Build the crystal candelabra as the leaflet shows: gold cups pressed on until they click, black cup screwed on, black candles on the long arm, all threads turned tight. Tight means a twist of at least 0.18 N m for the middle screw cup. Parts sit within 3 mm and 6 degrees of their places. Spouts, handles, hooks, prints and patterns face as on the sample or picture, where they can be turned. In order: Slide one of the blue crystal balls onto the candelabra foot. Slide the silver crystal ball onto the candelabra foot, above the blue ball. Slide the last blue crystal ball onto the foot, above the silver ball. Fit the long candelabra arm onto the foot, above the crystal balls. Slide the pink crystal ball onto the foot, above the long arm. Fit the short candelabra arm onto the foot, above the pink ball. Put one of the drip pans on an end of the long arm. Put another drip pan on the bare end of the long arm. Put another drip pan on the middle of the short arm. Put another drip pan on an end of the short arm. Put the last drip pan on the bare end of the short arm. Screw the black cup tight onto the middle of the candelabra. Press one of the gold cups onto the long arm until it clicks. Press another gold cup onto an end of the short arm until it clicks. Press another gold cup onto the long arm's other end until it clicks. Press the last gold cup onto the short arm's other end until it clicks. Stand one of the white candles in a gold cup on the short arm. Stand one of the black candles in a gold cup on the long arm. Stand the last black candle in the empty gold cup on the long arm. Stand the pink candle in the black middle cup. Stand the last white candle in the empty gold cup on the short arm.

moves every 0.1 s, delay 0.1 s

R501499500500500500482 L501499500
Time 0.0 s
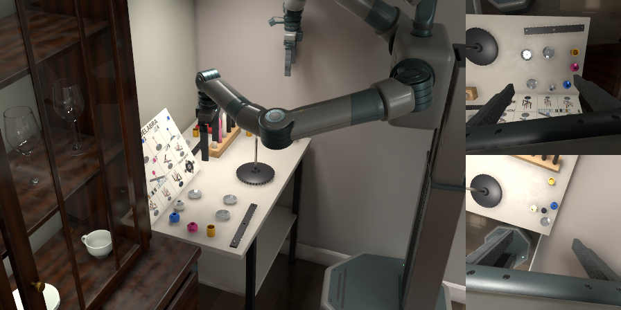C532 R559732799500600500523500597128e575615731 L479755669500600500477500403128e533695603

R505497498500503500500e502497501
R510492495500506500500e508489501
R512491495500508500500e512483505
R509493496e512482511
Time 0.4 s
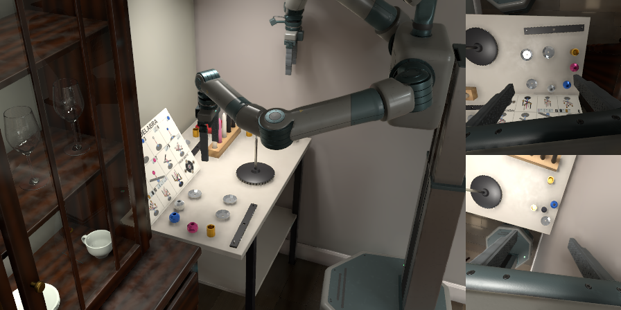C532 R561731798500600500527500596110e576614731 L479755669500600500477500403128e533695603

Re511484516
R506495497500504500467e511485512
R514488492500510500500e513485499
R525481487500517501472e520479491
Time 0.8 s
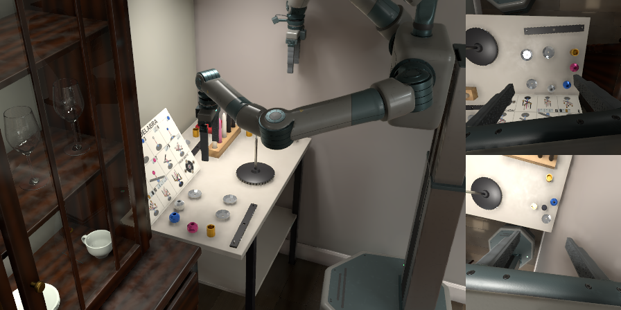C532 R563729797500600500532500595083e581607735 L479755669500600500477500403128e533695603

R533477482500522501500e527474489
R538477480500523501500e532470493
R540478480499524500500e534470494
R541479481499524500500e535471494
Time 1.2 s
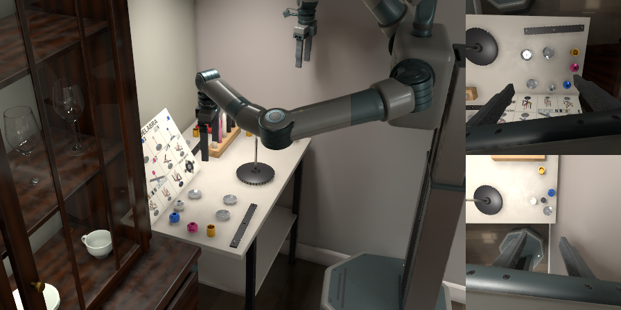C532 R573722791499600501554500584071e591597731 L479754669500600500477500403128e533695603

R541480481499524499500e535475490
R540480480500523499500e534479485 L501499501
R540480480500523499500e535481483
R540480480500523500500e536481484
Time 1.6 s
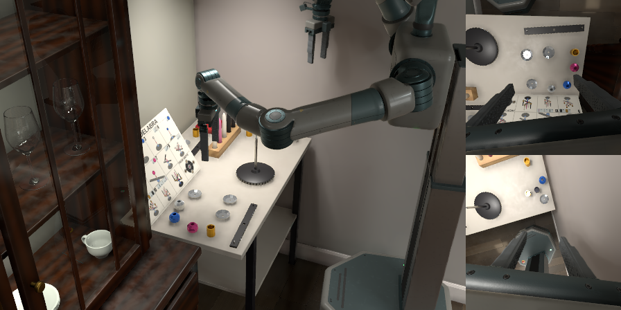C532 R587715784499600500576500565071e604587728 L479755669500600500477500403128e533695603

R540480481499523500500e538482485
R535482484499520500500e535485487
R528486488499516499500e528489490
R518490492500510499500e518494494
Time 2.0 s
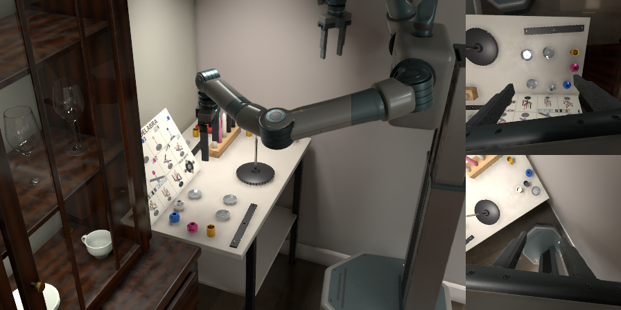C532 R599709778499600500590501544071e618580722 L479754669500600500477500403128e533695603

R510495496500505499500
hold
hold
hold
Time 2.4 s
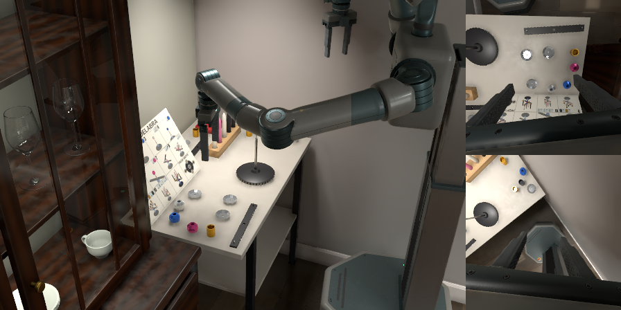C532 R603707776500600501593500538071e624578720 L479755669500600500477500403128e533695603

hold
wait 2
B501502495
B503507486
B505513474
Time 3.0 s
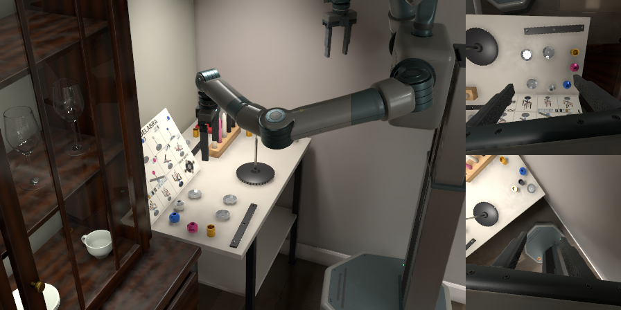C532 R603707776500600500593500537071e624578720 L479754669500600500477500403128e532695603

B508518464
B510523453
B512528444
B514531435
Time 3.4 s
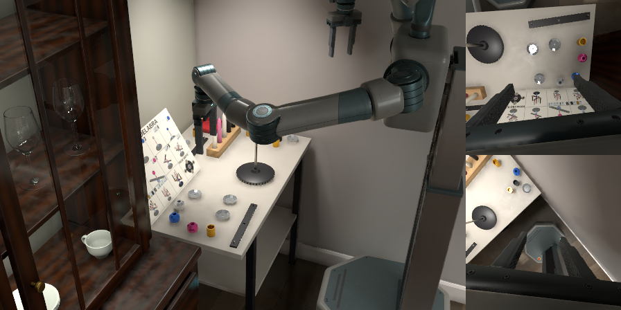C532 R608707776500600500596500528071e623578719 L474754682500600500468500405128e521695611

B516534429
B518537423
B519539419
B519539417
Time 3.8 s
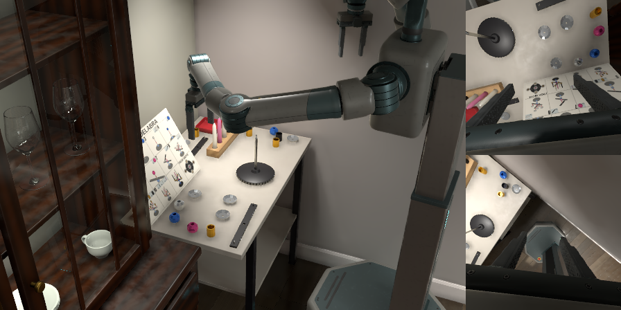C532 R619707774500600500600500509071e622578715 L468754708500600500450500414128e501695629

B519540416
B519540417
B519539419
B518536423
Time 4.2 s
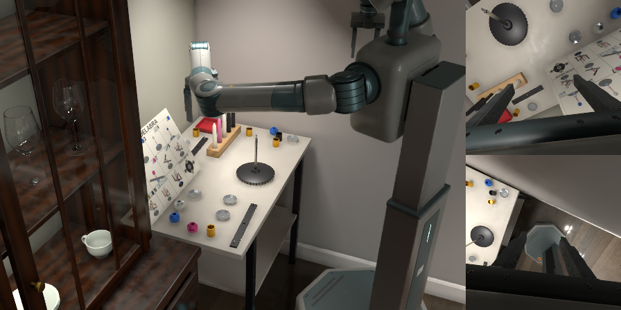C532 R630707769500600500599500485071e620578711 L469754740500600500431500428128e481695657

B516533429
B514530436
B512527444
B510523453
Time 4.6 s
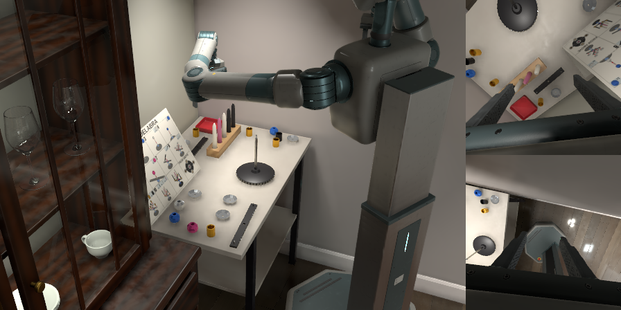C532 R639707763500600500594500465071e617578708 L475755768500600500417500444128e470695683

B508518464
B505512475
B503506486
hold
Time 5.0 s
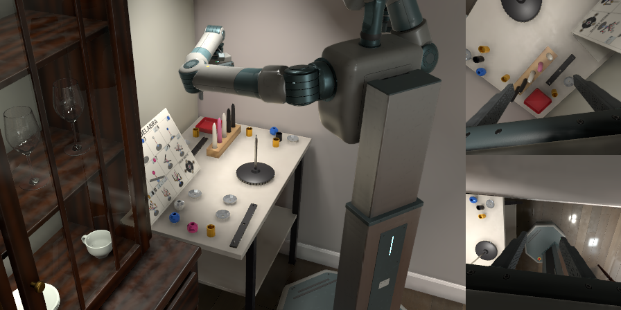C532 R643707758500600500589500455071e615578706 L481755782500600500412500453128e467695698

hold
hold
hold
hold
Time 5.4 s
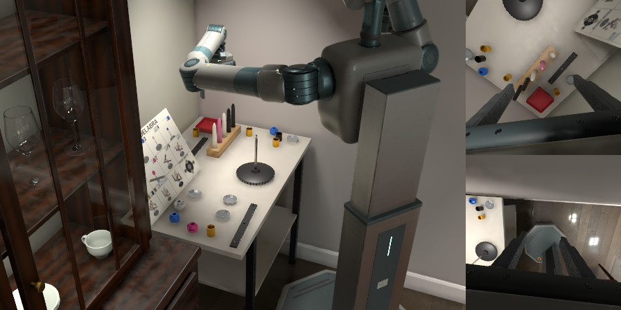C532 R644707758500600500589500454071e615578706 L482754783500600500411500454128e467695700

L510504504502502501496
L521510509503505502488
L536517516506509503500
L545522521507512503492
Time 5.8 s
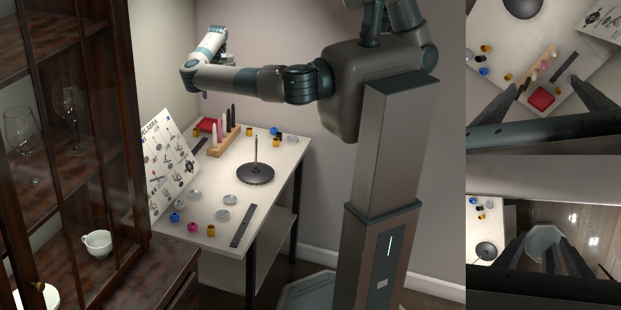C532 R643707758500600500589500454071e615578706 L484756784500600502410500456116e467696700

L552526524509514503500
L555528526509514503492
L555529526510514503500e523519518
L556529526510514503492
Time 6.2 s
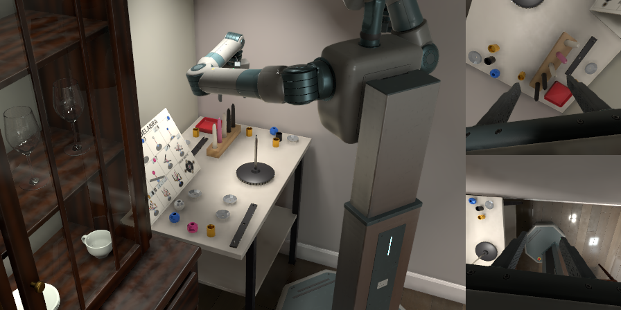C532 R644707758500600500589500454071e615578706 L500764792497599511405500470100e473703705

L555530526511515502500
L555532525511515501491
L552535525511515501500
L551538524511515501492
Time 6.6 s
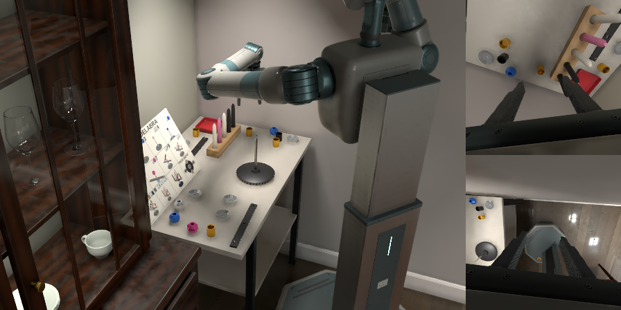C532 R644707758500600500589500454071e615578706 L519775802497597523401500487083e481710710

L548542522511515500500e526527508
L544545520511514500493
L539548517511514499500
L535546515510513499497
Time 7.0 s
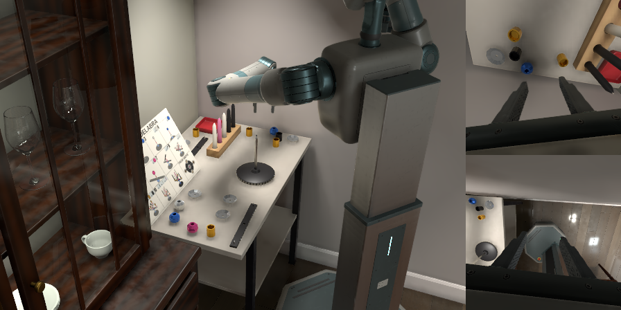C532 R644707758500600500589500454071e615578706 L535789810501594535400500504068e491719713

L527539512508511499500
L519529509506508499500
L510516505
L505506501
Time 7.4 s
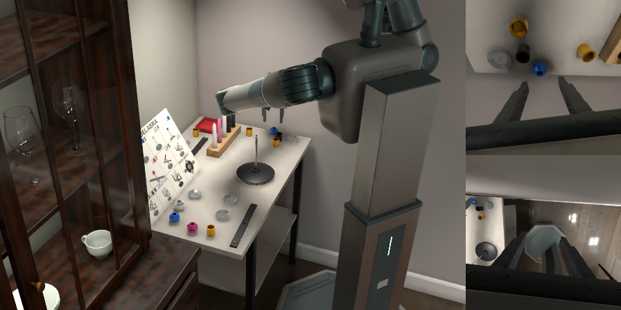C532 R644707758500600500589500454071e615578706 L546804815508590543402500518065e498728713

hold
hold
hold
hold
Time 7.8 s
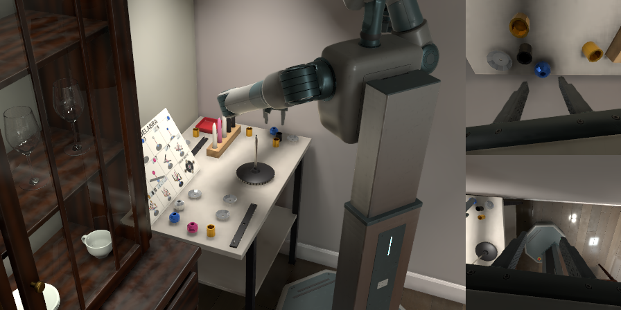C532 R644707758500600500589500454071e615578706 L547806815509589544402500519065e499729713

hold
hold
L500498499
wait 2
L500506498
L500515498501500500500
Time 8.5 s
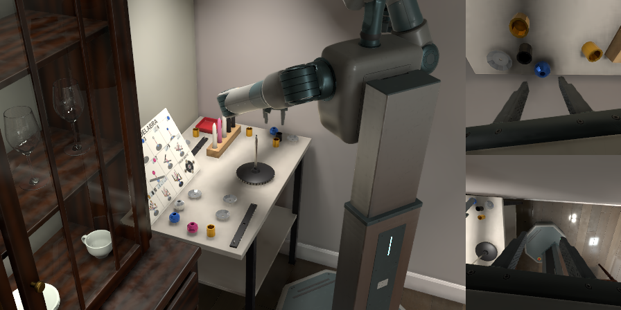C532 R644707758500600500589500454071e615578706 L547805815509589544402500519065e499729713

L500525498
L500528499
L500526499e511509501
L501520499
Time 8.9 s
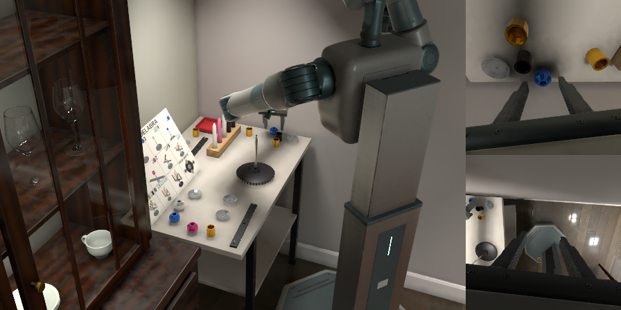C532 R644707758500600500589500454071e615578706 L547814815509589545402500519065e501733712

L500511500
L500505499
hold
L500499498500500500460
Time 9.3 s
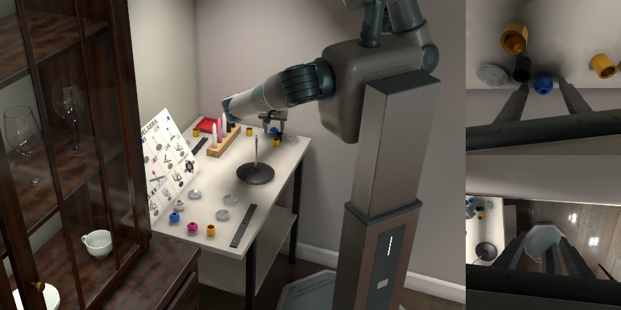C532 R644707758500600500589500454071e615578706 L547818815509589545402500519065e503734712

L500499499500500500460
L500499499500500500460
L500499499500500500490
L500499499500500500490
L500499499500500500490
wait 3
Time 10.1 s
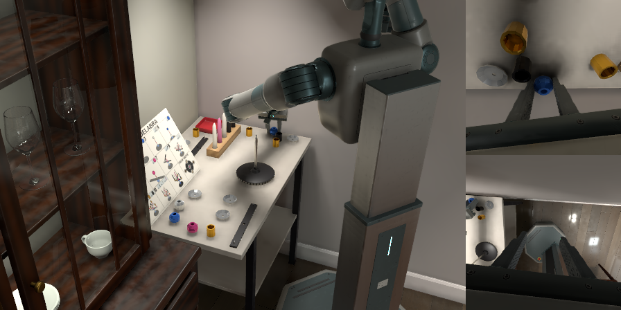C532 R644707758500600500589500454071e615578706 L547818815509589545402500519039e503734712

hold
L500488499
L500475497500501500500
L499458492500504500500
L497448485500508500500
L496442478500511500500e462471491
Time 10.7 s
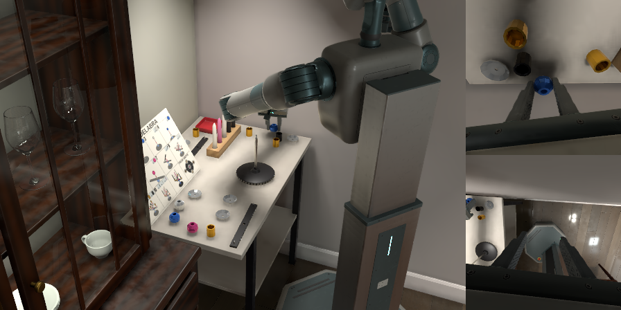C532 R644707759500600500589500454071e615578706 L547812814509589545402500521039e499732712

L495439474500513500500
L495439472500514500500
L494439470499515500500
L493441468499515500500
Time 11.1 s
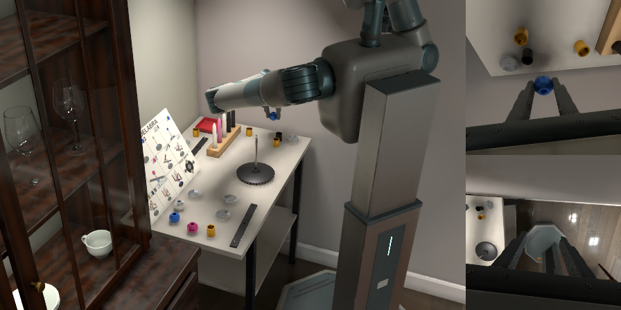C532 R644707758500600500589500454071e615578707 L545792806515589544406499534039e486722708

L492443464499515500500
L490450457499516500500
L488456451500517499500e463472470
L486466444500517499500
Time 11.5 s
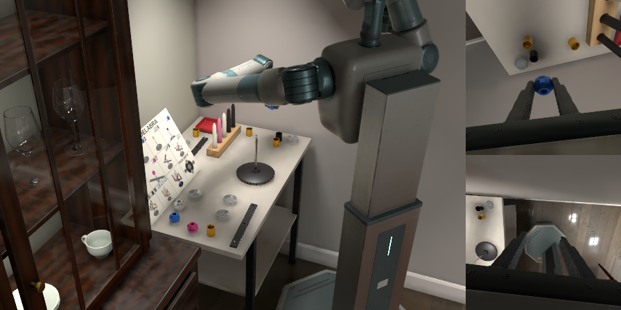C532 R644707758500600500589500454071e615578707 L542773795522589540413499550039e474712701

L485475440499516499500
L484485436499515500500
L484493435499515500500
L483499434499515500500
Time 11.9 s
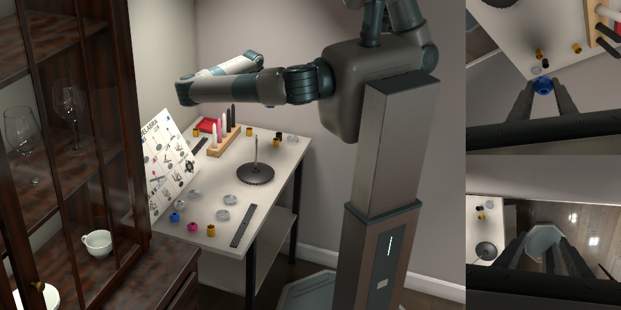C532 R644707758500600500589500454071e615578706 L536763776529589536424499565039e461705687

L483501434499515500500
L483503434499515500500
L483504434499514500500
L484506436499514499500
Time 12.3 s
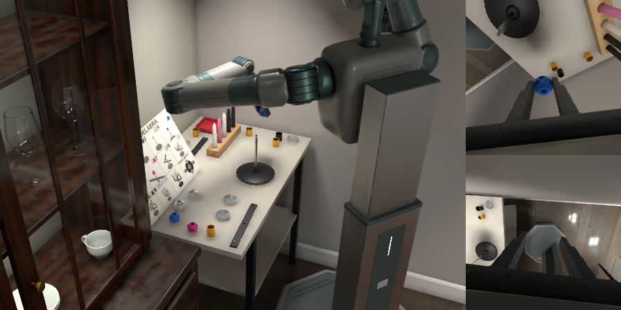C532 R644707758500600500589500454071e615578707 L530763754535589530436499577039e452703669

L485507441500513499500
L488507452500511500500
L492506465500508500500
L496503480
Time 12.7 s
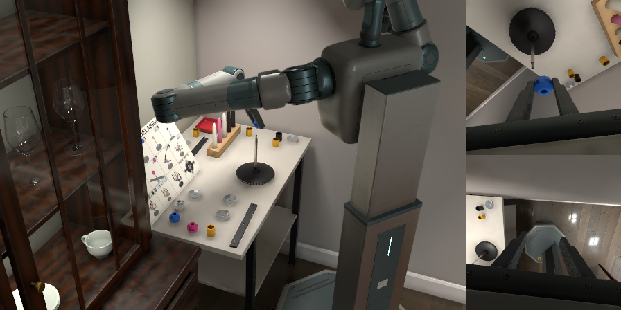C532 R644707758500600500589500454071e615578707 L524765733539589524449499586039e447701649

hold
hold
hold
hold
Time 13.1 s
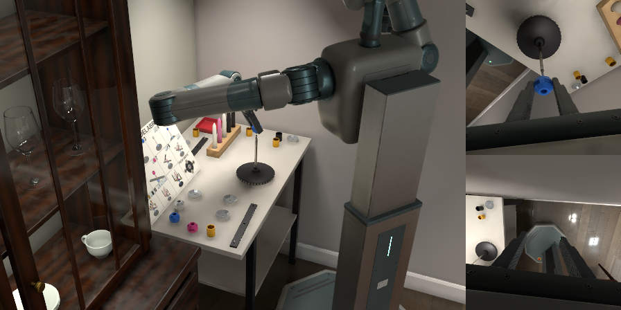C532 R644707758500600500589500454071e615578707 L523766728540589523452499588039e446700644

hold
hold
L502499500
hold
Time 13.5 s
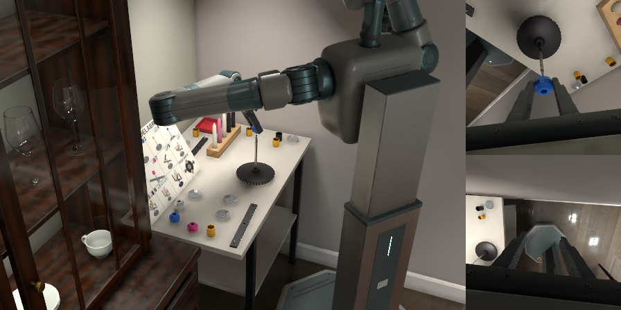C532 R644707758500600500589500454071e615578707 L523766728540589523452499588039e446700644

hold
L502504500499500500500e500499504
L501509500
L501513500
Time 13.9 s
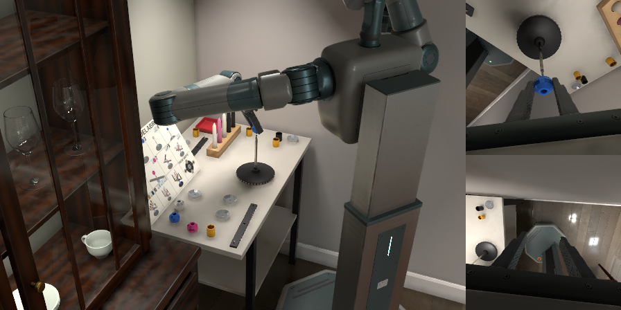C532 R644707758500600500589500454071e615578707 L523767728540589522452500588039e446700645

L501514500
L501515499
L501516499500500501500
L501518500
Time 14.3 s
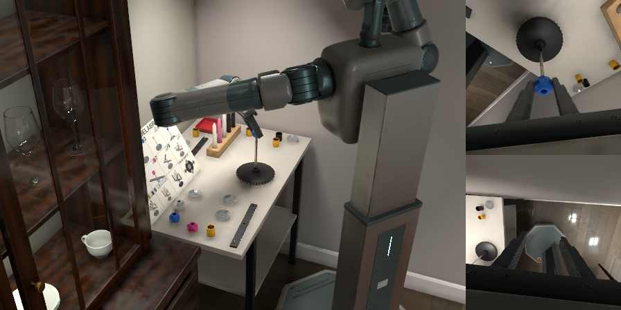C532 R644707758500600500589500454071e615578707 L523772728540589522452500588039e447702645

L501522500
L502531500
L502537500
L502541500
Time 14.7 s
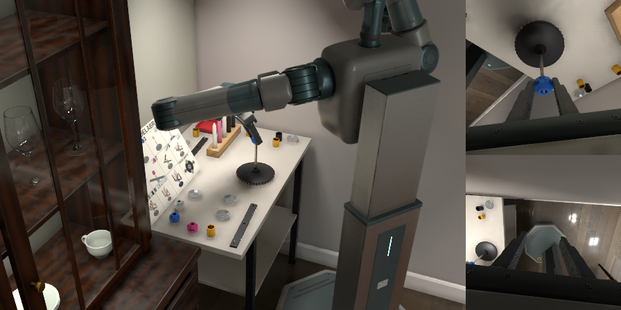C532 R644707758500600500589500454071e615578707 L523781728540589522452500588039e448705645

L502542500
L502543500
L502542500
L502541500
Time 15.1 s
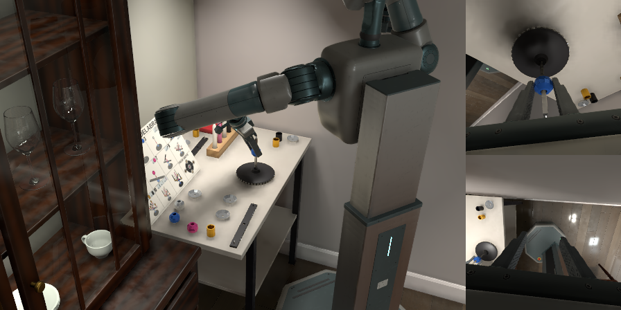C532 R644707758500600500589500454071e615578707 L523796728540589522452500588039e450712646

L502537500e507515506
L502531500
L502523500
L502513500
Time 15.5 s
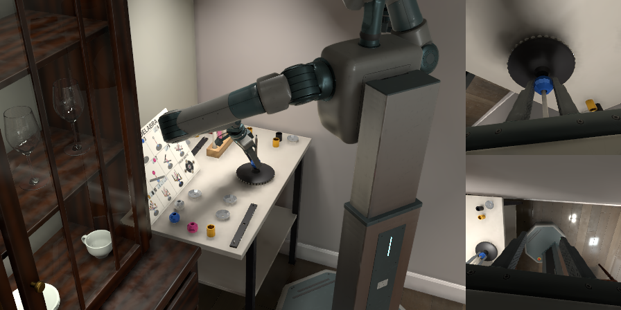C532 R644707758500600500589500454071e615578707 L523808728540589522452500588039e453718647

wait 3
L501499500
hold
hold
R502499500
L501499500500500500517
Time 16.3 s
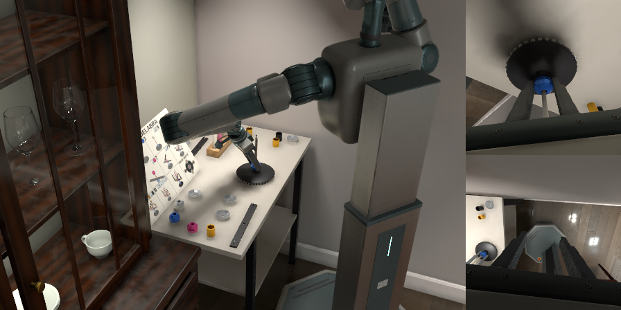C532 R644707758500600500589500454071e615578707 L523811728540589522452500588039e453719647

hold
hold
hold
L501494499
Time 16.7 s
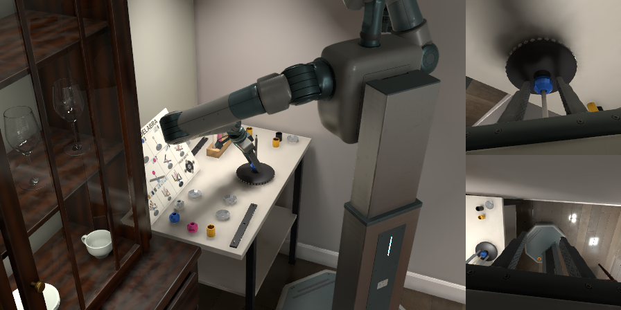C532 R644707758500600500589500454071e615578707 L523811729540589522452500588056e453720647

L502484499
L502469500
L502453500
L502440501
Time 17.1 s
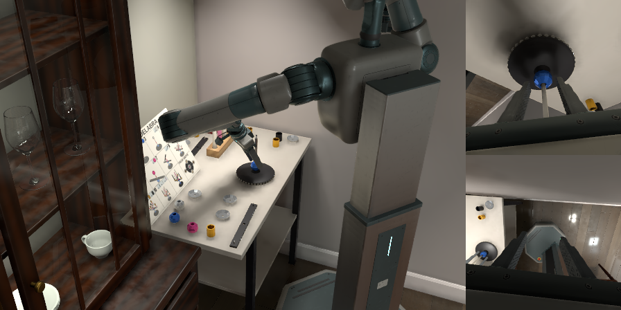C532 R644707758500600500589500454071e615578707 L523805729540589522452500588056e452718647

L502433500
L502431500
L502431499
L498436497499501502500e491466503
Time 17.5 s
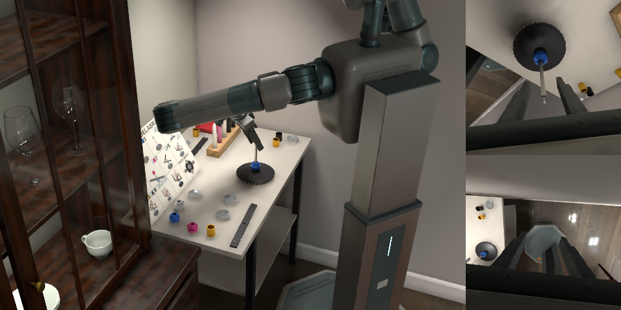C532 R644707758500600500589500454071e615578707 L523782729540589522452500588056e449709646

L489450492496501506500e493469505
L477468487493501512500
L467488482490501516500
L460501478489501519503
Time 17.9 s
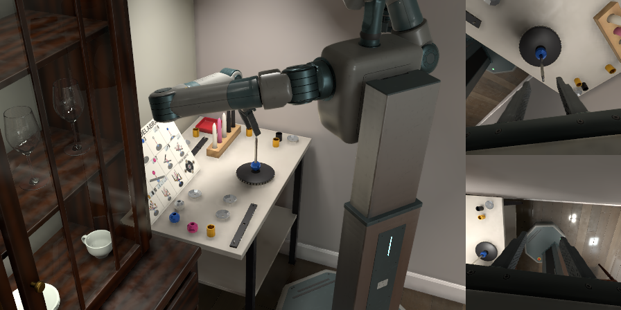C532 R644707758500600500589500454071e615578707 L518766726532593518452500588056e446698646

L457509475488501521500
L456513473489501522500
L458516471489501522500
L459518469489501521500
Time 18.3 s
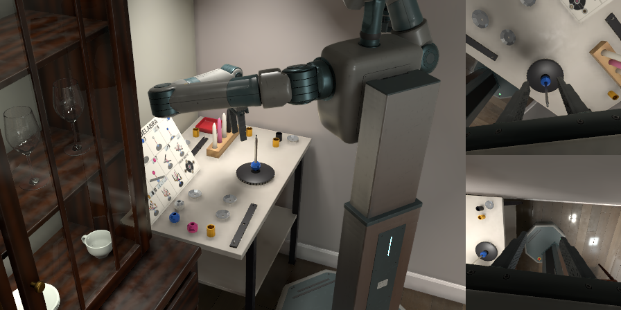C532 R644707758500600500589500454071e615578707 L503770718509599505454500589059e446694648

L461520466488501521500
L462522464488501522500e501506505
L463523462489501522503e502507505
L462524460489502522500
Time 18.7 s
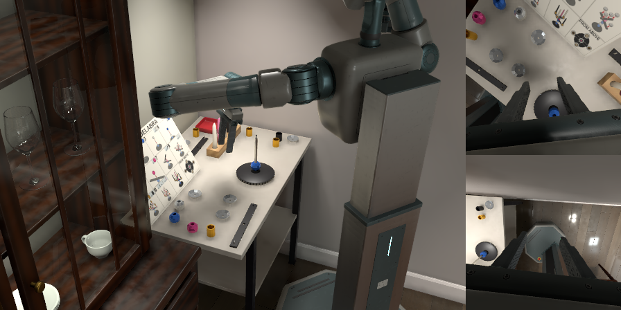C532 R644707758500600500589500454071e615578707 L489777706484598491455500589059e446696648

L461526457489502522500
L458527455490503521500
L457529454491504519500
L455529455492506517500
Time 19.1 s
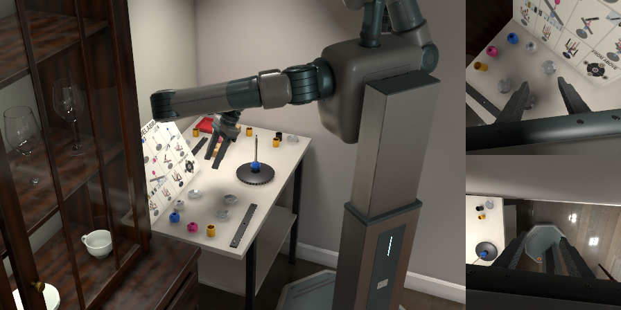C532 R644707758500600500589500454071e615578707 L475786692460590481457500590062e446699647

L454530458494507514500
L454530461496508510503e499500468
L454530465498508505500
L459528470500508501500
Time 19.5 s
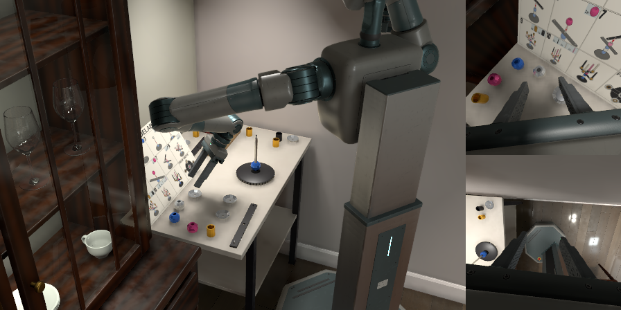C532 R644707758500600500589500454071e615578707 L459797678446581479464501593065e447702638

L467522478501507499500
L478515485501505498500
L489507493
hold
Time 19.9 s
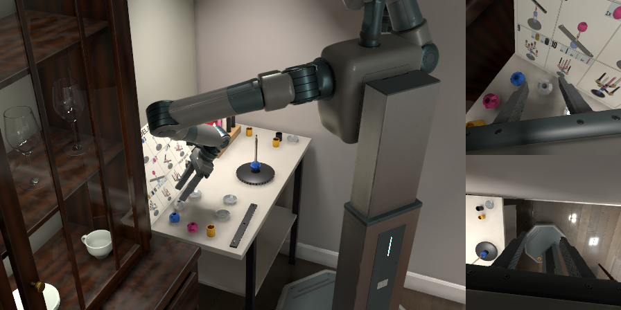C532 R644707758500600500589500454071e615578707 L448805670445582483471501596065e446700626

hold
hold
hold
L499507500
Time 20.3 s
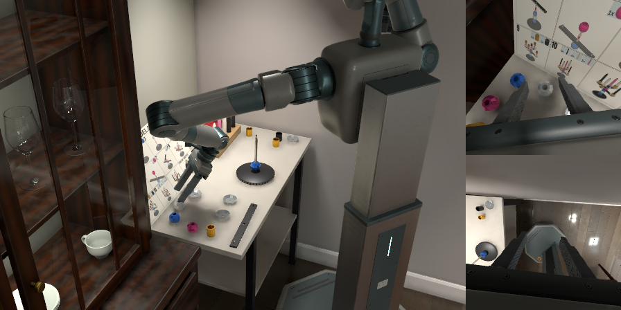C532 R644707759500600500589500454071e615578707 L447805670445582483472501596065e446699625

L498515500
L498524500
R501500500 L499528500501500500500
L500526500
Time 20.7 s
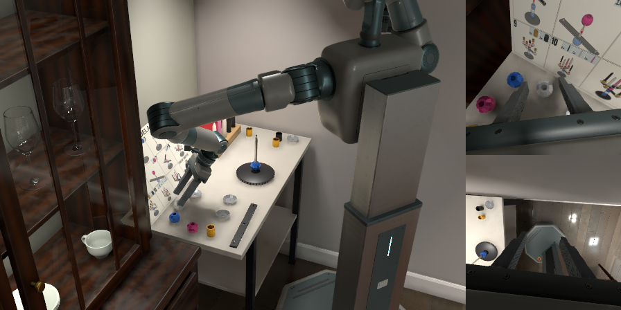C532 R644707758500600500589500454071e615578707 L446811670445582483472501596065e447701626

L501520499
L501511500
hold
hold
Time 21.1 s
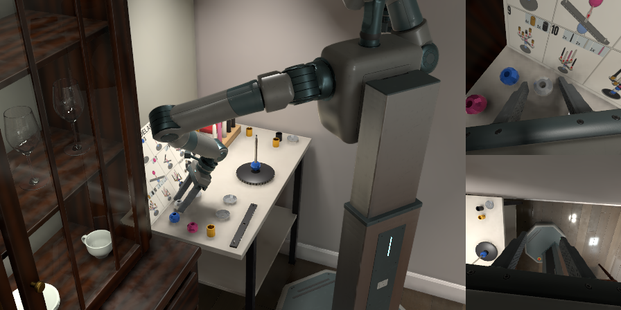C532 R644707758500600500589500454071e615578707 L446818670445582484472500596065e448706629

L501499500500500500460
L501499500500500500460
L501498500500500500460
L501498500500500501490
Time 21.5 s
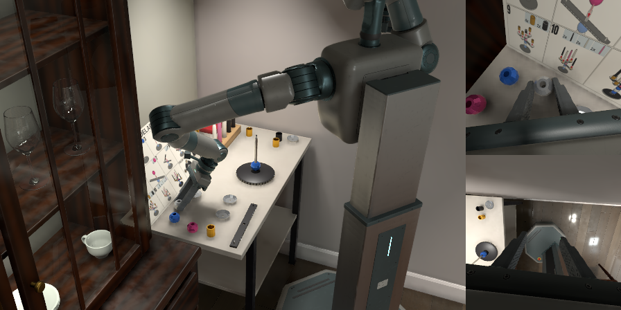C532 R644707758500600500589500454071e615578707 L446818670445582484472500596039e448706629

L501498499500500501490
L502499499500500500490
hold
hold
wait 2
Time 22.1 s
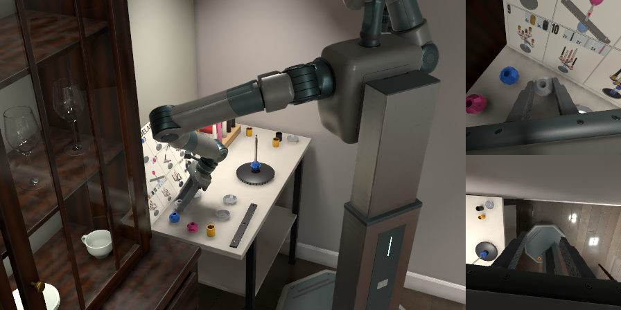C532 R644707758500600500589500454071e615578707 L446818670445582484472500596039e448706629

hold
L501487500
L503475501e497487497
L510462508
L520455514
L529451521
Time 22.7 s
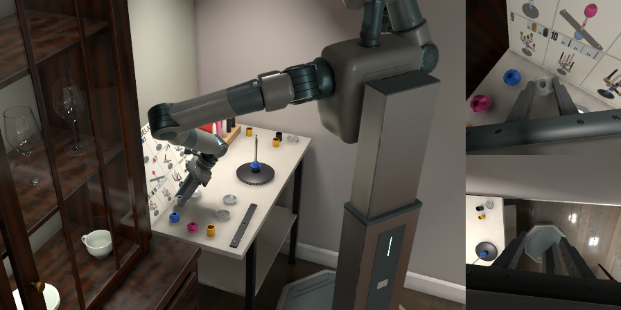C532 R643707758500600500589500454071e615578707 L447812671445582484472500596039e447702628

L533450524
L535450527
L536450527
L536450527e500494539
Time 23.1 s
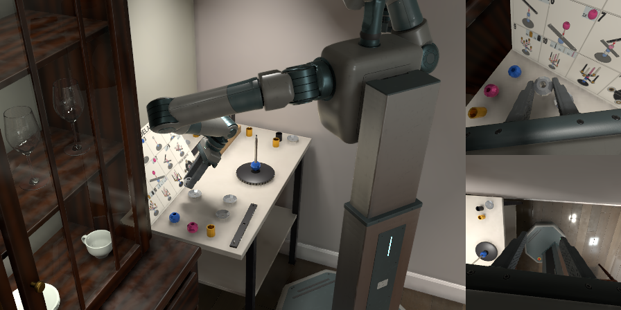C532 R644707758500600500589500454071e615578707 L457795679445582484472500596039e446699632

L537450527
L537452527e503488552
L539454528e504478561
L541458530e508466573
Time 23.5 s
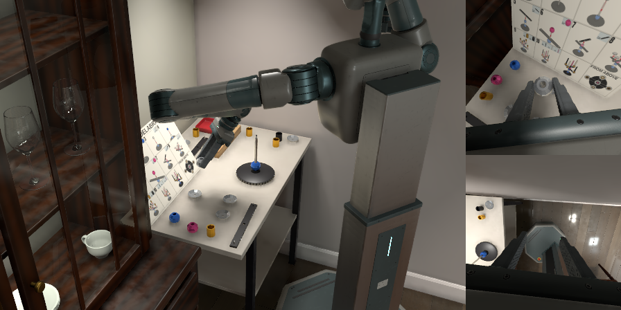C532 R644707758500600500589500454071e615578707 L469779688445582484472499596039e446697646

L543462533e515459581
L546469535e524456586
L549477537e533453589
L552486538499499500500e541454588
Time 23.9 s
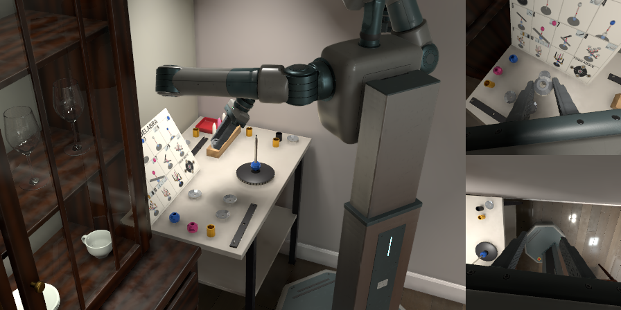C532 R644707758500600500589500454071e615578707 L483766699445582484472499596039e450685671

L552494538e547465581
L553500539e548483570
L552506538
L551508537e547501553
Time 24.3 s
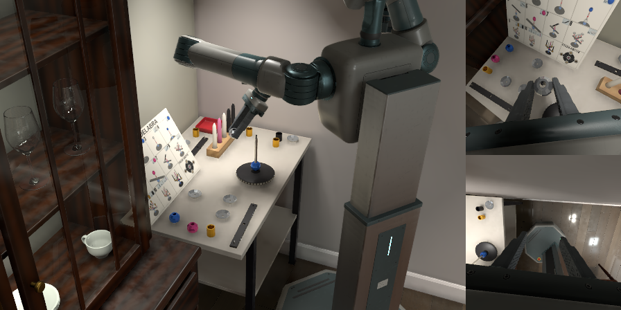C532 R644707759500600500589500454071e615578707 L501762712444581483471500596039e465672700

L547509534e547498547
L538507528e540494537
L529505521e528500524
L516502511
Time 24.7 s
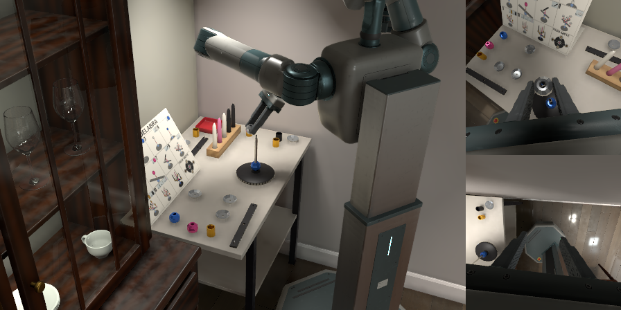C532 R644707759500600500589500454071e615578706 L517766725445581482471501596039e481672717

L507501504
hold
L500499499
hold
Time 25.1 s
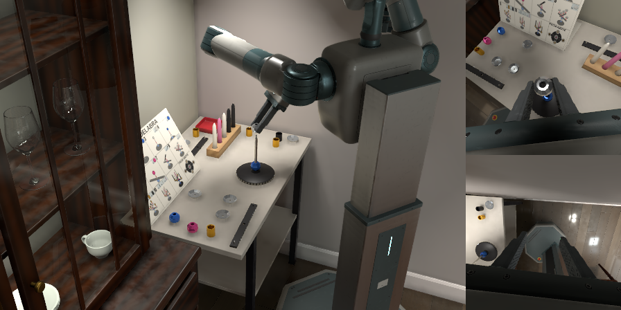C532 R644707759500600500589500454071e615578706 L521766728445582483471500596039e485672720

hold
hold
hold
L500499499
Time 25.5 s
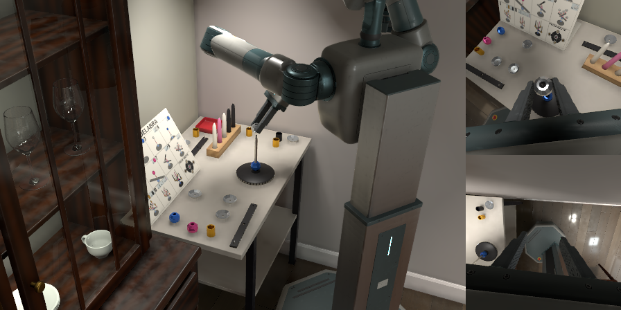C532 R644707759500600500589500454071e615578706 L521766728445582483471501596039e485672720

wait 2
L500504498
L500509498499501500500
L501513498
L501514499
L501515500
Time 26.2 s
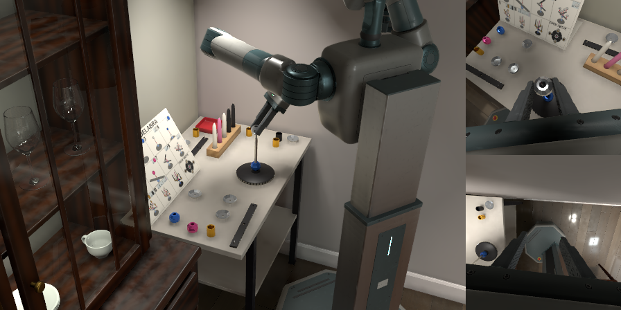C532 R644707759500600500589500454071e615578706 L520769727445582483472501596039e485674721

L500516499
L500518499
L500521499
L500529499
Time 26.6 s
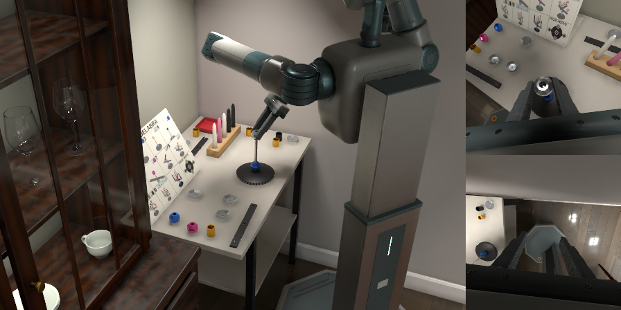C532 R644707759500600500589500454071e615578706 L521774727445582483472501596039e486679721

L500535499
L500540499
L500541499
L500540499501500499500
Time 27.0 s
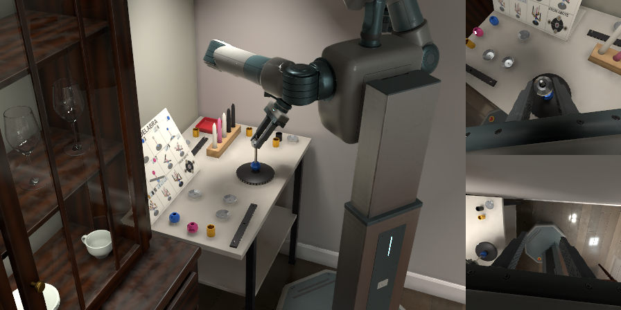C532 R644707759500600500589500454071e615578706 L521785727445581482472502596039e487687722

L500537499
L500531499e506518500
L500523499e505514500
L500513499
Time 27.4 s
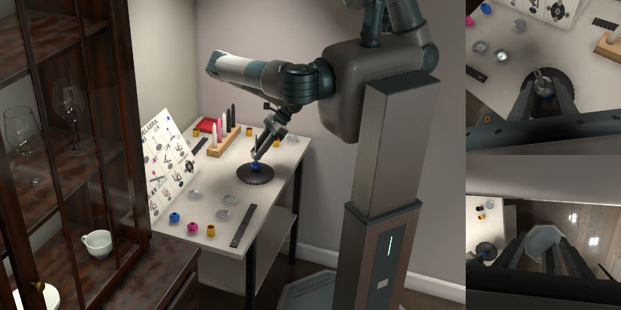C532 R644707759500600500589500454071e615578706 L521799727445582483472501596039e489697721

hold
hold
hold
L499500499500500500517
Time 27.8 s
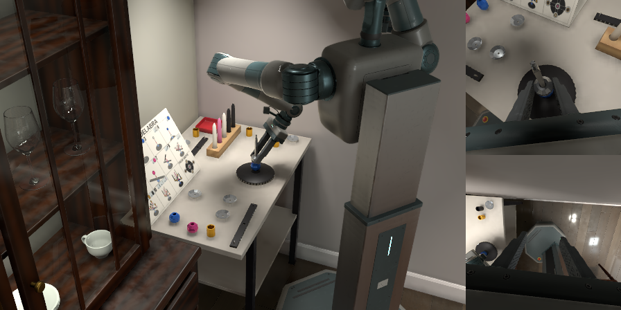C532 R644707759500600500589500454071e615578707 L521802727445582483472501596039e490698721

hold
hold
hold
L501493499
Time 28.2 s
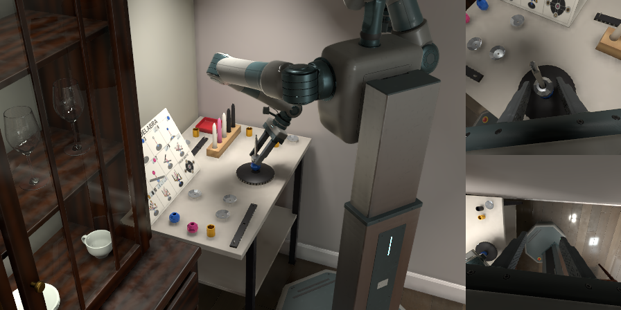C532 R644707759500600500589500454071e615578707 L520802727445582483472501596056e490699721

L501481500
L501465500
L501449500
L501438499
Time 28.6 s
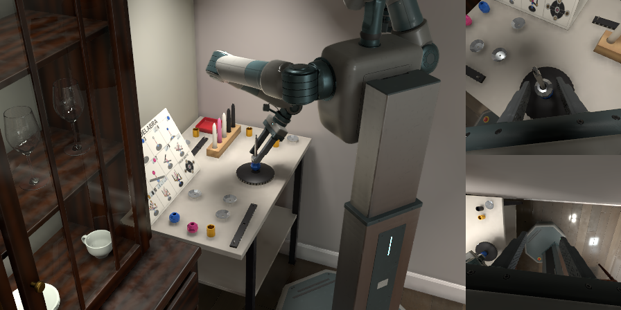C532 R644707759500600500589500454071e615578706 L520797728445582483472501596056e489695721

L500432499e491450499
L499432497499499501500
L496434494499497501500
L487447484499494500500
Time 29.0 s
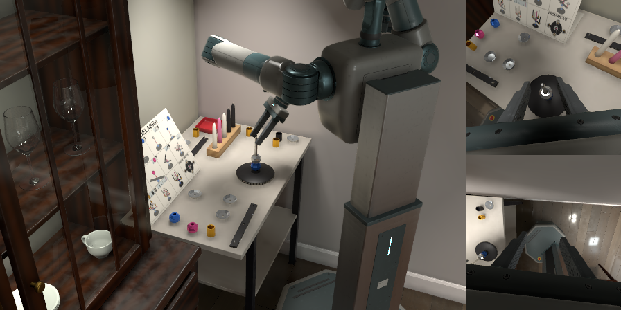C532 R644707759500600500589500454071e615578707 L520776728445582483472501596056e485679721

L472466470500491500500
L459485457500489500503
L452495450500488501500
L451499448499488501500
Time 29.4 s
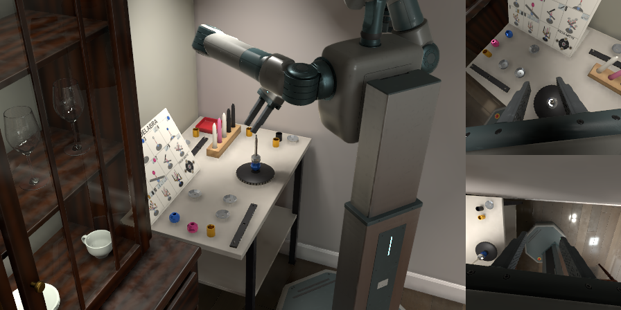C532 R644707759500600500589500454071e615578707 L513762720447582479464501593059e475669712

L452499449500488501500
L452500449500489500500e458495436
L453500450500489500500
L453504450499488500500
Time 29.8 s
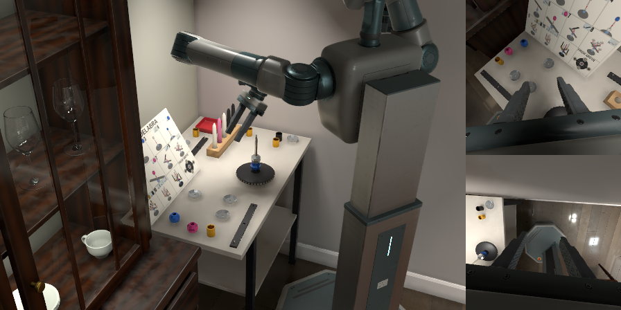C532 R644707758500600500589500454071e615578707 L496762702450582472451500587059e460668692

L454509451499488501500
L454516451500488501503
L456522453500488501500
L459528455500488501500e484521433
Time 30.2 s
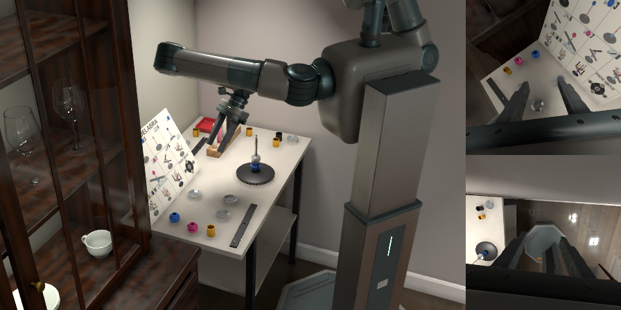C532 R644707758500600500589500454071e615578707 L479765686455582465440501580062e448669667

L461534458500488501500e490530435
L464540460500488501500e494532443
L465544462500489501500e497532447
L467546464500489501500e500530454
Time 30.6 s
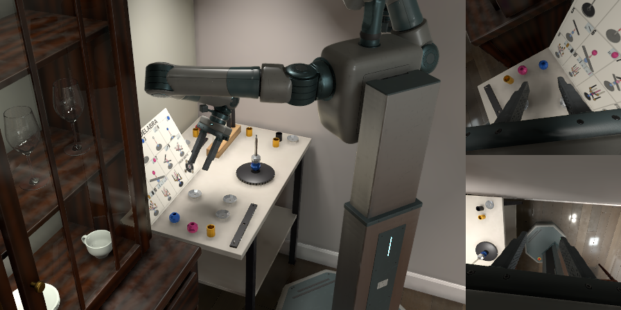C532 R644707758500600500589500454071e615578707 L465776671461582458428501570062e444678644

L467547465500489501500e502529458
L468546465501489501503e504523469
L469545466501490501500e503515477
L474539471501491501500e503513484
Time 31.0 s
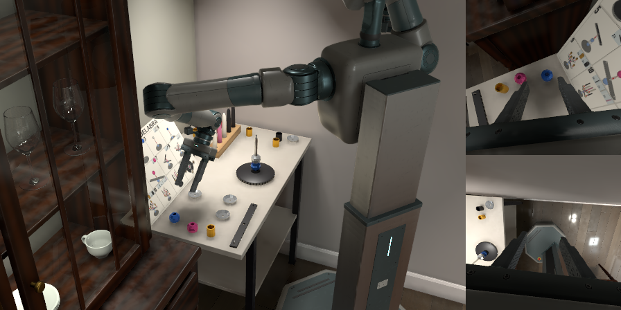C532 R644707758500600500589500454071e615578707 L453793659466582453419501559062e444687630

L479531478501493500500e503513486
L487519485501495500500e503512490
L494509493
L499502497
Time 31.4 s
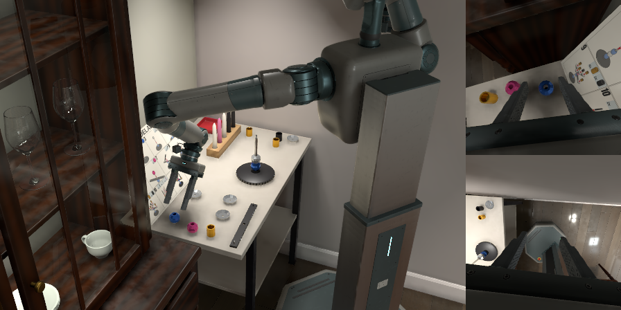C532 R643707758500600500589500454071e615578707 L445805650471582450414501551065e445692624

hold
hold
hold
hold
L501507500
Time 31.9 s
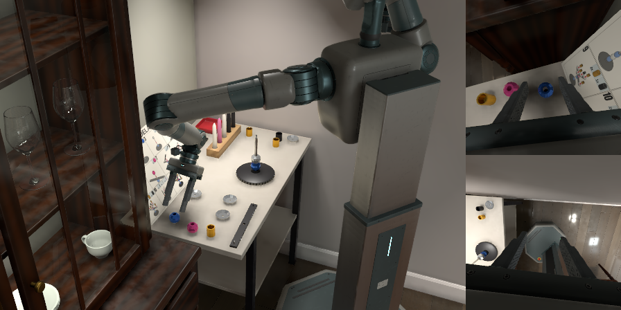C532 R644707758500600500589500454071e615578707 L444805650471582451414500551065e445692623

L501515501
L501524501499501500500
L500527501
L501526500
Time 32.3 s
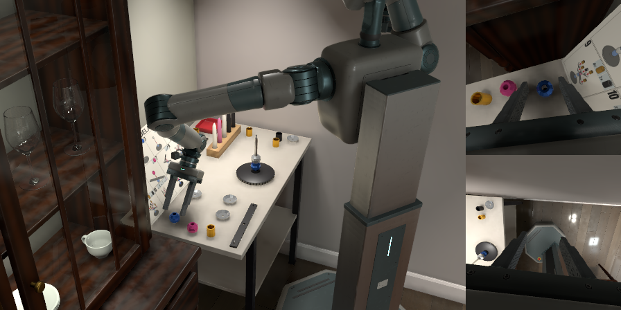C532 R644707758500600500589500454071e615578707 L444811650471582450414500551065e445694626

L501520500
L502511500501500501500
L501504500
hold
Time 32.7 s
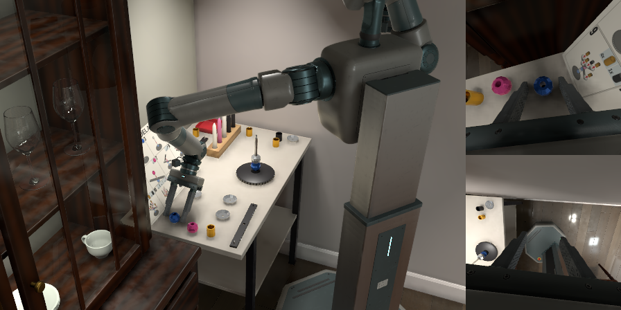C532 R643707758500600500589500454071e615578707 L444818650470581450414500551065e446699630

L501499500500500500460
L501499500500500500460
L501499500500500500460
L501499500500500500490
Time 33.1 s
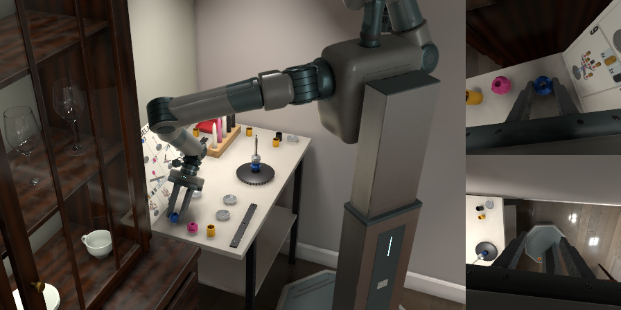C532 R644707758500600500589500454071e615578707 L444818650470581450414500551040e446699630

L501499499500500500490
L501499499500500500490
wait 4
L502487500
L504476502
L512464511e497484497
L522460521
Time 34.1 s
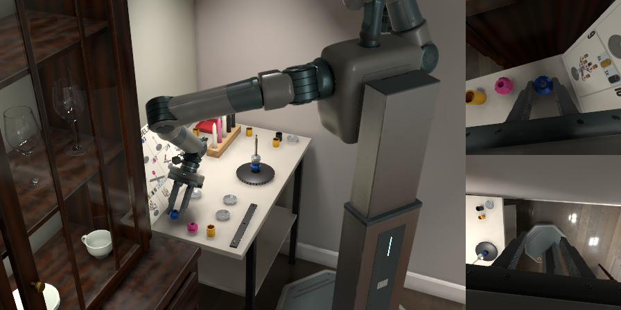C532 R643707758500600500589500454071e615578707 L444814650470582451414500551039e446698629

L532458531
L537459536
L539460538
L539461538
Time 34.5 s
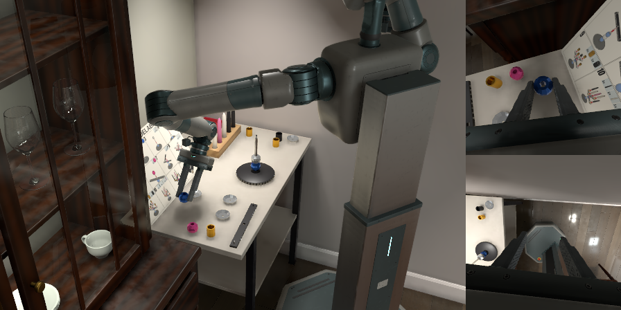C532 R644707758500600500589500454071e615578707 L455800661470582451414500552039e445694632

L539462538e500493539
L540462537
L540461538
L540461538
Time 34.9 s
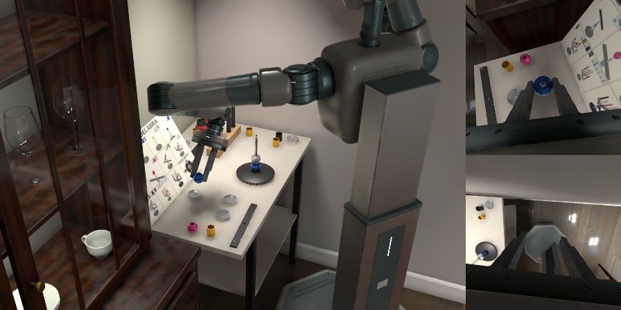C532 R644707758500600500589500454071e615578707 L468787674470582451414500551039e445692644

L540462538e507490549
L540462538e509478555
L540462538e513469560
L540461538e517465561
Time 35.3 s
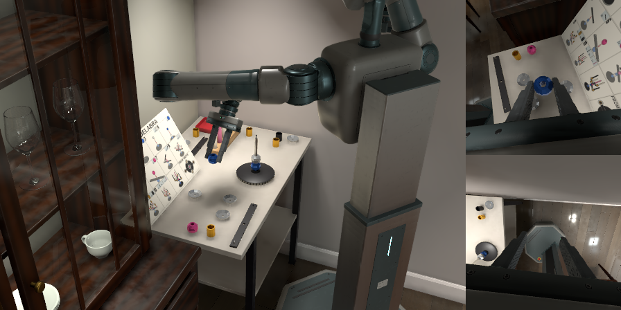C532 R643707758500600500589500454071e615578707 L481774687470582451414500552039e447688661

L541463539e521467560
L542467540e525465559
L543472541e529471558
L545479543
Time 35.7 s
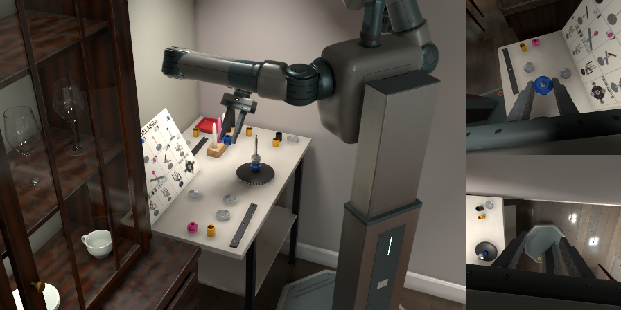C532 R644707759500600500589500454071e615578707 L495762701470581450414500552039e454676682

L547492544
L547503544
L544513542
L540518538
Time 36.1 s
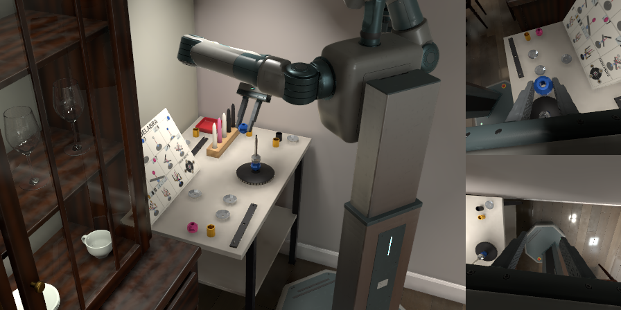C532 R644707759500600500589500454071e615578707 L510760716470581450414500551039e465673701

L532518530
L524514522e523510523
L514508512
L506503505
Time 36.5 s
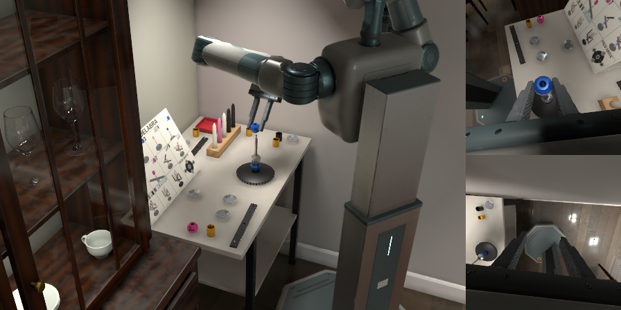C532 R644707759500600500589500454071e615578707 L521766726470581450414500551039e477678713

hold
hold
hold
L500504499
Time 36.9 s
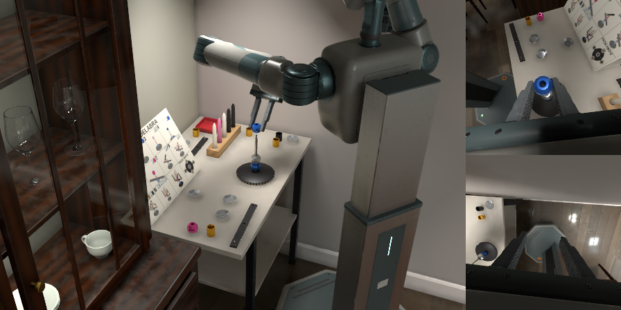C532 R644707758500600500589500454071e615578706 L522766727470582450414500551039e478679715

L500508498
L500513498
L500514499
L500515499
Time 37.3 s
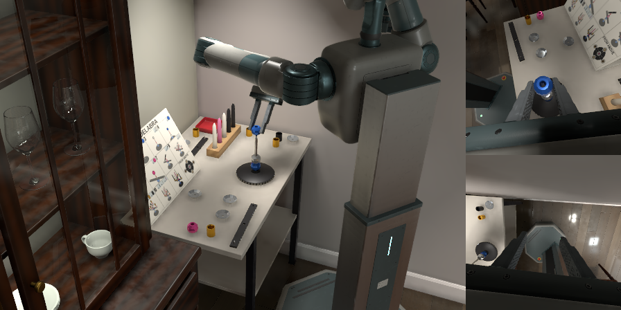C532 R644707759500600500589500454071e615578706 L521769727470581450414500551039e478680715

L500515499
L501517499
L501520499
L501527499
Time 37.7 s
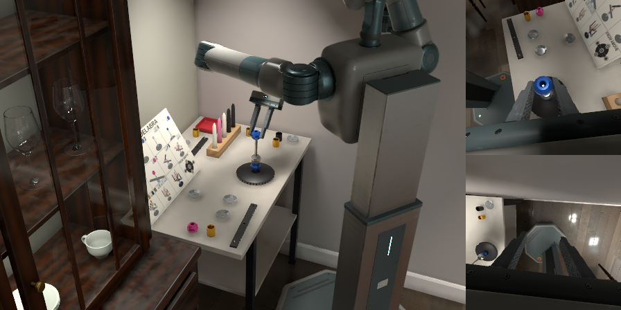C532 R644707759500600500589500454071e615578706 L521775727470581450414500551039e479684715

L500533499
L500536500
L500535499e508520503
L500529499e507518502
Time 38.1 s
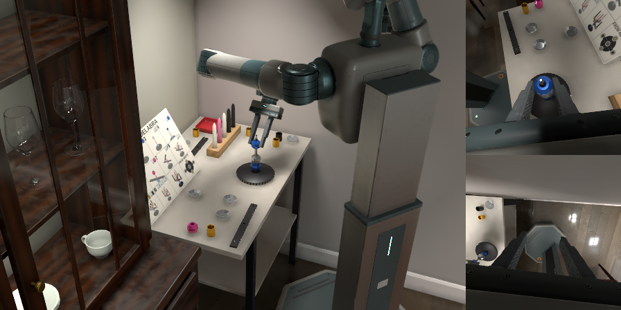C532 R644707759500600500589500454071e615578706 L521786727470581450414500551039e481691715

L501521499e506513502
L501512499
hold
hold
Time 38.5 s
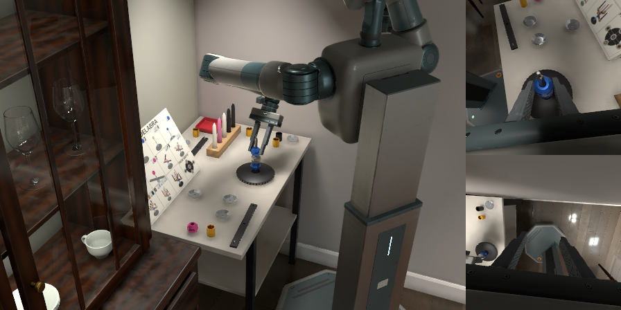C532 R644707759500600500589500454071e615578706 L521794727470581450414500551039e483696716

hold
L500500499500500500517
hold
hold
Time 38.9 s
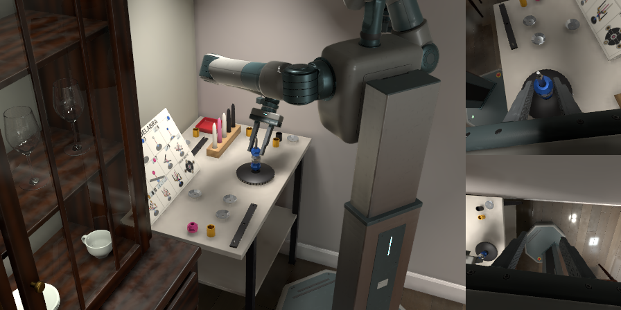C532 R644707759500600500589500454071e615578707 L521794727470581450414500551056e483697716

hold
L501492500
L501481500
L501465500
L501451499
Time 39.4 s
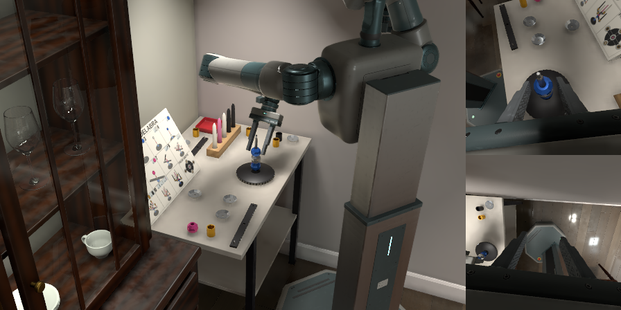C532 R644707759500600500589500454071e615578707 L521792727470581450414500551056e482695716

L500440499e489461497
L501434499e492457498
L499446489500499500500
L497469472499497500500
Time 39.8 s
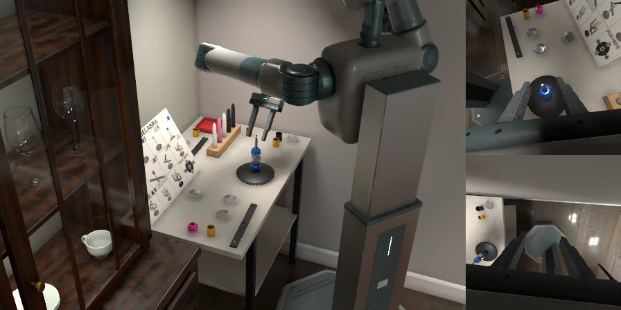C532 R644707759500600500589500454071e615578706 L521774727470582451414500551056e479683715

L494497455499496500500
L492515444499495500500
L491524440500495500497
L491528438500495500500
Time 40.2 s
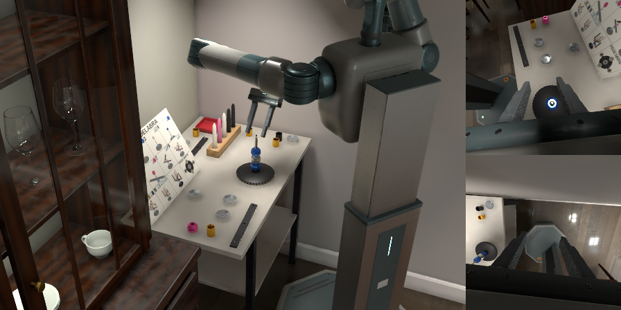C532 R644707759500600500589500454071e615578707 L520768715472582450412500548056e472680708

L493529439500496500500
L493530439500496500500e480522469
L493530440500496500500
L492530439500495500500
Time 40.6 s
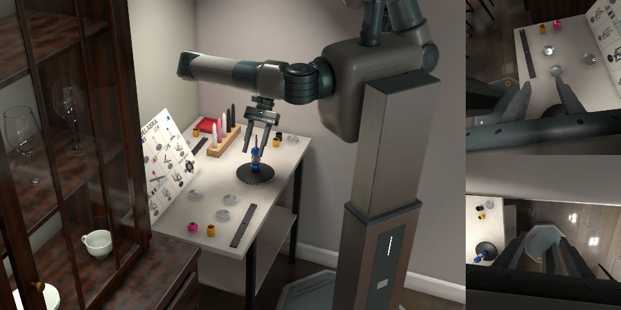C532 R644707758500600500589500454071e615578707 L516778694475582449410500544053e464688697

L492529439499495500500
L492529439499496500500
L493529440500496500497e483529452
L493529440500496500500e483532444
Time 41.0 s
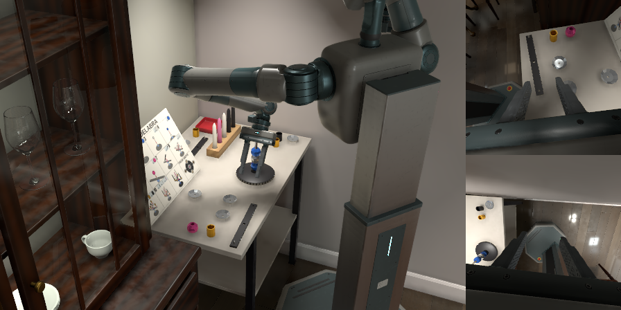C532 R644707758500600500589500454071e615578707 L513789674477582447408500539053e457696684

L493529441500496500500e485531441
L493528442500496500500e488530437
L493524450501496500500e492521445
L495518461e494513457
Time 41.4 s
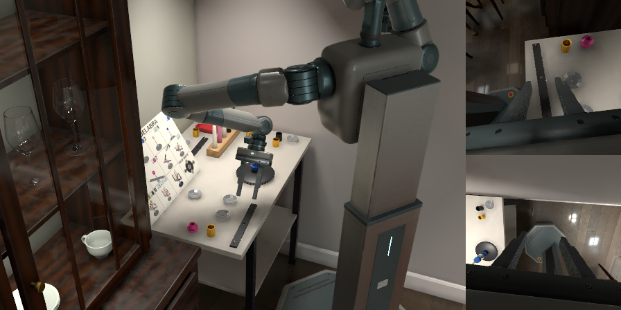C532 R644707758500600500589500454071e615578707 L510799654480582446406500534050e452707665

L497511475e497506475
L500506487
hold
hold
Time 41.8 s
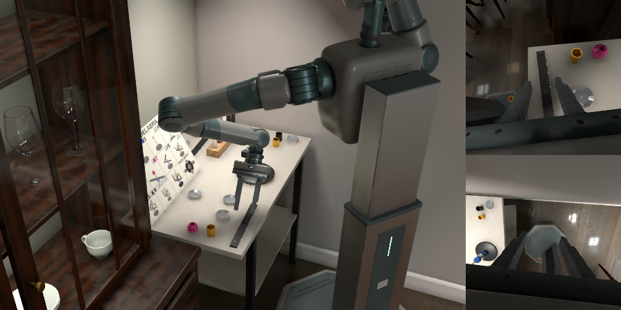C532 R644707758500600500589500454071e615578707 L509804643482582446405500532050e451710653

hold
hold
L500508500499499500500
L500517501e505513497
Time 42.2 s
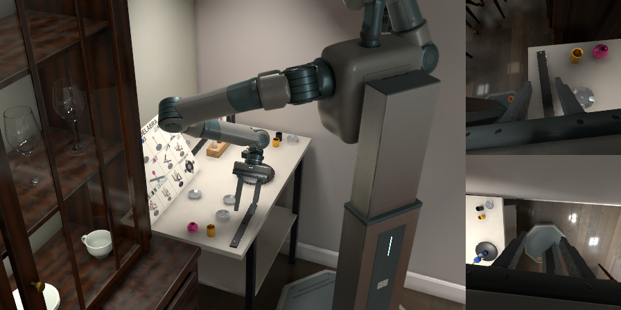C532 R644707758500600500589500454071e615578707 L509804642482582446405500532050e451711653

L500528501e507521494
L500532500e509523495
L501530500
L501523500
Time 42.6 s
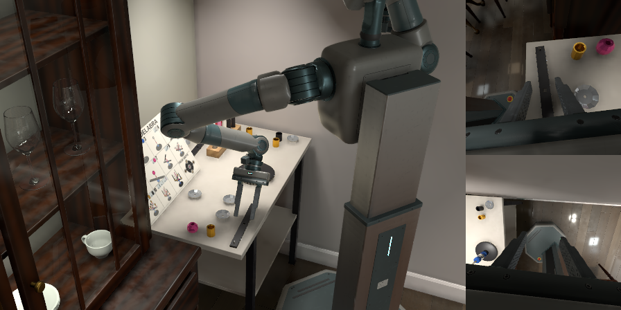C532 R644707758500600500589500454071e615578707 L509812643482581445405501531050e452716652

L501514500
hold
L501501500
L501499500501500501460
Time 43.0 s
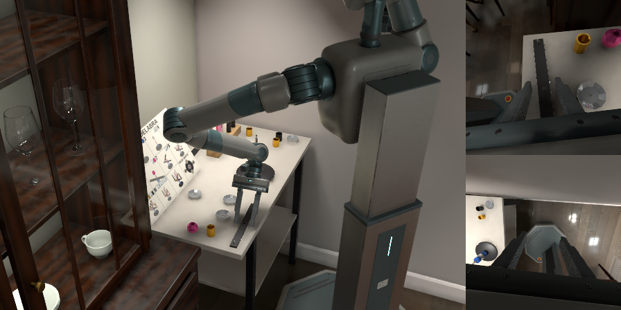C532 R644707758500600500589500454071e615578707 L508819643482581445405500531050e454720652

L501499500500500501460
L501499500500500500464
L501499500500500500500
hold
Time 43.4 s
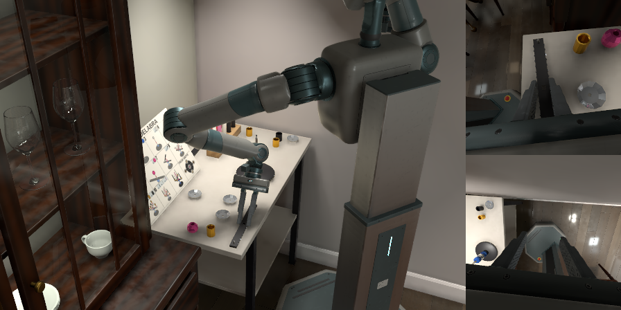C532 R644707758500600500589500454071e615578707 L508819643482582445405500531026e454720652

hold
L502488500
L502477502500501500500
L506464513500503500500
L510459526500507500500
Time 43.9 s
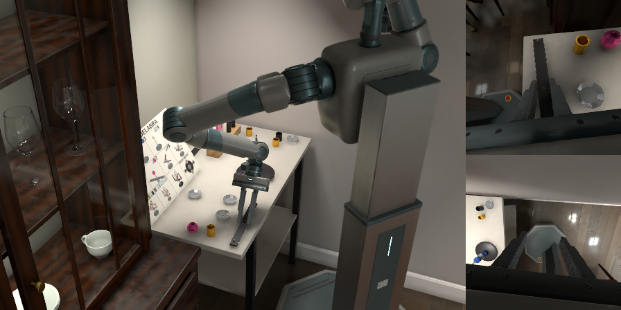C532 R643707758500600500589500454071e615578707 L509816643482582445405500531026e453718652

L515457539500510500500
L517458545499511501500
L518459549499512501500e515490560
L518460549499512501500e517487561
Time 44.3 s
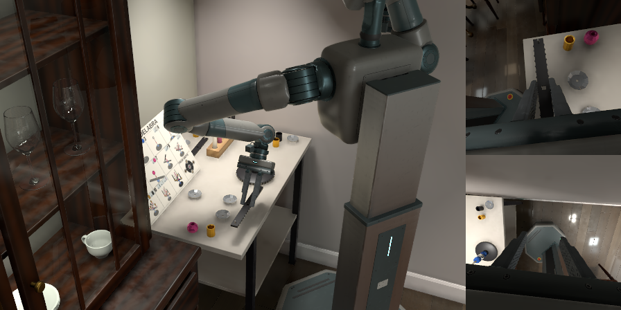C532 R644707758500600500589500454071e615578707 L512802654477582448409500541026e455715663

L519460549500512500500e519481561
L519460548500512500500e522469566
L519460548500512500500e524464564
L518460549500512500500e528455564
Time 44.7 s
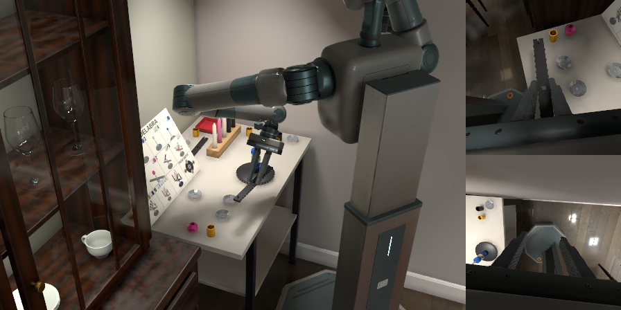C532 R644707758500600500589500454071e615578707 L518789671469582451415500553026e461709684

L518461550500512500500e529452558
L517462551500512500500e530452552
L514464552500513500500e531448546
L511467555500513500500e529451538
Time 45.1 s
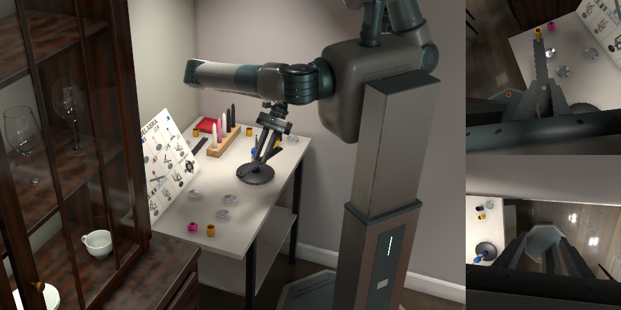C532 R644707759500600500589500454071e615578707 L524776688462582456424500565026e471694705

L505473559500514500500e526458530
L499481561500513500500
L491491559501513500500
L485500555501512500500
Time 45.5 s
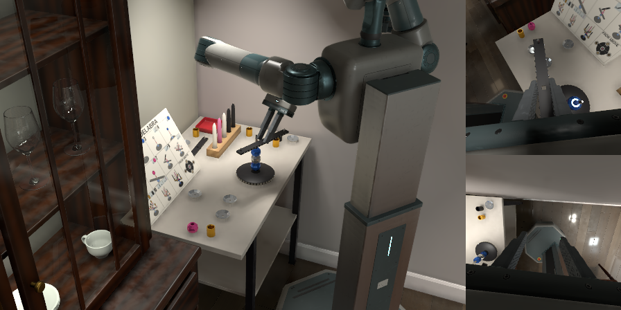C532 R644707759500600500589500454071e615578707 L527766708456581462435501576026e480679716

L484504544501509500500
L487504532501507501500
L492502518
hold
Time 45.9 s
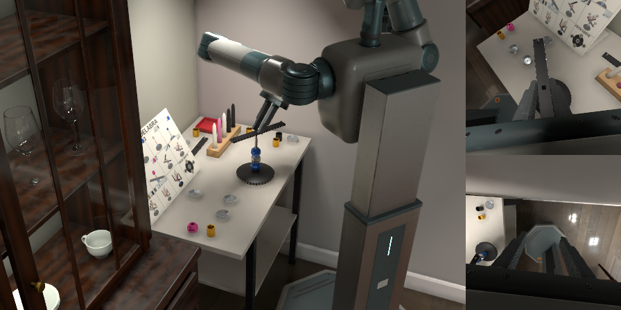C532 R644707759500600500589500454071e615578707 L522767725452582468444501583026e482677718

hold
hold
hold
L500504499499500499500
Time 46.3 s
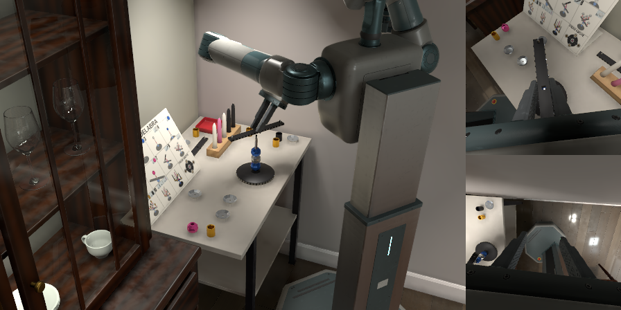C532 R644707758500600500589500454071e615578707 L521767727451582469446499584026e482677719

L500508498
L500512498
L500513499
L501514499
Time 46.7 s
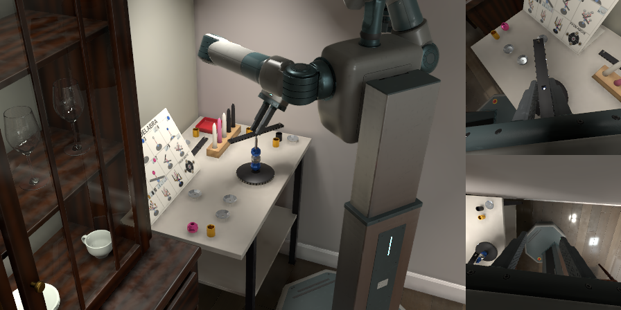C532 R644707759500600500589500454071e615578707 L520770727452582468446501584026e482679718

L501514499
L501516499
L500518499
L500522499
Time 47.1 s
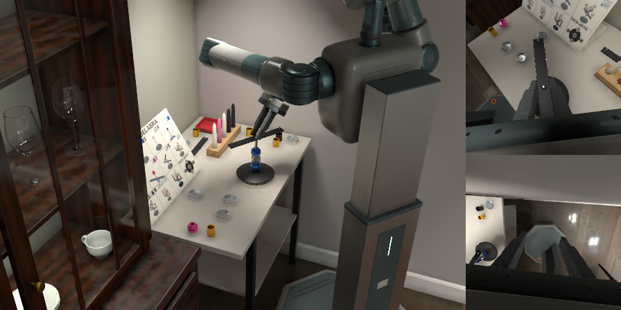C532 R644707759500600500589500454071e615578707 L521776727452582468446501584026e483683719

L500525499
L501524499
L501519499
L501511499
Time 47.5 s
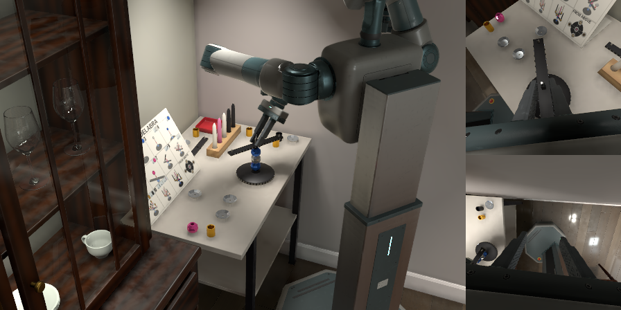C532 R644707759500600500589500454071e615578707 L520784727452582468446501584026e484689719

hold
hold
L500500499500500500516
hold
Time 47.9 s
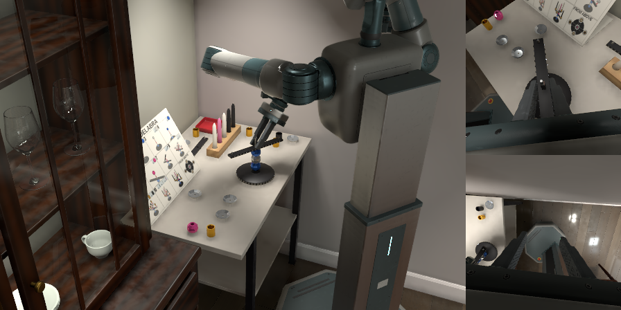C532 R644707758500600500589500454071e615578707 L521786727452582468446500584031e485691719

hold
hold
L501497500
L501488500e499490501
L501475500e497480501
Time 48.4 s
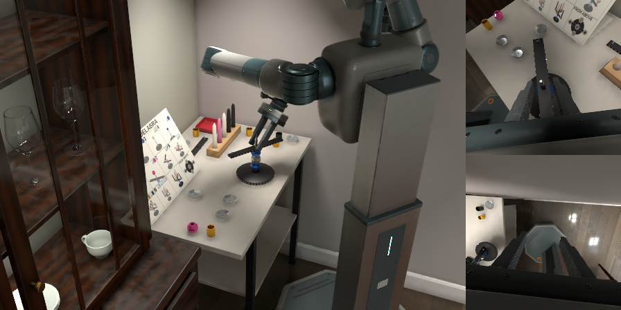C532 R644707759500600500589500454071e615578707 L520786727452582468446501584042e484691719

L501459499
L498448497500499500500
L487447489501496499500
L473453480502493497503
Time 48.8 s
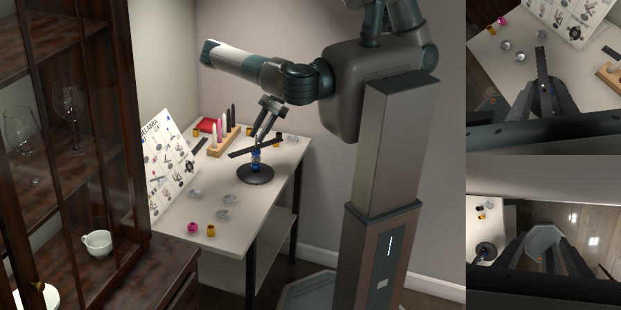C532 R644707759500600500589500454071e615578706 L520775727452582469446500584042e483682719

L461466470503490496500
L453476465504488495500
L449489464504486494500e448488431
Re498501504 L448500466505485494504e451494427
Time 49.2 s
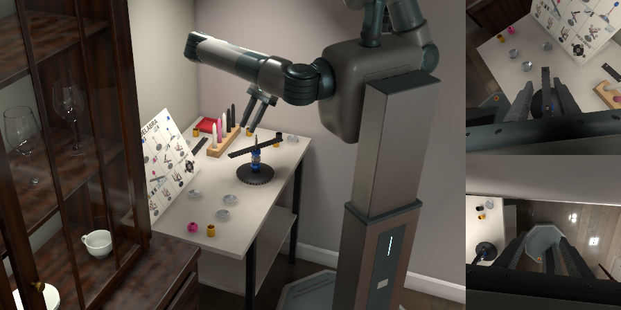C532 R644707759500600500589500454071e615578706 L509762719459585467438500578045e468672704

L449513470505485495500e458503428
L452525473505485495500e467511434
L456537478505485496500
L459544482506486496503
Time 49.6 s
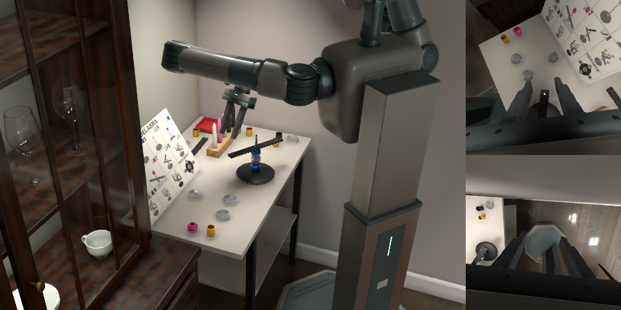C532 R644707758500600500589500454071e615578707 L491764708471589466425501566049e452672679

L463548485506487497500
L465551487507487497500
L468553488507487497500
L470555488507487497503
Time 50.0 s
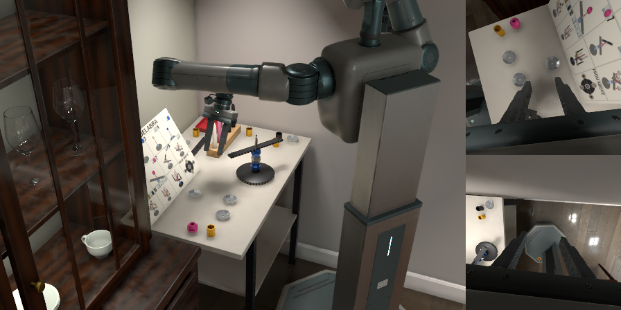C532 R643707758500600500589500454071e615578707 L478781703481593468415501553052e447680662

L474553487507487497500e497523474
L477549485507487498500e498520476
L483539485506489499500e498514478
L488528487505492499500e499511483
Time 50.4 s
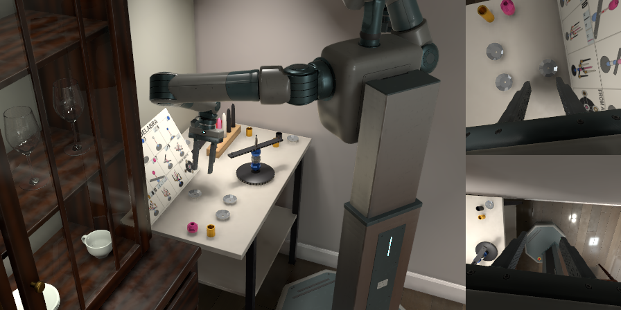C532 R644707758500600500589500454071e615578707 L468800699490596473408501539055e445688652

L494515492
L498506496502498500500
hold
hold
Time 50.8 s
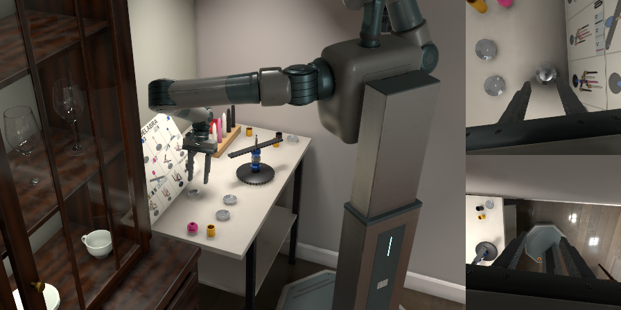C532 R644707758500600500589500454071e615578707 L464807695492597476405500532055e445691648

L501498500
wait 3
L501498501
hold
hold
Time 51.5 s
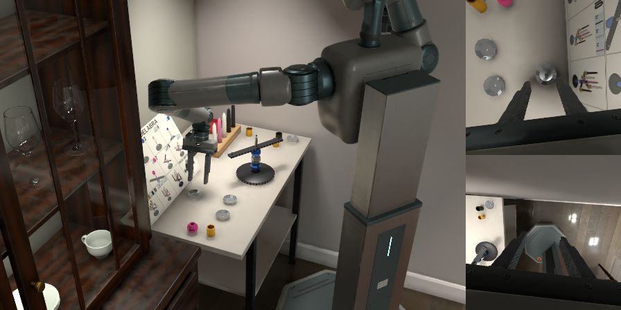C532 R644707758500600500589500454071e615578707 L464807695492597476405500532055e445691647

hold
L502499499
Le501509495
Le502518489
Le503524485
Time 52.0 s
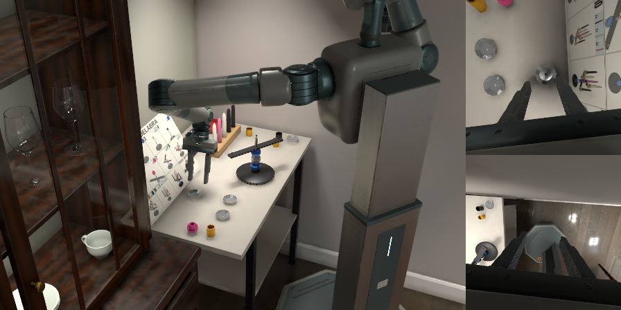C532 R644707758500600500589500454071e615578707 L464807695492597476405500532055e445691647

Le503523483
Le504524485
Le505524486
Le506525487
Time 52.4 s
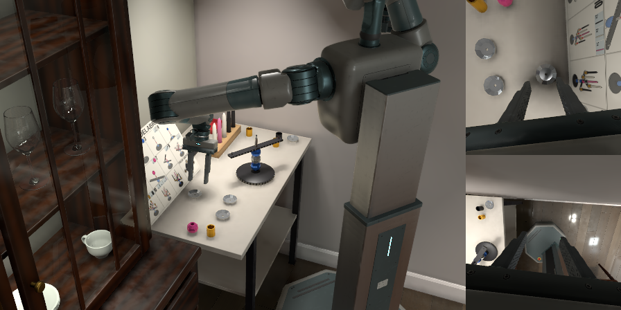C532 R644707758500600500589500454071e615578707 L464807695492597476405500532055e446699641

Le506523487
Le507524488
Le507523489
Le508524489
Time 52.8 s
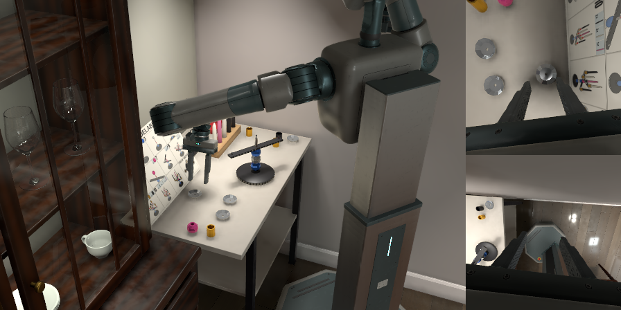C532 R644707758500600500589500454071e615578707 L464807695492597476405500532055e448707637

L501499500e509525490
Le510526490
Le511527491
Le512527491
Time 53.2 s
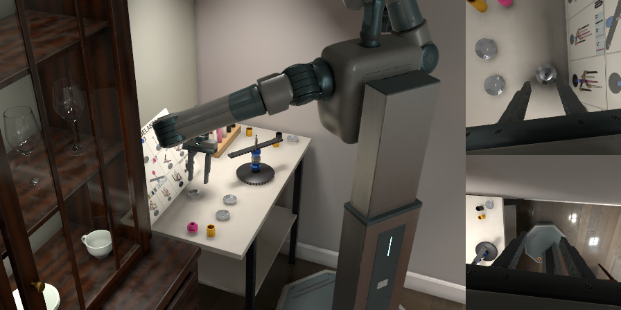C532 R644707758500600500589500454071e615578707 L464807695492597476405500532055e451715633

Le513527492
Le515528492
Le516529493
Le517530494
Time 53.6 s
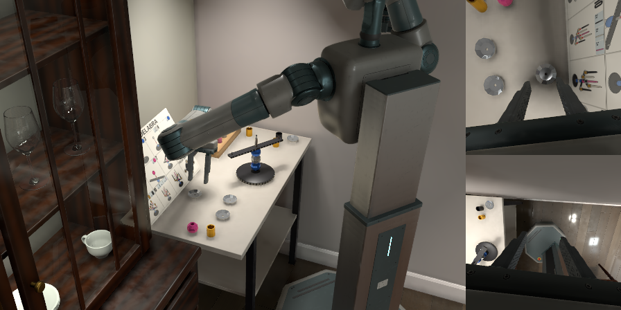C532 R644707758500600500589500454071e615578707 L464807695493597477405500532055e455724629

Le519531495
Le520532496
Le522533498
Le524533499
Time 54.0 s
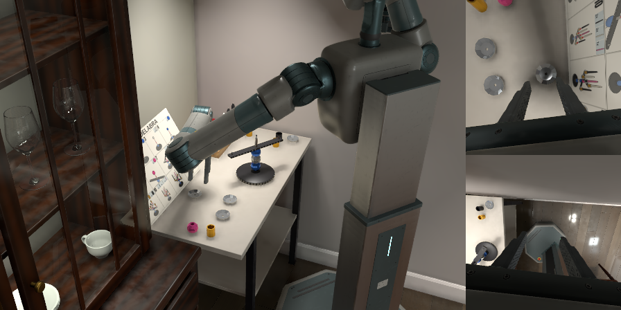C532 R644707758500600500589500454071e615578707 L464807695493597477405500532055e461734627

Le526533501
Le522527502
hold
hold
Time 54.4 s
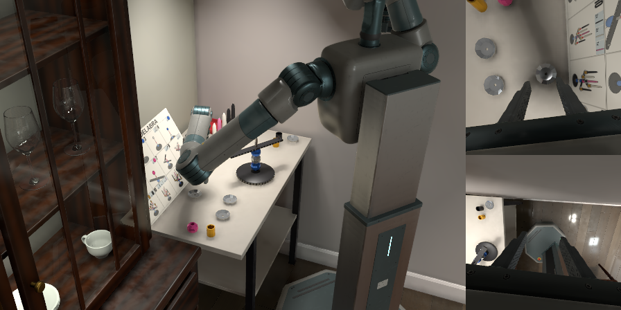C532 R644707758500600500589500454071e615578707 L464807695493597477405501532055e469745626

hold
hold
L499502491501497500503e496493489
L497506480503494499500e490483475
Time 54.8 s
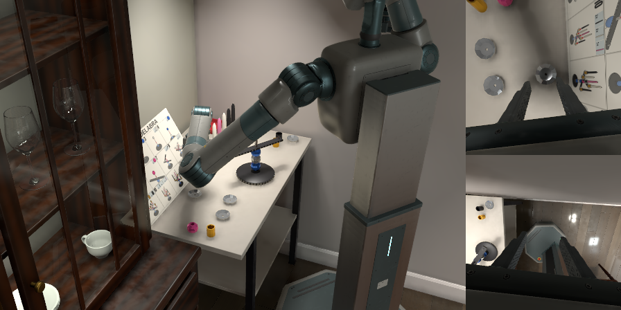C532 R644707758500600500589500454071e615578707 L464807695492597476405500531055e470747626

L495510464505490499500e483469455
L495510453507487498500e485463442
L497506444508486498500e489458434
L499501440508486499504
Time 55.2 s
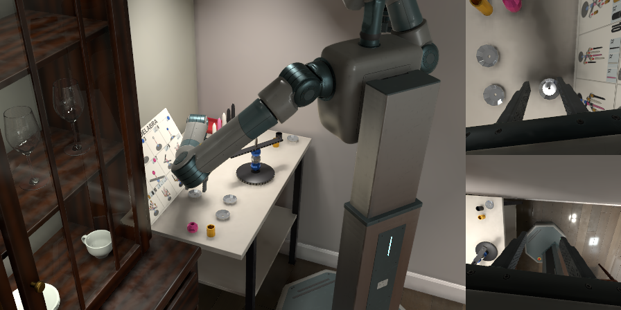C532 R643707758500600500589500454071e615578707 L462811683496598482402500520058e466738614

L501496441507487499500e490440437
L502492443507488500500e482419449
L502491447506489500500e473400468
L503491448505489500500e470389488
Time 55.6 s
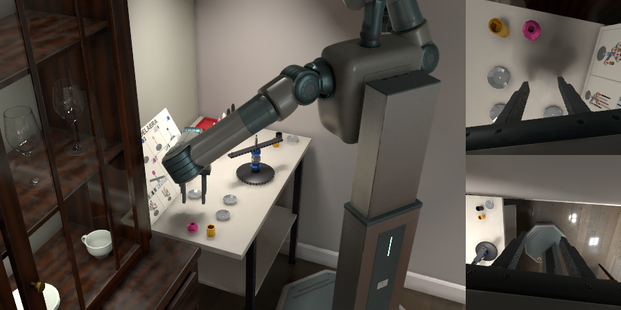C532 R644707758500600500589500454071e615578707 L462810663499599490400499505062e463719592

L503492451505490499500
L502491451506490499503
L502491453506490500500
L503492461505492500500
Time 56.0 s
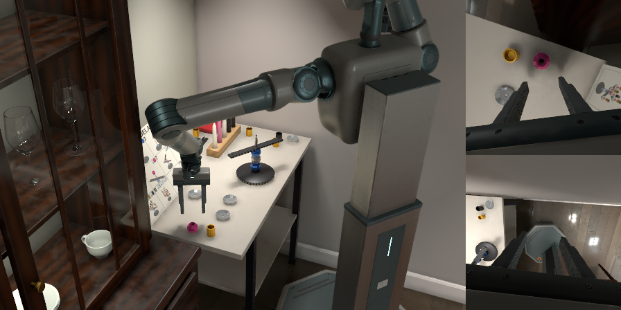C532 R643707758500600500589500454071e615578707 L462808646499600496400499492065e453681591

L503493471503494499500
L503496484
hold
L501499498
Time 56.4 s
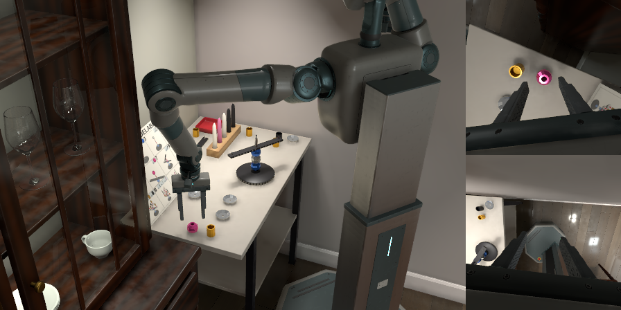C532 R644707758500600500589500454071e615578707 L463806637500600500401500486065e450663599

hold
hold
L501507499500500501500
L500515499
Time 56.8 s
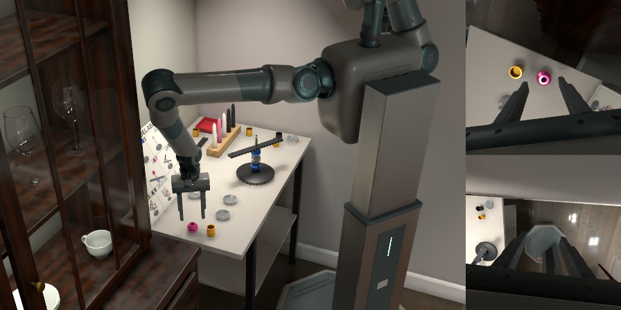C532 R644707758500600500589500454071e615578707 L463806637500600500401500486065e450663599

L500525498
L500528498
L501526499
L501520499
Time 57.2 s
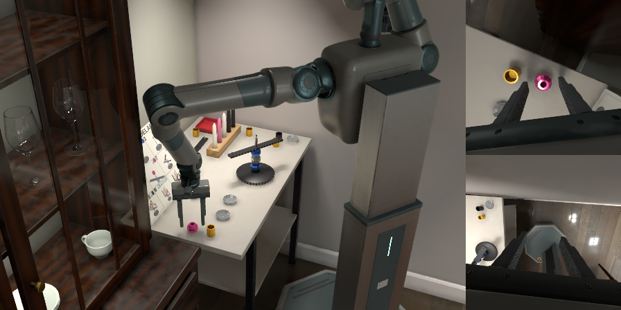C532 R644707758500600500589500454071e615578707 L462814636500600500401500486065e451672595

L501511500
hold
hold
L502499500500500500460
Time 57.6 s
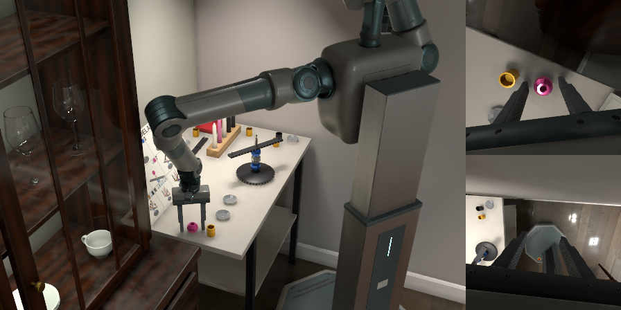C532 R644707758500600500589500454071e615578707 L462819636500600500401500486065e453680591

L502499499500500500460
L501499499500500500460
L501499499500500500490
L501499500500500500490
L501499500500500501490
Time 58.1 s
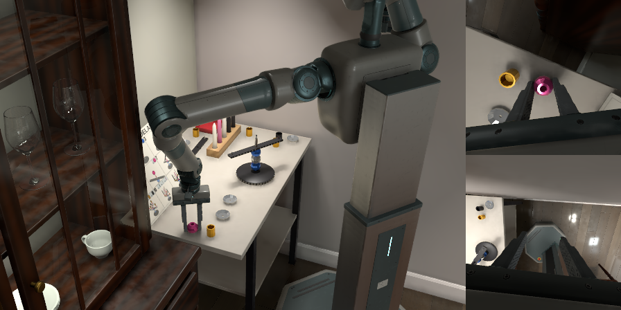C532 R644707758500600500589500454071e615578707 L462819636500600500401500486039e453680591

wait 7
L501500499
hold
hold
L502489499
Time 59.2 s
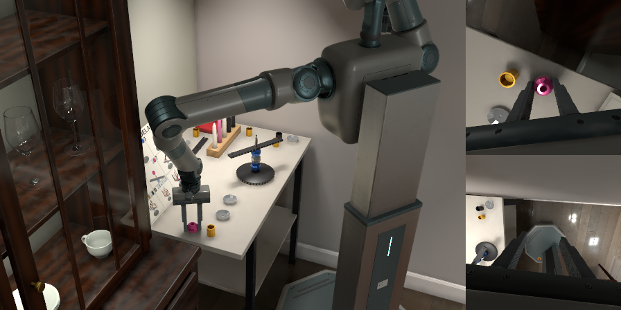C532 R644707758500600500589500454071e615578707 L462819636499600500401499486039e453680591

L503478502
L508466514
L514461529
L520460541
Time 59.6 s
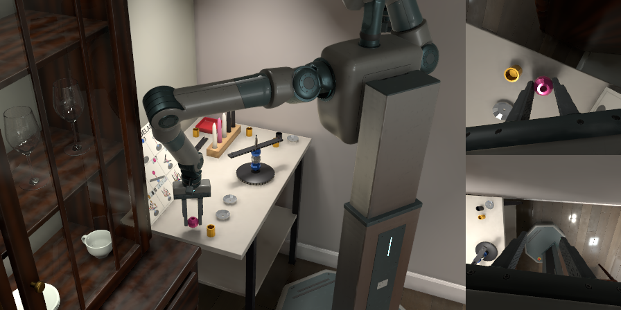C532 R643707758500600500589500454071e615578707 L463812639499600500401499486039e452674594

L523462547
L524464549
L524465550501500499500
L524464550
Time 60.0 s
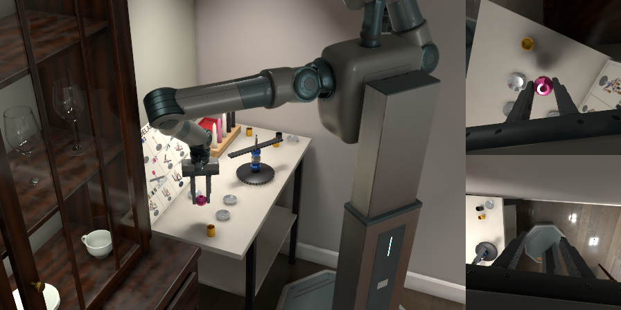C532 R644707759500600500589500454071e615578707 L471799655499600499401499486039e452674594

L525464551
L525464551
L525465552
L524465552
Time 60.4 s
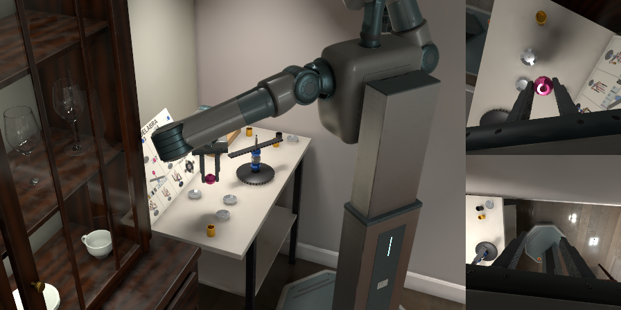C532 R644707758500600500589500454071e615578707 L479787672500600500401500485039e456699590

L525465552
L525464552
L525465551e501540576
L526467550e497521578
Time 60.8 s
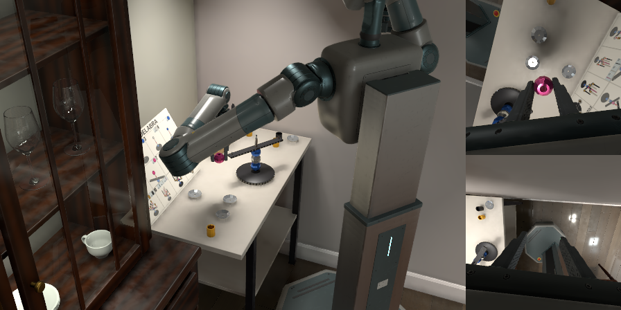C532 R644707759500600500589500454071e615578707 L487775690500600500401500486039e458723608

L528470549e492502577
L533474549e491489576
L538479549e493483575
L543487547e497482573
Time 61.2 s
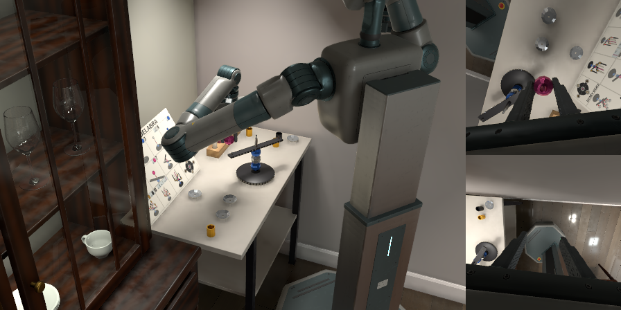C532 R644707758500600500589500454071e614578707 L496765707499600500401499486039e456727635

L547496543e501482568
L550504538e505482563
L549509533e507480558
L542509525e506481546
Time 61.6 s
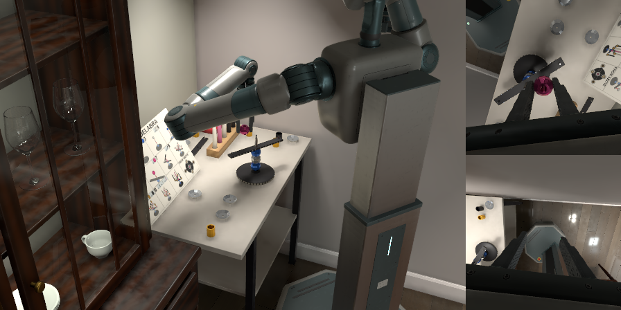C532 R644707759500600500589500454071e615578707 L512764721499600500401499486039e457721660

L532508518e505484534
L519504510e503490519
hold
hold
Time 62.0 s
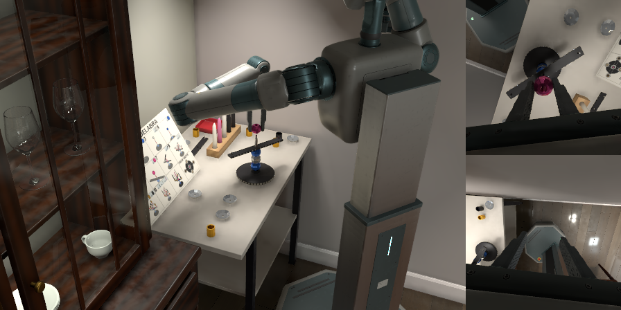C532 R644707759500600500589500454071e615578707 L522767728499600500401499486039e459716674

hold
hold
L501504500e499499500
L501509500499499500500e499497501
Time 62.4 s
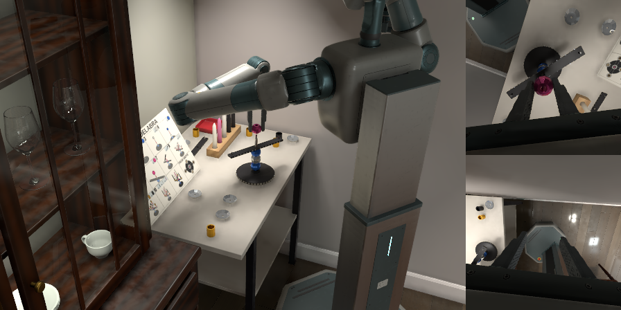C532 R644707758500600500589500454071e615578707 L522767728500600500401500486039e459715674

L501513500e498497500
L501515499e499497499
L501516499e499501497
L501516499
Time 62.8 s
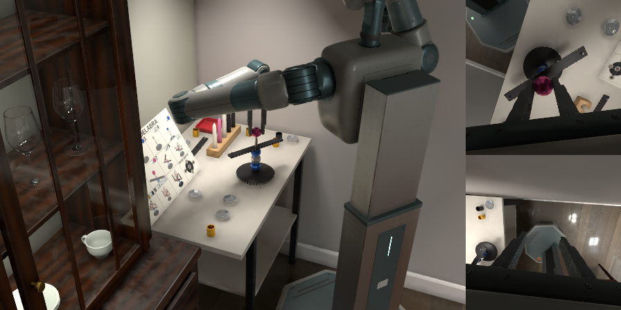C532 R644707759500600500589500454071e615578707 L522772728500600499401500485039e458715674

L502520499
L501523500
L501523500
L501520500
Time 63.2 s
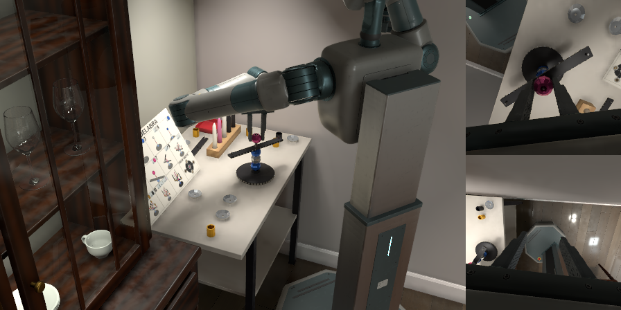C532 R644707758500600500589500454071e615578707 L522779728500600499401500485039e459717673

L501512499
hold
hold
hold
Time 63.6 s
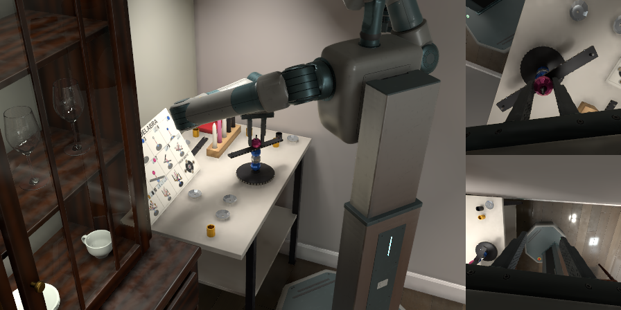C532 R644707758500600500589500454071e615578707 L522784728500600499401500485039e459720672

L501500499500500500517
hold
hold
hold
L502492500
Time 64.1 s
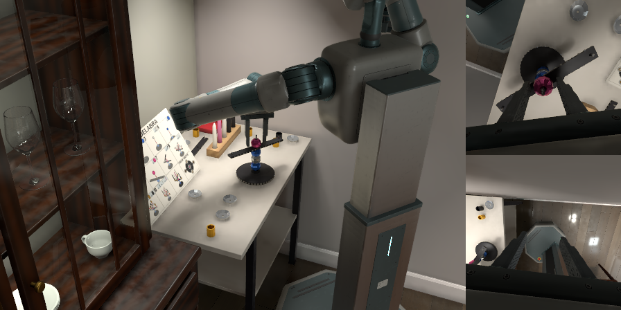C532 R644707758500600500589500454071e615578707 L522784728500600499401500485056e459720671

L502481500
L502465500
L501450500
L494447505500502500500
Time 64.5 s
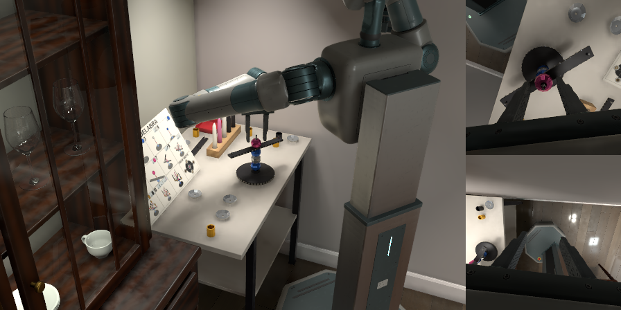C532 R644707758500600500589500454071e615578707 L522777728500600500401500485056e459718672

L481455516500504500500
L467471528500507500500
L457484537500508500500
L451493542500508500500
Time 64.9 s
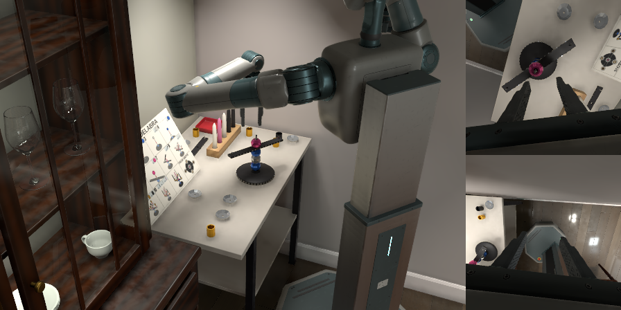C532 R644707758500600500589500454071e615578707 L515763734500600500400500490056e456709675

L449497543500507501500
L448499543500507501497e499487507
L449499544501507501497
L448499544501508501500
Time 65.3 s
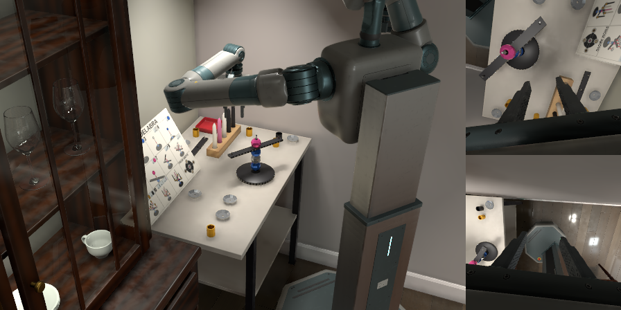C532 R644707758500600500589500454071e615578707 L497762749501600499400501499053e455704676

L449499544501508501500
L449500544501508501500
L449502544501508501500
L450509543502508501500
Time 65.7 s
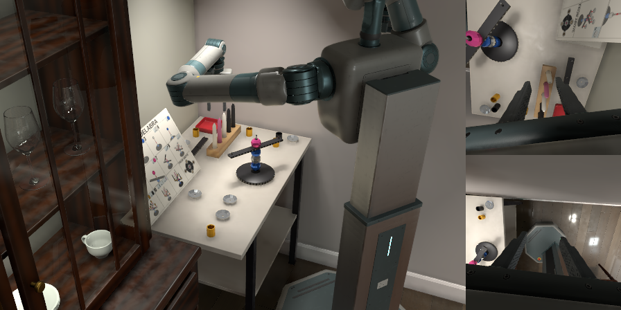C532 R644707758500600500589500454071e615578707 L480762764501600499400501508053e457701682

L452518541502509501500
L459532536501510502497
L467545529501510502500
L478557519501510502500e522519524
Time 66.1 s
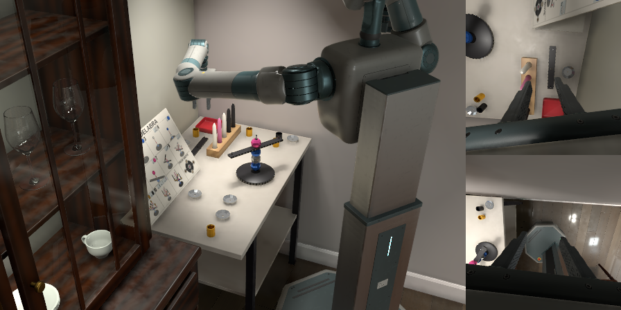C532 R644707758500600500589500454071e615578706 L464769778501600499402502519050e462700691

L488564510501509502500e520524516
L496566503501508502500
L500565501501507501500
L502557499501507501500
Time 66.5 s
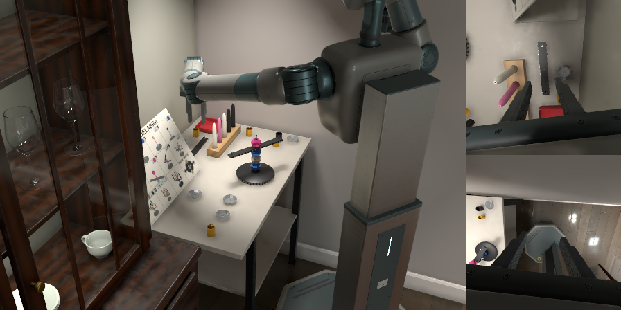C532 R644707758500600500589500454071e615578706 L459790782501600499404501529050e469707698

L501545499501505501500
L502528499501504501500
L502514499
hold
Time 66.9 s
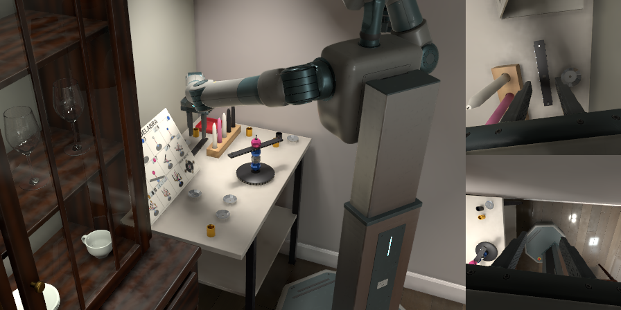C532 R644707759500600500589500454071e615578706 L459806782500600500406500535050e475716700

hold
hold
hold
L500508499500499500500
L499517499
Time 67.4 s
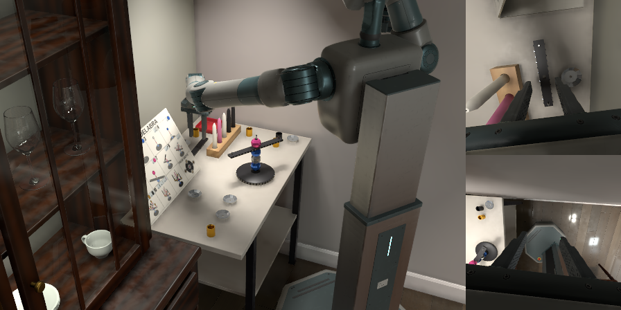C532 R644707758500600500589500454071e615578706 L459806782500600500407500535050e475716700

L499528499
L500531500
L501529500500500501500
L501523499
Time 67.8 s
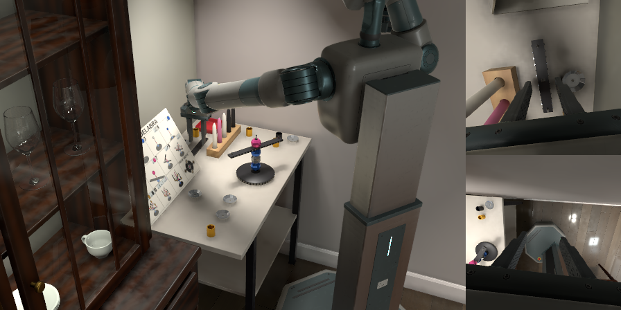C532 R644707758500600500589500454071e615578706 L458814782501600500406501535050e479720703

L501513499
hold
hold
L501498498500500500460
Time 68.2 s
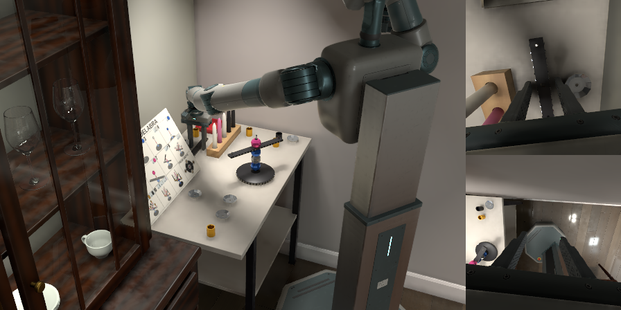C532 R644707759500600500589500454071e615578706 L458821782500600500406500535050e484722706

L501498498500500500460
L501498499500500500460
L502498499500500500490
L502498499500500500490
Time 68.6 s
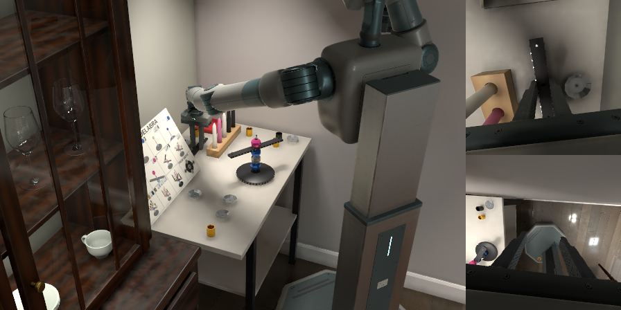C532 R644707758500600500589500454071e615578706 L458821782500600500406500535026e484722706

L502498499500500500490
hold
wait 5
L502497498
hold
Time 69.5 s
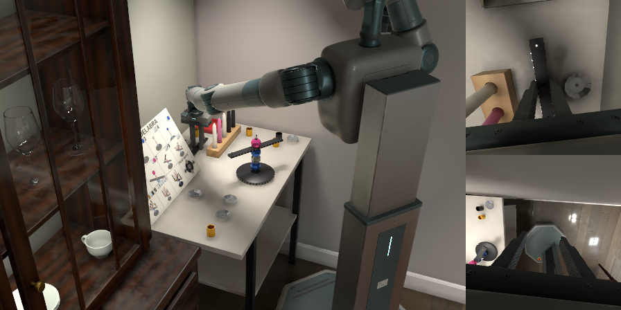C532 R644707758500600500589500454071e615578706 L458821782500600500406500535026e484722706

hold
hold
L501489498
L501479497500499500500
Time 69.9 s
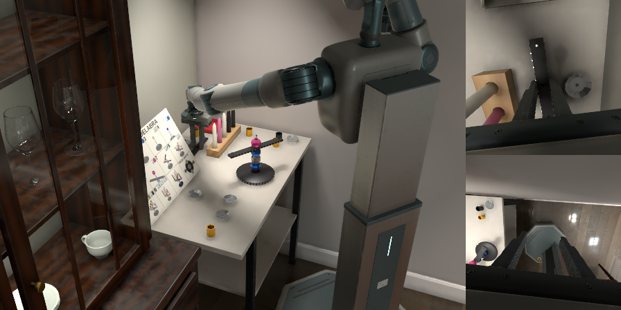C532 R644707758500600500589500454071e615578706 L459820782500600500406500535026e484722706

L502468494500497500500e478486486
L504461490500495500500
L506453484500492500500
L509446479500490500500
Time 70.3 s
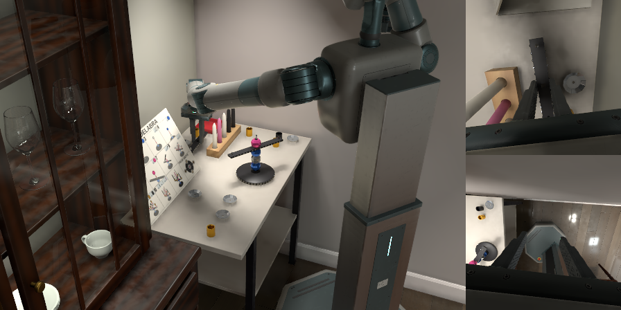C532 R644707759500600500589500454071e615578706 L459810780499600500405499531026e477719700

L510440475500488499500
L511437473500486499500
L512438471499485499500e473475471
L514439470499485499500
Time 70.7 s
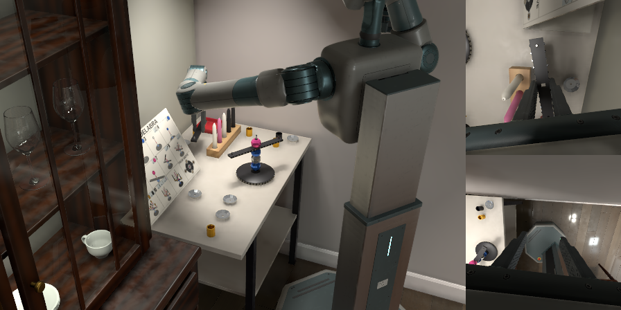C532 R644707758500600500589500454071e615578707 L462791772499600501401499517026e464712688

L517441468499485499500
L521445465499484499500
L528452462499483499500
L534460459499483499500
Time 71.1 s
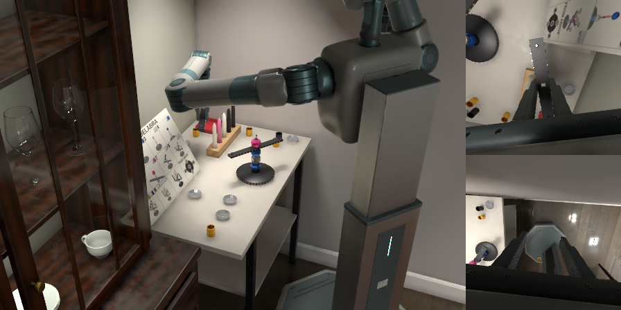C532 R644707758500600500589500454071e615578707 L467772761499600500400499499026e456704677

L541470457499483499500
L546479456499484500500e491497477
L551489457499484499500e495502483
L555496458499485499500e498506488
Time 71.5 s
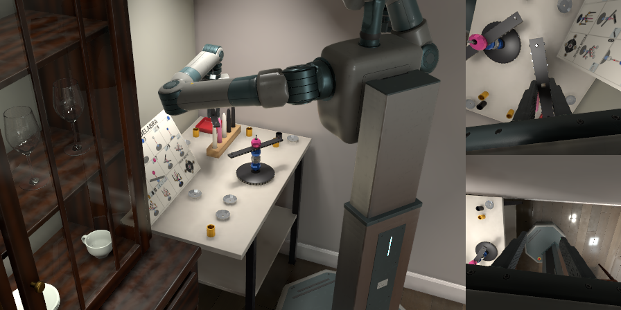C532 R644707758500600500589500454071e615578707 L481762746499600500402499479026e452702668

L558502462499485499500e500510493
L559506466500485499500
L561510472499485499500
L560512478499486499500
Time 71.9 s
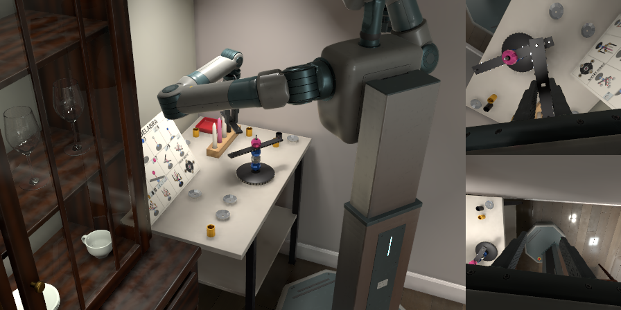C532 R644707758500600500589500454071e615578707 L499763733499600500408500462026e451704664

L554512484499488499500
L546511489500490500500
L535509493500492500500
L527507495500494500500
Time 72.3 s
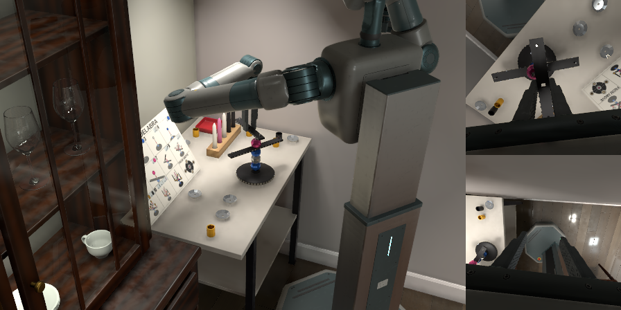C532 R644707759500600500589500454071e615578707 L517767728500600500414500449026e455711670

L517503497
hold
hold
hold
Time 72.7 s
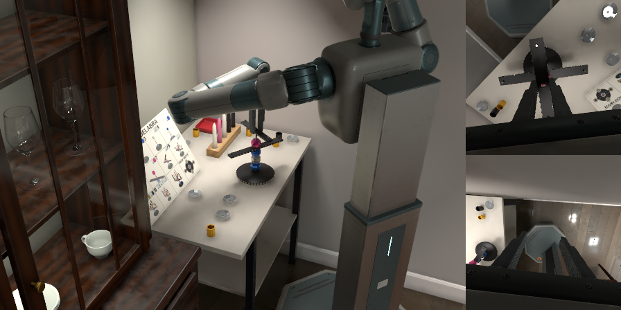C532 R644707758500600500589500454071e615578707 L522769727500600500416500446026e458714674

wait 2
L501499500
L501500500
hold
L501500500
L501499500
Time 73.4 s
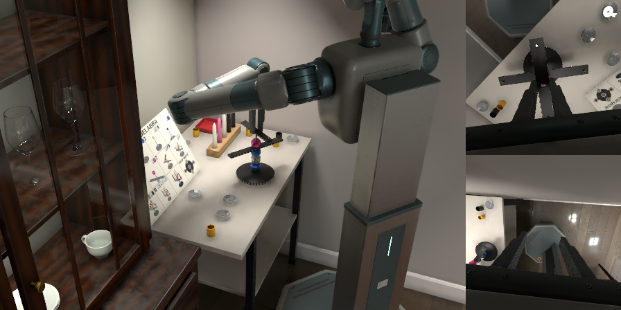C532 R644707758500600500589500454071e615578707 L522769727500600500416500446026e458714674

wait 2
L502502500
L502506500
L502510500
L501511500
L501511500
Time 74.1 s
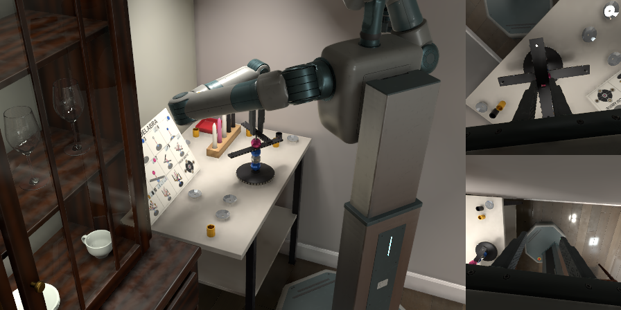C532 R644707758500600500589500454071e615578707 L522771728500600500416500446026e458716674

L501511500
L501511499
L501510499
L501506499
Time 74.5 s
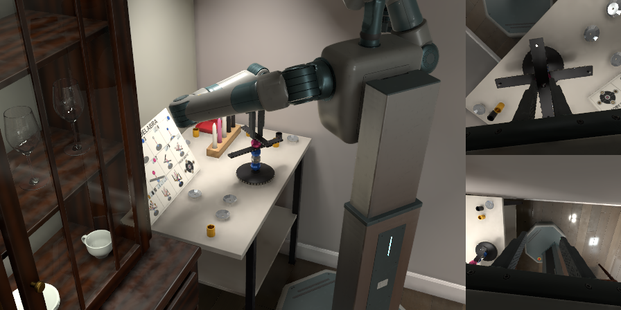C532 R644707758500600500589500454071e615578707 L522775728500600500416500446026e459718673

L501503500
hold
hold
hold
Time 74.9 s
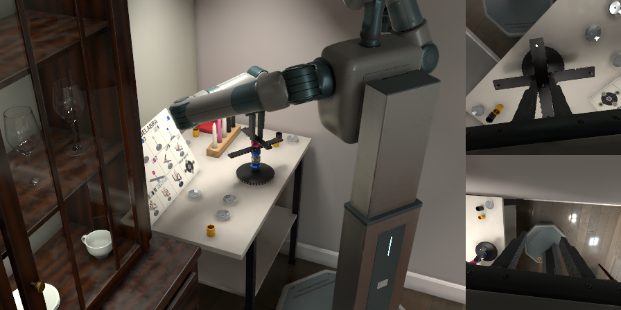C532 R644707758500600500589500454071e615578707 L522777728500600500416500446026e459719672

L501499499500500500516
hold
hold
hold
L502492500
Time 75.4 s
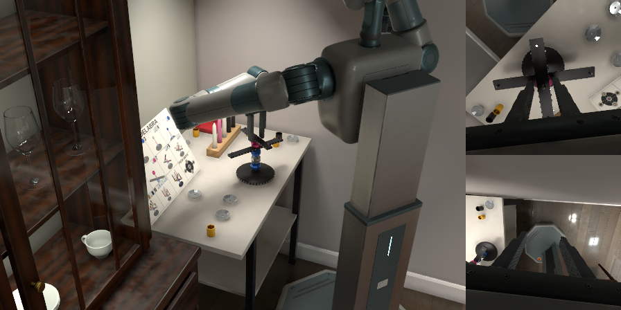C532 R644707758500600500589500454071e615578707 L522777728500600500416500446042e459719672

L502481500
L502467501501503500503
L503456503500507500500e493466516
L509463512500512500504e497464526
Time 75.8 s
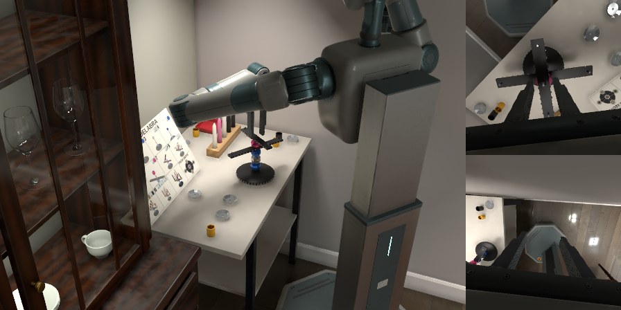C532 R644707758500600500589500454071e615578707 L522772728500600500416500446045e459717673

L518483527500517500500e508476537
L526507539500521500504
L531522547500523500500
L533528550500523500504
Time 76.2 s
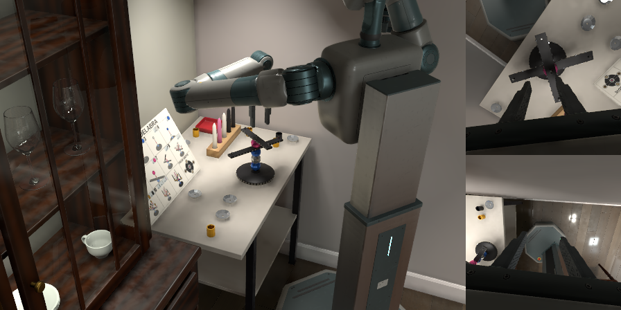C532 R644707758500600500589500454071e614579706 L527765735500600500407500462053e460708684

L533530551500522500500
L533531550501522500504
L533531550501522500500
L533532550501522500504
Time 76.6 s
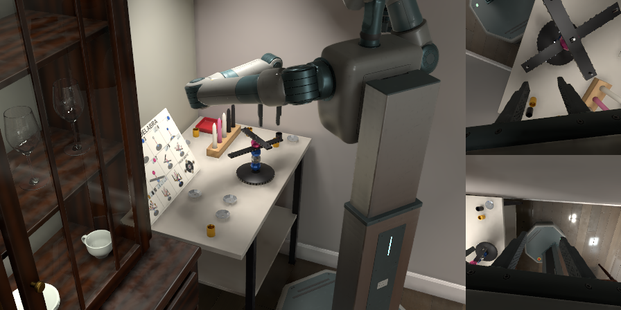C532 R644707759500600500589500454071e614578706 L538775753500600499401500488061e472713699

L533532551501522500500
L533533551502522500504
L532532551502522500500e547505534
L532532550502522500504
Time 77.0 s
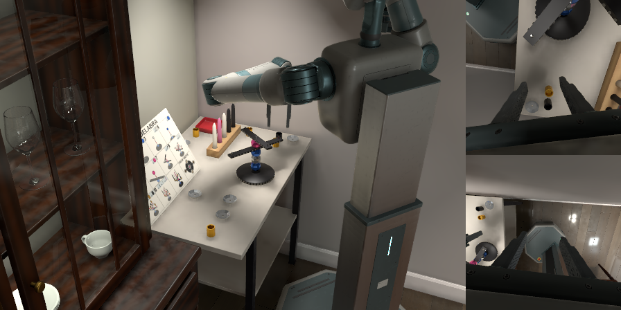C532 R644707759500600500589500454071e614578706 L549786770500600499401500514069e487716712

L532531550501521500500
L532532549501521500504
L531531548501520500500
L526527541502518500500
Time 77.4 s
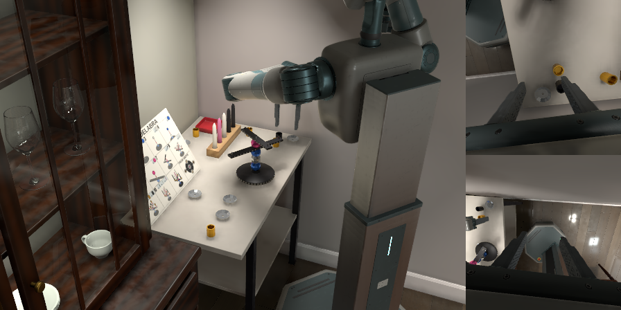C532 R644707759500600500589500454071e615578707 L560797787500600499408501539077e506718723

L521520532502514500500
L513513521502510500500
hold
hold
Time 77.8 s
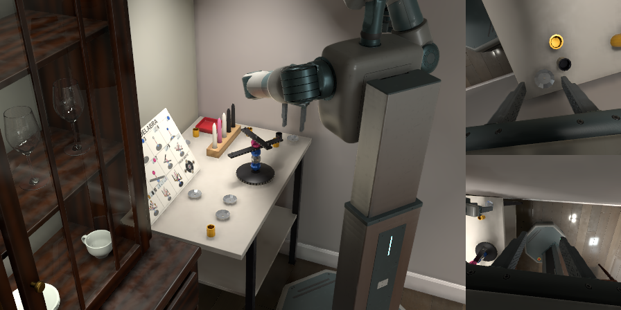C532 R644707759500600500589500454071e615578707 L568805800500600499417501555077e523719730

hold
L500499499
hold
L500504499
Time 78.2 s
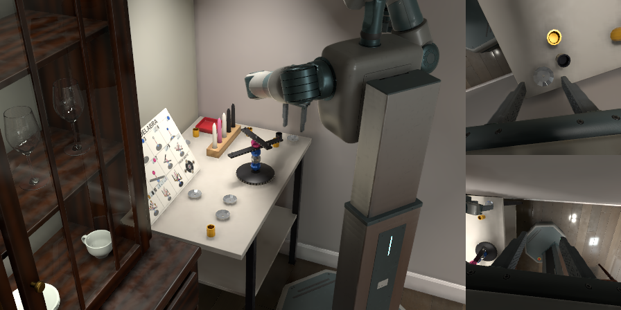C532 R644707759500600500589500454071e615578707 L568806801500600500418500557077e524719730

L499513498
L499523498500499500500
L499531498
L499531498
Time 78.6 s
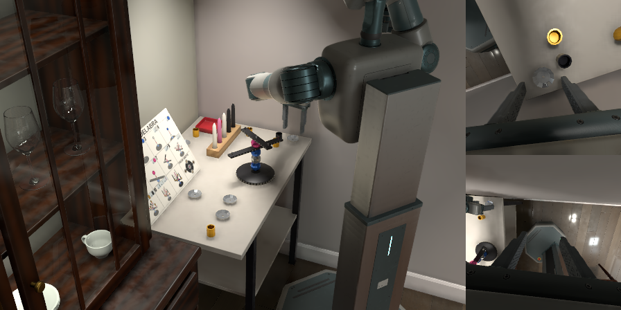C532 R644707759500600500589500454071e615578707 L568810801500600500418500557077e526721730

L500527498
L499518499
L500509499
hold
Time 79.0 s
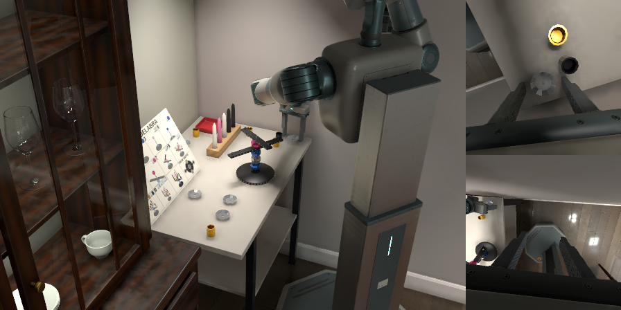C532 R644707759500600500589500454071e615578707 L568819801500600500417501556077e531726728

hold
L500498499501500501460
L500498499501500500460
L500498499500500500460
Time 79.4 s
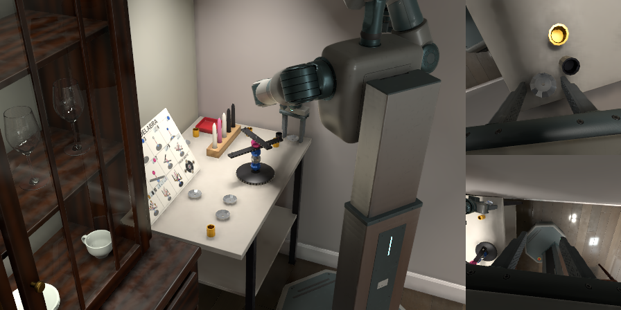C532 R644707759500600500589500454071e615578707 L568820801500600500417500556059e531726728

L499499499500500500490
L500499498500500500490
L500499498500500500490
hold
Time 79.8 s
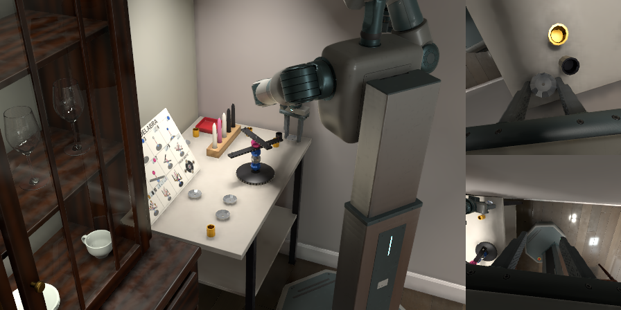C532 R644707759500600500589500454071e615578707 L568820801500600500417500556053e531726728

hold
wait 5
L499498498
hold
hold
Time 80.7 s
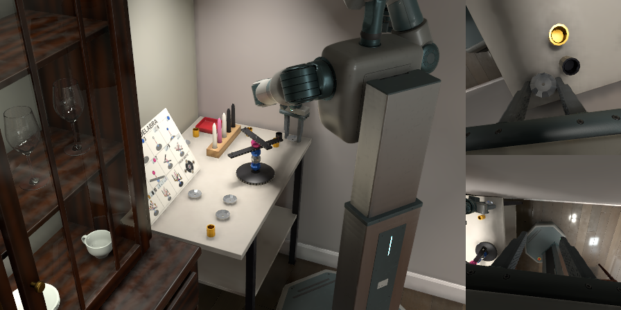C532 R644707759500600500589500454071e615578707 L568820801500600500417500556053e531726728

hold
L500487499e494492503
L499473497e485486504
L497455492e470479503
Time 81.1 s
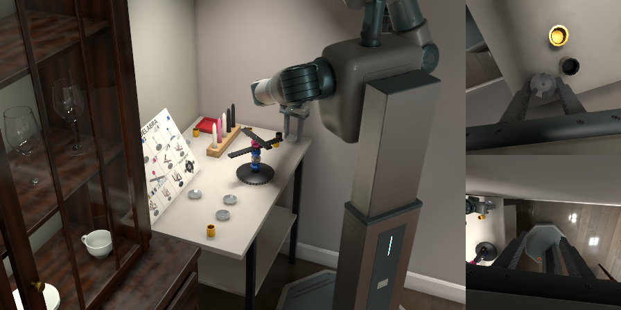C532 R644707759500600500589500454071e615578707 L568819801500600500417500556053e530726728

L494444485
L493437480
L491434476
L490434473
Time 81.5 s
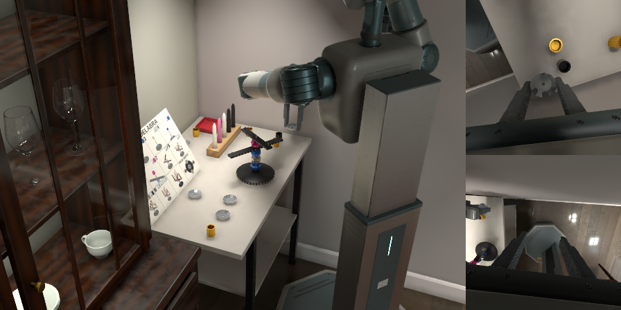C532 R644707759500600500589500454071e615578707 L566800796500600501417499556053e518718728

L489436469e461471494
L487442462
L484450454
L481465445499500500500
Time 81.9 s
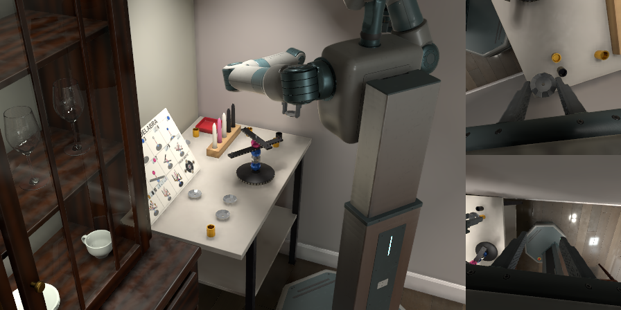C532 R644707759500600500589500454071e615578706 L562779786500600501417499556053e503709726

L478479438
L476493434
L476502434
L477511436
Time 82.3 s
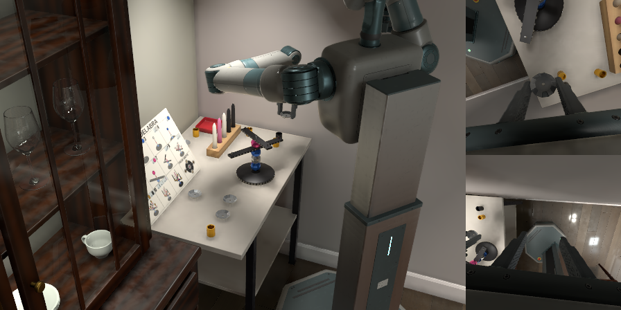C532 R644707759500600500589500454071e615578706 L554772765500600502417499556053e487707717

L480518441
L484519452e475511469
L489516465
L494508480
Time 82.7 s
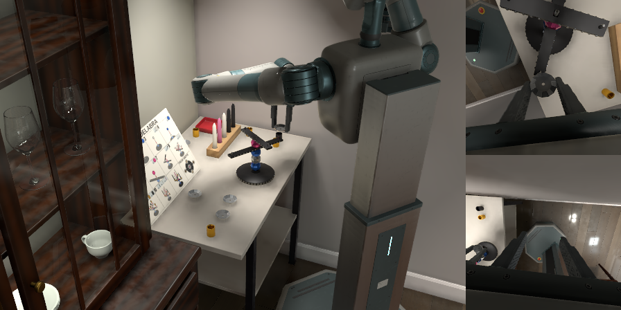C532 R644707758500600500589500454071e615578706 L548778747500600501417499556053e476711704

hold
L500500497
hold
hold
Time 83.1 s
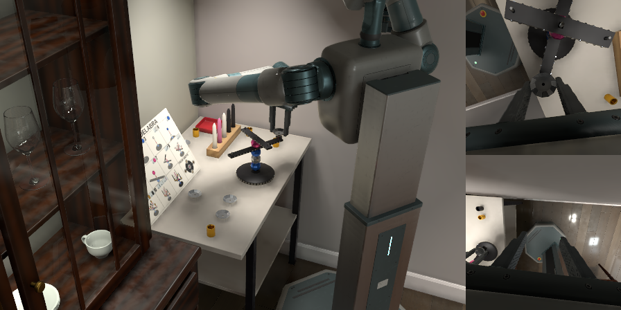C532 R644707759500600500589500454071e615579706 L546779743500600500417500556053e473712701

hold
hold
L501500499
L502500500
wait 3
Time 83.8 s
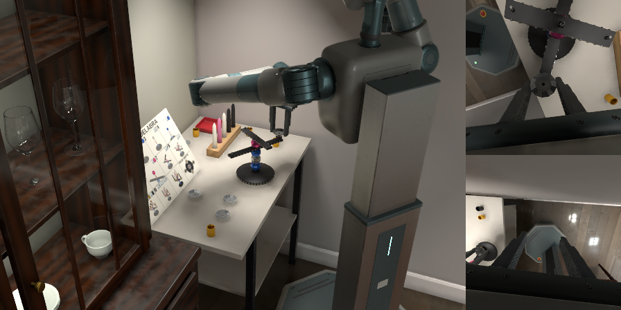C532 R644707759500600500589500454071e615579706 L546780743500600500417500556053e473712701

L501503499
L501507499
L501510499
L500511499
L500511499
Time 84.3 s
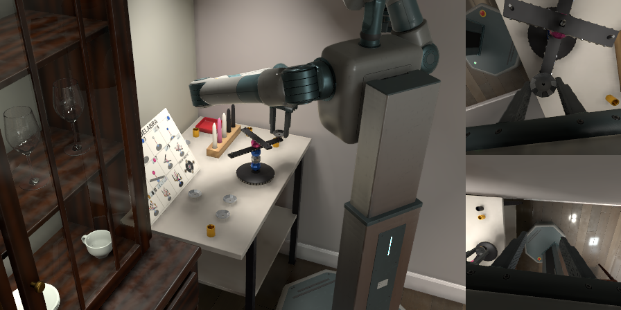C532 R644707759500600500589500454071e615579706 L547782743500600500417500556053e474713701

L500510499
hold
L501503499
hold
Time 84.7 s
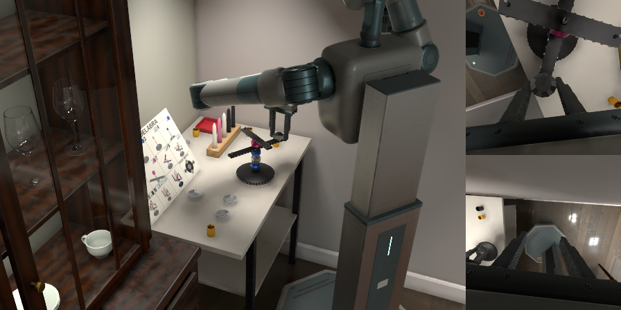C532 R644707759500600500589500454071e615579706 L546785743500600500417500556053e474715700

hold
hold
L501499499500500500517
hold
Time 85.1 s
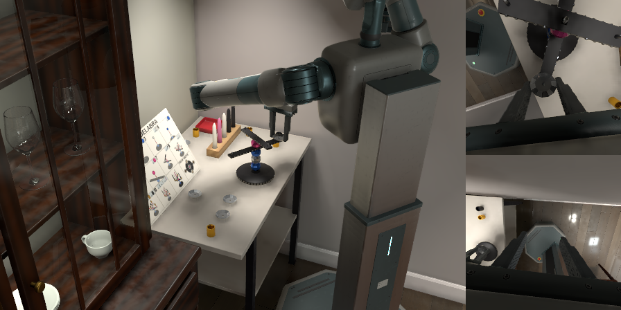C532 R644707759500600500589500454071e615579706 L547786743500600500417500556053e474715700

hold
hold
L500497499
L500487499
L500476496500500501500
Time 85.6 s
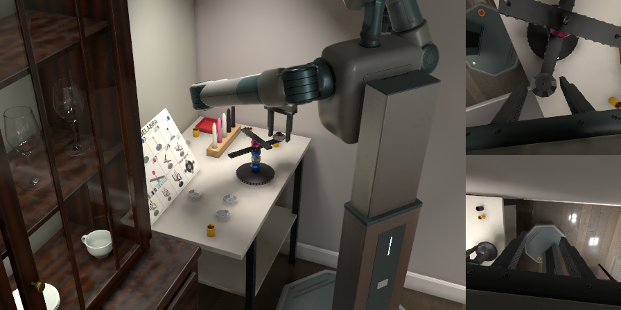C532 R644707759500600500589500454071e615579706 L547785743500600500417500556070e474715700

L499465484498501502500
L497459469497501503500
L494458454495500503500
L491462444494500504503e484476492
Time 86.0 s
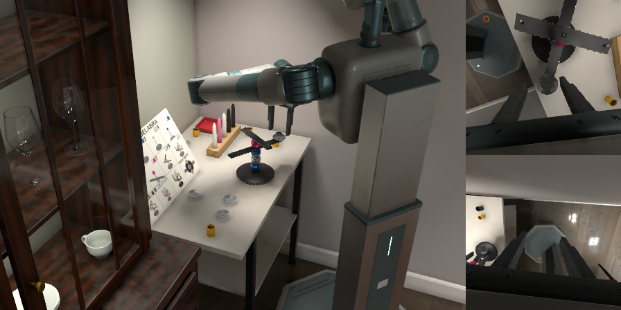C532 R644707759500600500589500454071e615579706 L546774737498600498418499557070e472710700

L485472439493500505500e481468490
L479482437492501505500e479471484
L472497438491500505500e477483474
L467509440491500505500
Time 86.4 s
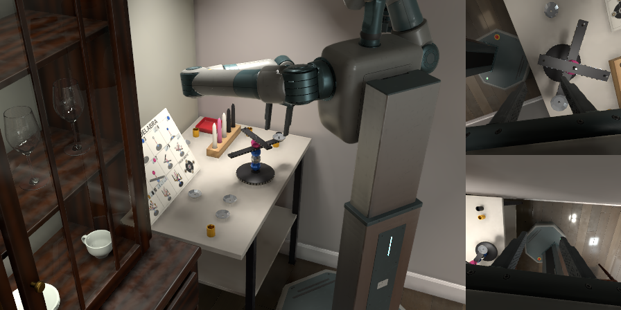C532 R644707758500600500589500454071e615578707 L540765717493599492418499557073e466701697

L463520445491500505500
L461527449492501505503
L460531452493500505500
L460533454493500505500
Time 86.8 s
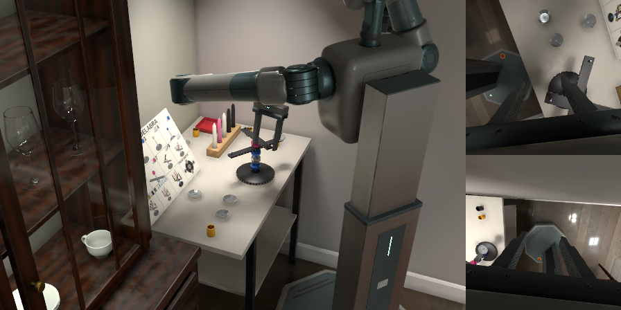C532 R644707758500600500589500454071e615578707 L527772699487598482418500558076e458702684

L460534455493500505500
L461534456493501505500
L461534456494501504500
L461534456494501504500
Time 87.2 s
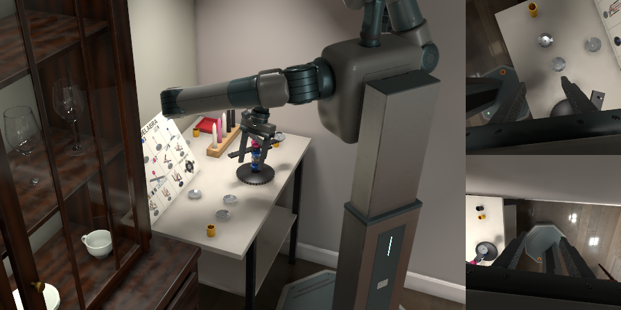C532 R644707758500600500589500454071e615578707 L513784684482595475419500558076e452706665

L461533455494500505500
L461533456494500505500e493499456
L462532458494500505500
L465530461495501504500
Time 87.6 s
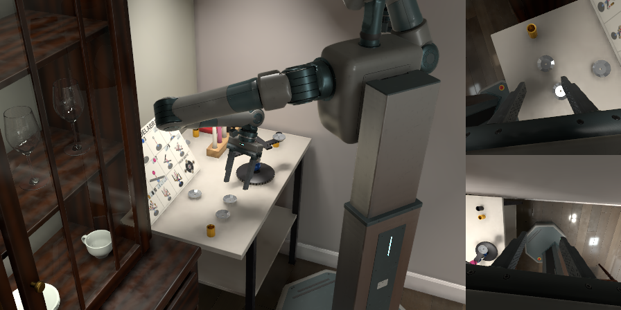C532 R644707758500600500589500454071e615578707 L500796669477592468419500558076e449707648

L471524467496501504500
L479517476497500503500
L489509486
hold
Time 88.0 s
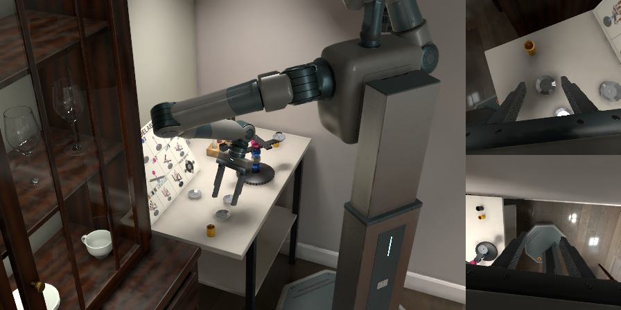C532 R644707758500600500589500454071e615578707 L490804658473589463419500559076e448706637

hold
hold
L501499499
L501500499
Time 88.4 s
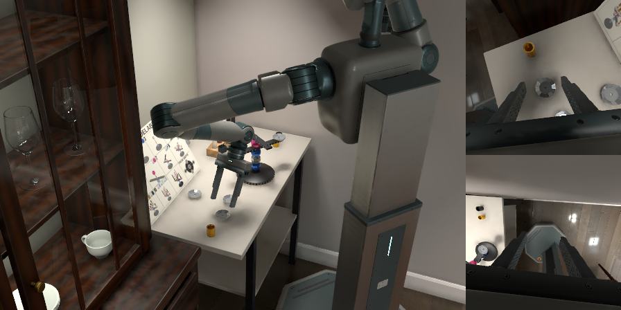C532 R644707759500600500589500454071e615578707 L489805657473589463419500558076e448706635

L500508499
L500517500
L500527500
L500532500
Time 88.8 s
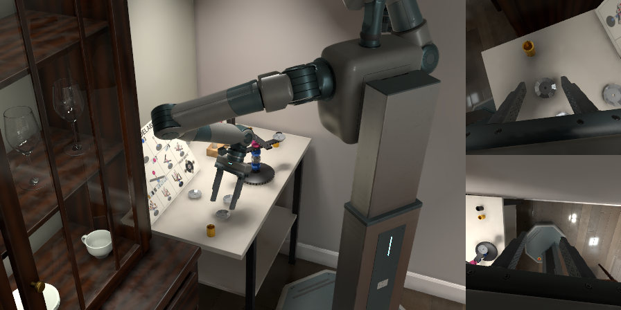C532 R644707758500600500589500454071e615578707 L489808657473589463419500558076e448708636

L501530500
L501523500e504510508
L501513500
hold
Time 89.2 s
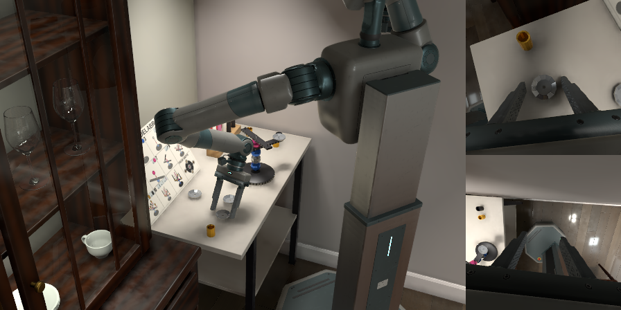C532 R644707758500600500589500454071e615578707 L488818657473589463419500558076e450713638

hold
L501499499500501500460
L501499499500501500460
L501499499500500500460
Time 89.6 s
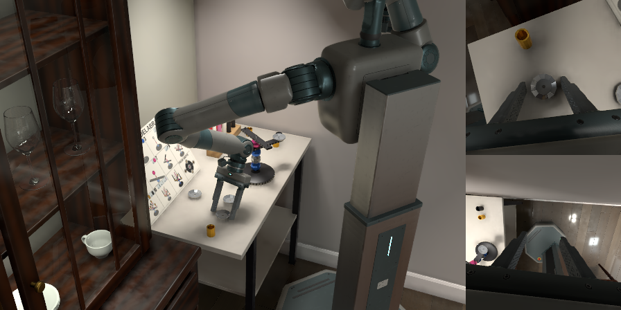C532 R644707758500600500589500454071e615578707 L488819657473589463419500559059e450713639

L501499500500500500490
L501499500500500500490
L501499500500500500490
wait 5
L501488500
L501475502
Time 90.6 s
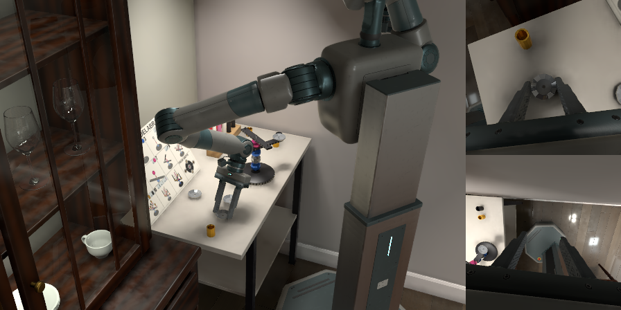C532 R644707758500600500589500454071e615578707 L488819657473589463419500559053e450713639

L503462513
L506455526
L508452538
L508451544e498484535
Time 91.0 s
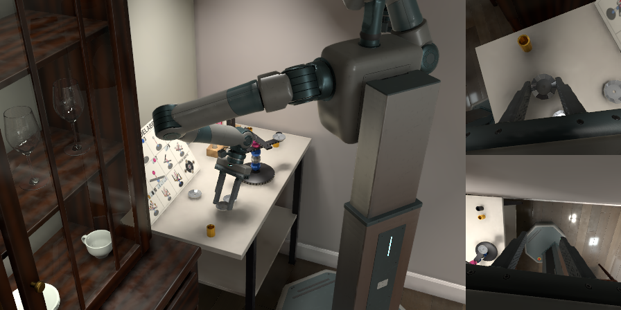C532 R644707758500600500589500454071e615578707 L489809661474589463419500559053e449709639

L509451546e499483539
L508451547e500481540
L509452547
L509454547
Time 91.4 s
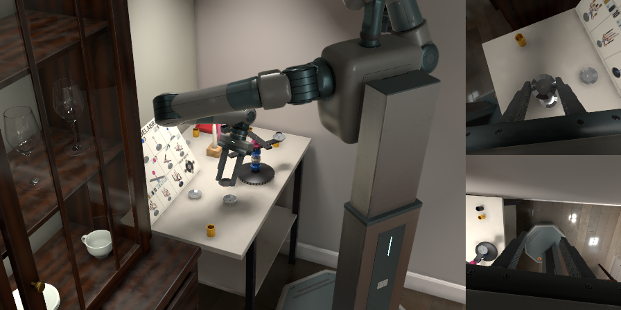C532 R644707759500600500589500454071e615578707 L491792676473589463419500559053e448703651

L510457550e506473549
L510463553e509470553
L510477555
L510492553
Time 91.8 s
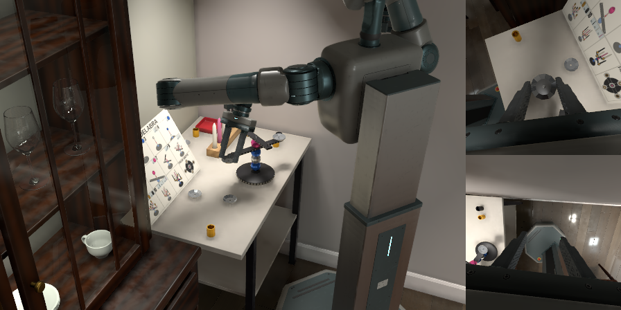C532 R644707758500600500589500454071e615578707 L494778693473589463419500559053e450695666

L508504544
L506509532
L504508517
hold
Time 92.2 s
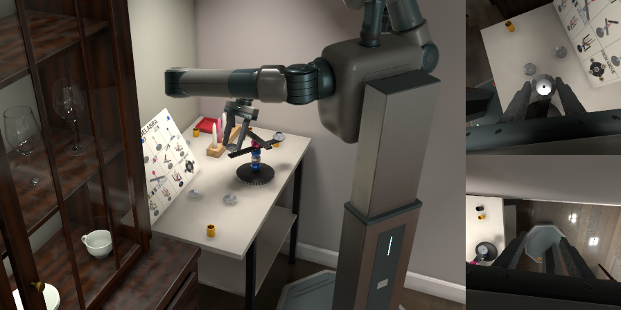C532 R644707759500600500589500454071e615578707 L497777710473589462419501559053e455694680

hold
hold
hold
L500503499
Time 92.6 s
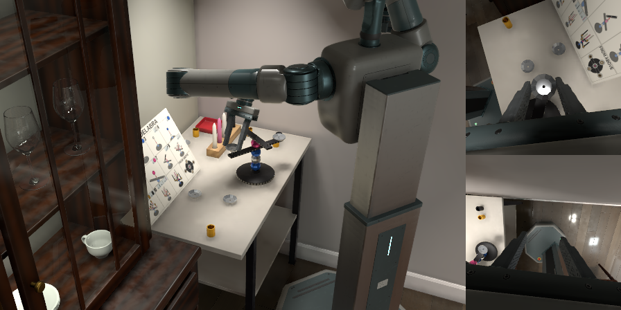C532 R644707758500600500589500454071e615578707 L497778711473589463419500559053e455694681

L500507499
L500510499
L501511499
L502511499
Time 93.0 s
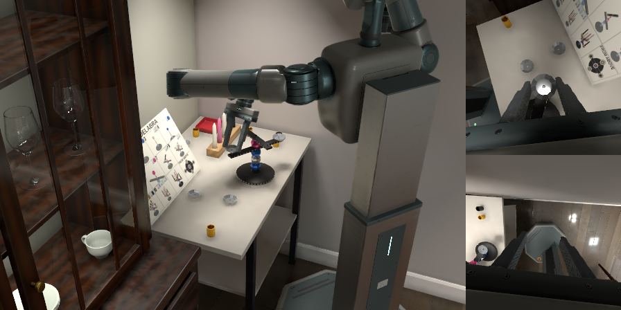C532 R644707758500600500589500454071e615578707 L497780711473589463419500559053e455696681

L502510499
L501506500500500501500
hold
L501500500
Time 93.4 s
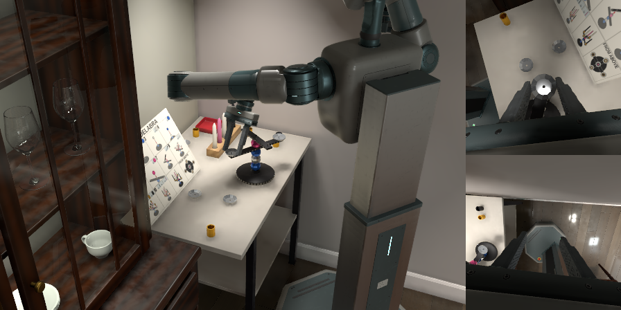C532 R644707758500600500589500454071e615578707 L497784711473589463419500559053e456698681

hold
hold
hold
L501499499500500500517
hold
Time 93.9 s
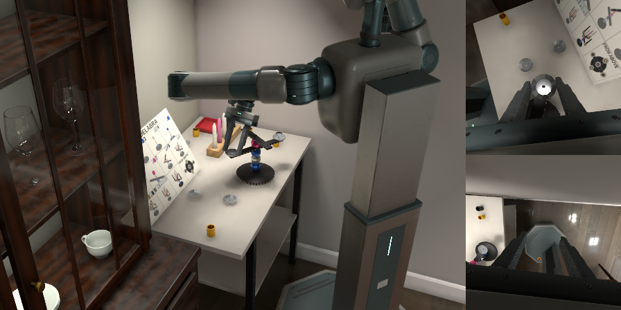C532 R644707758500600500589500454071e615578707 L497784711473589463419500559053e456698682

hold
hold
L502497500
L501487499
L501475497501500499500
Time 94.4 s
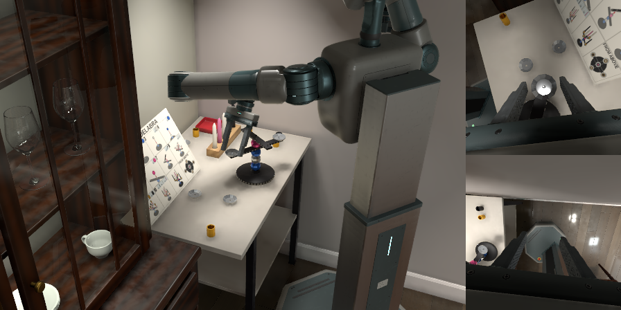C532 R644707758500600500589500454071e615578707 L497784711473589463419500559070e456698682

L500463486503501497500
L499460471506503495503
L498469454509504493500
L498485445511505491500e475486424
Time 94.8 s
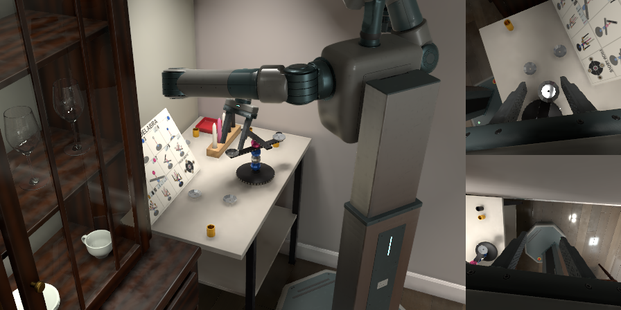C532 R644707759500600500589500454071e615578707 L497772706476591467420500560073e452692676

L498512447512506490500e480498418
L499535456512506489503
L501553469512506489500
L502561479511506489500
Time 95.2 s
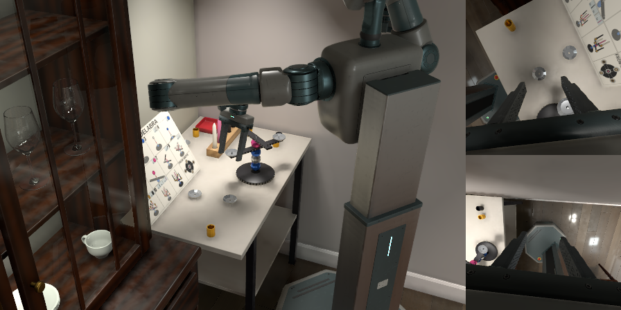C532 R644707758500600500589500454071e615578707 L496777689485597482425500566076e445690649

L503562485511506490500
L503560488510505491500
L503548490509504492500
L502536492506503494500
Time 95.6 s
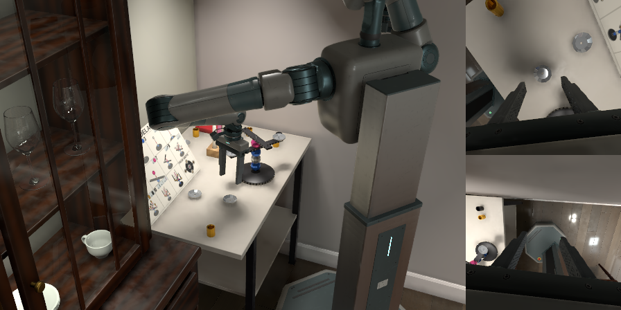C532 R644707759500600500589500454071e615578707 L496799684496600495429501571076e445697631

L501519496
L501508498502501499500
L501501500501500500500
hold
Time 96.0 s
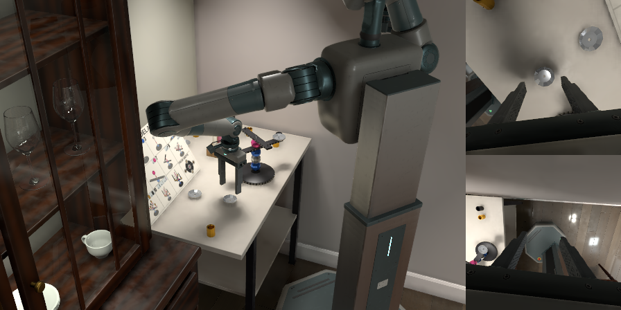C532 R644707758500600500589500454071e615578707 L496806682500600499431501572076e446700626

hold
hold
hold
L501508500e500503504
L500518501e500506508
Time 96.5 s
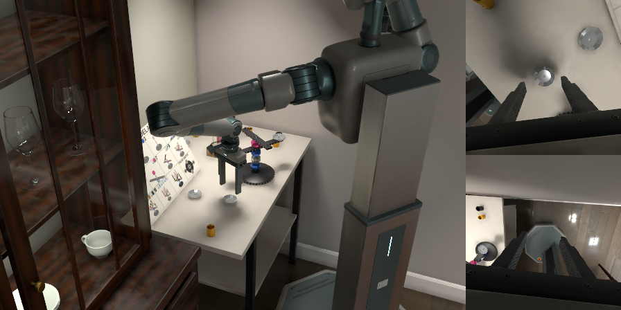C532 R644707758500600500589500454071e615578707 L496806682500600499431501572076e446700626

L500529501e501511511
L499532500
L500529499
L501523500
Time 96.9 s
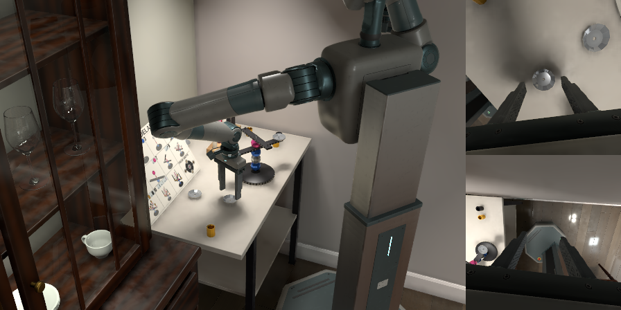C532 R644707758500600500589500454071e615578707 L496814682500600499431501572076e447703629

L501513500
hold
L501501500501500500500
L501499500501500500460
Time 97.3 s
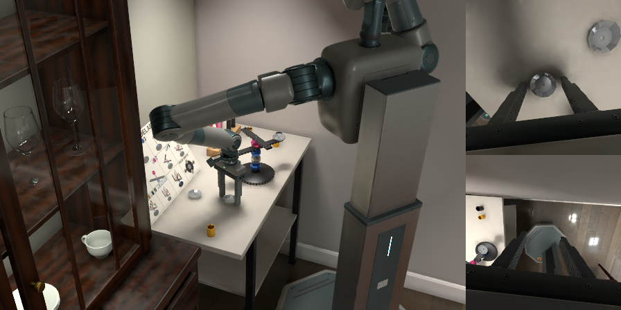C532 R644707758500600500589500454071e615578707 L496820683500600499431501572076e448706631

L501499499501500500460
L501498499500500500460
L502499499500500500490
L501499500500500501490
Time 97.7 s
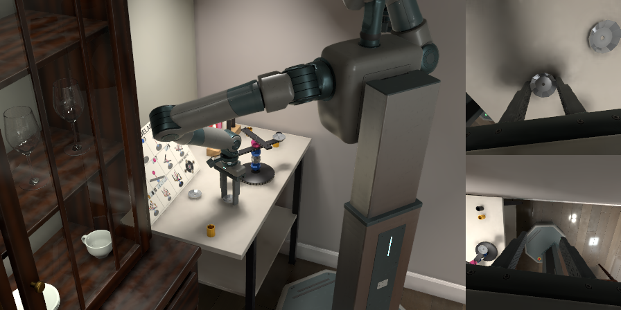C532 R644707758500600500589500454071e615578707 L496820682500600500431500572053e448706630

L501499500500500501490
hold
hold
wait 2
L502487500
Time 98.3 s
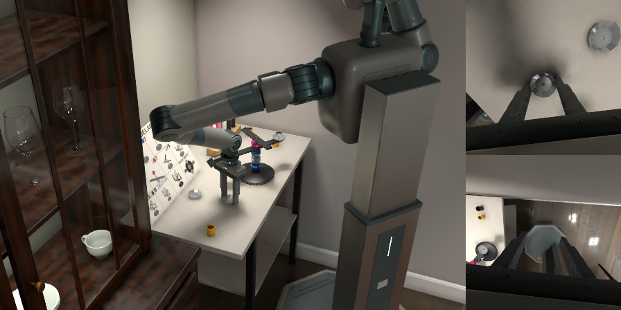C532 R644707758500600500589500454071e615578707 L496820682500600500431500572053e448706630

L502474501
L504456505
L506445508
L509436512
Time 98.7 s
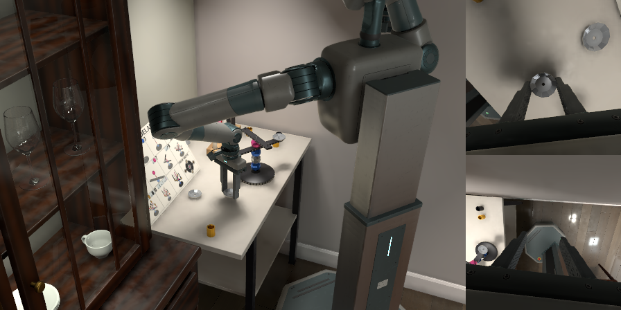C532 R644707758500600500589500454071e615578707 L496811683500600500431499572053e447703629

L510433514e494474505
L511433516e494474510
L512434518e494474515
L514436521499500499500
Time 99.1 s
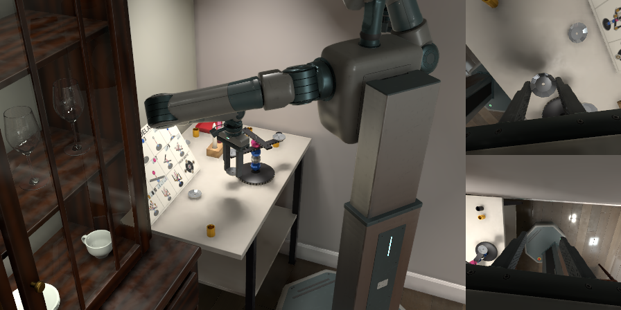C532 R644707758500600500589500454071e615578707 L499789688500600501431499572053e445695629

L517439527
L522449536
L528460545
L532477552
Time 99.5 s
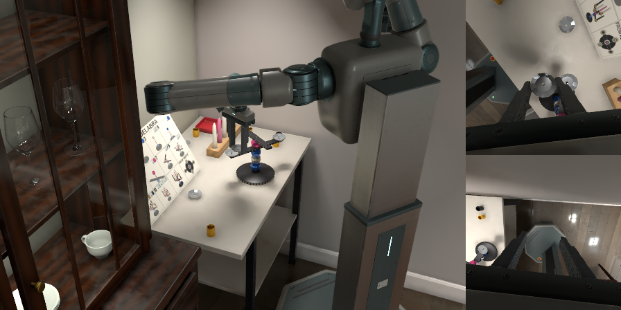C532 R644707758500600500589500454071e615578707 L505769698500600500431500572053e444688639

L535490556e514500578
L535502557
L533507553
L527509543
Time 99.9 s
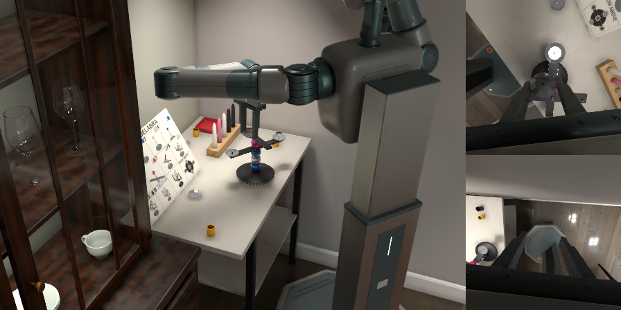C532 R644707759500600500589500454071e615578707 L516766717500600499431501572053e448687665

L520507531
L512505517
hold
hold
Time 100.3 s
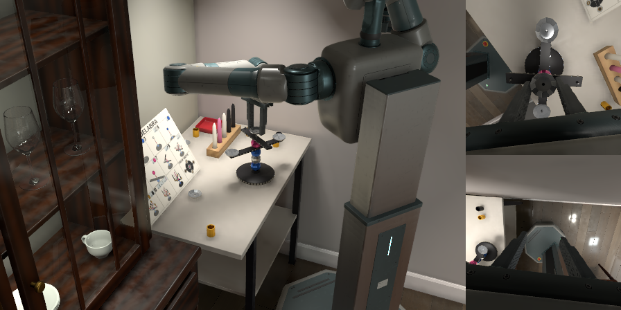C532 R644707759500600500589500454071e615578707 L522769728500600499431501572053e454690679

hold
hold
L500503500
L500507500501500500500
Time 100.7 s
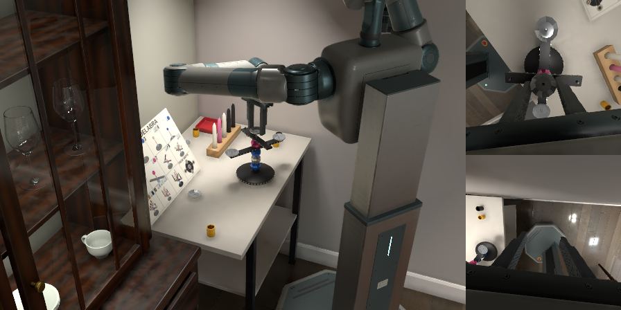C532 R644707758500600500589500454071e615578707 L522769728501600500431501572053e454690679

L500510499
L500511499
L501511499
L501510499
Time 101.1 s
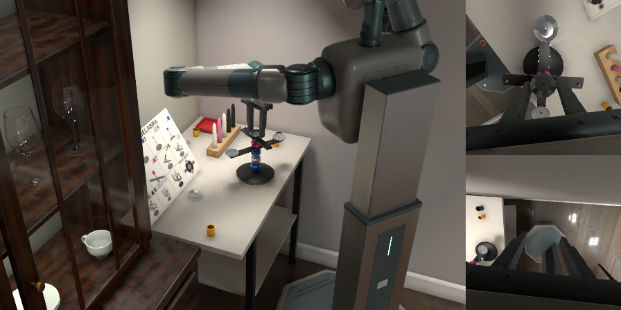C532 R644707758500600500589500454071e615578707 L522772728501600501431500572053e454692679

L501507499
L501503500
hold
hold
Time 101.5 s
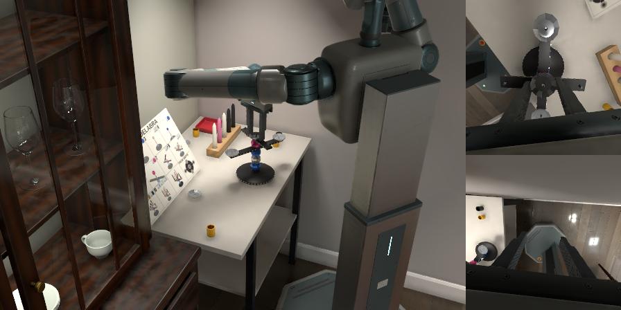C532 R644707758500600500589500454071e615578707 L522775728501600501431500572053e454694678

hold
hold
hold
L502499500
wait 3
L501499499500500500517
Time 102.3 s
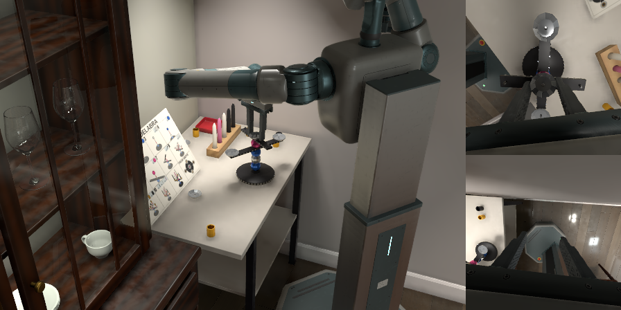C532 R644707758500600500589500454071e615578707 L522775728501600501431500572053e454694679

hold
hold
hold
L501497500
L501486499
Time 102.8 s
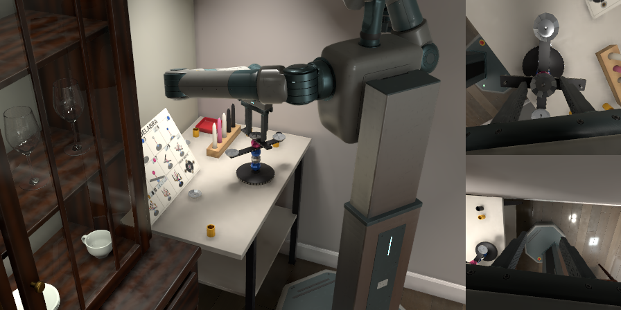C532 R644707758500600500589500454071e615578707 L522775728501600501431500572070e454694678

L500473499499501501500
L496457494496504505500
L490448488492507509500e502459516
L481448483489509513500e505458518
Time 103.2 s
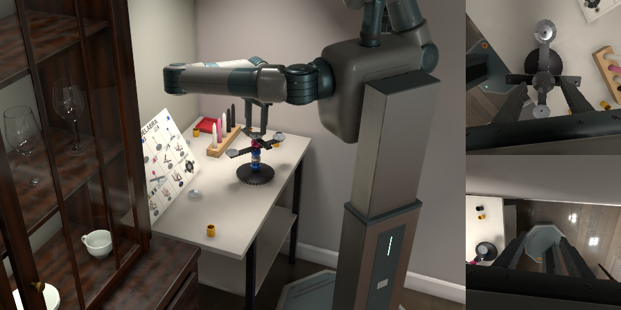C532 R644707758500600500589500454071e615578707 L521766727498600498432500574070e454690679

L472457481487511516503e505461516
L462473479487512517500
L454490478487514517500
L447508477490515514500
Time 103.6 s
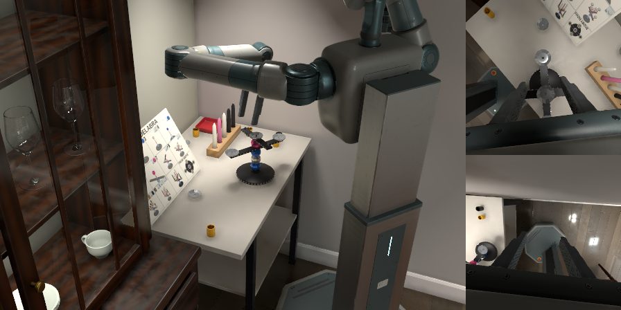C532 R644707759500600500589500454071e615578707 L511752721479597486442499582073e455677684

L443523476493517512500
L445535477496518507500
L449543477499519503503
L455548478501520498500
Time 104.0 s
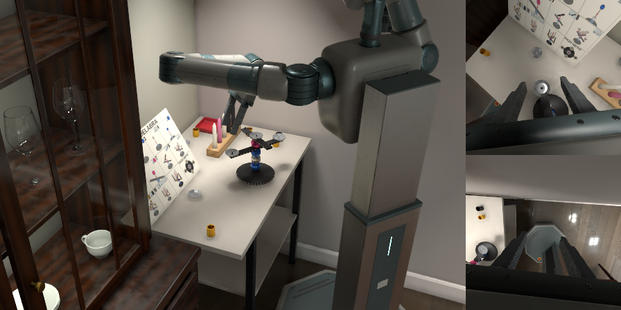C532 R644707758500600500589500454071e615578707 L492761713465592484460501592073e451678676

L460551477502520495500e483516435
L465552475503520491500e487513431
L469553473503519488500
L472553470503518486500
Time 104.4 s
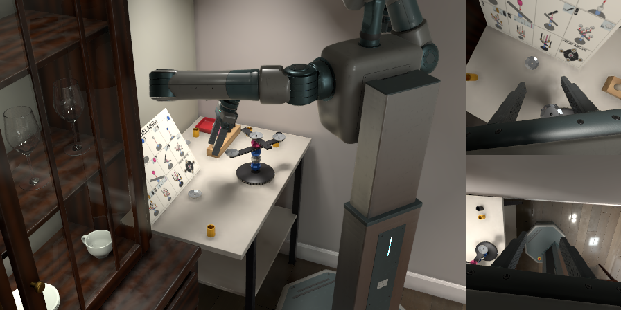C532 R644707758500600500589500454071e615578707 L478779706469595494482501598076e445684655

L473552470502518484500
L473549471501516483500
L473545475501515483500
L476536481501511486500
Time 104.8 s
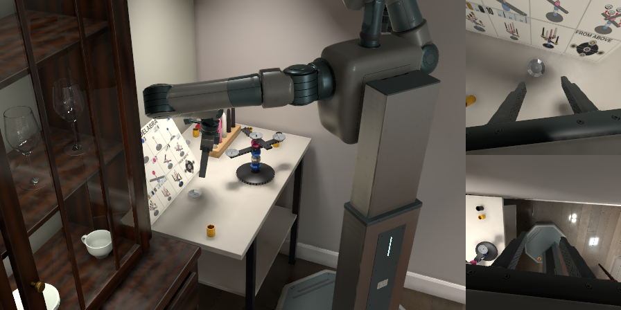C532 R644707758500600500589500454071e615578707 L468797695487599499503501600076e444688632

L481525488500508489500
L489513494
L496505497500502497500
hold
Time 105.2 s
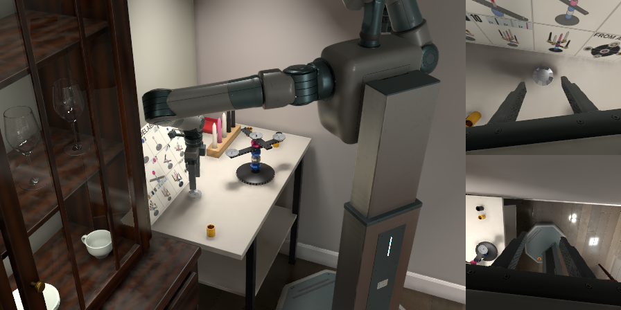C532 R643707758500600500589500454071e615578707 L461806691500600500512500599076e445688624

hold
hold
L501508500
L500517501e500507514
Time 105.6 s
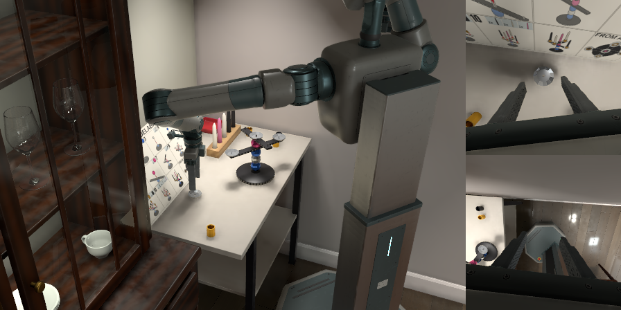C532 R644707758500600500589500454071e615578707 L461806691500600500512500599076e445689624

L500528501e500510519
L500532500
L501529500
L501523499
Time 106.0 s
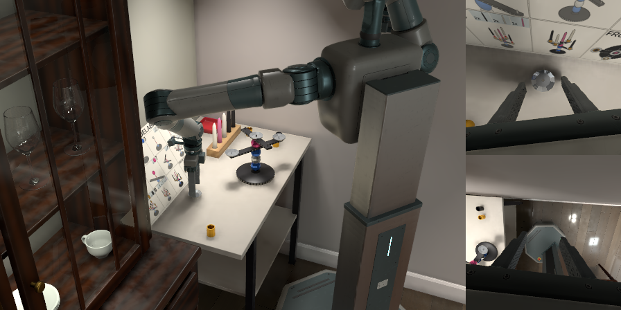C532 R644707759500600500589500454071e615578707 L461815692500600500512500599076e445691629

L501513499
L501505499
hold
L501498501500500500460
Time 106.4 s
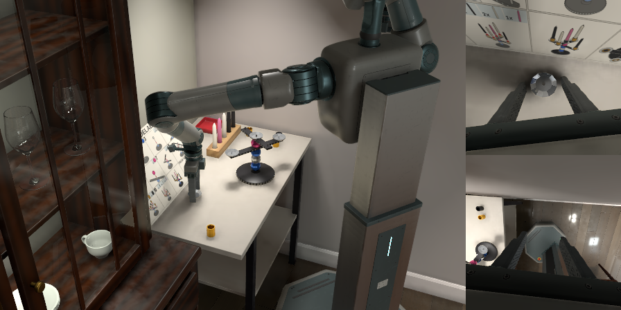C532 R644707758500600500589500454071e615578707 L461820691500600500512500599076e445694631

L501498500500500500460
L501499500500500500460
L501499500500500501490
L501499500500500501490
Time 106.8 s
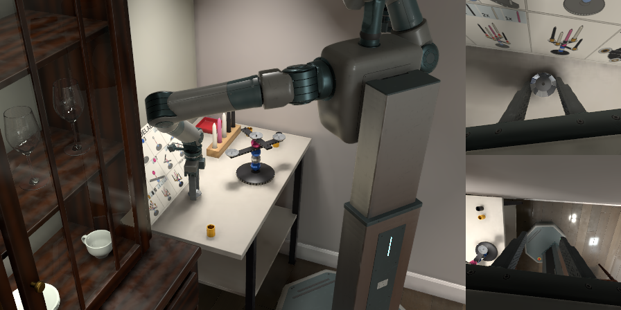C532 R644707758500600500589500454071e615578707 L461820691500600500512500599053e445694631

L501499500500500500490
hold
L501499499
hold
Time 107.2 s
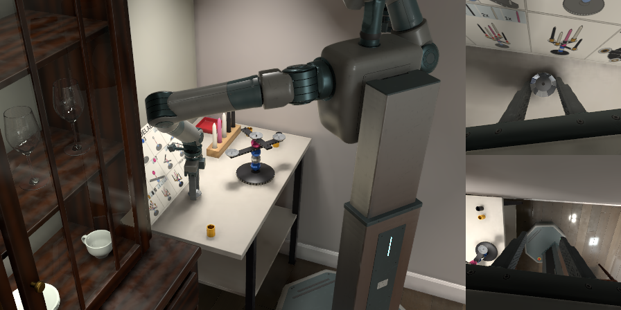C532 R644707758500600500589500454071e615578707 L461820692500600500512500599053e445694631

hold
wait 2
L502487500
L503475502
L509460509
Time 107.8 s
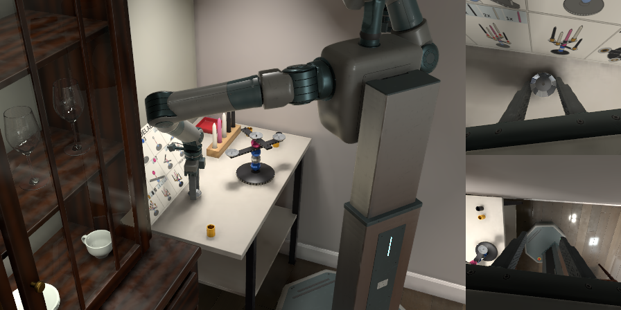C532 R643707758500600500589500454071e615578707 L461819692500600500512500599053e445694631

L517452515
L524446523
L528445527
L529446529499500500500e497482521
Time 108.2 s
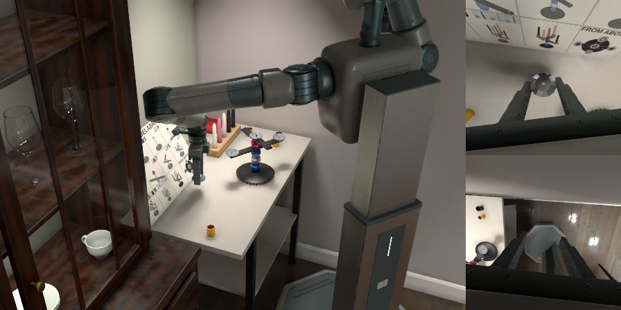C532 R644707758500600500589500454071e615578707 L466803697500600500512500599053e444689629

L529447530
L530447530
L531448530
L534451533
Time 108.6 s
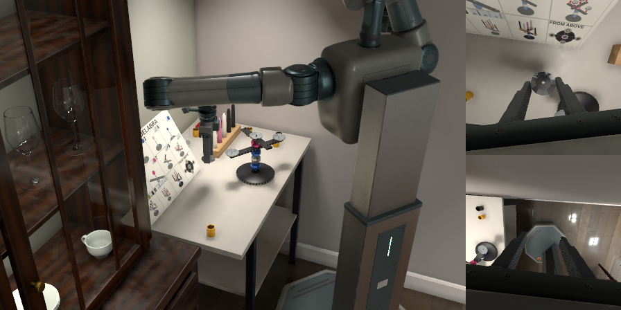C532 R644707758500600500589500454071e615579707 L476785707500600500512500599043e443683636

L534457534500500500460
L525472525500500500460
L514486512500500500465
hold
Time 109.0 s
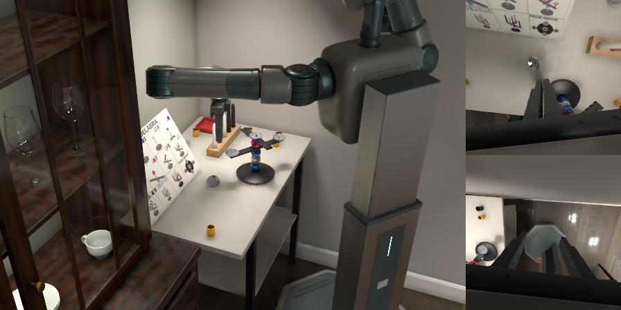C532 R644707759500600500589500454071e615579707 L486771718499600500512500599000e444678648

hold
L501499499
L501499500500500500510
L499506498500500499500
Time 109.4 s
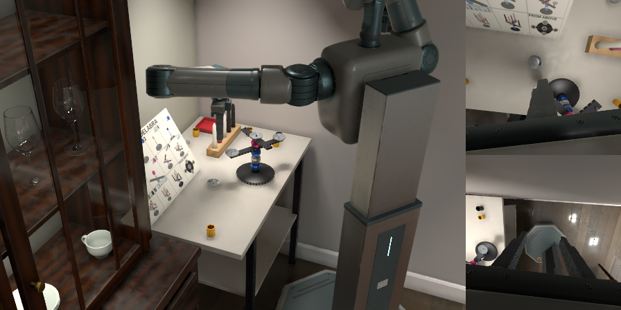C532 R643707758500600500589500454071e614579706 L486771718500600500512500599000e444678649

L497515495499500497520
L492528490499500494500
L488537486499500491522
L487546485499500489500
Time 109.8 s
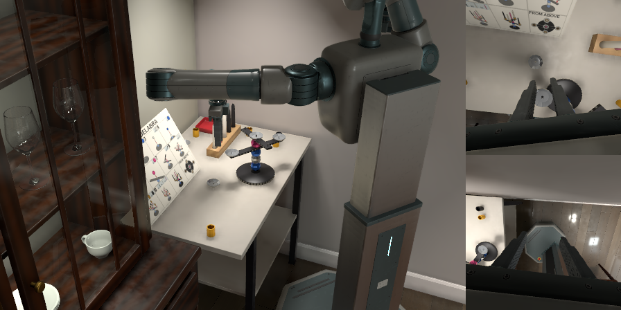C532 R644707759500600500589500454071e615579707 L484777716504600499512501599045e444680647

L488551486499500488518
L491551489499500489500
L494549492500500490508e502519500
L497540494500500492500
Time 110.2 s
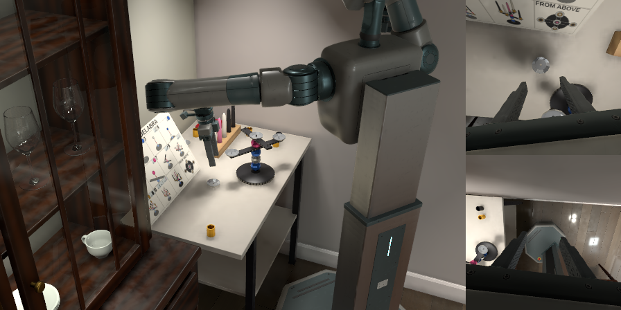C532 R643707758500600500589500454071e615579707 L480795711518598497512501599079e444688642

L499530496500500494500
L500517497500500496500
hold
hold
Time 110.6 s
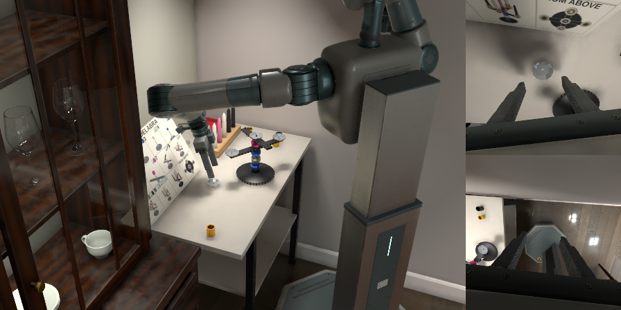C532 R644707758500600500589500454071e615579706 L479805710525597497512500599079e445693643

L501499500
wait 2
L501506500
L501515500
L501526500
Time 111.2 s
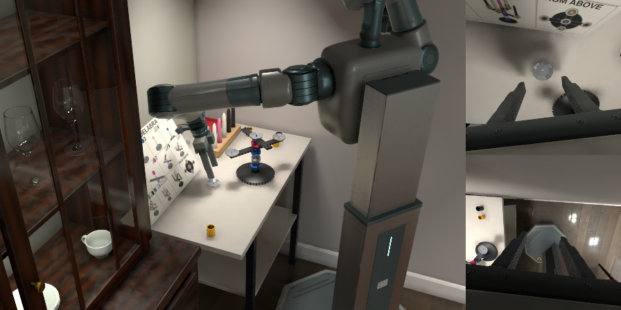C532 R644707758500600500589500454071e615579706 L479806710526597497512500599079e445693643

L501531500
L501530500
L501525500
L501515500
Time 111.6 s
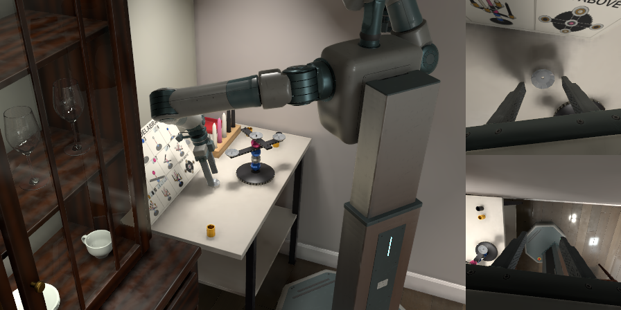C532 R644707758500600500589500454071e615579706 L479815710526597497513500599079e446699646

L501507499
hold
L501499500500500501460
L501499500500500501460
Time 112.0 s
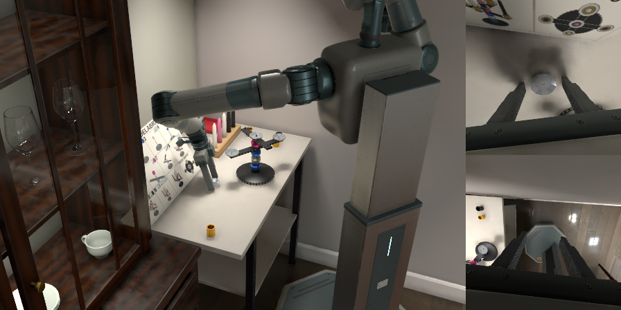C532 R644707758500600500589500454071e615579706 L479820710526597497512500599079e447701648

L501499500500500500460
L501499499500500500490
L501499499500500500490
L501499499500500500490
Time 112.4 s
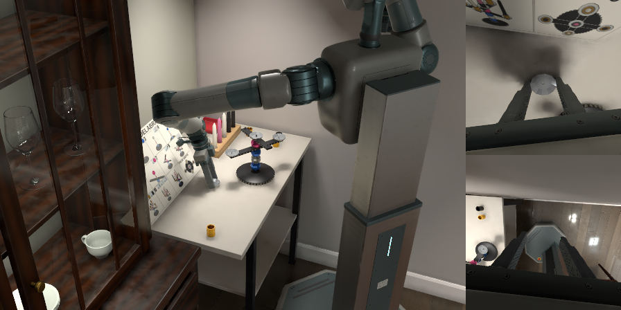C532 R644707758500600500589500454071e615579706 L479820711526597497512500599053e447701648

hold
hold
hold
hold
L501487500
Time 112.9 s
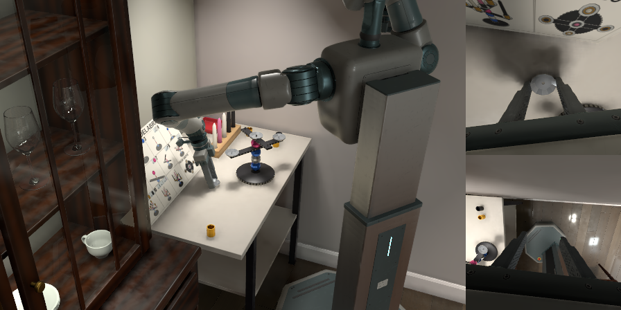C532 R644707758500600500589500454071e615579706 L479820710526597497513500599053e447701648

L501475501e497487498
L501458507e495478496
L501447511e495475498
L501440517e495473499
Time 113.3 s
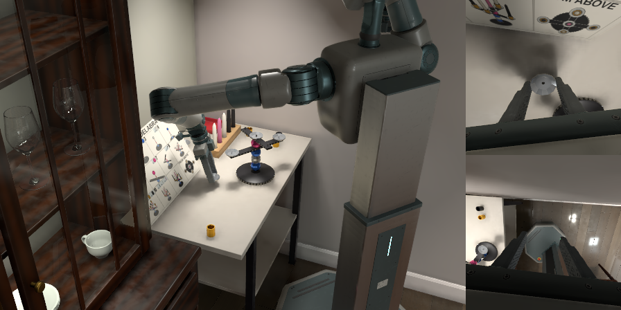C532 R643707758500600500589500454071e615578707 L479811712525597497512500599053e446697646

L500437520
L501437522
L502437523499500500500
L507438525
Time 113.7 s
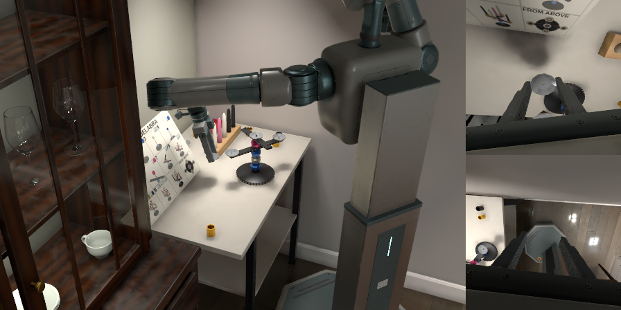C532 R644707758500600500589500454071e614579706 L478790719525597497512500599053e444688646

L514441527e501478520
L525449531e503479529
L536459534e505483536
L546475534e508490543
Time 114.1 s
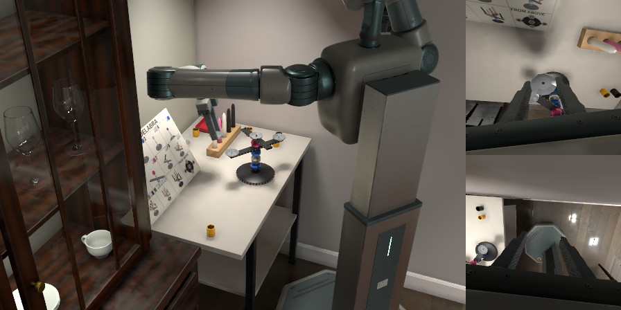C532 R644707758500600500589500454071e615579706 L483771728525597497512500599053e444681651

L554489532
L556499529
L554503527
L544503522
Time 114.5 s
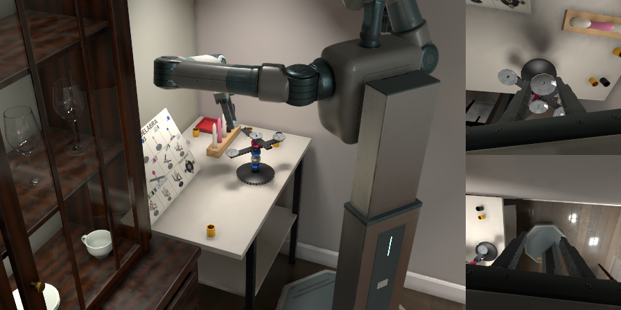C532 R644707759500600500589500454071e614579706 L501767739525597496512501599053e448678666

L533502516e511502529
L520501508
hold
hold
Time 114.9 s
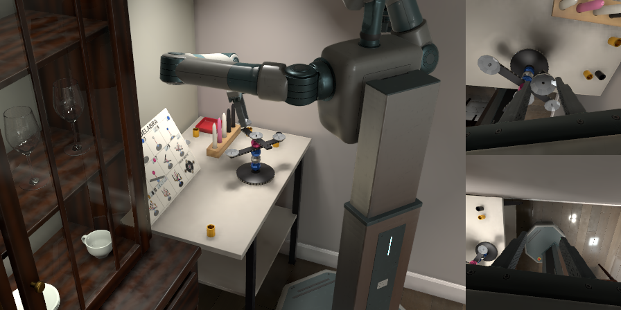C532 R644707759500600500589500454071e614579706 L511768745525597496512501599053e452679677

hold
hold
L501503500
L501507500
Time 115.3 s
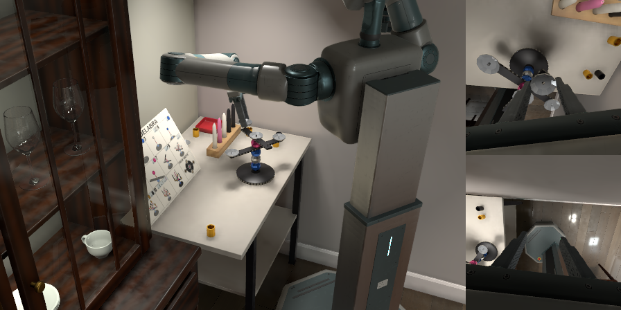C532 R644707758500600500589500454071e615579706 L511768745525597496512500599053e452679677

L501510500
L501511500
L501511500
L501510500
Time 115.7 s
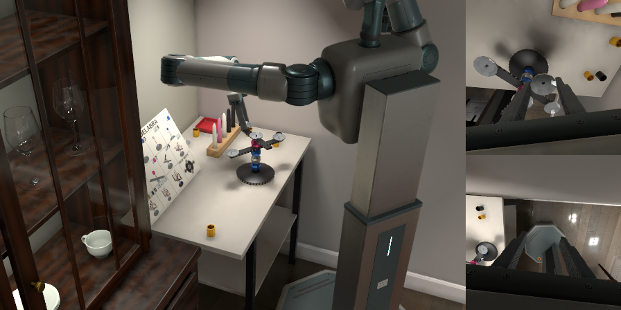C532 R644707758500600500589500454071e615579706 L511772745525597496512501599053e452681678

L502507499
hold
hold
hold
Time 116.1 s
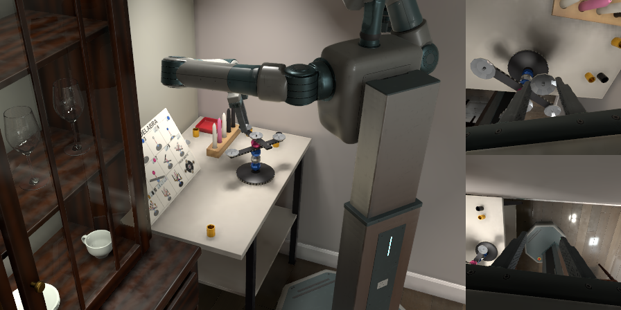C532 R644707758500600500589500454071e615579706 L512774745525597496512500599053e452683678

hold
L501499500500500500517
hold
hold
hold
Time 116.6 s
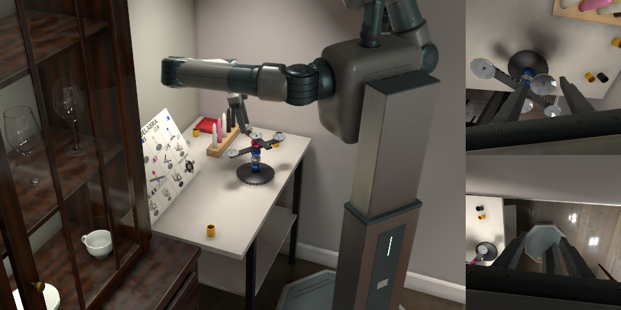C532 R644707758500600500589500454071e615579706 L511774745525597496512500599070e452683678

L501492499
L501480499
L494470504501501503500
L481467513501503507500e502477507
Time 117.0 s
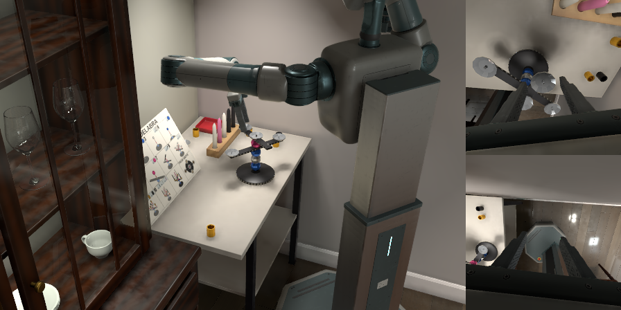C532 R644707758500600500589500454071e615579706 L511771745525597496512500599070e452682678

L465473523502505511503e505477512
L452483532502506513500e508482518
L444493537502507514500e509490519
L439499540503507515500e510493520
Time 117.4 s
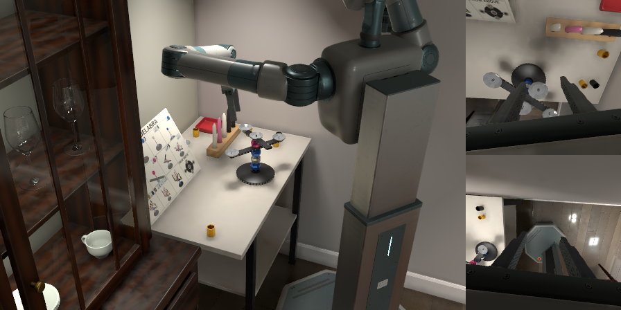C532 R644707758500600500589500454071e614579706 L499763753514599498518500598073e453675680

L439506540503507516500
L439512539504507516500
L442520538505507516503
L444528536505507516500
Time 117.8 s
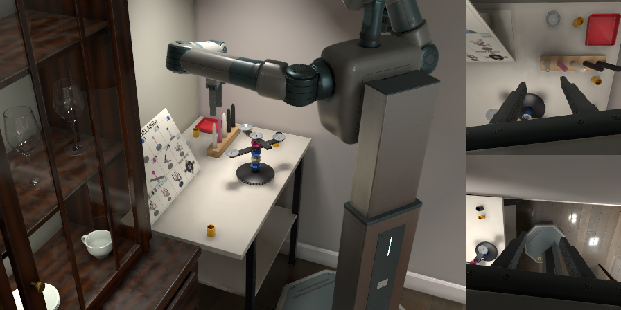C532 R644707758500600500589500454071e614579706 L478765767497600500526501597076e456674687

L449537534506507516500e514519522
L453544531506507516500
L457549529506507516500
L461553527506507515500
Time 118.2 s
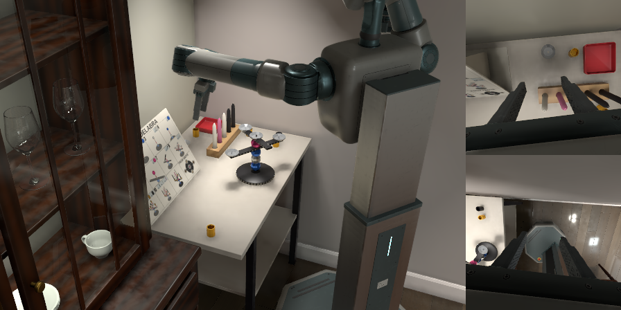C532 R644707759500600500589500454071e615578706 L460778778480598507534500594076e461679694

L463554525506507515500
L465553524507507514500
L470546521506506512500
L477537516505505510500e520531516
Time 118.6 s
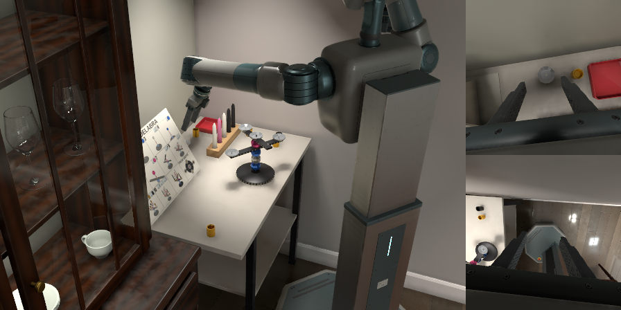C532 R644707758500600500589500454071e615578706 L447796787465592515541501591076e467692701

L485524511504503507500
hold
hold
hold
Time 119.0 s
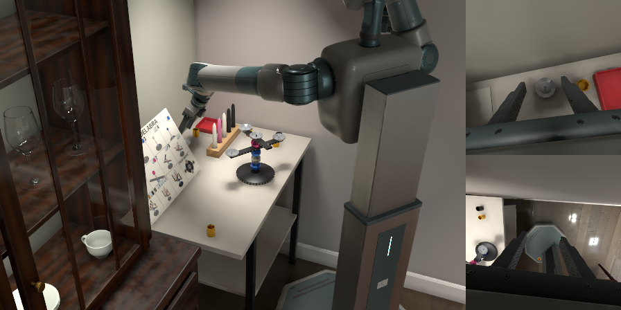C532 R644707759500600500589500454071e615578706 L442804791459589520544501590076e472700705

hold
hold
L501509500
L501518500
L502529500
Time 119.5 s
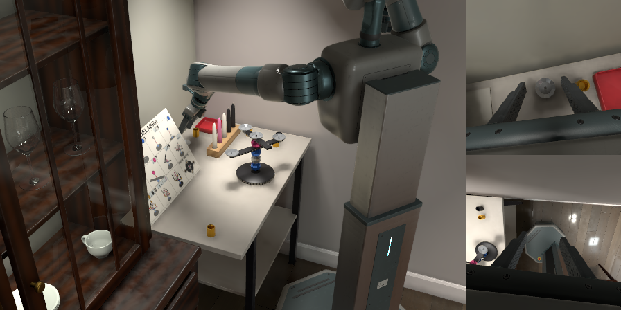C532 R644707758500600500589500454071e615578706 L442805791459589520544500590076e472700705

L501532499
L502530499
L501523499
L501513499
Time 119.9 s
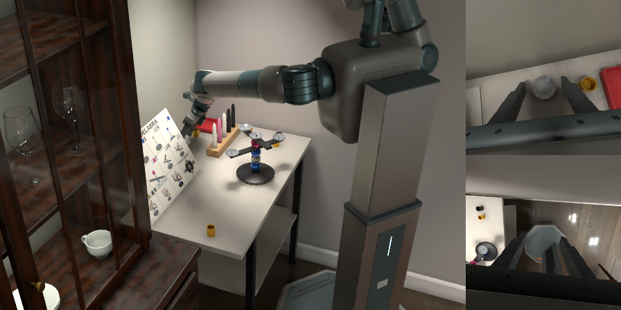C532 R644707759500600500589500454071e615578706 L442816791459589520544500590076e477709707

hold
hold
L501498499500500500460
L501498499500500500460
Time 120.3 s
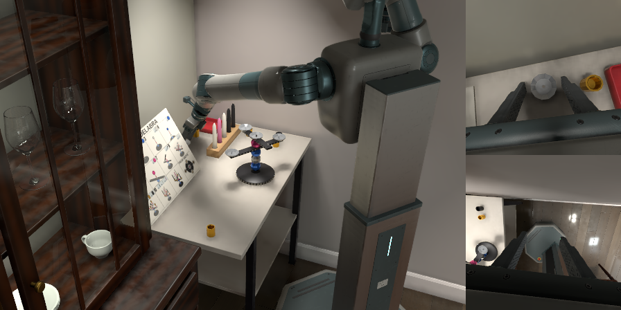C532 R644707758500600500589500454071e615578706 L442820791459589520544500590076e479712707

L501498499500500500460
L501498499500500500490
L501498499500500500490
L501498499500500500490
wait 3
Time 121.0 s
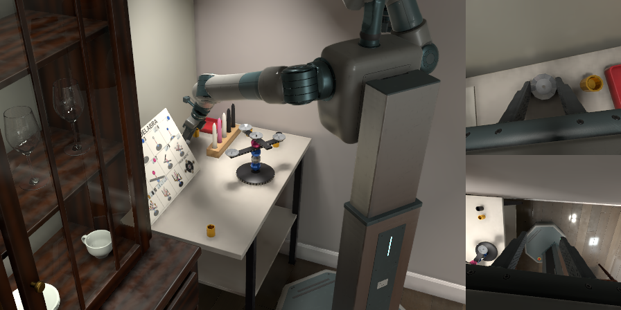C532 R644707758500600500589500454071e615578706 L442819791459589520544500590053e479712707

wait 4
L501497498
hold
hold
L501498499
hold
L501497499
L501487498
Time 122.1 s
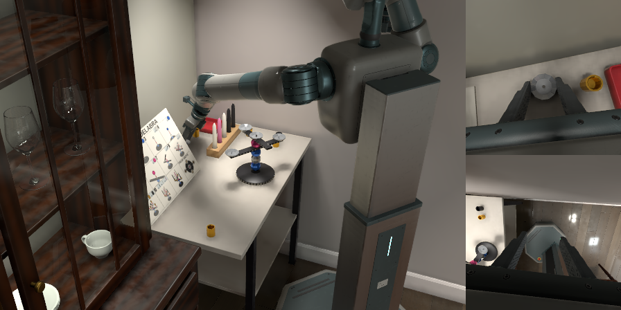C532 R644707758500600500589500454071e615578706 L442819791459589520544500590053e479712707

L503475496500498500500
L509462487500493500500e480468492
L518456476500486499500e477462490
L523453467500481500500
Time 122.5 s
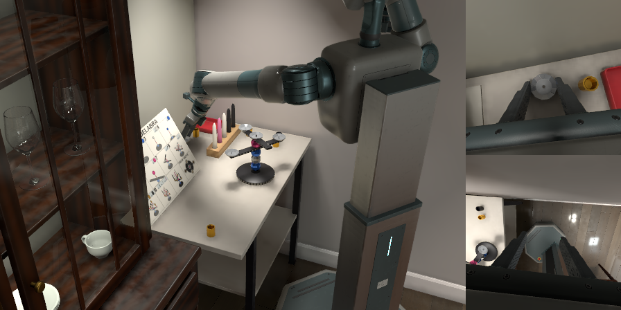C532 R644707759500600500589500454071e615578706 L443813790459589519542500591053e475706705

L527454461500478500500
L528455459499477500500
L528456459499476500500
L528456459499476499500e490473493
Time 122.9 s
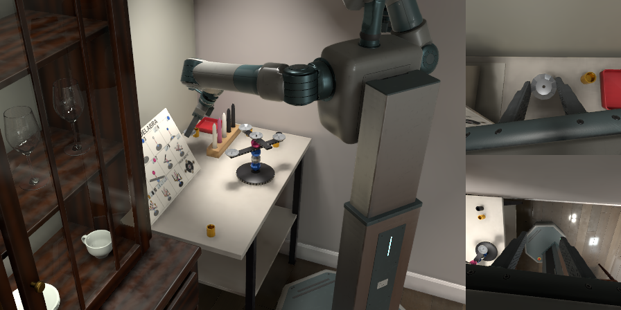C532 R644707758500600500589500454071e615579706 L451797778455589510520499598053e466693700

L529456459499476499500
L530455459499476500500
L530455459499476500500
L530456459499475500500
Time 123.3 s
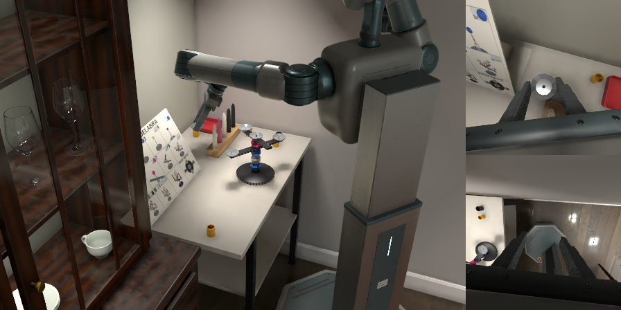C532 R644707759500600500589500454071e614579706 L460783765455589498492499600053e462684696

L531458459499475499500e495480494
L533462460499476499500e498480496
L536466460498476499500e498484497
L539471462498476500500
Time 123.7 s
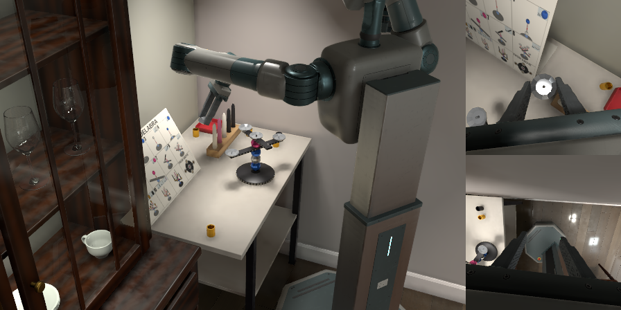C532 R644707758500600500589500454071e615579706 L470769751457589485465499594053e460676692

L542477462498476500500
L545484463499476500500
L548490464499476500500
L551497465499476499500e506506508
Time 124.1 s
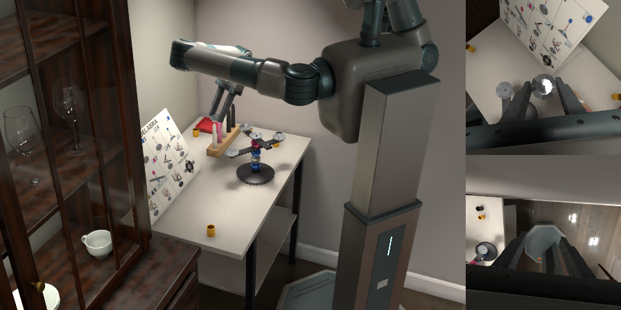C532 R644707758500600500589500454071e615578707 L483760739463589474441499580053e459673692

L554503466499476499500e507509511
L557509467499476499500e508514512
Re499501503 L559511467499476499500e509517513
L560512468499476499500e509517513
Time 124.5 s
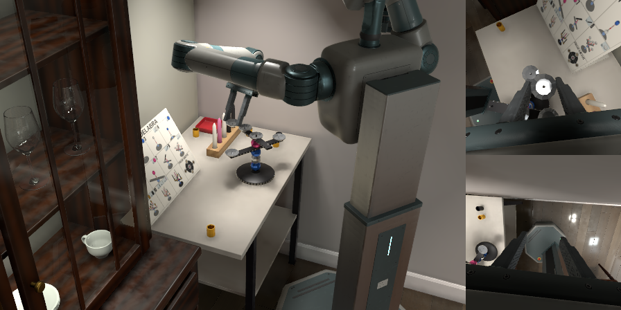C532 R644707758500600500589500454071e614578706 L500760727472589464421499561053e461676694

L559512468500476500500
L558512469500477500500
L554511471500478499500
L545509477499482499500
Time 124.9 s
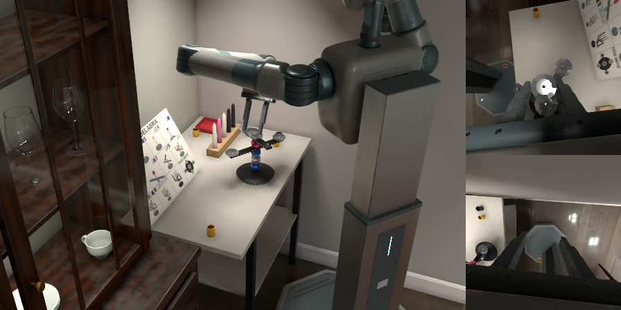C532 R644707759500600500589500454071e614579706 L519765716482589458407499537053e464681699

L533506483499486499500
L519504490
hold
L503500498
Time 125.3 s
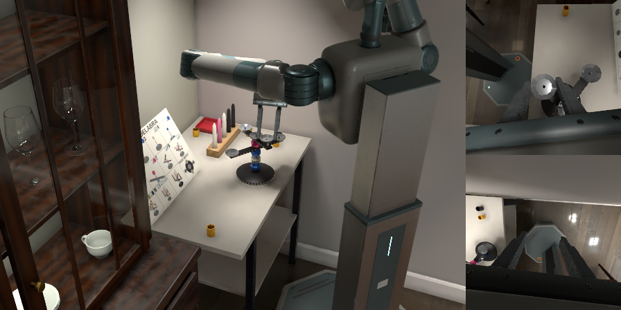C532 R644707759500600500589500454071e614579706 L532768710491589455402500520053e466686701

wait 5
L501500500
hold
hold
hold
L501503499501500500500
L501507498
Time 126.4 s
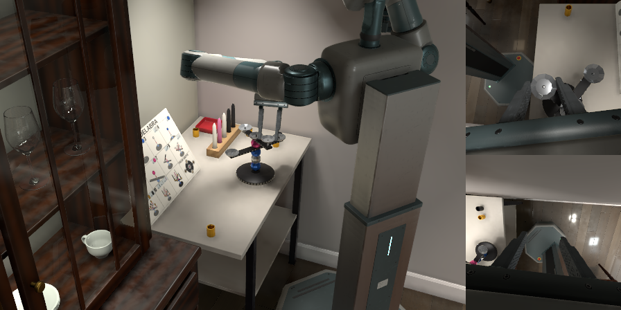C532 R644707759500600500589500454071e614579706 L533768710491589455402500519053e466687701

L501510498
L501511499
L501511500
L501510500
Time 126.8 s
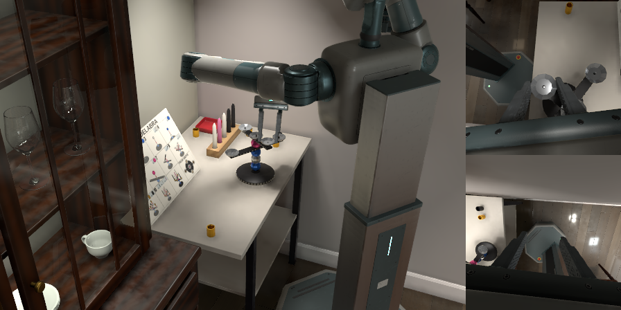C532 R644707758500600500589500454071e614579706 L533771710491589455402500519053e466689701

L501507499
L501503499
hold
hold
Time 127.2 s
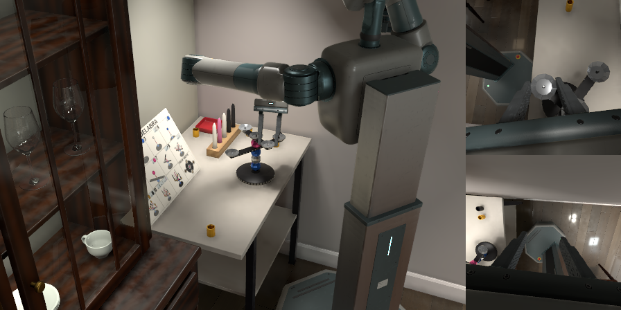C532 R644707759500600500589500454071e614579706 L533774710491589456402500519053e467691701

L501499499500500500517
hold
hold
hold
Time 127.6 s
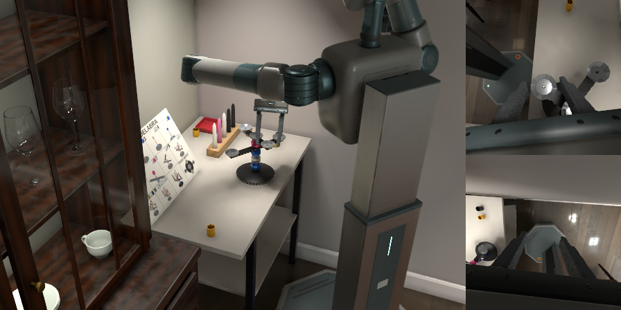C532 R644707759500600500589500454071e614579706 L533774710492589456402500519070e467691701

L501497500
L501488500
L501477503501500500500
L505470517503499499500
L508470534505497499497
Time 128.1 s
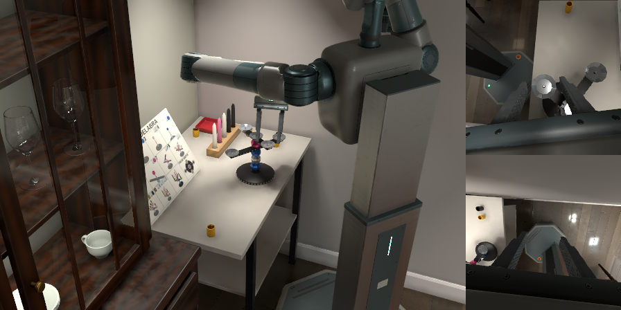C532 R644707759500600500589500454071e614579706 L533770710492589456402500519070e466689701

L512477550507496499500
L514486559508495499500e518488522
L515500563509495499500e520496523
L515512563509495499496e522505523
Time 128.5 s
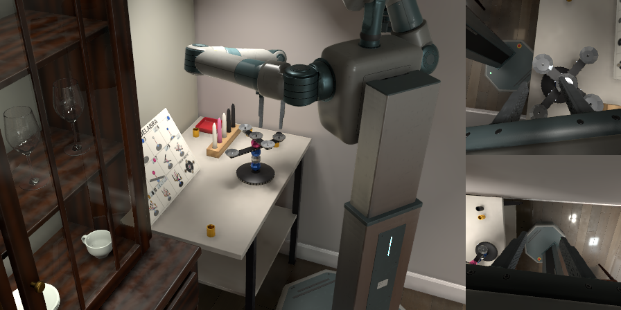C532 R644707759500600500589500454071e614579706 L536762727495593463401500515067e470683706

L514523561510496499500e523512522
L513529558510496499500
L513534557510496499500
L512537556510495500497
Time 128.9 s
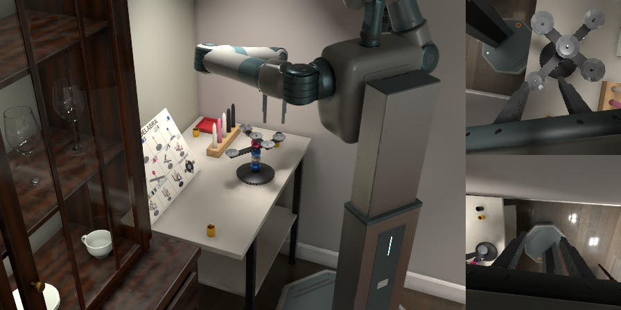C532 R644707759500600500589500454071e615578706 L541770748498596472400501509063e477685714

L512538555510495500500
L512538555510496500500
L512538554510496500500
L512538554510496500496e533523518
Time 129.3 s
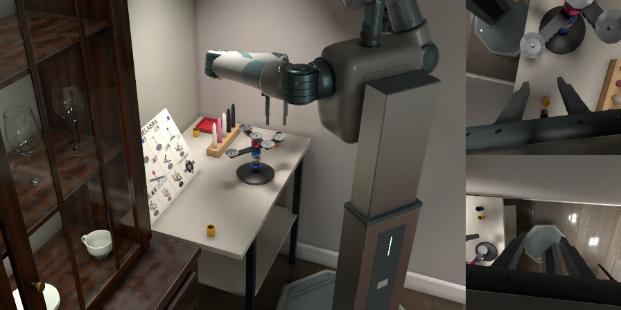C532 R644707759500600500589500454071e615578706 L545783767500598481400501504060e487693720

L512538554510495500500e535523517
L511538554510496500500e538523517
L511537553510496500500
L510535549509496501500
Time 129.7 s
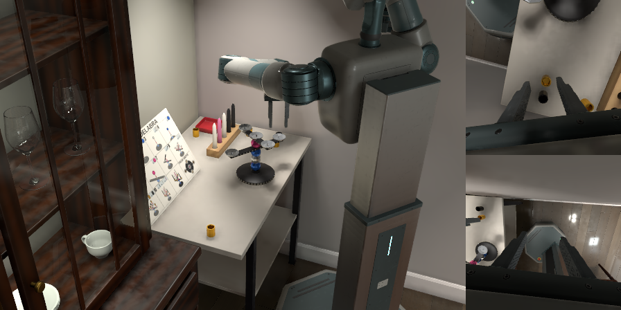C532 R644707759500600500589500454071e614579706 L549796786501600491400501499056e499701726

L508528540508497501500
L506520529506498501497
L503511516504499500497
L501505506503499500500
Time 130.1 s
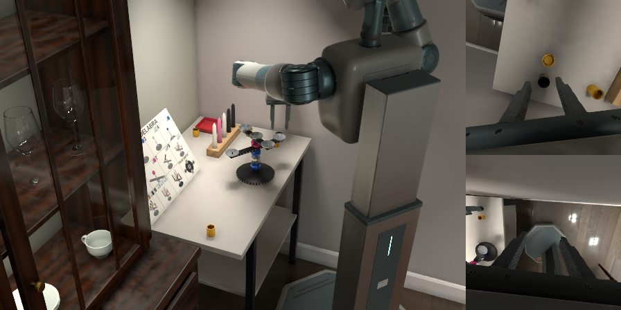C532 R644707759500600500589500454071e614578706 L552805799500600498400500495053e511708730

hold
hold
L500499499
hold
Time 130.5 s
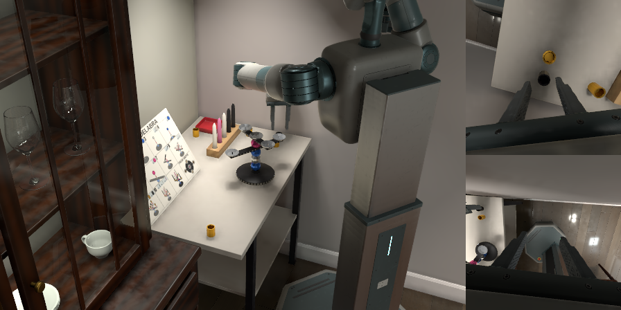C532 R644707759500600500589500454071e615578706 L552806800500600500400500495053e512709730

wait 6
L499499498
hold
hold
hold
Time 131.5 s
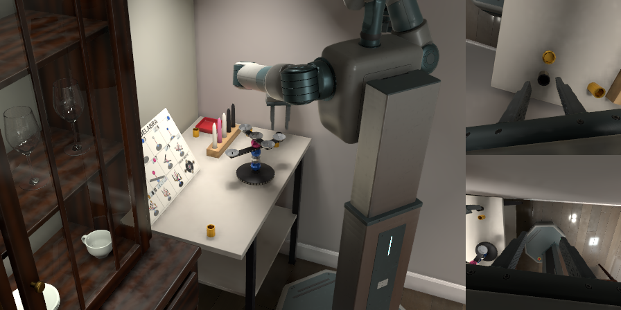C532 R644707759500600500589500454071e615578706 L552806800500600500400500495053e512709730

L500506499
L500514498499500501500
L500523498
L500525498
L500523499
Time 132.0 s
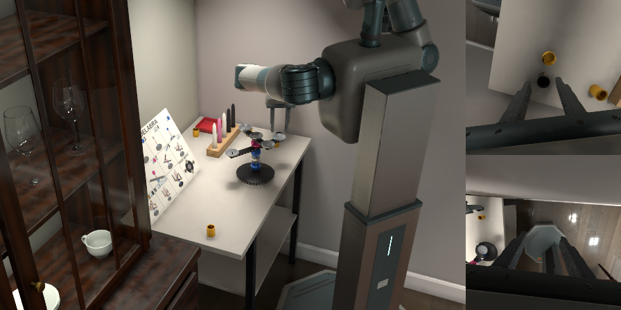C532 R644707759500600500589500454071e615578706 L552810800500600499400500495053e514712730

L500518498
L499510499
L500504499
hold
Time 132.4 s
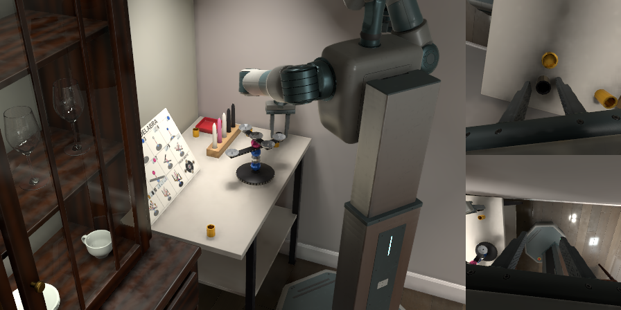C532 R644707759500600500589500454071e615578706 L552817800500600499400500495053e518716729

L501499499501500500460
L500499498501500500460
L500499498500500500460
hold
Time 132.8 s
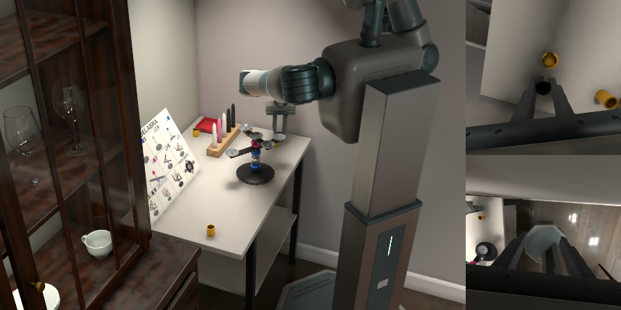C532 R644707759500600500589500454071e615578706 L552817800500600500400500495029e518716729

hold
L500499499
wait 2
L500487499e496491502
L499474498e488483502
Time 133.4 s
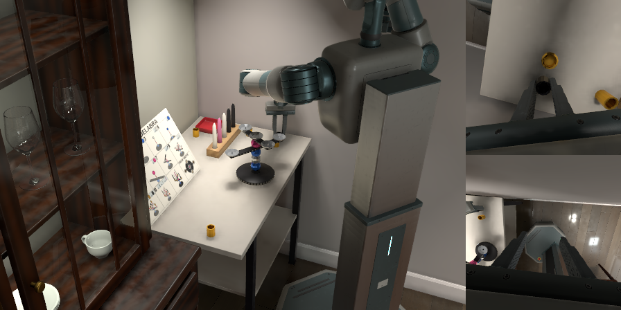C532 R644707759500600500589500454071e615578706 L552817800500600499400500495029e518717729

L497457493500496500500e475471501
L495446486500492500500
L492439479500488500500
L491437476500486499500
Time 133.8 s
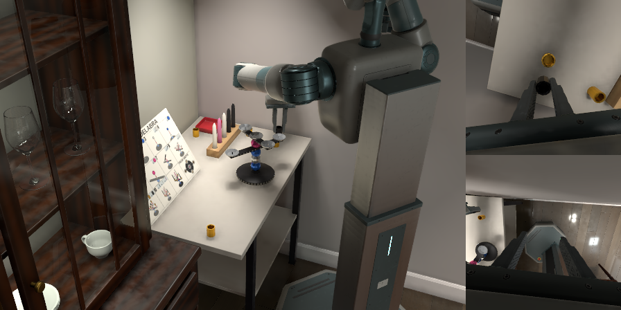C532 R644707759500600500589500454071e615579706 L551806799499600500400499491029e510708730

L490437474499485499500
L490437473499484499500e466465489
L489439470499483500500e467464487
L487442466499483500500e465463483
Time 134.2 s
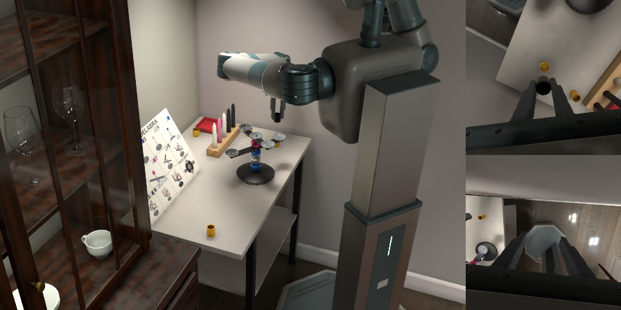C532 R644707759500600500589500454071e615578706 L548785791500600501403500474029e496696726

L484449459499483500500
L481456452499482500500
L478468445499482500500
L476479440499482500500
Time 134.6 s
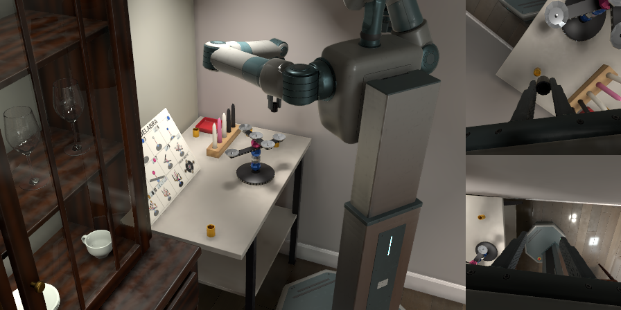C532 R644707759500600500589500454071e615579706 L542767778499600501411500455029e483685719

L476490437499483500500
L475496436499484500500
L475501436499485500500e463499455
Re498501503 L475504436499485500500
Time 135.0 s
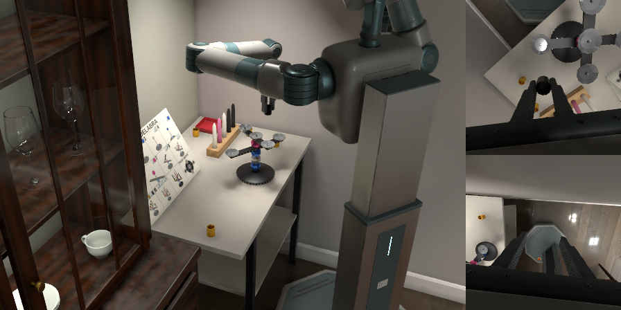C532 R644707758500600500589500454071e615579706 L534762758499600501421500438029e469682705

L477506438499485500500
L478507442499486500500
L483508453499488500500
L488506465499491500500
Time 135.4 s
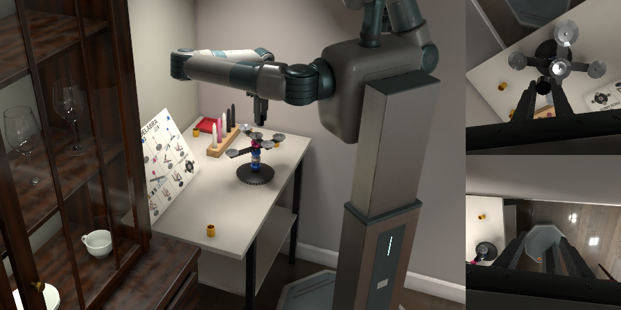C532 R644707758500600500589500454071e614579706 L526764737499600501433500425029e457682689

L494503480
L498501491
hold
hold
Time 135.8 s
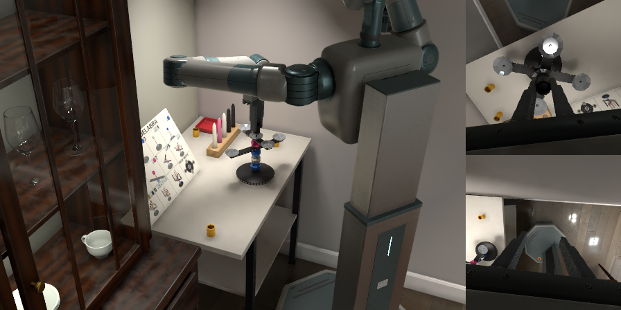C532 R644707758500600500589500454071e614579706 L522766728500600500440500420029e454684681

hold
hold
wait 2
L502499500
hold
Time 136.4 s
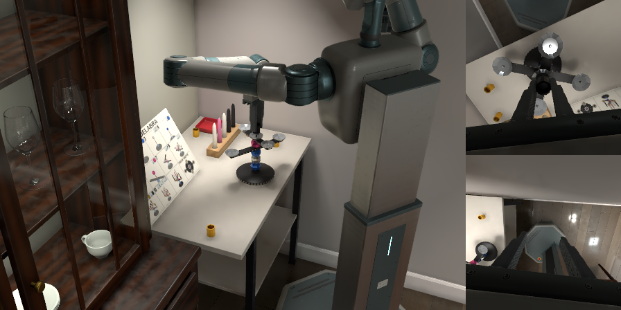C532 R644707758500600500589500454071e614579706 L522766728499600500440499420029e454684681

hold
hold
L501504500
L502509500
L502513500
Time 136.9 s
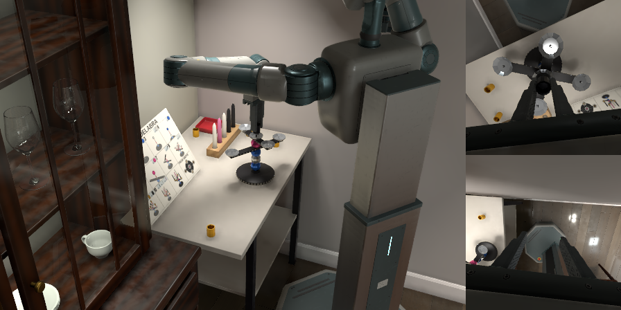C532 R644707758500600500589500454071e614579706 L522766728499600500440499420029e454684681

L502513499
L501509499
hold
hold
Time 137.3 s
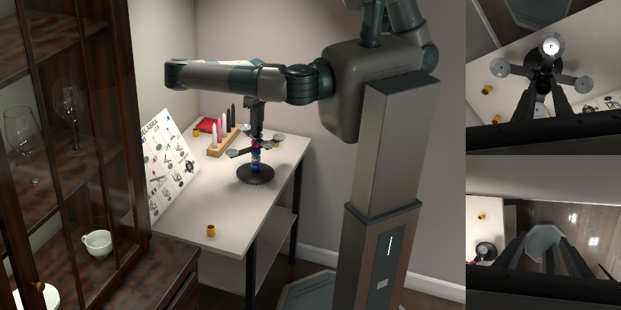C532 R644707758500600500589500454071e614579706 L522770728499600500440499420029e454687681

hold
hold
L502500500500516500500
L502500500500532500500
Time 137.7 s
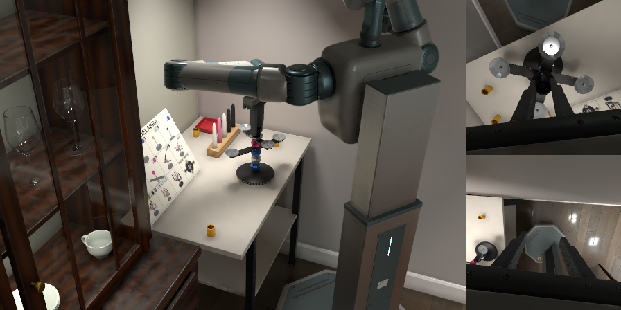C532 R644707758500600500589500454071e614579706 L522770728500600500439499421029e454687681

L502500500500550500500
L502500500500560500500e501490504
L502501500500566500500
L502501500500569500500
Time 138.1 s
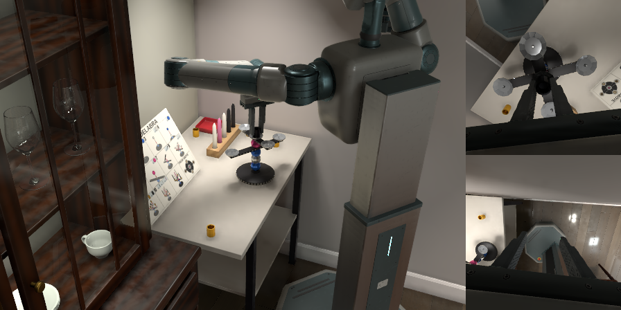C532 R644707758500600500589500454071e614579707 L522770728499600500406499466029e454685682

L502500500500569500500e501489504
L502500500500569500500
L502500500500569500500
L502501500500569500500e502487505
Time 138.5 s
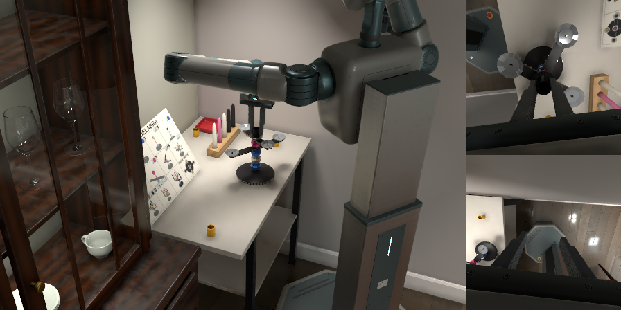C532 R644707758500600500589500454071e614579706 L522770728500600500410499545029e454681683

L502501500500568500500
L502501500500568500500
L502501500500568500500
L503500500500569500500
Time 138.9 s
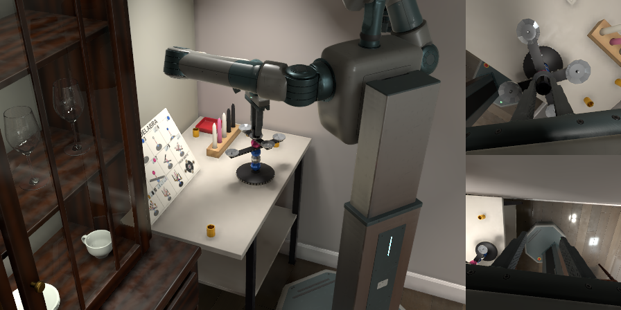C532 R644707758500600500589500454071e614579706 L522771728500600501470499595029e455677684

L503500500500569500500e503488506
Re500499504 L503500500500569500500
L503501500500569500500
L503501500500569500500
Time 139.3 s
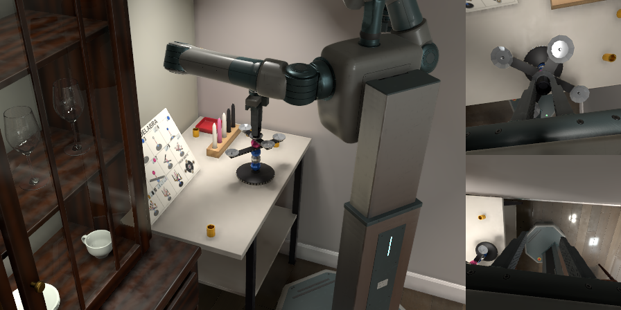C532 R643707758500600500589500454071e615578707 L522771728500600501548499588029e455673685

L502500500500569500500
L502500500500568500500e505488507
L502500500500568500500
L502500500500568500500
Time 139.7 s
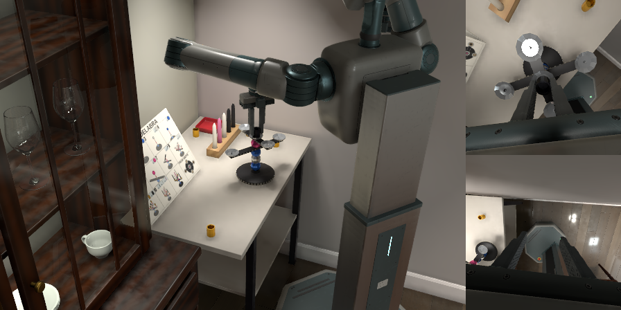C532 R644707758500600500589500454071e614579706 L522771728501600500597499526029e456670686

L502500500500569500500
L502501500500567500500
L502500500500556500500e506492507
L502500500500541500500
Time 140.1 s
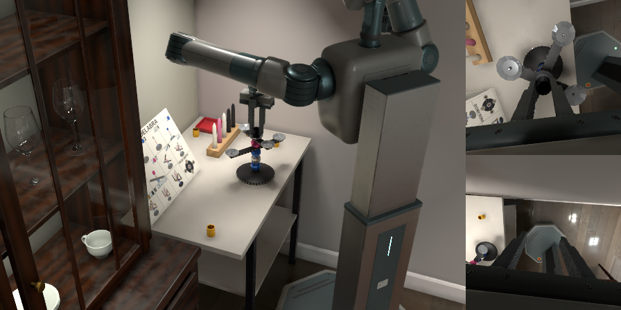C532 R644707758500600500589500454071e614579706 L522771728500600500586499449029e457666688

L502500500500523500500
hold
hold
L502500500500501500500
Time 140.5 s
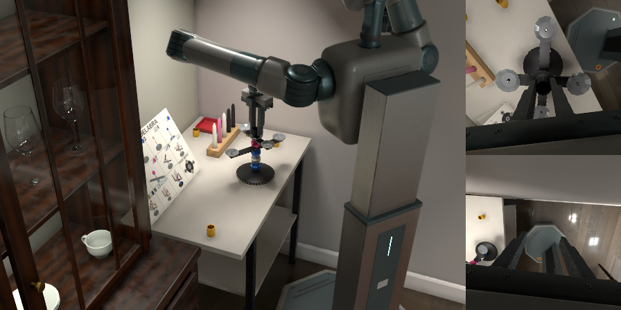C532 R644707758500600500589500454071e614579706 L522771728500600500569499428029e458664689

hold
hold
L501499500
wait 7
L501499499500500500515
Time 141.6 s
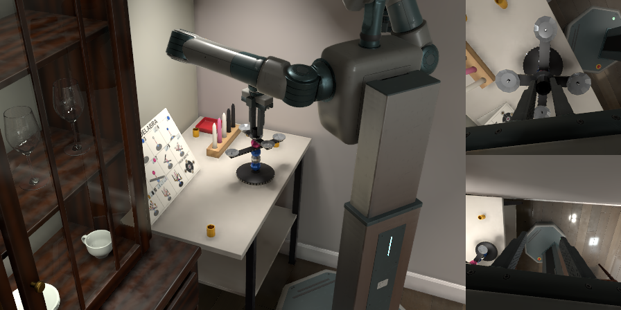C532 R644707758500600500589500454071e614579706 L522771728500600500569499427029e458664689

hold
hold
L502500499500490500500
L502500499500475500500
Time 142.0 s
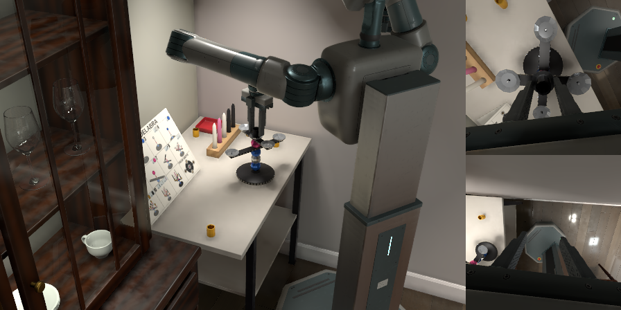C532 R644707759500600500589500454071e614579706 L522771728500600500569499427044e458664688

L502500500500457500500
L501500500500444501500
L501500500500437500500e499511498
L501500499500434500500
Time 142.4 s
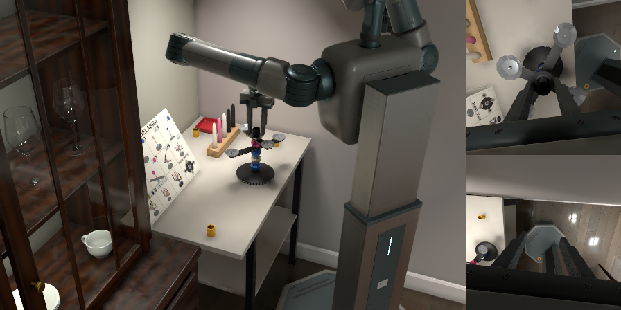C532 R644707758500600500589500454071e614579706 L522771728500600500595499470044e457667688

L501499499500433500500
L502499499500433500500
L502499499500433501500e498511498
Re499499504 L501499500500432501500
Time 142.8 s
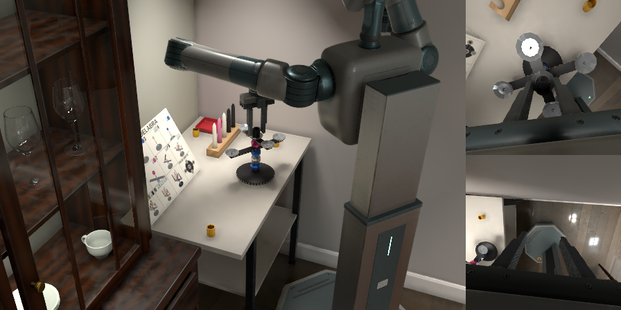C532 R644707758500600500589500454071e614580705 L522771728501600500589499546044e456670686

L501499500500432501500
L501499500500432500500
L501500499500433500500
L501500499500433500500e498511497
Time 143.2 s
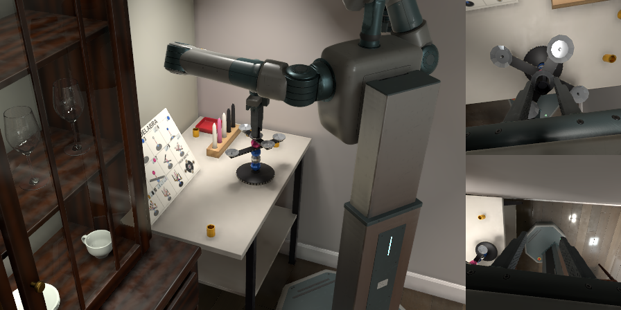C532 R644707759500600500589500454071e614579706 L522771728500600500528500596044e455674685

L501499499500433501500
L501499499500432501500
L501499499500432500500
L501499500500432500500e499511497
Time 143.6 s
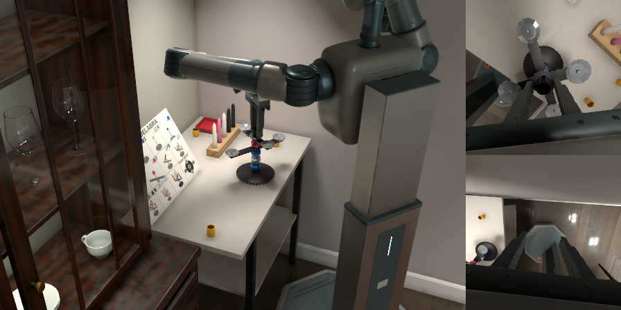C532 R644707758500600500589500454071e614579706 L522771728500600500451500587044e455678684

L501500500500433500500
L501499500500433500500
L501500499500433500500e499510497
L501499499500433501500
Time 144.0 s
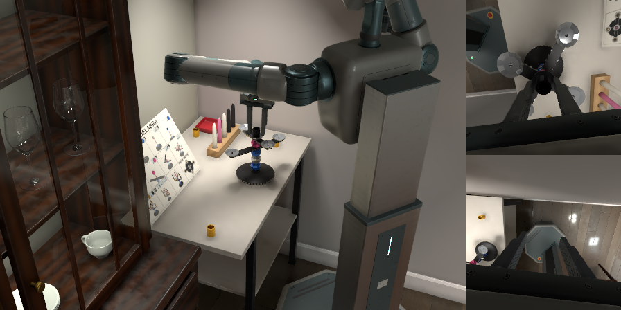C532 R644707758500600500589500454071e614579706 L522771728500600500403500526044e454682683

L501499499500433501500
L502499499500432500500
L501499499500432500500e500511497
L501499499500432500500
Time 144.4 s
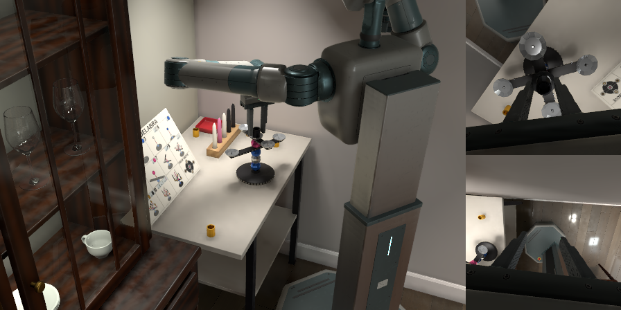C532 R644707758500600500589500454071e614579706 L522771728500600500414500449044e454685682

L501499499500441500500
L502499500500454500500
L502499500500471500500
hold
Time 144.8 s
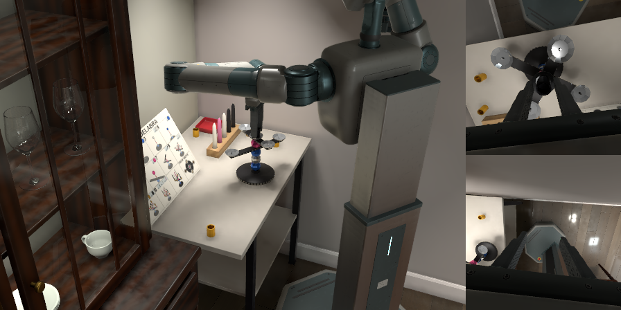C532 R644707758500600500589500454071e614579706 L522771728500600499464499407044e454689681

hold
L501499499501499501460
L501500499500500501460
L501500500501500500471
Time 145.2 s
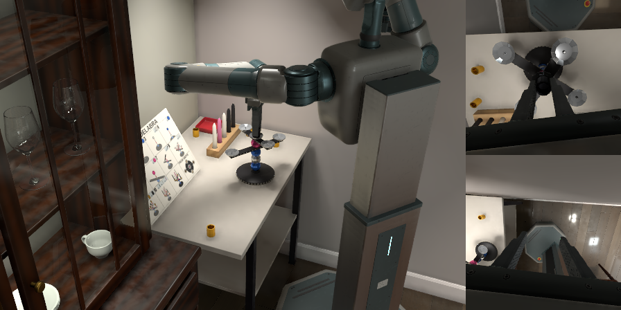C532 R644707758500600500589500454071e614579706 L522771728500600500472500404029e454690680

L501499500500500500500
hold
L501499500500510500500e500494502
L501499500500525500500
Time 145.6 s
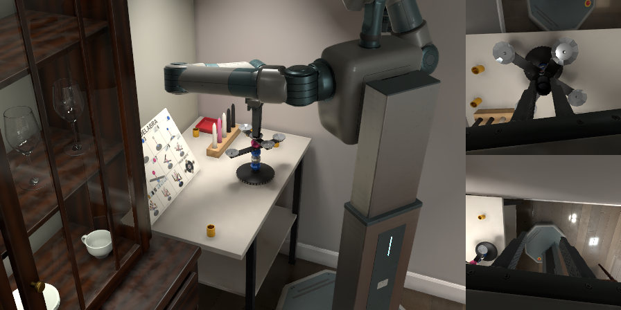C532 R644707758500600500589500454071e614579706 L522771728500600500471500404029e454690680

L501499500500543500500
L501500500500557500500
L501500500500565500500e501489504
L501500500500568500500
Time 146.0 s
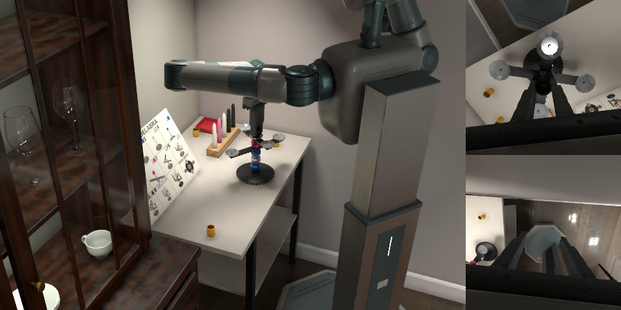C532 R644707758500600500589500454071e614579706 L522771728500600500429500430029e454687681

L502500500500568500500
L502500501500568500500
L502500501500568500500e502490505
L502500501500568500500
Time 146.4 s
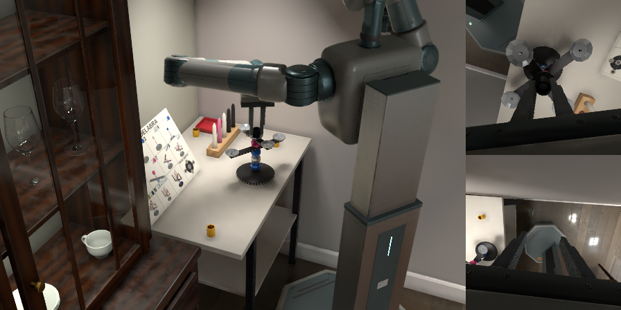C532 R643707758500600500589500454071e614579706 L522771728500600500400500503029e454684682

L502500501500568500500
L502500501500569500500e502487505
L502500500500569500500
L502500500500569500500
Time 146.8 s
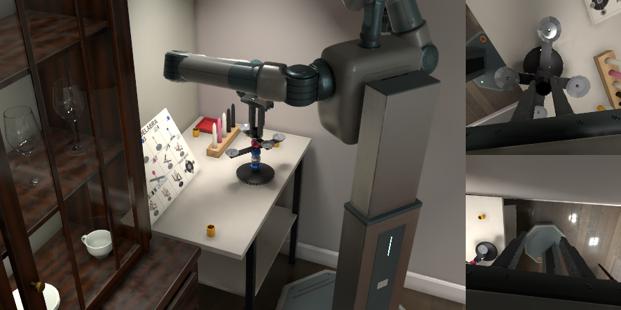C532 R643707758500600500589500454071e614579706 L522771728500600500433500574029e454680683

L503500500500568500500
L503500500500568500500
L503500500500568500500e503487506
L503500500500568500500
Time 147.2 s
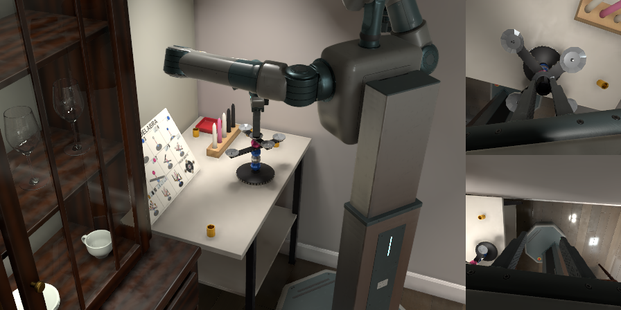C532 R643707758500600500589500454071e614579706 L522771728500600500507500600029e455676684

L503500500500569500500
L503500500500569500500
L503500499500569500500
L503500499500568500500
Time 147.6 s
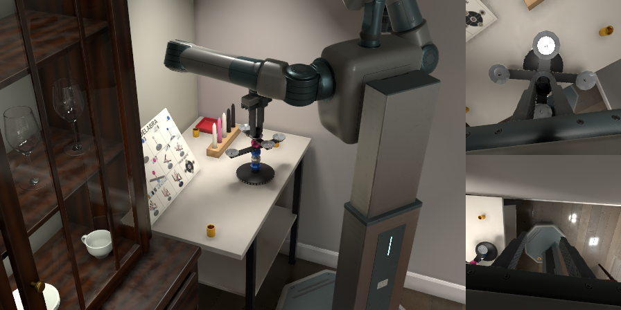C532 R644707758500600500589500454071e614579706 L522771728500600500577500563029e456672686

L503500499500568500500e504488506
L502500499500568500500
L502500499500569500500
L502499499500568500500
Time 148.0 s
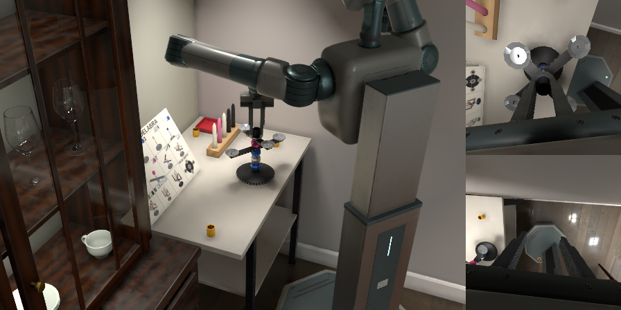C532 R644707758500600500589500454071e614579706 L522771728500600500599500488029e457668687

L502499499500560500500
L502499499500547500500
L502499499500530500500e502494503
hold
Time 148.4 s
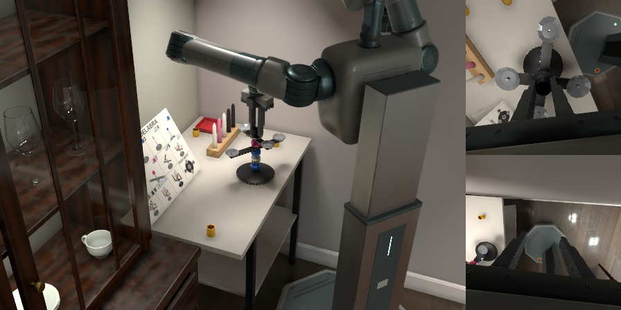C532 R644707758500600500589500454071e614579706 L522771728500600500570500429029e458665688

hold
L502499499500501500500
hold
L502499499500500500515
hold
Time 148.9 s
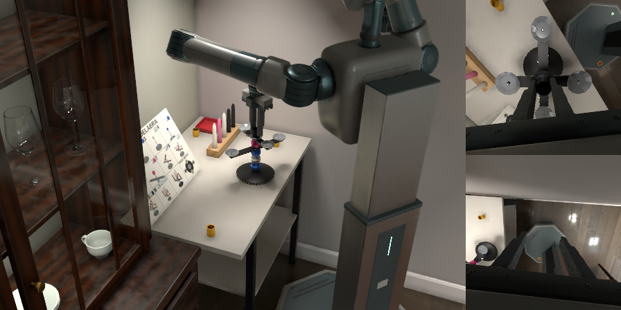C532 R644707758500600500589500454071e614579706 L522771728500600500564500423029e458664689

hold
L501499500
hold
L500500500500490500500
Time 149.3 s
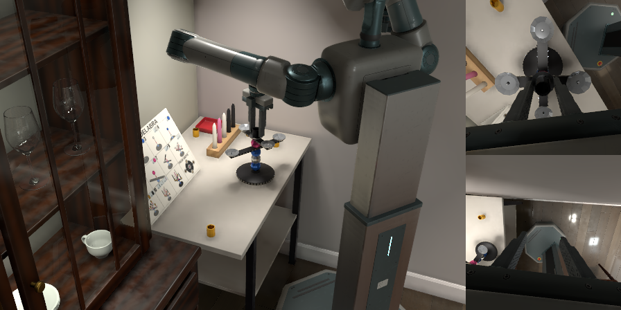C532 R644707758500600500589500454071e614579706 L523771728500600500564500423044e458664689

L501499500500475500500
L501499499500458500500
L501499499500445500500
L501500499500437500500e498510497
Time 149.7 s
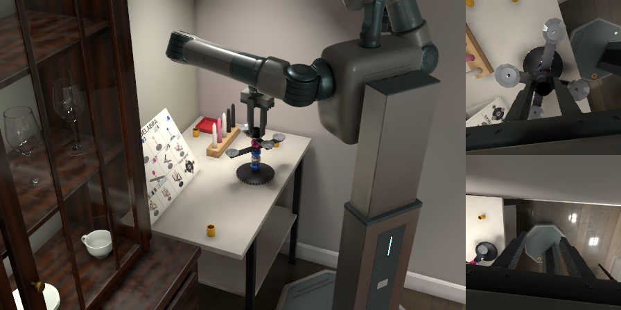C532 R644707758500600500589500454071e614579706 L522771728501600500585499447044e458666688

L501500500500433501500
L501499500500432501500
L501499499500432500500
L501499499500433500500e497509496
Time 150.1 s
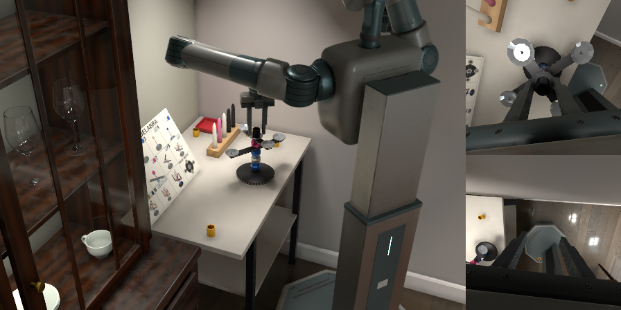C532 R644707758500600500589500454071e614579706 L522771728500600500597500522044e457669687

L501499499500433500500
L501499500500433501500
L501500499500432501500
L501499500500432501500
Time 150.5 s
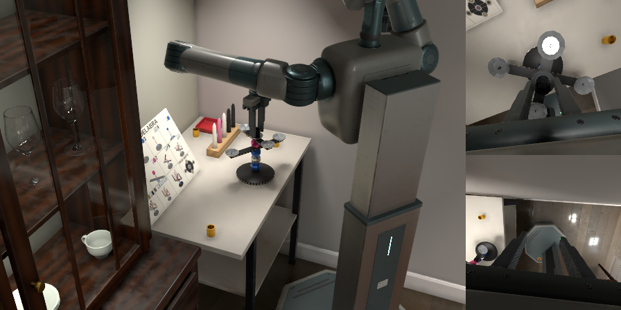C532 R644707758500600500589500454071e614579706 L522771728500600500552500585044e456672686

L501499499500432500500e498511497
L501499499500433500500
L501499499500433500500
L502499499500433500500e499509498
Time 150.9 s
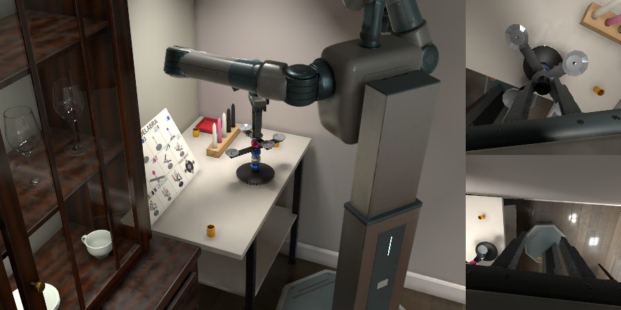C532 R644707758500600500589500454071e614579706 L522771728500600500475500597044e455676684

L501499500500433501500
L501500500500433501500
L501499499500432500500
L501499499500432500500
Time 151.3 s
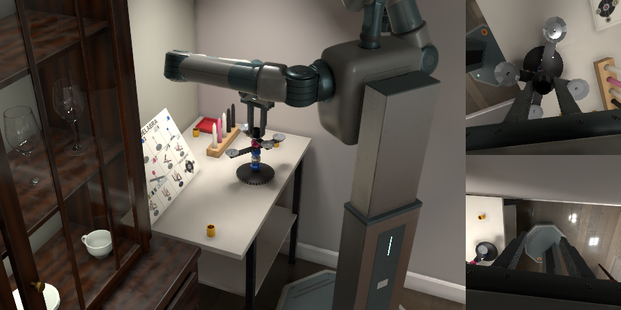C532 R644707758500600500589500454071e614580705 L522771728500600500413500550044e455680684

L501499499500432500500e499512496
L501500500500433500500
L501500500500433500500e500508498
L501500499500433501500
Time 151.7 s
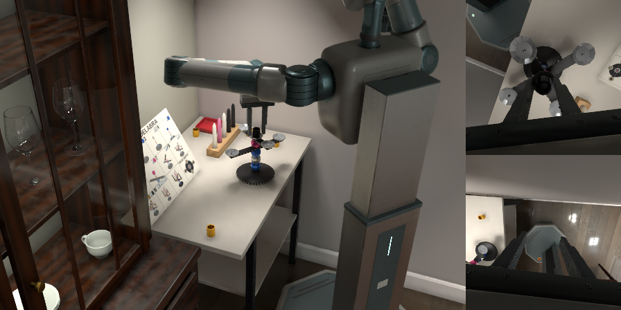C532 R644707758500600500589500454071e614579706 L522771728500600500404500472044e454684682

L502499499500433501500
L502499499500441500500
L501499499500454500500
L501499500501470500500
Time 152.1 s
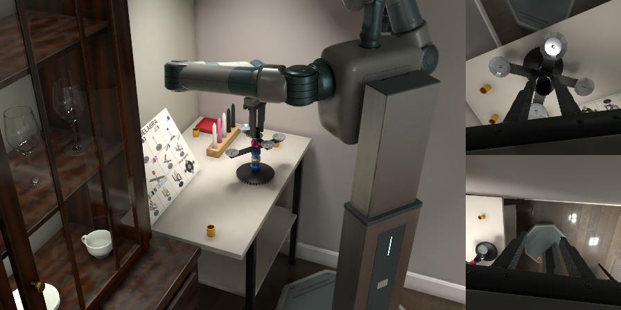C532 R644707758500600500589500454071e614579706 L522771728500600499448499414044e454688681

hold
hold
L501499499500499500460
L501499499500500500460
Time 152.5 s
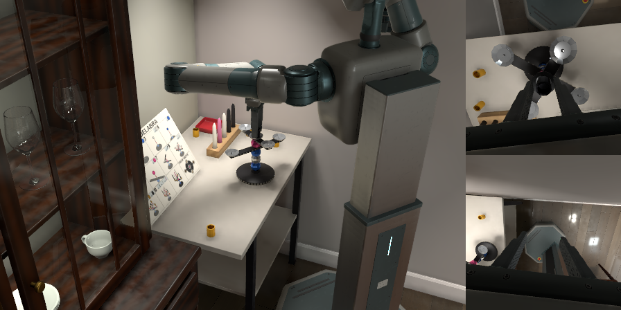C532 R644707758500600500589500454071e614579706 L522771728500600500466500406044e454690680

L501499499500500500461
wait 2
L501499500500510500500
L501499500500525500500e501494503
L501499500500543500500
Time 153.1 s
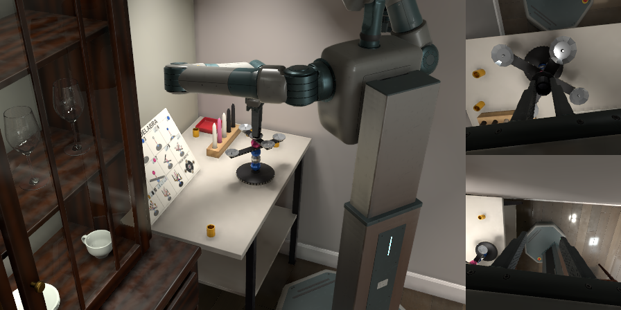C532 R644707758500600500589500454071e614579706 L522771728500600500464500407029e454690680

L501499500500556500500
L501499500500563500500e501489504
L501499500500567500500
L502499500500567500500
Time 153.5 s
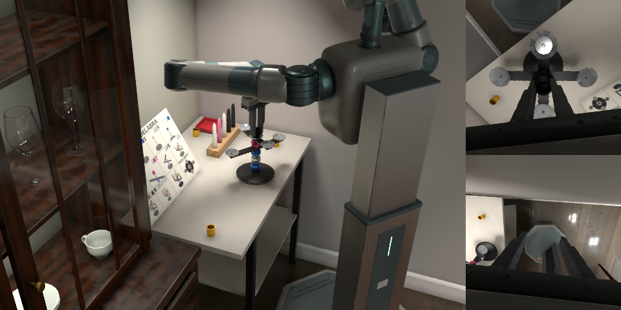C532 R644707758500600500589500454071e614579706 L522771728500600500419500442029e454687681

L502499500500568500500e502488505
L502499501500568500500
L502499501500568500500
L502499501500567500500
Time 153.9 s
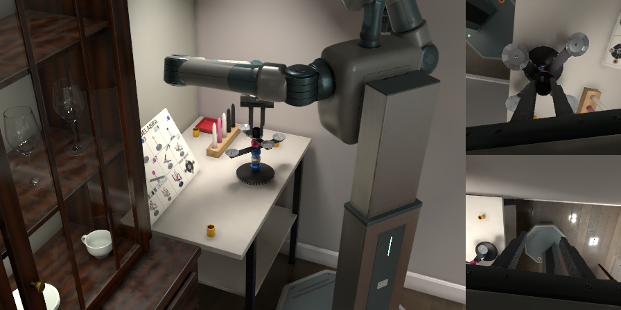C532 R643707758500600500589500454071e614579706 L522771728500600500402500518029e454682682

L502499500500567500500e502487505
L502499500500568500500
L502499500500568500500
L503499500500568500500
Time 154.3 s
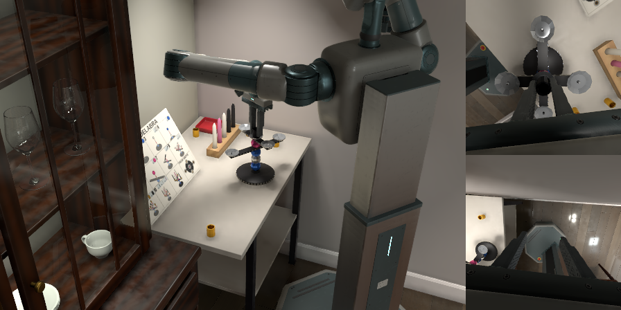C532 R643707758500600500589500454071e614579706 L522771728500600500444500583029e455678683

L503499500500568500500e503487506
L503499500500568500500
L503499500500568500500
L503499500500567500500
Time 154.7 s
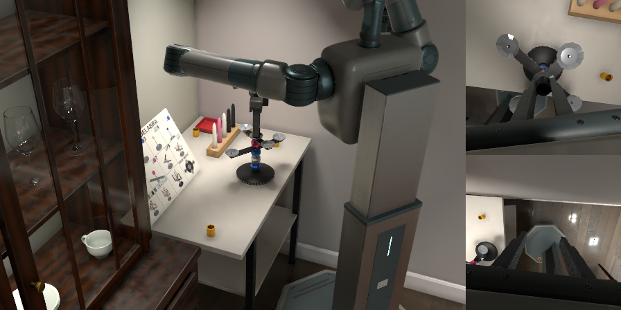C532 R643707758500600500589500454071e614579706 L522771728500600500521500598029e455674685

L503499500500567500500
L503499499500568500500
L503499499500568500500e504487506
L502499499500568500500
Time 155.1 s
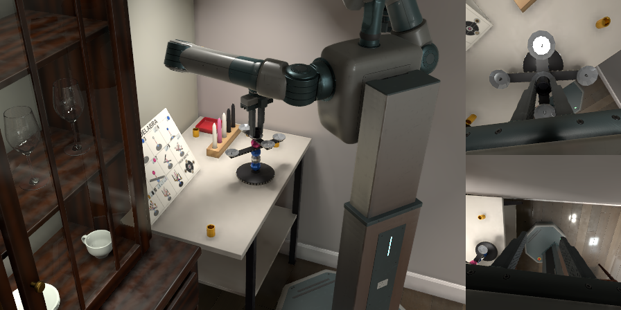C532 R643707758500600500589500454071e614579706 L522771728500600500584500554029e456671686

L502499499500568500500
L502499499500568500500
L502499499500567500500
L502499499500559500500
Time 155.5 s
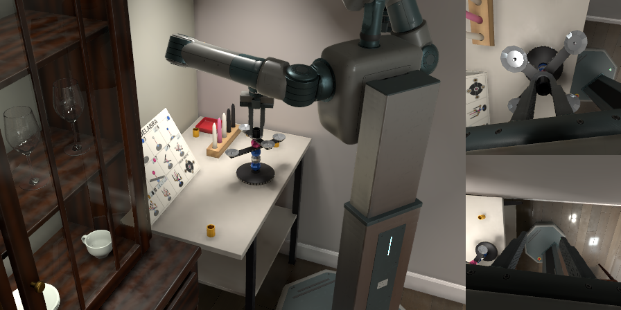C532 R644707758500600500589500454071e614579706 L522771728500600500597500476029e457667688

L502499499500546500500e504491505
L502499499500529500500
L502499499500515500500
hold
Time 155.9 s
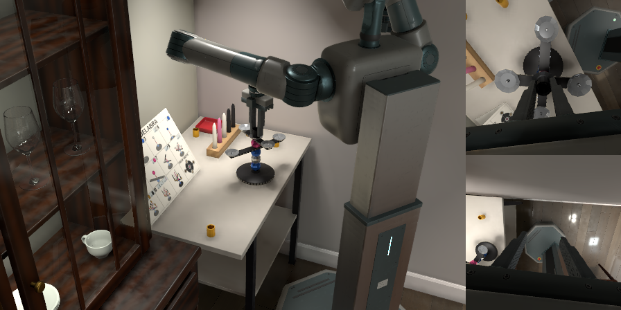C532 R644707758500600500589500454071e614579706 L522772728500600500567500426029e458664689

hold
hold
L502499499500500500515
hold
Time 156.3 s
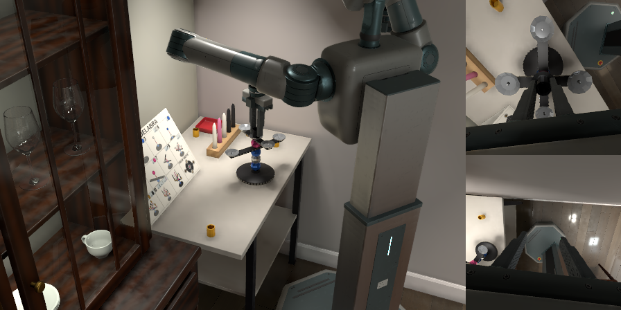C532 R644707758500600500589500454071e614579706 L522772728500600500563500423029e458664689

L501499500
hold
L500499500500496500500
L501499499500483500500
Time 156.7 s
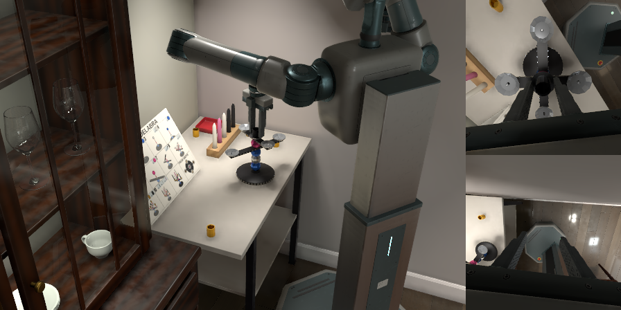C532 R644707758500600500589500454071e614579706 L522771728500600500563500423044e458664689

L501499499500467500500
L501499499500451500500
L501499500500442500500
L501499499500437500500e498509497
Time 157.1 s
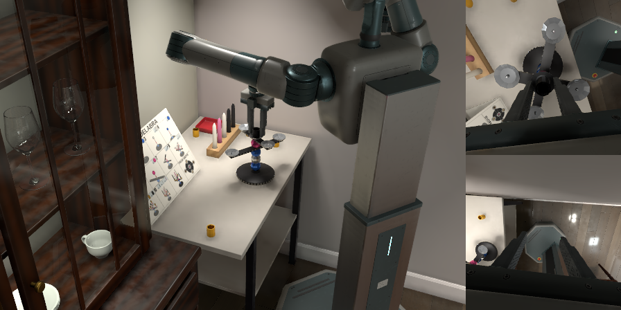C532 R644707758500600500589500454071e614579706 L522771728501600500584499446044e458666688

L501499500500435501500
L501499499500434501500
L501499499500434500500
L501499499500434500500
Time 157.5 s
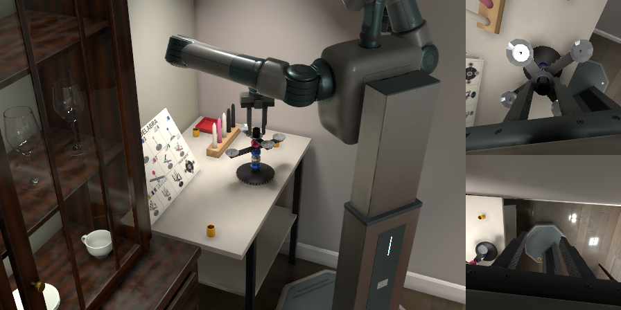C532 R644707758500600500589500454071e614579706 L522771728500600500598500519044e457669687

L501499500500434500500e498510497
L501500500500434500500
L501499500500434501500
L501499499500435501500
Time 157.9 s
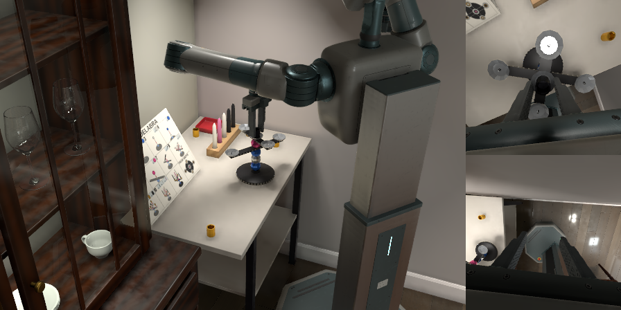C532 R644707758500600500589500454071e614579706 L522771728501600500557499582044e456673685

L502499499500435500500e499510498
L501499499500435500500
L501499499500434500500
L501499499500434500500
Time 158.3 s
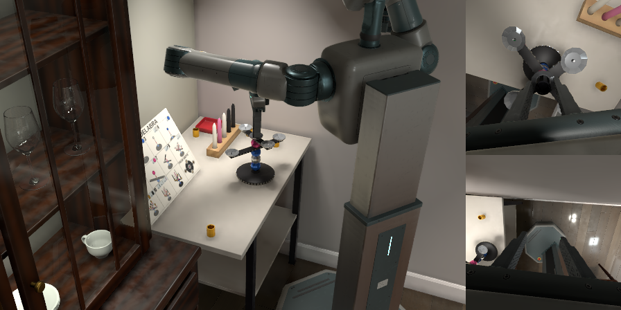C532 R644707758500600500589500454071e614579706 L522771728500600500483500599044e455677684

L501499500500434501500e499509499
L501500500500434500500
L501500500500434500500
L501499499500434500500
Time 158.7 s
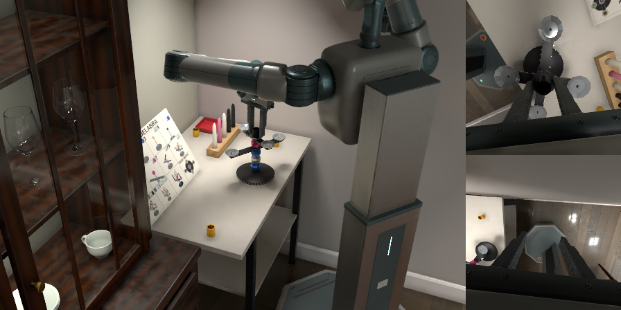C532 R644707758500600500589500454071e614580705 L522771728500600500418500558044e454680683

L501499499500434500500e500509498
L501499499500435501500
L501499500500438500500
L502500500500449500500
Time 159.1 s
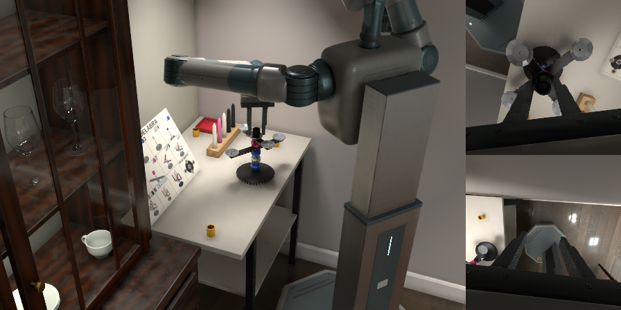C532 R644707758500600500589500454071e614579706 L522771728500600500401500484044e454684682

L501499500500463500500
L502499499500479500500
hold
hold
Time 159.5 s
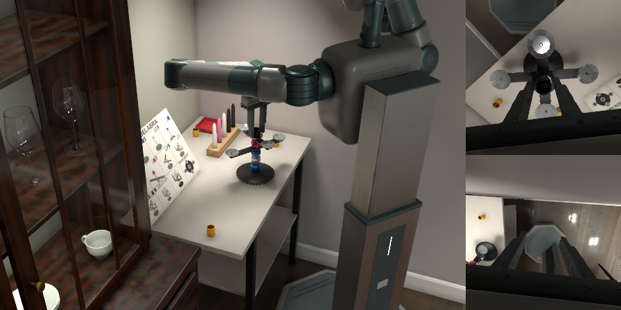C532 R644707758500600500589500454071e614579706 L522771728500600500421500438044e454687681

L501499499500500500460
L501499499500500500460
L501499499500500500460
L502499500500500500490
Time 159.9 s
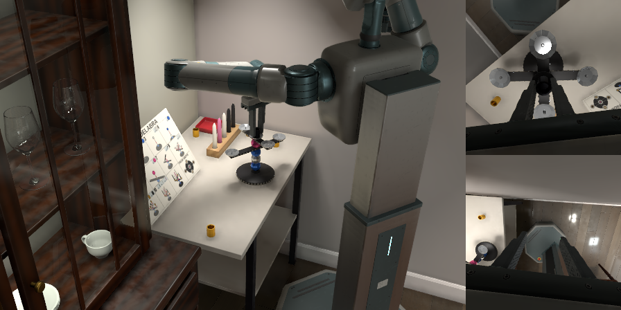C532 R644707758500600500589500454071e614579706 L522771728500600500423500436029e454687681

L502499500500500500490
L502499500500500500490
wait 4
L502499500500515500500
L502499500500530500500e501494503
L502499500500547500500
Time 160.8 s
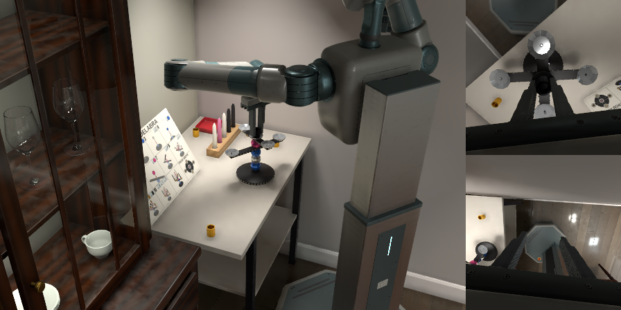C532 R644707758500600500589500454071e614579706 L522771728500600500418500442029e454687681

L502499500500556500500
L502499500500561500500e501490504
L502499500500563500500
L502499500500563500500
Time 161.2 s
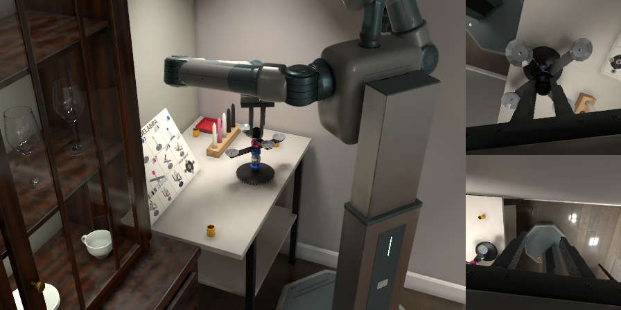C532 R643707758500600500589500454071e614579706 L522771728500600500400500503029e454684682

L502499500500563500500e501487504
L502499500500563500500
L502499500500564500500
L502499500500564500500
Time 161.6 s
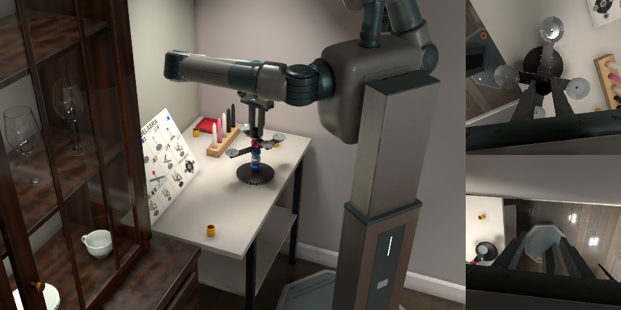C532 R644707758500600500589500454071e614579706 L522771728500600500429500570029e455680683

L502499500500563500500
L503499500500563500500e502488504
L503499500500561500500
L503499500500551500500
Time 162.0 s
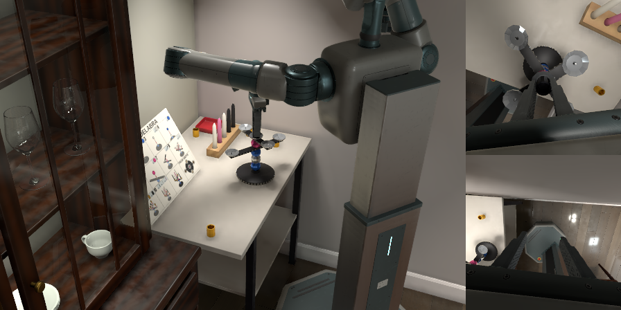C532 R643707758500600500589500454071e614579706 L522771728500600500495500600029e455677684

L503499500500539500500
L503499500500530500500
L502499500500528500500
L502499500500528500500
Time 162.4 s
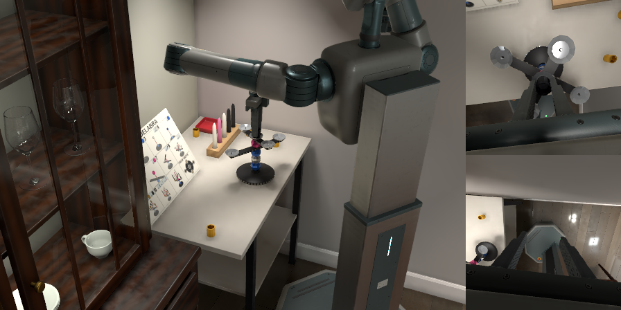C532 R643707758500600500589500454071e614579706 L522771728500600500542500591029e455674685

L502499500500528500500
L502499500500528500500e502495503
L502499500500528500500
L502499500500528500500
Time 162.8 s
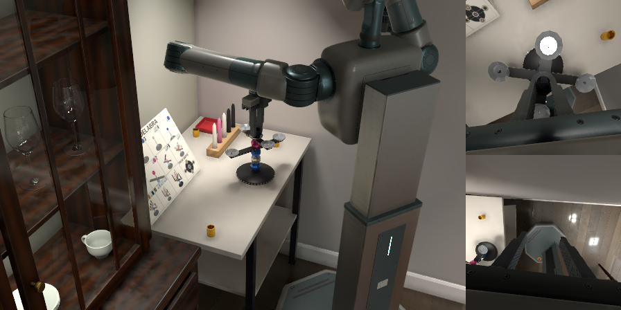C532 R644707758500600500589500454071e614579706 L522771728500600500569500572029e456673685

L502499500500528500500
L502499499500529500500
L502499499500529500500
L502499499500529500500e503492504
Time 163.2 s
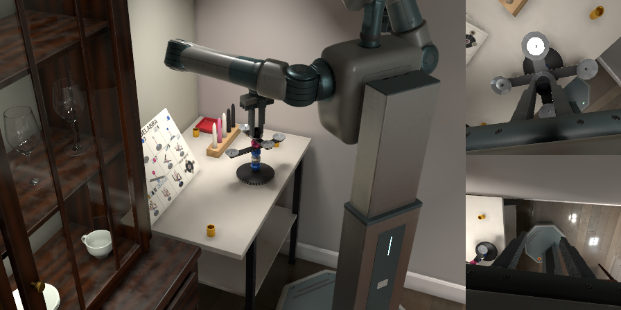C532 R644707758500600500589500454071e614579706 L522771728500600500589499545029e456671686

L502499499500528500500
L502499499500528500500
L502499499500528500500
L502499499500523500500
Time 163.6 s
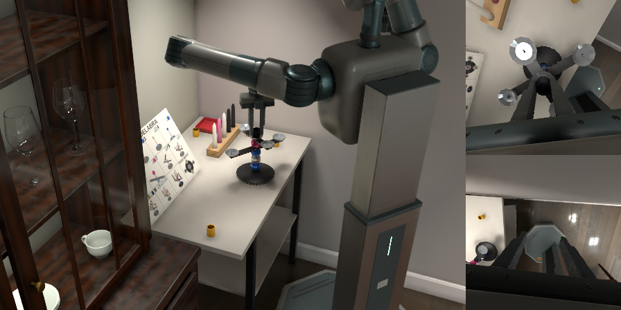C532 R644707758500600500589500454071e614579706 L522772728500600500599500514029e457669687

L501499499500492500500
hold
hold
hold
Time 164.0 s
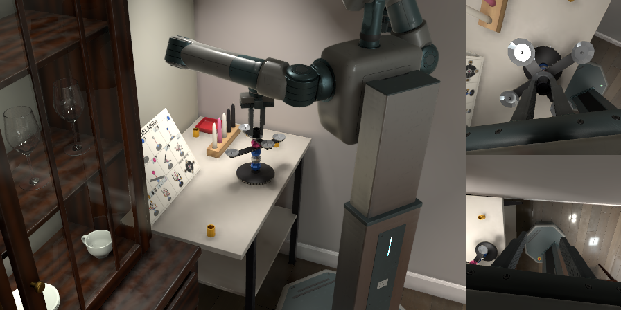C532 R644707759500600500589500454071e614579706 L522772728500600500599500514029e457669687

hold
L501499499500505500500
L501499499500510500500
L501499499500511500500
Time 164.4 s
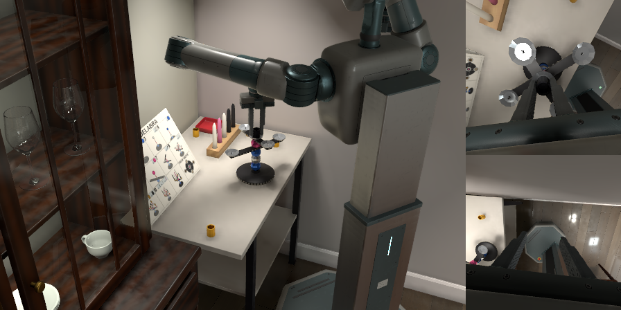C532 R644707758500600500589500454071e614579706 L522772728500600500599500514029e456669687

hold
hold
hold
L501499499500502500517
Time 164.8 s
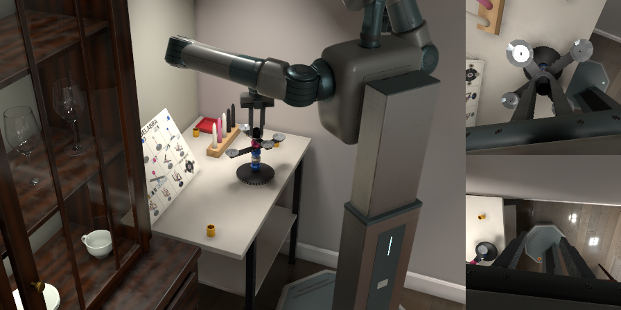C532 R644707759500600500589500454071e614579706 L522772728500600500600500507029e457669687

hold
hold
hold
L501497500
L501488500
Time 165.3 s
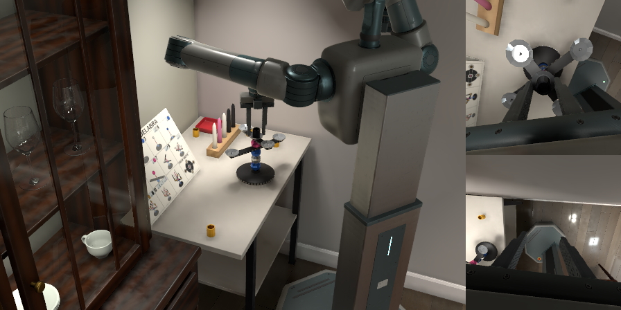C532 R644707758500600500589500454071e614579706 L522771728501600500600499506046e456669687

L502475500
L502459500e502471495
L503450504
L510456520500499500500
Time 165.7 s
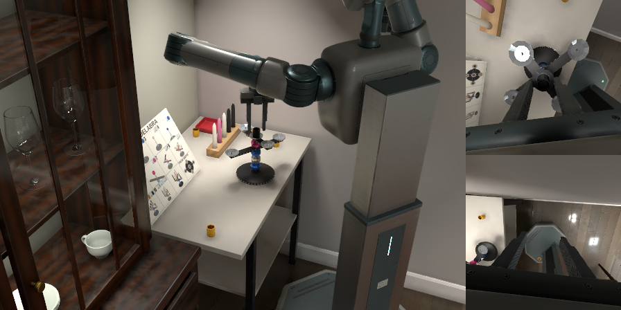C532 R644707758500600500589500454071e614579706 L522765728501600500600499506046e456664685

L518469538500499500503
L525485553499498500500
L527495559
L527505560e536504550
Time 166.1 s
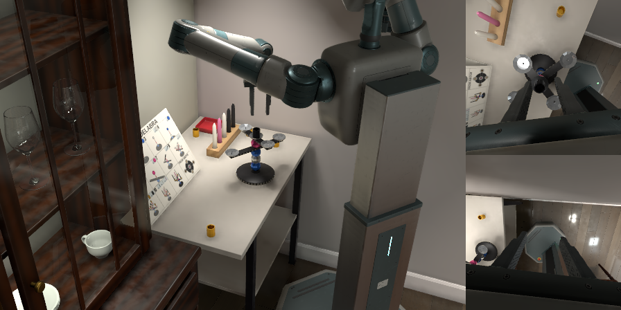C532 R644707758500600500589500454071e614580705 L526753738501600500600499507049e462656692

L526513557501499501500e535512547
L525524553501498501500e535518544
L522534548e533528540
L501499499500500500503e501500501
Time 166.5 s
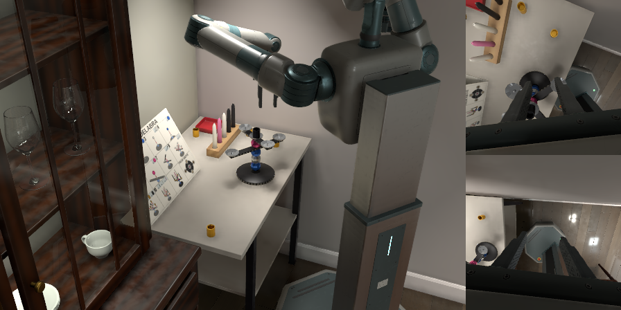C532 R644707759500600500589500454071e614579706 L535756758500600499600500508049e474659709

Le488491486
hold
hold
L499499498
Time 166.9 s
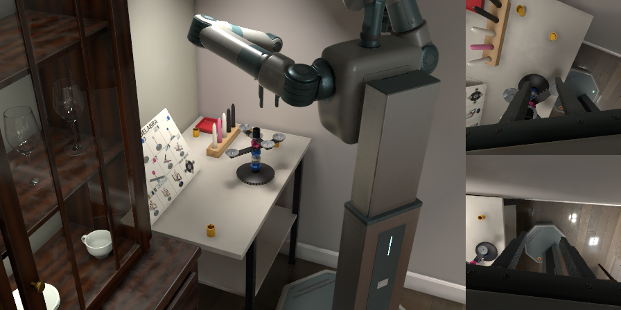C532 R644707759500600500589500454071e614579706 L536756759500600499600500508052e474659709

hold
R504500501 L502507504500500500503
R507498500 L505516509
R511496499 L509531517500499500500
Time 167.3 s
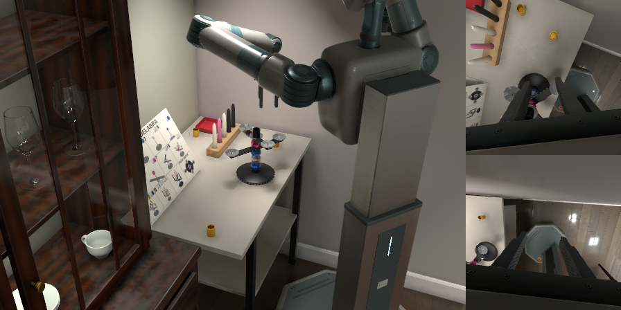C532 R644707759500600500589500454071e614579706 L535757759500600499600500508056e474659709

R515495500e503499507 L512544525500498501500
R517495501e500500509 L514553531
R517495502e497502510 L515558534501498501500
R514496502e496503509 L515559535501498500500
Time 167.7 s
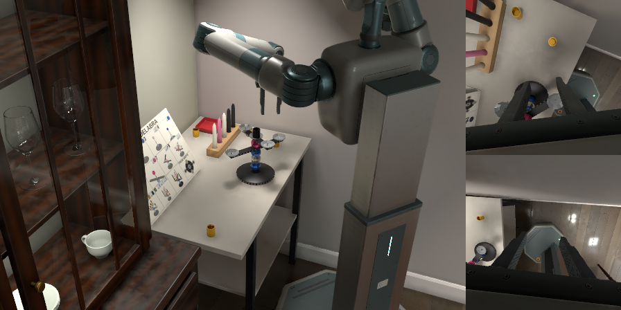C532 R648706759500600500589500454071e616579707 L539770766500600498600500510055e480669716

R511496501e494504507 L515559535502497500500
R507497499e494504506 L515558534
L514556533502498500500
L513549528
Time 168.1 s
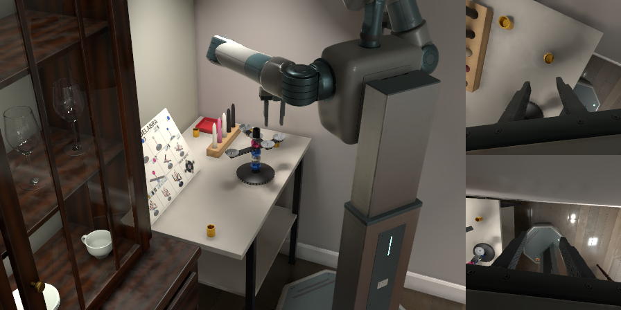C532 R652704760500600500589500454071e615579709 L544790778500600499599500513055e491684725

L510538522501499500500
R501499499 L507524514501499500500
L503511507
hold
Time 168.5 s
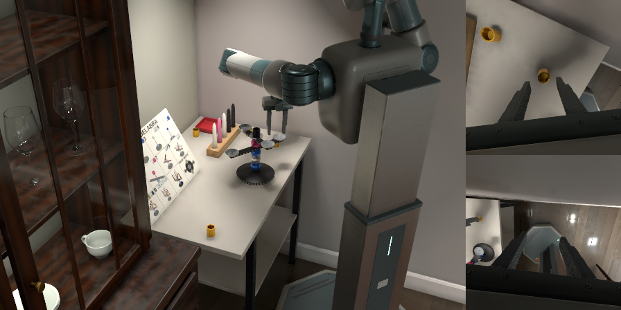C532 R652704760500600500589500454071e615579709 L547805787500600499599500514055e501697729

hold
hold
hold
hold
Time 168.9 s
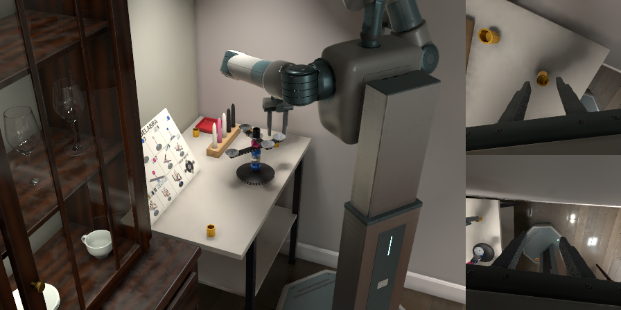C532 R652704760500600500589500454071e615579709 L548806788500600499599500514055e502698729

hold
R500499498 L499499499
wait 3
L500500499
L500506499
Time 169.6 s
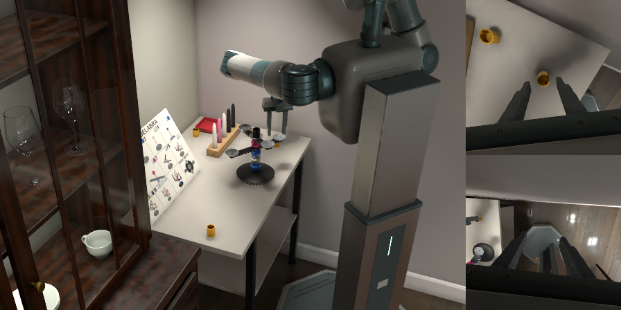C532 R652704759500600500589500454071e615579709 L547806788500600499599500514055e502698729

L500513499
L500521498501500500500e508514501
L501525498
L501523499
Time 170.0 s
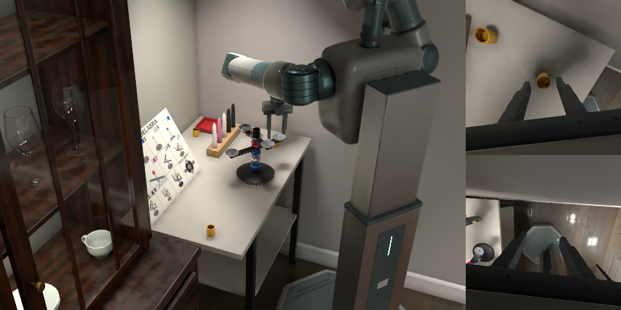C532 R652704760500600500589500454071e615579709 L547811787500600500599500514055e503700729

L500518499
L500510499
hold
hold
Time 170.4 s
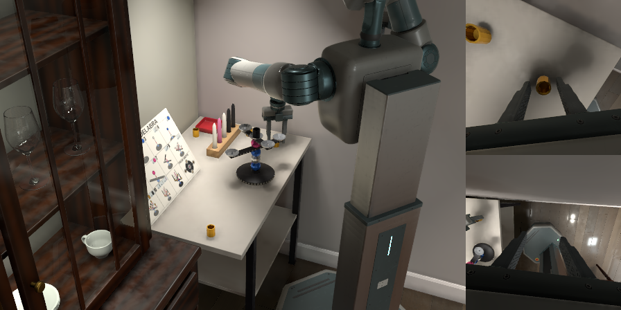C532 R652704760500600500589500454071e615579709 L547817787500600500599500514055e505705728

L500499499500500500460
L500499499500500500460
L500499499500500500463
hold
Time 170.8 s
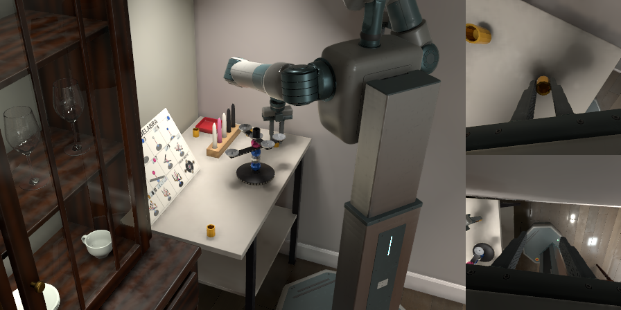C532 R652704759500600500589500454071e615579709 L547817787500600500599500514029e505705728

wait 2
L501487498
L501474496
L500458486
L499450474e473460495
L499445462
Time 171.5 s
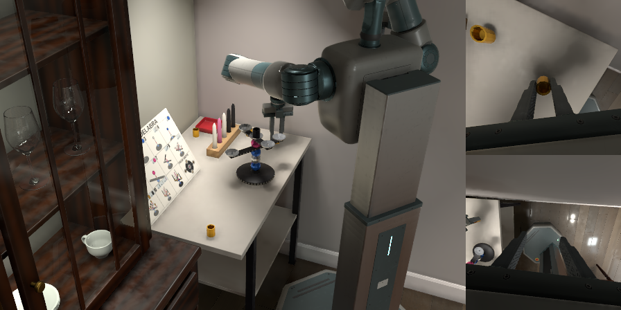C532 R652704760500600500589500454071e615579709 L548811786500600500599500514029e502700728

L499444457
L500444454
L500445454
Re498502503 L500447452e475459483
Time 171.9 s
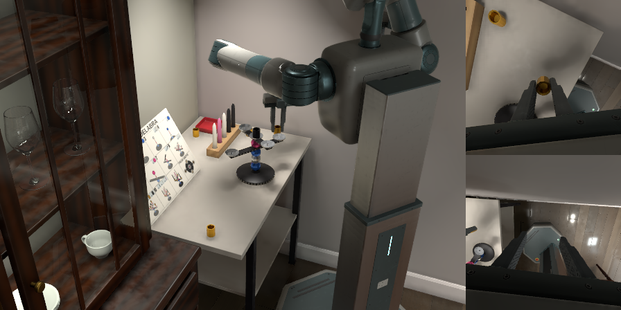C532 R652704759500600500589500454071e615579709 L547792773500600501599500514029e490685724

L499451450
L500464446
L500480445498500501500
L500497453
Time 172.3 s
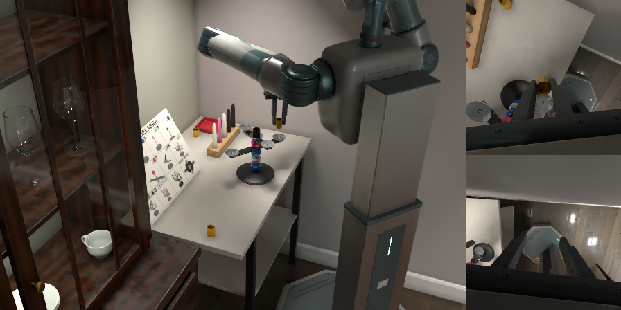C532 R652704759500600500589500454071e614580709 L547775757500600501599500514029e481671717

L500506465
L500508480
hold
L501501497
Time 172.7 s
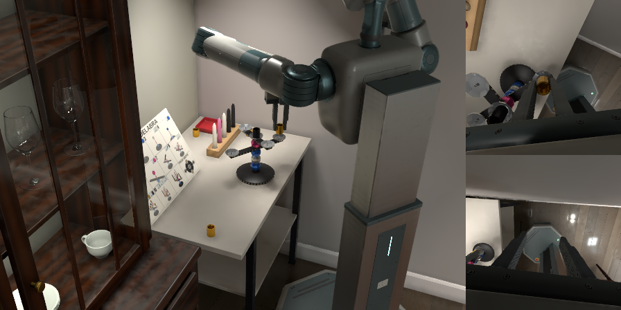C532 R652704759500600500589500454071e614580709 L547776744499600500599501514029e477671714

hold
hold
hold
L500503499
L500508500501500499500
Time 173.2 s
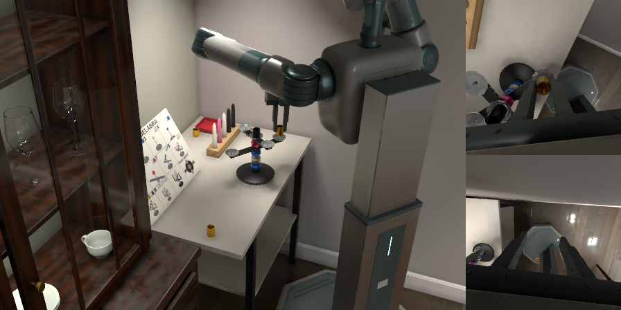C532 R652704759500600500589500454071e614580709 L547776743499600499599501514029e477672714

L500512500
L500514499
L500514499
L501514499
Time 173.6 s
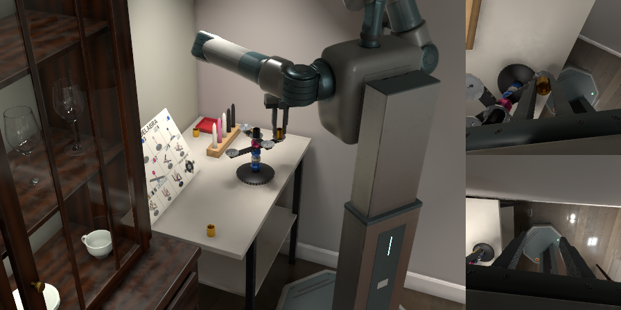C532 R652704759500600500589500454071e614580709 L546780743500600500599500514029e477675714

L501514499
L501516499e504511503
L501517499e504511503
L501516499
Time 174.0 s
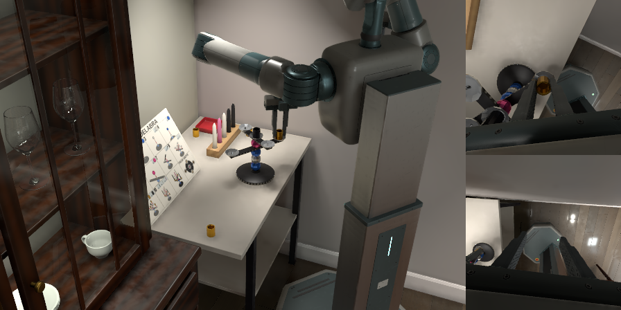C532 R652704759500600500589500454071e614579709 L546782743499600500599501514029e477676714

L500512499
R500499501 L500507498
L500502498
L501498499
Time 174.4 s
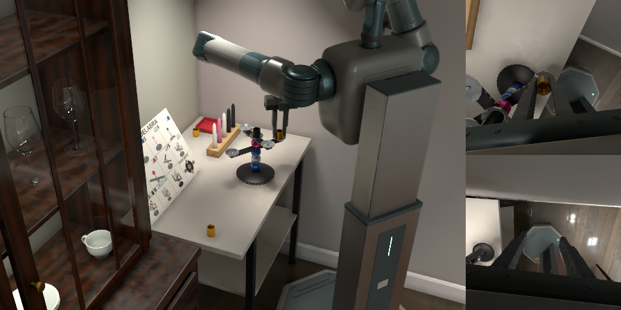C532 R652704759500600500589500454071e614580709 L546782743500600500599500514029e477675714

L501497499
hold
hold
L501497499500500500517
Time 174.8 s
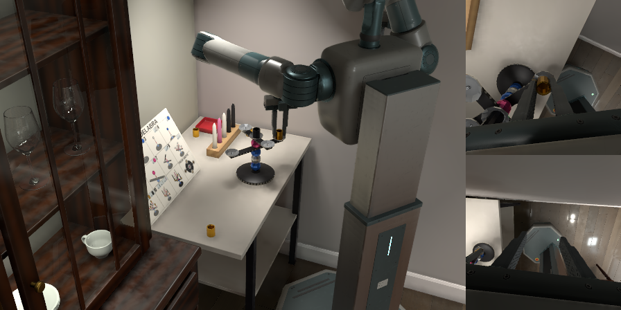C532 R652704759500600500589500454071e614580708 L546782743500600500599500514029e477675714

hold
hold
hold
L500498499
L501489499
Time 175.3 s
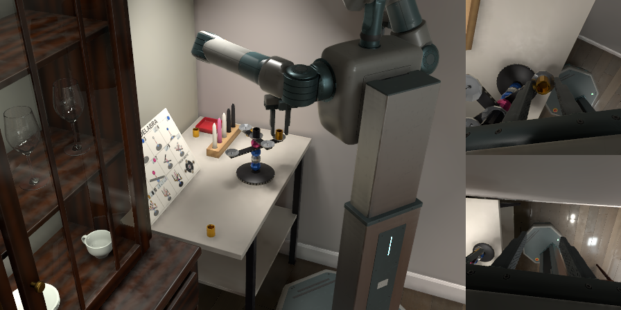C532 R652704759500600500589500454071e614580708 L547781743500600500599500514046e477675714

L501476499
L500460501501499501500
L498453505502497501503
L491469522504496501500
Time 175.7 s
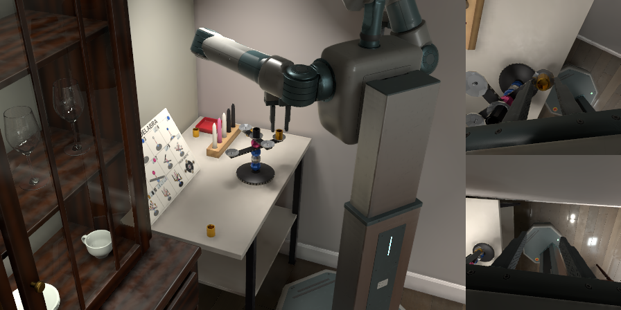C532 R652704759500600500589500454071e614580708 L546775743500600500599500514046e476670713

L484495539505494501500e502496501
L479518551505494501500
L477529555505494501500
L477532555506494501500
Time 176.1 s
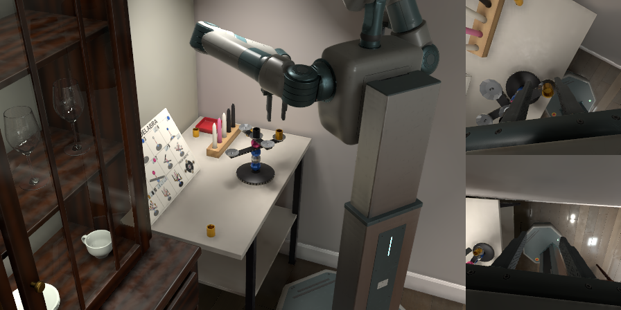C532 R652704759500600500589500454071e614580708 L542769754498600505598500520049e476666712

L478533554506494502500
L478533553506494502503
L501499499500500500500e500500500
Le496492496
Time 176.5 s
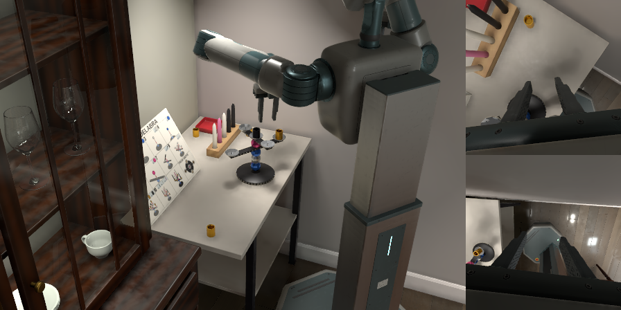C532 R652704759500600500589500454071e614580708 L534780773497599510596500527052e479675716

L511482474
hold
hold
hold
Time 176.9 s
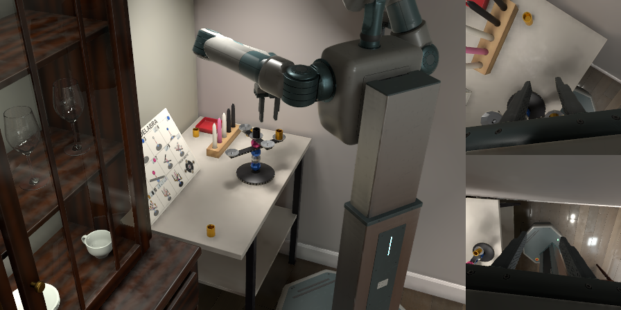C532 R652704759500600500589500454071e614580708 L536777768497600509597500526052e478673715

Re505497503
Re515493500
Re522490499
hold
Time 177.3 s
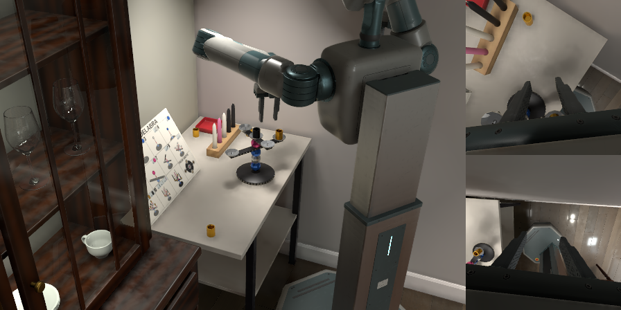C532 R652704760500600500589500454071e616579708 L536777769497600509597500526052e478673715

hold
hold
hold
hold
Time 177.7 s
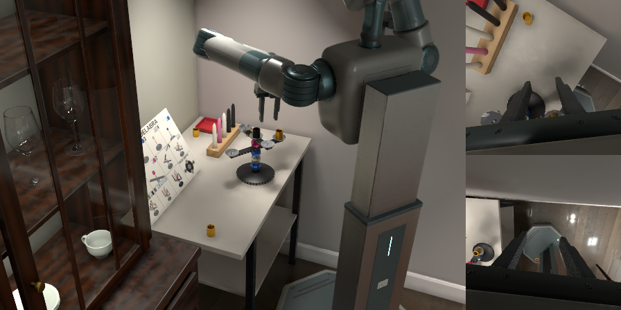C532 R653704759500600500589500454071e620577707 L536777768497600509597500526052e478673715

hold
hold
L497505508501499501503
L492512519502498501500
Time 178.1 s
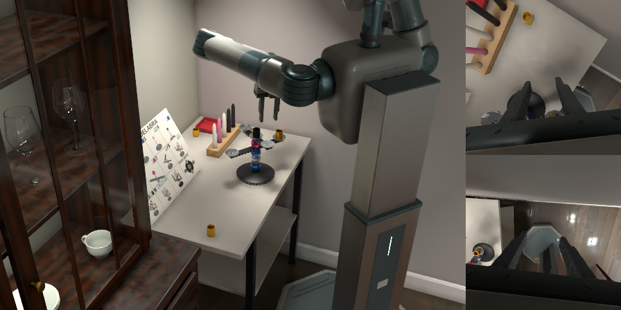C532 R652704759500600500589500454071e620577707 L536777768497600509597500526052e478673715

L486521533504497501500
L482527543505496501500
L479531550506495502500
L478533552506494502500e520530515
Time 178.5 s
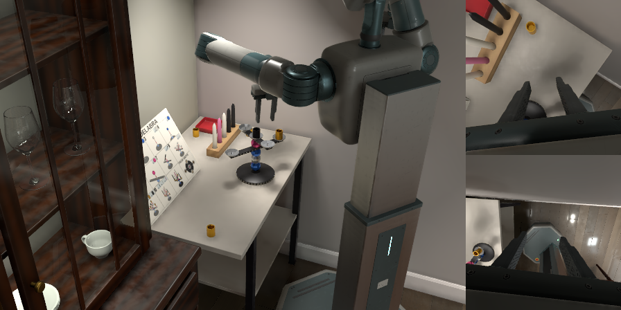C532 R652704759500600500589500454071e620577707 L532783778496599512596500528055e480678717

Re502500502 L477533553506494502500e523530515
L477533553507495502500e525532515
L478532552507495503500e529533515
L480530548506495503500
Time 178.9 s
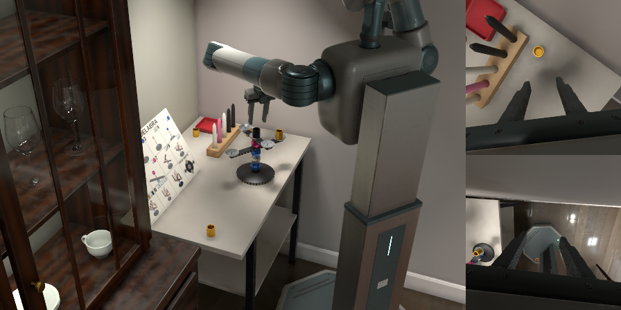C532 R652704759500600500589500454071e621577707 L525795796493598517594500535055e487688722

L483524539505496502500
L487517529504497502500
L493509516
L497503507
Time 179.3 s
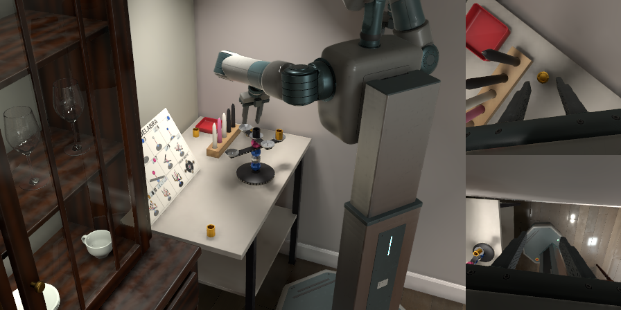C532 R652704760500600500589500454071e621576707 L518805810490597522592500540055e497698726

hold
L500499499501500500500
hold
L500500499
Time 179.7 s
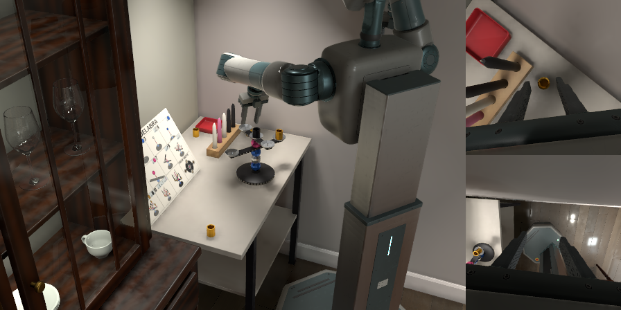C532 R652704759500600500589500454071e621576707 L518806812489597523592501540055e498700726

L500506500
L500514500
L500522500
L499525500501500500500
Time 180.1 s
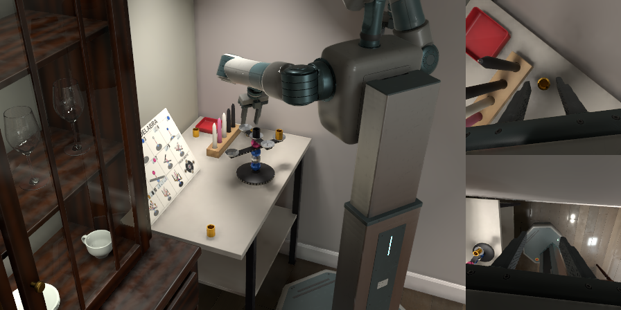C532 R652704759500600500589500454071e621576707 L518808813489597523592500540055e499701726

L500524499
L500518499
L500511499
hold
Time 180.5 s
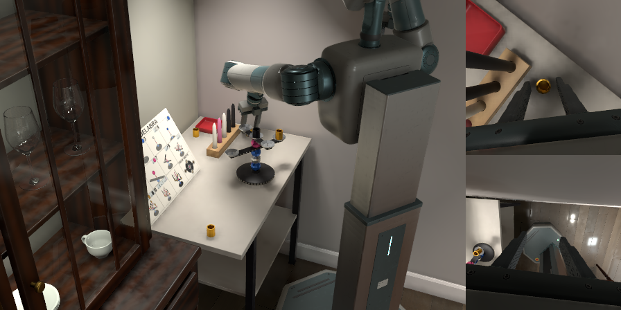C532 R652704759500600500589500454071e621576707 L517816813490597524592500540055e502708726

hold
L501499499500500500460
L501499499500500500460
L501499499500500500460
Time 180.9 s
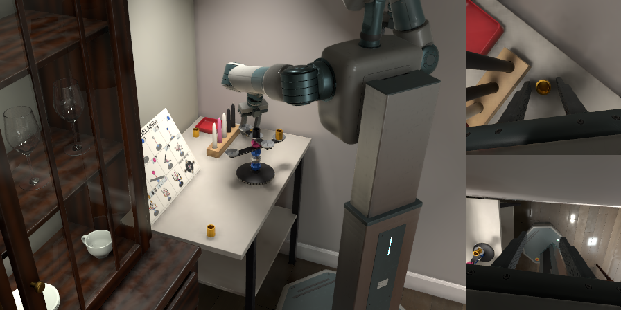C532 R652704759500600500589500454071e621576707 L517817813490596524592500540047e503709726

L500498498500500500490
L500498498500500500490
L500498498500500500490
L500499499
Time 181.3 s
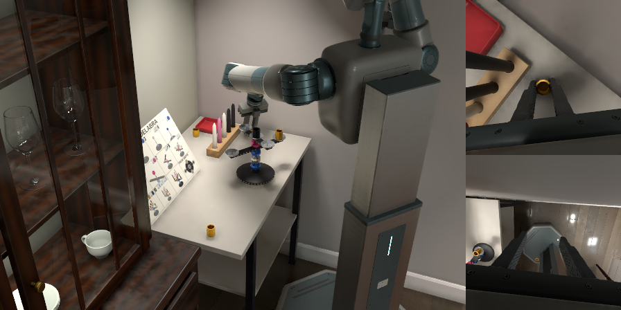C532 R652704759500600500589500454071e621576707 L517817813490597524592500540029e503709726

hold
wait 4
L500486498e496489502
L500473495
L499458484
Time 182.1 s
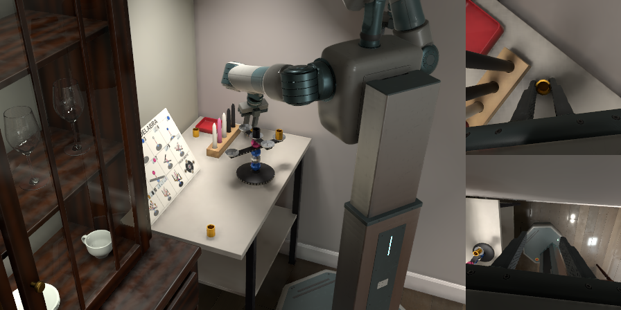C532 R652704759500600500589500454071e621577707 L517816813490596524592500540029e502709726

L498451470
L497448458
L496448451e454453475
L496449449e458454473
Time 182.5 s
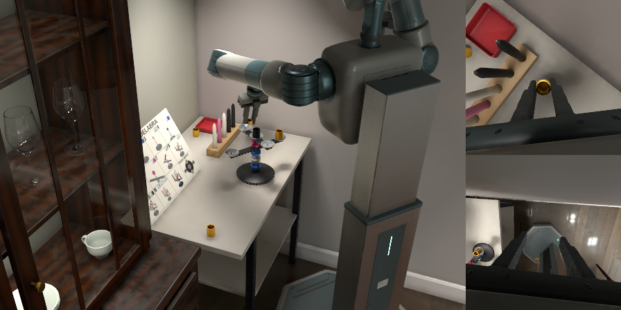C532 R652704759500600500589500454071e621577707 L517800803489596525592500540029e490695722

L496449448e462456472
L496448449e465459471
L496449449e469461470
Re498502501 L496449448e471462468
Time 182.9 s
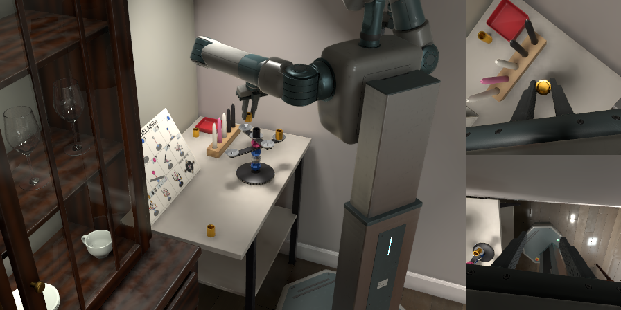C532 R652704759500600500589500454071e621576707 L515783786489596525592500540029e476679713

L496451447e473465466
L496456444e474468463
L496462441
L496479438
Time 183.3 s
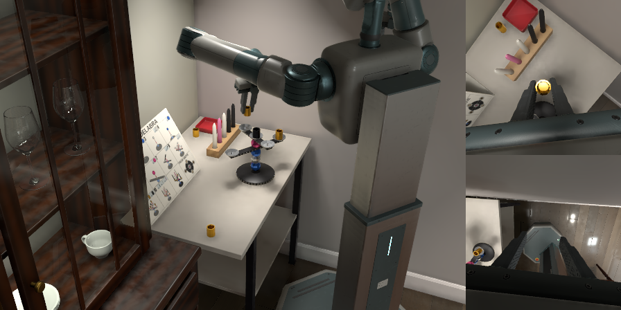C532 R652704759500600500589500454071e621576707 L513766768490596525592500540029e466666700

L496494439
L496506449
L497510462
L499507479
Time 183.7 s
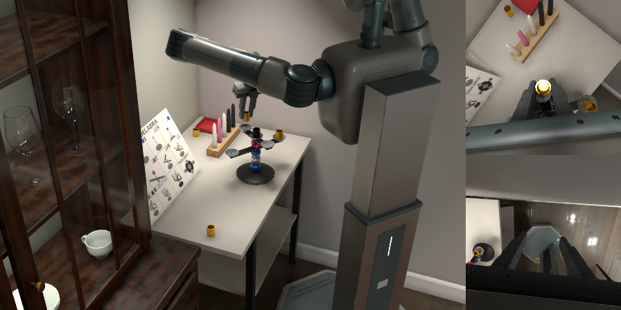C532 R652704759500600500589500454071e621577707 L511764749490596525592500540029e458663687

L501504490
hold
hold
hold
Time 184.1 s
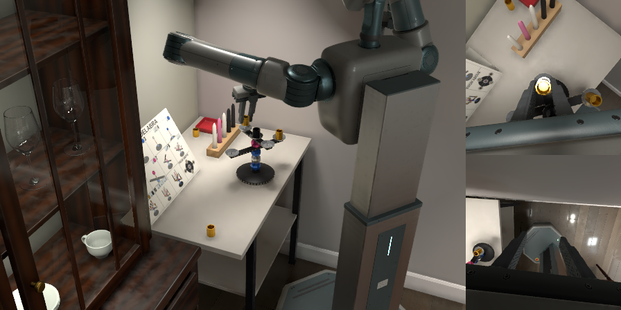C532 R652704759500600500589500454071e621577707 L511766745490597524592500540029e456665685

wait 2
L500503500
L500508500
L500512500
L501513500
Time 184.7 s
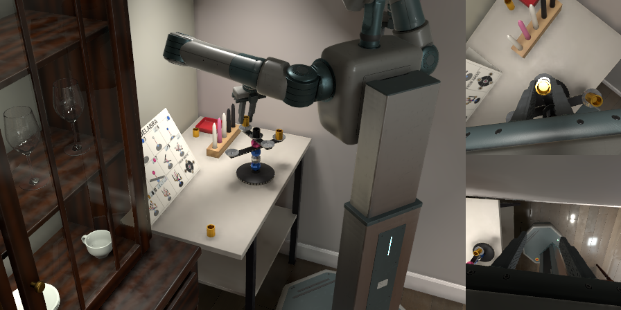C532 R652704759500600500589500454071e621577707 L511767746490597524592500540029e456666685

L501513500
L501513500
L501513500500500501500
L501517500
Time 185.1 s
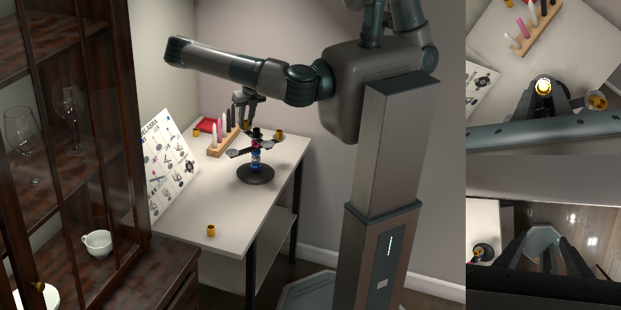C532 R652704759500600500589500454071e621577707 L511771746489596524592500540029e456668686

hold
hold
L501512500
L501507499
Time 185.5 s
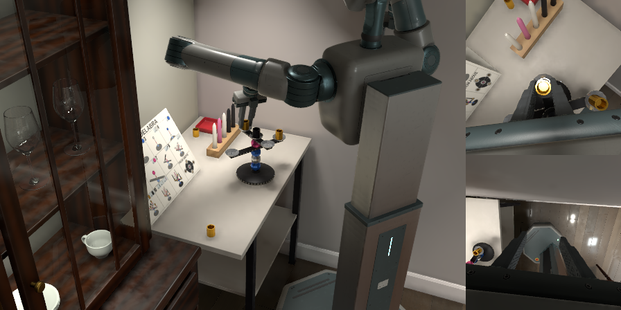C532 R652704759500600500589500454071e621577708 L511771746488596525592501540029e456669686

L501502499
L501497498
hold
L502496499
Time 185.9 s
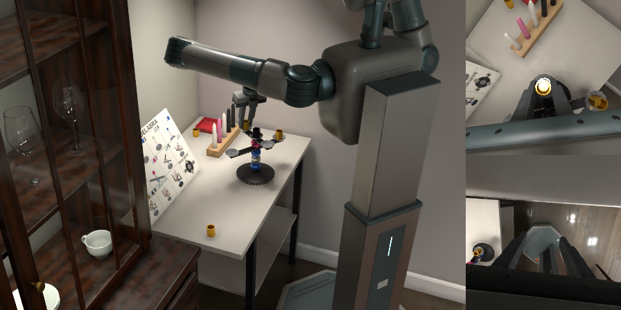C532 R652704759500600500589500454071e621577708 L511771746489596525592500540029e456669686

hold
hold
hold
L502499499500500500500
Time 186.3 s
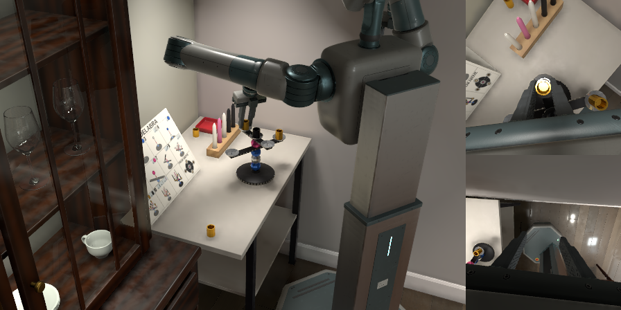C532 R652704759500600500589500454071e621577707 L511771746489596525592500540029e456669686

hold
hold
hold
L501499499
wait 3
L501499499500500500517
hold
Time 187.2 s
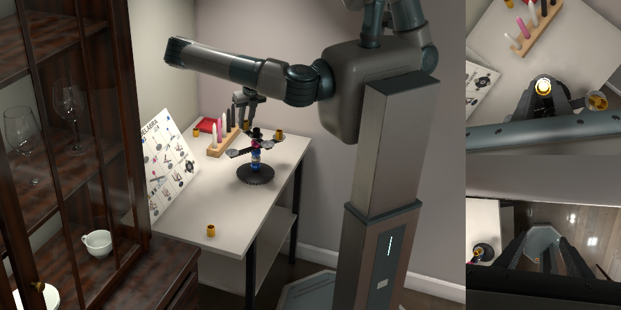C532 R652704759500600500589500454071e621577707 L511771746489596525592500540029e456669686

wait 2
L501499500
L501491499
L502478499499500500500
L501462500
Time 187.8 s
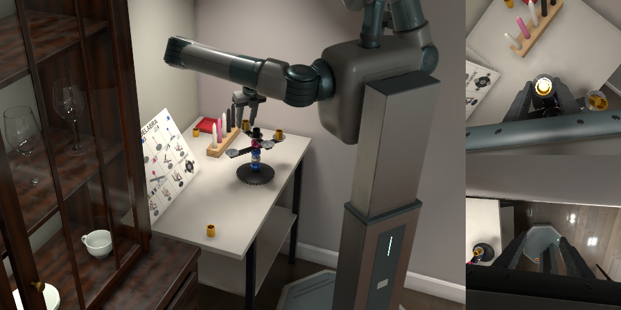C532 R652704759500600500589500454071e621577707 L511771746489596525592500540046e456669685

L498449503500499500500
L489451514501498501500
L476464529502498501500
L464481543503498502500
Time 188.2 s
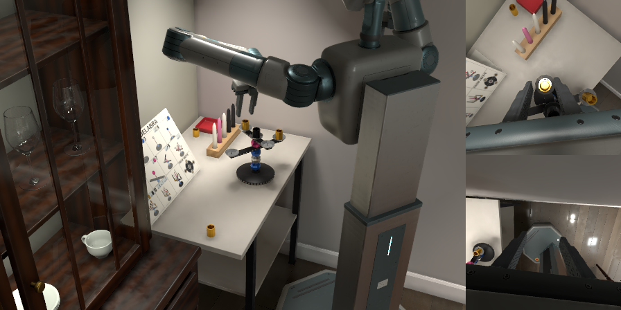C532 R652704759500600500589500454071e621577707 L510756747489596525591500541046e455659682

L457491550503498501500e502498503
L455497553504498502500e503501507
L455500552504498502500e505505512
L456506551504498502500e506512516
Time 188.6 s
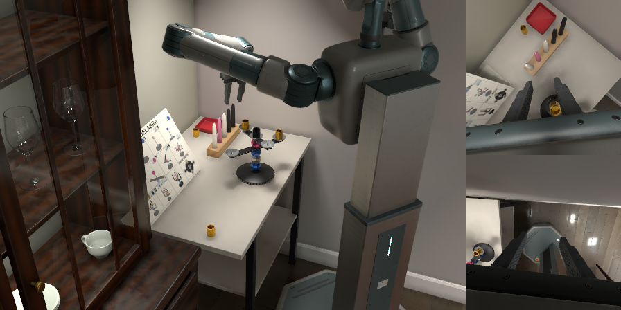C532 R652704759500600500589500454071e621577707 L496752763487595527590500543046e456657682

L457513550504497502500e507517519
L459522548504497502500e509523523
L462530546504497502500e511528526
L465539541504498502500e511534525
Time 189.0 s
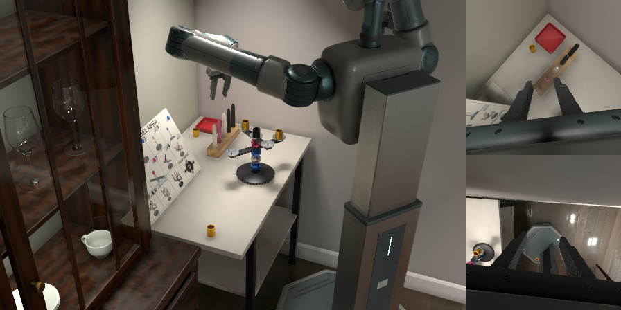C532 R652704759500600500589500454071e621577707 L481755780485594530589500546046e458661688

L468546537504498503497e513538526
L472552533504498503500e514540525
L474555530504498503500e517544525
L476557528504498502500e519546524
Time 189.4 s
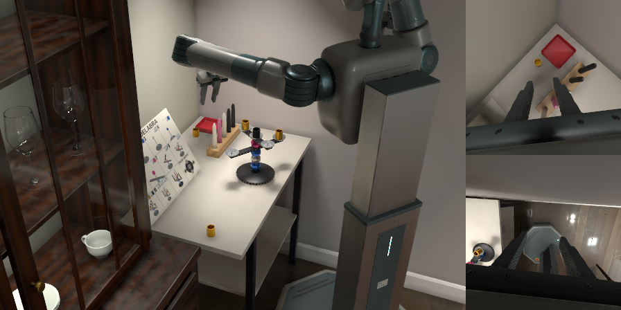C532 R652704759500600500589500454071e621577707 L469770794482593533588500548043e462673696

L477557527504498502500e522549524
L478556527504498502500e527550527
L479554526504498503500
L482547522503498503500
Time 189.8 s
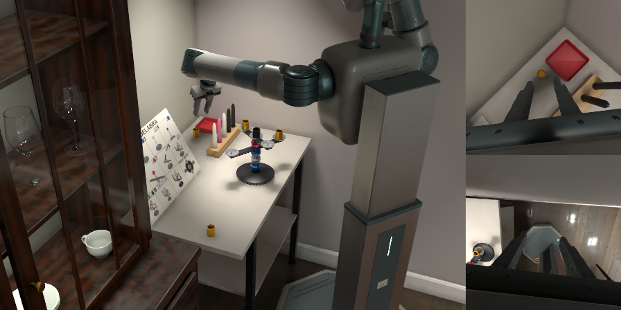C532 R652704759500600500589500454071e621577707 L461789804480591535586500550043e469688704

L487537516
L492523510502499501500
L497511504
hold
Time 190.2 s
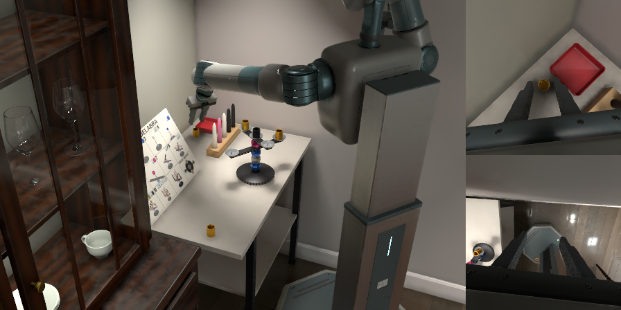C532 R652704759500600500589500454071e621577707 L455803811477590537585500552043e478702711

hold
hold
hold
hold
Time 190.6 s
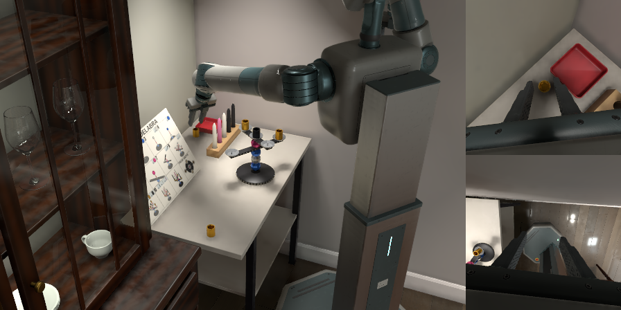C532 R652704759500600500589500454071e621577707 L455804811477590538585500552043e479703711

L502499499
L503499499
hold
hold
hold
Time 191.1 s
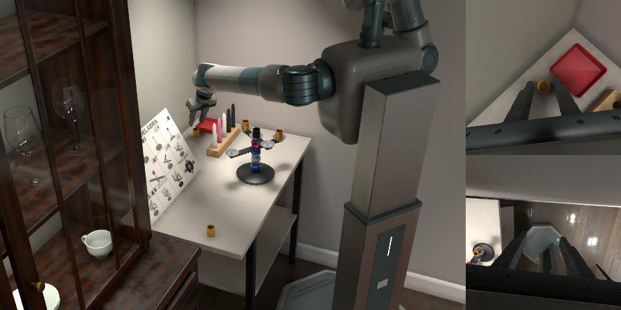C532 R652704759500600500589500454071e621577707 L455805811477590538585500552043e479703711

L500506499500500501500
L500514500
L500523500501500501500
L500526500
L500524499
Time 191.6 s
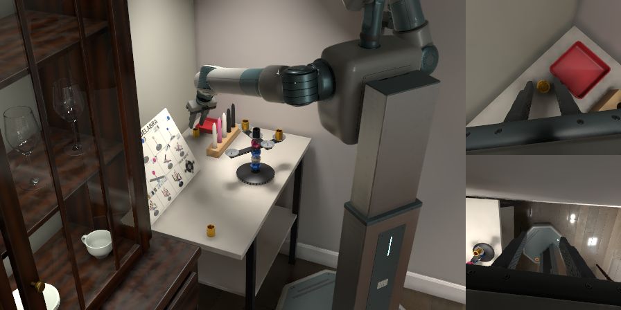C532 R652704759500600500589500454071e621577707 L455809812476589538585500552043e481706712

L501518499
L500510498
hold
hold
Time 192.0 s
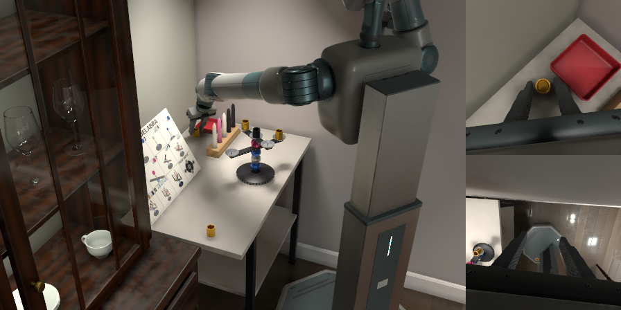C532 R652704759500600500589500454071e621577707 L455816812476589538585500552043e486713713

L501498498500500500460
L502498498500500500460
L501498498500500500460
L501498499
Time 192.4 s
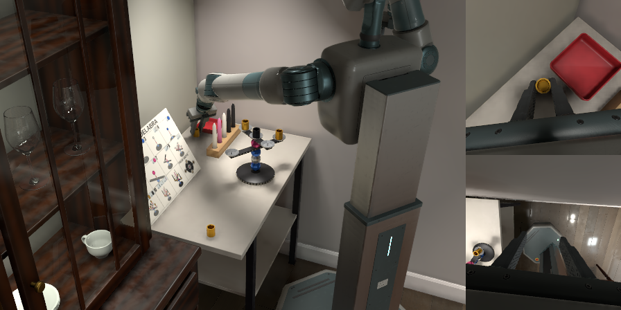C532 R652704759500600500589500454071e621577707 L455817812476589539585500552029e486714713

hold
hold
hold
hold
hold
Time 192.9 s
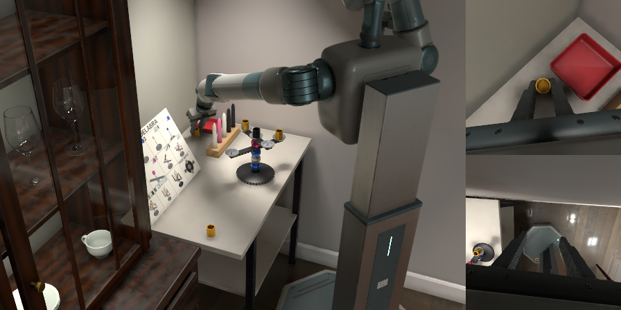C532 R652704759500600500589500454071e621577707 L455817812476589539585500552029e486714713

hold
L501497498
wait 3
L502486498
L501472495500499500500e483476497
L500457485500494500500
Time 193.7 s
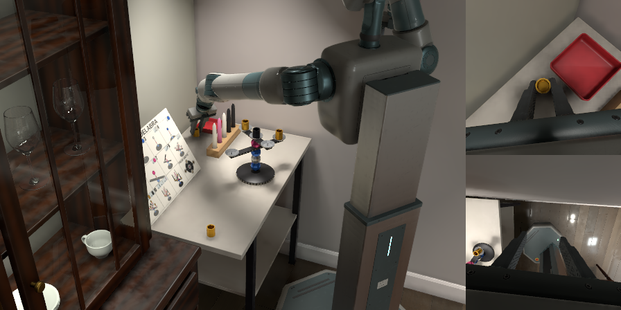C532 R652704759500600500589500454071e621577707 L455816812476589539585500552029e485713713

L500449472500488500500
L499445461500483500500
L499443455499481500500
L500445451499479500500e470452473
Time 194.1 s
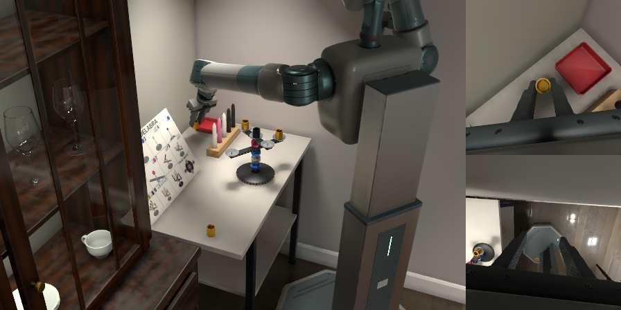C532 R652704759500600500589500454071e621577707 L454801805472589537579500561029e473696707

L502447449499478500500e474456472
L506452445499477500500e478460473
Re499501504 L509458440499477499500e480467472
L515466436499477499500e483472473
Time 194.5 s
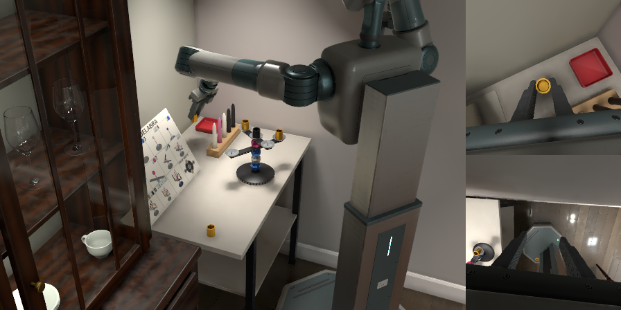C532 R652704759500600500589500454071e621577707 L454783788464589529562500579029e462680697

Re498502502 L519474433499477500500
L524483432499477500500
L526489432499477500500
L529496431498478500500
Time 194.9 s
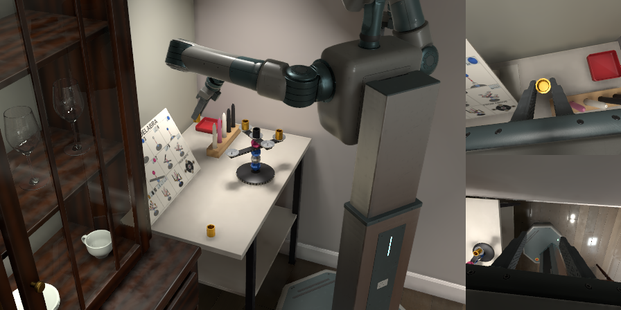C532 R652704759500600500589500454071e621577707 L460773766458589518539499592029e456671687

L531498432498478500500
L535501434499478500500
L538502435499478500500
L542503438499478500500e500511501
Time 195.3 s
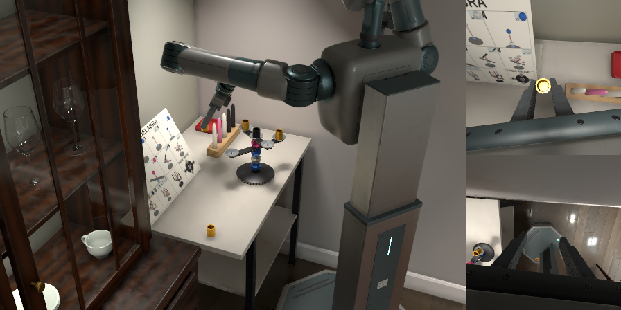C532 R652704759500600500589500454071e621577707 L470772744455589507514500599029e453672680

L545504441499478500500e504511509
L549506446499479500500
L550507451499480500500
L544507461498484500500
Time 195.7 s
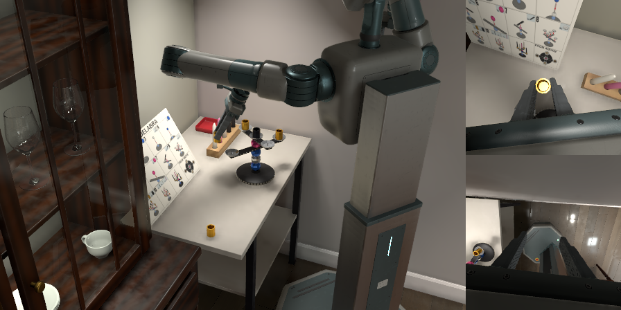C532 R652704759500600500589500454071e621577707 L484773723455589496489499599029e454675681

L534505471499487500500
L521503483
hold
hold
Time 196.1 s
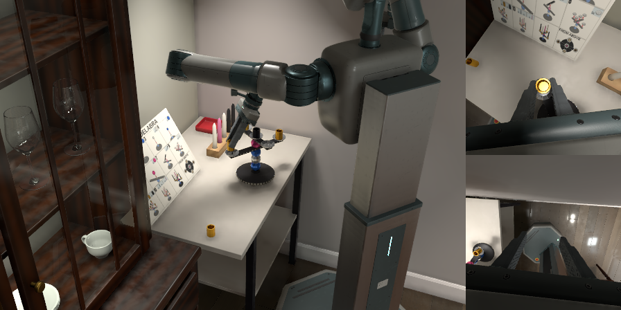C532 R652704759500600500589500454071e621576708 L496775712456589488473500596029e456681687

hold
L501499499
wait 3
L501500500
hold
hold
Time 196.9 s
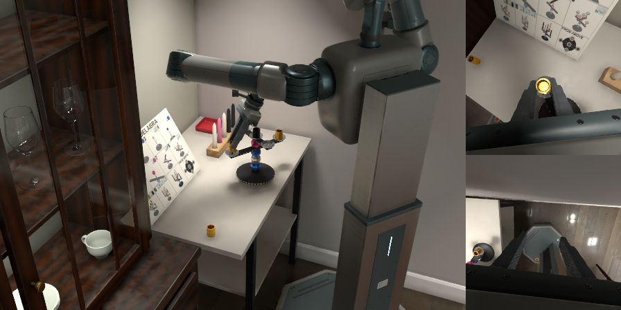C532 R652704759500600500589500454071e621576708 L497776712456589487472500596029e456682687

hold
L500503500
L500507500
L499511500
L500512500
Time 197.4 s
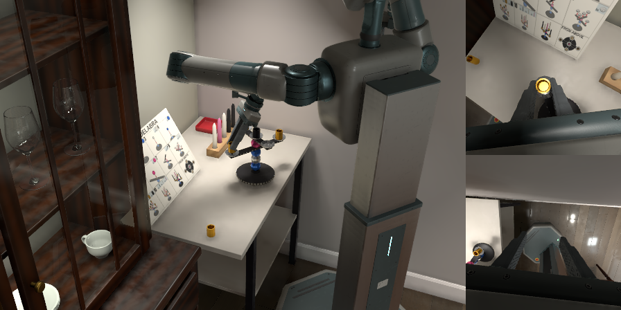C532 R652704759500600500589500454071e621576708 L497777712456589487472500596029e457683687

L500512500
L500512500
L499513499
L499517499500500499500
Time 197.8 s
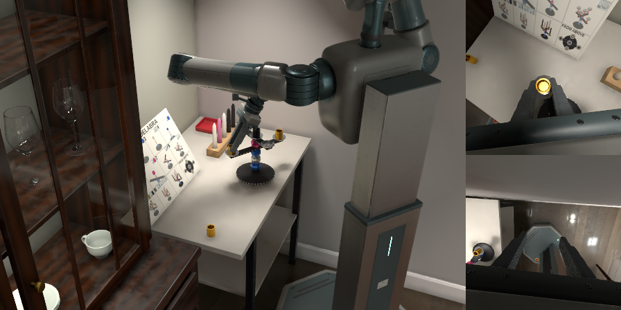C532 R653704759500600500589500454071e621576708 L497780712455589487472500596029e457685688

hold
hold
L499511499
L499506500
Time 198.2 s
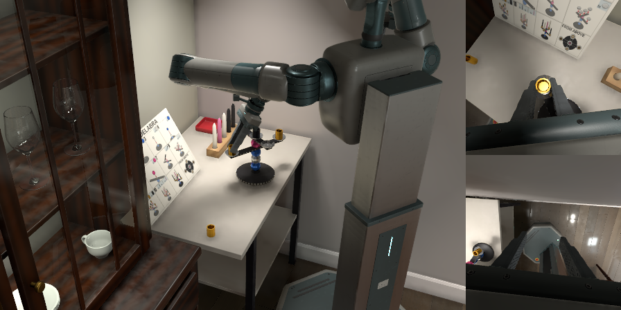C532 R653704759500600500589500454071e621576708 L497780712455588486472500596029e458686688

L500501500
L501497500
hold
hold
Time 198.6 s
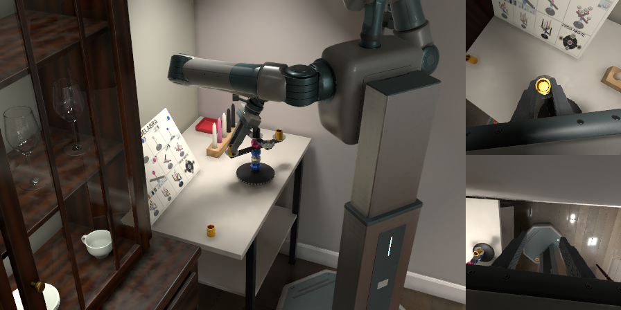C532 R652704760500600500589500454071e621577708 L497780712456589487472500596029e457685688

hold
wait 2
L501499499500500500500
hold
hold
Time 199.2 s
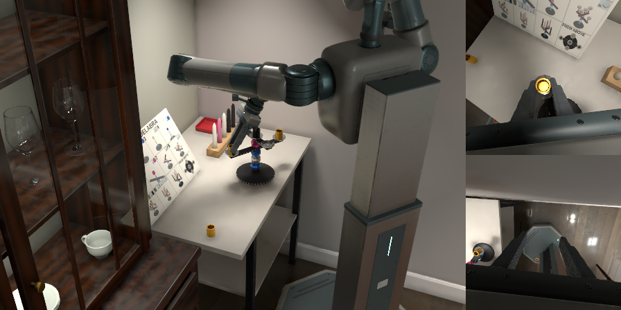C532 R652704759500600500589500454071e621576707 L497780712456589487472500596029e457685688

hold
L501499499500500500517
hold
hold
hold
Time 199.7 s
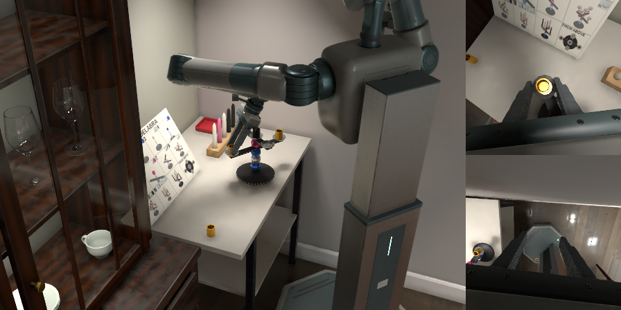C532 R652704759500600500589500454071e621576708 L497780712456589487472500596046e457685687

L501498500
L501489500
L501477501500500499500
L501461500500499500500
L500449499500498501500
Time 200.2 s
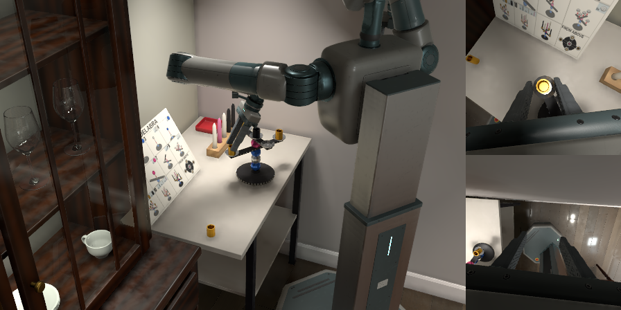C532 R652704759500600500589500454071e621576708 L497776712457589487472501596046e457684687

L498455486499494503500
L496471470498491505503
L494497454497489506500
L492516447497490507500e493517487
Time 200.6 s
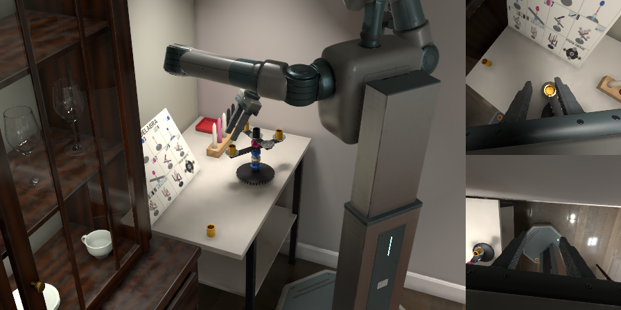C532 R652704759500600500589500454071e621576708 L496763707455587483465500594049e455675684

L491530445497491506500e494527485
L492535444497491506500e494531484
L493537445497491505500
L493537445497491505503
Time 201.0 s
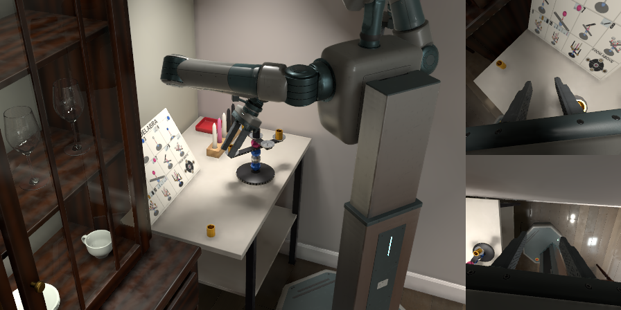C532 R652704759500600500589500454071e621577707 L492773688451583475455500589049e453682679

L493537446497492505500
L493537445497492505500
L493537445497492504500
L493537445497492504500
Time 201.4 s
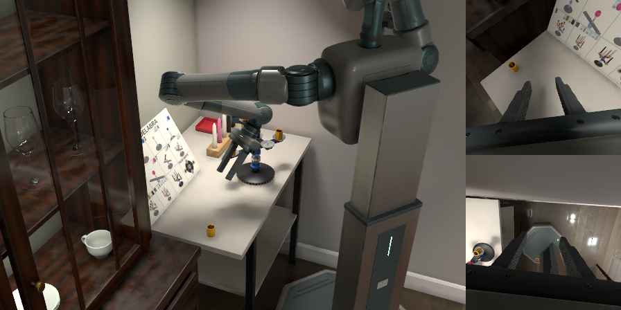C532 R652704759500600500589500454071e621577707 L490786670449579467446500584052e451695671

L493536446498492504500
L493536446498492504500e500525472
L493535448497492504500
L494533451497492504500e501525466
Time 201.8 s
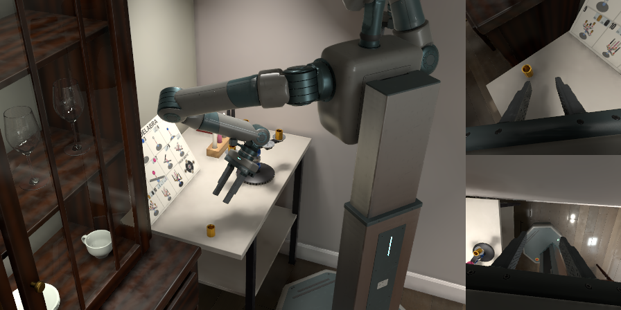C532 R652704759500600500589500454071e621577708 L487799651449576460438500579052e450705660

L495527459497494503500e501523466
L497520468498495502500
L498512481
L500505491
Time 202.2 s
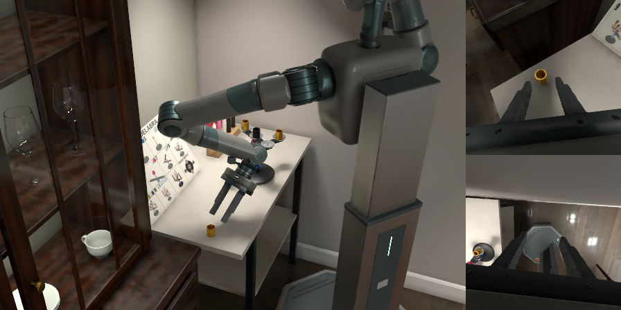C532 R652704759500600500589500454071e621577708 L485808638449573453433500574052e451713650

hold
hold
hold
L497504496500500501500e500503491
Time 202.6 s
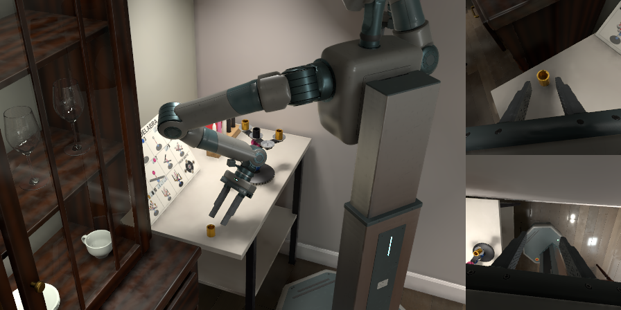C532 R652704759500600500589500454071e621577708 L484809636450572453432500574052e451714648

L493509492e500505482
L488514488e500505477
L486515486e500504475
L487513488e500502477
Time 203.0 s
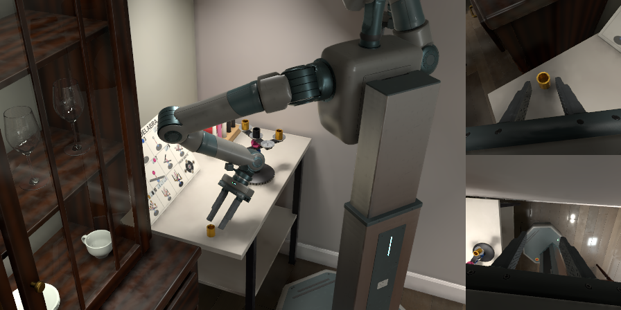C532 R652704759500600500589500454071e621577708 L481812634449572453432500573052e451715644

L490510489e500502480
L494505494e500500487
hold
hold
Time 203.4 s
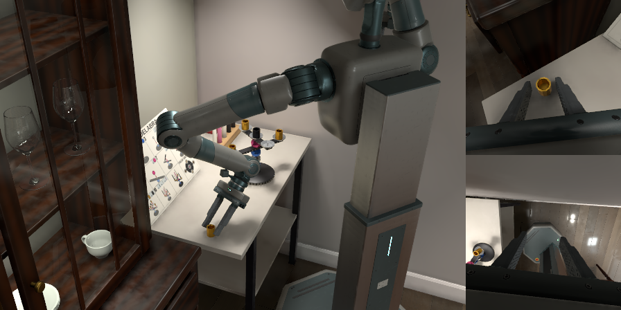C532 R652704759500600500589500454071e621577708 L478816630449572453432500574052e451716637

L501499500500500501460
L501499500500500501460
L501499500500500500469
hold
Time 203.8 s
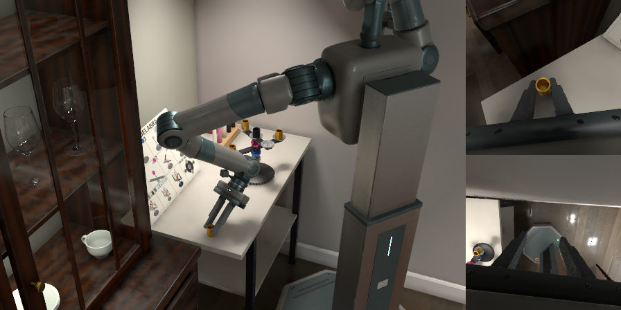C532 R652704759500600500589500454071e621577708 L478816631448572453432500574029e451716637

hold
hold
L502488501
L503477505
L507464517
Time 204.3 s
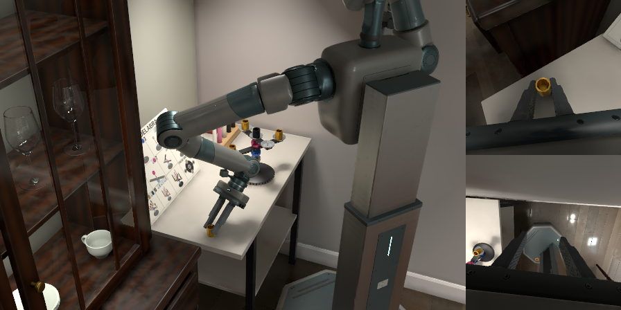C532 R652704759500600500589500454071e621577708 L478815631449572453432500574029e451715636

L511457529
L515452537
L516450541
L516449542e499487539
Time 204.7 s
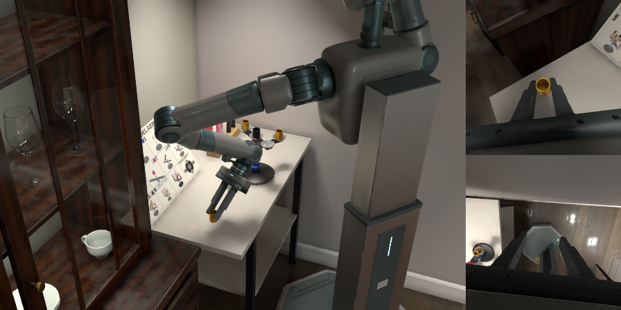C532 R652704759500600500589500454071e621577708 L481802638449572453432500574029e449711639

L516449542e499477552
L516449542e501467562
L516449543e504458567
L518450543e509450571
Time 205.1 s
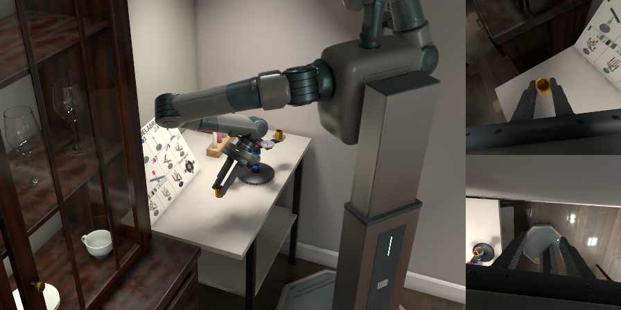C532 R652704759500600500589500454071e621577707 L486785653449573454432500574029e448704654

L520452544e513449568
L523456545e521449569
L528462546e526454566
L534470548e533464566
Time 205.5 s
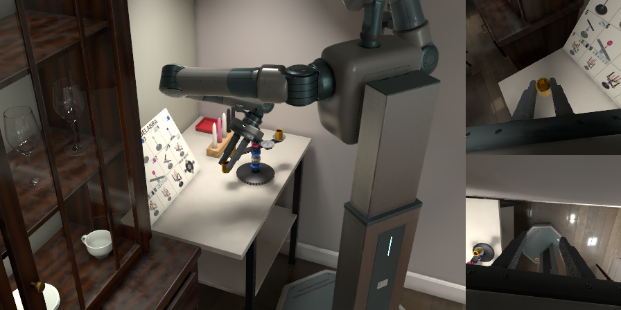C532 R652704759500600500589500454071e621577708 L492769668449572453433500574029e452687677

Re499500502 L539478548e539467566
L544487548e545477564
L546495547
L549502545
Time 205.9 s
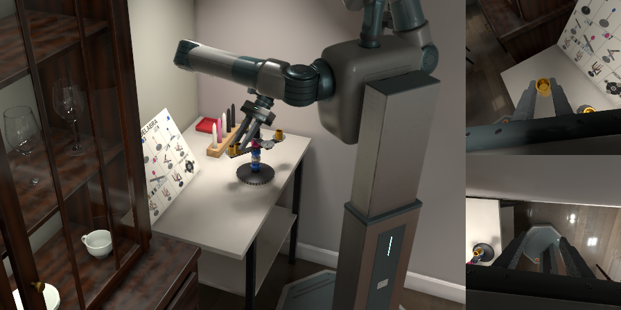C532 R652704759500600500589500454071e621577707 L504761685449572453432500574029e465675700

L550507543e546508547
L548508541e552498546
L545508538e551495541
L537506531e542495531
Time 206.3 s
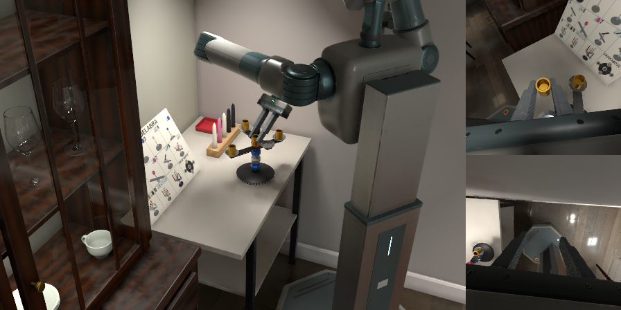C532 R652704759500600500589500454071e621577707 L521762700449571452432500574029e481676718

L528505523e527503519
L515503512501500500500e516505510
L506501505
L501500500
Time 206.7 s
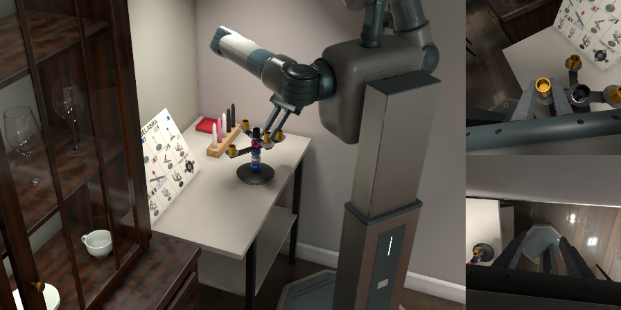C532 R653704760500600500589500454071e621577707 L532764710449572453432500574029e493675726

hold
hold
hold
hold
hold
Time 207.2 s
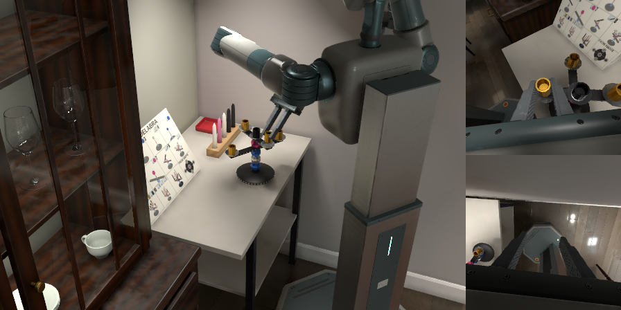C532 R652704759500600500589500454071e621577707 L532765710448572453432500574029e494676727

L499499499
hold
hold
hold
hold
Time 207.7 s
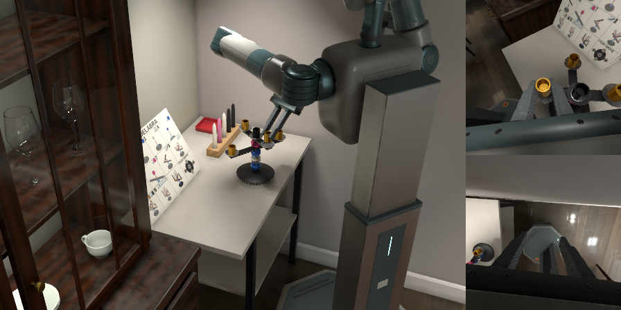C532 R652704759500600500589500454071e621577707 L531764710449572453432500574029e493675726

L500504498
L500508497
L500512497
L499513498
L499513498
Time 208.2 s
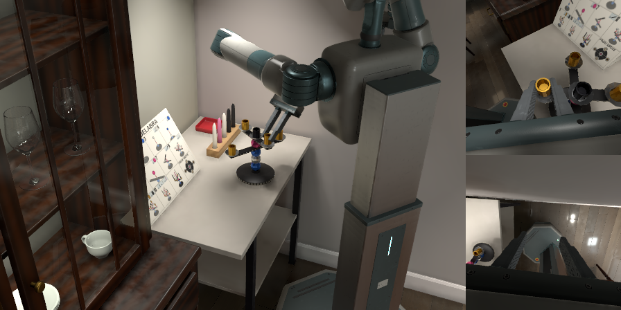C532 R652704759500600500589500454071e621577707 L531767709448572453432500574029e494677727

L499513497
L499513497
L499515497
L498515497
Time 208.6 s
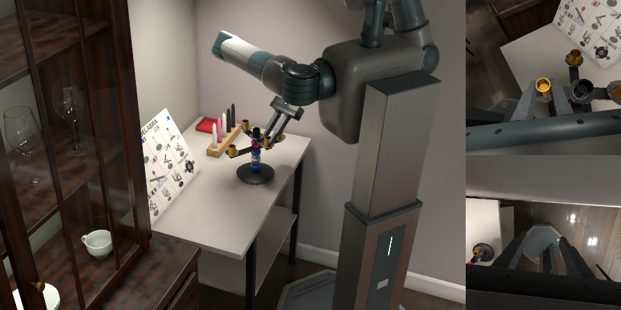C532 R653704759500600500589500454071e621576708 L531770710448571453432499574029e494680727

L498514497
L499509497
L499503498
L500499498
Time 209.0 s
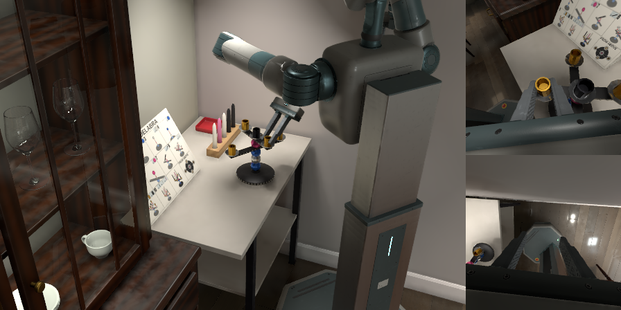C532 R653704759500600500589500454071e621577708 L531770710447570452432499574030e495681727

L501496499
L501495499
hold
hold
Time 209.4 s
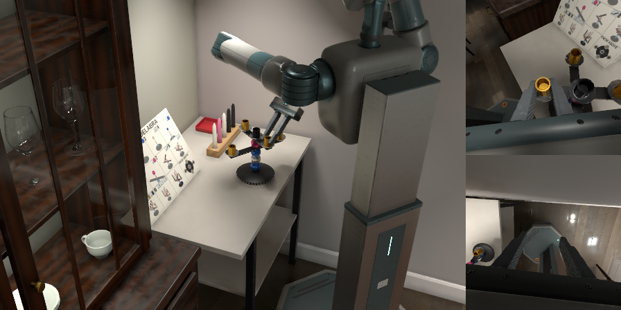C532 R652704760500600500589500454071e621577707 L531770710448571453432500574029e494680727

hold
L501499499
hold
hold
hold
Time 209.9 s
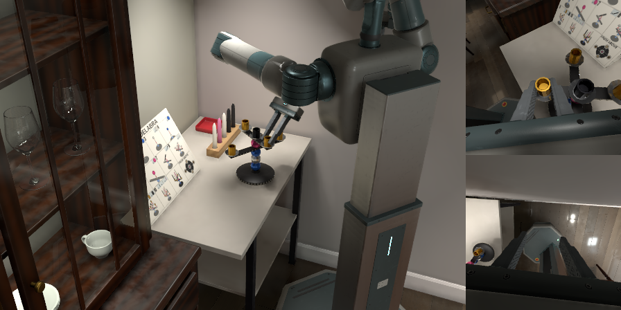C532 R652704759500600500589500454071e621576707 L531770710448572453432500574029e494680727

L500499499
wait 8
L500499499500500500517
hold
hold
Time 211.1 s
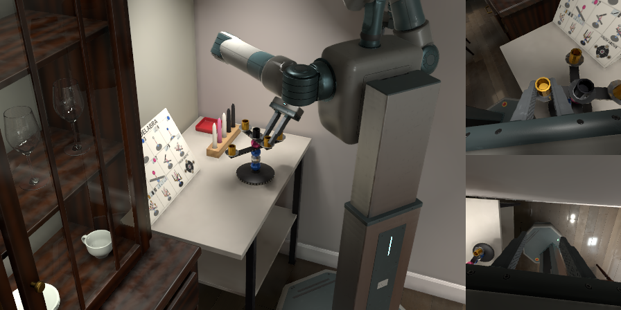C532 R652704759500600500589500454071e621577707 L531770710448572453432500574041e494680727

hold
L501493499
L501480499
L501464500501500498500
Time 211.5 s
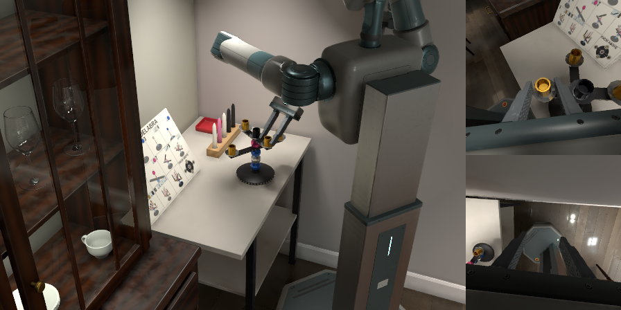C532 R652704759500600500589500454071e621577707 L531769710448572453432500574046e494680727

L500452501503500496500
L493452509507500492500
L481465522511499489500
L468481536514499485500
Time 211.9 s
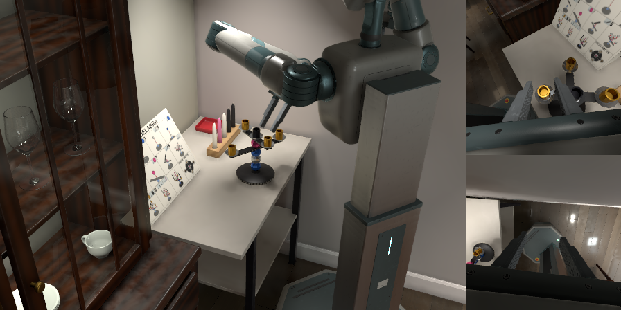C532 R653704759500600500589500454071e621577707 L530755712453577457433500574046e489669723

L459493545515500484500
L455499548515500484497e451493448
L454502550515500484497
L455505550515500484500
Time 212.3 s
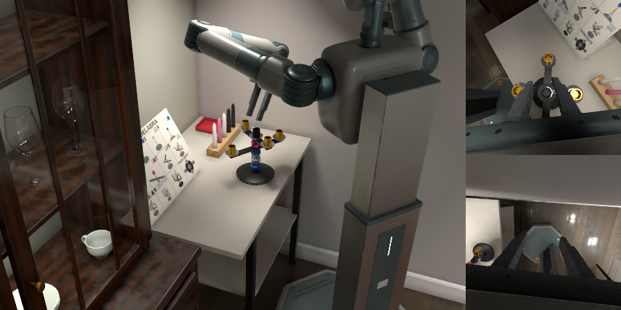C532 R652704759500600500589500454071e621577707 L517752727469591471432501573043e472662707

L456509550516500484500
L457514549516501484500
L458520549516500484500e476522463
L459524548516500484500
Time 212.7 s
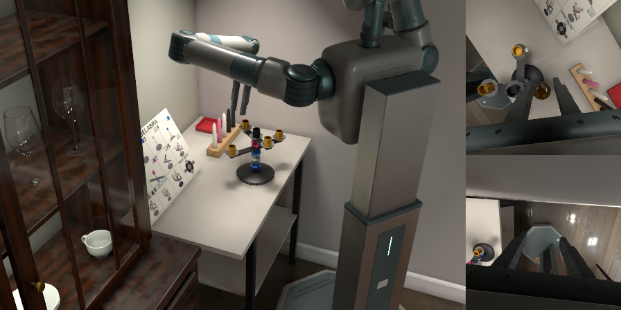C532 R652704759500600500589500454071e621577707 L502755744488598487432501573043e459666691

L461530547516500484500
L463533544516500485500
L466535542516500486500
L471532537514500487500
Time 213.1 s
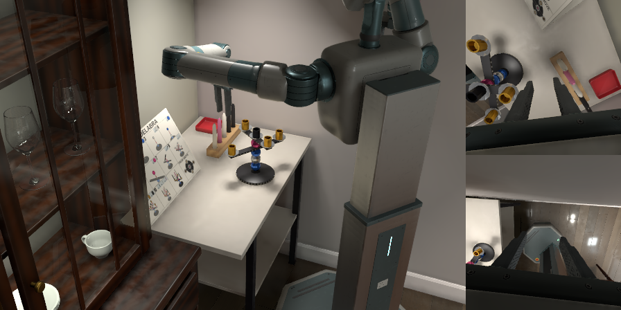C532 R652704759500600500589500454071e621577707 L488765760507600504432502574043e453675681

L477526529511500490500e499525494
L486518519508500493500
L494509510
hold
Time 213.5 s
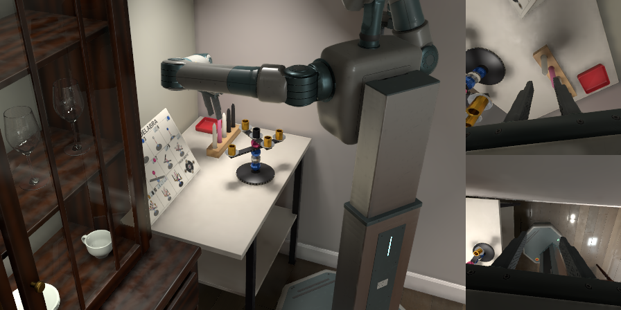C532 R652704759500600500589500454071e621577707 L480774769519597516432501574043e452685678

hold
hold
hold
hold
hold
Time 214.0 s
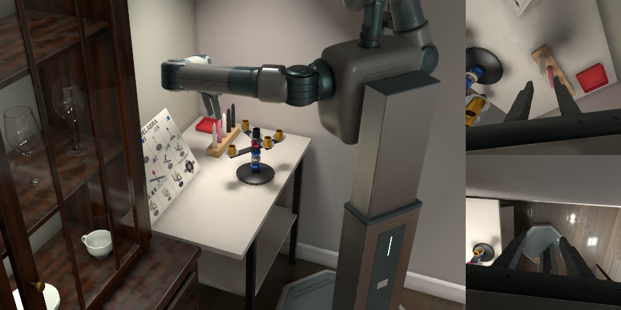C532 R652704759500600500589500454071e621577707 L479774770519597517432500574043e452686677

L503499500
hold
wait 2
L501507500
L501517500
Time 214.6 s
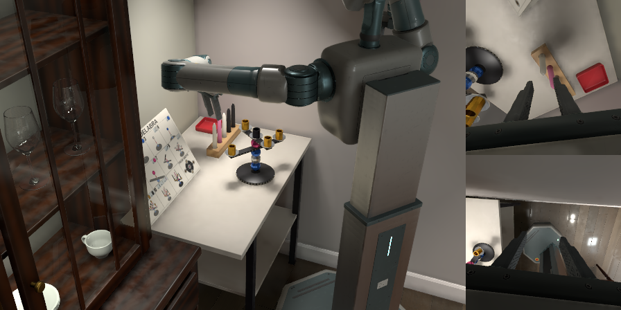C532 R652704759500600500589500454071e621577707 L480774770519597517432500574043e452686677

L500530500
L500536500
L500539499
L501537499e507520508
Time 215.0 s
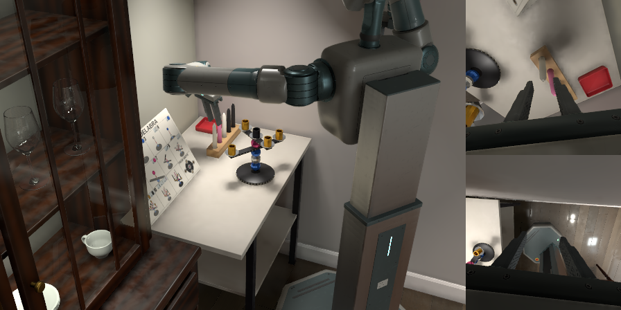C532 R652704759500600500589500454071e621577707 L480783770520597517432501574043e453691679

L501531499
L502523500
L501513500
hold
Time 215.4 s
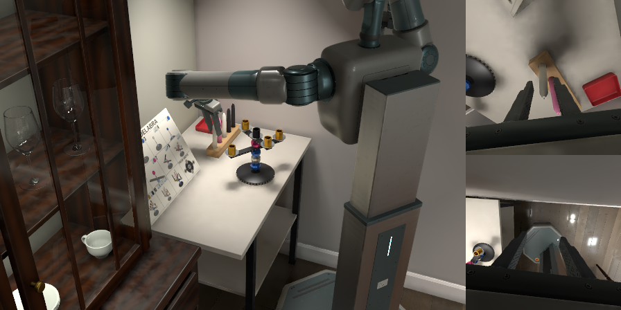C532 R652704759500600500589500454071e621577707 L480794770520597517432501574043e455696680

hold
L501498499500500501460
L501498499500500501460
L501498499500500500478
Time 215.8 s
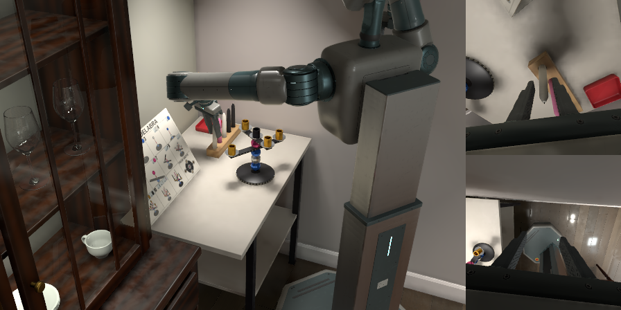C532 R652704759500600500589500454071e621577707 L480796770519597517432500574023e455697681

hold
hold
hold
hold
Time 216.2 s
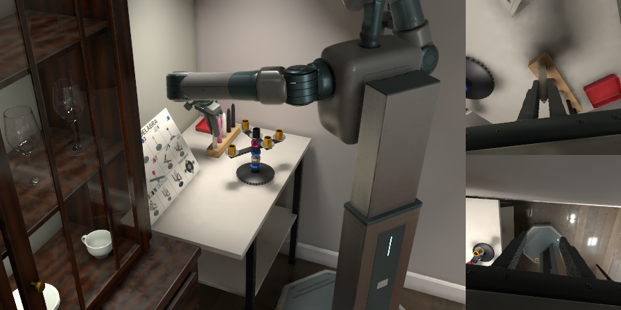C532 R652704759500600500589500454071e621577707 L480796770519597517432501574016e455697680

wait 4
L501490500
L501482500
L501475500
L502472499
L503467498e496482498
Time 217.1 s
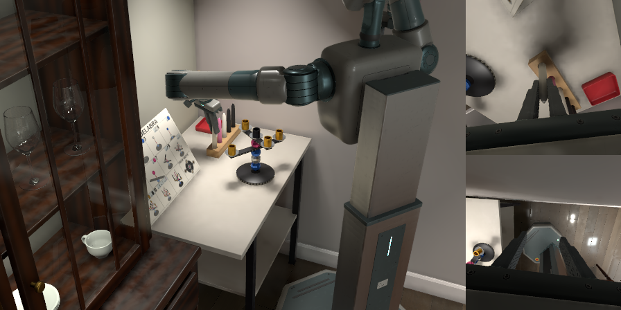C532 R652704759500600500589500454071e621577707 L479792770519597517432500574016e455695680

L503459496500502500500
L508453486500508500500
L513448475500514500500
L518447465500520500500
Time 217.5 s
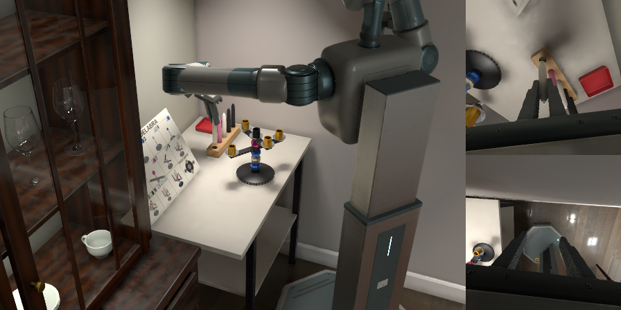C532 R652704759500600500589500454071e621576707 L480779769520597517434500575016e452688677

L520448460500523500500e489475474
L522450458499524500500e491474477
L522450459499524500500
L523451459499524499500
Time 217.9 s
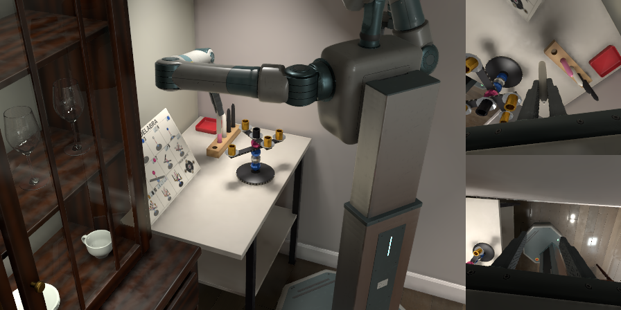C532 R652704759500600500589500454071e621577707 L486762756523597513455499589016e448679667

L523452459499524499500
L525455458499524499500
L528460459499524500500
L532467460499524500500e499486492
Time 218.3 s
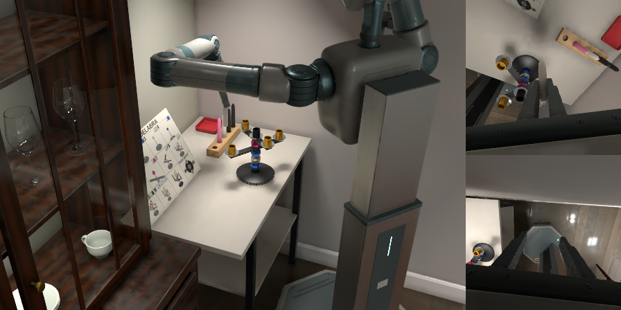C532 R652704759500600500589500454071e621577707 L493746743525597506481499598016e446673660

L536474461499525500500e500486496
L541482463499525499500
L545489464499524499500
L550497465499524499500
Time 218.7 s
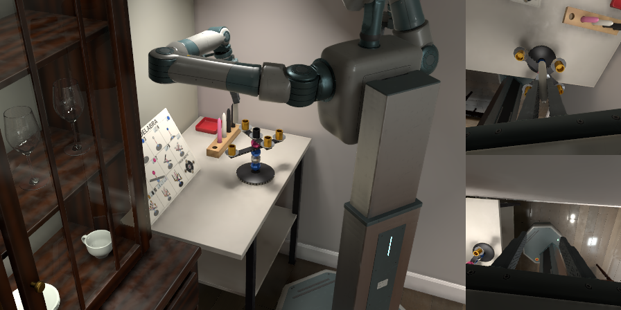C532 R652704759500600500589500454071e621577707 L504736729525597498510499600016e446668657

L553503466500524500500
L555508467500523500500e507501528
L553509469499522500500e508501532
L544508475499518499500e509502530
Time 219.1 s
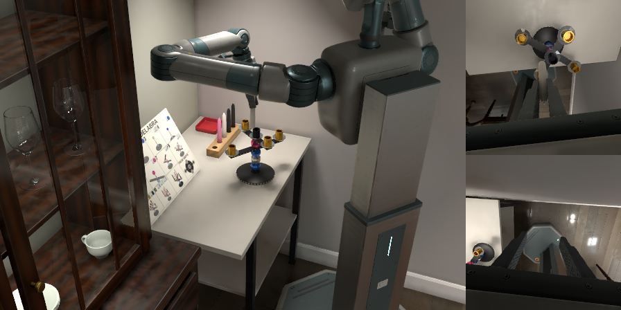C532 R652704759500600500589500454071e621577707 L521736718523597491537500593016e447668663

L532506481499513499500e507503523
L518503489500507499500e505502513
L509501494
hold
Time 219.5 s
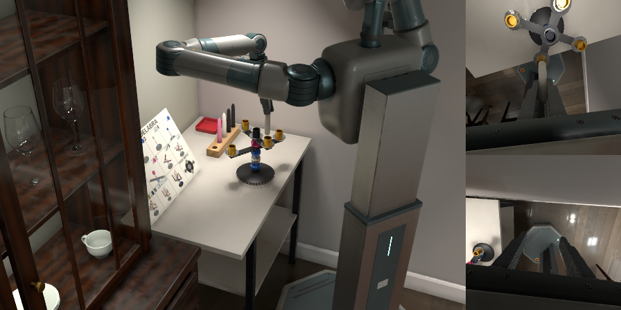C532 R652704759500600500589500454071e621576708 L533739711522597486553500585016e450668671

hold
hold
hold
hold
L501499500
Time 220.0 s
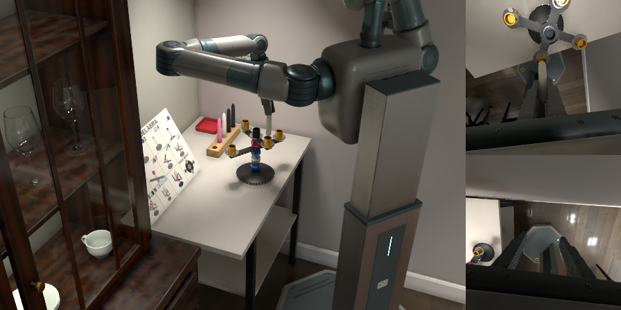C532 R652704759500600500589500454071e621576708 L534739710522597486553500585016e450668671

hold
L501499500
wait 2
L501503500
L501508499499500501500
L501511499
L501512499
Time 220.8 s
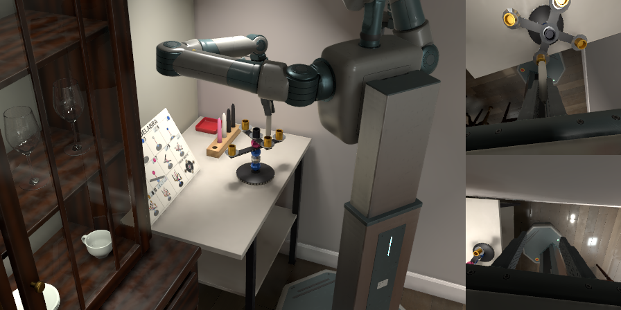C532 R652704759500600500589500454071e621576708 L534740710522597486553500585016e450669672

L501512499
L501512499
L501512499
L502514499
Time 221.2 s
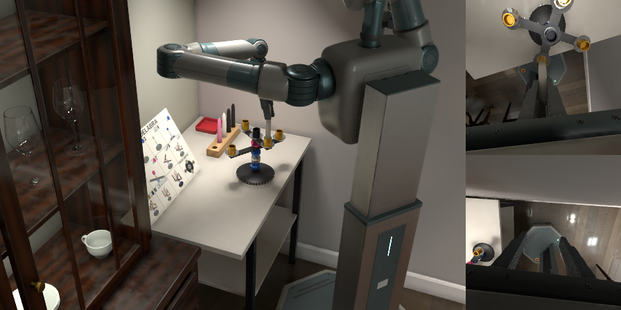C532 R652704759500600500589500454071e621576708 L534744710521597485553501585016e450671673

L502515499
L502514499
L501510499
hold
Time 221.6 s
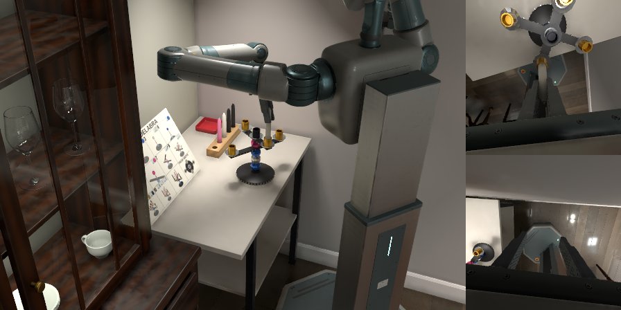C532 R652704759500600500589500454071e621576708 L534748710521597485553501585016e450674673

L501506499
L501504499
L501501500
L501499500
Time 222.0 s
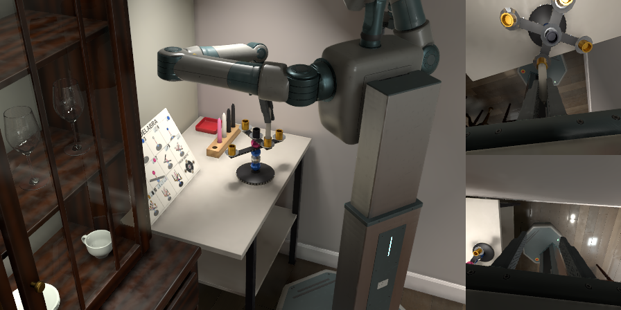C532 R652704759500600500589500454071e621576708 L534748710521597485553501585016e450674673

hold
L501499499
hold
hold
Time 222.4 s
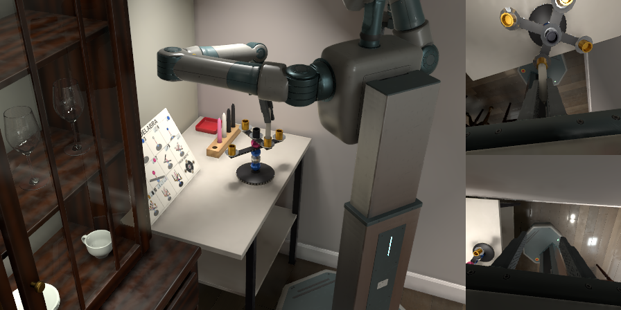C532 R652704759500600500589500454071e621577708 L534748710522596485553501585016e450674673

hold
hold
L501499499
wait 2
L501499499500500500518
hold
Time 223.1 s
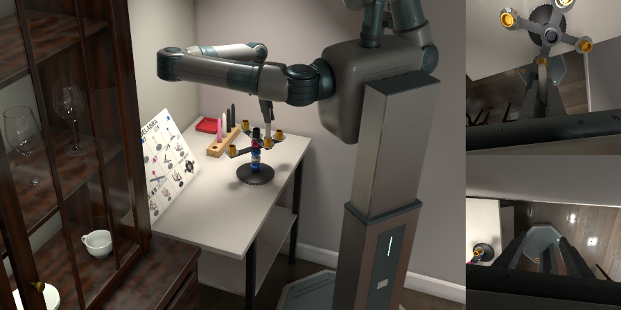C532 R652704759500600500589500454071e621576708 L534748710522597485553501585016e450674672

hold
hold
L501493499
L501482499
L501466499e501476498
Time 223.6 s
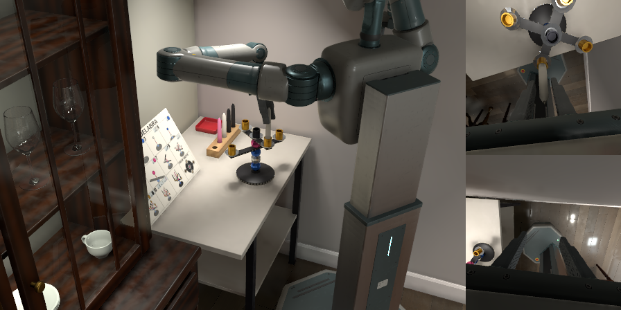C532 R652704759500600500589500454071e621576708 L534747710522596485553501585034e450674672

L501451500
L502440500500499500500
L502434500500496501500
L498446509501491502503
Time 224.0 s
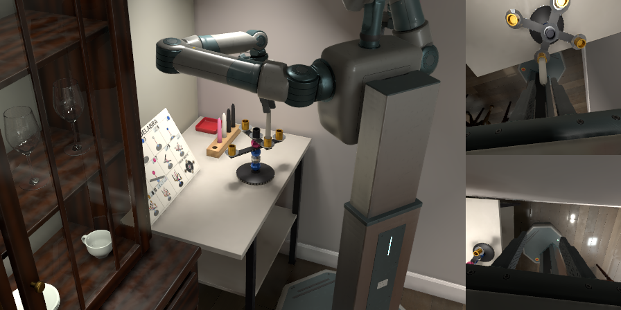C532 R652704759500600500589500454071e621577707 L533733710522597486553501585034e450664671

L491468526502485503500e505477501
L484495542502482504500
L479515552501481504500
L478528555501482504500
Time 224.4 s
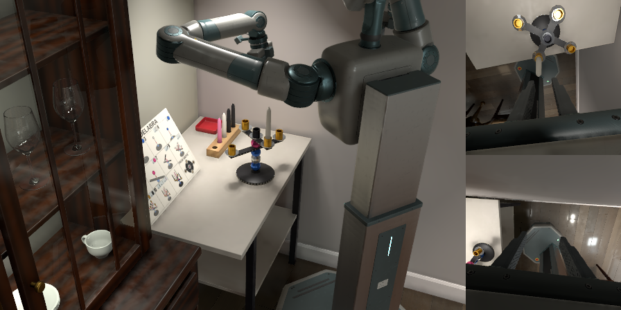C532 R652704759500600500589500454071e621577707 L531720717520597491540500592037e451655670

L478534555501483504500
L479536554502484505500e508516525
L479536553502484505500e509514525
L478535553502485505500
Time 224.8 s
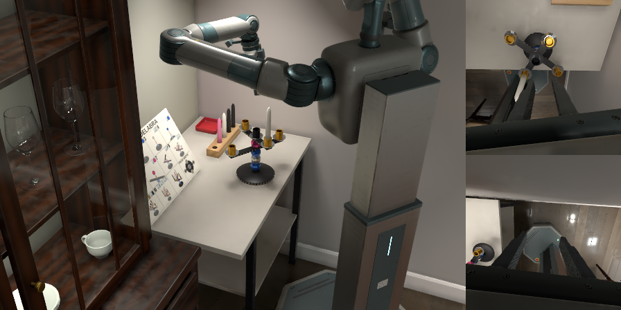C532 R652704759500600500589500454071e621577707 L523730736518598495521502598037e453661678

L478536554502485505500
L478536554501485505503
L478537554501484505500
L478536553501484505500e518516532
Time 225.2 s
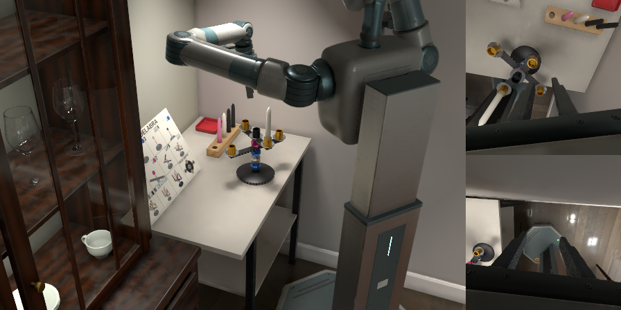C532 R652704759500600500589500454071e621577707 L515742754513599498503501600040e457666687

L478536553501484505500
L478535553501485505500
L478535553501484505500
L477536553500484505500
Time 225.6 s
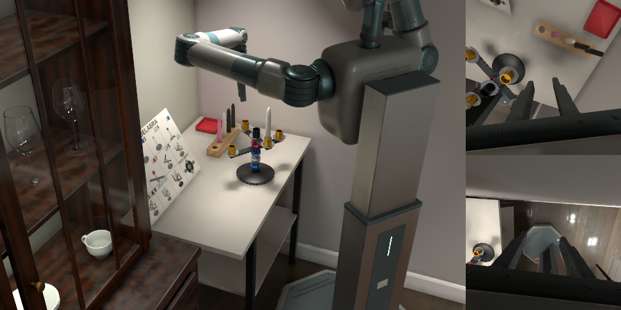C532 R652704759500600500589500454071e621577707 L508754773509600500484502599040e464672698

L477536552500484505500e534524539
L478536551500485504503e538525539
L479534549500486504500e543525540
L482530543500488504500
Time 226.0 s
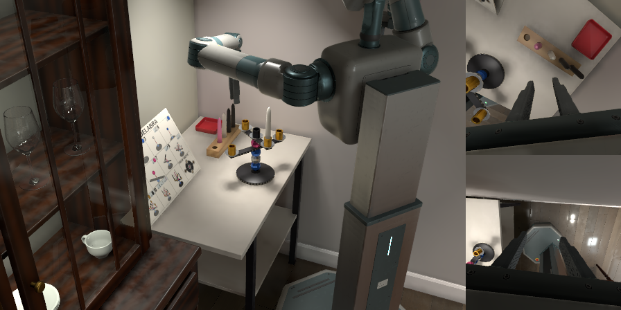C532 R652704759500600500589500454071e621576707 L500766791504600500466502594040e474680711

L486523534500490504500
L491514522501493503500
L496507510
hold
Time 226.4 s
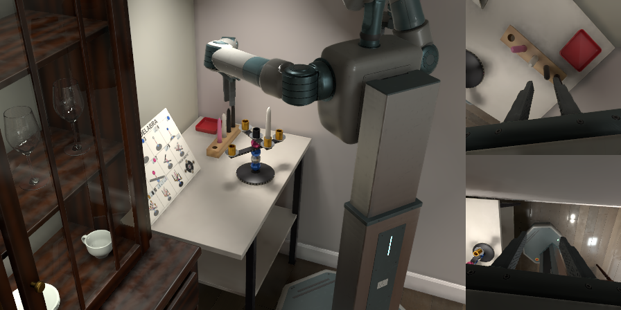C532 R652704760500600500589500454071e621576707 L494775804501600499454502589043e487687722

hold
hold
hold
L500508500
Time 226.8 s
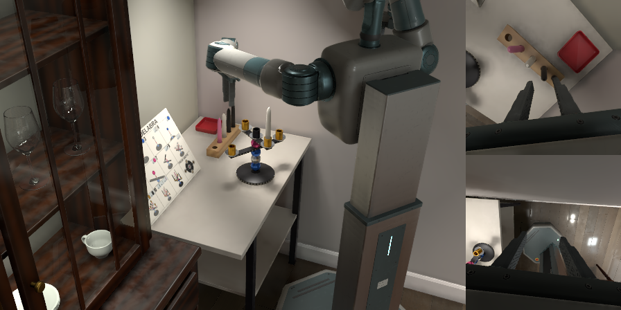C532 R652704759500600500589500454071e621576707 L494776805500600500453500588043e488687722

L499517500
L499529500
L499534499
L499538498500500501500
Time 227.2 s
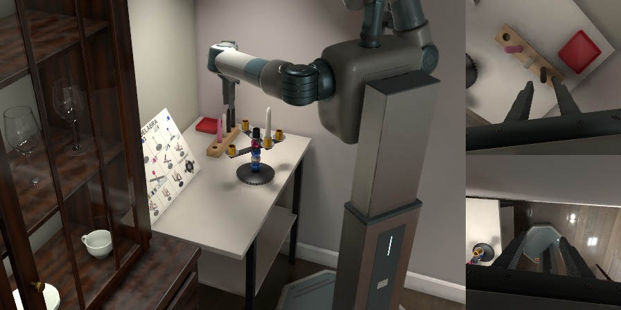C532 R652704759500600500589500454071e621576707 L494781805500600500453500588043e490691723

L500536499
L501530499
L501522499
L500512499
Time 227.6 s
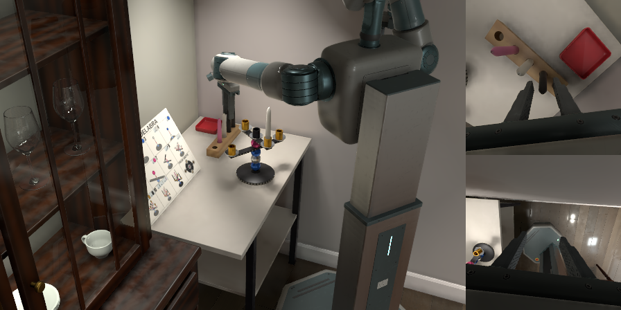C532 R652704759500600500589500454071e621576707 L493794805500600499453501588043e495700724

hold
L500500498
L500498498500500500460
L501498498500500500460
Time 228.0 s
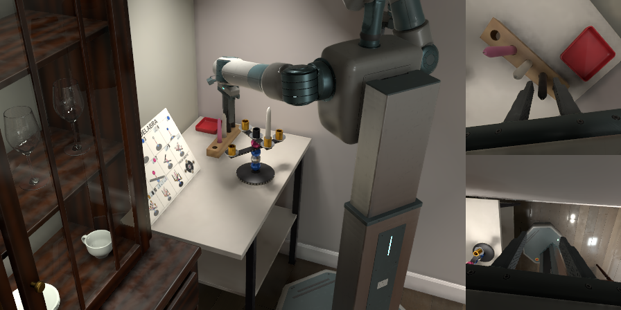C532 R652704759500600500589500454071e621576707 L493797805500600500453500589043e496702724

L500498498500500500472
hold
hold
hold
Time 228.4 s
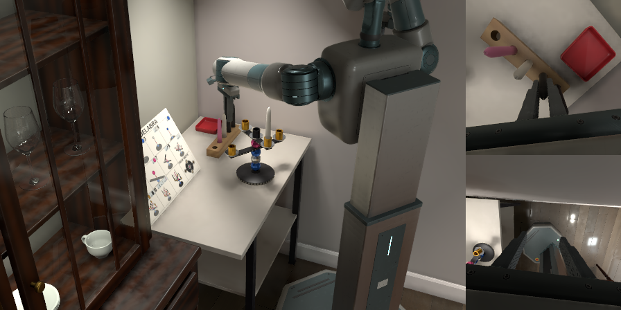C532 R652704759500600500589500454071e621576707 L493797805500600500454500589016e496702724

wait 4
L501498498
hold
hold
hold
L500490498e499493500
L500482498e496487501
L500475499
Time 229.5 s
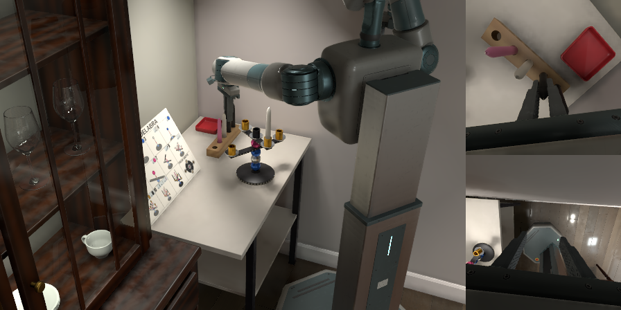C532 R652704759500600500589500454071e621576707 L493796805500600500453500588016e495701724

L502472498
L501466498
L501459498
L500447499
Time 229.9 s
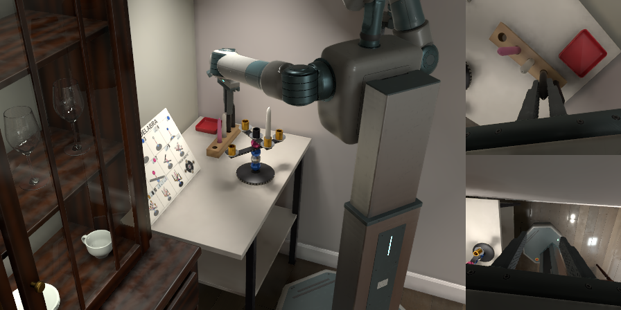C532 R652704759500600500589500454071e621577707 L493786805499600500453500589016e491695723

L501438499e490464496
L500431498e491459497
L501431495
L502434484
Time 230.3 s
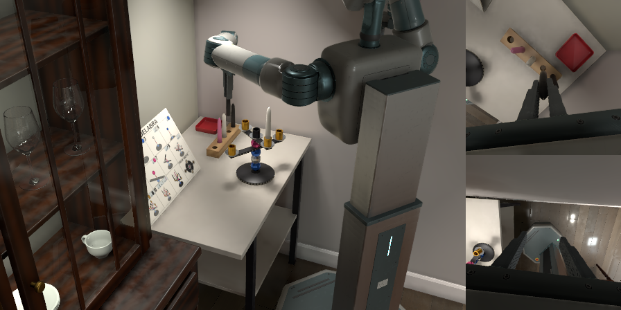C532 R652704759500600500589500454071e621577707 L493765805499600500454500589016e486683721

L503441471
L503454454e463468465
L503467442500500499500e458473456
L503481433
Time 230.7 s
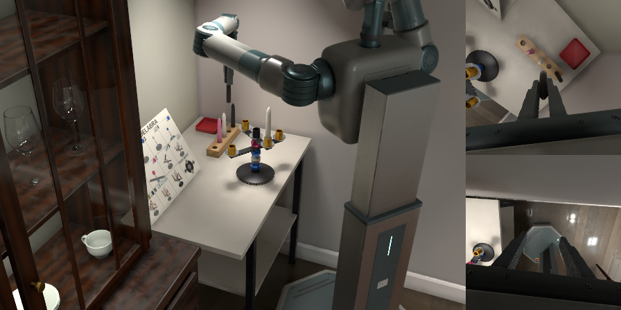C532 R652704760500600500589500454071e621576707 L494747795499600501454499589016e477670714

L503491430
L504497429
L504500429
L505502429e471496450
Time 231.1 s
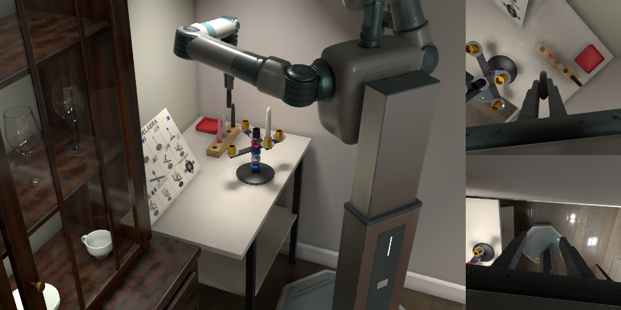C532 R652704759500600500589500454071e621577707 L494743772499600501453499589016e463664696

L505504429
L505505429
L505507429
L504509430
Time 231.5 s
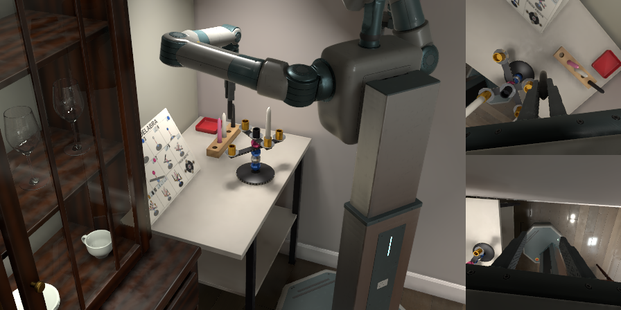C532 R652704759500600500589500454071e621577707 L496744748499600501453499588016e453663678

L504512430e483508449
L504512433e486507450
L505512437
L505509448
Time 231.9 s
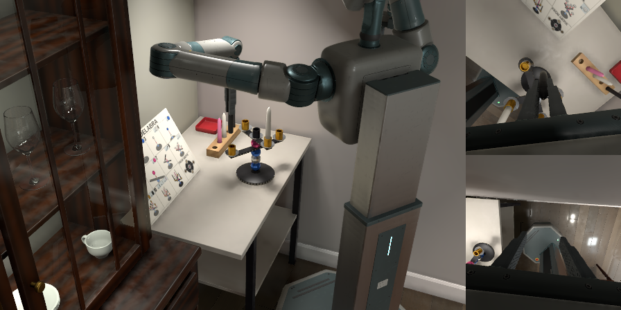C532 R652704759500600500589500454071e621576708 L496748725500600501453499589016e447665660

L504507461
L503504478
L502502490
hold
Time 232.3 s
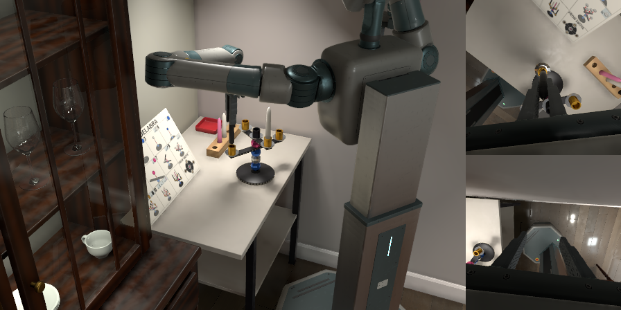C532 R652704759500600500589500454071e621577707 L497751713500600501453500589016e444668648

hold
hold
hold
hold
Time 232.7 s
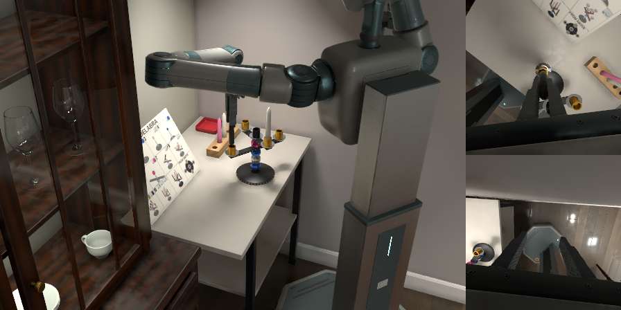C532 R652704759500600500589500454071e621577707 L497751712500600500453500589016e444668648

hold
L502499501
hold
hold
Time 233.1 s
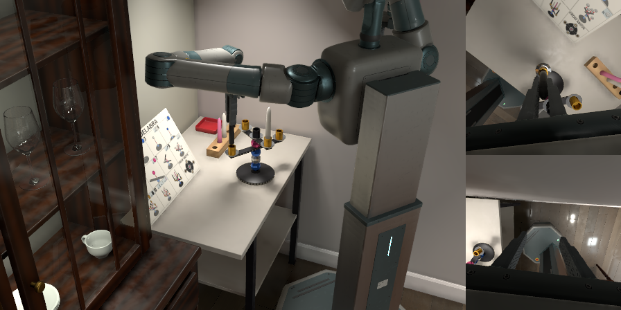C532 R652704759500600500589500454071e621577707 L497751713500600500453500589016e444668648

hold
hold
L502504498
L502509498
L502513498
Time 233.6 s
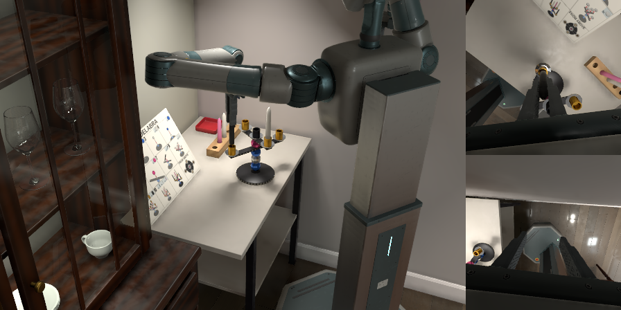C532 R652704759500600500589500454071e621577707 L497752712500600500453500589016e444668648

L502514499
L502515499
L502515500
L502516499
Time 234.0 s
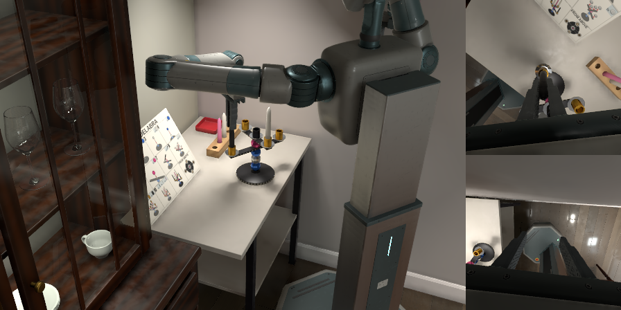C532 R652704759500600500589500454071e621577707 L497756712500600500453500588016e444671649

L502517499
L501513499500500500500
hold
L501505499
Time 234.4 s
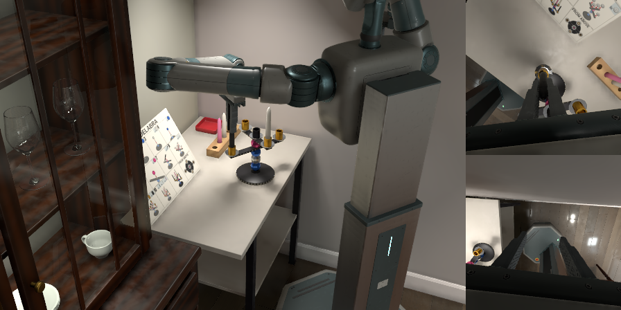C532 R652704759500600500589500454071e621577707 L498759712499600500453500589016e444673650

L501503499
L501500499
L501498499e500496500
hold
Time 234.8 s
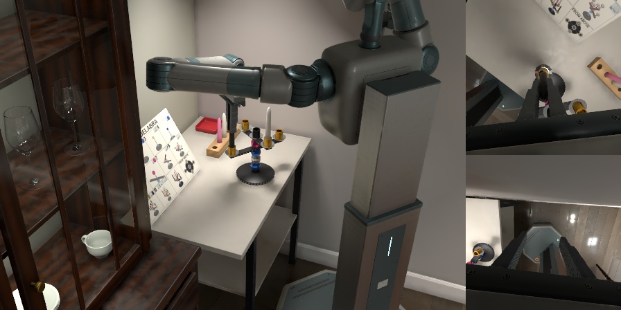C532 R652704759500600500589500454071e621577707 L498759712499600500453500588016e444673649

hold
hold
hold
hold
L502498500500500500518
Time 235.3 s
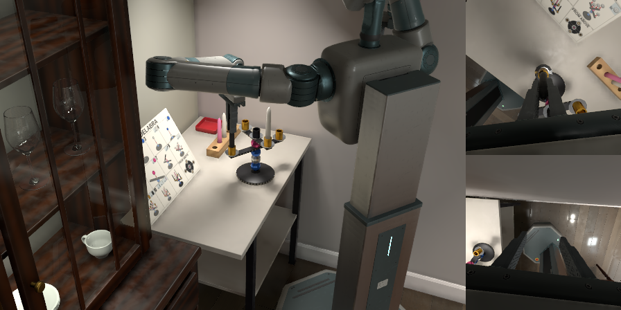C532 R652704759500600500589500454071e621577708 L498759712500600500453499588016e444672649

hold
hold
hold
L501492500
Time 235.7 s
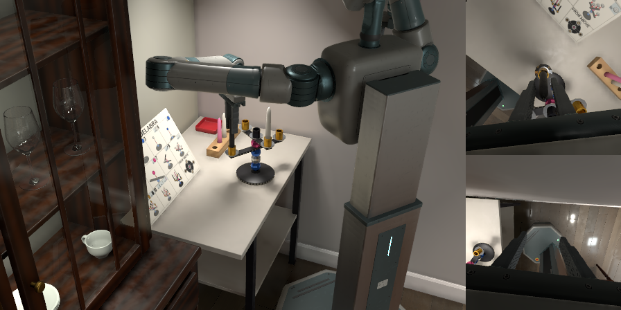C532 R652704759500600500589500454071e621577708 L498759712500600500453500588034e444672649

L501480499
L501463499
L501447499
L502437501500499500500
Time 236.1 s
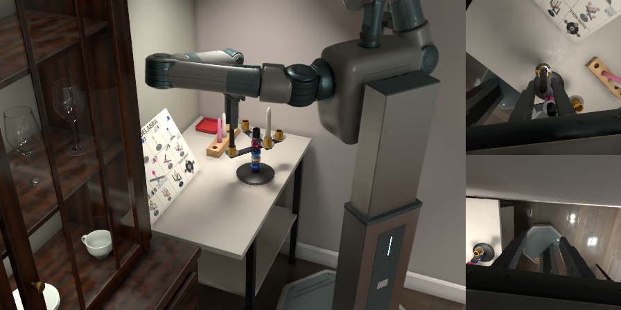C532 R652704759500600500589500454071e621577708 L497751712500600501453499588034e444669648

L502432503501496499500e504467494
L503446516501493498503
L503471537502491496500
L503499556502490496500
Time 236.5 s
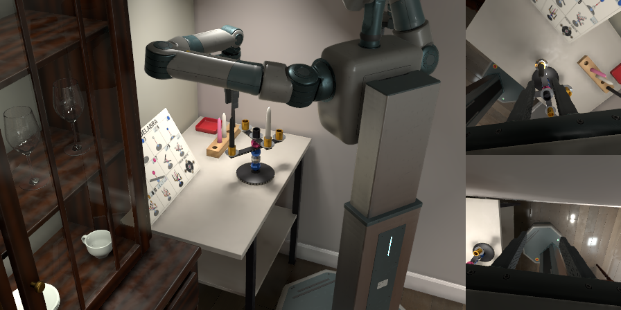C532 R652704759500600500589500454071e621577708 L498731715501600502449499586037e445659646

L503518566502491496500
L502527567502491496500
L503530566503491497500e511515550
L503531564504491497500e512514546
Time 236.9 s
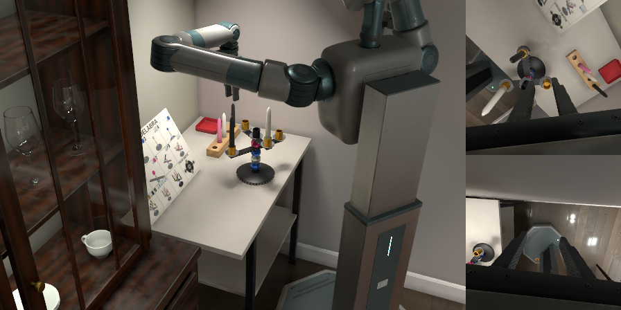C532 R652704760500600500589500454071e621577708 L498736737506600504440501580037e448660661

L503531563504492498500
L502531564504492497500
L502532565504492497500
L502532566504491497503
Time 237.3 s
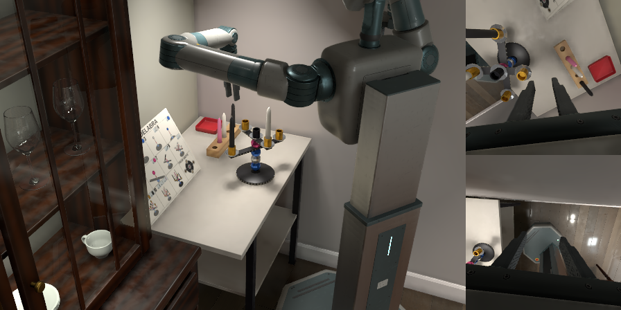C532 R652704759500600500589500454071e621577707 L499746759510599508432501574037e452665677

L502532565504491498500e524524547
L502531565504491498500e526524545
L502531565505492498500e529523545
L502531565505492498500
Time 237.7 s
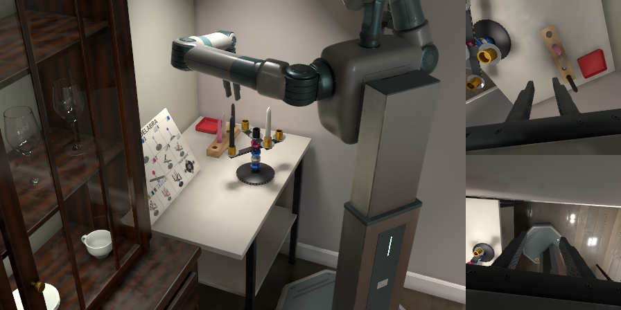C532 R652704759500600500589500454071e621576707 L499757781512599512425501566040e460673693

L501532564505492499500
L501530564505491499500
L501530562504492499503
L501526554504493499500
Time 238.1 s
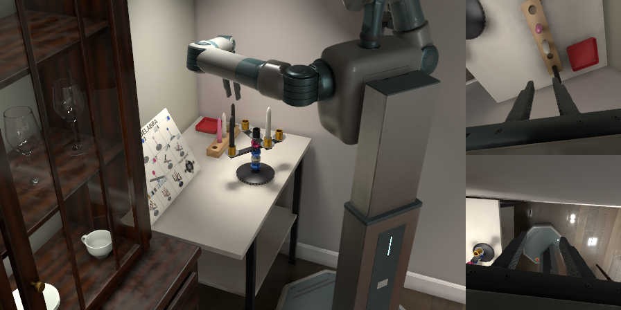C532 R652704759500600500589500454071e621577707 L500768803514598517419501559042e472682708

L501522542503494499500
L501514527503496500500
L500507514
hold
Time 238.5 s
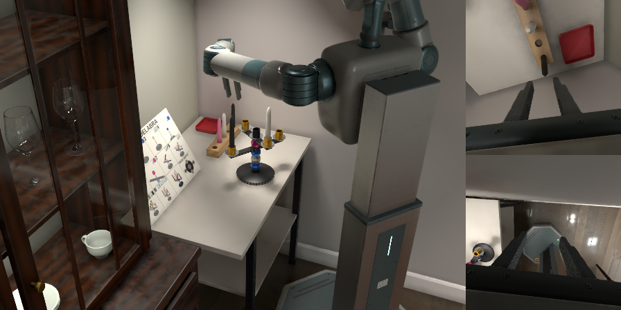C532 R652704760500600500589500454071e621577707 L500775818514597520416501554043e485691719

L500500500
hold
hold
hold
hold
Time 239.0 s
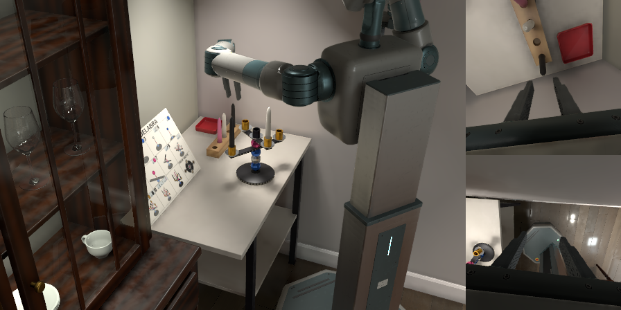C532 R652704759500600500589500454071e621577707 L500775818514597522415500553043e486691720

L500499499
hold
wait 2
L500507498
L499517497e506509501
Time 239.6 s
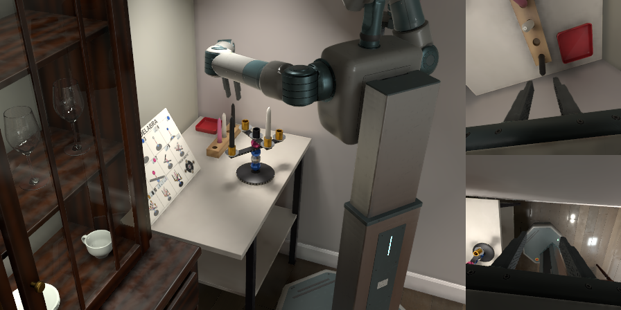C532 R652704759500600500589500454071e621577707 L500775818514597522415500553043e486691720

L498528497
L498534498
L500538498
L501537499
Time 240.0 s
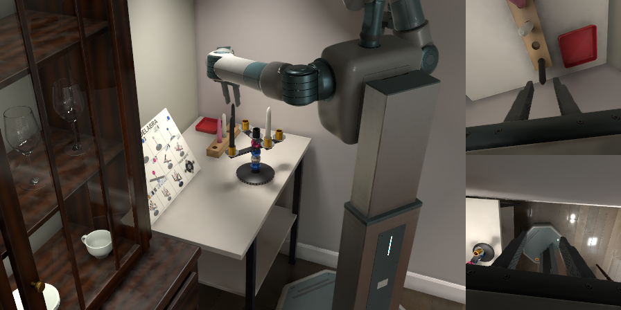C532 R652704759500600500589500454071e621577707 L499785818514597521415500553043e488696721

L501530499
L500522498
L501512498
L501505498
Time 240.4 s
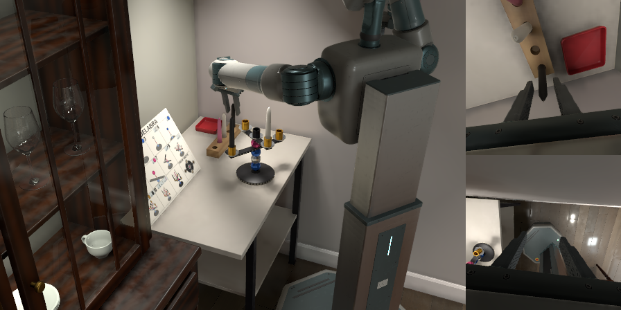C532 R652704759500600500589500454071e621577707 L499795818514597521415500553043e493703722

hold
L500498499501500500460
L500498499501500500460
L500498499500500500460
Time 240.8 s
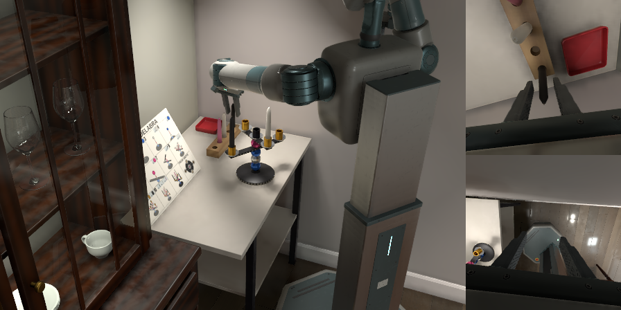C532 R652704759500600500589500454071e621577707 L499796818514597522415500553043e493704722

hold
hold
L501499498500499500462
hold
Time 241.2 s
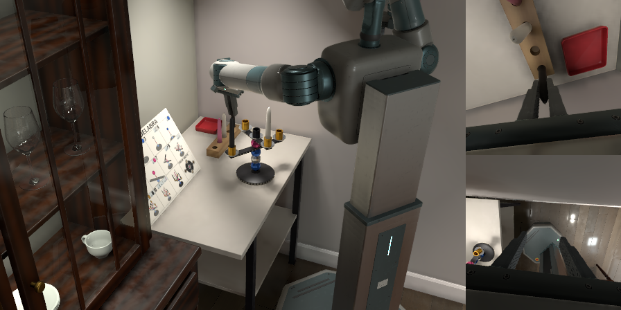C532 R652704759500600500589500454071e621577707 L499796818514597521416500554016e494704722

hold
hold
hold
hold
L501491498
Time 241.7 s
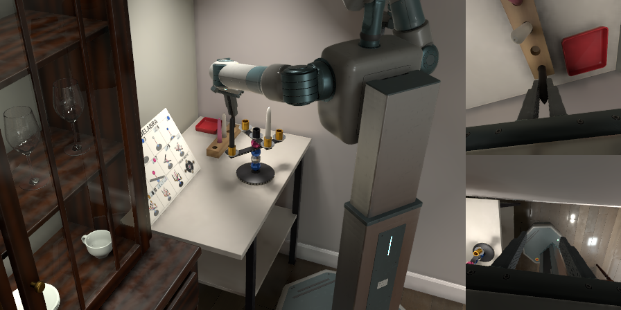C532 R652704759500600500589500454071e621577707 L499796818514597522415500553016e493704722

L501483498
L501476499e494485499
L501473499e494483499
L501469498e493481501
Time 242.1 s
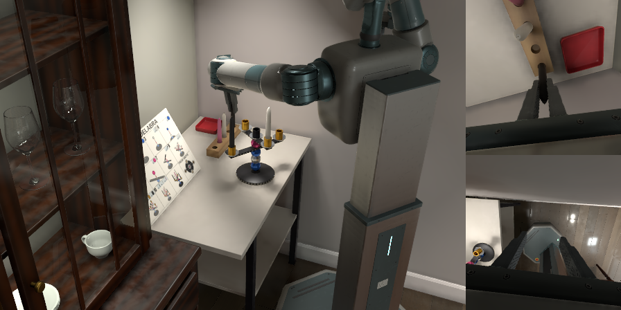C532 R652704759500600500589500454071e621577707 L499791818514597522415500553016e491702721

L501463497e490479497
L506455490e481472491
L511448483e474467484
L516443475e470463480
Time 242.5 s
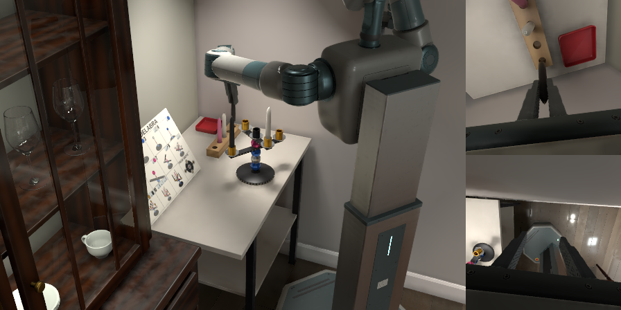C532 R652704760500600500589500454071e621577707 L500779817513597522415500553016e486694720

L519443470500501499500e471464478
L522446466e474463478
Re498501504 L525450462e476466477
L528456458
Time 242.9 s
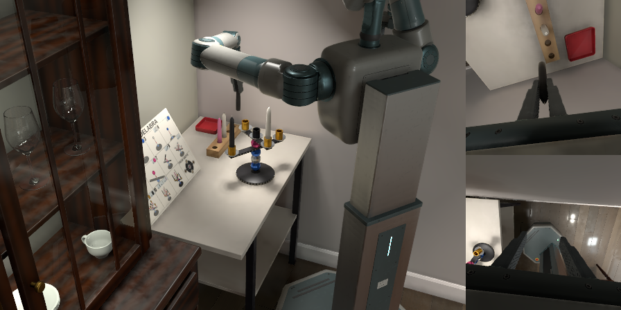C532 R652704759500600500589500454071e621576707 L506760807514596523415499553016e475680712

L531464453
L533472449
L535480446e484481478
L537489444
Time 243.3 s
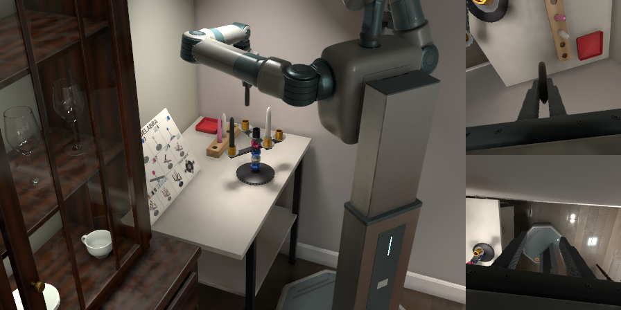C532 R652704759500600500589500454071e621577707 L516748791514596523415499553016e467670703

L538495444500501500500
L538499444
L538501444
L537503443e495497492
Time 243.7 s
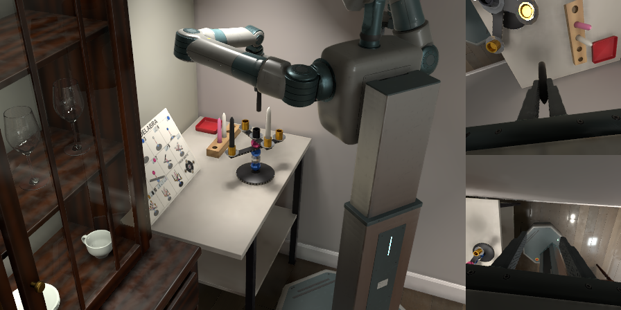C532 R652704759500600500589500454071e621577707 L528746773513596524416499554016e463666696

L537505444
L536506446
L534507450
L528507459
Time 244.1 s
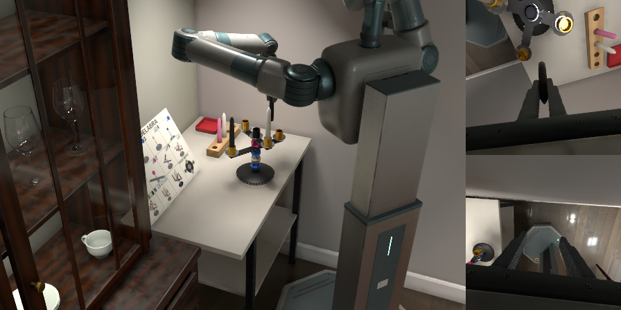C532 R652704759500600500589500454071e621577707 L540748754514596524416499554016e461665694

L520505469
L512503482
hold
hold
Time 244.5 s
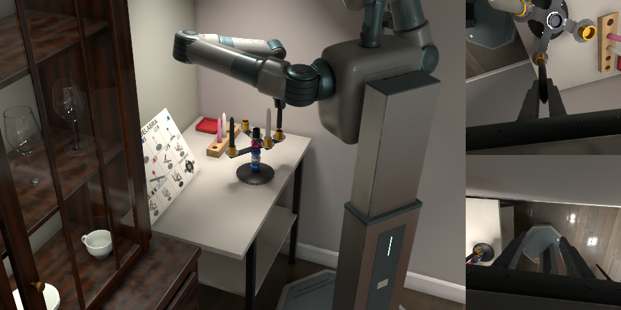C532 R652704759500600500589500454071e621577708 L547750744514596523416499554016e462667695

hold
L502503499
L502507499499500501500
L502511499
L502512499e503505505
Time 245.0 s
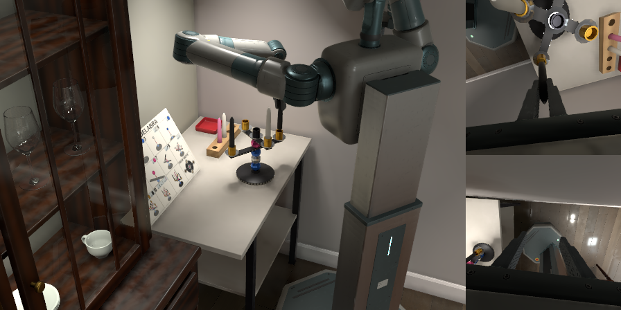C532 R652704759500600500589500454071e621577708 L547751744514596523416499554016e462668696

L502512499
L501512499
L501513499
L502514500
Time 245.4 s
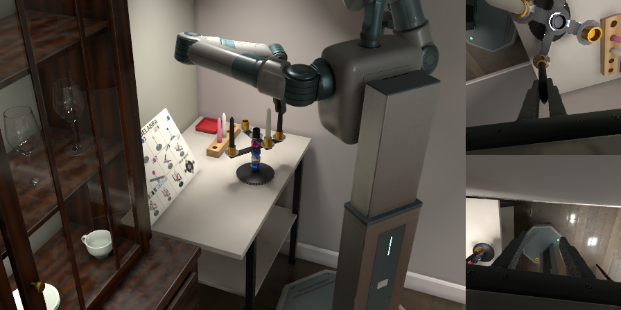C532 R652704759500600500589500454071e621577708 L547755744513597522416499554016e463670697

L502515500
L502514500
L502511500
hold
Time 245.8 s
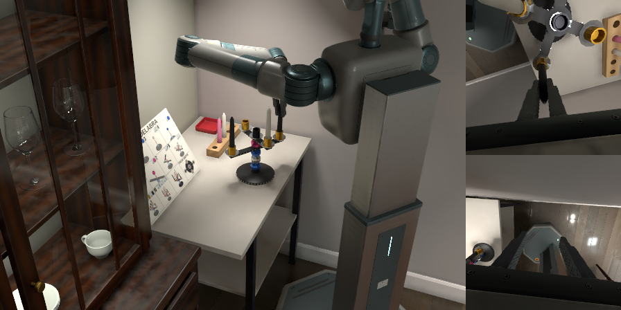C532 R652704759500600500589500454071e621577708 L547758744513597522416499554016e463672698

L501507500
L501505500
L501502500
L501500499
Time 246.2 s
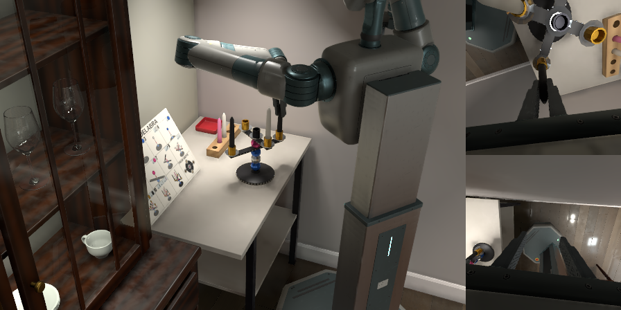C532 R652704759500600500589500454071e621577708 L547758744513597522416499554016e463673697

hold
hold
hold
L501499499
hold
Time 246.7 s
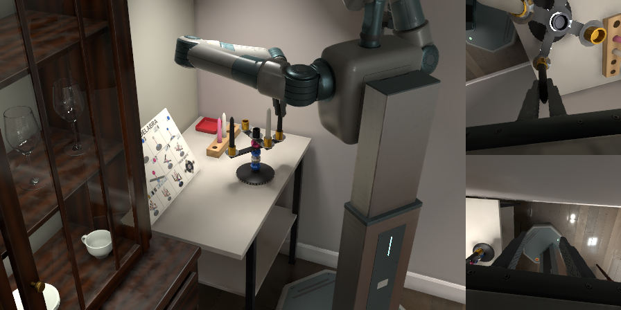C532 R652704759500600500589500454071e621577707 L547758744513597522416499554016e463673697

hold
hold
L501499499500500500519
hold
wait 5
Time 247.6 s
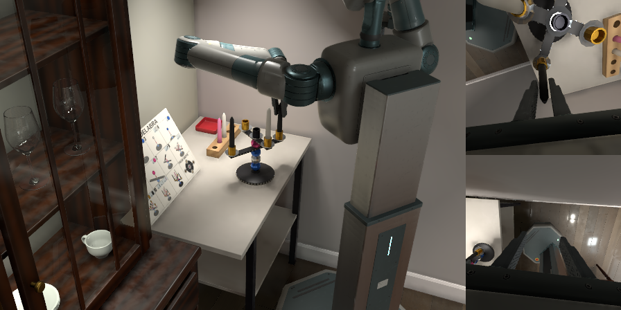C532 R652704759500600500589500454071e621577707 L547758744513597522416499554035e463673697

hold
L501495499
L501485500
L501471500
L501455500
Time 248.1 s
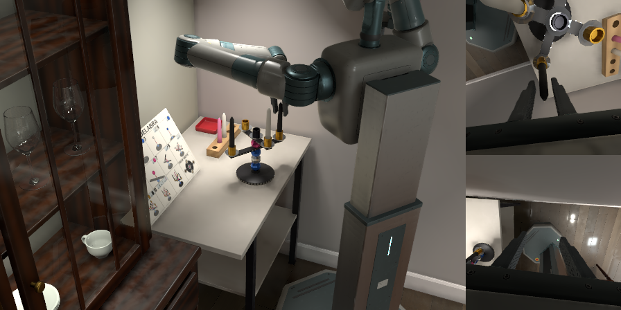C532 R652704759500600500589500454071e621577707 L547755744513597522416499554035e463672697

L500444500
L498439501499500501500
L490444505498500502500e499461488
L473460516496500502500e496473485
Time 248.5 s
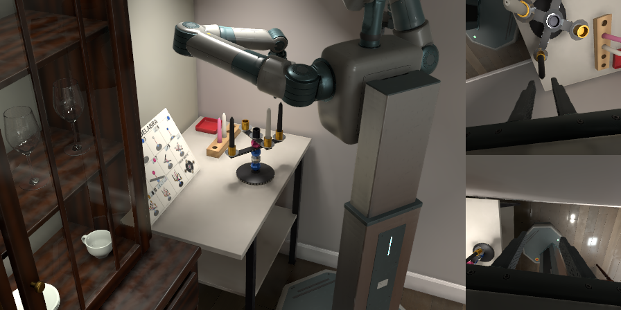C532 R652704759500600500589500454071e621577708 L547737744513597522416499554035e462660695

L457477525496500502503
L446491532495500502500
L443499533496500503500
L444505533496500503500
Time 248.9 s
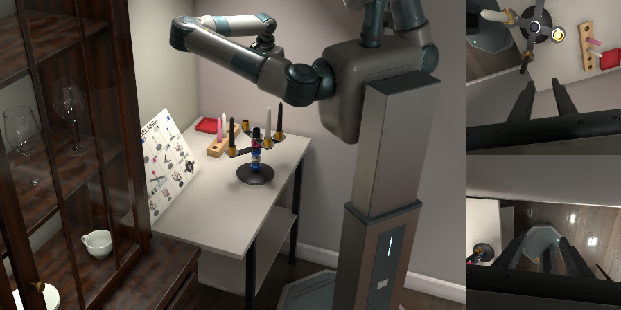C532 R652704759500600500589500454071e621576708 L532729753511598516416500554038e460654689

L446511531496500503500
L448519530496500503500e499513503
L451528529497500504500
L455537527497500504500
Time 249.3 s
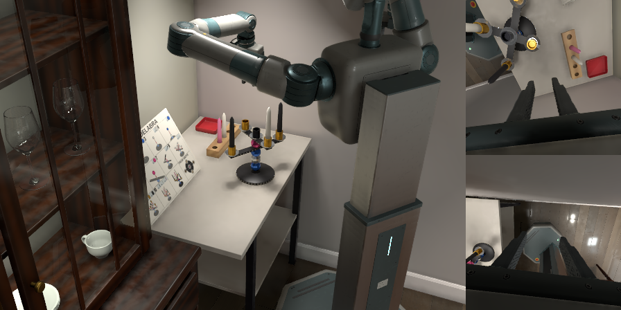C532 R652704759500600500589500454071e621576708 L513734764508599511416501554038e458658688

L459544524497499504503
L463549521496499504500
L467553519497500504500e508527517
L470555518497500503500
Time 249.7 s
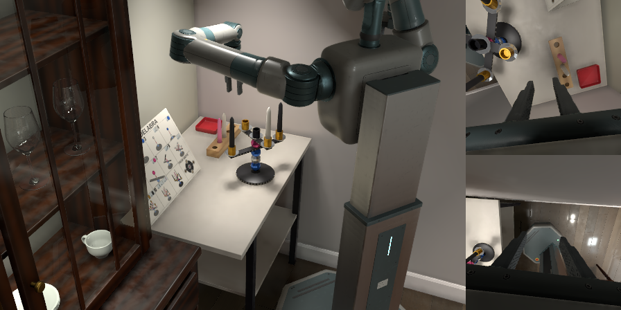C532 R652704759500600500589500454071e621576707 L499749772504600506416501554041e460665692

L471555517497500503500
L472553516497500503500
L475548515498500503500
L481538512498500503500
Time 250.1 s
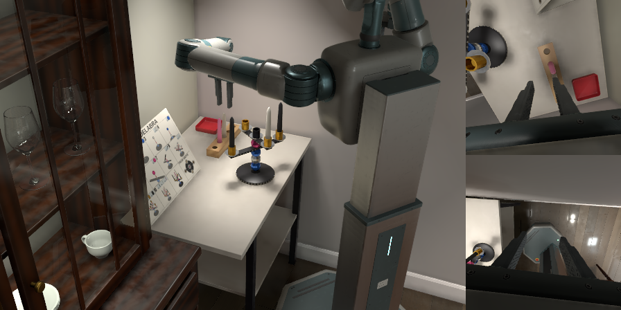C532 R652704759500600500589500454071e621577707 L489767778502600501416501554041e463676698

L488526508
L494513504
hold
hold
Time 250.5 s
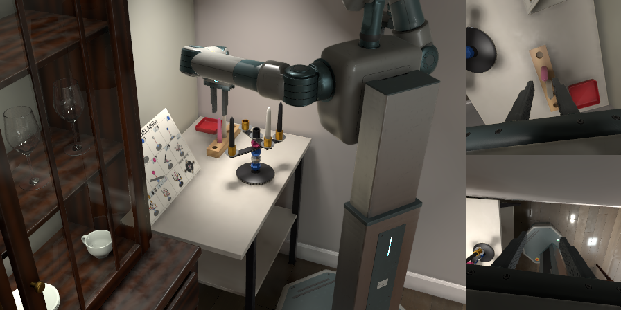C532 R652704759500600500589500454071e621577707 L484776781500600500416500554041e466683702

hold
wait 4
L502498500
hold
hold
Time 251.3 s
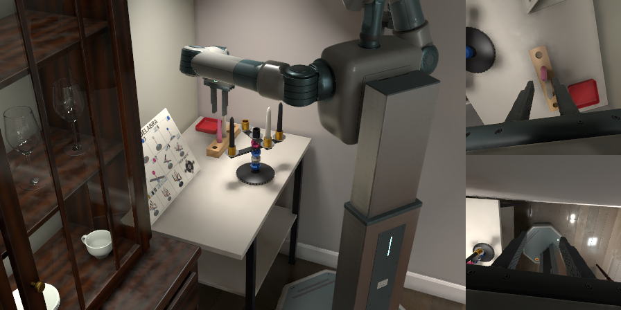C532 R652704759500600500589500454071e621577707 L484776781500600500416500554041e466683702

L501499499
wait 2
L500506499e503501503
L499514498
L499525498
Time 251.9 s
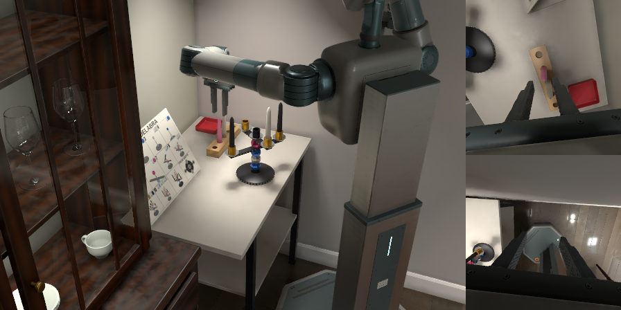C532 R652704759500600500589500454071e621577707 L484777781500600500416500554041e466683702

L499533498
L500537499
L500537499
L501531499
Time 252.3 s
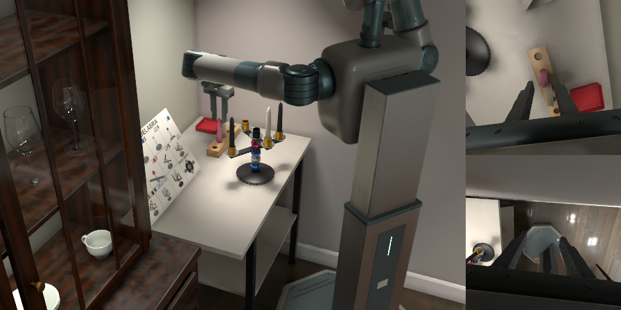C532 R652704759500600500589500454071e621576707 L483787781500600500416500554041e468688703

L501524499
L501513499
L501506499
hold
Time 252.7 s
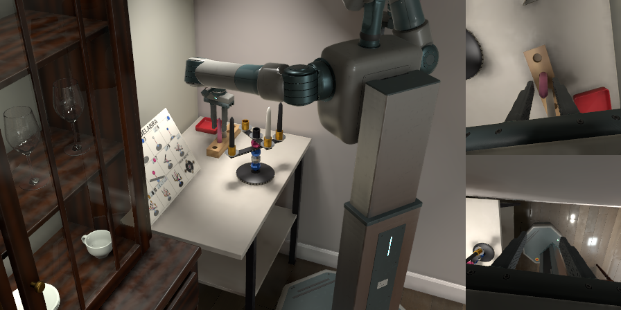C532 R652704759500600500589500454071e621576707 L483796781500600500416500554041e470695704

L501499500500500500460
hold
hold
hold
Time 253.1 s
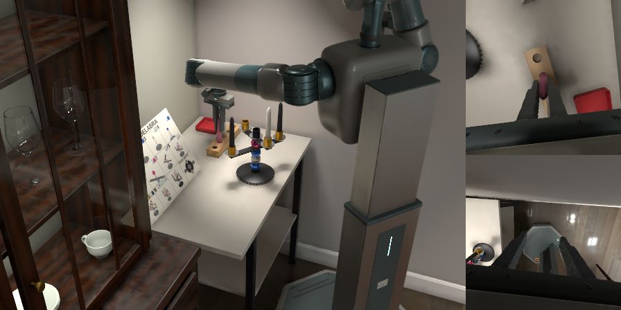C532 R652704759500600500589500454071e621576707 L484797781500600500416500554016e470695704

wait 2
L501490499
L501482499e498488501
L500474499
L501472499
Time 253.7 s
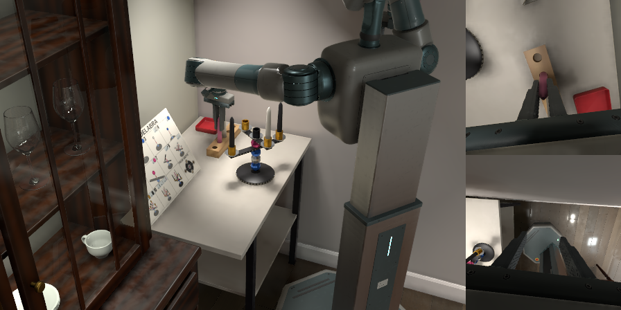C532 R652704759500600500589500454071e621577707 L484795781500600500416500554016e469694704

L501465498
L503457495
L505449485
L508444472e481464478
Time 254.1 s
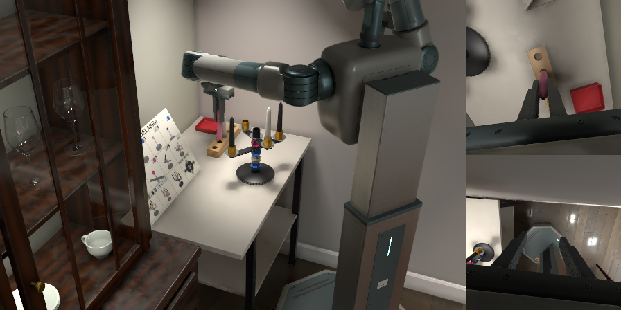C532 R652704759500600500589500454071e621577707 L484784781500600500416500554016e467687702

L510442463
L511441459
L513442457
L514443457
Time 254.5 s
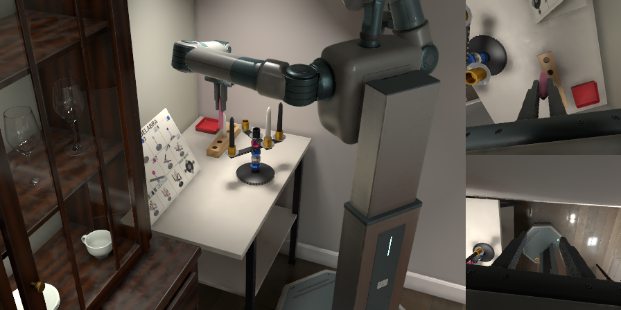C532 R652704759500600500589500454071e621576707 L486765771499600501416499554016e459674692

L516445456e486467467
L520448454
L527454452
L535463451
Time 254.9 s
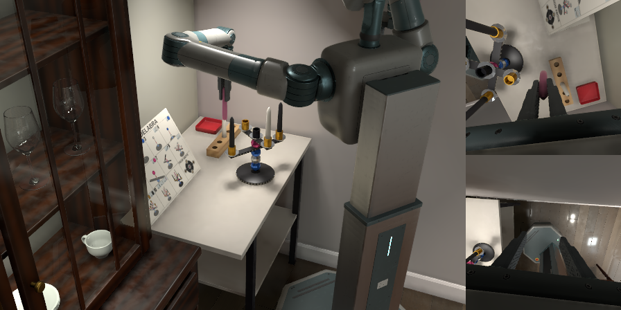C532 R652704759500600500589500454071e621577707 L491746756500600501416499554016e454663680

L544477452
L552491455e500492497
L555503458e504495507
L555509462e506497514
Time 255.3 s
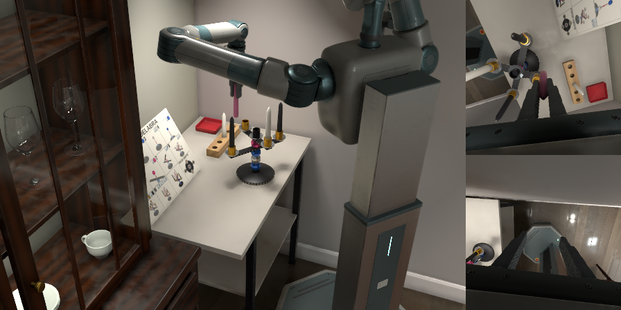C532 R652704759500600500589500454071e621577707 L504736740499600501416499554016e452657674

L546510469
L535508477
L521505487
hold
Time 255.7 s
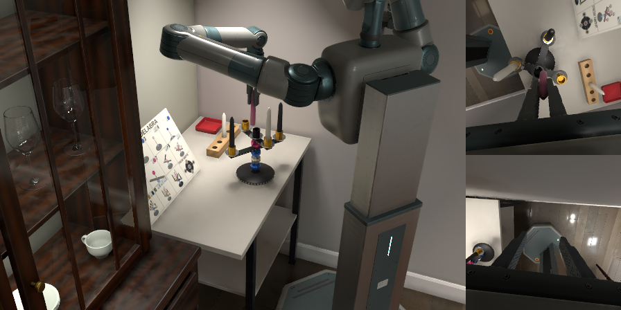C532 R652704759500600500589500454071e621576708 L520739729499600500416499554016e454656678

L504500498
hold
hold
L502504500
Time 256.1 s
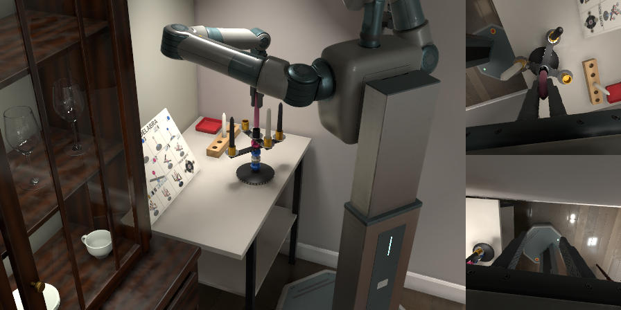C532 R652704759500600500589500454071e621576708 L522740727500600500416500554016e454657679

L502509500
L502513500
L501514500
L501514500
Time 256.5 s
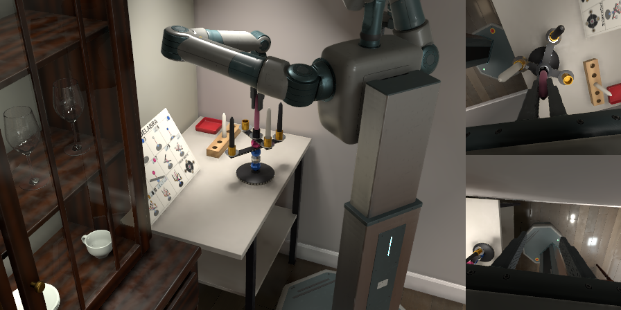C532 R652704759500600500589500454071e621576708 L522743728500600500416500554016e454659680

L501515499
L501516499
L501516499
L501512499
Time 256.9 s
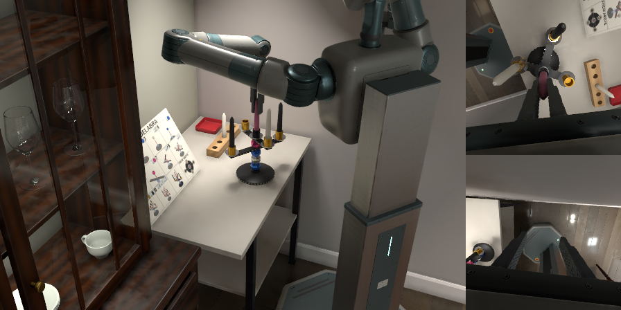C532 R652704759500600500589500454071e621576708 L522748728500600500416500554016e454662681

hold
L501505499
L501502499
L501500499
L501498499
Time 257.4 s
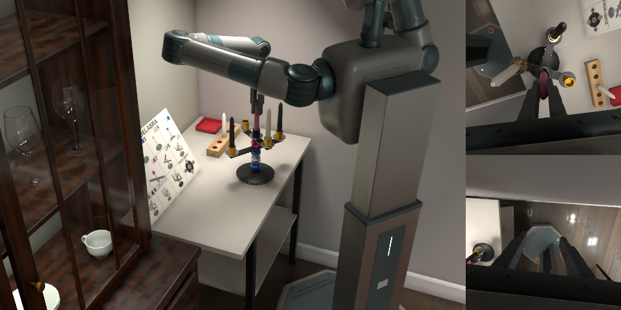C532 R652704759500600500589500454071e621576708 L522749728500600500416500554016e454662681

L501497499
hold
hold
L502499499
hold
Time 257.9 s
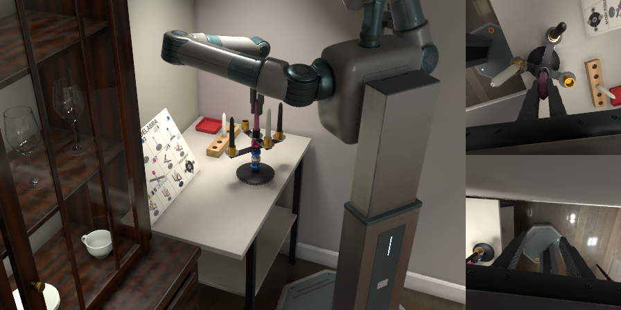C532 R652704759500600500589500454071e621576708 L522748728500600500416500554016e454663681

hold
L501499499
L501499499500500500518
hold
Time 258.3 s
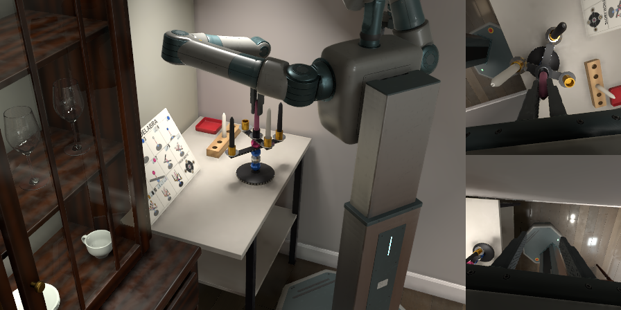C532 R652704759500600500589500454071e621576708 L522748728500600500416500554016e454662681

hold
hold
hold
L501489499
L502477499
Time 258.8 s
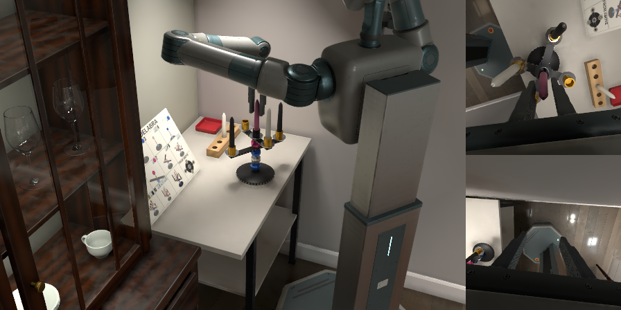C532 R652704759500600500589500454071e621576708 L522748728500600500416500554034e454662681

L502459500
L502447499
L501438500
L501436500500500500503e504465489
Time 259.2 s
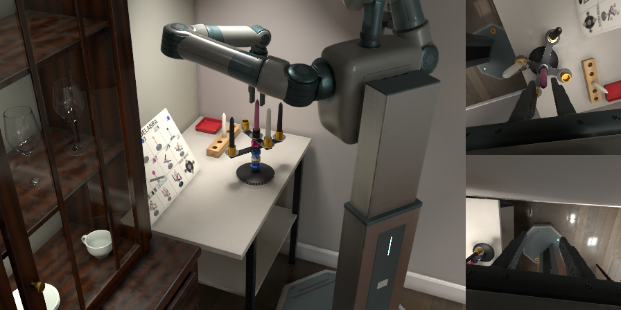C532 R652704759500600500589500454071e621576708 L522735728500600500416500554034e454656679

L494455513e505476496
L487481528e504491504
L479511541
L477529547
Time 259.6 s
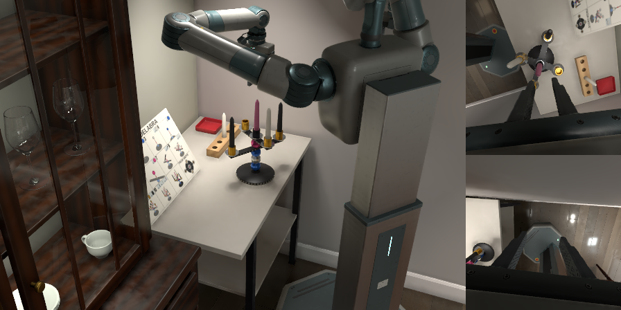C532 R652704759500600500589500454071e621577708 L519721733500600500416500554037e456647677

L477539547500500500500
L477542546
L478543544e506527523
L478543544501500501503e508526524
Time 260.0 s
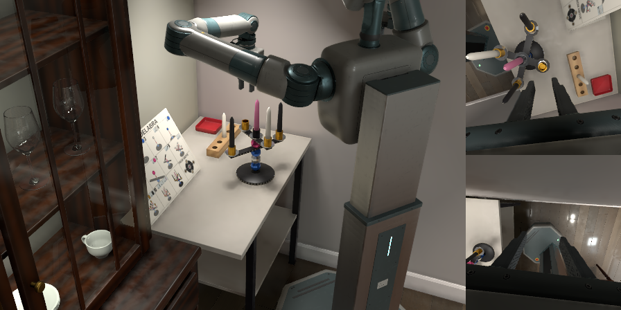C532 R652704760500600500589500454071e621577708 L511734749501600499416501554037e457655684

L478543545e510526525
L477543546e512527526
L477543546
L477544545
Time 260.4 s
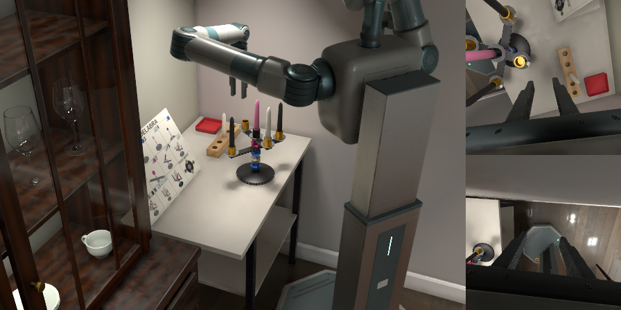C532 R652704759500600500589500454071e621576707 L503749765501600499416501554040e460664692

L478544545
L478543545502500501503
L479541544
L479539541e526528530
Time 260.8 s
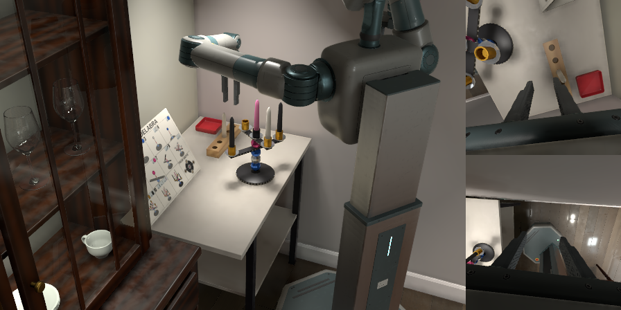C532 R652704759500600500589500454071e621577707 L495763780501600499416501554043e466674702

L483533534
L487526526
L493516516
hold
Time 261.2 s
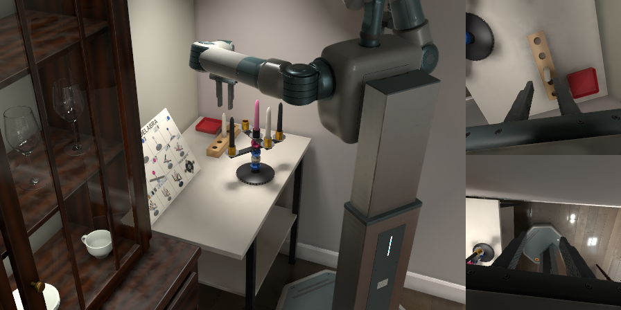C532 R652704760500600500589500454071e621576708 L490774792501600499416501554043e474683710

hold
hold
hold
L499508499500500500500
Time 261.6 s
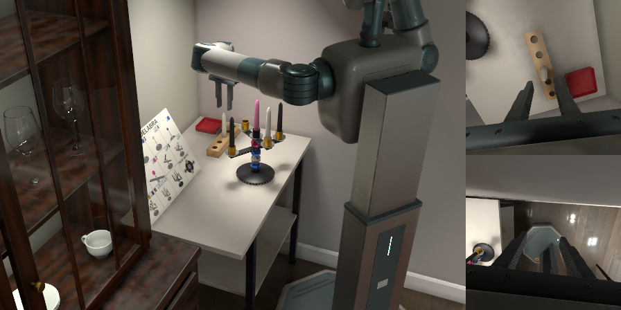C532 R652704759500600500589500454071e621576708 L489776793500600500416500554043e475684712

L498517500
L499529499
L499534500
L500538499
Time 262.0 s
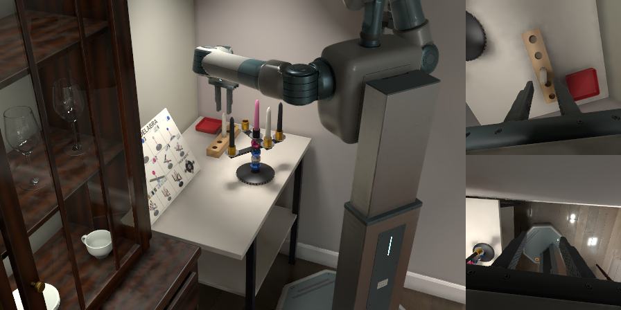C532 R652704759500600500589500454071e621576708 L489782793500600500416500554043e476688712

L500536499
L501531499e511519506
L501523499
L501512499
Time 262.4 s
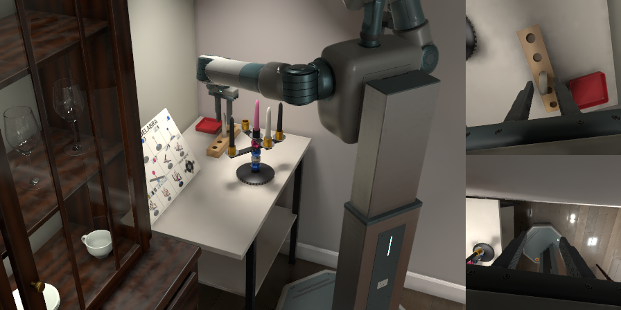C532 R652704759500600500589500454071e621576708 L488795793500600500416500554043e479696714

hold
hold
L501499499500500500460
L500499499500500500460
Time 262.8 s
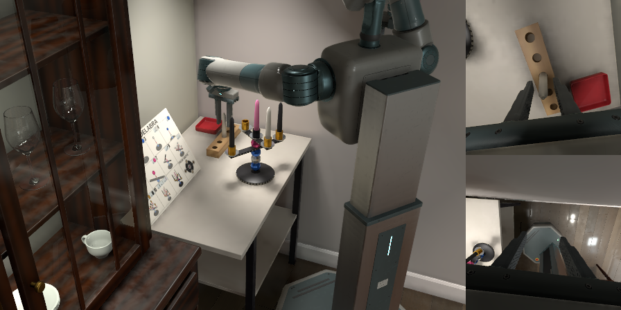C532 R652704759500600500589500454071e621577707 L488797793500600500416500554041e480697714

L501499499500500500475
hold
hold
hold
L501491499
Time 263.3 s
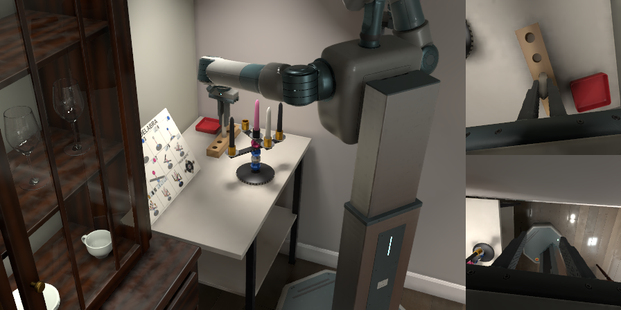C532 R652704759500600500589500454071e621577707 L488797793500600500416500554016e480697714

L501483499
L500475499
L500472499
L500467498
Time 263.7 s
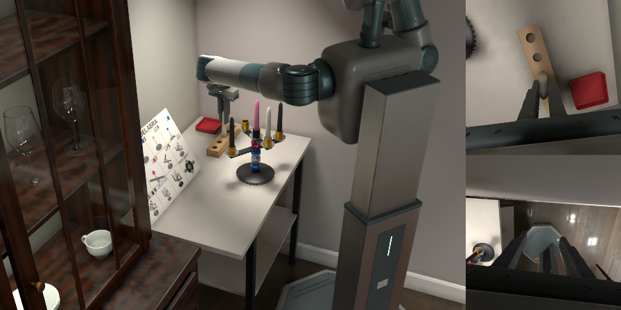C532 R652704759500600500589500454071e621577707 L489793793500600500416500554016e479695713

L502460496
L507452487e485469490
L513447475e478463481
L517445465e474462475
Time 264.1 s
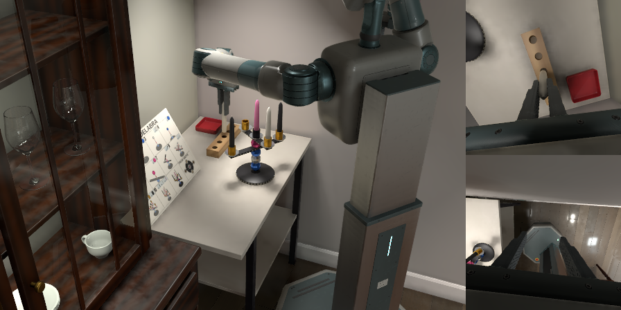C532 R652704759500600500589500454071e621577707 L489780792500600500416500554016e475687711

L519446459e476463474
L520447457e478466473
L520447457
L521448457
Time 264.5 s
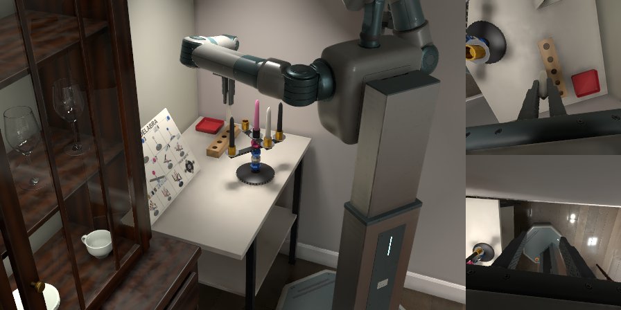C532 R652704759500600500589500454071e621577707 L495762780500600501416499554016e466674702

L521449457
L523450455499500500500
L523456452e490472476
L525470449
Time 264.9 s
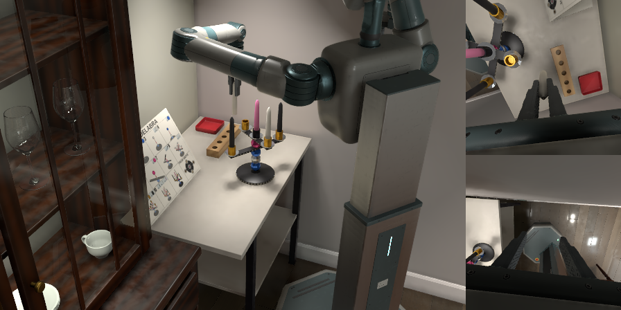C532 R652704759500600500589500454071e621576708 L501745765500600501416499554016e460663692

L525487449
L521501457
L516508468
L510508482
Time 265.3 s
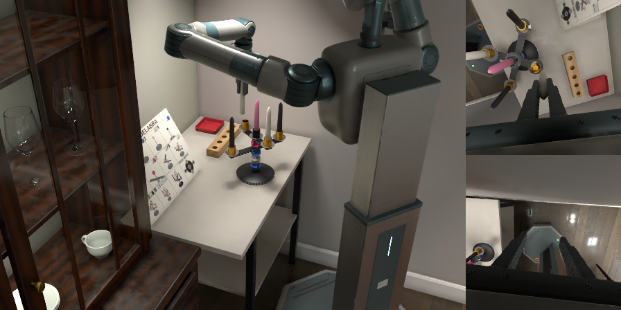C532 R652704759500600500589500454071e621577707 L509738749499600501416499554016e456658683

hold
hold
hold
hold
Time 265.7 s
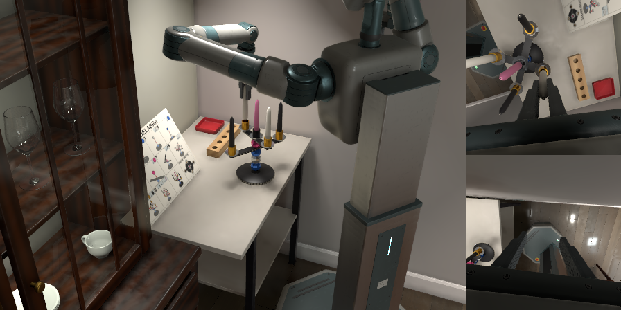C532 R652704759500600500589500454071e621577708 L511740745500600500416500554016e455659682

L502504499
L502509499
L502514499
L501515499
L501515499
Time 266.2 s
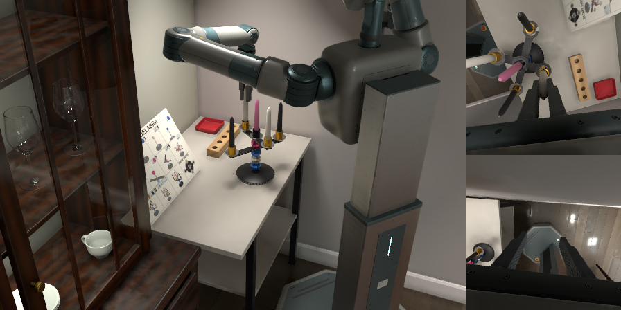C532 R652704759500600500589500454071e621577708 L511743744500600500416500554016e455661683

L501515499e500505502
L502516498e501508504
L501517499e501509504
L501513499e500509503
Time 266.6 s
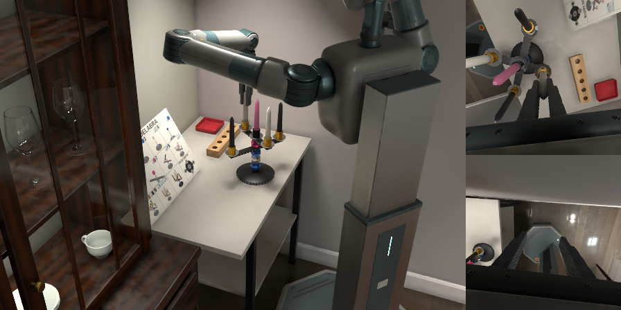C532 R652704759500600500589500454071e621577708 L511747745499600501416499554016e455663683

L501508499e499505500
L501506498
L501503498
L501500498
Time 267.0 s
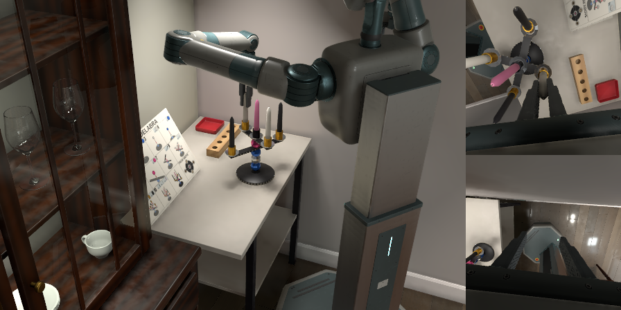C532 R652704759500600500589500454071e621577708 L511748745499600500416499554016e455663684

L501498498
hold
hold
hold
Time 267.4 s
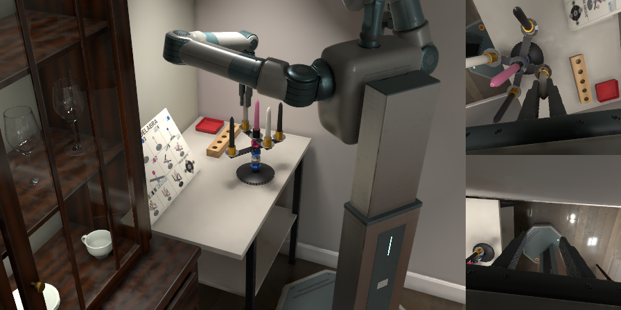C532 R652704760500600500589500454071e621577707 L511748745500600501416499554016e455663683

L502498499
L502498499500500500518
hold
hold
hold
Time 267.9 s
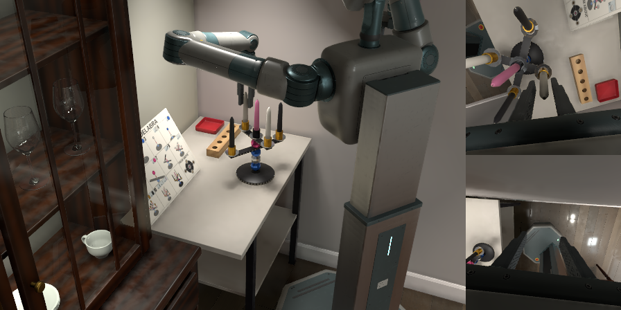C532 R652704759500600500589500454071e621577707 L512748744500600501416499554034e455663683

L501494500
L501484499
L501469499
L501455499
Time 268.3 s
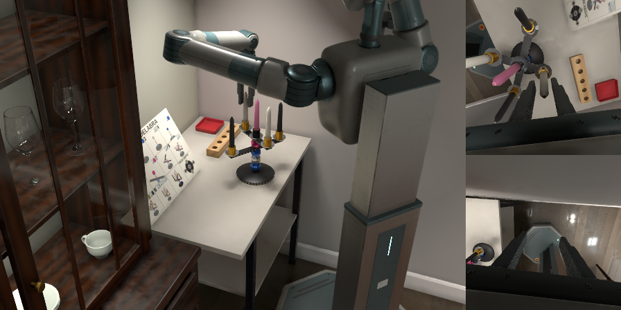C532 R652704759500600500589500454071e621577707 L512746744500600501416499554034e455662683

L501445498500500500505e503470494
L500440495e503467491
L499439490500500500512e503466487
L498440484
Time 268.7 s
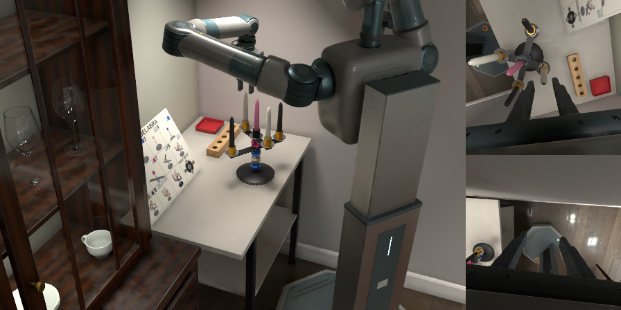C532 R652704759500600500589500454071e621576708 L511730744500600501416499554039e456653680

L496445475500500500514
L494454463
L491467454499500500511
L490481448
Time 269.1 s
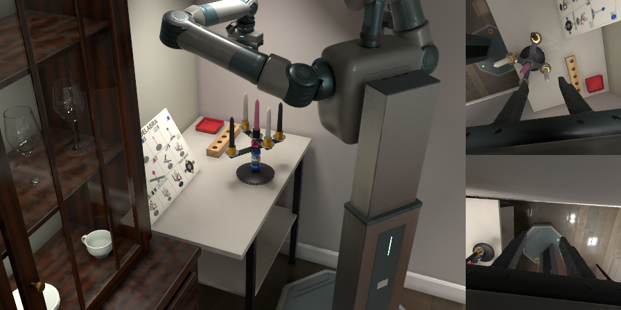C532 R652704759500600500589500454071e621577708 L510711737500600501416499554065e455644671

L491492452499500500504
L493498461
L496499475
hold
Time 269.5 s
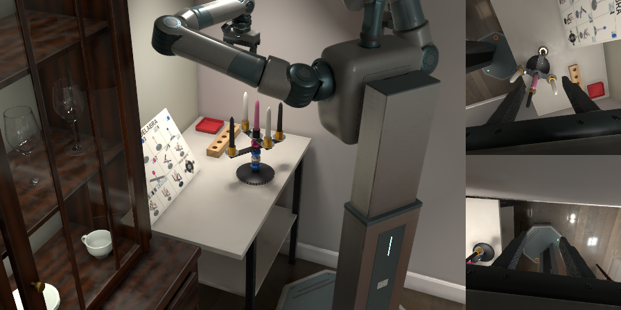C532 R652704759500600500589500454071e621577708 L506706721500600501416499554080e450644657

hold
L502500499
hold
hold
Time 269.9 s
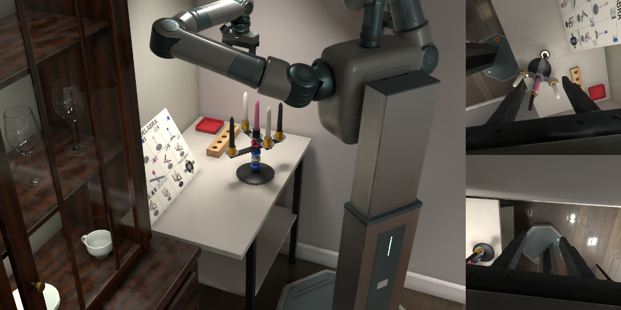C532 R652704759500600500589500454071e621577708 L506706718500600501416499554080e450645654

hold
hold
L502499499
hold
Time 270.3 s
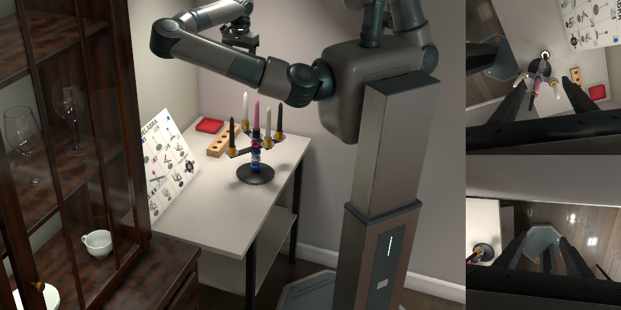C532 R652704759500600500589500454071e621577708 L505706717500600501416500554080e450645654

hold
hold
hold
hold
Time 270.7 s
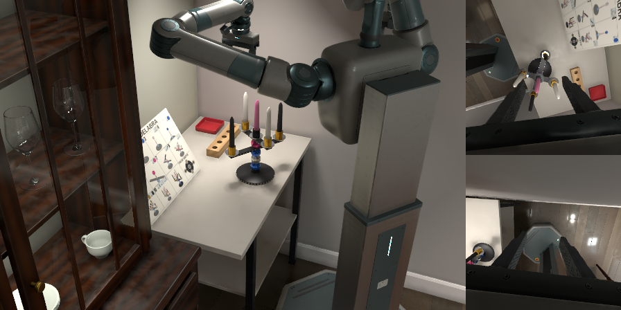C532 R652704759500600500589500454071e621577708 L506706717500600500416500554080e450645654

hold
hold
hold
hold
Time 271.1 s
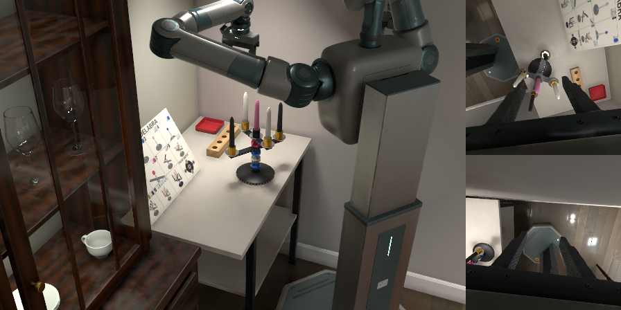C532 R652704759500600500589500454071e621577708 L506706717500600501416500554080e450645654

done
